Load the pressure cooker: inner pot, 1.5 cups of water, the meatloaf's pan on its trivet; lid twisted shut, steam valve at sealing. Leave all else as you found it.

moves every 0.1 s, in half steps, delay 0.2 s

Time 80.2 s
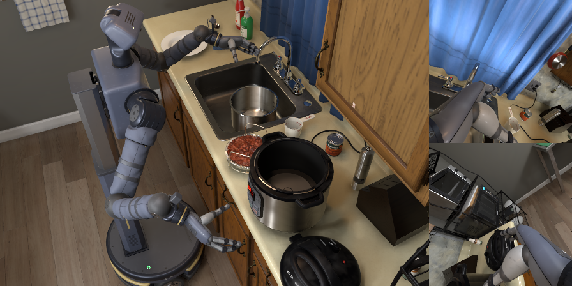C545 R502771432592521533524535410096t515488623i521606624m504606625r487607622l472604602e403804477 L523765644554537425419499441096t515512623i521394624m504394625r487393622l472396602e421801689

hold
B500500496
B500500484
B500500468
R498500496 L501500497 B500500454
L502500495 B500500442
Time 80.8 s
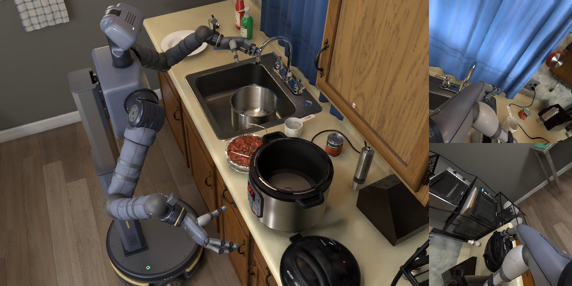C545 R496771428594521529520535409096t515488623i521606624m504606625r487607622l472604602e398804477 L526765638551537422416499445096t515512623i521394624m504394625r487393622l472396602e426801687

R496500497 B500500434
R497500499 B500500429
B500500428
R498500501 B500500430
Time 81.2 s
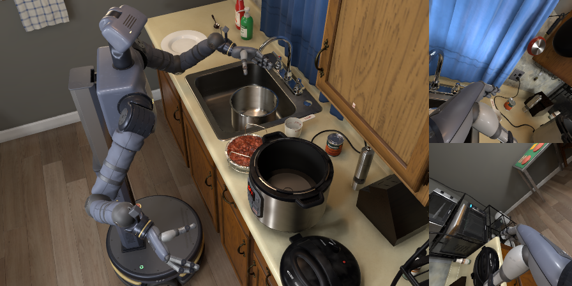C545 R466771411597521511503535406096t515488623i521606624m504606625r487607622l472604602e380804478 L536765612535537414408499462096t515512623i521394624m504394625r487393622l472396602e447801679

B500500436
R500500500 B500500446
B500500458
R503498501 B500500473
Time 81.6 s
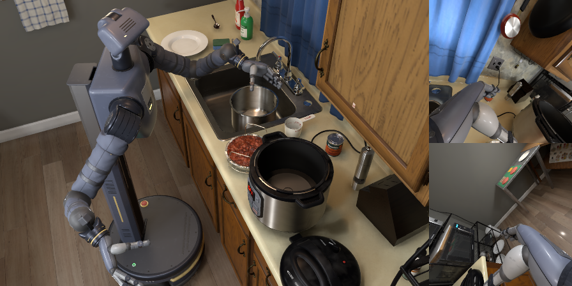C545 R433771400597521492485535408096t515488623i521606624m504606625r487607622l472604602e361804483 L540765584518537409402499480096t515512623i521394624m504394625r487393622l472396602e466801667

R504498503 L500500504 B500500488
R506498503
R504500503 L500500504
hold
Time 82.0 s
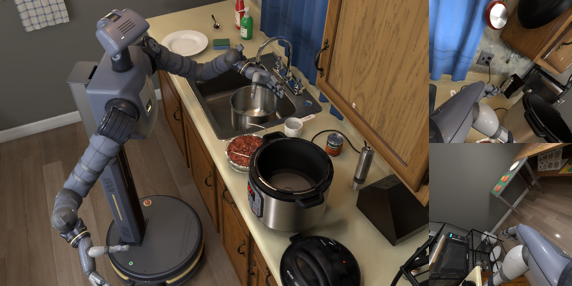C545 R424771398597521487480535409096t515488623i521606624m504606625r487607622l472604602e357804485 L540765577513537408401499485096t515512623i521394624m504394625r487393622l472396602e471801664

hold
hold
hold
Li501500500r500507501l500501500
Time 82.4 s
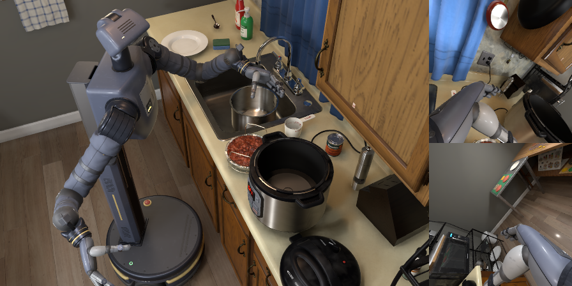C545 R425771399597521487480535409096t515488623i521606624m504606625r487607622l472604602e357804485 L540765577513537408401499485096t515512623i521394624m504394625r487393622l472396602e470801664

Li502500500m501500500r500533498l502518507
Lm502500500r502561474l505549500
Li502500500r502554453l507562474
Lr504529453l505542454
Lr502506474l503515462
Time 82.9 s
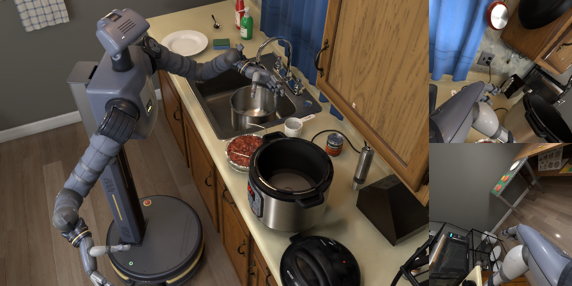C545 R425771399597521487480535409096t515488623i521606624m504606625r487607622l472604602e357804485 L540765577513537408401499485096t515512623i523395624m505394625r487446607l474434607e470801664

Lr500501491l500499482
Lr500500495l501499494
Lr500499496l500499497
Ri501500500r500494501l500499500 Lr500500498
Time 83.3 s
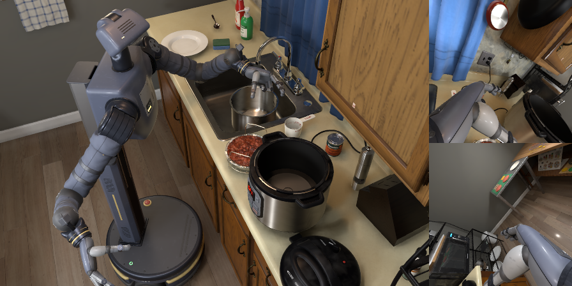C545 R425771399597521487480535409096t515488623i521606624m504606625r487607622l472604602e357804485 L540765577513537408401499485096t515512623i524395624m506394625r490461570l478461562e470801664

Ri502500500m501500500r500467498l502482507 Lr500500499l500500499
Rm502500500r502439474l505451500
Ri502500500m502500500r502446453l507438474
Rr504472453l505458452
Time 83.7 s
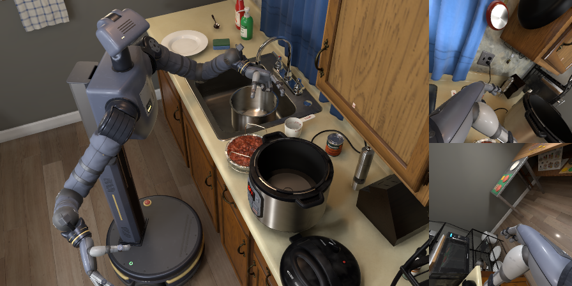C545 R425771399597521487480535409096t515488623i523605624m505606625r487583622l473592607e357804485 L540765577513537408401499485096t515512623i524395624m506394625r490460567l478461560e470801664

Rl503486462
Rr500499492l500500484
Rr500500498l500502496
R517502511495492503500t500507501i500490501m500492500r500500496l501501496 L496510518492496507500t500493501i500510501m500507500
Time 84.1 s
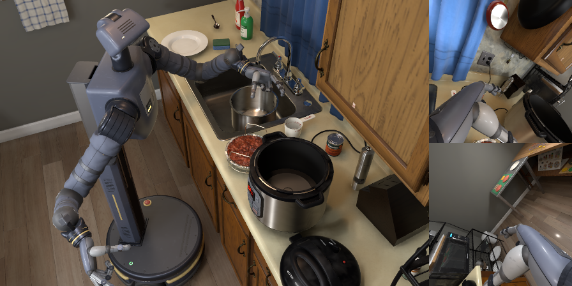C545 R425771399597521487480535409096t515488623i524605624m506606625r490540571l478538564e357804485 L540765577513537408401499485096t515512623i524395624m506394625r490460566l479461560e470801664

R556504531481474508500t500512501i500485501m500488500 L487534555475490521500t500488501i500515501m500512500
R585506551470458512500t500512501i500487500m500488500 L478552585463484532500t500488501i500513500m500512500
R594504563466454512500t500512500i500489500m500488500 L474556594458482536500t500488500i500511500m500512500e397542540
R593502566469454510500t500513500i500488500m500488500 L474554590458482536500t500487500i500512500m500512500e398536531
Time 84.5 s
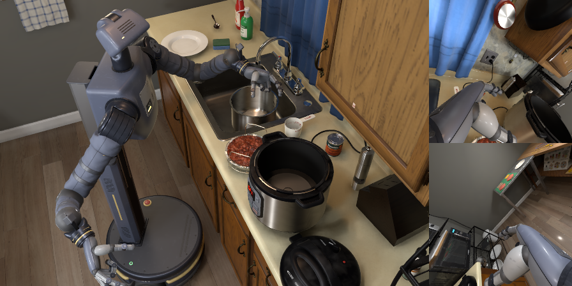C545 R432772403597524497491527404083t515497624i524593626m506597625r490540567l479539559e358805484 L539769584515528405403487481083t515503624i524407626m506403625r490460566l479461560e459806670

R591502566472452506500t500513500i500488500m500488500 L477556583459482538500t500487500i500512500m500512500e403528523
R588500568473452505500t500512500i500488500m500488500 L480554580460480540500t500488500i500512500m500512500e408522516
R584496575474452503500t500511500i500495500m500488500 L479552578462480539500t500489500i500505500m500512500e414518510
R581492581475454500500t500508500i500495500m500495500 L479550575462480539500t500492500i500505500m500505500
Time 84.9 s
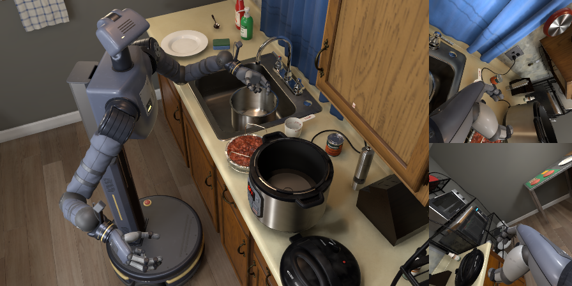C545 R452773418591533524524504403053t515512624i524578625m506582625r490540567l479539559e362805480 L534780604524503403414454477053t515488624i524422625m506418625r490460566l479461560e438813675

R576490584478456498500t500502500m500495500 L480550572462480539500t500498500m500505500
R572490586480456497500t500499500i500499500m500499500 L480548568462480539500t500501500i500501500m501500500
R571490589483456493500t500504499i499497499m500496499r500501499 L483546564463478541500t500496499i499503499m500504499r500499499l500500499
R568488591484458491500t500502500i500499500m500499500 L483544561465478540500t500498500i500501500m500501500r500499500l501500500
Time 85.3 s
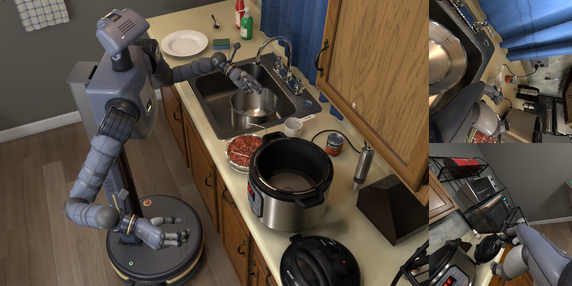C545 R469771437579539547555488417037t515520624i524572625m506573625r490540567l479539559e368805473 L530790620540486410435426483037t515480624i524428625m506427625r490460566l479461560e422815676

R562486593485460490500t500504500i500498500m500498500r500500499 L484542559465478540500t500496500i500502500m500502500
R558486598486462487500t500500501i500501500m500501500 L485540556465478540500t500500501i500499500m500500501
R555484600488462486500t500499500i500501500 L489538554465478540500t500501500i500499500
R553484601489464483500t500499500 L488536550465476540500t500501500e481504490
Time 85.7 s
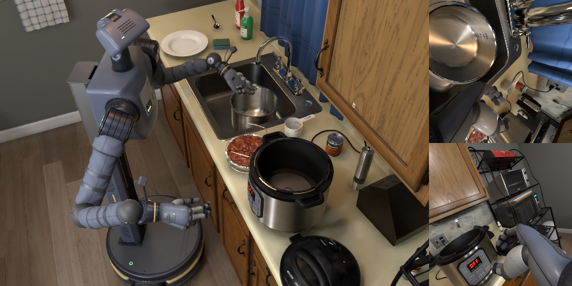C545 R483769457564542565576475440032t515523624i524570625m506570625r490540566l479539559e377805467 L527799634560478423463407497032t515477624i524430625m506429625r490459566l479461560e413816675

R550486600490466482500 L489532547465476540500e484504491
R547488602489468481500 L491530546466476542500m500500499e489500497
R542488607490470478500 L493530545467476541500
R541490608490472478500 L494528544467476539500
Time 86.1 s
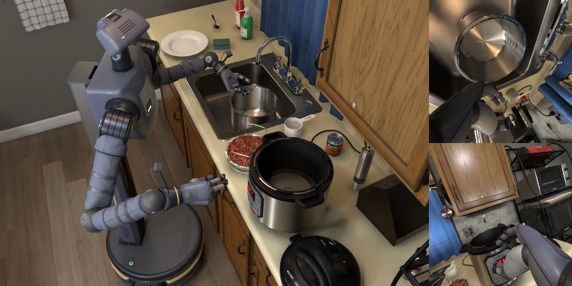C545 R493766480550541576585461465034t515522624i524571625m506572625r490540566l479539559e388806463 L525806645578481441490402518034t515478624i524429625m506429626r490459566l479461560e409816673

R539490609490474478500 L495526541465474540500
R537492610489474476500 L497522540465474540500
R533494610490476474500 L498522538467474541500
R531498611489478472500 L500520537467474541500
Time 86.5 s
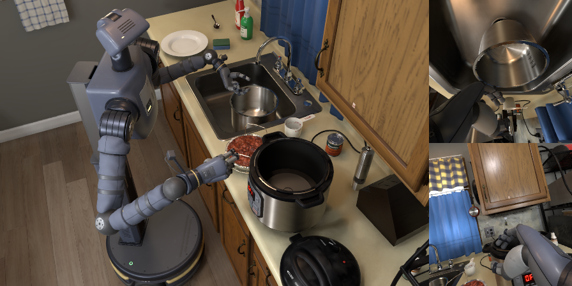C545 R502764503540540583582445487034t515522624i524571625m506572625r490540566l479539559e402808463 L525813655592494460513411543034t515478624i524429625m506429625r490459566l479461560e409815674

R529500612486480471500 L500518537465474540500
R527504613486480471500 L501518538465474540500
R526506614485482469500 L502516538467474539500
R526510614483484468500 L503514535467472539500
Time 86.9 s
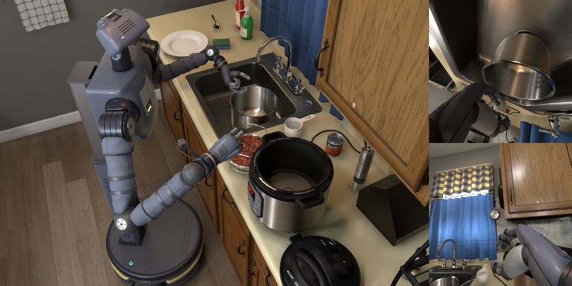C545 R508764531533540585568427508034t515522624i524571625m506572625r490540566l479539559e418812469 L525819665596518479527434570034t515478624i524429625m506429625r490459566l479461560e412814677

R523516613480486468500 L505514534467472539500e525496509
R521520614478486469500 L505514534467472539500
R520526612477488467500 L506512536467472539500
R519530610476490468500 L508510536467472539500
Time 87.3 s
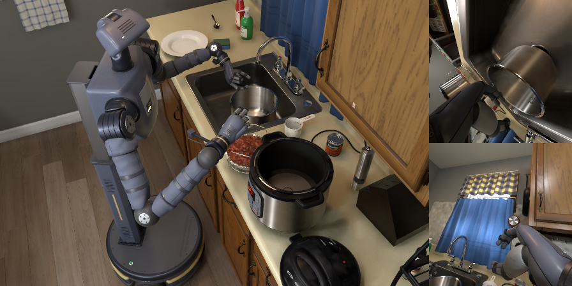C545 R513766552533544583550417524034t515522624i524571625m506572625r490540566l479539559e432816480 L525822672592539490527459587034t515478624i524429625m506429625r490459566l479461560e418812680

R518536609471490468500 L508510536466472537500
R517542607468492467500e549498556 L508510536466472537500
R516550605467494468500 L508510536467472539500
R515556603463494470500 L507508530473476531500
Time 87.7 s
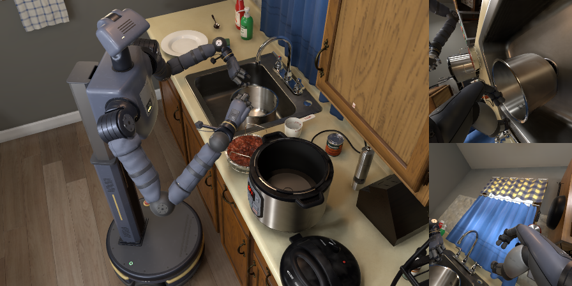C545 R517774575537552577526415545034t515522624i524571625m506572625r490540566l479539559e443816491 L526826680579562495515489598034t515478624i524429625m506429625r490459566l479461560e424809683

R515562599460494472500e548482538 L503504514486488517500
R514566593459496475500e557466521 L499500503
R514572588459498475500e559462520
R514578584457498476500
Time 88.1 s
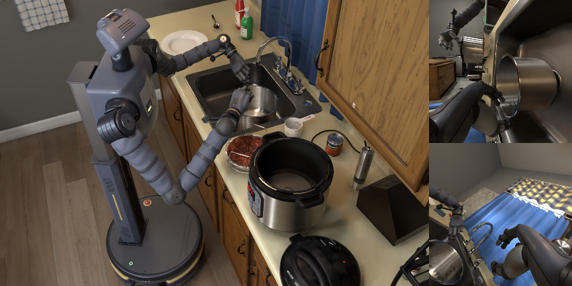C545 R521787597547563563506427568034t515522624i524571625m506572625r490540566l479539559e454811499 L527827685567574494502506600034t515478624i524429625m506429625r490459566l479461560e428807685

R515584581454498478500
R515588578451500481500
R513592573450500484500
R512594568451500486500e534468570
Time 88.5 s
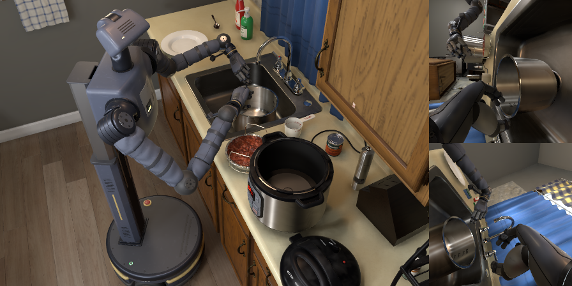C545 R524804614557571541494454588034t515522624i524571625m506572625r490540566l479539559e463807511 L527827685567574494503506600034t515478624i524429625m506429625r490459566l479461560e428807685

R513596566451502486500e550442566
R513580550459502488500e547440556
R508540523479502495500e523466530
R502510504e507490508 L500500500
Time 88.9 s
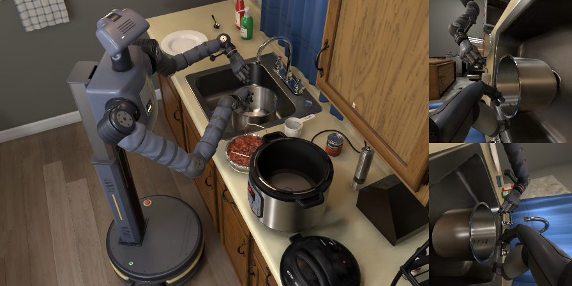C545 R527824628566574514491489599034t515522624i524571625m506572625r490540566l479539559e471797525 L527827685567574494503506600034t515478624i524429625m506429625r490459566l479461560e428807685

hold
hold
R500500500500500500500
R501502502 L503502501
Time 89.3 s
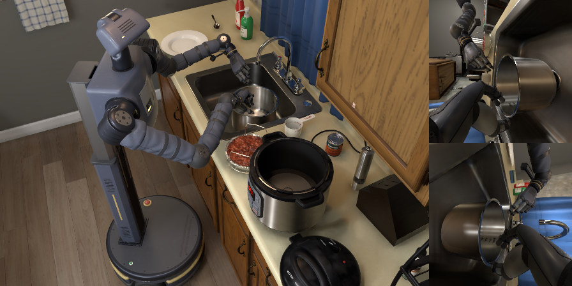C545 R528828629566574510492494599034t515522624i524571625m506572625r490540566l479539559e472796526 L527827685567574494503506600034t515478624i524429625m506429625r490459566l479461560e428807685

R511520499e510490497 L512520498
R521538493e518478495 L521538493
R525546491e516478496 L523546492
R519544494e505490502 L519544494
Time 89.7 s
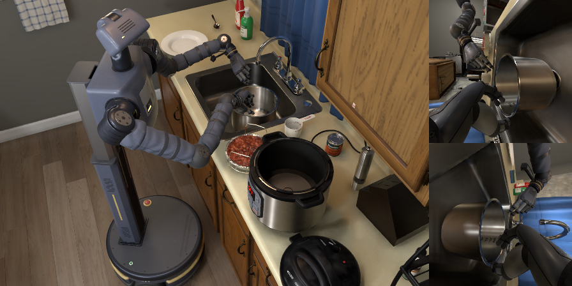C545 R529830629566574510492495600034t515522624i524571625m506572625r490540566l479539559e474794526 L529830685567574494503506600034t515478624i524429625m506429625r490459566l479461560e430808684

R508538498e497504506 L510538497
R500532500e492510507 L503530501
R497518499e495506503 L500518500
R499508498e498502501 L499508498
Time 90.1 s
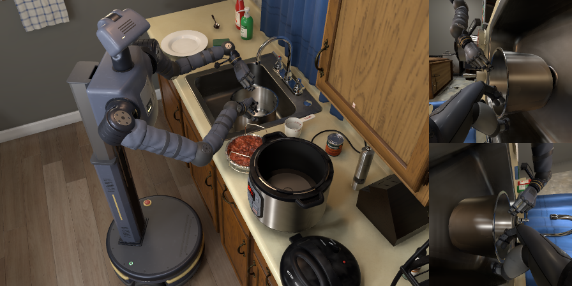C545 R533839628566574510492494600034t515522624i524571625m506572625r490540566l479539559e474794527 L532839684567574494503506600034t515478624i524429625m506429625r490459566l479461560e432809682

hold
Rt500504500i500497500m500497500 Lt500496500i500503500m500503500
R500498500t500505500i500496500m500496500 Lt500495500i500504500m500504500
Rt500505500i500496500m500496500 Lt500495500i500504500m500504500
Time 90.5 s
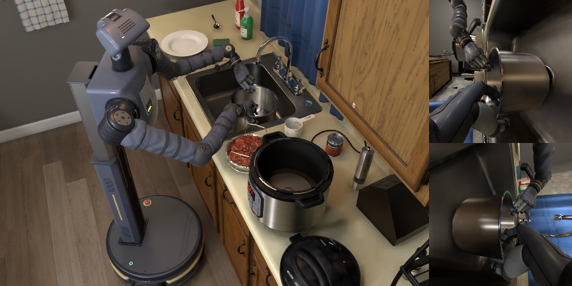C545 R533841628566574510492494600034t515522624i524571625m506572625r490540566l479539559e474794527 L532841684567574494503506600034t515478624i524429625m506429625r490459566l479461560e432810681

Rt500505500i500496500m500496500 L500498500t500495500i500504500m500504500
Rt500504500i500496500m500496500 Lt500496500i500504500m500504500
Rt500504500i500495500m500496500 Lt500496500i500505500m500504500
Rt500504500i500495500m500496500 Lt500496500i500505500m500504500
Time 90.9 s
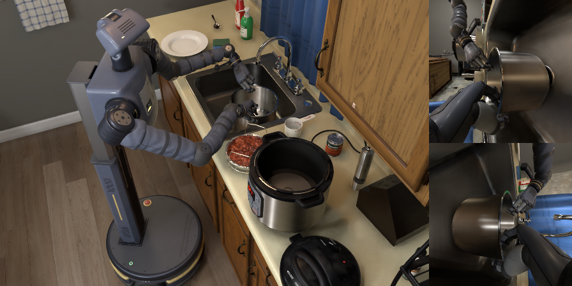C545 R533841628566574510492494600022t515529624i524566625m506566625r490540566l479539559e474794527 L532841684567574494503506600022t515471624i524434625m506434625r490459566l479461560e432809682

Rt500504500i500495500m500496500 Lt500496500i500505500m500504500
Rt500504500i500495500m500496500 Lt500496500i500505500m500504500
Rt500504500i500495500m500496500 Lt500496500i500505500m500504500
Rt500505500i500495500m500496500 Lt500495500i500505500m500504500
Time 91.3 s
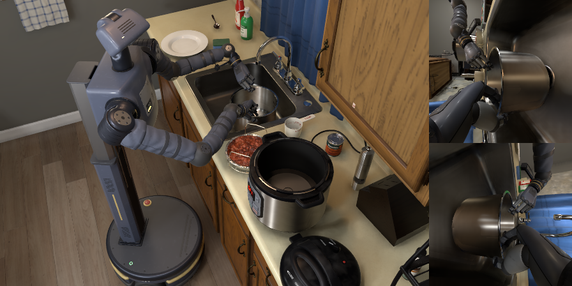C545 R533841628566574510492494600012t515534624i524560625m506561625r490540566l479539559e474794527 L532841684567574494503506600011t515466624i524440625m506439625r490459566l479461560e432809682

Rt500505500i500495500m500496500 Lt500495500i500501500m501500500
Rt500505500i500500499m500495500 Lt499495500i500499500m500499500
Rm500495500 Lt500496499i499504499m500503499
Rt501512495i498491497m500495497 Lt502482492i497513495m499511495r500500498l500500498
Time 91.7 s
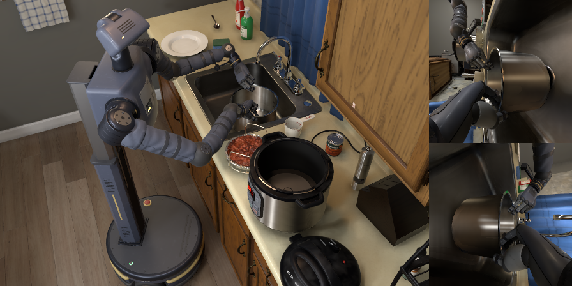C545 R533841628566574510492494599003t516539625i524556626m506557625r490540566l479539559e474794527 L532841684567574494503506600004t516461625i524443626m507441625r490459566l479461560e432809682

Rt502525488i497484495m499490493r500500497l500500498 Lt504472485i496519492m499517492r500500497l500500497
Rt502526487i496483494m499488492 Lt503473486
Rt502528486i496482492m499486492r500500497l501500497 Lt501478489i497515494m499512494r500500497l501500497
Rt503530483i495481491m499485491r500500497 Lt501478489m498512494r500500497
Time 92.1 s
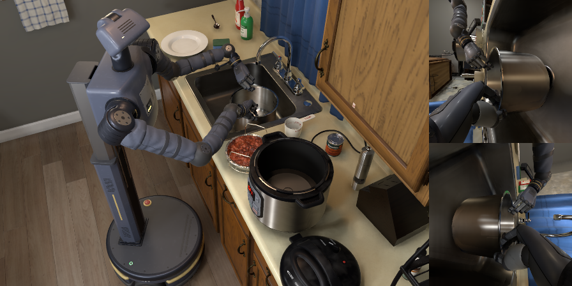C545 R533841628566574510492494599000t516542624i525555626m506555625r490540564l479539558e474794527 L532841684567574494503506600000t517457623i523445625m507444624r490460564l479461557e432810681

Rt504534480i494480490m499483490l501501498 Lt501475488i497516493m498513493l500500498
Ri490481491m498485491r500500497l500500498 Lt502472485i498518492m498515492r500500497l500500498
R498498496l500500498 L500496500t502470483i498519491m497516491l500500498
R499482498t503533481i495479490m497484491r500501497l500500498 L500482500t502468482m496517491r500500497l500499498
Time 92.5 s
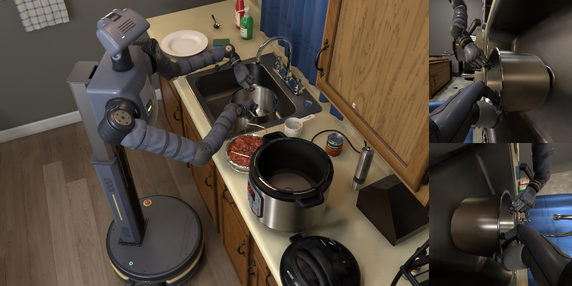C545 R533841628566574510492494599000t518542623i526555626m508554624r490540561l479540555e474794527 L532841684567574493503506600000t517457623i522445625m508444624r491460561l479461555e432810681

R499460498500502500500e515478490 L497462499l500499498
R488440491t503532482r500501498l500501498e523468476 L491442491502502499500i498519491r499499498
R475430479499504498500e520474466 L481430481502504499500i500520490l500499499
R466424471499506498500e518474458 L476424472502504499500
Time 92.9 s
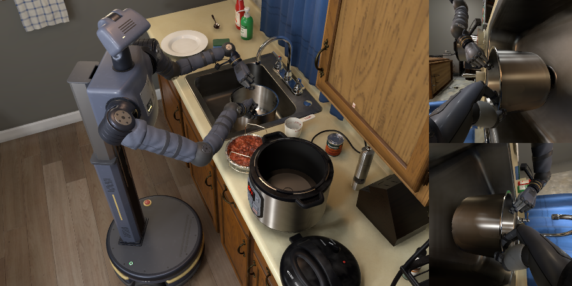C545 R533836628566574510492494600000t517543623i522555626m508555624r490541558l479540553e476790524 L532836684567574493503506600000t516457623i520445625m507444624r491460558l479460552e432808683

R461422467500508500500i497479490r499501499l500501499e520466457 L473422467500506500500t501469482i496518491r500499499l500499499
R462422464500508500500e518464458 L474422464500506500500e492494507
R464424463498506501500 L475422463500506500500
R467424461498506501500m496483490r500502499 L477422462500504500500r500498499
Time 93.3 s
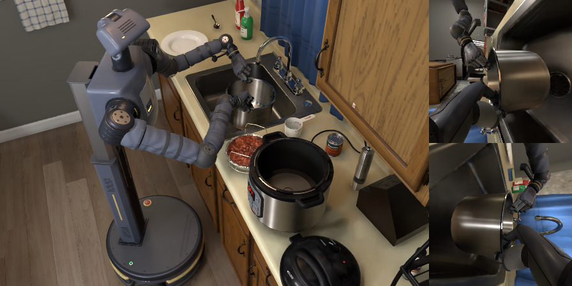C545 R526821622567574507496494600000t517543623i523555626m509555624r490541557l478541551e480784515 L527821677567574490508506600000t517457623i523445625m507444624r490459556l478459551e429807685

R468422458500506500500 L478422460502504499500
R472422456500506500500 L481422458502506499500
R473422455497506499500 L485420456500506500500
R477422453497506499500 L487420455501504502500e526482513
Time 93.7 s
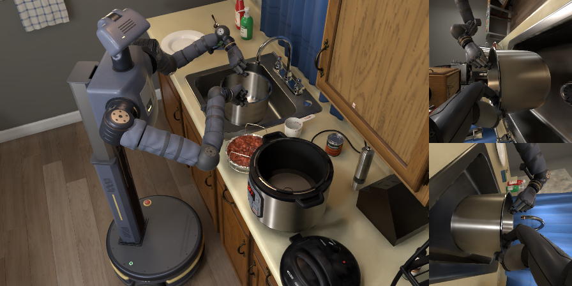C545 R519805613567574505500493600000t517543623i523555626m508555624r490543556l478542551e482779507 L523805669567574488511506599000t517457623i524445625m507444625r490457556l478458551e429804688

R480424451498506501500 L488422452501504502500
R483424448498506501500 L491422450500504500500t500470483m498518490
R485424447500506500500 L495422448502504499500
R488424445 L496424447502504499500
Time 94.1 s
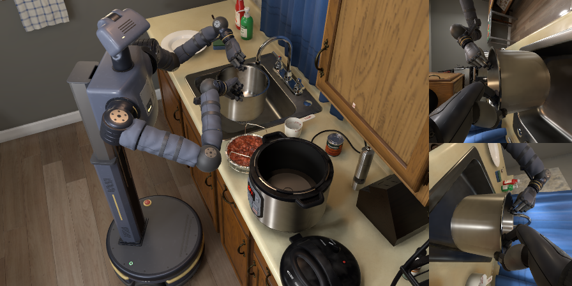C545 R514789603567574502504494600000t517543623i523555626m507555624r490543556l478542551e483771500 L520789659565574485515506599000t517457623i524445625m507444625r490457556l478458551e435800691

R492426443498504501500e499468464 L500424445
R495428441498506501500e497468465 L502426442500502500500
R497430440e494464460 L504428441500502500500
R502432437499504498500t501532482i496480490e491460455 L508430439499502498500e561456499
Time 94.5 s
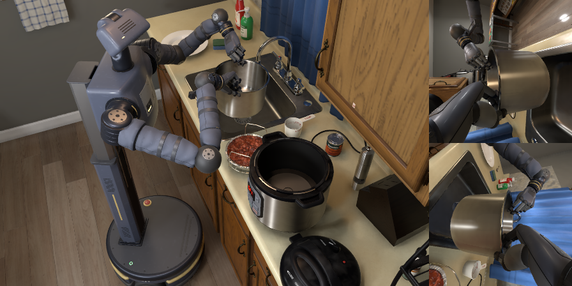C545 R512773592567574500507494600000t517543623i523555626m507555624r490543556l478542551e483764492 L520773647565574484518506598000t517457623i524445625m504444625r490457556l478458551e445791694

R504434436 L509432438499502498500e566458491
R507436434498504501500 L512434434500502500500t499470483m501517490e571458484
R509438433 L515436435500502500500
R512442430500504500500 L517440431
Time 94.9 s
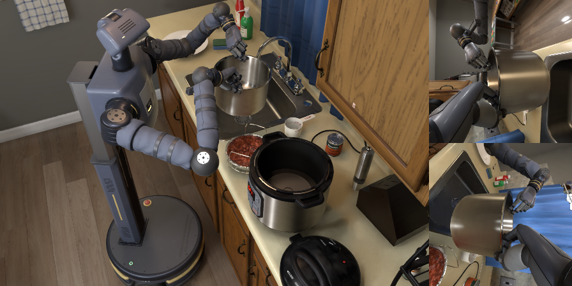C545 R513759579567574498509494599000t517543623i523555626m507555624r490543556l478542551e480756482 L522760634565574482520506598000t517457623i524445625m504444625r490457556l478458551e458782693

R514444429 L519442430502502499500
R517448427 L521444427
R519450426498502501500 L523448426499502498500
R520454423498504501500 L525452425e567468438
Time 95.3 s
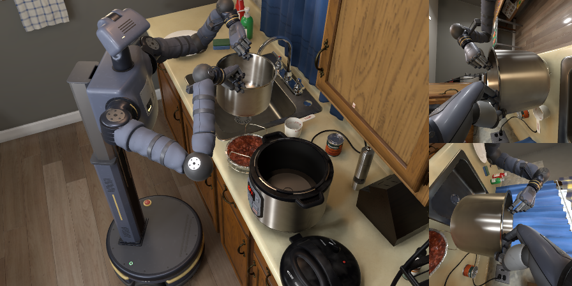C545 R516748564567574497511494599000t517543623i523555626m507555624r490543556l478542551e475751472 L526748619564574481522506597000t517457623i524445625m505444624r490457556l478458551e474773685

R522456424 L527454424
R523460421499504498500 L529458423502502499500t498470484
R525462420 L528460421
R525466420 L529464420
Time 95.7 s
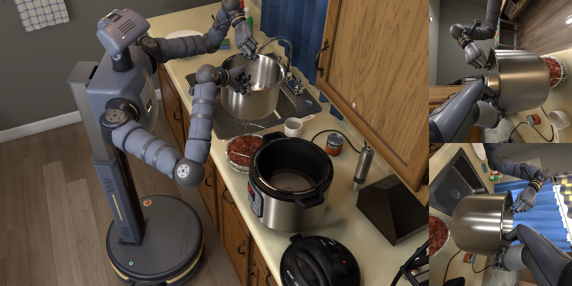C545 R521738548567574496513494599000t517543623i523555626m507555624r490543556l478542551e469749463 L531739603564574480523506597000t516457623i524445625m505444624r490457556l478458551e487765671

R527470419500504500500 L529468420
R527474419t501531483i496481491 L531472419500502500500
R527476419498504501500 L533474418
R526480418 L533478418501502497500
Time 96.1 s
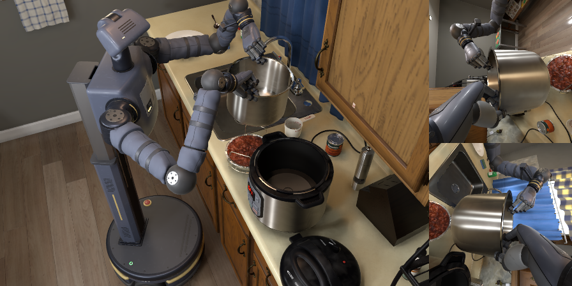C545 R526732531567574495514493599000t516543623i523555626m507555624r490543556l478542551e463748457 L538732586564574479525506597000t516457623i524445625m505444624r490457556l478458551e495758658

R526482418499504498500 L533480418501502497500
R526486418 L532484416501504497500
R526488418498504501500 L532486416
R526492418498504501500 L532492416502502499500t497470483
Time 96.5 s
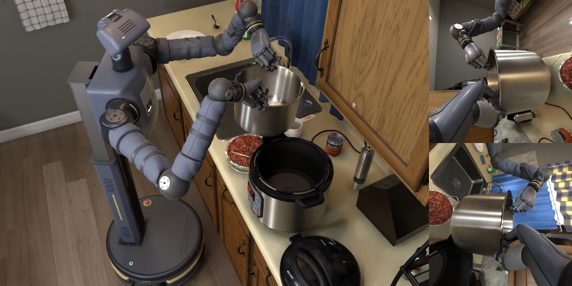C545 R533728511567574494516494598000t516543623i523555626m507555624r490543556l478542551e458748454 L546728565563574477528506596000t516457623i524445625m505444624r490457556l478458551e500751643

R526494418499506498500e483492486 L532494416502502499500e504458441
R524498419 L532496416499504498500
R521498418498504501500 L530496417499504498500
R521500418498506501500t500531483m497482489 L530500417502504499500
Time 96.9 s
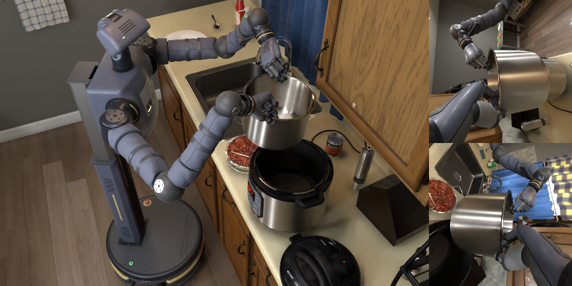C545 R539728495567574492519494598000t516543623i523555626m507555624r490543556l478542551e455747451 L552728550563574476529506595000t516457623i524445625m505444624r490457556l478458551e501744630

R520504420 L532504416
R519506419499506498500 L530506417501504497500e485454426
R517506422499506498500 L528506421501504497500t497471484e477446433
R510502451 L518502449e481458453
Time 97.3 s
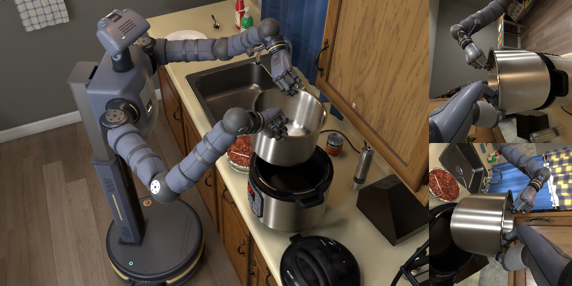C545 R544729478566574490521494598000t516543623i523555626m507555624r490543556l478542551e454747450 L559729531561575474532506595000t516457623i524445625m505444624r490457556l478458551e499736614

R500498484 Le492480481
hold
hold
R495508507495502491500 L499510510496500489500
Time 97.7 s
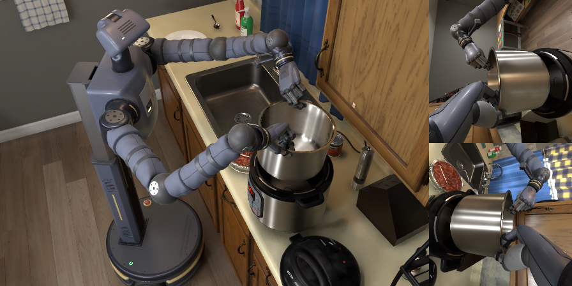C545 R546730468566574489523493597000t516543623i523555626m508555624r490543556l478542551e454746450 L562730521561574473534506594000t516457623i524445625m504444624r490457556l478458551e497731608

R491526505490502482500 L494530506494500481500e521540555
R492538502 L495544503
R494538501497500495500 L495540503
R496540502 L497540504499500498500
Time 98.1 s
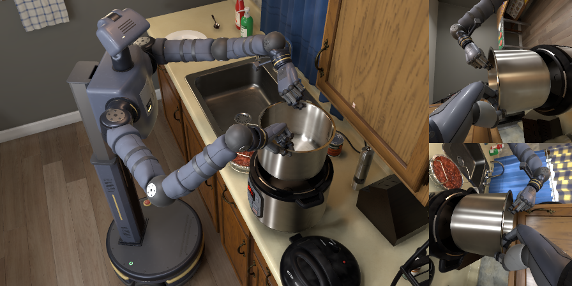C545 R546734469571569486523496597000t516543623i523555626m508555624r490543556l478542551e449752447 L562734523567568471534506594000t515457623i524445625m504444624r490457556l478458551e499738616

R496542502 L497542504
R496544502 L497546504
R496548502 L497548504
R496554502e474518489 L497552504
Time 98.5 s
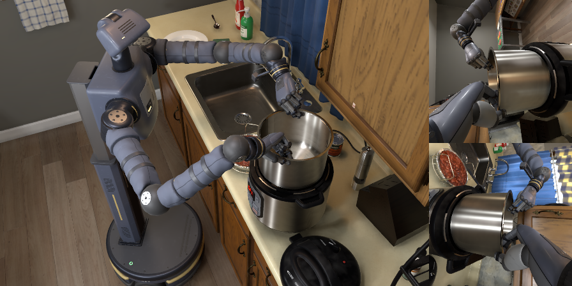C545 R546743469572568486523495597000t516543623i523555626m508555624r490543556l478542551e445757445 L562744523568567470535507594000t515457623i524446625m504444624r490457556l478458551e500745619

R496556500 L497554504
R496558500m497481488 L496558502t496471485i496519491m500518490
R496558502t500530484 L499558503
R496554502 L499556503
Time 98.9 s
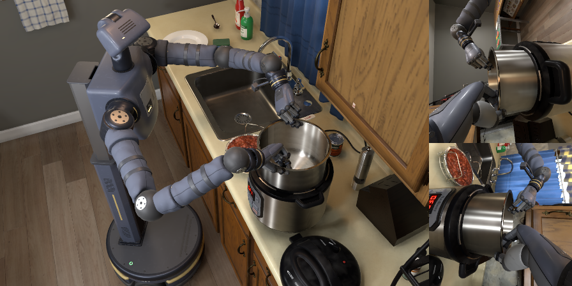C545 R546756469572568486523495597000t516543623i523555626m507555624r490543556l478542551e440761444 L562756523568567470535507594000t515457623i524445625m505444624r490457556l478458551e500753621

R496550500 L497550504t498471484i499521490m498516491
R496542500m498482489 L497542504
R496534500 L497534504
R496526500 L497526504t499471484i496519491m500517490
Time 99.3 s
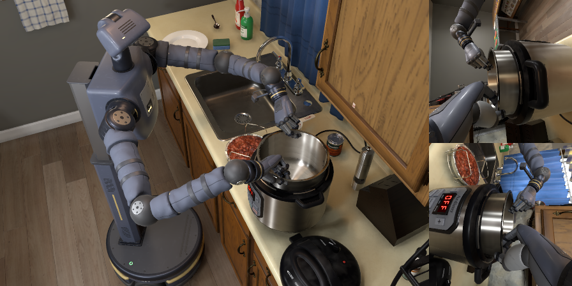C545 R546768469572568486523495597000t516543623i523555626m507555624r490543556l478542551e436766443 L562768523568567470535507594000t513457623i522446625m506445624r490457556l478458551e500760623

R497520499 L497520504
R498512501 L497510504
R498510501 L500508504503500501500
Lt503471484i494518491m501517490
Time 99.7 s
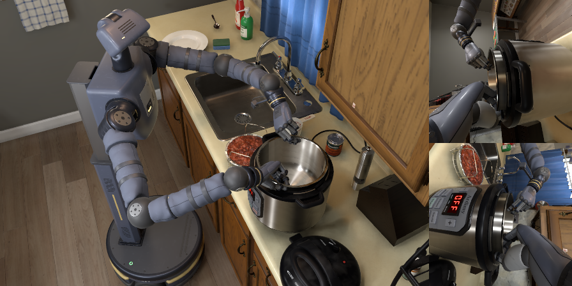C545 R545772469573567486523495597000t514543623i523555626m507555624r490543556l478542551e435767443 L562773523568567470535507594000t511458623i526446625m504445624r490457556l478458551e499762624

hold
Lt504471485i495519490
R500498500500500500500 L500498500500500500500t505471486i497520490m498516491
hold
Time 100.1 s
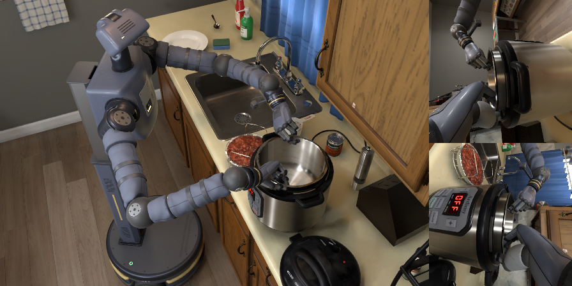C545 R545772470573567486523495597000t514543623i523555626m507555624r490543556l478542551e434767443 L561773523568567470535507594000t509457622i522445625m507445624r490457556l478458551e499762624

Lt506471485m497515491
hold
R498498501500500500500 L498498501500500500500t506470484
hold
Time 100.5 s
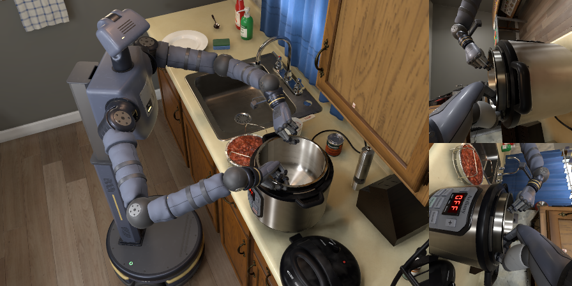C545 R545772470573567486523495597000t515543623i523555626m507555624r490543556l478542551e434767443 L562773523568566469535508593000t511458623i523446625m509445624r490457556l478458551e499763624

Lt507470484
hold
Rt501527486i497482492m498483490 L498500501t507473486i496518491
Rt500513495i499492497m499492496 Lt503487495i498508497m498506497
Rt500499500i500501500m500501500 Lt499500500i499500500m500499500
R498500501t500498500i499502500m500502500 Lt500502500i499498500m500498500
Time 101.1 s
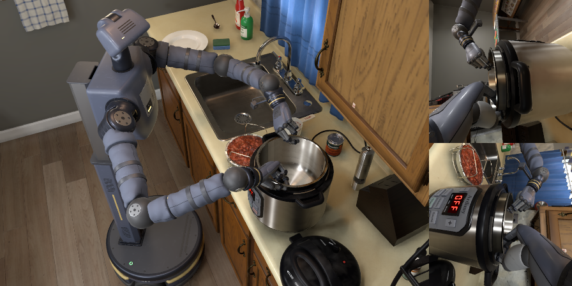C545 R545772470573567487523495597000t515542623i523555626m507555624r490543556l478542551e434767443 L562773523568566469535508593000t511458623i525446625m509445624r490457556l478458551e499763624

Rt500498500i499503500m500503500 Lt500503500i500497500m501498500
Rt500497500i499503500m500503500 Lt501504500i500497500m501497500
Rt500489500i500509499m500509500r500499502l500499501 Lt502512501i500491500m501491500r500501502l500501501
Rt500482501i501511500m500510501r500498506l501498505 Lt504517501i501488500m499489501r500502506l500502505
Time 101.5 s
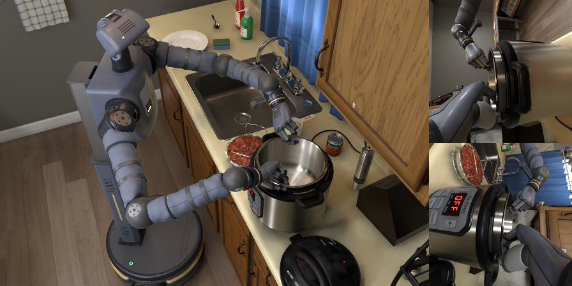C545 R545772469573567486523495597003t515540623i522558626m507558625r490543556l478542551e434767443 L561773523568566469535508593002t510460623i524443625m510442624r490457556l478458551e499763624

Rt501482500m500508501r500499504l500499504 Lt504516501i500491500m497492501r500502504l500501504
Rt500490500r500497504l500499503 Lt503507500r500503504l501501506
Rt500499500m500502500r500498504l501498503 Lt501500500m498499500r500502504
Rt500504501 Lm499499500l501501504
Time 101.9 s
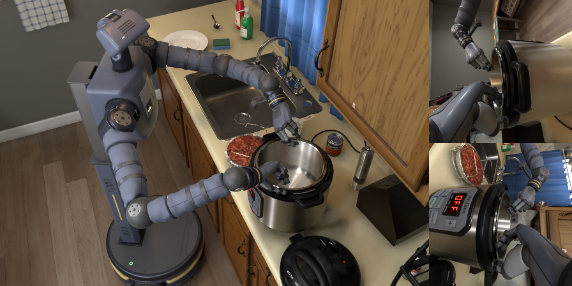C545 R545772470573567486523495597032t515522624i523569626m507568625r490541560l478540555e434767443 L561773523568566469535508593031t515478624i524431625m508432625r490459560l478460555e499763624

Rl501499502 Lm499499500l500500502
R500488500499500503500r500500502l500500501 L500488500503500501500r500500502
R501474497t500501500l500501501 L503472501
R501462497r500501501 L503460501503500501500r500499501
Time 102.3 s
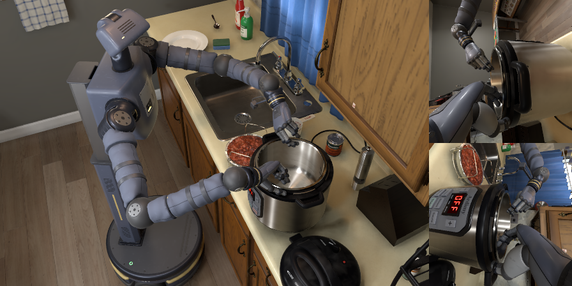C545 R545772470573567486523495597031t515524625i523569626m507569625r490539564l479538558e435767443 L561773523568567469535508594030t515476624i524431625m507431625r490461564l479461559e499762624

R500456500r500501501l500501501 L501454502r500499501
R498466501 L498464501
hold
R500498500
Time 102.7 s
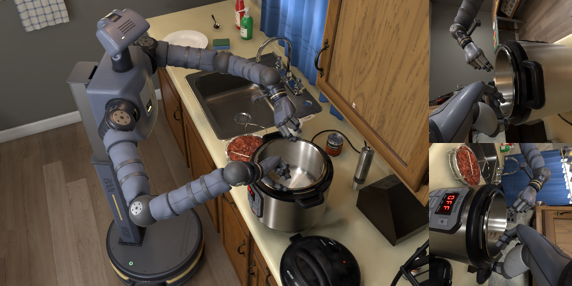C545 R545764469572567486523495597030t515524625i523569626m507569625r490540566l478539559e437764443 L562764523568567471535506594030t515476624i524431625m506431625r490460566l478461560e500756622

hold
hold
B501500506
B502500521
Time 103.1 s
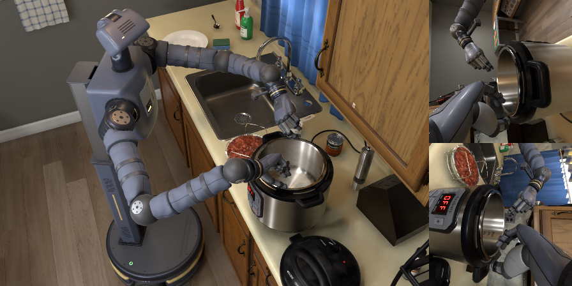C545 R545763469572568486523495597030t515524625i523569626m507569625r490540566l478539559e438764443 L562764523568567471535506594030t515476624i524431625m506431625r490460566l479461560e500756622

R502500504 B503500539
R505500509 L504500507 B504500554
B505500563
R502498508 L502500508 B505500566
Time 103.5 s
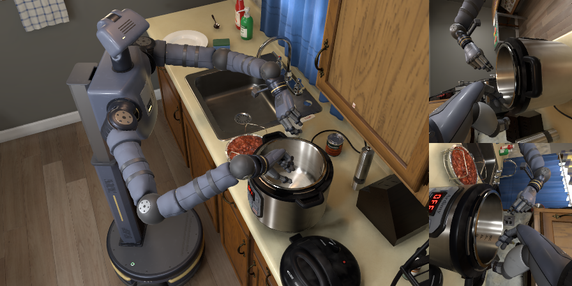C545 R554763480573567492515495599030t515524625i523569626m507569625r490540566l478539559e452764448 L566764535570567476527506596030t515476624i524431625m506430625r490460566l479461560e496756632

B505500562
B504500552
B503500537
R499500494 B502500520
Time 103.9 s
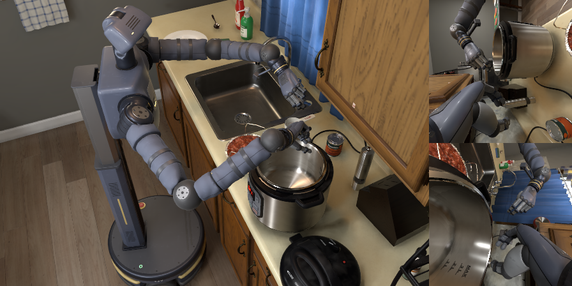C545 R571763514573568505497496600030t515524625i523569626m507569625r490540566l478539559e477764461 L573764570573567489509506599030t515476624i524431625m506430625r490460566l479461560e486756650

R498500492 L499498494
R498500492 L500500491
R497500495500500500500
hold
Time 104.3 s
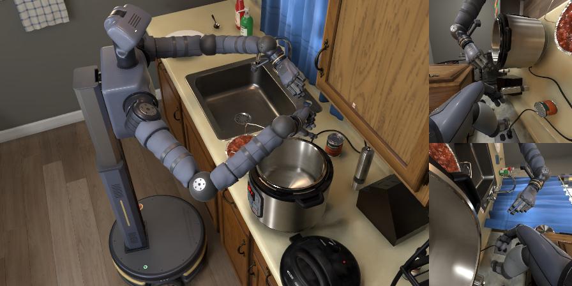C545 R575763522573568509491496600030t515524625i523569626m507569625r490540566l478539559e481764464 L574764579574567493504506600030t515476624i524431625m506430625r490460566l479461560e484756653

hold
hold
Rt500498500i501503500
Rt500490501i500512502m499507501r500500503l501500501
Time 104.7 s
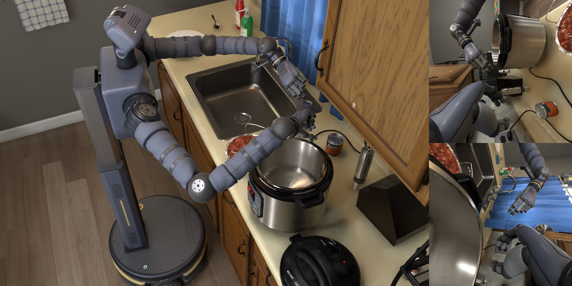C545 R575763522573568509492496600030t515524625i523569626m507569625r490540566l478539559e481764463 L574764578574567493504506600030t515476624i524431625m506430625r490460566l479461560e484756653

Rt500478501i499521502m499519502r499503528l502497516
Rt500470499i498529499m498525502r496530552l499511540
Rt500474497i498521497m498527499r496555549l493544546
Ri498514497m498519498r498562524l492562525
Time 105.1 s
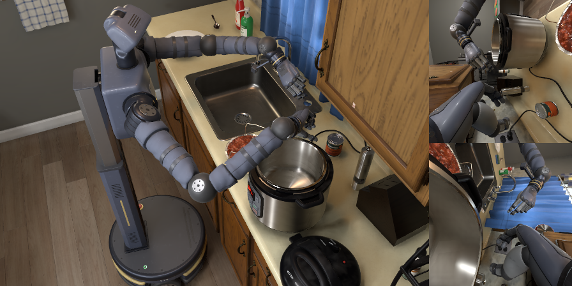C545 R575763521573568509492496600061t515509626i523587628m506582627r490539585l480536570e481764463 L574764578574567493504506600030t515476624i524431625m506430625r490460566l479461560e484756653

Rr501536504l493548503
Rm500504499r501516498l499523494
Rl501508497
Rr500503499l501504498
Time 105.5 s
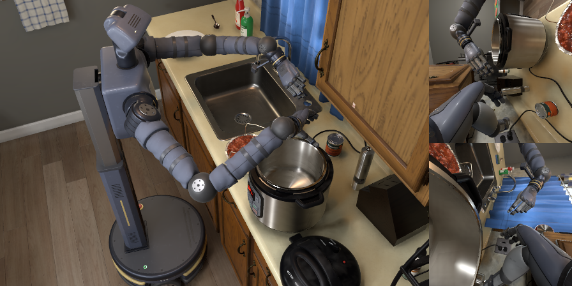C545 R575763522573568509492496600096t515488623i521605624m504606626r487603623l471597606e481764463 L574764578574567493504506600030t515476624i524431625m506430625r490460566l479461560e484756653

R495496503502502504500l500504498 L495500507501504497500
R468484524506514519500 L468504538507522487500
R440468549508526536500 L441508576514542476500
R433462569510534543500 L428508601519550469500
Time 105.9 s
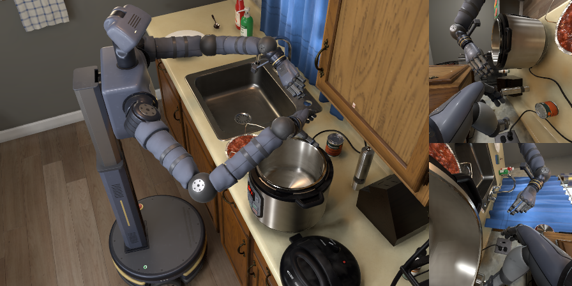C545 R574763522571570509494494600096t515488623i521606624m504606625r487607622l472604603e481763463 L573764579575566492507505600030t515476624i524431625m506430625r490460566l479461560e483758657

R441464580511538542500 L424510607520552466500
R454472582513542541500 L430512605522552465500
R465480578514544538500 L435516602526550465500
R475484580513546536500 L437518601528548464500
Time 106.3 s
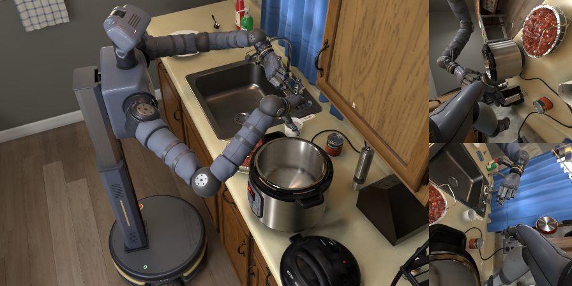C545 R560756537549587499521489597096t515488623i521606624m504606625r487607622l472605602e487758469 L558765599582550472540486590030t515476624i524431625m506430625r490460566l479461560e471767678

R480488584512548534500 L438518604528546464500
R486490587512548530500 L441518610530546463500
R492496589510550526500 L444520610530544463500
R497502586509552525500 L449524610532542462500
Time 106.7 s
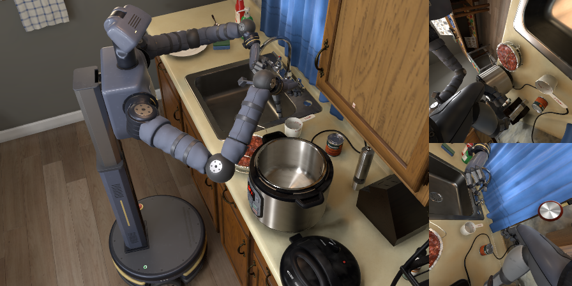C545 R554754554523597496556490582096t515488623i521606624m504606625r487607622l472605602e498754482 L545769619580536452560456567030t515476624i524431625m506430625r490460566l479461560e458770693

R502508583510554522500 L454526607533540461500
R507514580511554519500 L460526606535540460500
R510520577510556518500e524484578 L464526606537538459500
R513526573509556513500 L472528607538536461500
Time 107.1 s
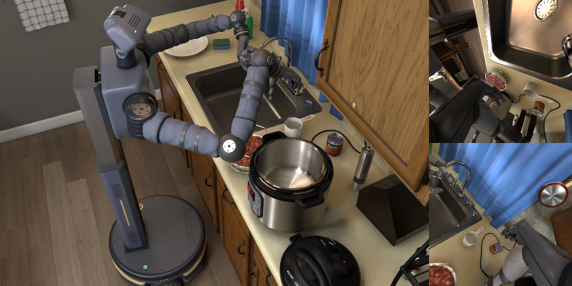C545 R553755572504600497584498554096t515488623i521606624m504606625r487607622l472605602e507751500 L534773642572527436558426534030t515476624i524431625m506430625r490460566l479461560e444770703

R514530568508556510500 L477528604538534461500
R516538562510556506500 L484530600538534461500
R516544555511558503500 L490532599541532462500
R518552545512558500500 L497532595542530461500
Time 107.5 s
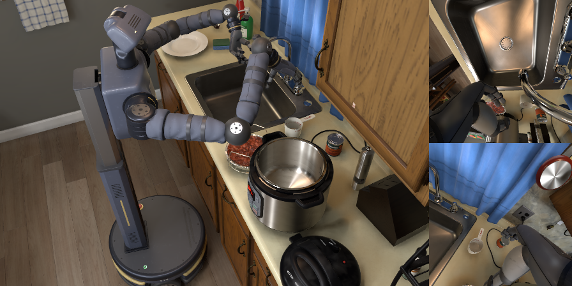C545 R556760588495600504599505516096t515488623i521606624m504606625r487607622l472605602e510750516 L528779664561526425537407498030t515476624i524431625m506430625r490460566l479461560e432768709

R516554537512556498500 L504530591542530461500
R515562528515556494500e497528536 L510532586545530462500
R513568520515554490500e496524523 L517532584546528463500
R512574509517554486500e498518508 L524534581547526465500
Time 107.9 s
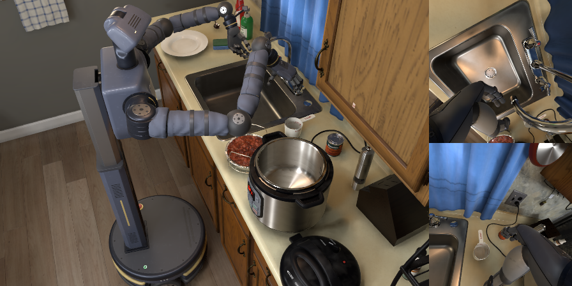C545 R559772598499599515596505474096t515488623i521606624m504606625r487607622l472605602e510755527 L527787685552533421505407464030t515476624i524431625m506430625r490460566l479461560e425767712

R510578501520552482500e497522499 L529532578549526464500
R508582489520550478500 L536532574550524466500
R503588480522548477500 L542534568550524466500
R501592472524546473500 L549534564551522468500
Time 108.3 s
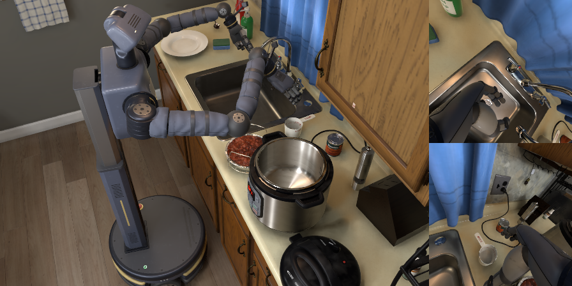C545 R563788600518595524580501439096t515488623i521606624m504606625r487607622l472605602e509761528 L533794703547547425472428437030t515476624i524431625m506430625r490460566l479461560e424769712

R500590466523542471500 L551534561553522469500
R497576470521534475500 L557532558554520470500
R496556477515524481500 L564532554555520472500
R500528487508512489500 L568532549555518472500
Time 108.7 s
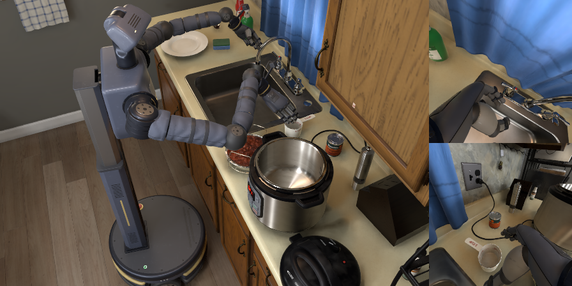C545 R564807594545585529556499417096t515488623i521606624m504606625r487607622l472605602e505777524 L543802717548563438447464423030t515476624i524431625m506430625r490460566l479461560e429773709

L565532544555516475500
L542520527535508485500
L516506509512502493500
R497498499
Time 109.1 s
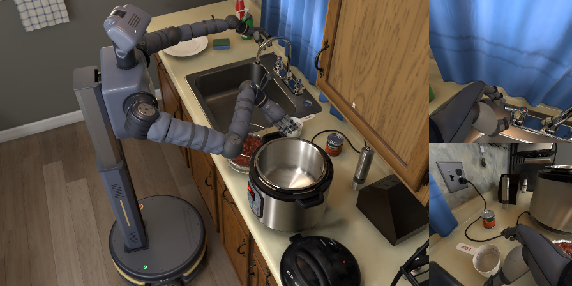C545 R564812592553580530549500413096t515488623i521606624m504606625r487607622l472605602e503780523 L556810729553574458434505425030t515476624i524431625m506430625r490460566l479461560e439776703

hold
hold
hold
R502502499 L503500496
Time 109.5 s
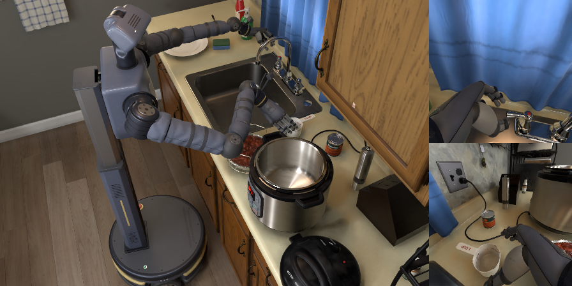C545 R564812592553580530549500413096t515488623i521606624m504606625r487607622l472605602e503780523 L557810729554574460434508425030t515476624i524431625m506430625r490460566l479461560e439777703

R502502499500502500500 L504500495
hold
L500498500
hold
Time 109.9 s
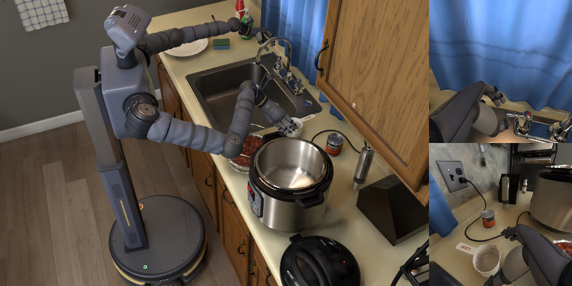C545 R564812592553580529549500413096t515488623i521606624m504606625r487607622l472605602e503780524 L557810729554574460434507425030t515476624i524431625m506430625r490460566l479461560e439777703

hold
hold
hold
R510518506
R522536511500498500500
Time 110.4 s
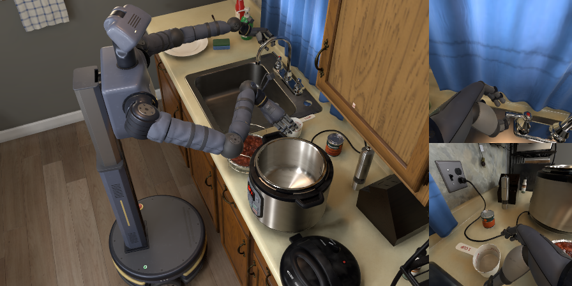C545 R564812592553580529549500413096t515488623i521606624m504606625r487607622l472605602e503780524 L557810729554574460434507425030t515476624i524431625m506430625r490460566l479461560e439777703

R527544515
R527540515
R523536513
R519532510
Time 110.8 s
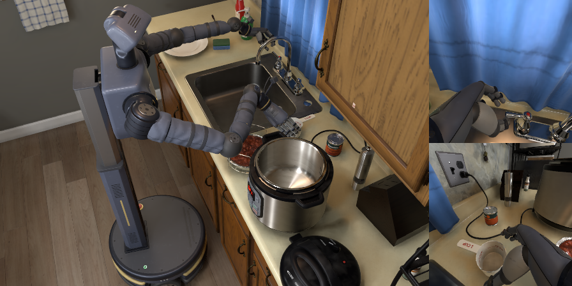C545 R569820595552580530549500413096t515488623i521606624m504606625r487607622l472605602e502783528 L557810729554574460434507425030t515476624i524431625m506430625r490460566l479461560e439776703

R516526509
R514522508
R507512505
R501504502
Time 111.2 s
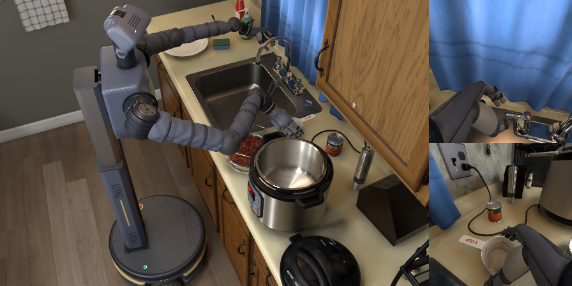C545 R573826597552580530549500413096t515488623i521606624m504606625r487607622l472605602e501784532 L557810729554574460434507425030t515476624i524431625m506430625r490460566l479461560e439776703

hold
Rt500509502i500492502m500496500r500496500l500497502
Rt500510502i500490502m500495500r500495500l500496502
Ri500492501m500495500r500495500
Rt500505500i500496500m500495500r500495500l500498501
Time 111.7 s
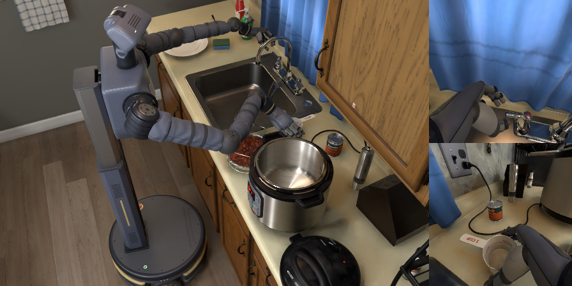C545 R573827597552580530549500413095t515493624i521601625m504604625r487604622l472603603e501784533 L557809729554574460434507425030t515476624i524431625m506430625r490460566l479461560e439776703

Ri500497500m500495500r500495500l500501500
Rt500503500i500496500m500495500r500495500
Rt500504500m500495500r500495500l500499501
Rt500504500i500496500m500495500r500495500l501496502
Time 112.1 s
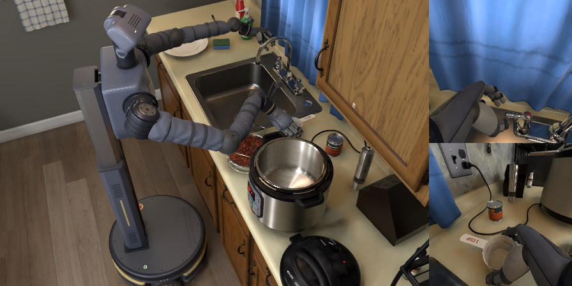C545 R573827597552580530549500413081t515500625i521594626m504598625r487598622l472601604e501784533 L557810729554574460434507425030t515476624i524431625m506430625r490460566l479461560e439777703

Rt500504500i500496500m500495500r500495500
Rt500504500m500495500r500495500l500497501
Rt500499500i501502500m500495500r500495500l500496502
Rm500499500r500495500l500498501
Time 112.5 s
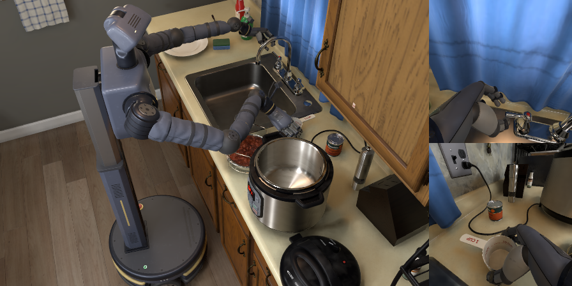C545 R573827597552580530549500413072t515503625i520590626m504591625r487591622l472598606e501784533 L557810729554574460434507425030t515476624i524431625m506430625r490460566l479461560e439777703

Rt500507500i500496500m500499500l500492503
Rt500517500i500491500m500498500l500492502
Rt501523499i499488500m500495500
Rt501520499i500490500m500494499r500497500
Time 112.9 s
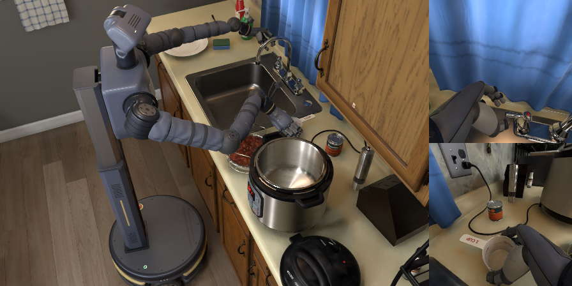C545 R573827597552580530549500413071t515504624i521589626m504590625r487586622l472591609e501784533 L557810729554574460434507425030t515476624i524431625m506430625r490460566l479461560e439777703

Rt501520499i500489500m500492499r500496500l500498500
Ri500488500
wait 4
R500498500
hold
hold
hold
R498478501e507486496
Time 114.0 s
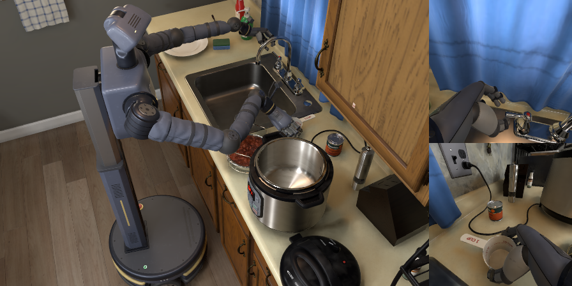C545 R573827597552580530549500413068t515506625i521588625m504590625r487585622l472585609e501784533 L557810729554574460434507425030t515476624i524431625m506430625r490460566l479461560e439776703

R497458506500496500500
R492456536500484500500
R483470569500472500500
R479476591500464500500e503484530 L500500500
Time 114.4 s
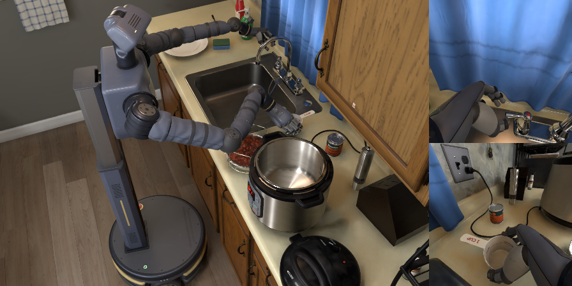C545 R572821600551580532553500416067t516507625i521588625m504589625r487585622l472585609e502781533 L557809729554574460434507425030t515476624i524431625m506430625r490460566l479461560e439777703

R479482596500460500500e503482530
R483484598500460500500e499486539
R483488598500460500500t499520499i499490500r501496500e496488543
R480490597500462500500e493488545
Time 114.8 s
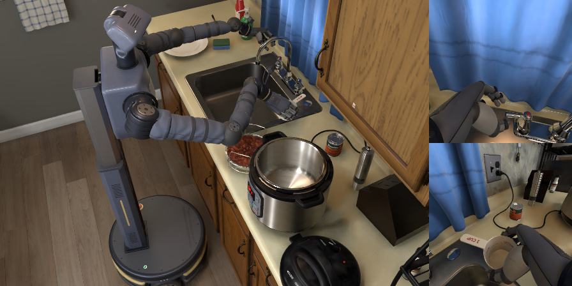C545 R568816621540580545575500434067t516507625i521588625m504589625r487585622l472585609e503778540 L557810729554574460434507425030t515476624i524431625m506430625r490460566l479461560e439777703

R479494598502460499500e495478546
R475498600502460499500e499460548
R470502596500460500500e497460549
R466506592500458500500e489478547
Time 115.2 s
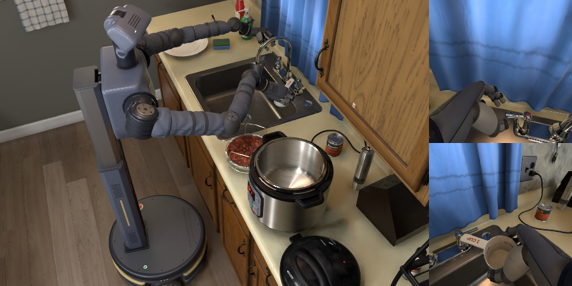C545 R563815643525580555591500458067t515507625i521588625m504589625r487585622l472585609e502773551 L557809729554574460434507425030t515476624i524431625m506430625r490460566l479461560e439776703

R459512588500458500500e480496547
R449518582500456500500e478506544
R439524577500456500500e477508533
R430528563502458499500
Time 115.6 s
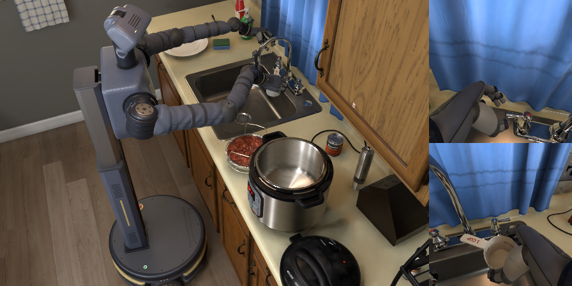C545 R553818663507580559599500489067t515507625i521588625m504589625r487585622l472585609e498771561 L557810729554574460434507425030t515476624i524431625m506430625r490460566l479461560e439777703

R428528551503462501500
R454518528501476502500
R484506509
R497500499500498500500
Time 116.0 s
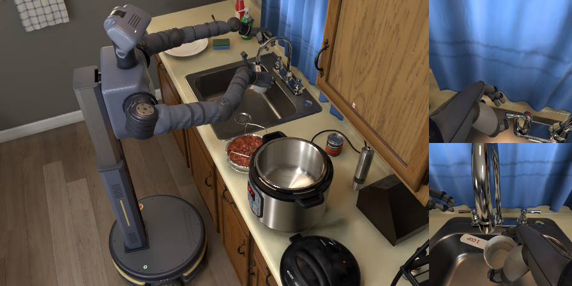C545 R540823674491580560599500515067t515507625i521588625m504589625r488585622l472585609e495773565 L557810729554574460434507425030t515476624i524431625m506430625r490460566l479461560e439777703

hold
hold
L510514490
L521530480
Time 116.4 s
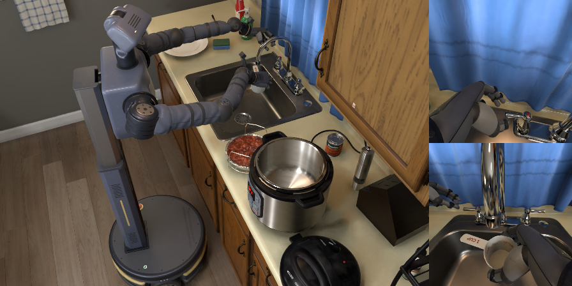C545 R539823674490580560599500516067t515507625i521588625m504589625r488585622l472585609e495773565 L557810729554574460434507425030t515476624i524431625m506430625r490460566l479461560e439777703

R502500499 L524534478
L522528481
L517522486
L514520488
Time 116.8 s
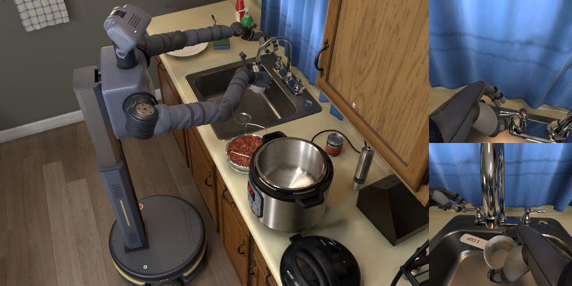C545 R540823674490580560599500516067t515507625i521588625m504589625r487585622l472585609e495773565 L562816725554574459434507425030t515476624i524431625m506430625r490460566l479461560e444779699

hold
hold
L500500500
Lt500497500i500505500m500504500
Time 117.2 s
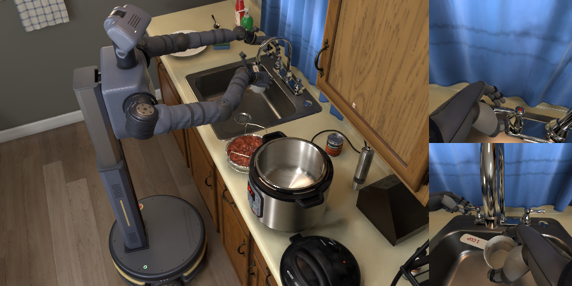C545 R540823674490580560599500516067t515507625i521588625m504589625r487585622l472585609e495773565 L564819723554574460434507425030t515476624i524431625m506430625r490460566l479461560e446780698

Lt500496500m500505500
Lt500496500i500506500m500505500
Lt500496500i500506500m500505500
Li500506500m500505500
Lt500497500i500506500m500505500
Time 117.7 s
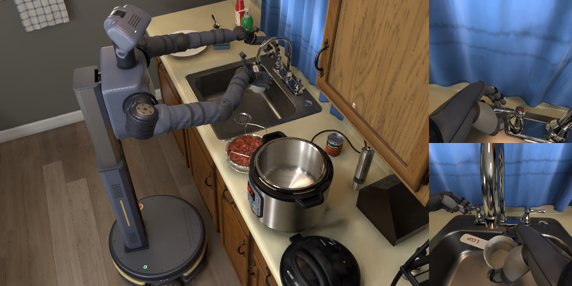C545 R539823674490580560599500516067t515507625i521588625m504589625r488585622l472585609e495773565 L564819723554574460434507425021t515472624i524437626m506436625r490460566l479461560e446780697

Lt500497500i500506500m500505500
Lt499496500i500506500m500505500
Lt499496500i500506499m500505500
Lt500501500i500502499m500505500
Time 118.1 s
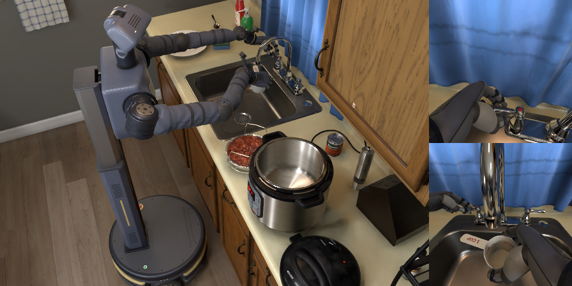C545 R539823674490580560599500516067t515507625i521588625m504589625r488585622l472585609e495773565 L564819723554574460434507425011t515469624i524444626m506442625r490460566l479461560e446780697

Lt500499500i499502499m500503500
Lt501492498i498505498m500502498r500500499
Lt501486496i498509497m499504497r500500497l501500497
Lt502482494i498511496m499506496
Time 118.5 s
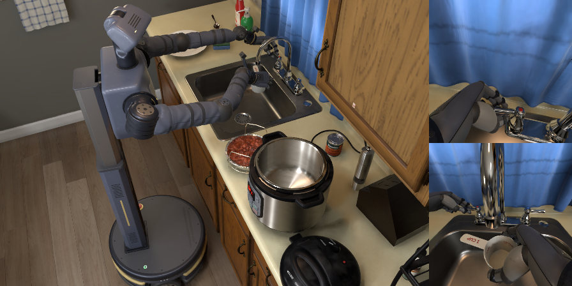C545 R540823674490580560599500516067t515507625i521588625m504589625r487585622l472585609e495773565 L564819723554574460434507425006t515468624i524446626m506447625r490460566l479461560e446780697

L497498499500498500500t502489496i498508497m500503498r500500497
L489498492500490500500t502489497i497509497m500502499r500500497l501500498
L480498484500482500500l500500498
L475498475500478500500i497511496m500503499r500500497l500500498
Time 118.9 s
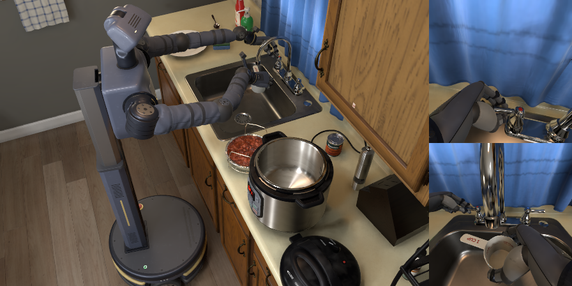C545 R540823674490580560599500516067t515507625i521588625m504589625r487585622l472585609e495773565 L563819723555574461436507423003t514465624i524446626m506448624r490460562l479461556e444780699

L476498468500476500500t502489496i497513495m500504498r500500497l500500498
L481498465500476500500t502487496i497515494m500504498l500499498
L487498464500478500500t501486495i497514495r499499498l500499498
L494496472500488500500m500501499l500499498
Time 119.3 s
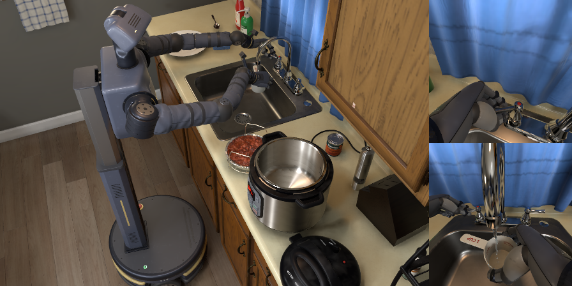C545 R539823674490580559599500516067t515507625i521588625m504589625r487585622l472585609e495773565 L559819719561574472451507413003t516465624i525443627m506450623r491460559l479460553e437783701

Lr500499498
Rt501521498i500489500r500497500l500499500 Li495516494m500499500r500499499l500499499
hold
hold
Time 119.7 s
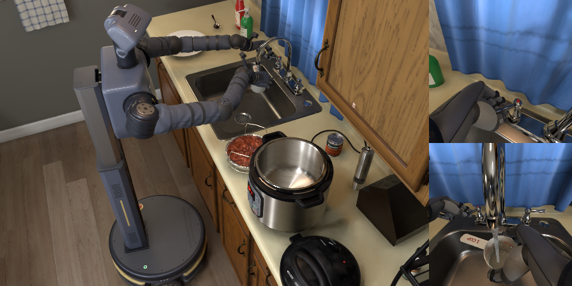C545 R540823674490580559599500516067t515507625i521588625m504589625r487585622l472585609e495773565 L558819717563574476457507410003t516464624i525442627m506450623r490459557l478459552e436785700

Lm500501500r500499499
hold
hold
hold
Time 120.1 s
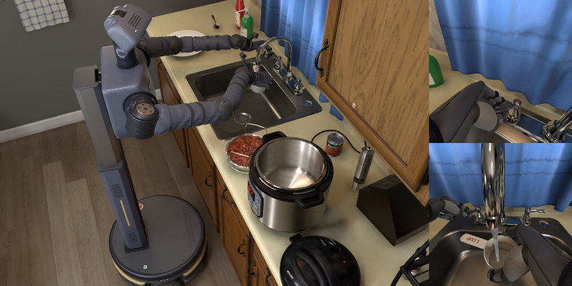C545 R540823674490580559599500516067t516507625i521588625m504589625r487585622l472584609e495773565 L558819717563574476457507410004t515464624i524441627m506450624r490458556l478459551e436785700

hold
Lt500487495i497518493m500500501r499499500
hold
hold
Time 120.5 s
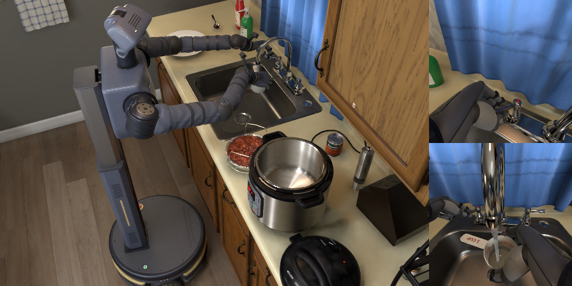C545 R540823674490580559599500516067t516507625i521588625m504589625r487585622l472584609e495773565 L558819717563574476457507410004t515464624i524442627m506450624r490458556l478459551e436785700

hold
Lt500487496m499504497
hold
hold
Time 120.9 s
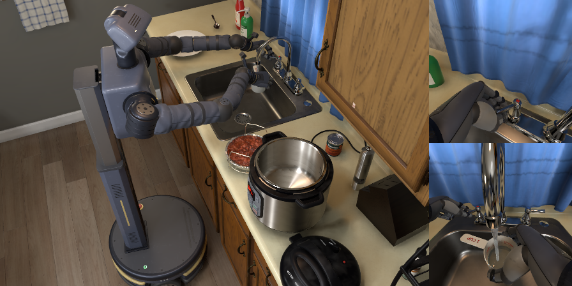C545 R540823674490580559599500516067t516507625i521588625m504589625r487585622l472584609e495773565 L558819717563574476457507410004t515465624i524442627m506450624r489457556l478459551e436785700

Lm500501499
hold
hold
hold
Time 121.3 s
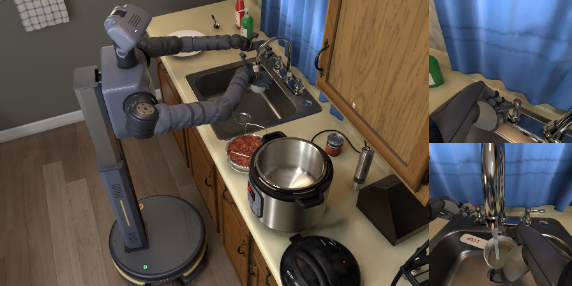C545 R540823674490580559599500516067t516507625i521588625m504589625r487585622l472584609e495773565 L558819717563574476457507410003t515465624i524442627m505451623r489457556l478459551e436785700

hold
hold
Lt499486495i496518493m501500500
hold
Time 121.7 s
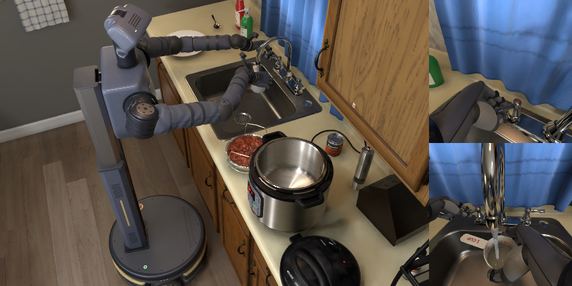C545 R540823674490580559599500516067t516507625i521588625m504589625r487585622l472584609e495773565 L558819717563574476457507410003t515465624i524442627m505451623r489457556l478459551e436785700

hold
hold
hold
hold
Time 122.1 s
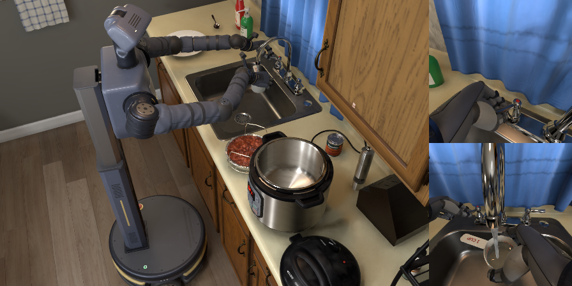C545 R540823674490580559599500516067t516507625i521588625m504589625r487585622l472584609e495773565 L558819717563574476457507410003t515465624i524442627m506450623r489457556l478459551e436785700

hold
hold
hold
hold
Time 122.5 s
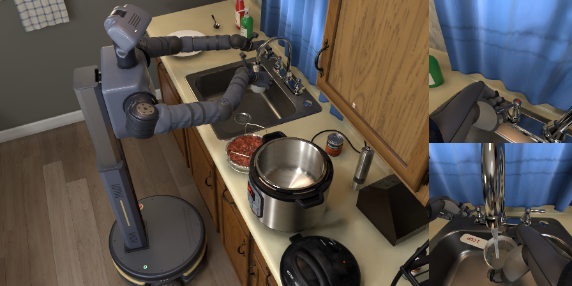C545 R540823674490580559599500516067t516507625i521588625m504589625r487585622l472584609e495773565 L558819717563574476457507410003t515465624i524442627m506450623r489457556l478459551e436785700

hold
hold
hold
Rt499521499r501497500 L501498490500504500500
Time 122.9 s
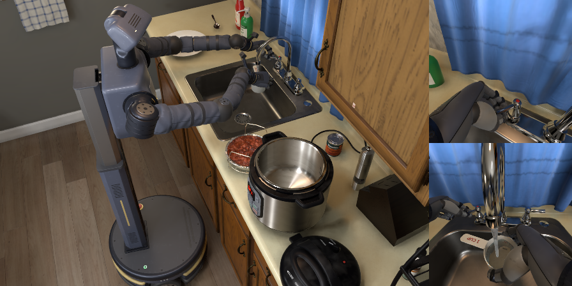C545 R540823674490580559599500516067t515507625i521588625m504589625r487585622l472584609e495773565 L558819717563574476457507410003t515465624i524442627m506450623r489457556l478459551e436785700

L507498501500514500500t499487495m499500500
L511498512500522500500
L518500520500526500500
L522500524500528500500t501485495m500503498
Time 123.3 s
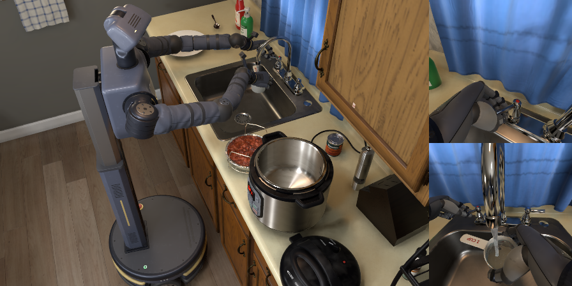C545 R539823674490580560599500516067t514507625i521588625m504589625r488586622l472584609e495773565 L559819719561574471450507414004t514467624i523444626m506450623r489457556l478459551e437783701

L525500525500526500500
L525498521502524499500t504487496i498513495m500501499
Rt501521498 L515496510502516499500t505490497i498509496m500499500
L505496502i498508497
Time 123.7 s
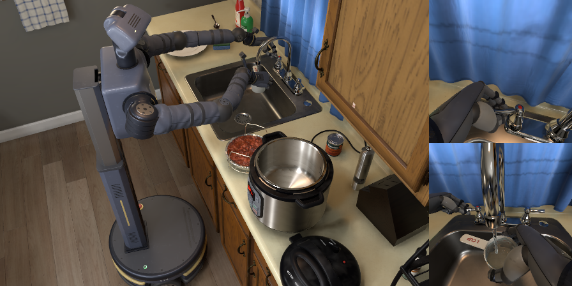C545 R540823674490580560599500516067t514507625i521588625m504589625r488586622l472584609e495773565 L564819723554574460435507425000t510466623i523449625m506452622r489457556l478459551e446778699

Lt507489497m500501500
Lt507487496m500502499
R500496496500502500500 Lt508490498m500501500
R503490480500508500500
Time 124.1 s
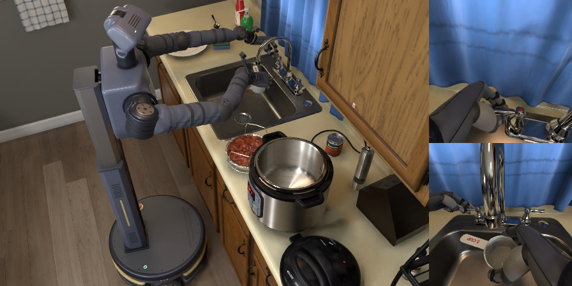C545 R539823674490580560599500516067t515507625i521588625m504589625r488586622l472584609e495773565 L564819724553574459433508426000t510466623i524449625m506451623r489457556l478459551e447778698

R507484462500514500500 Lt508488497m500501499
R509478450500520500500 Lt508485496i497509496
R510474447500520500500e524492457 Lt508484495i497510495m500502499
R510470442500522500500e524488453 Lt509484495
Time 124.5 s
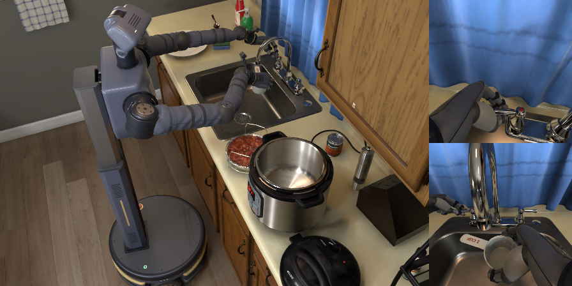C545 R541821667496580560600500506067t515507625i521588625m504589625r488586622l472584609e498774559 L564819724553574459433508426000t511465624i523449625m506451622r489457556l478459551e447778698

R507466434500524500500e524490448 Li498511495
R508460427500524500500e523490442
R510454419500524500500e522488440
R511448416500524500500e521482438
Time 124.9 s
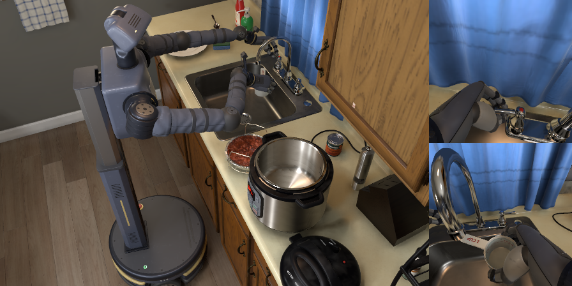C545 R543814654507580560599500489067t515507625i521588625m504589625r488586622l472584609e503772548 L564819724553574459433508426000t512465624i525449625m506452622r489457556l478459551e447778698

R509446416500522500500e519478439
R507446417498520501500e516478437 Lt510485495
R506446415498518501500e513478436
R506444415500516500500e511476437
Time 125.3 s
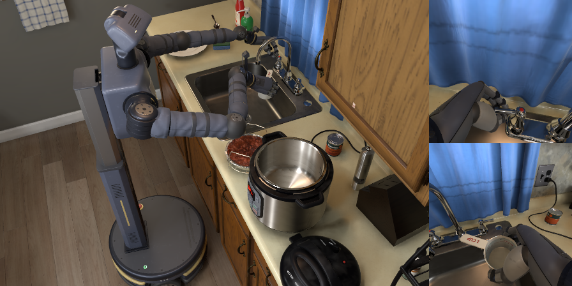C545 R546803636517580558596500473067t515507625i521588625m504589625r488586622l472584609e507768534 L564819724553574459433508426000t512465624i525449625m506452622r489457556l478459551e447778698

R506444415500514500500e508474436
R506446415498514501500e505474438
R506446415498512501500e502472437 Lt511485495i495512495
R506446415500510500500
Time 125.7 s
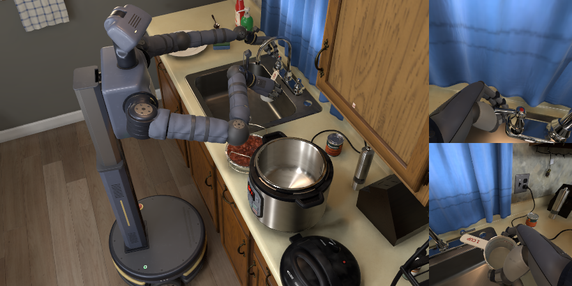C545 R547792618523580556592500462067t515507625i521588625m504589625r488586622l472584609e509763521 L564819724553574459433508426000t512465624i525449625m506452622r489457556l478459551e447778698

R505446413500510500500
R504450411501508502500
R505450413500508500500e488474432
R505450413500508500500e484470429
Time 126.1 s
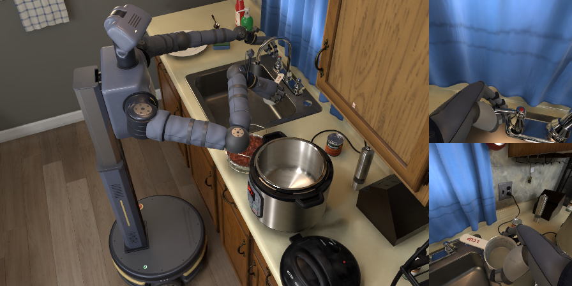C545 R549780598527580554589500454067t515507625i521588625m504589625r488586622l472584609e507758506 L564820724553574459433508426000t513465624i523449625m506452622r489457556l478459551e447778698

R504452411498506501500e480472429
R503456409498504501500e473478426
R505456409500504500500
R505458409500506500500
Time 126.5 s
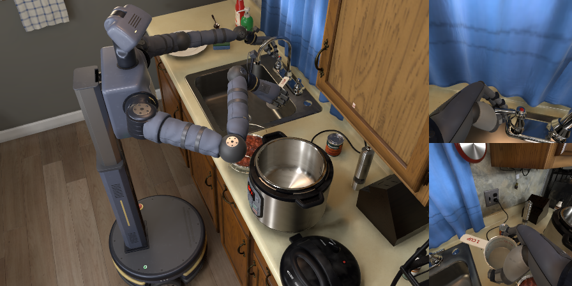C545 R550771581530580552587500451067t515507625i521588625m504589625r488586622l472584609e503753491 L564820724553574459433508426000t513465624i523449625m506452622r489457556l478459551e447778698

R504462407
R506462406500502500500
R507464405500504500500e451482431
R506468406
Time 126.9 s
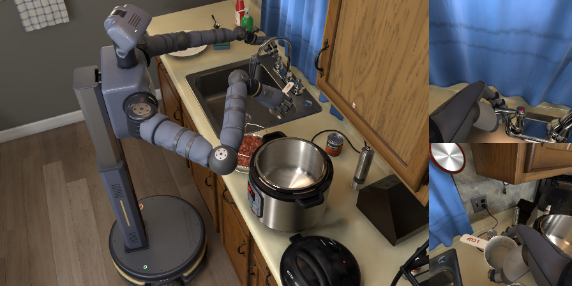C545 R551763562531580551586500448067t515507625i521588625m504589625r488586622l472584609e494750476 L564820724553574459433508426000t513465624i523449625m506452622r489457556l478459551e447778698

R505472404500502500500
R506474403
R507476400500502500500
R507478400
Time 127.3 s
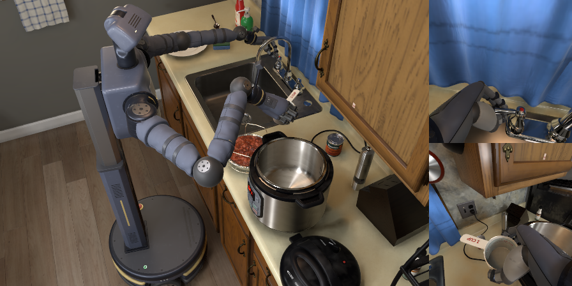C545 R553757542532580551585500447067t515507625i521588625m504589625r488586622l472584609e482748462 L564820724553574459433508426000t513465624i523449625m506452622r489457556l478459551e447778698

R508482402
R508486402
R506488403
R506490408
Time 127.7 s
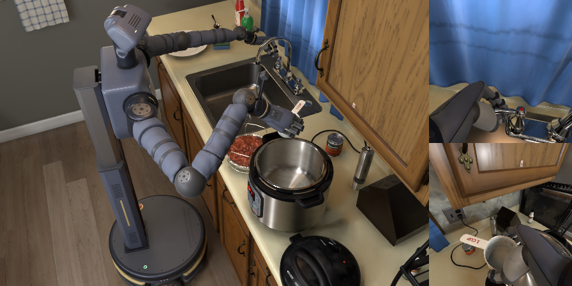C545 R555753521532580551584500446067t515507625i521588625m504589625r488586622l472584609e469747453 L564820724553574459433508426000t513465624i523449625m506452622r489457556l478459551e447778698

R508492414500502500500
R508496418
R506496424
R506498431
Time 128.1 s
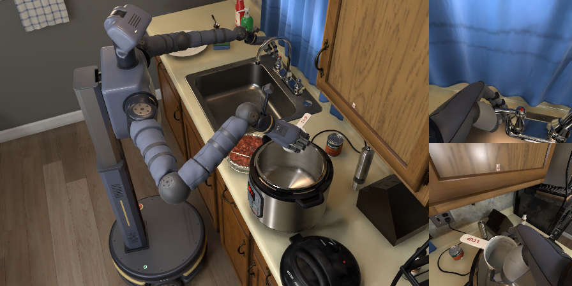C545 R557752502532580550584500446067t515507625i521588625m504589625r488586622l472584609e459746448 L564820724553574459433508426000t513465624i523449625m506452622r489457556l478459551e447778698

R507500437
R507502442
R505500443
R504502445
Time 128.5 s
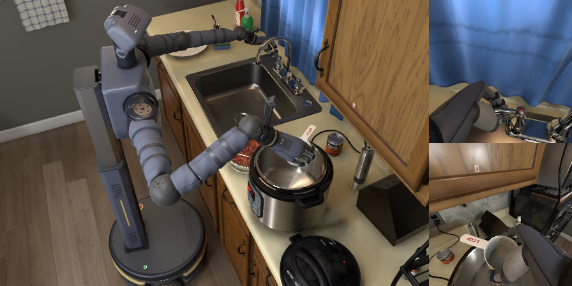C545 R558752489532580550584500446067t515507625i521588625m504589625r488586622l472584609e454746446 L564820724553574459433508426000t513465624i523449625m506452622r489457556l478459551e447778698

R503502448
R501500468
R500498487
R499498498 Lm500502499
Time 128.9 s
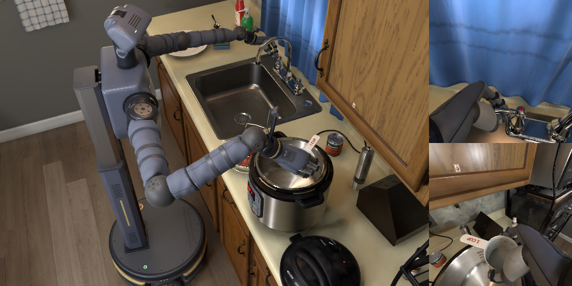C545 R559753479532580551584500446067t515507625i521588625m504589625r488586622l472584609e451745445 L564820724553574459433508426000t513465624i523449626m506452622r489457556l478459551e447778698

hold
hold
hold
R497496499485500494500
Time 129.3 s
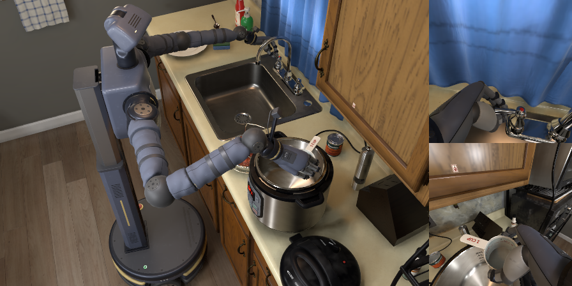C545 R560753479532580550584500446067t515507625i521588625m504589625r488586622l472584609e451745445 L564820724553574459433508426000t513465624i523449625m506452622r489457556l478459551e447778698

R496492502470500491500
R496490505463500491500
R496490505462500489500
R497490504462500489500
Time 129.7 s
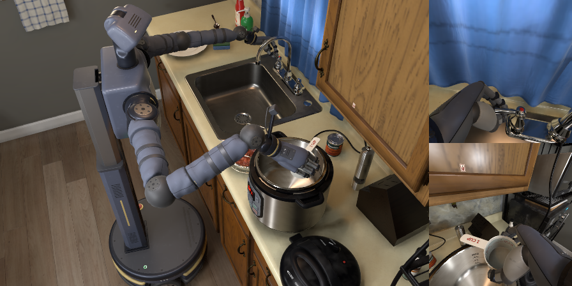C545 R560752479537586536584486447067t515507625i521588625m504589625r488586622l472584609e452745445 L564820724553574459433508426000t513465624i523449625m506452622r489457556l478459551e447778698

R496492505463500491500
R497492506463500491500
R495494507462500489500
R496494509462500489500
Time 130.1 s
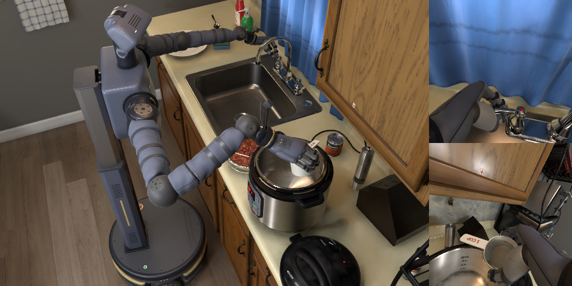C545 R559750480543589511582466454067t515507625i521588625m504589625r488586622l472584609e454746446 L564820724553574459433508426000t513465624i523449625m506452622r489457556l478459551e447778698

R496494509463500491500
R494496510463500491500
R494496510463500491500
R494496510463500491500
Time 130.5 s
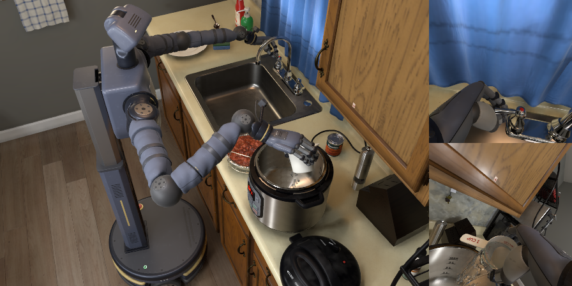C545 R559749481550585486578448466067t515507625i521588625m504589625r488586622l472584609e456747447 L564820724553574459433508426000t513465624i523449625m506452622r489457556l478459551e447778698

R495496512463500491500e511500503
R494498515462500489500e509498504 Le503494501
R494498515462500489500
R493498513463500491500
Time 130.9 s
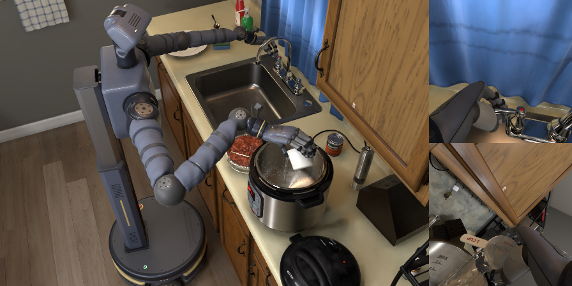C545 R559748483556574463574435482067t515507625i521588625m504589625r488586622l472584609e458747448 L564820724553574459433508426000t513465624i523449625m506452622r489457556l478459551e447778698

R495498512463500491500
R494498515463500491500
R494498515463500491500
R494496515465500490500
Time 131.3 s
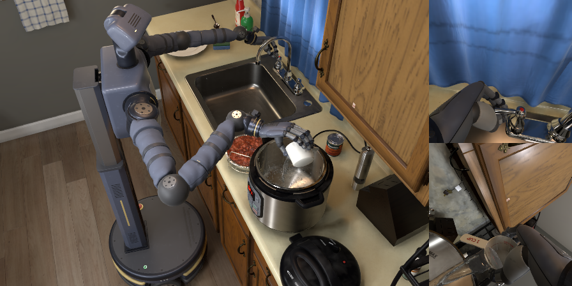C545 R558747486561556444569428502067t515507625i521588625m504589625r488586622l472584609e461749449 L564820724553574459433508426000t513465624i523449625m506452622r489457556l478459551e447778698

R494498515465500490500
R494500515463500491500
R493500513465500490500
R495500507478500494500
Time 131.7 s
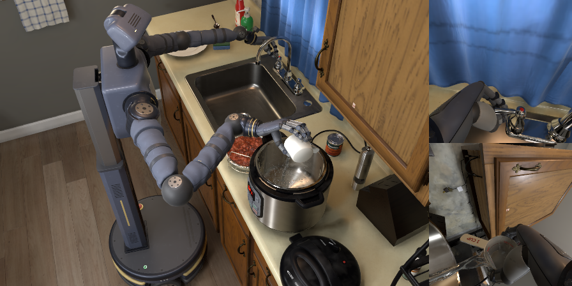C545 R557746489564535432563426522067t515507625i521588625m504589625r488586622l472584609e463751450 L564820724553574459433508426000t513465624i523449625m506452622r489457556l478459551e447778698

R498500501
hold
hold
hold
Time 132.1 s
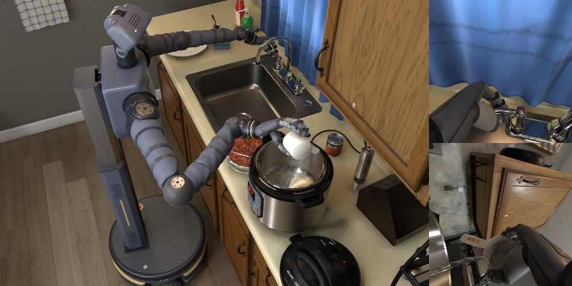C545 R557745490565526429561427530067t515507625i521588625m504589625r488586622l472584609e464751450 L564820724553574459433508426000t513465624i523449625m506452622r489457556l478459551e447778698

hold
R497500495
R499500494
hold
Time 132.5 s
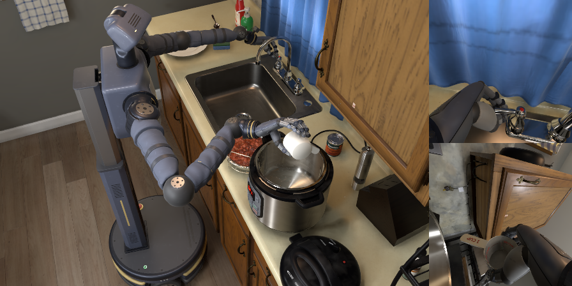C545 R556745490565526429561427529067t515507625i521588625m504589625r488586622l472584609e463751450 L564820724553574459433508426000t513465624i523449625m506452622r489457556l478459551e447778698

R498500496
hold
hold
hold
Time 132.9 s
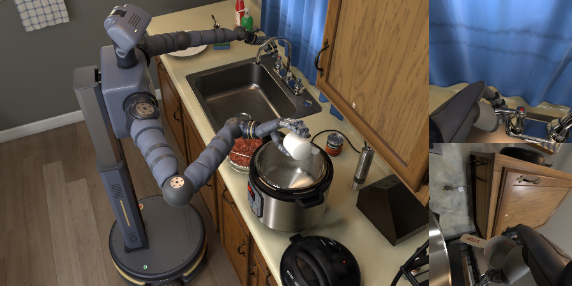C545 R556745490565526429561427529067t515507625i521588625m504589625r488586622l472584609e463751450 L564820724553574459433508426000t513465624i523449625m506452622r489457556l478459551e447778698

hold
hold
hold
hold
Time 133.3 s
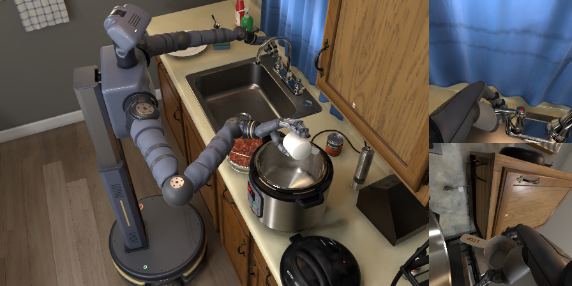C545 R556745490565526429561427529067t515507625i521588625m504589625r488586622l472584609e463751450 L564820724553574459433508426000t513465624i523449625m506452622r489457556l478459551e447778698

hold
hold
hold
hold
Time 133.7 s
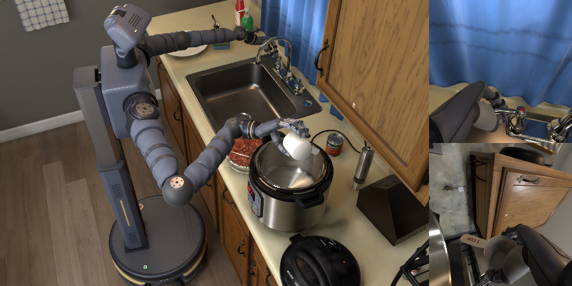C545 R556745490565526429561427529067t515507625i521588625m504589625r488586622l472584609e463751450 L564820724553574459433508426000t513465624i523449625m506452622r489457556l478459551e447778698

hold
hold
hold
hold
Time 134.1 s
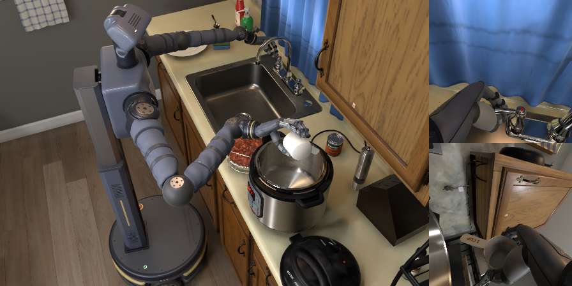C545 R556745490565526429561427529067t515507625i521588625m504589625r488586622l472584609e463751450 L564820724553574459433508426000t513465624i523449625m506452622r489457556l478459551e447778698

hold
hold
hold
hold
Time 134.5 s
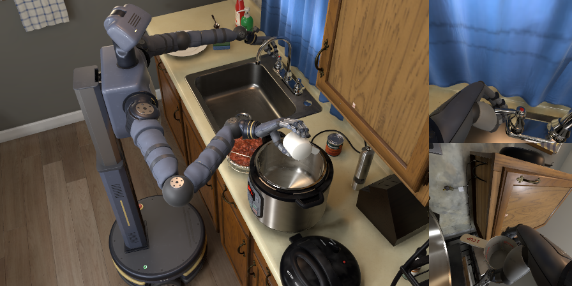C545 R556745490565526429561427529067t515507625i521588625m504589625r488586622l472584609e463751450 L564820724553574459433508426000t513465624i523449625m506452622r489457556l478459551e447778698

hold
hold
hold
hold
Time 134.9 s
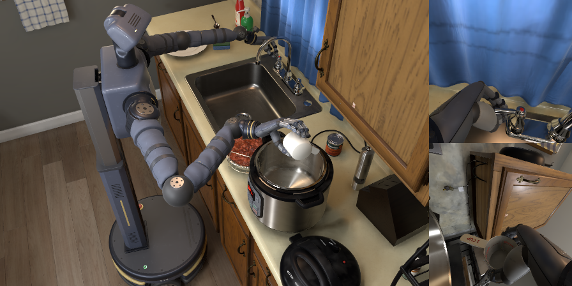C545 R556745490565526429561427529067t515507625i521588625m504589625r488586622l472584609e463751450 L564820724553574459433508426000t513465624i523449625m506452622r489457556l478459551e447778698

hold
hold
hold
hold
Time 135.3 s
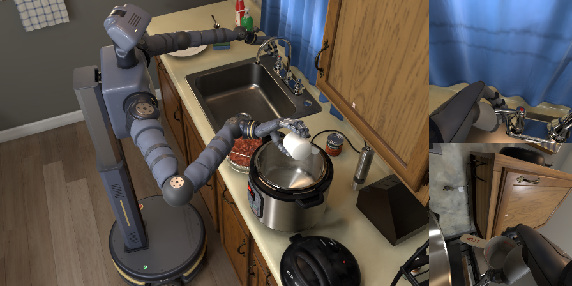C545 R556745490565526429561427529067t515507625i521588625m504589625r488586622l472584609e463751450 L564820724553574459433508426000t513465624i523449625m506452622r489457556l478459551e447778698

hold
hold
hold
hold
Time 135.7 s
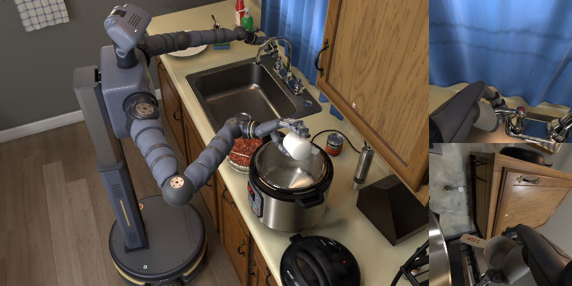C545 R556745490565526429561427529067t515507625i521588625m504589625r488586622l472584609e463751450 L564820724553574459433508426000t513465624i523449625m506452622r489457556l478459551e447778698

hold
hold
hold
hold
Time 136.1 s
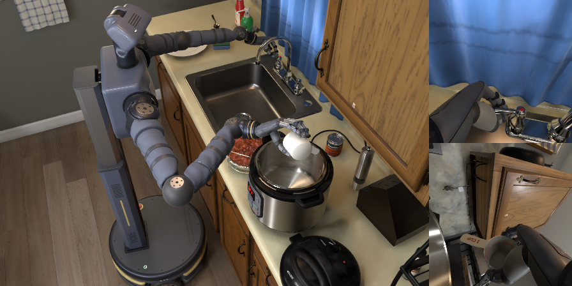C545 R556745490565526429561427529067t515507625i521588625m504589625r488586622l472584609e463751450 L564820724553574459433508426000t513465624i523449625m506452622r489457556l478459551e447778698

hold
hold
hold
hold
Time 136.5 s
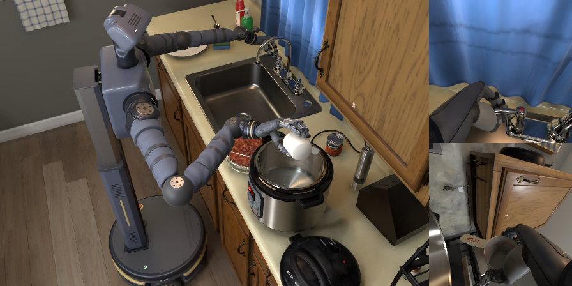C545 R556745490565526429561427529067t515507625i521588625m504589625r488586622l472584609e463751450 L564820724553574459433508426000t513465624i523449625m506452622r489457556l478459551e447778698

hold
R502500483529500507500
R506500469559500516500
R508502464570500519500
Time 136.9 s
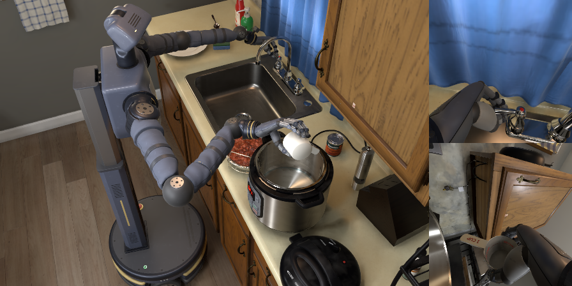C545 R557746488564538433564426519067t515507625i521588625m504589625r488586622l472584609e463751450 L564820724553574459433508426000t513465624i523449625m506452622r489457556l478459551e447778698

R507504467570500519500
R506504469571500518500 L501492497
R506502469572500520500
R504504470572500520500
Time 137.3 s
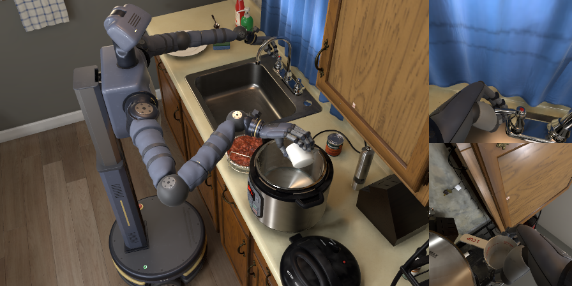C545 R558748483557571459573433486067t515507625i521588625m504589625r488586622l472584609e458748448 L564820724553574459433508426000t513465624i523449625m506452622r489457556l478459551e447778698

R503508473570500519500
R504510477570500519500
R505510479571500518500
R502512483571498518500
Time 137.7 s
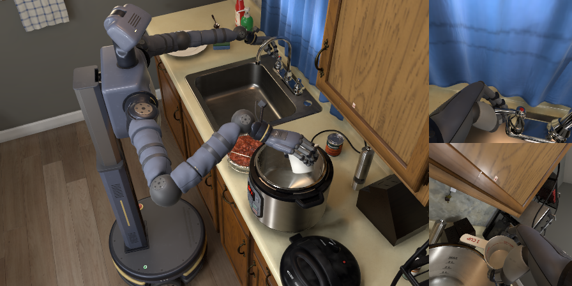C545 R559750480545589502581460457067t515507625i521588625m504589625r488586622l472584609e454746446 L564820724553574459433508426000t513465624i523449625m506452622r489457556l478459551e447778698

R500512491567498518500
R499508523553498514500
R500504559535498510500
R500500596516496505500
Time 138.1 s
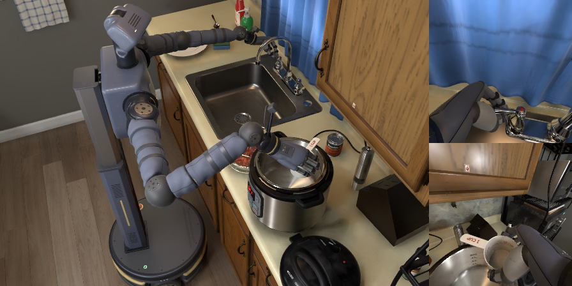C545 R559752481534583545584494446067t515507625i521588625m504589625r488586622l472584609e452745445 L564820724553574459433508426000t513465624i523449626m506452622r489457556l478459551e447778698

R500500616505494502500e551504518 Le501498502
R497502625500494500500e560502526
R497504625500494500500e566504530
R497512625500494500500e570506537
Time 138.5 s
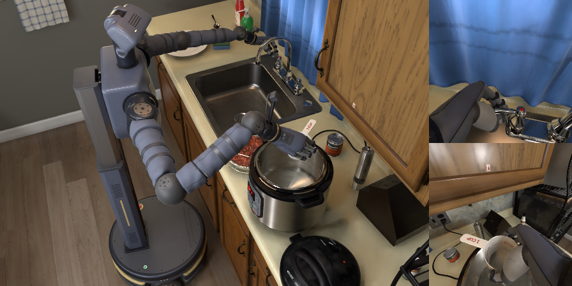C545 R560752505531580552586500449067t515507625i521588625m504589625r488586622l472584609e462746449 L564820724553574459433508426000t513465624i523449625m506452622r489457556l478459551e447778698

R496514623500494500500e570504541
R496518623500492500500e572502548
R496522623500492500500
R495526621502492499500
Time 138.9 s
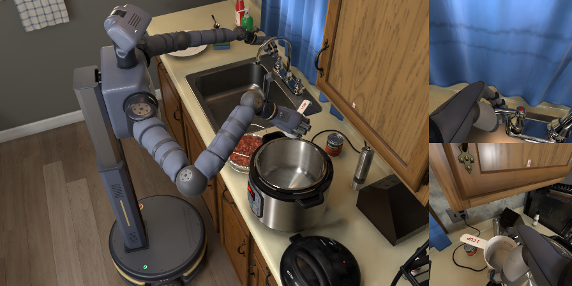C545 R559755532528580553588500453067t515507625i521588625m504589625r488586622l472584609e477747458 L564820724553574459433508426000t513465624i523449625m506452622r489457556l478459551e447778698

R495530619502494499500
R494534617500494500500 Lt511484495i498511495m499501499
R492538618500492500500
R491540617500492500500e554514582
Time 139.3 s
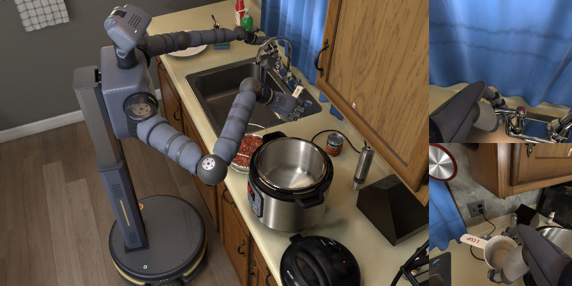C545 R558762559525580554591500458067t515507625i521588625m504589625r488586622l472584609e492750473 L564820724553574459433508426000t513465624i524449625m506452622r489457556l478459551e447778698

R491542617500490500500e547512582 Lm500499500e501502497
R490544615502490499500e542516584
R489548613502490499500e535524586 Lt508485495m501500500
R488550611502490499500e529524587
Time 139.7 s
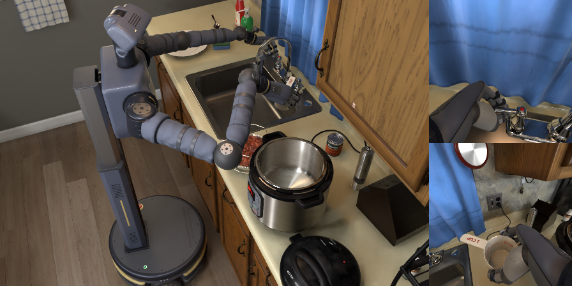C545 R557771585521580556593500464067t515507625i521588625m504589625r488586622l472584609e503754491 L564820724553574459433508426000t514464624i525449625m505452622r489457556l478459551e447778698

R487554610500490500500e523528588
R486554608500490500500e518524591
R486556608500488500500
R486558608502486499500
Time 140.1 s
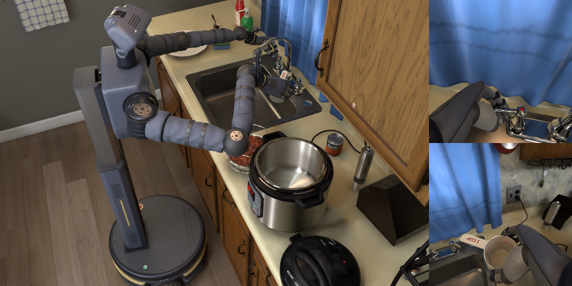C545 R554783609517580557596500471067t515507625i521588625m504589625r488586622l472584609e508759510 L564820724553574459433508426000t514464624i525449625m506452622r489457556l478459551e447778698

R485562606502486499500
R481562604502486499500e493526588
R480564602500484500500e489522588
R480564602500482500500e483524585
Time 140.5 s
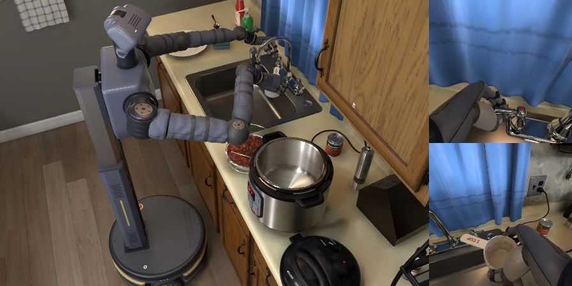C545 R551796633511580559598500482067t515507625i521588625m504589625r488586622l472584609e508766529 L564820724553574459433508426000t514464624i525449625m506452622r489457556l478459551e447778698

R478566601502480499500e476528586
R475566600502478499500e471526584
R472568599500474500500e464524588 Lt509485495
R470566599500470500500e457520592
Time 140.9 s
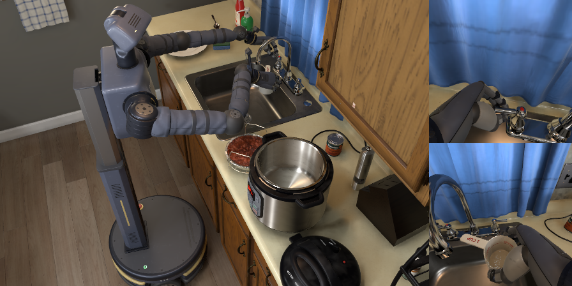C545 R546810656502580560600500496067t515507625i521588625m504589625r488586622l472584609e503771548 L564820724553574459433508426000t514464624i525449625m506452622r489457556l478459551e447778698

R469560590502470499500e453514585
R481536553502482499500
R494510515501494497500
hold
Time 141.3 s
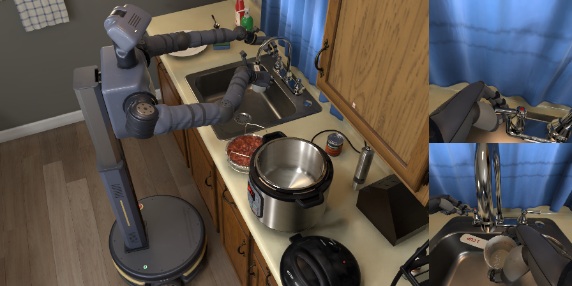C545 R539823674490580559599501516067t515507625i521588625m504589625r488586622l472584609e494774565 L564820724553574459433507426000t514464624i525449625m506452622r489457556l478459551e447778698

hold
hold
R499498498
R499498498
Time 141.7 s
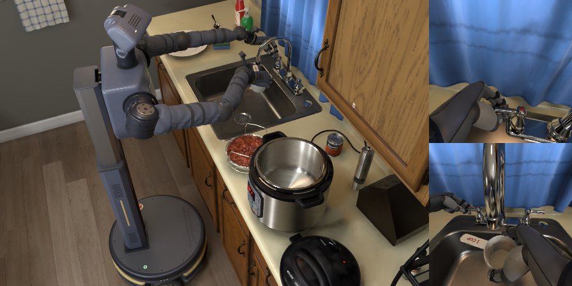C545 R539823674491580559599499516067t515507625i521588625m504589625r488586622l472584609e494774565 L564820724553574459433508426000t514464624i525449625m506452622r489457556l478459551e447778698

R499498498 Lt510485495i495512495m499502499
hold
R499498498
hold
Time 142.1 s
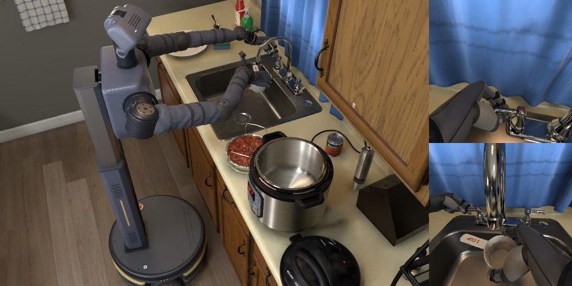C545 R539822674491580559599499516067t515507625i521588625m504589625r488586622l472584609e494774565 L564820724553574459433508426000t514464624i523448626m505453622r489457556l478459551e447778698

hold
L490492490500488500500
L480492479500478500500
L474492469500476500500
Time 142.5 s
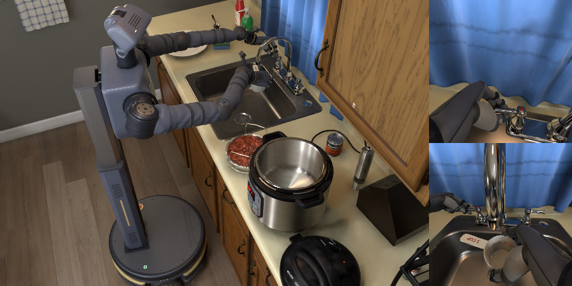C545 R540823674491580559599500516067t515507625i521588625m504589625r488586622l472584609e494774565 L564820724554574461435507424000t514464624i523448626m505453622r489457556l478459551e445778699

L475492463499476498500
L481492460499476498500t506488495m501500500
L488490461499478498500
L493488470501486497500
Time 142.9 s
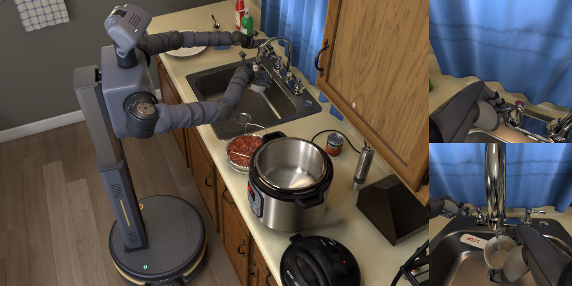C545 R539823675491580559599500516067t515507625i521588625m504589625r488586622l472584609e494774565 L559820719561574471450507414000t518463624i523445627m505454621r489457556l478459551e437781702

Lt502488496
hold
hold
hold
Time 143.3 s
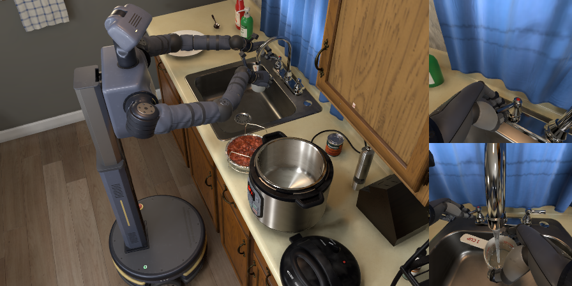C545 R540823675491580559599500516067t515507625i521588625m504589625r488586622l472584609e494774565 L558820717563574476457508410000t519464624i523445627m506453621r489457556l478459551e436783702

Lt500488496i498515494
hold
hold
hold
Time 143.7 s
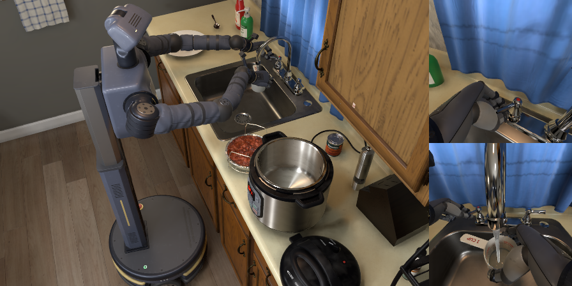C545 R540823675491580559599500516067t515507625i521588625m504589625r488586622l472584609e494774565 L558820717563574476457508410000t519464624i525445627m506453621r489457556l478459551e436783702

L501486486
hold
Lt499488496i496514494
hold
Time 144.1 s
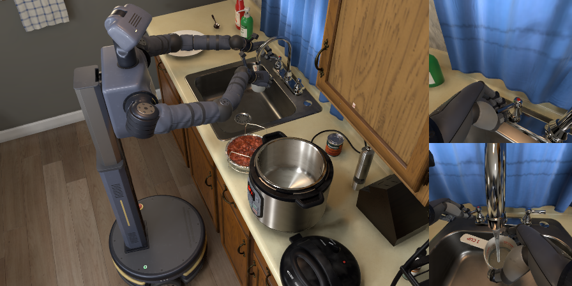C545 R540823675491580559599500516067t515507625i521588625m504589625r488586622l472584609e494774565 L558820717563574476457508410000t519464624i525445627m506453621r489457556l478459551e436783702

hold
hold
Lt499489496
hold
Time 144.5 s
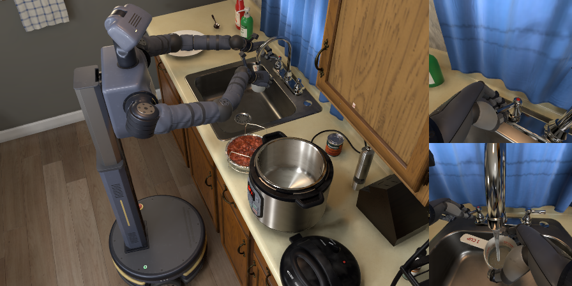C545 R540823675491580559599500516067t515507625i521588625m504589625r488586622l472584609e494774565 L558820717563574476457508410000t518464624i524444627m506453621r489457556l478459551e436783702

hold
hold
Lt498489496
hold
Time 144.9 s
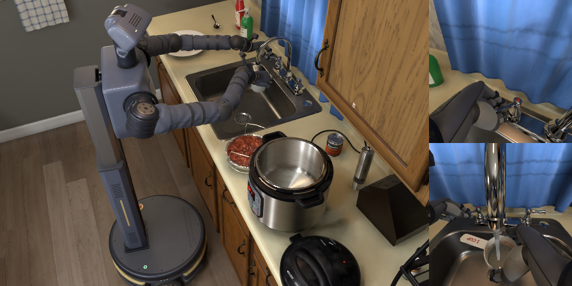C545 R540823675491580559599500516067t515507625i521588625m504589625r488586622l472584609e494774565 L558820717563574476457508410000t518464624i524444627m506453621r489457556l478459551e436783702

hold
hold
hold
hold
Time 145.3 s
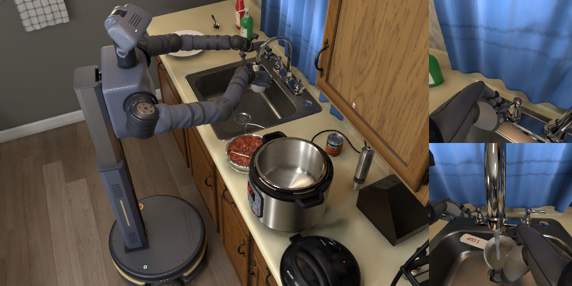C545 R540823675491580559599500516067t515507625i521588625m504589625r488586622l472584609e494774565 L558820717563574476457508410000t517464624i524444627m506453621r489457556l478459551e436783702

Lt498490497i498514495
hold
L501488490499504498500
L506488499499514498500
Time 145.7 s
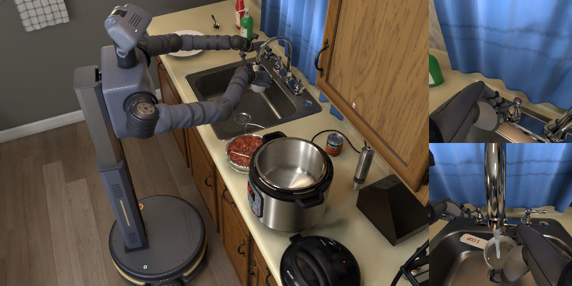C545 R540823675491580559599500516067t515507625i521588625m504589625r488586622l472584609e494774565 L558820717563574476457508410000t517464624i525444627m506453621r489457556l478459551e436783702

L512488509500524500500
L519488517502528499500
L522488520501528497500
L527488520501526497500t501488496
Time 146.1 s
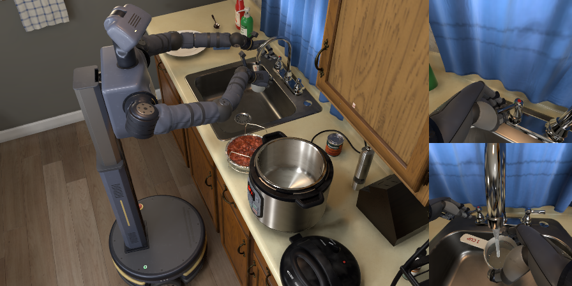C545 R539823674491580559599499516067t515507625i521588625m504589625r488586622l472584609e494774565 L560820720558575468446507416000t514465624i525447626m506453621r489457556l478459551e439779702

L526486518501524497500
L518486508501516497500t504486496i497509496m499501500
hold
hold
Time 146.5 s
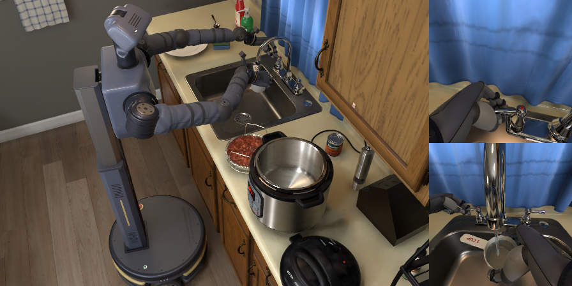C545 R540823674491580559599500516067t515507625i521588625m504589625r488586622l472584609e494774565 L564820724553574459433507426000t511463623i524451625m506453622r489457556l478459551e447776699

hold
R508482473500508500500 L497488495t503494498i498505498
R517468447500518500500t501521498i499488500m500492500r500497500 Lt500500499i500501500m501500500
R523458426500524500500 Lt500501500i500499500m500498500
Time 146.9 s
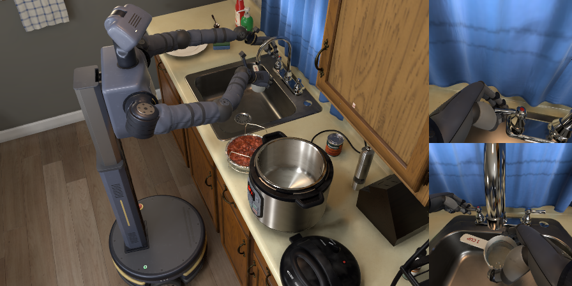C545 R540822673492580559599500514067t515507625i521588625m504589625r488586622l472584609e495774564 L564820724553574459433508426000t511463624i525450625m505453622r489457556l478459551e447776699

R521452418501524502500e535488431 Lt501502500i500497500m500496500
R521442409500524500500e536482424 Lt502502500i501494500m500496500
R520436403500526500500e533478423 Lt503507500i500488500m500490501r500501502l500501502
R517434397500526500500e528476418 Lt505512500i500484500m500483501r500502504l500501504
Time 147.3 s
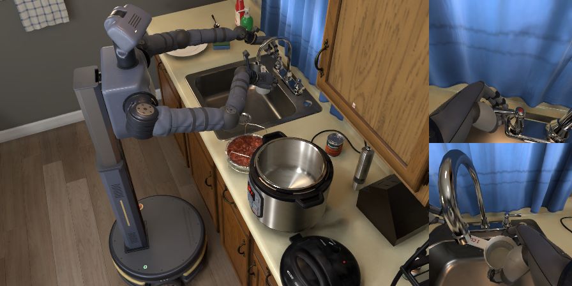C545 R546812656503580560600500496066t515507624i521588625m504589626r487585622l472584609e503772549 L564819723554574459433508426005t510468624i525446625m506448623r489457556l478459551e447776699

R513432395500524500500e523474417 Lt505512500i499489500m500483502r500501503l500501503
R510432394500520500500e518474417 Lt503504501i499495500m500492502r500501506l501502503
R508434393498518501500e514472417 L496500500t501497500i499499500l501502503
R507434391499518503500e509472416 L485484510t500495500r500501505l501501503
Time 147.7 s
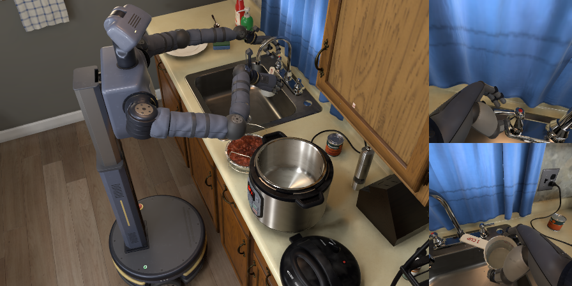C545 R549798634514579559598499478066t515507624i521588625m504589626r487585622l472584609e508767531 L564818723554574459433508426033t515479624i525432625m506430625r490459561l478460555e447776699

R505434392499516503500e503470418 L473464522r500500502
R504436391500514500500e498468417 L464450522496496500500r500500502l501500502
R501438390500514500500e492468415 L462448514490494503500
R500440388498512501500 L459448495477484508500l500499501
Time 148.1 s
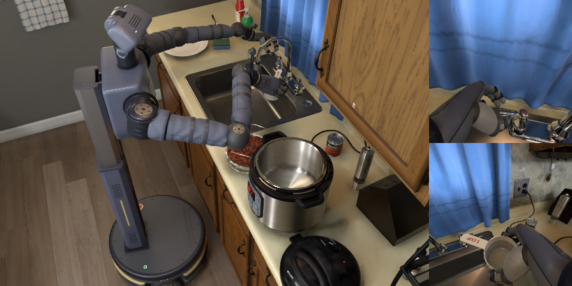C545 R551784611521580557594500466066t515507624i521588625m504589626r487585622l472584609e508761513 L560812727554574459434507425028t515475624i524432625m506432625r490460565l479462558e441773703

R502442387498512501500 L455448477464472513500
R503444384500510500500 L453452469460466515500
R502448383500510500500e465472407 L454454466460462515500
R502450383498508501500e458472407 L454460461461460512500
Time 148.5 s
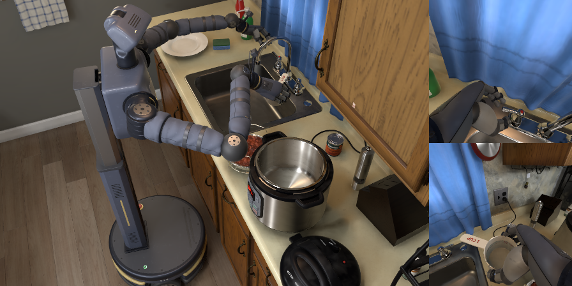C545 R551772587526580555591500458066t515507624i521588625m504589626r487585622l472584609e504756494 L550801724556568453448485416028t515475624i524432625m506432625r490460566l478461559e431767710

R503452384498508501500e453476414 L454464461463458511500
R503458384500508500500e446480418 L455468463463458511500
R504462382500506500500 L457470462463458511500
R505464379500506500500 L457474459465456510500
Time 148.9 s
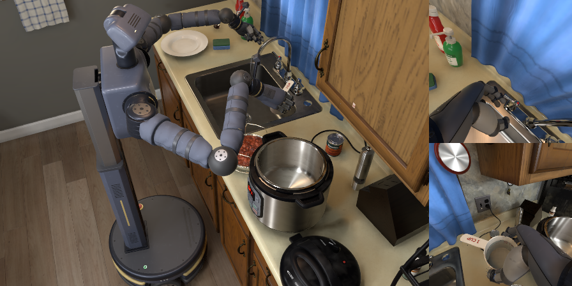C545 R552762562529580553588500452066t515507624i521588625m504589626r487585622l472584609e494751475 L541793716565561454478458412028t515475624i524432625m506432625r490460566l478461559e423762713

R505466379 L459474459465456510500
R506472378498504501500 L459474459465456510500
R509476379498504501500 L459476459465456510500
R509478379500504500500 L462478459465456510500
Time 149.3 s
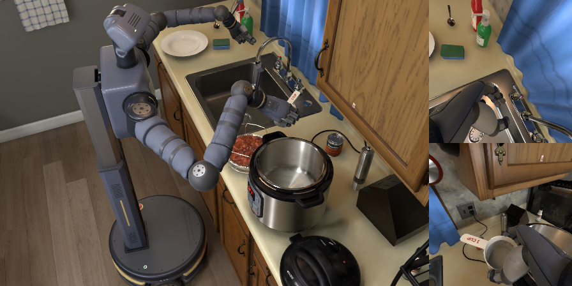C545 R553755532531580551586500449066t515507624i521588625m504589626r487585622l472584609e478748459 L531787707576554464513434426028t515475624i524432625m506432625r490460566l478461559e420760714

R510482381500504500500 L464478456466456509500
R510488385500504500500 L466478455467454511500
R511492391 L466480455467454511500
R512496400 L469480455467454511500
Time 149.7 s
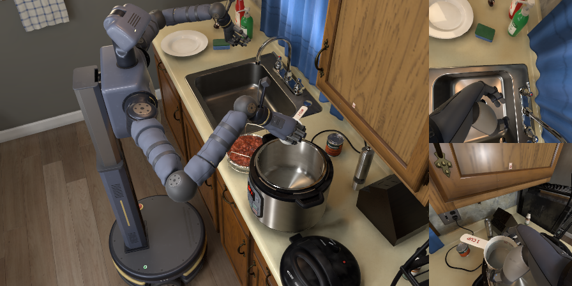C545 R556752507532580551585500447066t515507624i521588625m504589626r487585622l472584609e463747450 L523782698582553479539421453028t515475624i524432625m506432625r490460566l478461559e420758715

R510498410500502500500 L469480455467454511500
R510500422 L471480455467454511500
R509502429497502499500 L471480455467454511500
R508502439495502498500 L472480454467454511500
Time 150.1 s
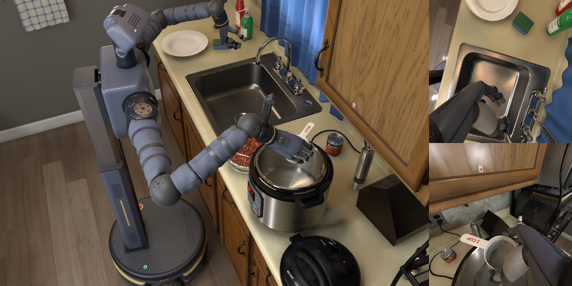C545 R558752490532580551584500446066t515507624i521588625m504589626r487585622l472584609e454745446 L517778690583556493554418484028t515475624i524432625m506432625r490460566l478461559e424758714

R506498449492502498500 L474478453469454510500
R503496469481500494500 L477478453470454512500
R500492488468500492500 L479478452470454512500
R499490503462500489500 L479478452470452512500
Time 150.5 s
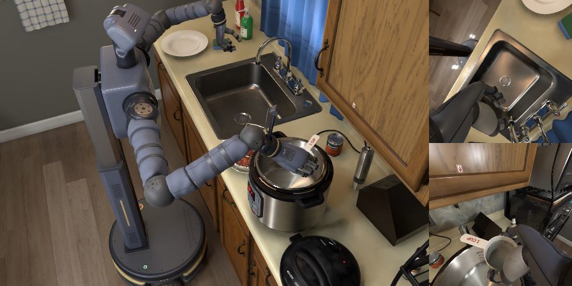C545 R559752479534583545584494446066t515507624i521588625m504589626r487585622l472584609e451745445 L511774681578562507560423523028t515475624i524432625m506432625r490460566l478461559e428758712

R498490508459500488500 L479478452473450513500
R497492511459500488500 L481476453473450513500e522482495
R497492511460500490500 L484474450475452513500e520472496
R496492509460500490500 L485474451475450513500e522478495
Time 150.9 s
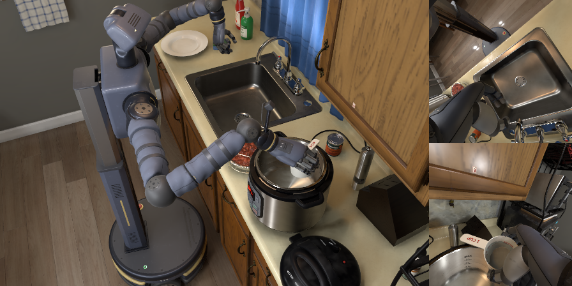C545 R559751479541589519582472451066t515507624i521587625m504589626r487585622l472584609e452745446 L507770671567572519551437558028t515475624i524432625m506432625r490460566l478461559e434757711

R497492511459500488500e512506505 L487474450475450513500
R496494514459500488500e510502506 L488474449478450514500
R496492514460500490500e509496504 L491470450480450513500
R494498515460500490500e511502503 L493478458483456511500e534496486
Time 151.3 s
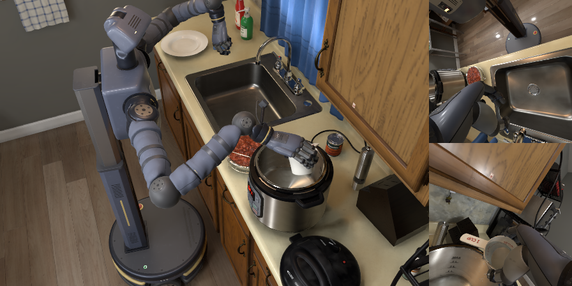C545 R559749480549587492579452462066t516507624i521587625m504589626r487585622l472584609e455746446 L503764660550582528531453583028t515475624i524432625m506432625r490460566l478461559e440752709

R494494515459500488500 L495482466487466509500
R495494516459500488500 L497490481494480506500
R495498516458500491500
R494498519458500491500
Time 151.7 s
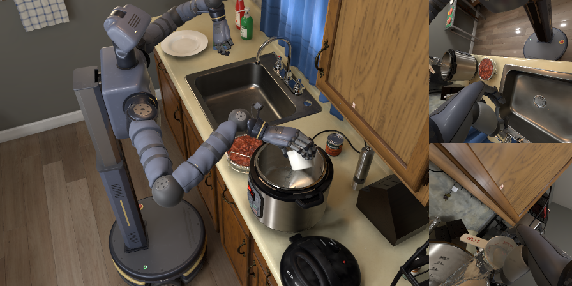C545 R558748482556576467575437479066t516507624i521587625m504588626r487585622l472584609e457747447 L501760653536588532511462592028t515475624i524432625m506432625r490460566l478461559e445751706

R494498519460500490500
R495498516460500490500
R495496516459500488500
R494498519459500488500
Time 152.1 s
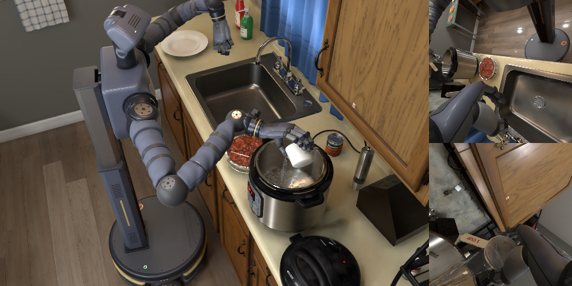C545 R558747485561559447569428500066t516507624i521587625m504588626r487585622l472584609e460749448 L501760653536588532511462592028t515475624i524432625m506432625r490460566l478461559e445751706

R494498519459500488500 L500500500
R494498519460500490500
R495498516463500491500
R497500511477500495500
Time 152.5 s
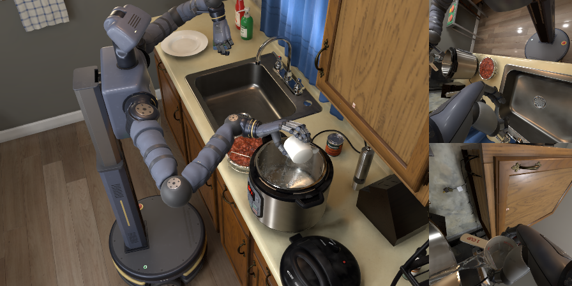C545 R557745489565535432563426522066t516507624i521587625m504589626r487585622l472584609e462751450 L501760653536588532511462592028t515475624i524432625m506432625r490460566l478461559e445751706

R499500503492500498500
hold
hold
hold
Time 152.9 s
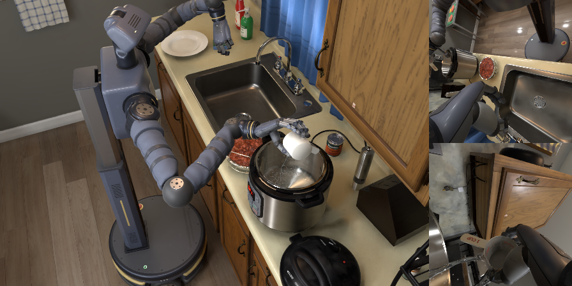C545 R556745490566526429561427530066t516507624i521587625m504589626r487585622l472584609e463752450 L501760653536588532511462592028t515475624i524432625m506432625r490460566l478461559e445751706

hold
L498500501
R500500500 L496500502
hold
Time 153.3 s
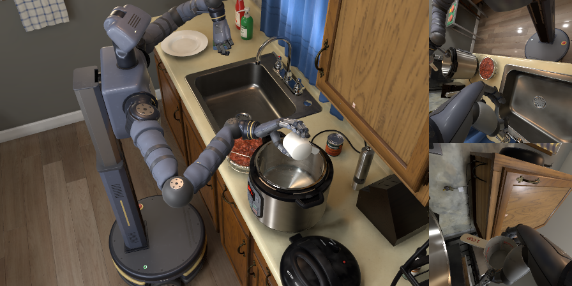C545 R556745490566526429561427530066t516507624i521587625m504588626r487585622l472584609e463752450 L501761653536588532511462592028t515475624i524432625m506432625r490460566l478461559e445751706

hold
hold
hold
R505500488529500507500
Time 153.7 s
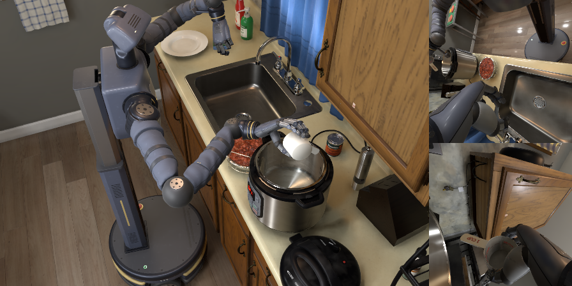C545 R556745490566526429561427530066t516507624i521587625m504589626r487585622l472584609e463752450 L501761653536588532511462592028t515475624i524432625m506432625r490460566l478461559e444751706

R506502474559500516500
R507500467570500519500
R506502469570500519500
R507504471570500519500
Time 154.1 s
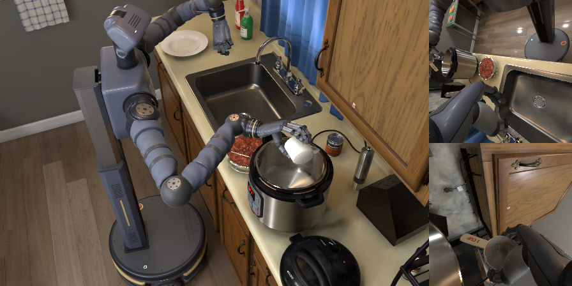C545 R558747486562554443568427505066t516507624i521587625m504588626r487585622l472584609e461750449 L501761653536588532511462592028t515475624i524432625m506432625r490460566l478461559e444751706

R507502471570500519500
R507504476570500519500
R505506477570500519500
R505508479571500518500
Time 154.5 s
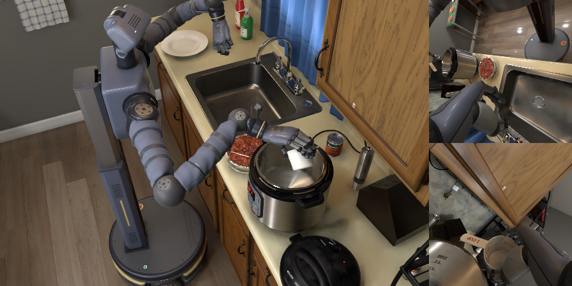C545 R559749481552583479577444470066t516507624i521587625m504588626r487585622l472584609e456747447 L501761653536588532511462592028t515475624i524432625m506432625r490460566l478461559e444751706

R504510482571500518500
R503512485571500521500
R503512494568500520500
R507508521553502514500
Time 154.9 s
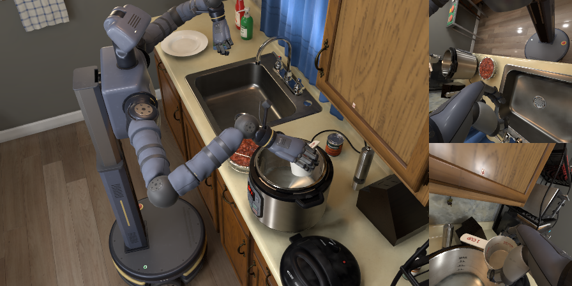C545 R559751479540588525583478449066t516507624i521587625m504589626r487585622l472584609e453746446 L501761653536588532511462592028t515475624i524432625m506432625r490460566l478461559e444751706

R511500553537506509500
R514496588518510504500e546502518 Le501500502
R517496614505512502500e566502525
R515500624500514500500e581506536
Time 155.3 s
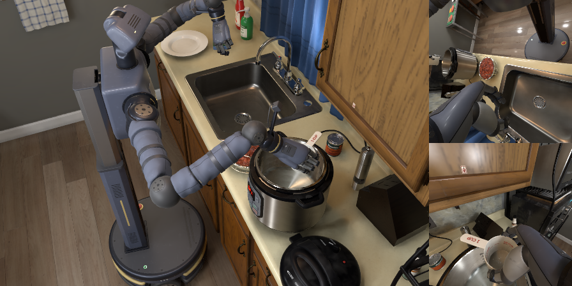C545 R561752489535580549581500442066t516507624i521587625m504589626r487585622l472584609e458746447 L501760653536588532511462592028t515475624i524432625m506432625r490460566l478461559e444751706

R514506625498514501500e587508546
R514510622500516500500e590502556
R513514620500516500500
R511522620500516500500
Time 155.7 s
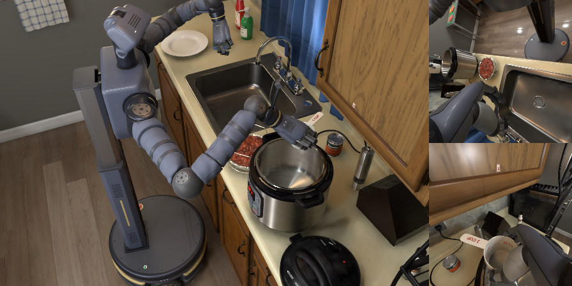C545 R565752516540580545575500433066t516507624i521587625m504589626r487585622l472584609e476747457 L501761653536588532511462592028t515475624i524432625m506432625r490460566l478461559e445751706

R509526621500516500500
R508532619500516500500
R509536616500516500500e570506594
R510544613500516500500 Le498496501
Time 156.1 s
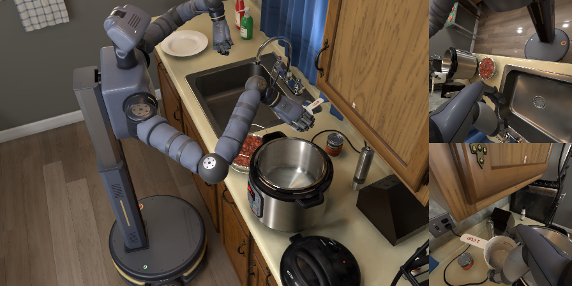C545 R568758541545580540566500425066t516507624i521587625m504589626r487585622l472584609e494749475 L501761653536588532511462592028t515475624i524432625m506432625r490460566l478461559e445751706

R509546612500516500500
R508554610500514500500
R506564606500514500500
R506568599500514500500
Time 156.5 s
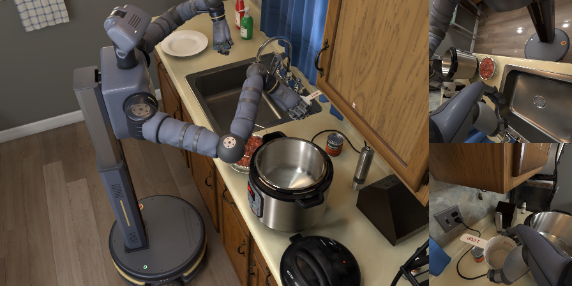C545 R570768565549580534557500418066t516507624i521587625m504589626r487585622l472584609e505752497 L501761653536588532511462592028t515475624i524432625m506432625r490460566l478461559e444750706

R505576593500512500500
R507586583500510500500
R507592576502510499500e498538581
R507600562e494542572
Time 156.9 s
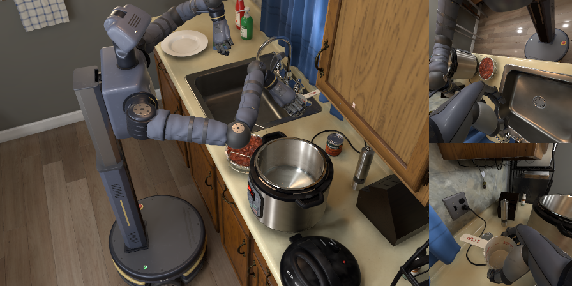C545 R572785585552580529549500413066t516507624i521587625m504589626r487585622l472584609e509760519 L501761653536588532511462592028t515475624i524432625m506432625r490460566l478461559e444750706

R505606550499504498500e488546557
R504606532e485546540
R505596518502498499500e486542521
R506580506
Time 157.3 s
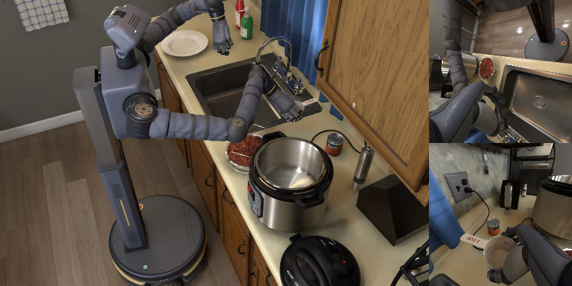C545 R573807596554580527545499411066t516507624i521587625m504589626r487585622l472584609e507769532 L501761653536588532511462592028t515475624i524432625m506432625r490460566l478461559e444750707

R502564499500498500500
R499548498
R500536500500498500500
R500528500
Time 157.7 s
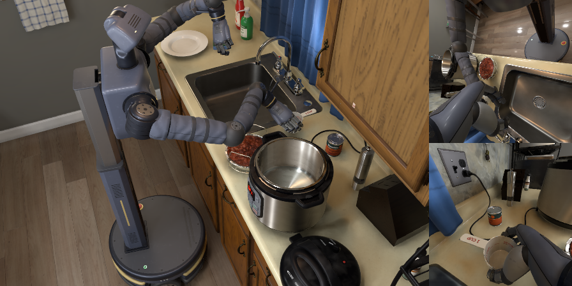C545 R574822597553580528547500411066t516507624i521587625m504589626r487585622l472584609e505776534 L501761653536588532511462592028t515475624i524432625m506432625r490460566l478461559e444750707

R499526498
R499516498
Rt500516499i500491500m500494499r500498500
Rt500506500i500497500m500498500r500499500
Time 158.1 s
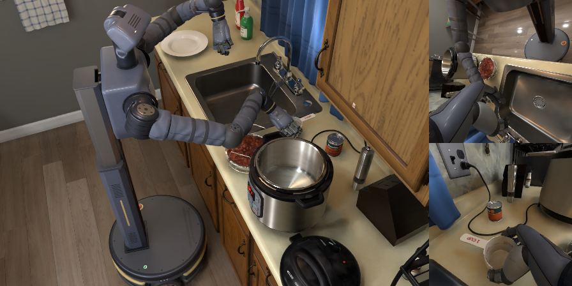C545 R574827597553580528547500412066t516507624i521587625m504589626r487585622l472584609e503778534 L501761653536588532511462592028t515475624i524432625m506432625r490460566l478461559e444750707

Rt500499500i500501500m500501500r500501500l500501500
Rt500498500i500502500m500502500r500502500l500503500
Rt500498500i500503500m500503500r500504500l500504500
Rt500497500i500504500m500504500r500505500l501502500
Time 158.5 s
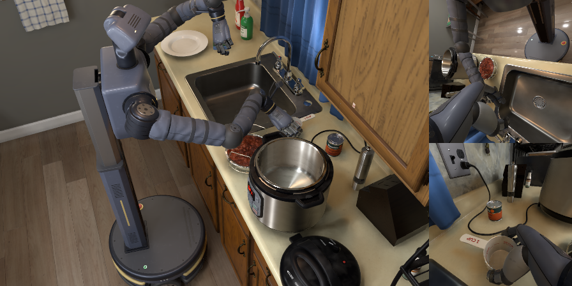C545 R574827597553580528547500412071t516504624i521589625m504590625r487586622l472586609e503778534 L501761653536588532511462592028t515475624i524432625m506432625r490460566l478461559e444750707

Rt500488500i500512500m500511500r500514500l500513496
Rt499488500m500510500r500514500l500513495
hold
Rl500504498
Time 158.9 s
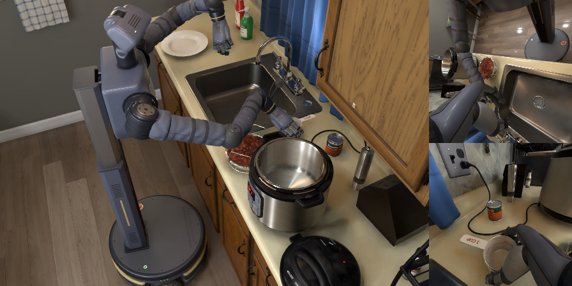C545 R574827597553580528547500412093t516493624i521601626m504600626r487600622l472598606e503778534 L501761653536588532511462592028t515475624i524432625m506432625r490460566l478461559e444750707

hold
hold
R489482492
R477464487e510484472
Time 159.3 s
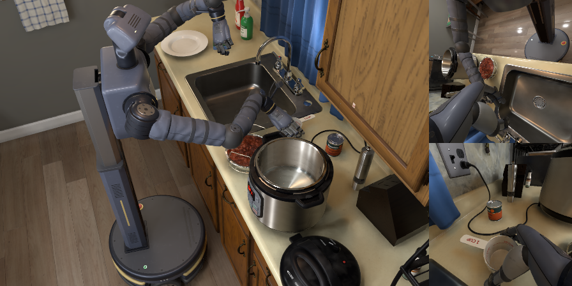C545 R574827597553580528547500412096t515491624i521602625m504602626r487603622l472602604e503778534 L501761653536588532511462592028t515475624i524432625m506432625r490460566l478461559e444750707

R471454484e511480469
R471454484e508482468
R471456484
R473460485
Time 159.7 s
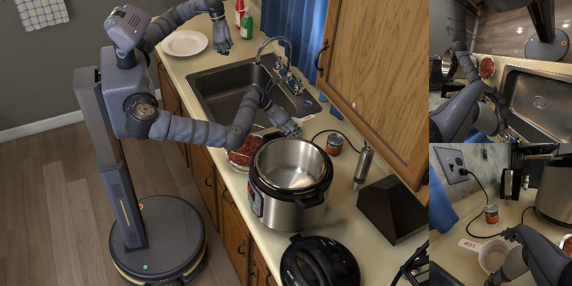C545 R568819594553580529547500412096t515491624i521602625m504602626r487603622l472602604e505775528 L501760653536588532511462592028t515475624i524432625m506432625r490460566l478461559e444750707

R484476491
R495492498
hold
hold
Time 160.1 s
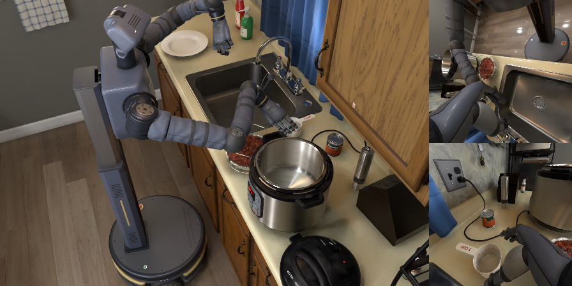C545 R564813592553580528547500412096t515491624i521602625m504602626r487603622l472602604e506774524 L501761653536588532511462592028t515475624i524432625m506432625r490460566l478461559e444750707

hold
hold
hold
hold
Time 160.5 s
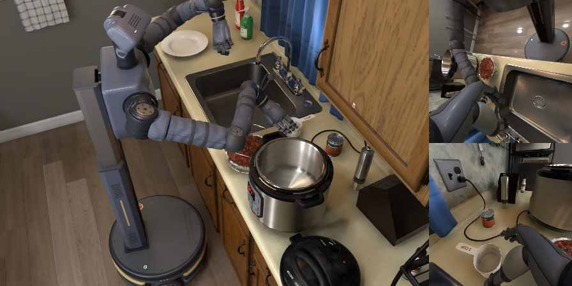C545 R564813592553580528547500412096t515491624i521602625m504602626r487603622l472602604e506774525 L501761653536588532511462592028t515475624i524432625m506432625r490460566l478461559e444750707

Ri501501500m501501500r500488500l500496502
Rt500498500i502503500m501503500r501461492l502473506
Rt500497499i502503499m502504500r502441464l506446492
Rr503454449l507444464
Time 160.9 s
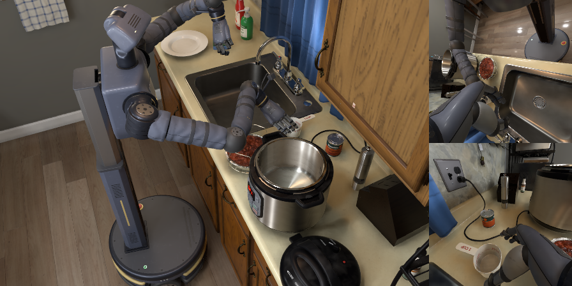C545 R565813592553580528547500412096t515490624i522604625m505603626r487585621l473593608e506774525 L501761653536588532511462592028t515475624i524432625m506432625r490460566l478461559e444750707

Rr502480459l504468453
Rr501497482l501492469
Rl499502487
Rr500500498l500501496
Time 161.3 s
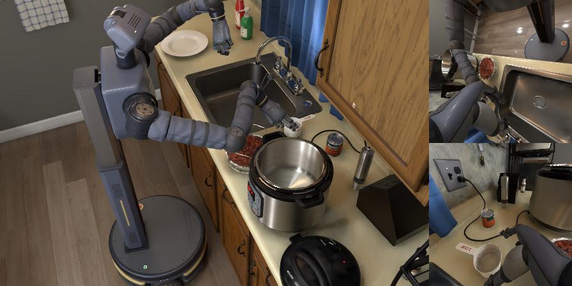C545 R564813592553580528547500412096t515488623i523603625m506606626r490540570l479538565e506774525 L501761653536588532511462592028t515475624i524432625m506432625r490460566l478461559e444750707

R494488510496494505500t500511501i500494500m500494499r500501496l500501497
R483460539486478517500t500517501i500489500m500488499l501500498
R471434564479462528500t500515501i500489500m500488500
R462426569475454530500t500513500i501489500m500487501e514436538
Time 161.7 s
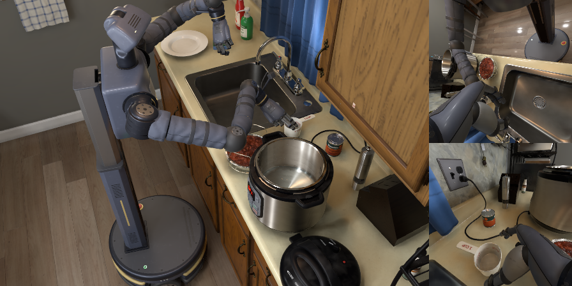C545 R563810596547584528553499415085t515498624i523596626m506600625r490540567l478539560e507771527 L501761653536588532511462592028t515475624i524432625m506432625r490460566l478461559e444750707

R455428559477452529500t500514500i501488500m500487500e511436528
R452428545479452525500t500514500i500489500m500488500
R448430535481450524500t500512500i500488500m500488500
R445434525481448524500t500509500i500488500m500488500e505446504
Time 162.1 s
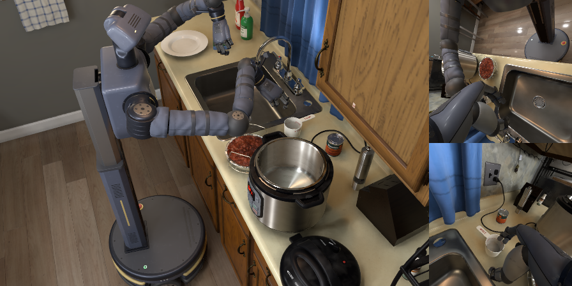C545 R553795608519595524579500439052t515515624i524582625m506583625r490540566l479539559e509758533 L501761654536588532511462592028t515475624i524432625m506432625r490460566l478461559e444750707

R443436520482446521500t500507500i500489500m500488500e505432493
R440438512485444519500t500502499i500498499m500498499e503428485
R437442505486444517500t500499500i500498500m500499500e500434479
R437446498487444514500t500501500i500498500m500498500e498446480
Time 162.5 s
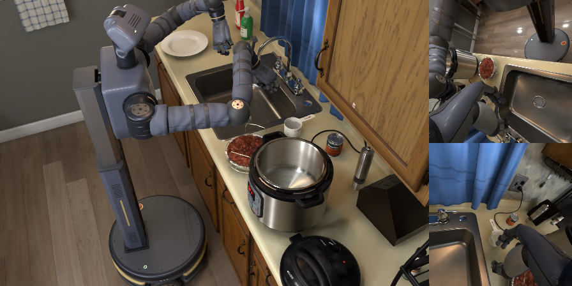C545 R539781613495599514596508474030t515525624i524569625m506570625r490540566l479539559e510745533 L501761653536588532511462592028t515475624i524432625m506432625r490460566l478461559e444750707

R437452493486444512500t501510498i499493499m500493499r500500498l500500498
R438454491487444509500t500501500i500498500m500499500r500499500l500500501
R438460491487444509500t500502500i500499500m500499500r500500501l500500501
R440464490488442507500t500507498i500496499m500497499r500501498l500501499
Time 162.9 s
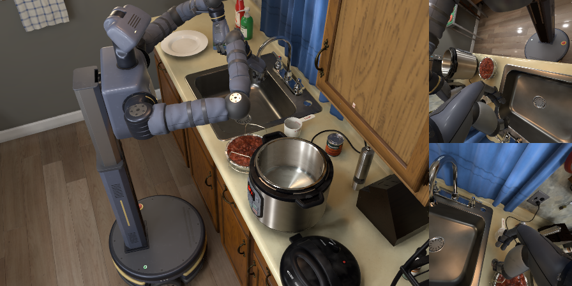C545 R525770611484599499598516514022t516529623i523565625m506567625r490540565l479539559e509736529 L501760653536588532511462592028t515475624i524432625m506432625r490460566l478461559e444750707

R441468489489442504500t500499500i500501500m500499500r500501500l500501500
R446474489487442500500r500500501l500500501
R449478489486442499500l500499501
R451482493486442499500t500497501m500501501
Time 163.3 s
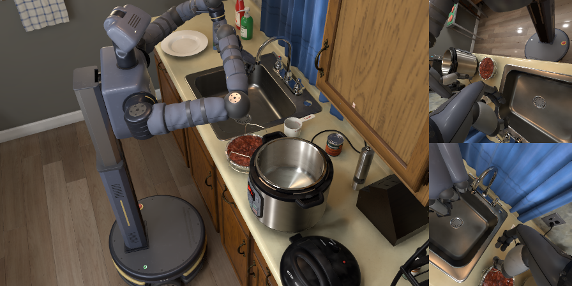C545 R513763608485597483583522552022t515529623i524566625m506566625r490541566l479540559e509733526 L501761653536588532511462592028t515475624i524432625m506432625r490460566l478461559e444750707

R454486495487442498500
R458490498485444494500e497484506
R462492501485444493500e495474507
R463496504484444491500e491464509
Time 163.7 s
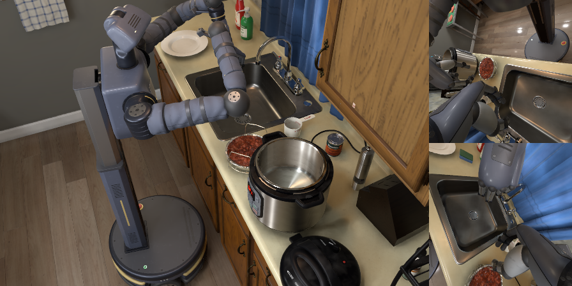C545 R503760607499595469555527579026t515526624i524567625m506567626r490540566l478539560e509731527 L501761653536588532511462592028t515475624i524432625m506432625r490460566l478461559e444750706

R467502507484444491500e493474513
R471504509483444489500
R477504508485454490500
R487502505493474495500
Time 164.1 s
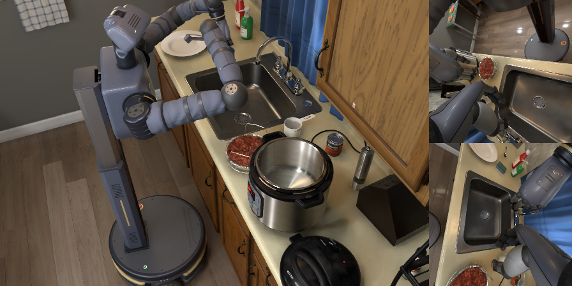C545 R497760608521590461521535591026t515526624i524567625m506567626r490540566l478539560e507726530 L501760653536588532511462592028t515475624i524432625m506432625r490460566l478461559e444750707

hold
hold
hold
hold
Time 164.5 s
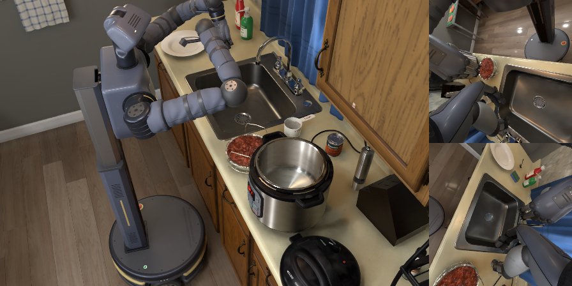C545 R495760608527588461511538592026t515526624i524567625m506567626r490540566l478539560e507725532 L501761653536588532511462592028t515475624i524432625m506432625r490460566l478461559e444750707

hold
B496500497
B487500491
B474500481
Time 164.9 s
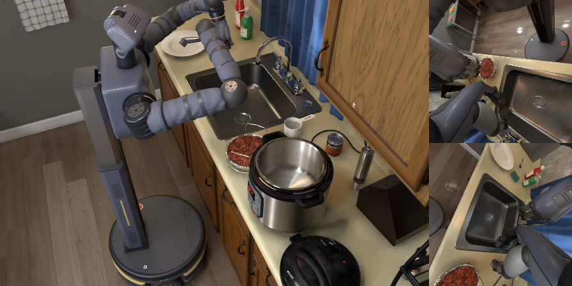C545 R495760608527588461511538592026t515526624i524567625m506567626r490540566l478539560e507725532 L501761653536588532511462592028t515475624i524432625m506432625r490460566l478461559e444750706

B461501470
R489496492 L489494492 B450502461
B442502457
B438503456
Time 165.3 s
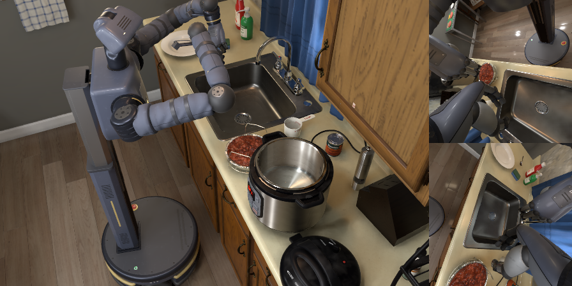C545 R483760598524588459518538591026t515526624i524567625m506567626r490540566l478539560e488726521 L492761642538588528519462591028t515475624i524432625m506432625r490460566l478461559e439750700

B436503454
B437503455
B442502459
B449502464
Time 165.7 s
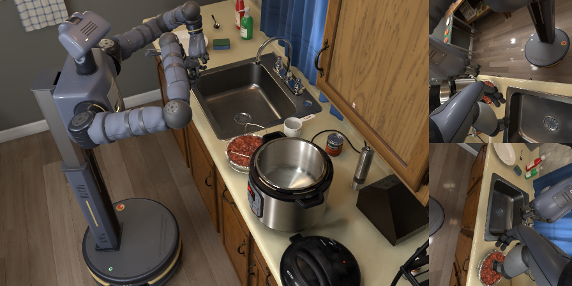C545 R458760582518588456531537588026t515526624i524567625m506567626r490540566l478539560e453726505 L473761625542588523531462587028t515475624i524432625m506432625r490460566l478461559e429750689

R503500501 B458502470
B470501479
L508502502 B483501490
R509504504 L509504504 B496501495
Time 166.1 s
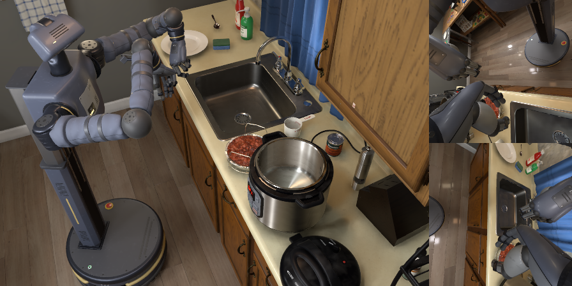C545 R439760573514588455539537584026t515526624i524567625m506567626r490540566l478539560e428726497 L458760614545587519539462584028t515475624i524432625m506432625r490460566l478461559e421750682

B505501489
B512500477
B517500462
R501500490 B522500450
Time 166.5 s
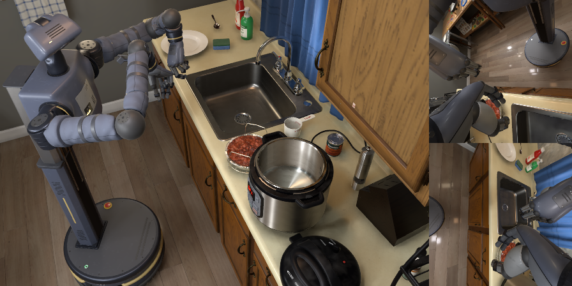C545 R441760571513588454542538583026t515526624i524567625m506567626r490540566l478539560e426726494 L461761611545588517541462583028t515475624i524432625m506432625r490460566l478461559e425750680

L501498493 B526499439
L502500495 B529499430
R502500499500502500500 B532498425
R501500497 B533498422
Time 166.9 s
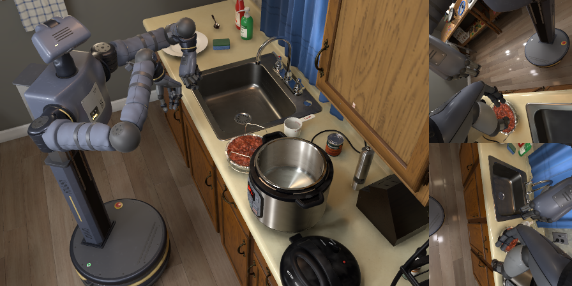C545 R449760551505588453555538575026t515526624i524567625m506567626r490540566l478539560e422726478 L476760587547588510555462575028t515475624i524432625m506432625r490460566l478461559e453750661

L500500496500502500500 B534498420
L498498496 B534498422
L497498499500500500500 B532498425
B529498432
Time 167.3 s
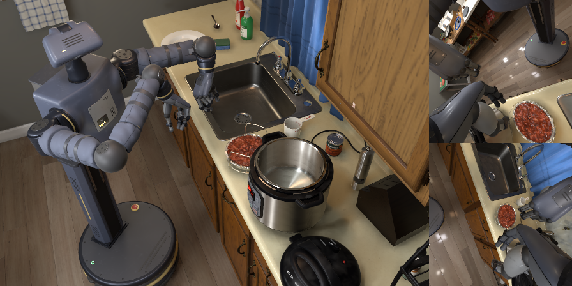C545 R456760523493588453571538560026t515526624i524567625m506567626r490540566l478539560e413725458 L490761552548588499571462560028t515475624i524432625m506432625r490460566l478461559e484750630

B525498441
B521498452
L496498505 B516499464
R498498505 B510499478
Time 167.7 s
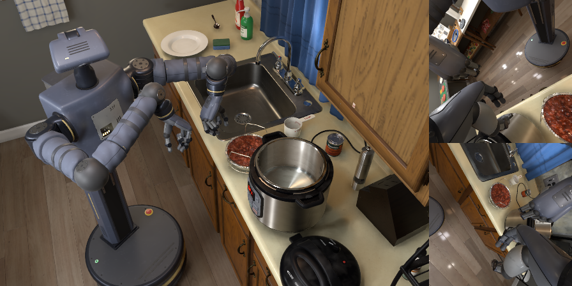C545 R456760500485588455580538546026t515526624i524567625m506567626r490540566l478539560e402726445 L495761523547588490580462547028t515475624i524432625m506432625r490460566l478461559e503750601

L499498507 B505499492
R499498507499498498500 B504499506
R499498507 B509500521
B516500535
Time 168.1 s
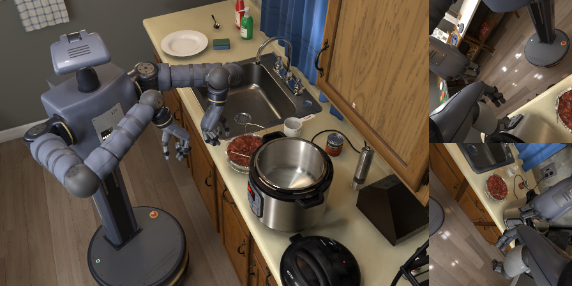C545 R456760495484588455582537544026t515526624i524567625m506567626r490540566l478539560e401726442 L496760517547588489582462544028t515475624i524432625m506432625r490460566l478461559e507750594

L506504499 B522500547
R510504497 L508504498 B528501556
L505502502 B532501566
L502500504500498500500 B535502573
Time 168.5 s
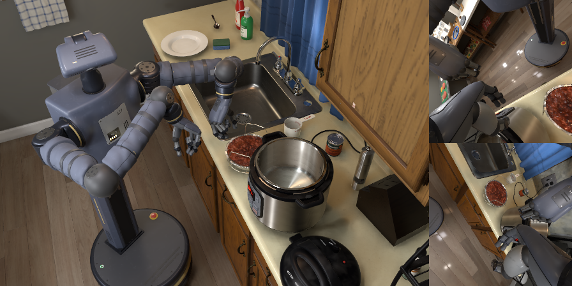C545 R470760501490588454576537554026t515526624i524567625m506567626r490540566l478539560e422726441 L507761527548588495575462554028t515475624i524432625m506432625r490460566l478461559e507750605

L500500504 B537502577
B538502578
B537502576
R500500500 B534502573
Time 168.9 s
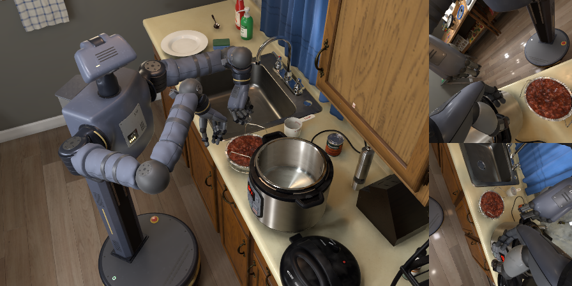C545 R492760514501588452562537569026t515526624i524567625m506567626r490540566l478539560e458726445 L522760548548588506561462569028t515475624i524432625m506432625r490460566l478461559e506750624

B531502566
B527502557
B522501546
R496498497500500500500 L496498497 B516501532
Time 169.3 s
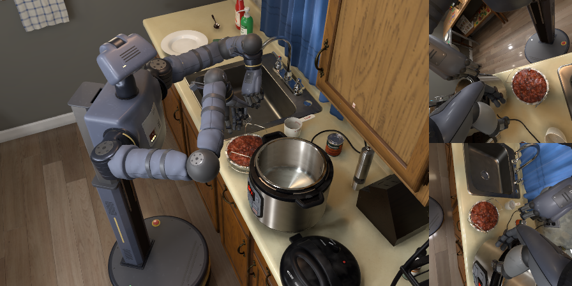C545 R509760530510588453547537580026t515526624i524567625m506567626r490540566l478539560e489726455 L532761569546588515547462580028t515475624i524432625m506432625r490460566l478461559e501750641

B510501518
hold
R495498496 L497498495500502500500
hold
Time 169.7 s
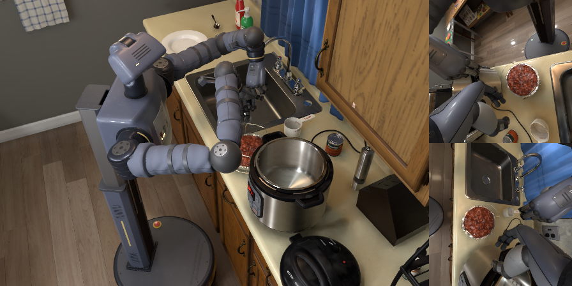C545 R515760536513588454542537583026t515526624i524567625m506567626r490540566l478539560e499725460 L535761577544588518541462583028t515475624i524432625m506432625r490460566l478461559e498750646

hold
L501500502
hold
hold
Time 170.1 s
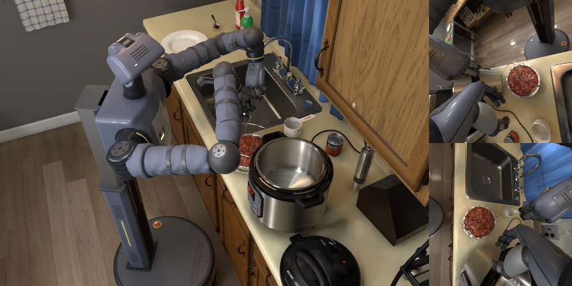C545 R514760535513588454542537583026t515526624i524567625m506567626r490540566l478539560e499726460 L534761576545588517542462582028t515475624i524432625m506432625r490460566l478461559e499750645

hold
hold
hold
hold
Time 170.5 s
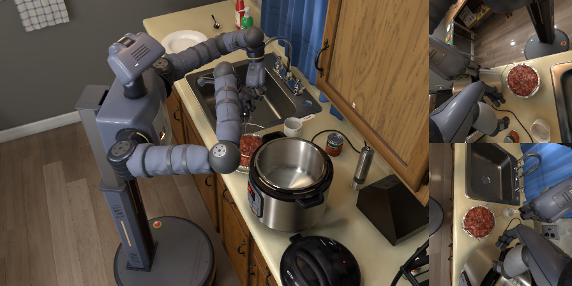C545 R514760535513588454542537583026t515526624i524567625m506567626r490540566l478539560e499726459 L534760576545588517542462582028t515475624i524432625m506432625r490460566l478461559e499750645

hold
hold
hold
hold
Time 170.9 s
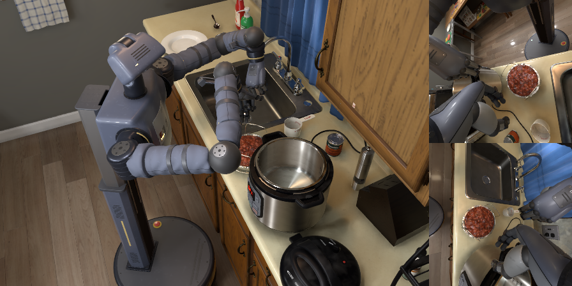C545 R514760535513588454542537583026t515526624i524567625m506567626r490540566l478539560e499726459 L534761576545588517542463582028t515475624i524432625m506432625r490460566l478461559e499750645

hold
hold
hold
hold
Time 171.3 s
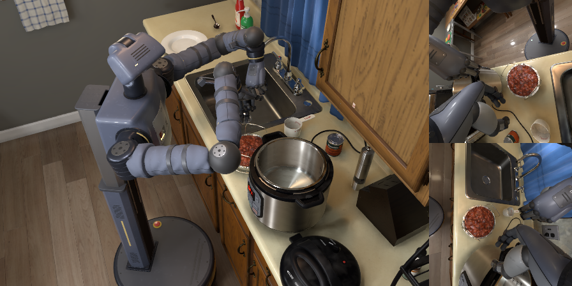C545 R514760535513588454542537583026t515526624i524567625m506567626r490540566l478539560e499726460 L534760576545588517542463582028t515475624i524432625m506432625r490460566l478461559e499750645

hold
hold
hold
hold
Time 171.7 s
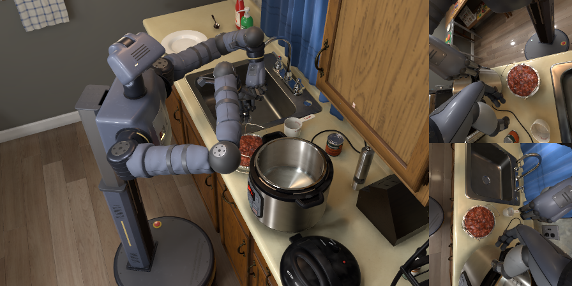C545 R514760535513588454542537583026t515526624i524567625m506567626r490540566l478539560e499726460 L534760576545588517542463582028t515475624i524432625m506432625r490460566l478461559e499750645

hold
hold
hold
hold
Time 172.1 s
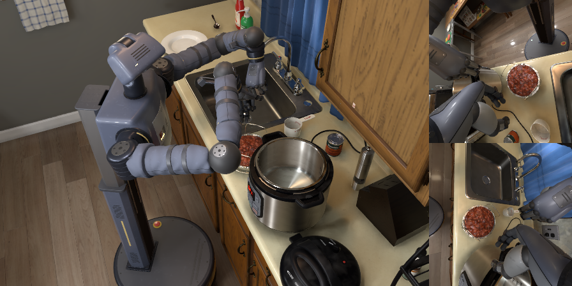C545 R514760535513588454542537583026t515526624i524567625m506567626r490540566l478539560e499726460 L534760576545588517542463582028t515475624i524432625m506432625r490460566l478461559e499750645

hold
hold
hold
hold
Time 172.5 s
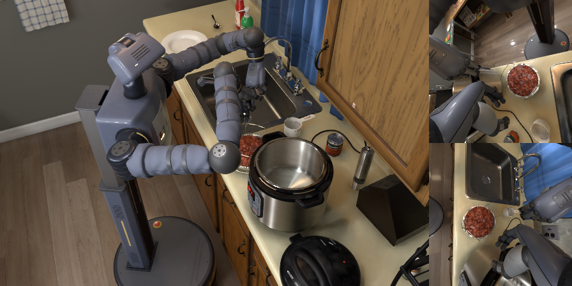C545 R514760535513588454542537583026t515526624i524567625m506567626r490540566l478539560e499726460 L534760576545588517542463582028t515475624i524432625m506432625r490460566l478461559e499750645

hold
hold
hold
hold
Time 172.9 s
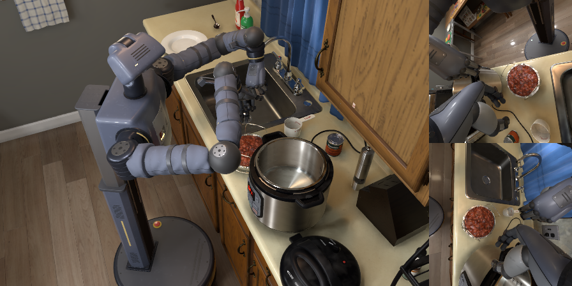C545 R514760535513588454542537583026t515526624i524567625m506567626r490540566l478539560e499726460 L534760576545588517542463582028t515475624i524432625m506432625r490460566l478461559e499750645

hold
hold
hold
hold
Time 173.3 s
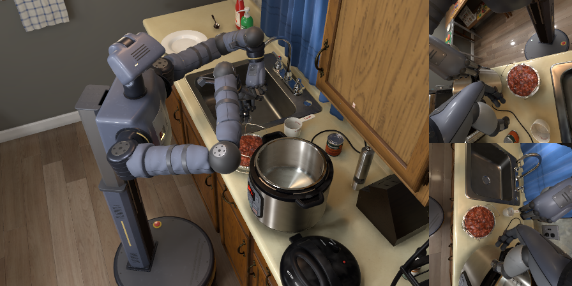C545 R514760535513588454542537583026t515526624i524567625m506567626r490540566l478539560e499726460 L534760576545588517542463582028t515475624i524432625m506432625r490460566l478461559e499750645

hold
hold
hold
hold
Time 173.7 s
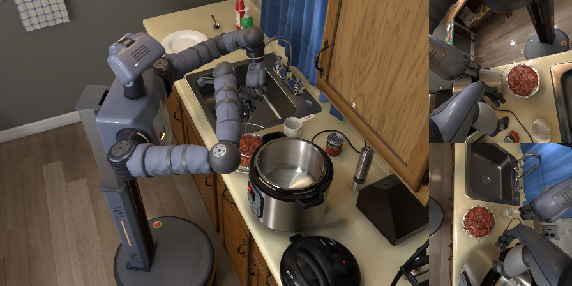C545 R514760535513588454542537583026t515526624i524567625m506567626r490540566l478539560e499726460 L534760576545588517542463582028t515475624i524432625m506432625r490460566l478461559e499750645

hold
hold
hold
hold
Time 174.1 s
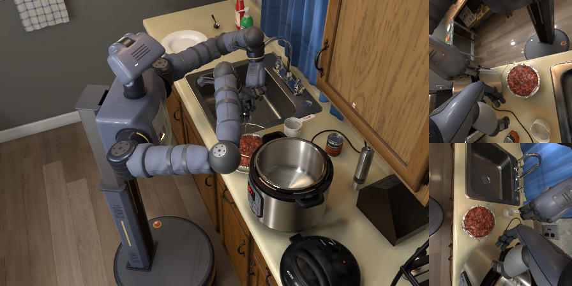C545 R514760535513588454542537583026t515526624i524567625m506567626r490540566l478539560e499726460 L534760576545588517542463582028t515475624i524432625m506432625r490460566l478461559e499750645

hold
hold
hold
hold
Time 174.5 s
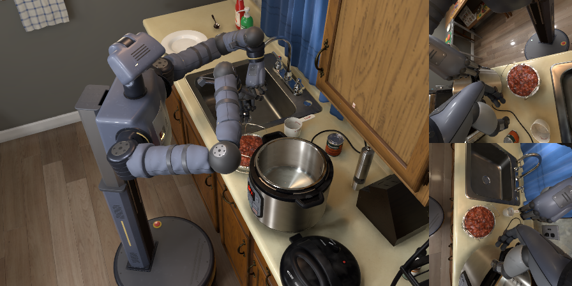C545 R514760535513588454542537583026t515526624i524567625m506567626r490540566l478539560e499726459 L534760576545588517542463582028t515475624i524432625m506432625r490460566l478461559e499750645

hold
hold
hold
hold
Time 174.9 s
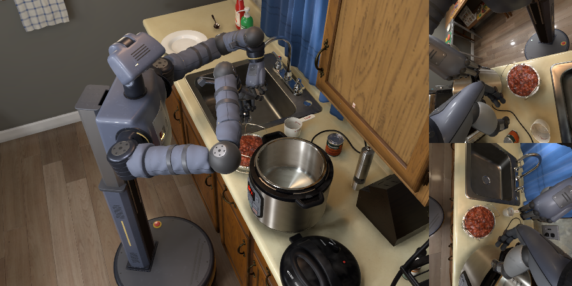C545 R514760535513588454542537583026t515526624i524567625m506567626r490540566l478539560e499726459 L534760576545588517542463582028t515475624i524432625m506432625r490460566l478461559e499750645

hold
hold
hold
hold
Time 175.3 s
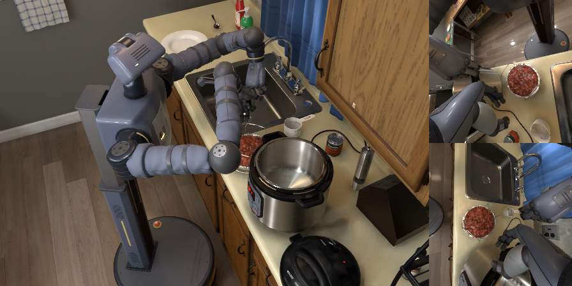C545 R514760535513588454542537583026t515526624i524567625m506567626r490540566l478539560e499726459 L534760576545588517542463582028t515475624i524432625m506432625r490460566l478461559e499750645

hold
hold
hold
hold
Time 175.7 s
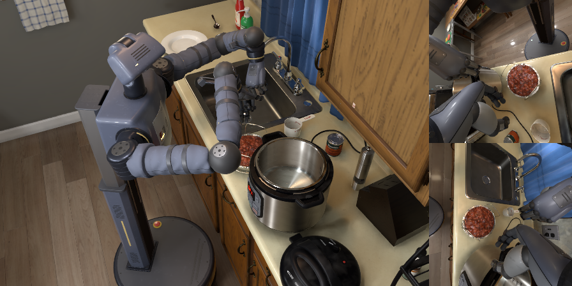C545 R514760535513588454542537583026t515526624i524567625m506567626r490540566l478539560e499726459 L534760576545588517542463582028t515475624i524432625m506432625r490460566l478461559e499750645

hold
hold
hold
hold
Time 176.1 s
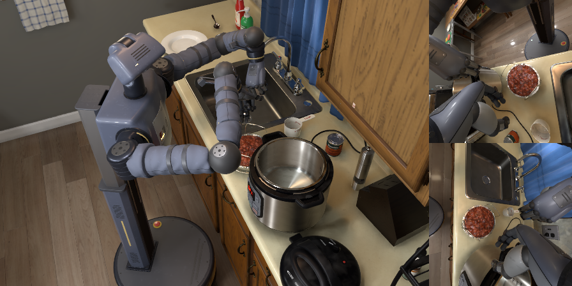C545 R514760535513588454542537583026t515526624i524567625m506567626r490540566l478539560e499726459 L534760576545588517542463582028t515475624i524432625m506432625r490460566l478461559e499750645

hold
hold
hold
hold
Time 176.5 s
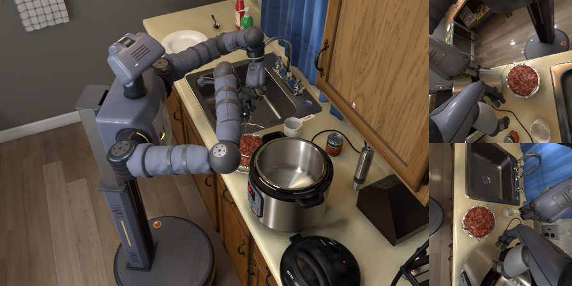C545 R514760535513588454542537583026t515526624i524567625m506567626r490540566l478539560e499726459 L534760576545588517542463582028t515475624i524432625m506432625r490460566l478461559e499750645

hold
hold
R490548510503492501500 L493550504t500499500i500501500m500501500
R481596519504484503500 L487600509500498500500t500494499i499503499m500503499r500500498l501500499
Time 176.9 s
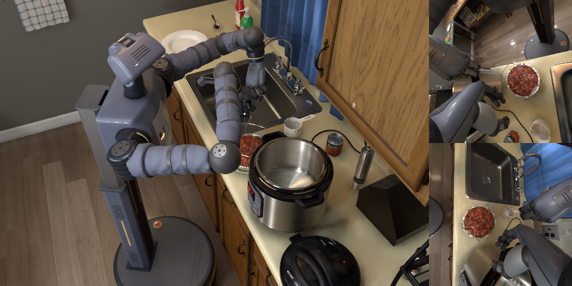C545 R514760535513588454542537583026t515526624i524567625m506567626r490540566l478539560e499726459 L534760576545588517542463582028t515475624i524432625m506432625r490460566l478461559e499750645

R480618518 L484620513t500498500i500501500m500501500r500500499l501500500
R484618513500498500500 L484618513500498500500t500501500r501500500
R489620506499506498500 L483616511500498500500r500500501
R496612500497510499500 L482606510500498500500
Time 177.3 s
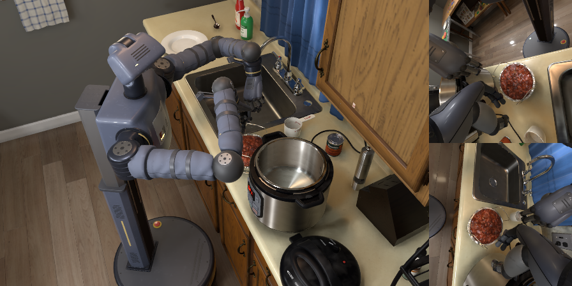C545 R510783539515589456536537586026t515526624i524567625m506567626r490540566l478539560e501739460 L532784578544588518541462583024t515472624i524433625m506433625r490460565l479461559e490760653

R496570497 L489564504
R499524498 L496522502
Re499494498
hold
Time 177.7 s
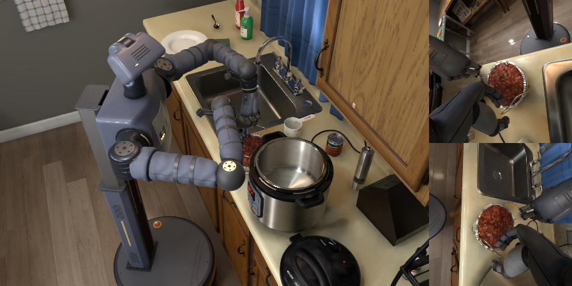C545 R510798539513588454540538584026t515526624i524567625m506567626r490540566l478539560e502747461 L529798580544588518540462583026t515474624i524433625m506433625r490460566l479461559e485764656

hold
hold
hold
hold
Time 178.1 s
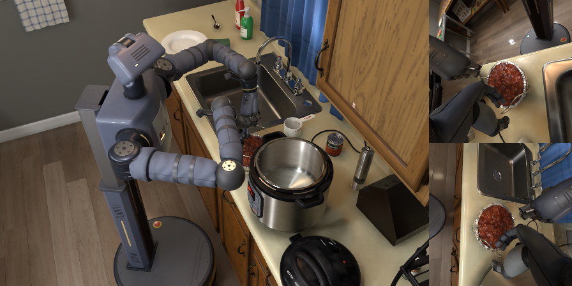C545 R510798539513588454540537584026t515526624i524567625m506567626r490540566l478539560e502746460 L529798580544588518540462583026t515474624i524433625m506433625r490460566l479461559e485764656

hold
R500502500 L499502498
R507516496499498498500 L504516498500496500500
R512530493499496498500 L507530496500494500500
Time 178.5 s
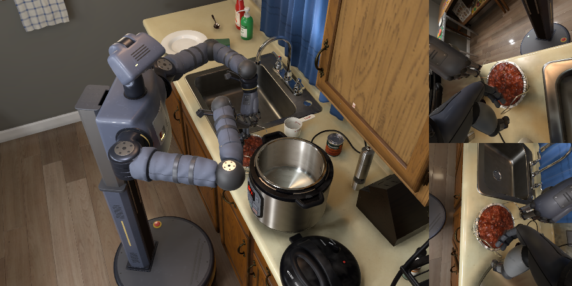C545 R510798539513588454540537584026t515526624i524567625m506567626r490540566l478539560e502746460 L529798580544588518540462583026t515474624i524433625m506433625r490460566l479461559e485764656

R512532493500496500500 L505534497
R507528496 L504530498500498500500
R502526499500498500500 L500526500
R498524501 L498522501
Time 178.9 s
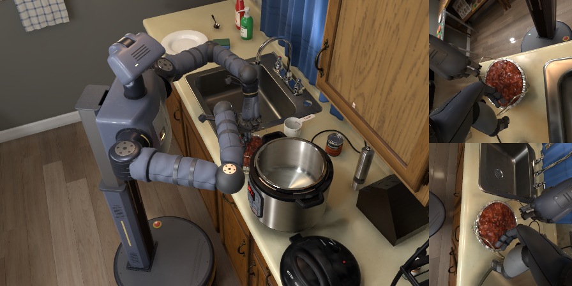C545 R512805538514588454538538584026t515526624i524567625m506567626r490540566l478539560e502750459 L531805579543588520538462585026t515474624i524433625m506433625r490460566l479461559e484767656

R500514500 L497514499
hold
hold
Rt500504500i500497500m500495500 Lt500497500i500504500m501504500
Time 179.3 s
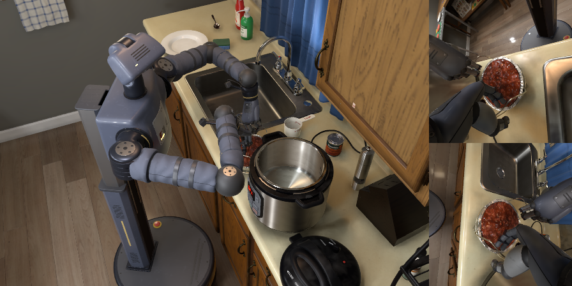C545 R512808538515588454537538585026t515526624i524567625m506567626r490540566l478539560e501752459 L530808579543588520538462585026t515474624i524433625m506433625r490460566l479461559e483768656

Rt500505500i500496500 Lt500496500i500505500m501505500
R498500501t500505500i500496500m500494500 Li500505500m500505500
Rt500504500i500496500m500494500 Lt500497501i500505500m500506500
Rt500504500i500496500m500494499 Lt500497501i500505500m500505500
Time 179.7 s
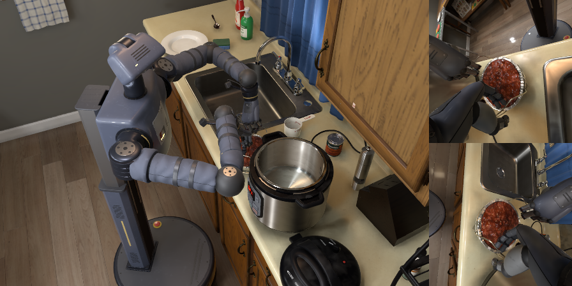C545 R512808538515588454537538585018t515530624i524563625m506562626r490540566l478539560e501752459 L530808579543588520538462585018t515471624i524438625m507438625r490460566l479461559e483768656

Rt500504500i500496500m500494499 Lt500496500i500505500m500506500
Rt500504500i500496500m500495500 Lt500494500i500506500m500506500
Rt500504500i500496500m500496500 Lt500494500i500506500m500506500
Rt499504500i500495500m500495500 Lt500495500i500506500m500505500
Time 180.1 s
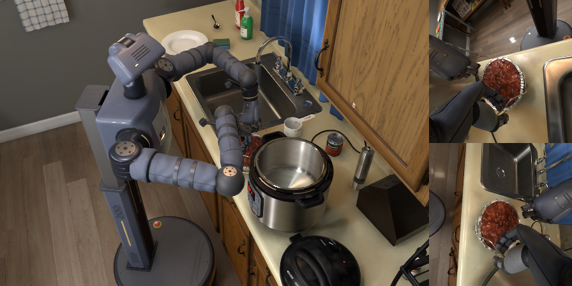C545 R512808538515588454537538585007t516535624i524559625m506555625r490540566l478539560e501752459 L530808579543588520538462585007t515466625i524444626m506445626r490460566l479461559e483768656

Rt499505500i500495500 Lt500494500
Rt499500500i500495500m501500500 Lt500497499m500502499
Rt500504499i500499500m500498499 Lt500494498i499503499m499504498r500500499
Rt501510496i499498498m499494497r500500498l501501498 Lt501491496i498505497m499506496r500500497l500500497
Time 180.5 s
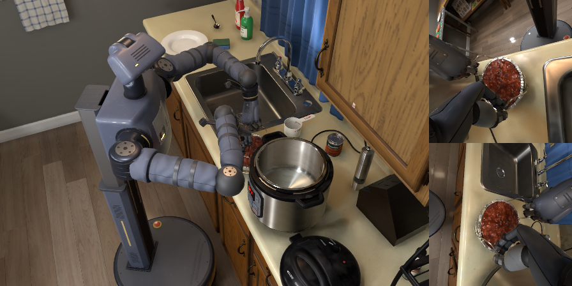C545 R512808538515588454537538585000t515538625i524553625m506553626r490540566l478539560e501752459 L530808579543588520538462585000t515461625i524449626m507448626r490460566l479461559e483768656

Rt502516494i498495497m499491495r500500497 Lt501488495i498506497m499508496
Rt502515494m499490494r500500497l501500497 Lr500500497
Rt502513495i499495498m499491495r500500497l500500497 L500498500i498506498r500500497l501499498
Rr500500497 Lt501489496l501499498
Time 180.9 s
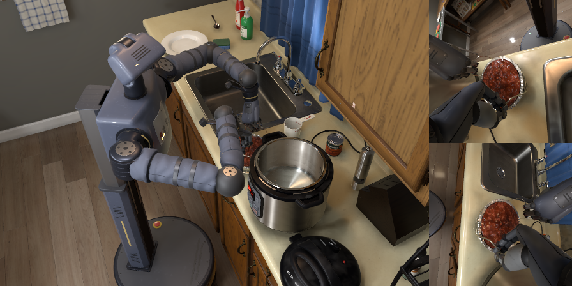C545 R512808538515588454537538585000t515543623i523552624m506552625r490540564l479540557e501752459 L530808579543588520538462585000t515458623i524450625m506449625r490460563l479461557e483768656

Rt501507497i500497499m500494497r500500497l500501498 Lr500500497l500499498
Rt501508497i499497499m500493497r500500497l501501498 Lt501488496l500500498
Rt501507498m500494497l500501498 Lr500499497l500500498
Rt501503499i499499500m499496498r500501497l500501498 Ll500499498
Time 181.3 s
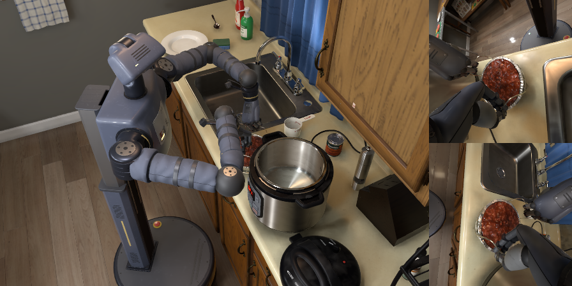C545 R512808538515588454537538585000t515543623i523552624m506552625r490540560l479540554e501752459 L531808579543588520538462585000t515458623i523450625m506449625r490460560l479459554e483768656

Rl500501498 L499496498t502487495i498507497m499508496r500499498l500499498
R497496499m500495498 Lr500499498
Ri500498499r499501499 L499496498i498508497
Lr500499499
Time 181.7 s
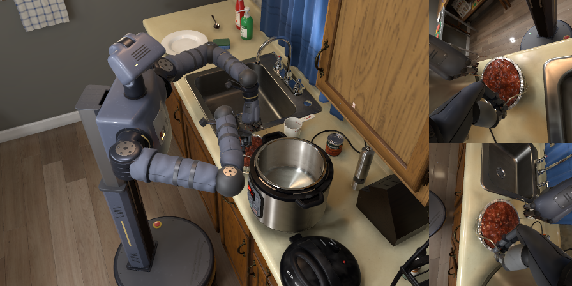C545 R512808538515588454537538585000t515543623i523553625m506552626r491541557l479541552e501752459 L531808579543588520538462585000t515458623i523450625m506449626r490459557l478459552e484768656

Rt501506498i500497499m499494497r499501499 Lt502486495r499498499
Rt501508497m499493496r500501499 L497496499m500509495
Ri499496498 Lt502486494i498509496
R500498500r500501499
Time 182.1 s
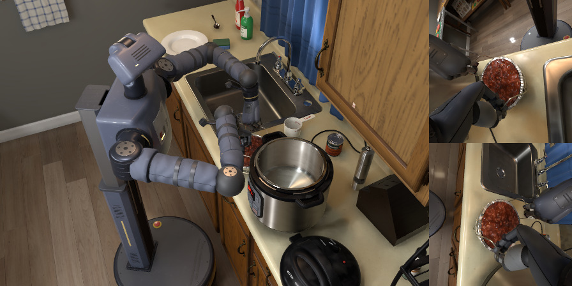C545 R512808538515588454537538585000t516543623i524552625m507552626r490542556l479542551e501752459 L531808579543588520538462585000t515458624i523450626m506449626r490457556l478459551e484768656

hold
hold
Ri499496499
hold
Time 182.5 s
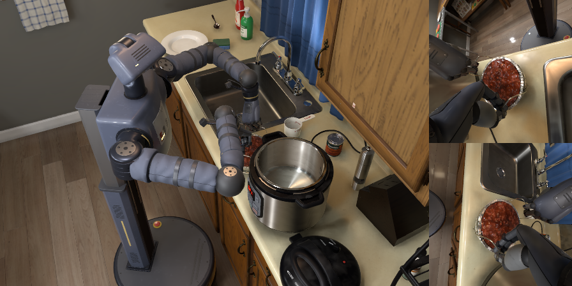C545 R512808538515588454537538585000t516543623i523552624m507552626r490543556l479542551e501752459 L531808579543588520538462585000t515457623i524450625m507450626r489457556l478458551e484768656

hold
hold
hold
hold
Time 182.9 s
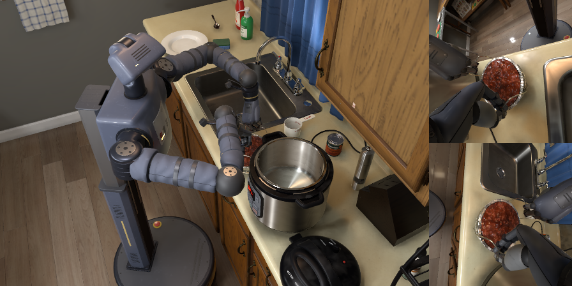C545 R512808538515588454537538585000t516543623i523552625m507552626r490543556l479542551e501752459 L531808579543588520538462585000t515457623i524450625m507450626r489457556l478458551e484768656

hold
hold
hold
hold
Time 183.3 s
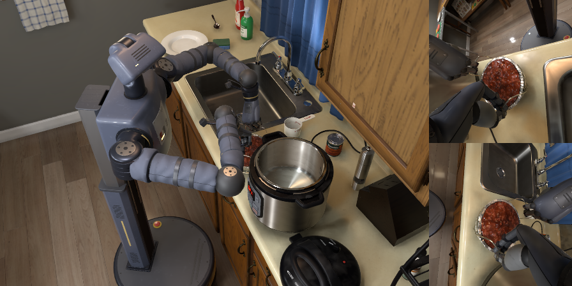C545 R512808538515588454537538585000t516543623i523552625m507552626r490543556l479542551e501752459 L531808579543588520538462585000t515457623i524450625m507450626r489457556l478458551e484768656

hold
hold
hold
hold
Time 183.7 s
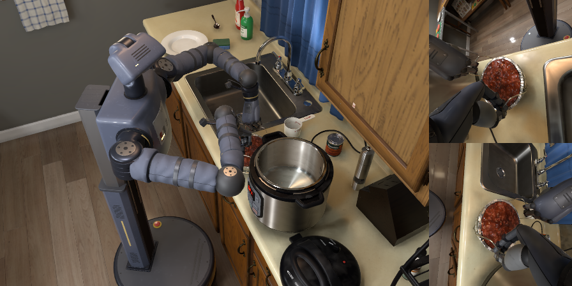C545 R512808538515588454537538585000t516543623i523552625m507552626r490543556l479542551e501752459 L531808579543588520538462585000t515457623i524450625m507450626r489457556l478458551e484768656

hold
hold
hold
hold
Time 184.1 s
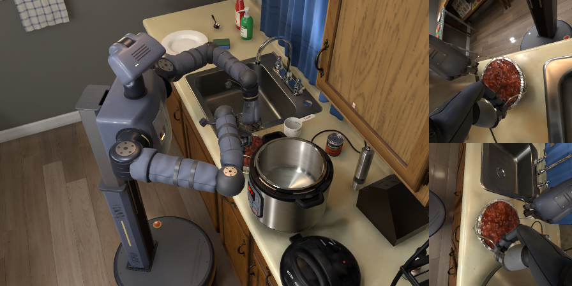C545 R512808538515588454537538585000t516543623i523552625m507552626r490543556l479542551e501752459 L531808579543588520538462585000t515457623i524450625m507450626r489457556l478458551e484768656

hold
hold
hold
hold
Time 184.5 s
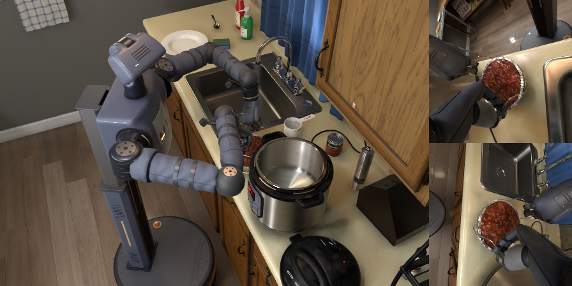C545 R512808538515588454537538585000t516543623i523552625m507552626r490543556l479542551e501752459 L531808579543588520538462585000t515457623i524450625m507450626r489457556l478458551e484768656

hold
hold
hold
hold
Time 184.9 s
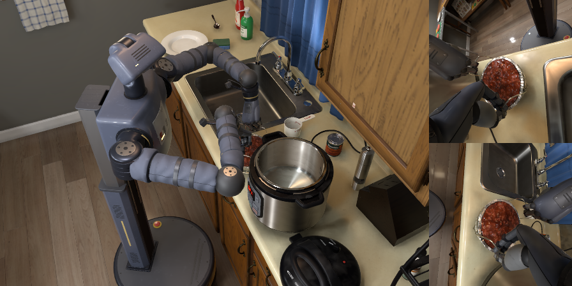C545 R512808538515588454537538585000t516543623i523552625m507552626r490543556l479542551e501752459 L531808579543588520538462585000t515457623i524450625m507450626r489457556l478458551e484768656

hold
hold
hold
hold
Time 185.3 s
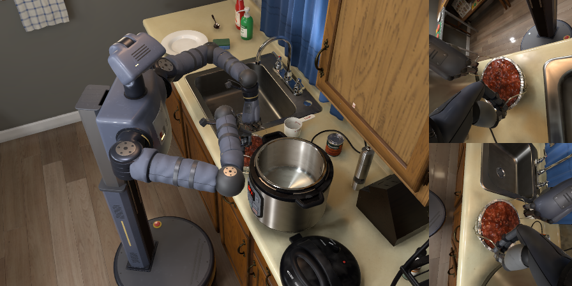C545 R512808538515588454537538585000t516543623i523552625m507552626r490543556l479542551e501752459 L531808579543588520538462585000t515457623i524450625m507450626r489457556l478458551e484768656

hold
hold
hold
hold
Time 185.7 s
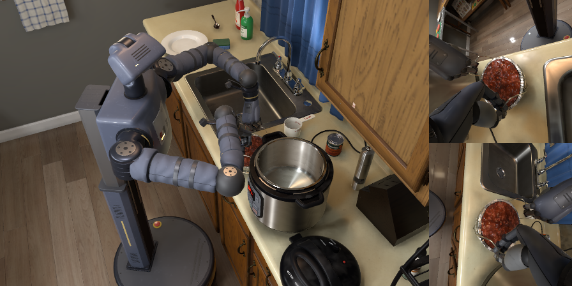C545 R512808538515588454537538585000t516543623i523552625m507552626r490543556l479542551e501752459 L531808579543588520538462585000t515457623i524450625m507450626r489457556l478458551e484768656

hold
hold
hold
Lt502485494m499508496
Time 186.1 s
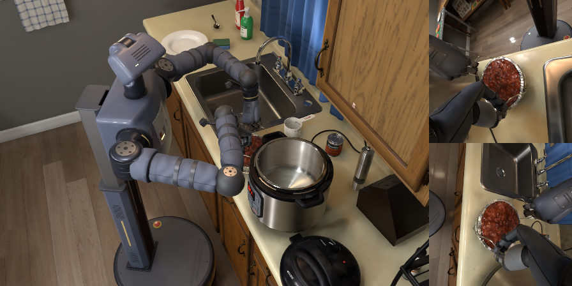C545 R512808538515588454537538585000t516543623i523552625m507552626r490543556l479542551e501752459 L531808579543588520538462585000t515457623i524450625m507450626r489457556l478458551e484768656

hold
hold
hold
R497482499 L497482499
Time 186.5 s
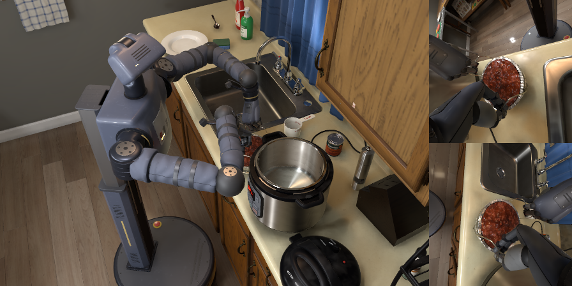C545 R512808538515588454537538585000t516543623i523552625m507552626r490543556l479542551e501752459 L531808579543588520538462585000t516457623i524450625m508450626r489457556l478458551e484768656

R498466501 L497466499
R497454504t501509497m498493496 L496452505
R495446512m498492496 L494444510
R493432520500498500500t501511496i499495498 L492434518500498500500i497510496m498509495
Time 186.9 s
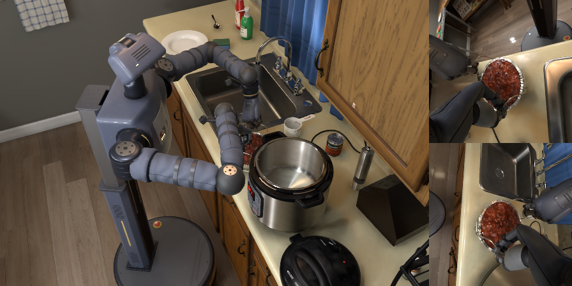C545 R512803538515588454537538585000t516543623i523552625m507552626r490543556l479542551e502749459 L530802579543588520538462585000t516457623i524450625m508450626r489457556l478458551e484766656

R494424526t501512495i498494497m499491495 L491426525
R494422526500498500500e503452526 L489422529500498500500e492464514
R493420524500498500500t502512495m500490495e500450525 L489420526500496500500i498509496e494464510
R494420522500496500500e499452523 L489420522
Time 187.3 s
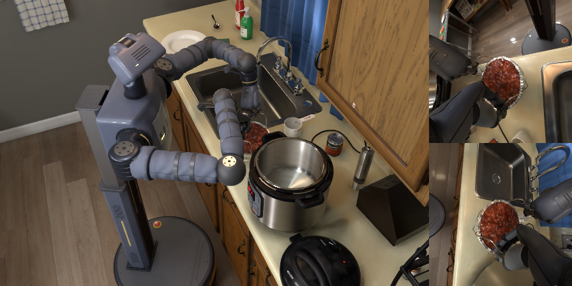C545 R511786543515588455536538585000t515545623i523552624m505552626r490543556l479542551e502741464 L529786585543588520536463585000t516457623i523450625m508450626r489457556l478458551e483760658

R494420519 L489420517500496500500
R496418514500496500500 L488418516500496500500
R496418509 L489418513500496500500
R496418505499496498500 L490418508500494500500
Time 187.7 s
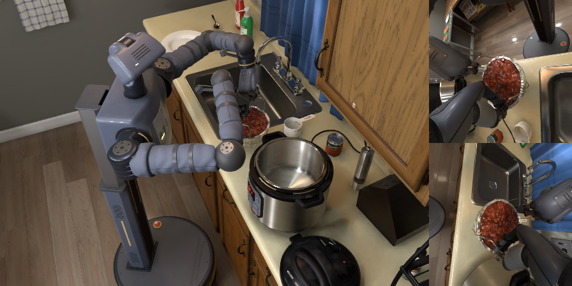C545 R510771547516588455533538586000t515544623i523552624m507552626r490543556l479542551e502731469 L527771589543588521534463586000t516457623i524450625m508450626r489457556l478458551e483754659

R498418496499494498500 L492418498501494502500
R501420486502494499500e481442485 L493420488501494502500e534464475
R506422474502494499500e475438475 L496422477502494499500e530448475
R511428462500494500500e478456469 L501428465502494499500e528438471
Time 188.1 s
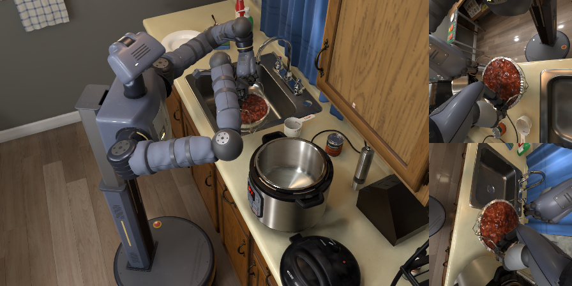C545 R510754547519588456530538588000t515544623i523552624m507552626r490543556l479542551e499721469 L525754589542588523531463588000t516457623i524450625m508450626r489457556l478458551e489747655

R514436451500494500500e479464461 L506434453500494500500e527436467
R520446441500496500500e474466448 L512446443500494500500e531440460
R526456435500496500500e477480446 L517458436500496500500e535452451
R528468430e483498448 L522468431500496500500e532454450
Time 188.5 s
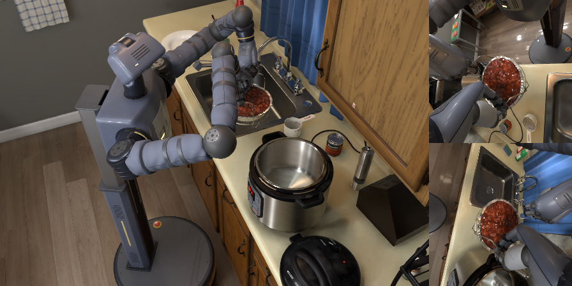C545 R514741537520588457526537589000t515544623i523552624m507552626r490543556l479542551e494712461 L527740580541588525526463589000t516457623i524450625m508450626r489457556l478458551e496734648

R531474428500498500500e486508449 L527474428e529458448
R531480428500498500500e486512449 L530480429499498498500e531468444
R531486428e485512451 L530486429
R534490429 L531490428
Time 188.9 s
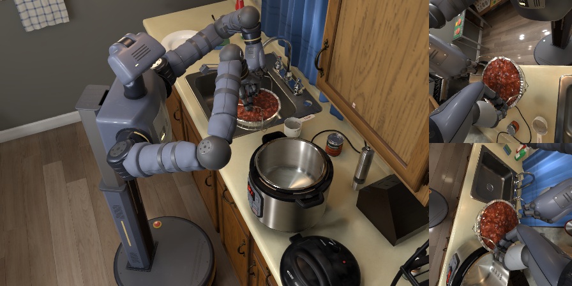C545 R521735522521588458524537590000t515544623i523552624m507552626r490543556l479542551e491713450 L533735565540588526525463589000t516457623i524450625m508450626r489457556l478458551e503725636

R536494428 L533494427
R536496428 L536494428
R535496431 L537496430
R535498431 L537498430
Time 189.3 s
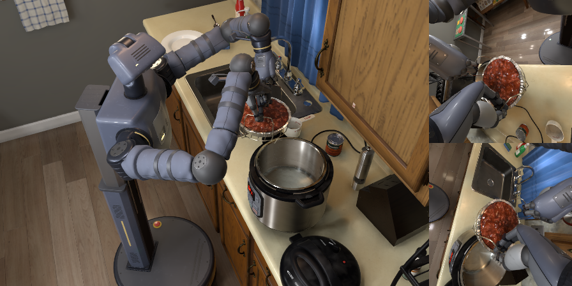C545 R529734506521588458524537590000t515544623i523552624m507552626r490543556l479542551e488717440 L540734550540588526524463589000t516457623i524450625m508450626r489457556l478458551e509722621

R536500432499502498500 L538500431
R535500435 L537502434500502500500
R534502438e488508477 L536502437
R532502446e487504480 L532502446499502498500
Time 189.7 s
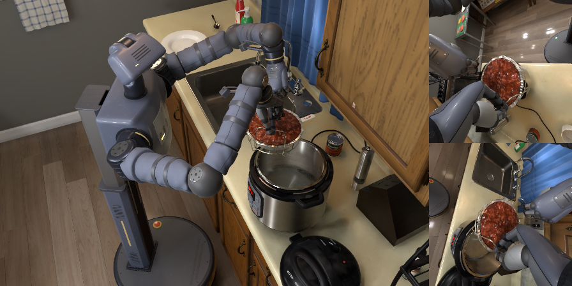C545 R537735491521588457525537589000t515544623i523552624m507552626r490543556l479542551e485721434 L549735535540588526525462589000t516457623i524450625m508450626r489457556l478458551e513720606

R526500456499502498500 L527500453
R520500462 L524500460499502498500
R519500464500502500500 L522498465
R520500466500502500500 L522500465499502498500
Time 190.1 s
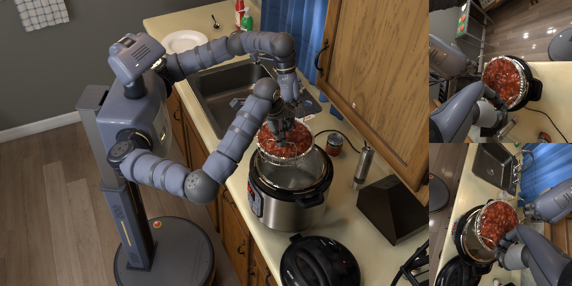C545 R543736481521588457526538589000t515544623i523552624m507552626r490543556l479542551e483722430 L556736524540588525526463589000t516457623i524450625m508450626r489457556l478458551e514718594

R518500467 L520500466
R512500480 L511500478
hold
hold
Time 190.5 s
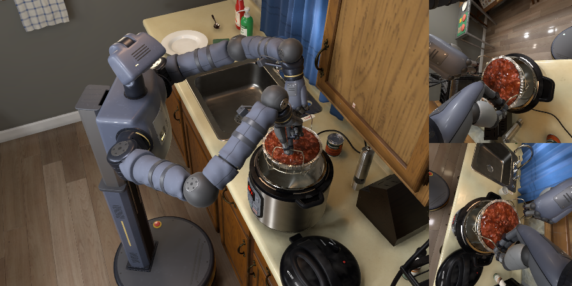C545 R547737474520588457527537589000t515544623i523552624m507552626r490543556l479542551e483723429 L560737517540588525526462589000t516457623i524450625m508450626r489457556l478458551e514718586

R494494506
hold
L497496499500502500500
hold
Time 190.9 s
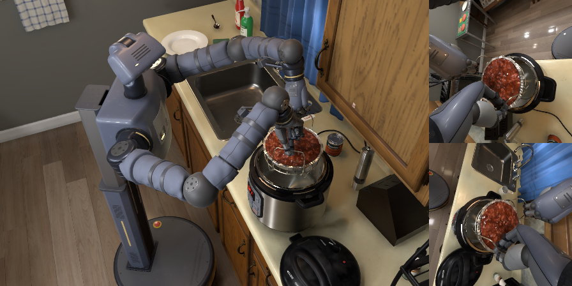C545 R547737474520588457526538589000t515544623i523552624m507552626r490543556l479542551e483723429 L560736517541588525526463589000t516457623i524450625m508450626r489457556l478458551e514718586

hold
R496496502
hold
hold
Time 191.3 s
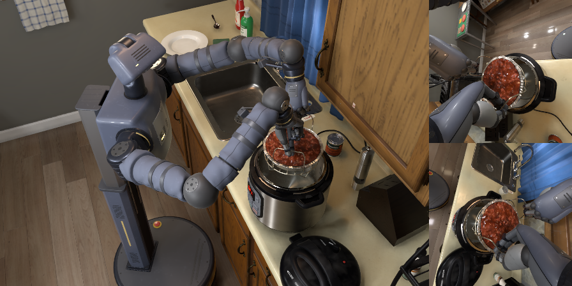C545 R547737474520588457527538589000t515544623i523552624m507552626r490543556l479542551e482723429 L560737517541588525527463589000t516457623i524450625m508450626r489457556l478458551e514718586

hold
hold
hold
hold
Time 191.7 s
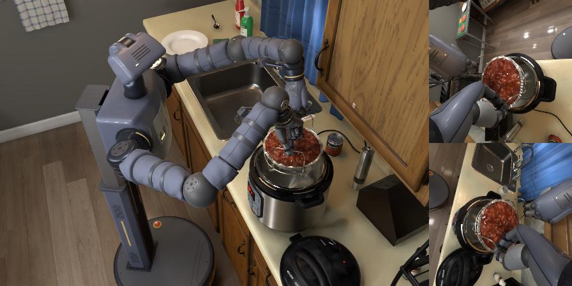C545 R547737474520588457527538589000t515544623i523552624m507552626r490543556l479542551e482723429 L560736517541588525527463589000t516457623i524450625m508450626r489457556l478458551e514718586

R499512503 L499510503
R499526503 L499526503
R498536501 L501536502
R498538501 L498540501
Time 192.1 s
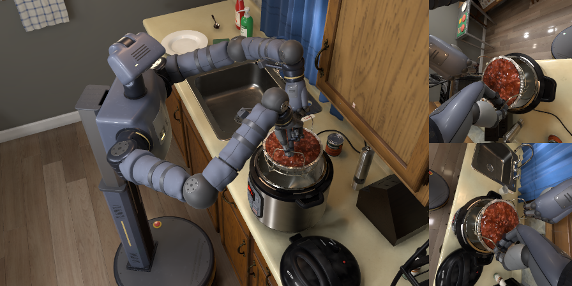C545 R547740474520588457527538589000t515544623i523552624m507552626r490543556l479542551e482725428 L560739517541588525527463589000t516457623i524450625m508450626r489457556l478458551e515720587

R498538501 L498540501
R496538502 L496538502
R496538502 L496538502
R496540502 L496540502
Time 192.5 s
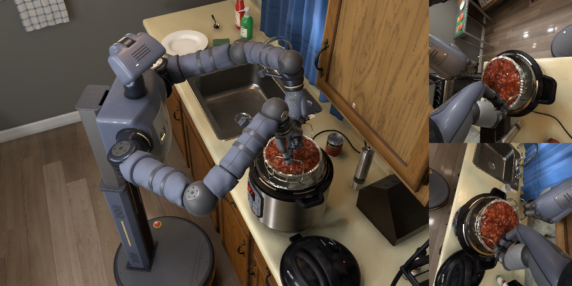C545 R547749474520588457527538589000t515544623i523552624m507552626r490543556l479542551e482730426 L561749517541588525527462589000t516457623i524450625m508450626r489457556l478458551e516725590

R498540501e494516489 L496540502
R498542501e494518489 L498542501
R496542502e494520489 L498542501
R496544502e494524489 L496544502
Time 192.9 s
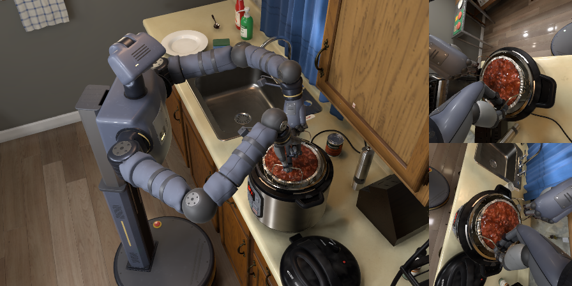C545 R547758474520588457527538589000t515544623i523552624m507552626r490543556l479542551e481734423 L561758517541588525527462589000t516457623i524450625m508450626r489457556l478458551e517730593

R496544502e495522491 L496544502
R496544502e496522493 L496544500
R499540503e497518495 L496540502
R498538501e493516492 L496538502
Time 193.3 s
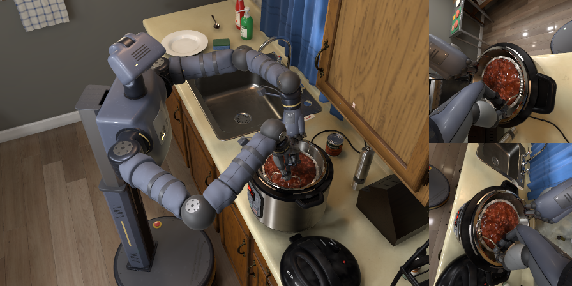C545 R547769474520588457526538589000t515544623i523552624m507552626r490543556l479542551e480739421 L561768518541588525527462589000t516457623i524450625m508450626r489457556l478458551e518735595

R496532502 L498532501
R496528502 L496528502
R497522504 L496522502
R497518504 L496520502
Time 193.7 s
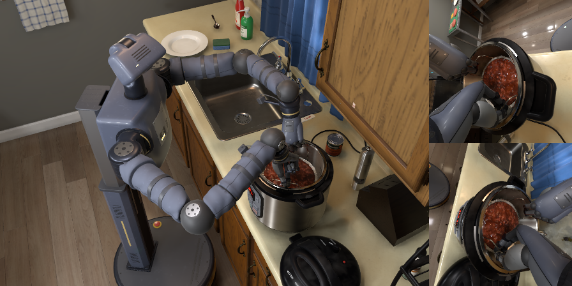C545 R547777474520588457527538589000t515544623i523552624m507552626r490543556l479542551e479743420 L561776518541588525527463589000t516457623i524450625m508450626r489457556l478458551e519740596

R497518504 L499520503
R498516501 L500518504
R498508501 L498510505
Li497509497
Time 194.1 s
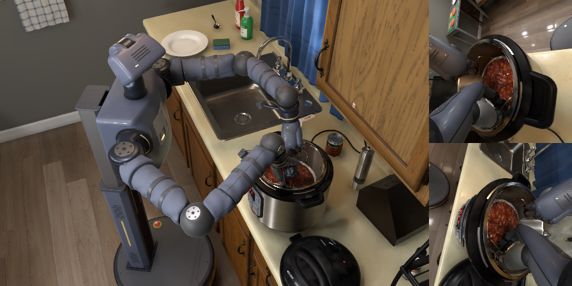C545 R547781474520588457527537589000t515544623i523552624m507551626r490543556l479542551e479745420 L561781517541588525527462589000t516457623i524450625m508450626r489457556l478458551e519742597

R497500504
hold
hold
Li497510496
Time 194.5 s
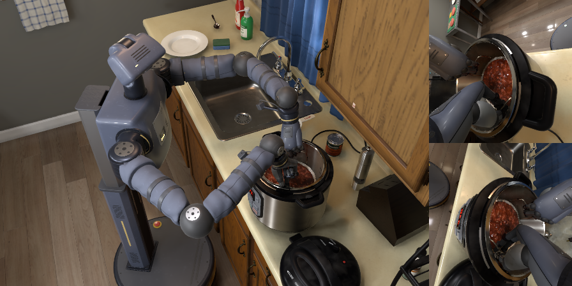C545 R547782475521588457527537589000t515544623i523552624m507550625r490543556l479542551e479745420 L560781517541588525527462589000t516457623i524449626m508450625r489457556l478458551e519742597

R500500504t500504499i500498500m499499498r500499504l500500502 L499502503t500493497i498505498m498504498
R501500506t500496501i501502501m500503500l500499503 L499502498t500499500i499500500m500500501
R502500508t500488502i501510501m500511500r500498507l501497504 Lt500501500i500498500m501498500
Rt500489501i501508500r500500504l501498505 L499500498t500502499i500497500m501497499
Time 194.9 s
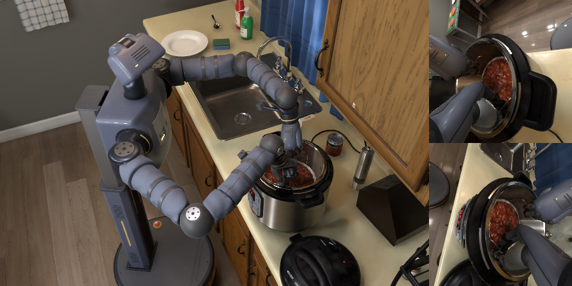C545 R547782475521588457527537589000t515544623i523553625m507552625r490542559l478541553e479745420 L560781517541588525527462589000t516458624i524449626m508450626r489457556l478458551e519742596

Ri500506500r500501503l500500503 Lt500503500i501494501m501496499
Rt500496500r500500502l500500503 Lt500510501i501491500m501490500r500501502l500501502
R499492498t499496501 L499492503t499514501i500492499m500491500r501503503l500501504
R499480498t499495501r500499501 L499480503t499515501i499495499m499494500r500501505l500501503
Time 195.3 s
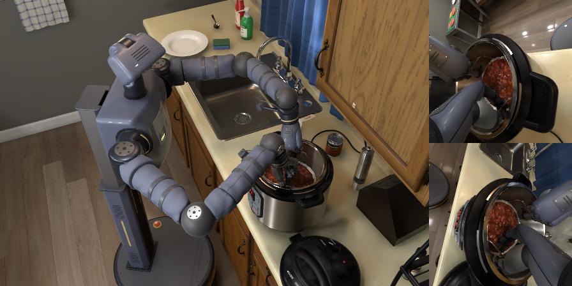C545 R547782476521588457527538589011t515536624i524561625m507562625r490542564l478540558e480745421 L560782517541588525527463589001t516460623i525443626m509444625r490457556l478459552e519743596

R499466498t499494501r500499501 L501466506t499516502i499498500m498498500r500501503l501502503
R497460499t500492501r500499501 L499460507t499516502m498500500l501502503
R497448499r500500501 L500448509t500514502r500500502l501501503
R497432499t500493501r500500501 L502434508t500514502r500500502
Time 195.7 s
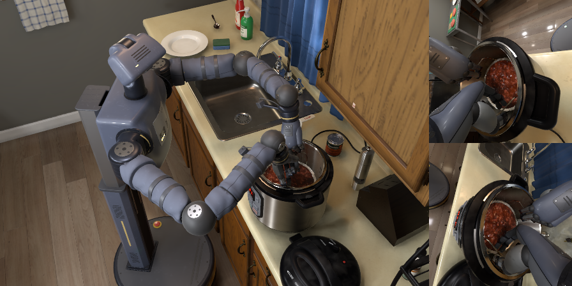C545 R548776476521588457527538589012t514534624i524561625m507562625r490540565l479539559e480743421 L560776516541588525527462589014t515467623i524438626m507438625r490459561l478461556e519740595

R500420500t500493502 L503420505r500500502l501500502
R499418503t500500501e509456516 L501418502t500498501r500500502
R500436500t501504500e504462511 L500436500t500489500r500500502l500500501
R499468498 L497468499r500500502
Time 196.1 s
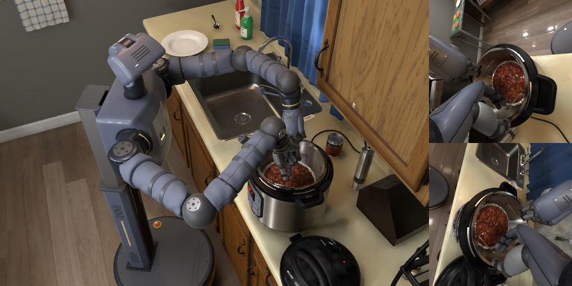C545 R547761476521588457526538589019t514528625i524561625m507562625r490540566l479539559e481736424 L560760517541588524527463589026t515479625i524439626m507439625r490459564l479462559e518731593

Lt500493499
L502500499
hold
hold
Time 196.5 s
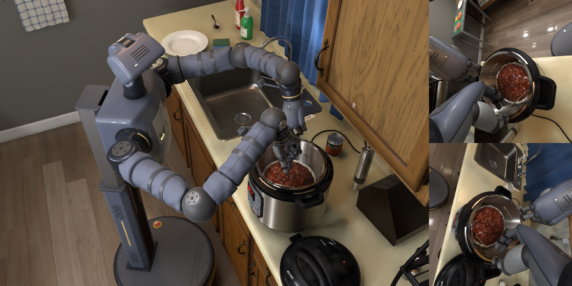C545 R547757476521588457527537589015t515532625i524561625m507562625r490540566l479539559e481733424 L560756517541588525527463589015t515468624i524439626m507439625r490459565l478461559e517729592

hold
hold
R501500502 L498502501
hold
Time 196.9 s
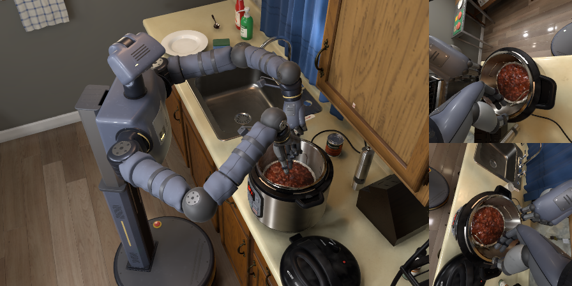C545 R547757476521588457527538589015t515532625i524561625m507562625r490540566l479539559e481733424 L560756517541588525527463589014t515468624i524439626m507439625r490459565l478461559e517729592

hold
R500500500
hold
hold
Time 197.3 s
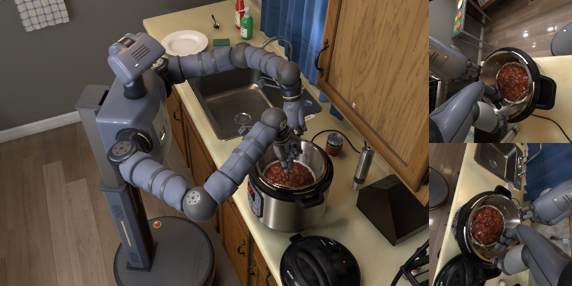C545 R548757476521588457527538589015t515532625i524561625m507562625r490540566l479539559e482733424 L560757517541588525527463589014t515468624i524439626m507439625r490459565l478461559e517729592

hold
hold
hold
hold
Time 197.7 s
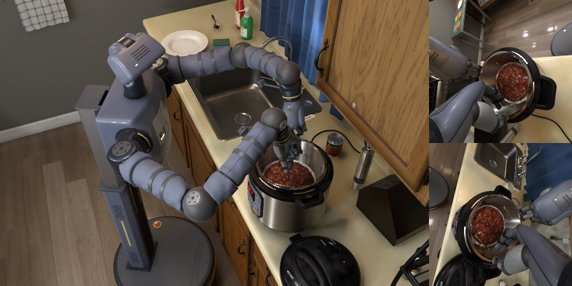C545 R548757476521588457527538589015t515532625i524561625m507562625r490540566l479539559e482733424 L560757517541588525527463589014t515468624i524439626m507439625r490459565l478461559e517729592

hold
hold
hold
hold
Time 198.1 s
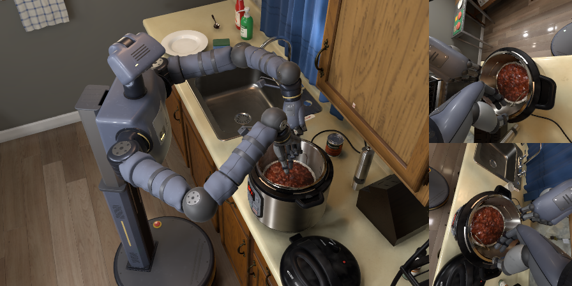C545 R548757476521588457527538589015t515532625i524561625m507562625r490540566l479539559e482733424 L560757517541588525527463589014t515468624i524439626m507439625r490459565l478461559e517729592

hold
hold
hold
hold
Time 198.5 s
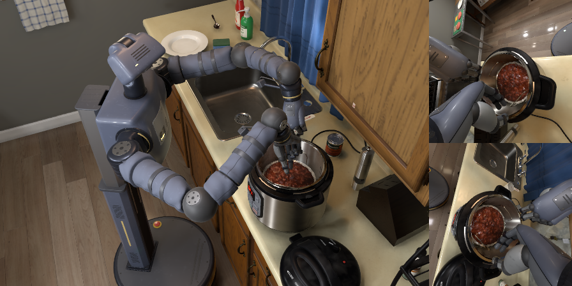C545 R548757476521588457527538589015t515532625i524561625m507562625r490540566l479539559e482733424 L560757517541588525527463589014t515468624i524439626m507439625r490459565l478461559e517729592

hold
hold
hold
hold
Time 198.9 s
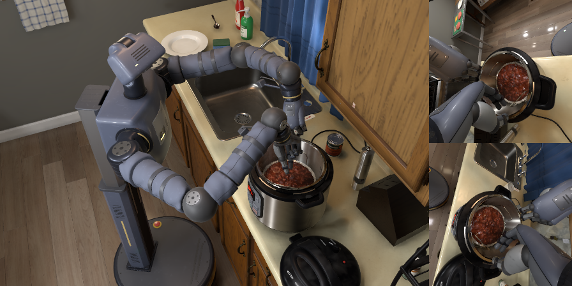C545 R548757476521588457527538589015t515532625i524561625m507562625r490540566l479539559e482733424 L560757517541588525527463589014t515468624i524439626m507439625r490459565l478461559e517729592

hold
hold
hold
R520504457516512496500t500493500i500507500m500507500 L479482541477502496500
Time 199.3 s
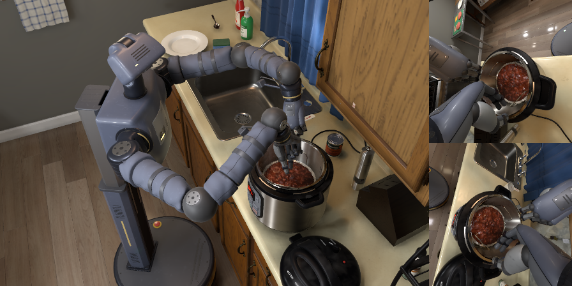C545 R548757476521588457527538589015t515532625i524561625m507562625r490540566l479539559e482733424 L560757517541588525527463589014t515468624i524439626m507439625r490459565l478461559e517729592

R539508413531526490500t500485500i500516500m500515500 L458466582457504492500
R547514394537532489500t500478500i500522500m500522500 L447458607447506490500
R546516400539532488500t500474500i500525500m499525500 L444458606447508490500
R548524401539532488500t500473499i500526500m499526500 L446460605447508490500
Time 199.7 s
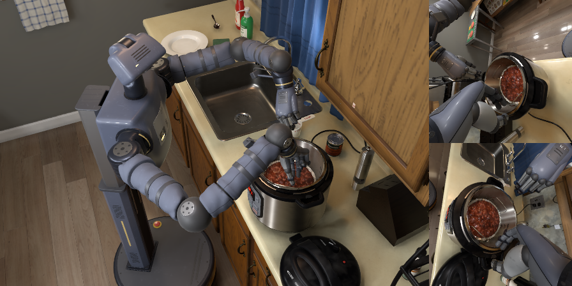C545 R554759462520593470542520589044t515518625i524577626m507576626r490540566l479539559e475739417 L553751530546589501528484595014t515468624i524439626m507439625r490459565l478461559e514736617

R551532401539534488500t500480498i500518499m500520499e467536473 L449464599447506490500
R549550410540536490500i500509499m500511499 L451466590450506491500
R545564423539538488500t500496499i500502499 L457470580457506492500
R536582444536536487500 L475482550473504497500
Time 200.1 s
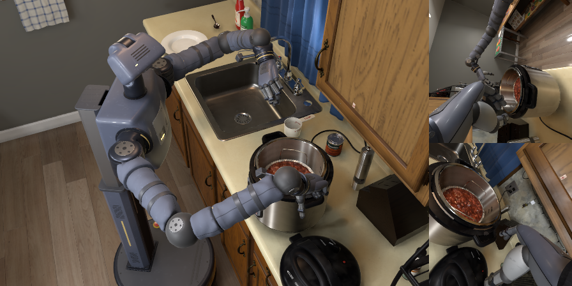C545 R565766442523597494563490577096t515491624i524601626m506604625r490540566l479539559e468748411 L543743549551579466533519593014t515468624i524439626m507439625r490459565l478461559e498749647

R527596458532532487500 L492494518
R518608463529528486500e460556485
R510612465528524485500e457554487
R503608464526522481500
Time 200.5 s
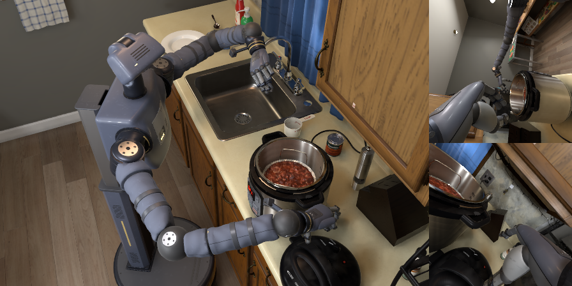C545 R571785433532594511577467554096t515489623i524600626m506604625r490540566l479539559e461760408 L539740555552573456535529589014t515468624i524439626m507439625r490459565l478461559e490752654

R500596463523520480500
R500560475516512487500
hold
R500502500500502500500
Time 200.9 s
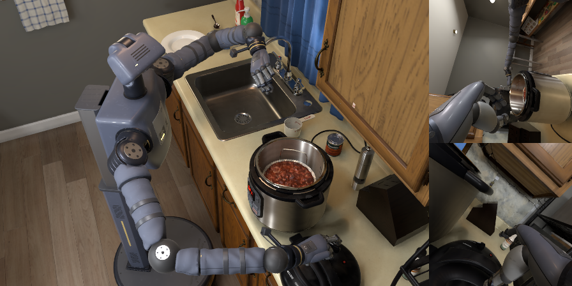C545 R572805426545587521579450537096t515489623i524600626m506604625r490540566l479539559e454772408 L539740555552573456535529589014t515468624i524439626m507439625r490459565l478461559e490752654

R499498503 L500500500
hold
hold
hold
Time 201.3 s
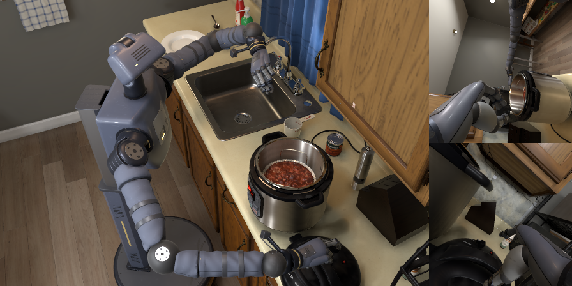C545 R572805426545587521579450536096t515489623i524600626m506604625r490540566l479539559e454772408 L539740555552573456535529589014t515468624i524439626m507439625r490459565l478461559e490752654

hold
Ri499505498r500500503l500500502
R500500500t500499500i498506498m499501500r499503528l502496514
Ri498506498m498502500r496530552l499512540
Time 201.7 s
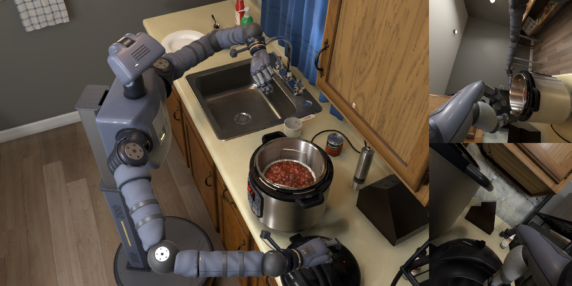C545 R572805426545587521579450536096t515489623i523600626m506604625r490540567l479539560e454772408 L539740555552573456535529589014t515468624i524439626m507439625r490459565l478461559e490752654

Rr496558548l493546545
Rt500499500r498556525l492566525
Rr501536504l493551501
Rr501517498l500520495
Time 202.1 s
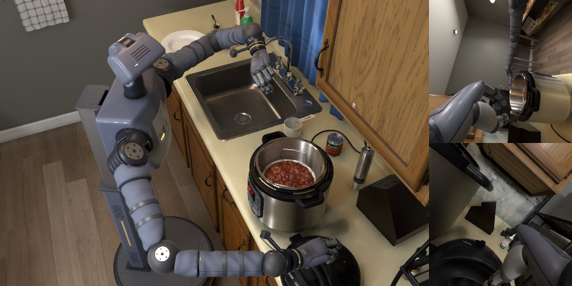C545 R572805426545587521579450536096t515488623i521604625m504606625r486590624l473580610e454772408 L539740555552573456535529589014t515468624i524439626m507439625r490459565l478461559e490752654

Rl501506497
Rl501502499
Rl500502499
Rt500507501i500498500m500497500r500498500l500498501
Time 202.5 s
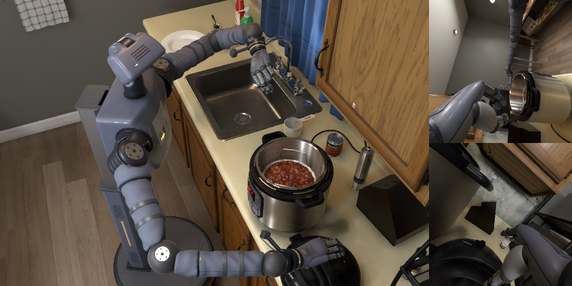C545 R572805426545587521579450536096t515488623i521604625m504606625r487607622l473602604e454772408 L539740555552573456535529589014t515468624i524439626m507439625r490459565l478461559e490752654

R506506503t500515501i500489500m500488500r500489500l500490505
R515514507500498500500t500515501i500490500m500487500r500488500l500492504
R515514507t500513500i500491499m500487500r500489500l500492504
Rt500513500i500490499m500488500r500488500l500489502
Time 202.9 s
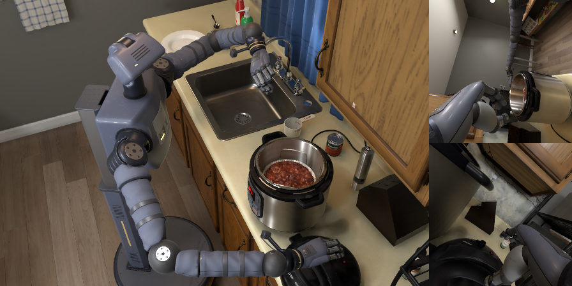C545 R574806426545587521579450536079t515501624i521593626m504596625r487597622l472595607e456773409 L539740555552573456535529589014t515468624i524439626m507439625r490459565l478461559e490752654

Rt500513500i500488500m500488500r500488500l500490501
Rt500507500i500488500m500488500r500488500l500494500
Rt500504500i500495500m500495500r500495500l500495500
Rt500502500i500496500m500496500r500495500l500496500
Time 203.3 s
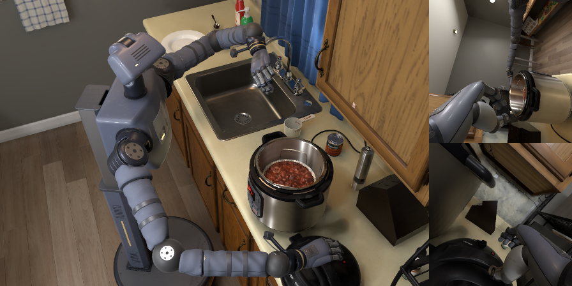C545 R575807427545587521579450537051t515515624i521580625m504581625r487583622l472583609e457774410 L539740555552573456535529589014t515468624i524439626m507439625r490459565l478461559e490752654

Rt500503500m499500500r500496500
Rt500499500m500499500r500498500
Rt500502500i500498500m500499500r500499500
Rt500508499i500496500m500497500
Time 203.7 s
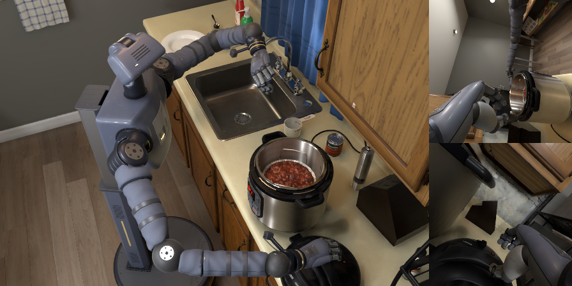C545 R575807427545587521579450537045t515517624i521577625m504578625r487578622l472579609e457774410 L540740555552573456535529589014t515468624i524439626m507439625r490459565l478461559e490752654

Rt501513498i500494499m500496499r500499500
Rt500498500i500501500m500499500
Rm500501500
Rt499494501m500502501
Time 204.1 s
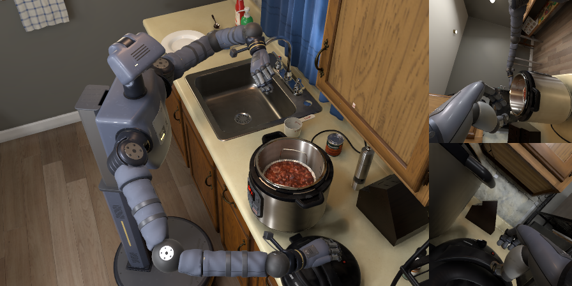C545 R575807427545587521579450537038t515521624i521573625m504575625r487577622l472579609e456774410 L539740555552573456535529589014t515468624i524439626m507439625r490459565l478461559e490752654

R500504500t500497500i500502500
R500508500t500499500
R500522500
R500536500
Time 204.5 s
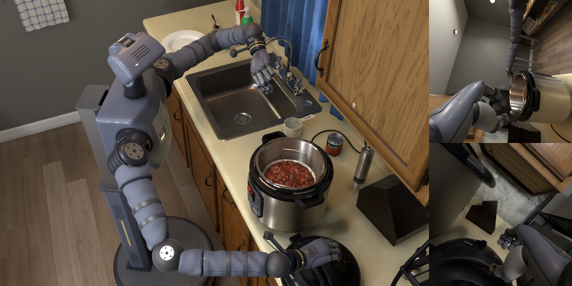C545 R575808427545587521579450537045t515517624i521576625m504577625r487577622l472579609e457774410 L539740555552573456535529589014t515468624i524439626m507439625r490459565l478461559e490752654

R500544500t500501500
R502540499
R500526500
R498510501
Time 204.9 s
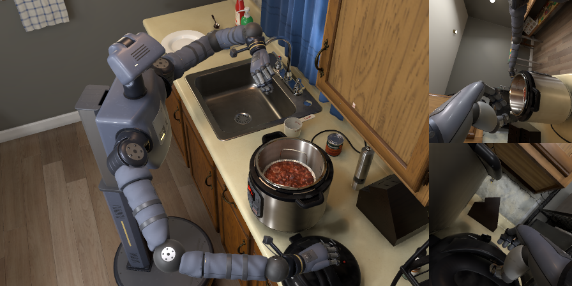C545 R575816427545587521579450537044t515518624i521576625m504577625r487577622l472579609e457779412 L540740555552573456535529589014t515468624i524439626m507439625r490459565l478461559e490752654

hold
Rt501500501i500498500m500497500r500497500l500497500
Rt501503501i500495500m500495500r500495500l500494500
Rm500495500r500495500
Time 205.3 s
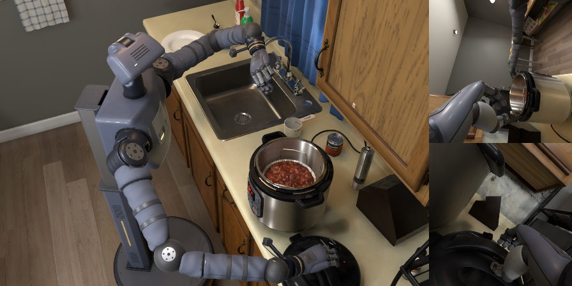C545 R575816427545587521579450537041t515520624i521576625m504576625r487576622l472578609e457779412 L539740555552573456535529589014t515468624i524439626m507439625r490459565l478461559e490752654

Rt500503500i500496500m500495500r500495500l500494500
Rt500504500i500496500m500495500r500495500l500495500
Ri500496500m500495500r500494500l500495500
R500504500t500503500i500496500m500495500r500499500l500495500
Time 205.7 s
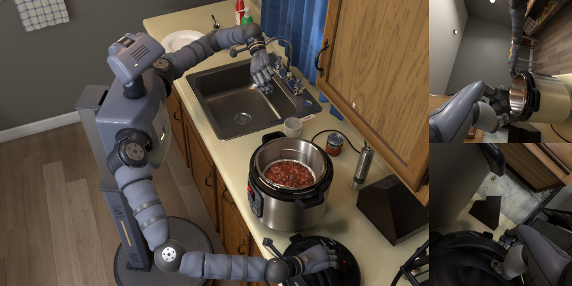C545 R575817427545587521579450537029t515525624i521570625m504569626r487570622l472571609e457779412 L539740555552573456535529589014t515468624i524439626m507439625r490459565l478461559e490752654

Rt500504500i500496500m500494500l500495500
Ri500496500m500499499l500495500
Rt500504500i500501500m500500499l500495500
Rt500504500i500501500l500495500
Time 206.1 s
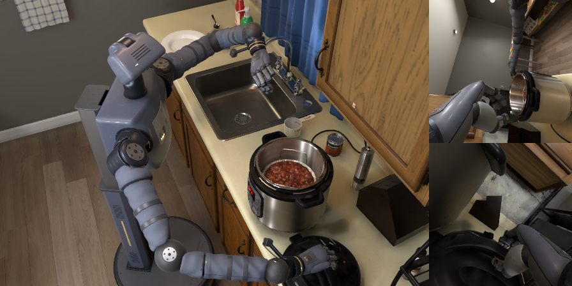C545 R575817427545587521579450537021t515530624i521566625m504566626r487569622l472564609e457779413 L539740555552573456535529589014t515468624i524439626m507439625r490459565l478461559e490752654

Rt500504500l500495500
Rt500501500i500498500r500499500l501502500
Rt500506498i500496499m500497499r500498499
Rt501511496i500493498m500495498r500497499
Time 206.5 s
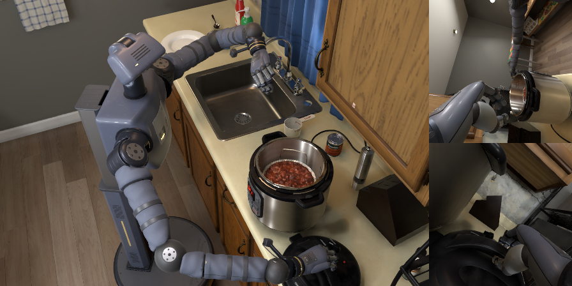C545 R575817427545587521579450537020t515532625i521567626m504567625r487569622l472561609e457779413 L539740555552573456535529589014t515468624i524439626m507439625r490459565l478461559e490752654

Rt501513496i500492498
hold
Rt501510497m500495499l500499500
hold
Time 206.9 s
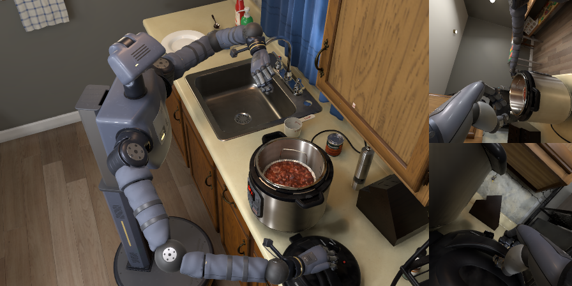C545 R575818427545587521578450537016t515535623i521566625m504566625r487569622l473563609e457780413 L540740555552573456535529589014t515468624i524439626m507439625r490459565l478461559e490752654

hold
hold
R499482494
R498468488
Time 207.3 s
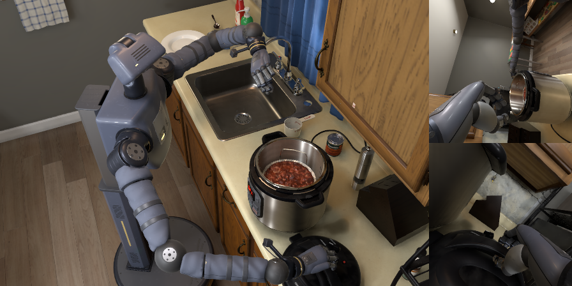C545 R575817427545587521578450537016t515535623i521566625m504566625r487568622l473563609e457780413 L540740555552573456535529589014t515468624i524439626m507439625r490459565l478461559e490752654

R498454483
R490448482
R475430475500496500500e483466477
R458420466500492500500e475460470
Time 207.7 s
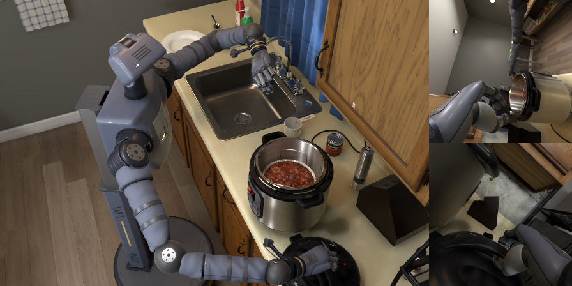C545 R574812424545587521579450537016t516533624i521565625m504565625r487567621l473562609e456777411 L540741555552573456535529589014t515468624i524439626m507439625r490459565l478461559e490752654

R450414459499490498500e468460470
R448416460500488500500e466462475
R450410463502488499500e472462479 L496498502
R454406470500488500500t499512496l500501500e477464483
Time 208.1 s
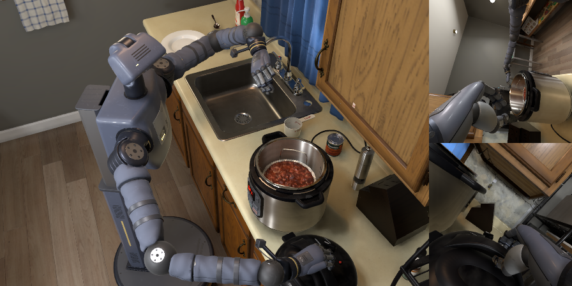C545 R565796416543587524576450542016t516534624i521565625m504564625r487567621l473562609e450769405 L540740555552573456535529589014t515468624i524439626m507439625r490459565l478461559e490752654

R459404475500490500500e485464485
R462402480500490500500e492464489
R467398486500490500500e499464494
R473396492500490500500e508466498
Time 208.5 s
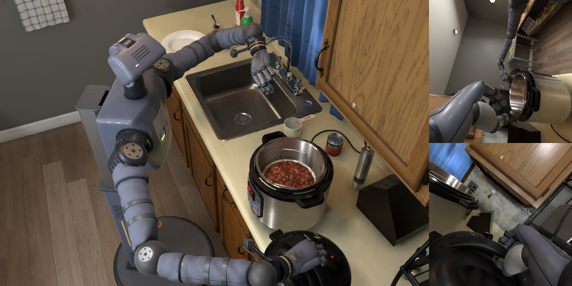C545 R557777410542587528572450548015t515534623i521565625m504564625r487567621l473563609e446761402 L540740555552573456535529589014t515468624i524439626m507439625r490459565l478461559e490752654

R479396503500490500500e516464500
R485398515500490500500
R488404536500492500500
R489414554500492500500
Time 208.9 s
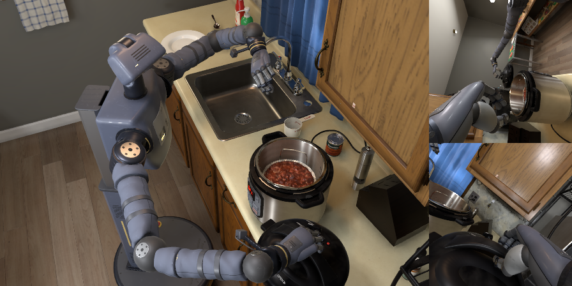C545 R553756410540587531568450553015t515534623i521565625m504564625r487567621l473563609e449754402 L540740555552573456535529589014t515468624i524439626m507439625r490459565l478461559e490752654

R489430572500492500500
R491446584500494500500t501510497
R494462592500494500500e503490501
R495468599500494500500e504494503
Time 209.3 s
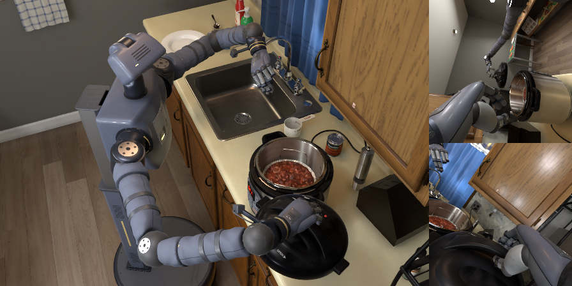C545 R551742424538587533566450557015t515534623i521564625m504564625r487568621l473563609e451751402 L540740555552573456535529589014t515468624i524439626m507439625r490459565l478461559e490752654

R497476599500494500500e512494505
R498482601500494500500
R498488601500494500500
R501492602500494500500
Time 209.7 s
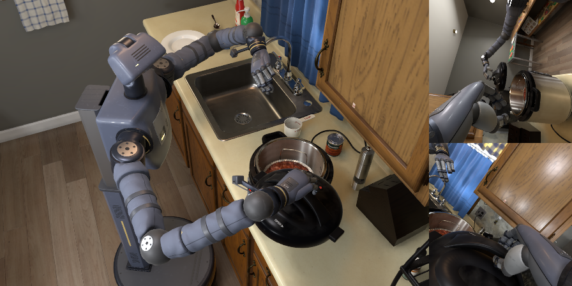C545 R551738445536587534563450560016t515534623i521564625m504564625r487567621l473563609e454750403 L540740555552573456535529589014t515468624i524439626m507439625r490459565l478461559e490752654

R503496601
R503498601502496499500e528498514
R504502598502494499500e536498519
R504502596500494500500e537498521
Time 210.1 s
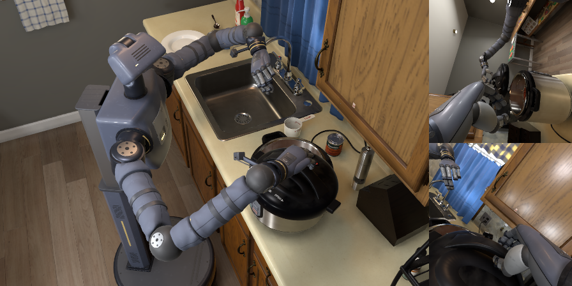C545 R552739467535587536561450562016t515534623i521564625m504564625r487567621l473563609e460750406 L540740555552573456535529589014t515468624i524439626m507439625r490459565l478461559e490752654

R505504584500494500500e538498523
R503504569499496498500e532500521
R501506556499496498500e526502518
R501504547e518498513
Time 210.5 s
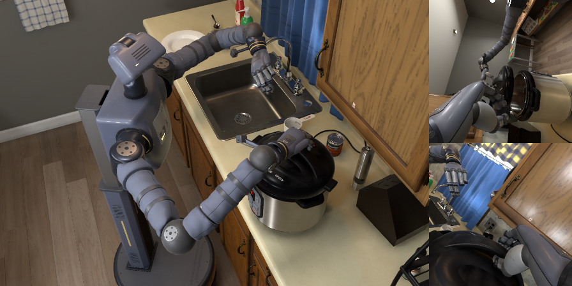C545 R554741485533587537558450564016t516534623i521564625m504564625r487567621l473563609e468750411 L540740555552573456535529589014t515468624i524439626m507439625r490459565l478461559e490752654

R499506544500498500500e518496513
R501502538500498500500
R500498525
hold
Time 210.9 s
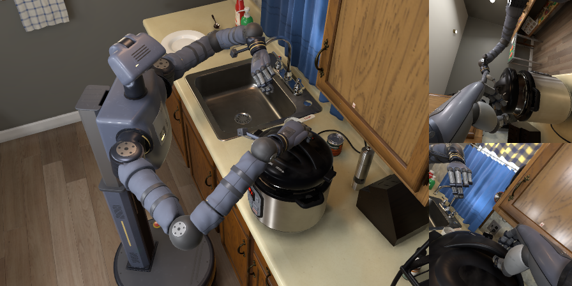C545 R555744496532587538557450565016t516534623i521564625m504564625r487567621l473563609e472750414 L540740555552573456535529589014t515468624i524439626m507439625r490459565l478461559e490753654

hold
hold
R495492498
hold
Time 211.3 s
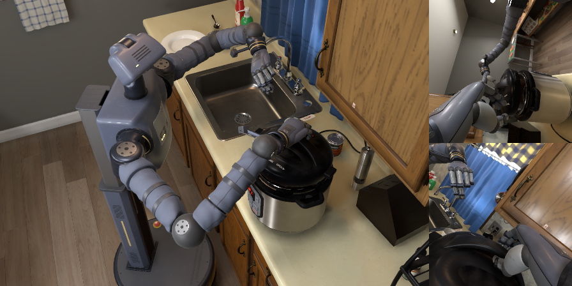C545 R555744496533587538557450565016t516534623i521564625m504564625r487567621l473563609e473750415 L540740555552573456535529589014t515468624i524439626m507439625r490459565l478461559e490752654

R495492503t499510497i499495498m501497498
hold
hold
hold
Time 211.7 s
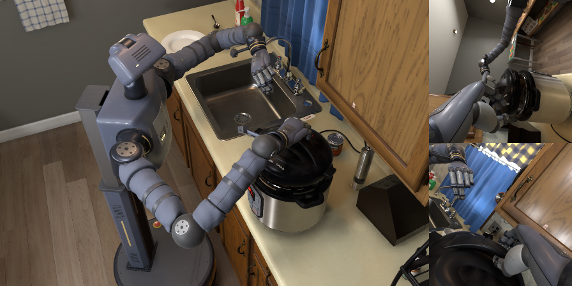C545 R555744496533587538557450565016t515534623i521564625m504564625r487567621l473563609e473750415 L540740555552573456535529589014t515468624i524439626m507439625r490459565l478461559e490752654

hold
hold
R496512500502500495500
R496528500504500491500
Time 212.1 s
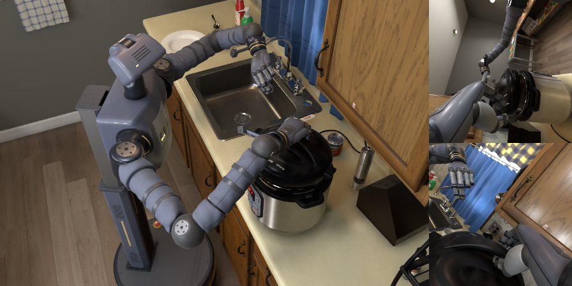C545 R555744496533587538557450565016t515534623i521564625m505564625r487567621l473563609e473750415 L540740555552573456535529589014t515468624i524439626m507439625r490459565l478461559e490752654

R495534498503500494500
R496524497503500496500
R496520500
R496516502
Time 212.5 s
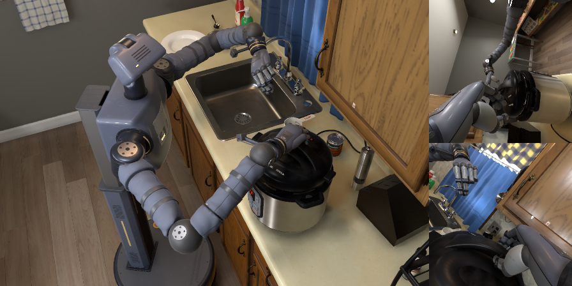C545 R555751496537584540554446564016t515534623i521564625m505564625r487567621l473563609e470755413 L540740555552573456535529589014t515468624i524439626m507439625r490459565l478461559e490752654

R496516502
R496514500
hold
hold
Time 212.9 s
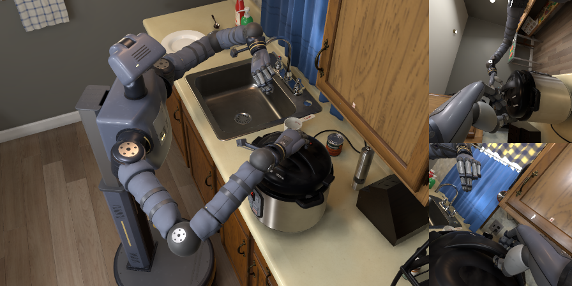C545 R555756496537584540554446564016t515534623i521564625m505565625r487567621l473563609e469757412 L540740555552573456535529589014t515468624i524439626m507439625r490459565l478461559e490752654

R497498499t501510498m500496498
hold
hold
hold
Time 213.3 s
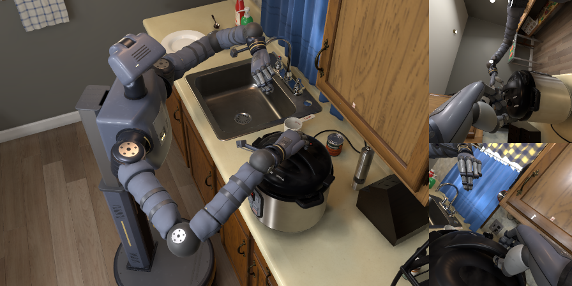C545 R555756496537584540554445564016t515534624i521565625m504565625r487567621l473563609e469758412 L540740555552573456535529589014t515468624i524439626m507439625r490459565l478461559e490752654

hold
R497498499t502513496i500492498m500495498r500498500
R497500499500502500500t504525490i500486496m500492497r501496499
R497502499500514500500t505532485i500482494m500489496r501495499
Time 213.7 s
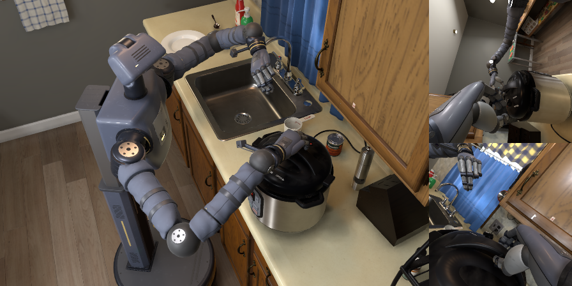C545 R555756496537584540554446564016t515534624i521565625m504565625r487568621l473563609e469758412 L540740555552573456535529589014t515468624i524439626m507439625r490459565l478461559e490753654

R497500499498528501500m500489495r501494498
R496498500498534501500i499482493m500488495
R497498499498534501500t506528487l500499500
R497498499498536501500t509527487i498484494l500498500
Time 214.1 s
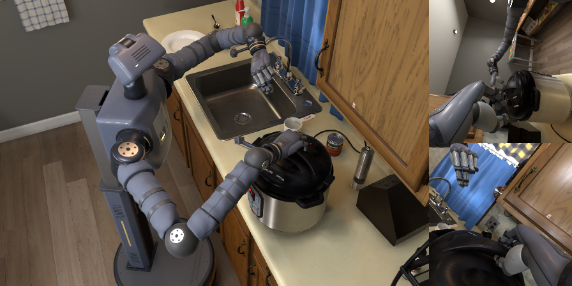C545 R555756496543584534563445555011t512538622i522562624m504565625r488570622l473564609e467756411 L540740555552573456535529589014t515468624i524439626m507439625r490459565l478461559e490753654

R498498496498538501500t511528487i498485495
R498496496499538503500
R496496497499538503500t513528488
R496496497499538503500
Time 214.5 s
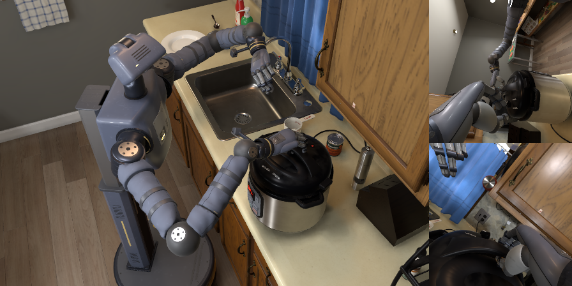C545 R555756497550584523574445539011t510538622i521562624m504565625r488571622l472563609e470756413 L540740556552573456535529589014t515468624i524439626m507439625r490459565l478461559e490752654

R496496497499538503500
R496496497499540503500
R496496497499540503500
R495494496499538503500t513528487r499490497e538492536
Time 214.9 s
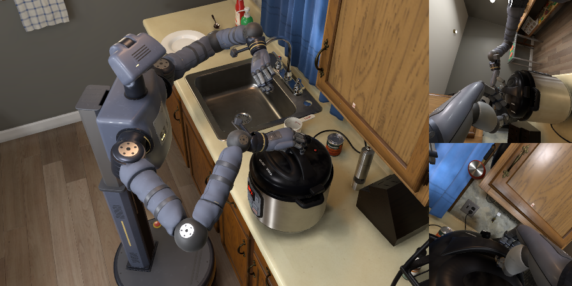C545 R555757496554584510581445519011t512538622i521562624m504565625r488571622l472563609e475757418 L540740555552573456535529589014t515468624i524439626m507439625r490459565l478461559e490752654

R495494496499536503500e536488533
R493494495501526502500
R493494495501516502500t517529487i499487495r499488496
hold
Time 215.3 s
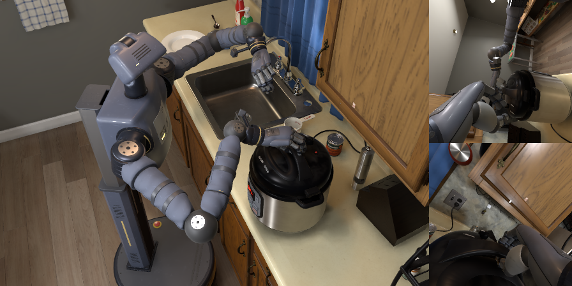C545 R556757496555583500583445504011t509537622i521561624m505566625r488573623l472564610e481757423 L540741556552573456535529589014t515468624i524439626m507439625r490459565l478461559e490752654

hold
R493494492
Rt519529486i499488495
hold
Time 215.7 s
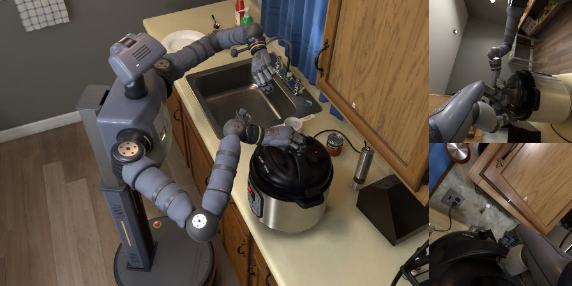C545 R556757496555583500583445503011t509537622i521560624m505566625r488573623l472564610e481757423 L540741555552573456535529589014t515468624i524439626m507439625r490459565l478461559e490752654

R493494492499504503500
R493494492499490503500
R493494492501478502500
R493492492501476502500e471496472
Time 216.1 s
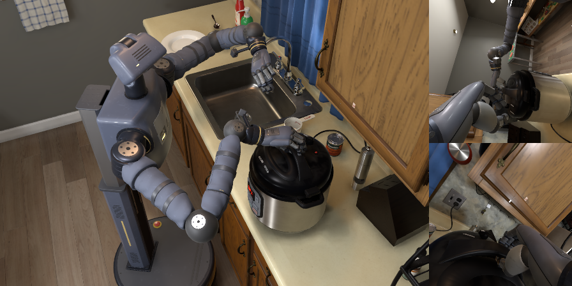C545 R555757496555584502583445509011t511538622i521561624m505566625r488572622l472563609e479757421 L540741555552573456535529589014t515468624i524439626m507439625r490459565l478461559e490752654

R494488494501482502500t514528487i499486495l500499500e481490481
R494480497e492488490
R493476499t510527488i500485495e505490502
Re506490503
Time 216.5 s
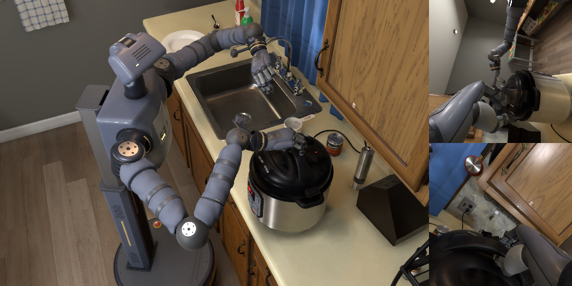C545 R555757496553584511581446522011t517537622i520563624m504564624r487568621l472561609e474756417 L540741555552573456535529589014t515468624i524439626m507439625r490459565l478461559e490752654

Rt503532484i500484494m500492497r501496499l501502500
hold
hold
R492478498l500498500
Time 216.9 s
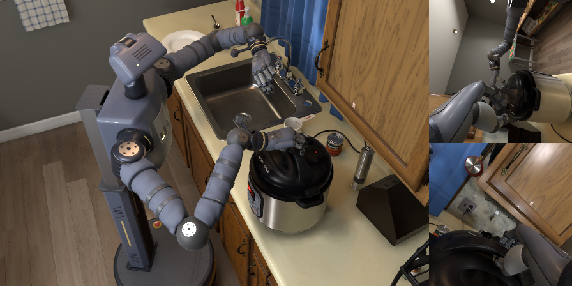C545 R556756496553584511581446521011t516536622i522561624m504564625r488568621l473563609e475756417 L540741555552573456535529589014t515468624i524439626m507439625r490459565l478461559e490752654

R493492499500500500500 B500500500
hold
Rt504531485l500501500
hold
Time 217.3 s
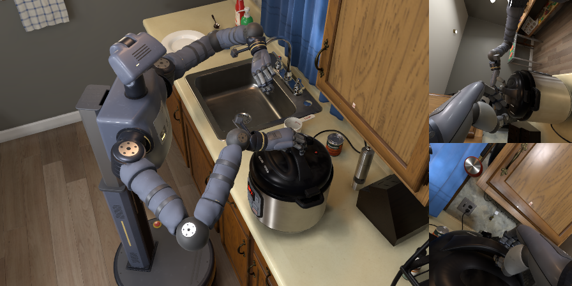C545 R556757496554583511580444521011t515537622i522562624m504564625r488568621l472562609e474757417 L540740555552573456535529589014t515468624i524439626m507439625r490459565l478461559e490752654

R496494500500500500500
Rm500491496l500499500
hold
hold
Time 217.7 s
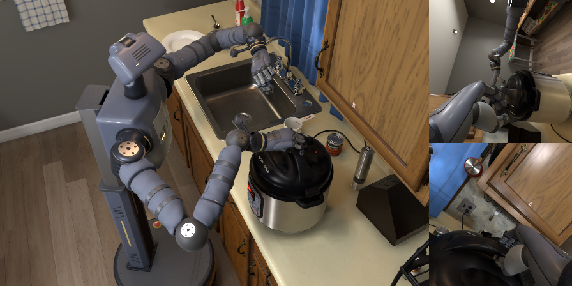C545 R556757496555582512580443521010t515538622i522562624m504564625r488568621l472562609e474757417 L540740555552573456535529589014t515468624i524439626m507439625r490459565l478461559e490752654

R496494500500500500500
hold
hold
hold
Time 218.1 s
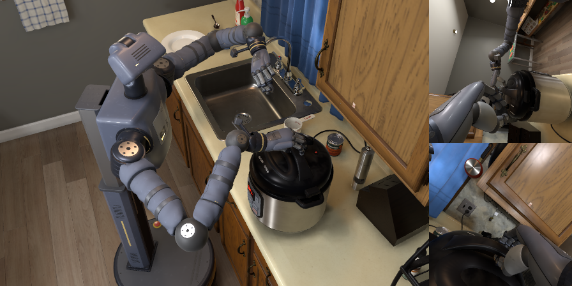C545 R556757496556582512579443521010t515538622i522562624m504564625r488568621l472562609e474758416 L540740555552573456535529589014t515468624i524439626m507439625r490459565l478461559e490752654

hold
R498498501t502515494i499492497m500495498r500497499
Rt501500500i500499500m500499500r500499500
Rt500499500i500501500m500502500r500502500l500502500
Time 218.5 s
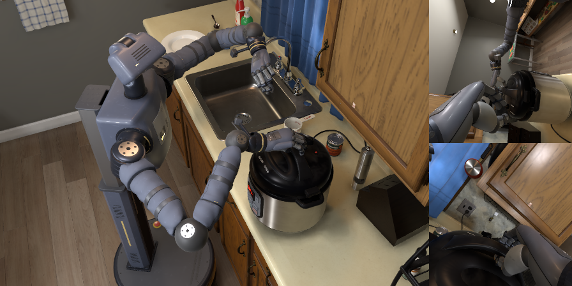C545 R556757496556582512579443521010t515538622i522562624m504564625r488568621l472562609e474758417 L540740555552573456535529589014t515468624i524439626m507439625r490459565l478461559e490752654

Rt500498500i500502500m500503500r500503500l500503500
Rt500498500i500504500m500504500r500504500l500505500
Rt500492501i500509500m500508500r500508500l500510500
Rt500486501i500510500m500507500r500506500l500512500
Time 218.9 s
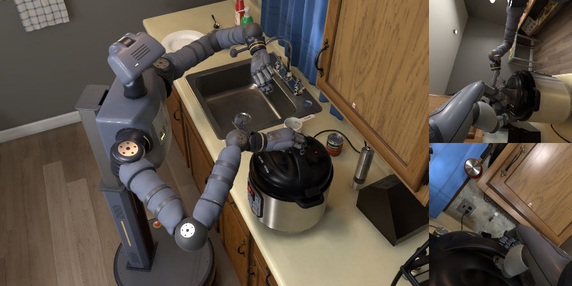C545 R556756496556582512579443521018t515533622i522565625m504567625r488571622l472565609e474758417 L540740555552573456535529589014t515468624i524439626m507439625r490459565l478461559e490752654

Rt500486501m500505500r500502500l500510500
Rt500487501
Rt500487502m500501500
R497488499500502504500t500486502
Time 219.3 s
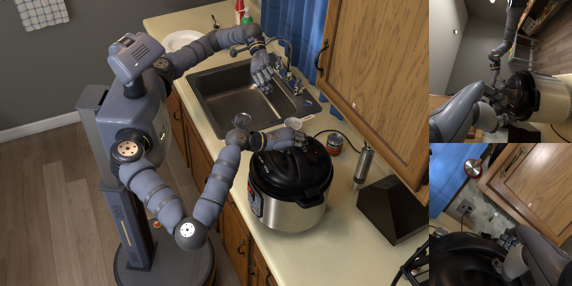C545 R555756496556582512579443521034t515526622i522575625m504575625r488576622l472578609e474757417 L539740555552573456535529589014t515468624i524439626m507439625r490459565l478461559e490752654

R496454497499504507500t500485502
R499436507t500488501
R506442519500500500500t500501500
R515462535502498499500t500506500
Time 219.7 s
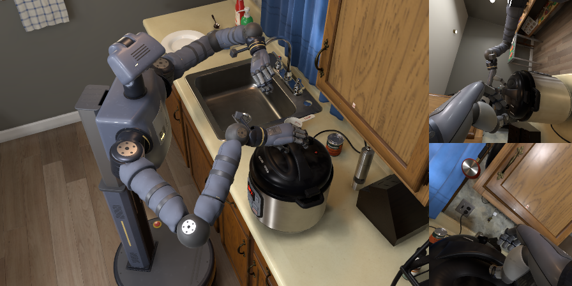C545 R555748496553584511582446520049t515511625i522575625m504575625r488576622l472578609e477752419 L539740555552573456535529589014t515468624i524439626m507439625r490459565l478461559e490752654

R523474547502496499500t501509500i499500501
R527480554502496499500e537482539
R526482556504496498500
R520484544t500501500
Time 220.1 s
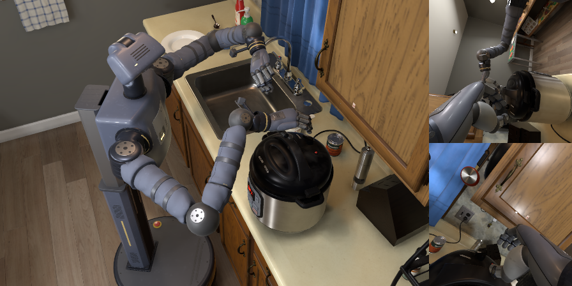C545 R559741505553584513581445521043t515517625i521575626m504575625r488576622l472578609e485748426 L539740555552573456535529589014t515468624i524439626m507439625r490459565l478461559e490752654

R509490520
hold
hold
hold
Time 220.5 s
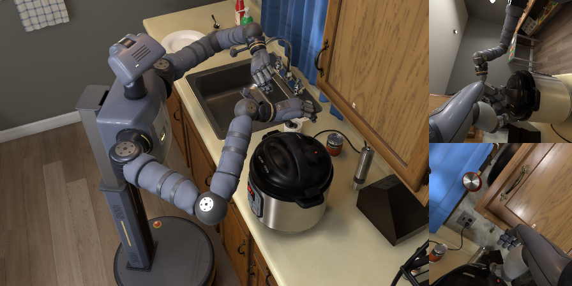C545 R562739512554583514580444521042t515518625i521575626m504575625r488576622l472578609e488747431 L539740555552573456535529589014t515468624i524439626m507439625r490459565l478461559e490753653

hold
hold
R503502501
hold
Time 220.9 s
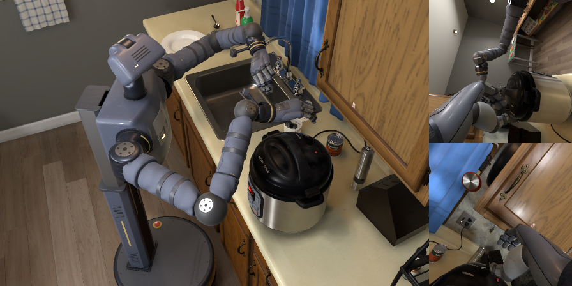C545 R562739511554583514580444521042t515518625i521575626m504575625r488576622l472578609e488747431 L539740555552573456535529589014t515468624i524439626m507439625r490459565l478461559e490753653

R502502499
hold
hold
hold
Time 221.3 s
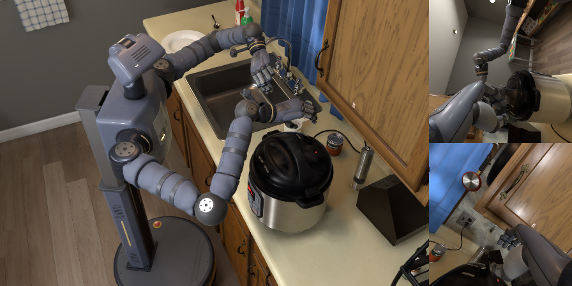C545 R563740511554583514580444521042t515518625i521575626m504575625r488576622l472578609e488747431 L539740555552573456535529589014t515468624i524439626m507439625r490459565l478461559e490753654

hold
hold
R511516503500498500500
R524534507
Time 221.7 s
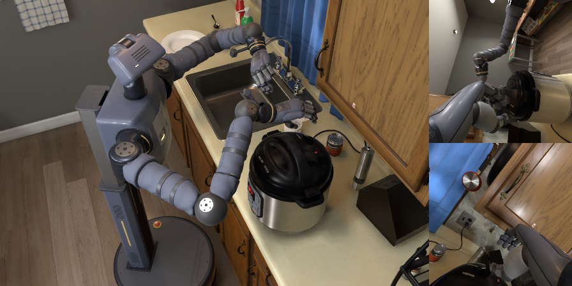C545 R563740511554583514580444521042t515518625i521575626m504575625r488576622l472578609e488747431 L539740555552573456535529589014t515468624i524439626m507439625r490459565l478461559e490753654

R524546507
R515546506
R504542503
R500538500
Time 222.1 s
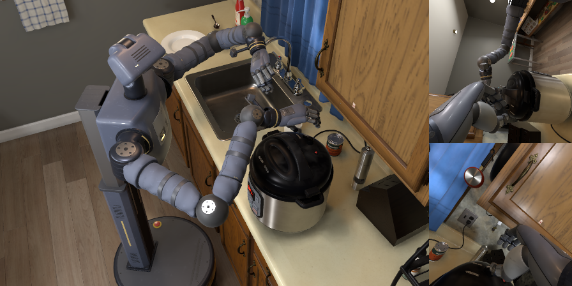C545 R567748513554583515580444522042t515518625i521575626m504575625r488576622l472578609e489753432 L540740555552573456535529589014t515468624i524439626m507439625r490459565l478461559e490753654

R500524500
R504512500
R511504503
R517502507
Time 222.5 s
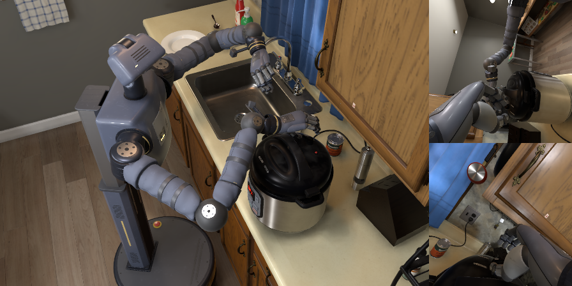C545 R567754513554583515580444522041t515519625i521575626m504575625r488576622l472578609e488756432 L539740555552573456535529589014t515468624i524439626m507439625r490459565l478461559e490753654

R521500509
R524500507
R529504507t501506500
R533506510t501509499 L507504501500500500500
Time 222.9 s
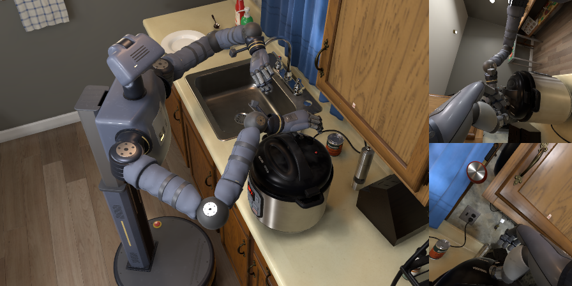C545 R570753514554583515580444522049t514511625i521575626m504575625r488576622l472578609e490756434 L538740555552573456535529589014t515468624i524439626m507439625r490459565l478461559e490753653

R535508510t500512499e509494513 L508504502
R533506507t500514499
Rt499514499 L504500500
R512502498t499514499
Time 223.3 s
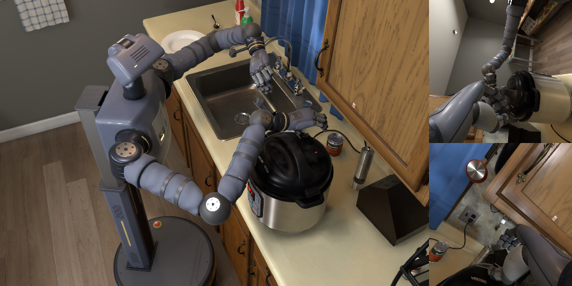C545 R575754516553583515580445522048t516512624i521575626m504575625r488576622l472578609e492755437 L539740555552573456535529589014t515468624i524439626m507439625r490459565l478461559e490753654

Rt499514499
Rt498515499
hold
R506498499t497515498
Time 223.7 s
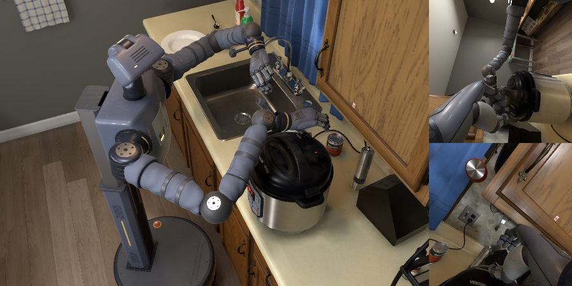C545 R575754516553583515580445522045t517515625i521575626m504575625r488576622l472578609e492755437 L539740555552573456535529589014t515468624i524439626m507439625r490459565l478461559e491753653

R494488497
R485474493t498515498
R484456491
R485442490
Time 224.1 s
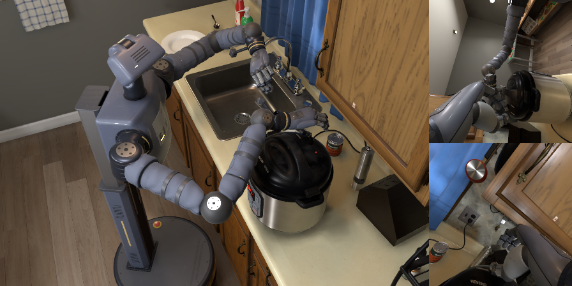C545 R573750515554583515580444522034t515526624i521575626m504575625r488576622l472578609e492754436 L540740555552573456535529589014t515468624i524439626m507439625r490459565l478461559e491753653

R481440490t500494501
R473444485t501489501
R452458471
R433470457t501494500e465486448
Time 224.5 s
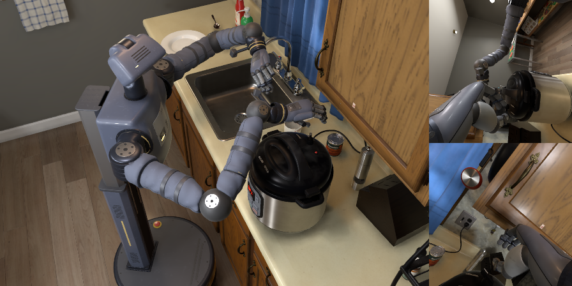C545 R570740513554583515580444522036t514524624i521575626m504575625r488576622l472578609e491748435 L539740555552573456535529589014t515468624i524439626m507439625r490459565l478461559e491753653

R419478448e454490441 Le498496501
R416480446e450490441
R416482446e445494441
R425480454e446488447
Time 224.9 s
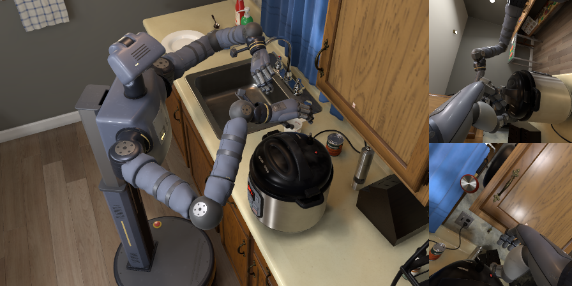C545 R554734503554583515580444522042t515518624i521575626m504575625r488576622l472578609e482746423 L539741555552573456535529589014t515468624i524439626m507439625r490459565l478461559e490753654

R454490475e467494468
R485498493
hold
R503502501
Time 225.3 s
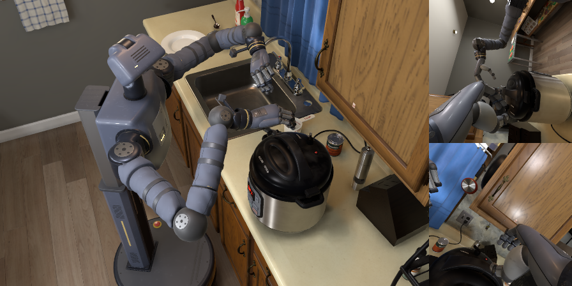C545 R543732497554583515580444522042t515518624i521575626m504575625r488576622l472578609e475744416 L539740555552573456535529589014t515468624i524439626m507439625r490459565l478461559e490753654

hold
hold
R492494468500504496500t500493500i500507499m500507500r500507500l500506500 Lt500507500i500493500m499493500
R487488439502508492500t500485500i500515499m500515500r500515500l500514499 Lt500516500i500484500m499484500
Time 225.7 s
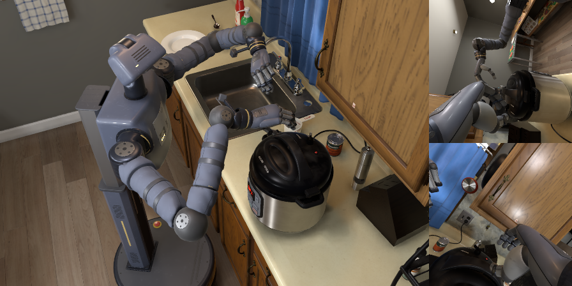C545 R543732497554583515580444522042t515518624i521575626m504575625r488576622l472578609e475744416 L539740555552573456535529589014t515468624i524439626m507439625r490459565l478461559e490753654

R486488424502508492500t500485500i500515500m500515500r500515500l500514498 Lt500516500i500484500m500484500
R485488422502508492500 Lt500511500
R484488425501510490500t500496500 Lm500496500
R483488427501510490500
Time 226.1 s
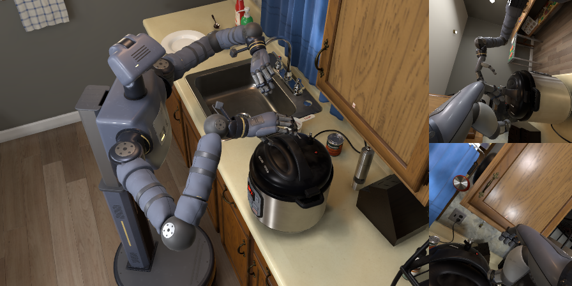C545 R541729482560579513578439517073t515503624i521591625m504591625r488591622l472592608e463746408 L539740555552573456535529589047t515484624i524422626m506422625r490459565l478461559e490753654

R485486426501508490500
R486488432502508492500
R492494456
R498498483
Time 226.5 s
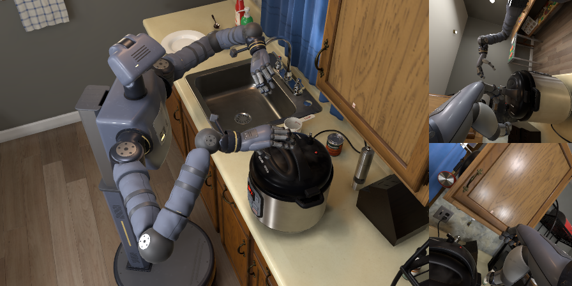C545 R538727467566575510574434511075t515502624i521591626m504592625r488592622l473592608e449748401 L539740555552573456535529589050t515486624i524421626m506421625r490459565l478461559e490753654

hold
R502500504
hold
hold
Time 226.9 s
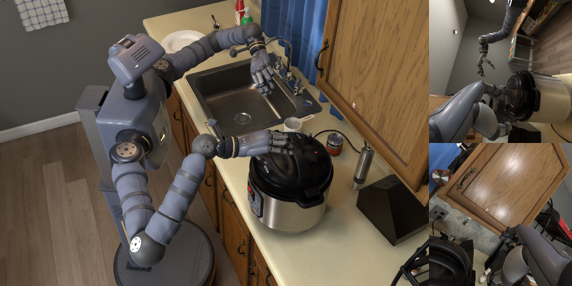C545 R537726465566574509574433510075t515502624i521591626m504592625r488592622l473592608e447748401 L540740555552573456535529589050t515486624i524421626m506421625r490459565l478461559e490753654

hold
R497500499
hold
hold
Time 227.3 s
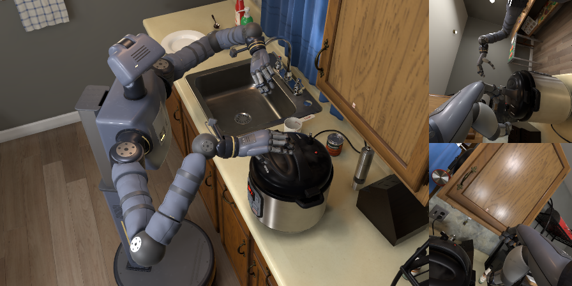C545 R537726465566574509574433510075t515502624i521591626m504592625r488592622l473592608e447748401 L539740555552573456535529589050t515486624i524421626m506421625r490459565l478461559e490753654

hold
hold
hold
hold
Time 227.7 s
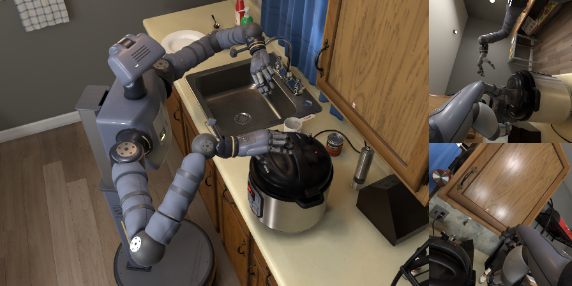C545 R537726465566574509574433510075t515502624i521591626m504592625r488592622l473592608e446748401 L539740555552573456535529589050t515486624i524421626m506421625r490459565l478461559e490753654

hold
hold
hold
hold
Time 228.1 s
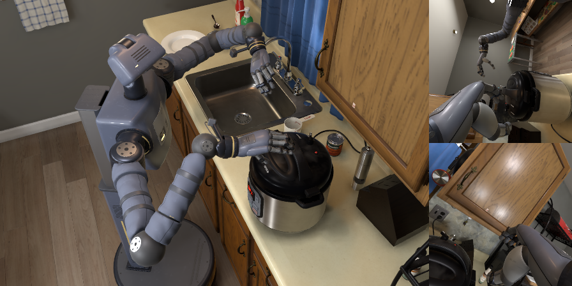C545 R537726465566574509574433510075t515502624i521591626m504592625r488592622l473592608e446748401 L539740555552573456535529589050t515486624i524421626m506421625r490459565l478461559e490753654

hold
hold
hold
hold
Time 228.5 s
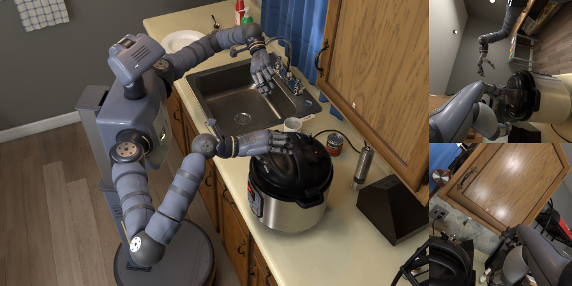C545 R537726465566574509574433510075t515502624i521591626m504592625r488592622l473592608e446748401 L539740555552573456535529589050t515486624i524421626m506421625r490459565l478461559e490753654

hold
hold
hold
hold
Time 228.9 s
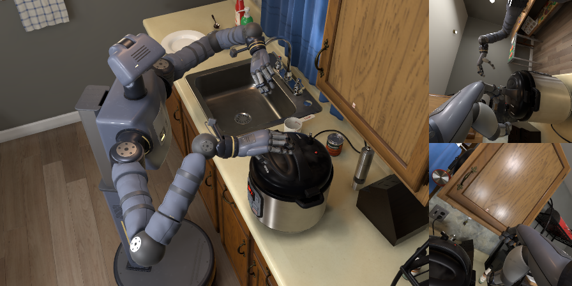C545 R537726465566574509574433510075t515502624i521591626m504592625r488592622l473592608e446748401 L539740555552573456535529589050t515486624i524421626m506421625r490459565l478461559e490753654

hold
hold
hold
hold
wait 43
done
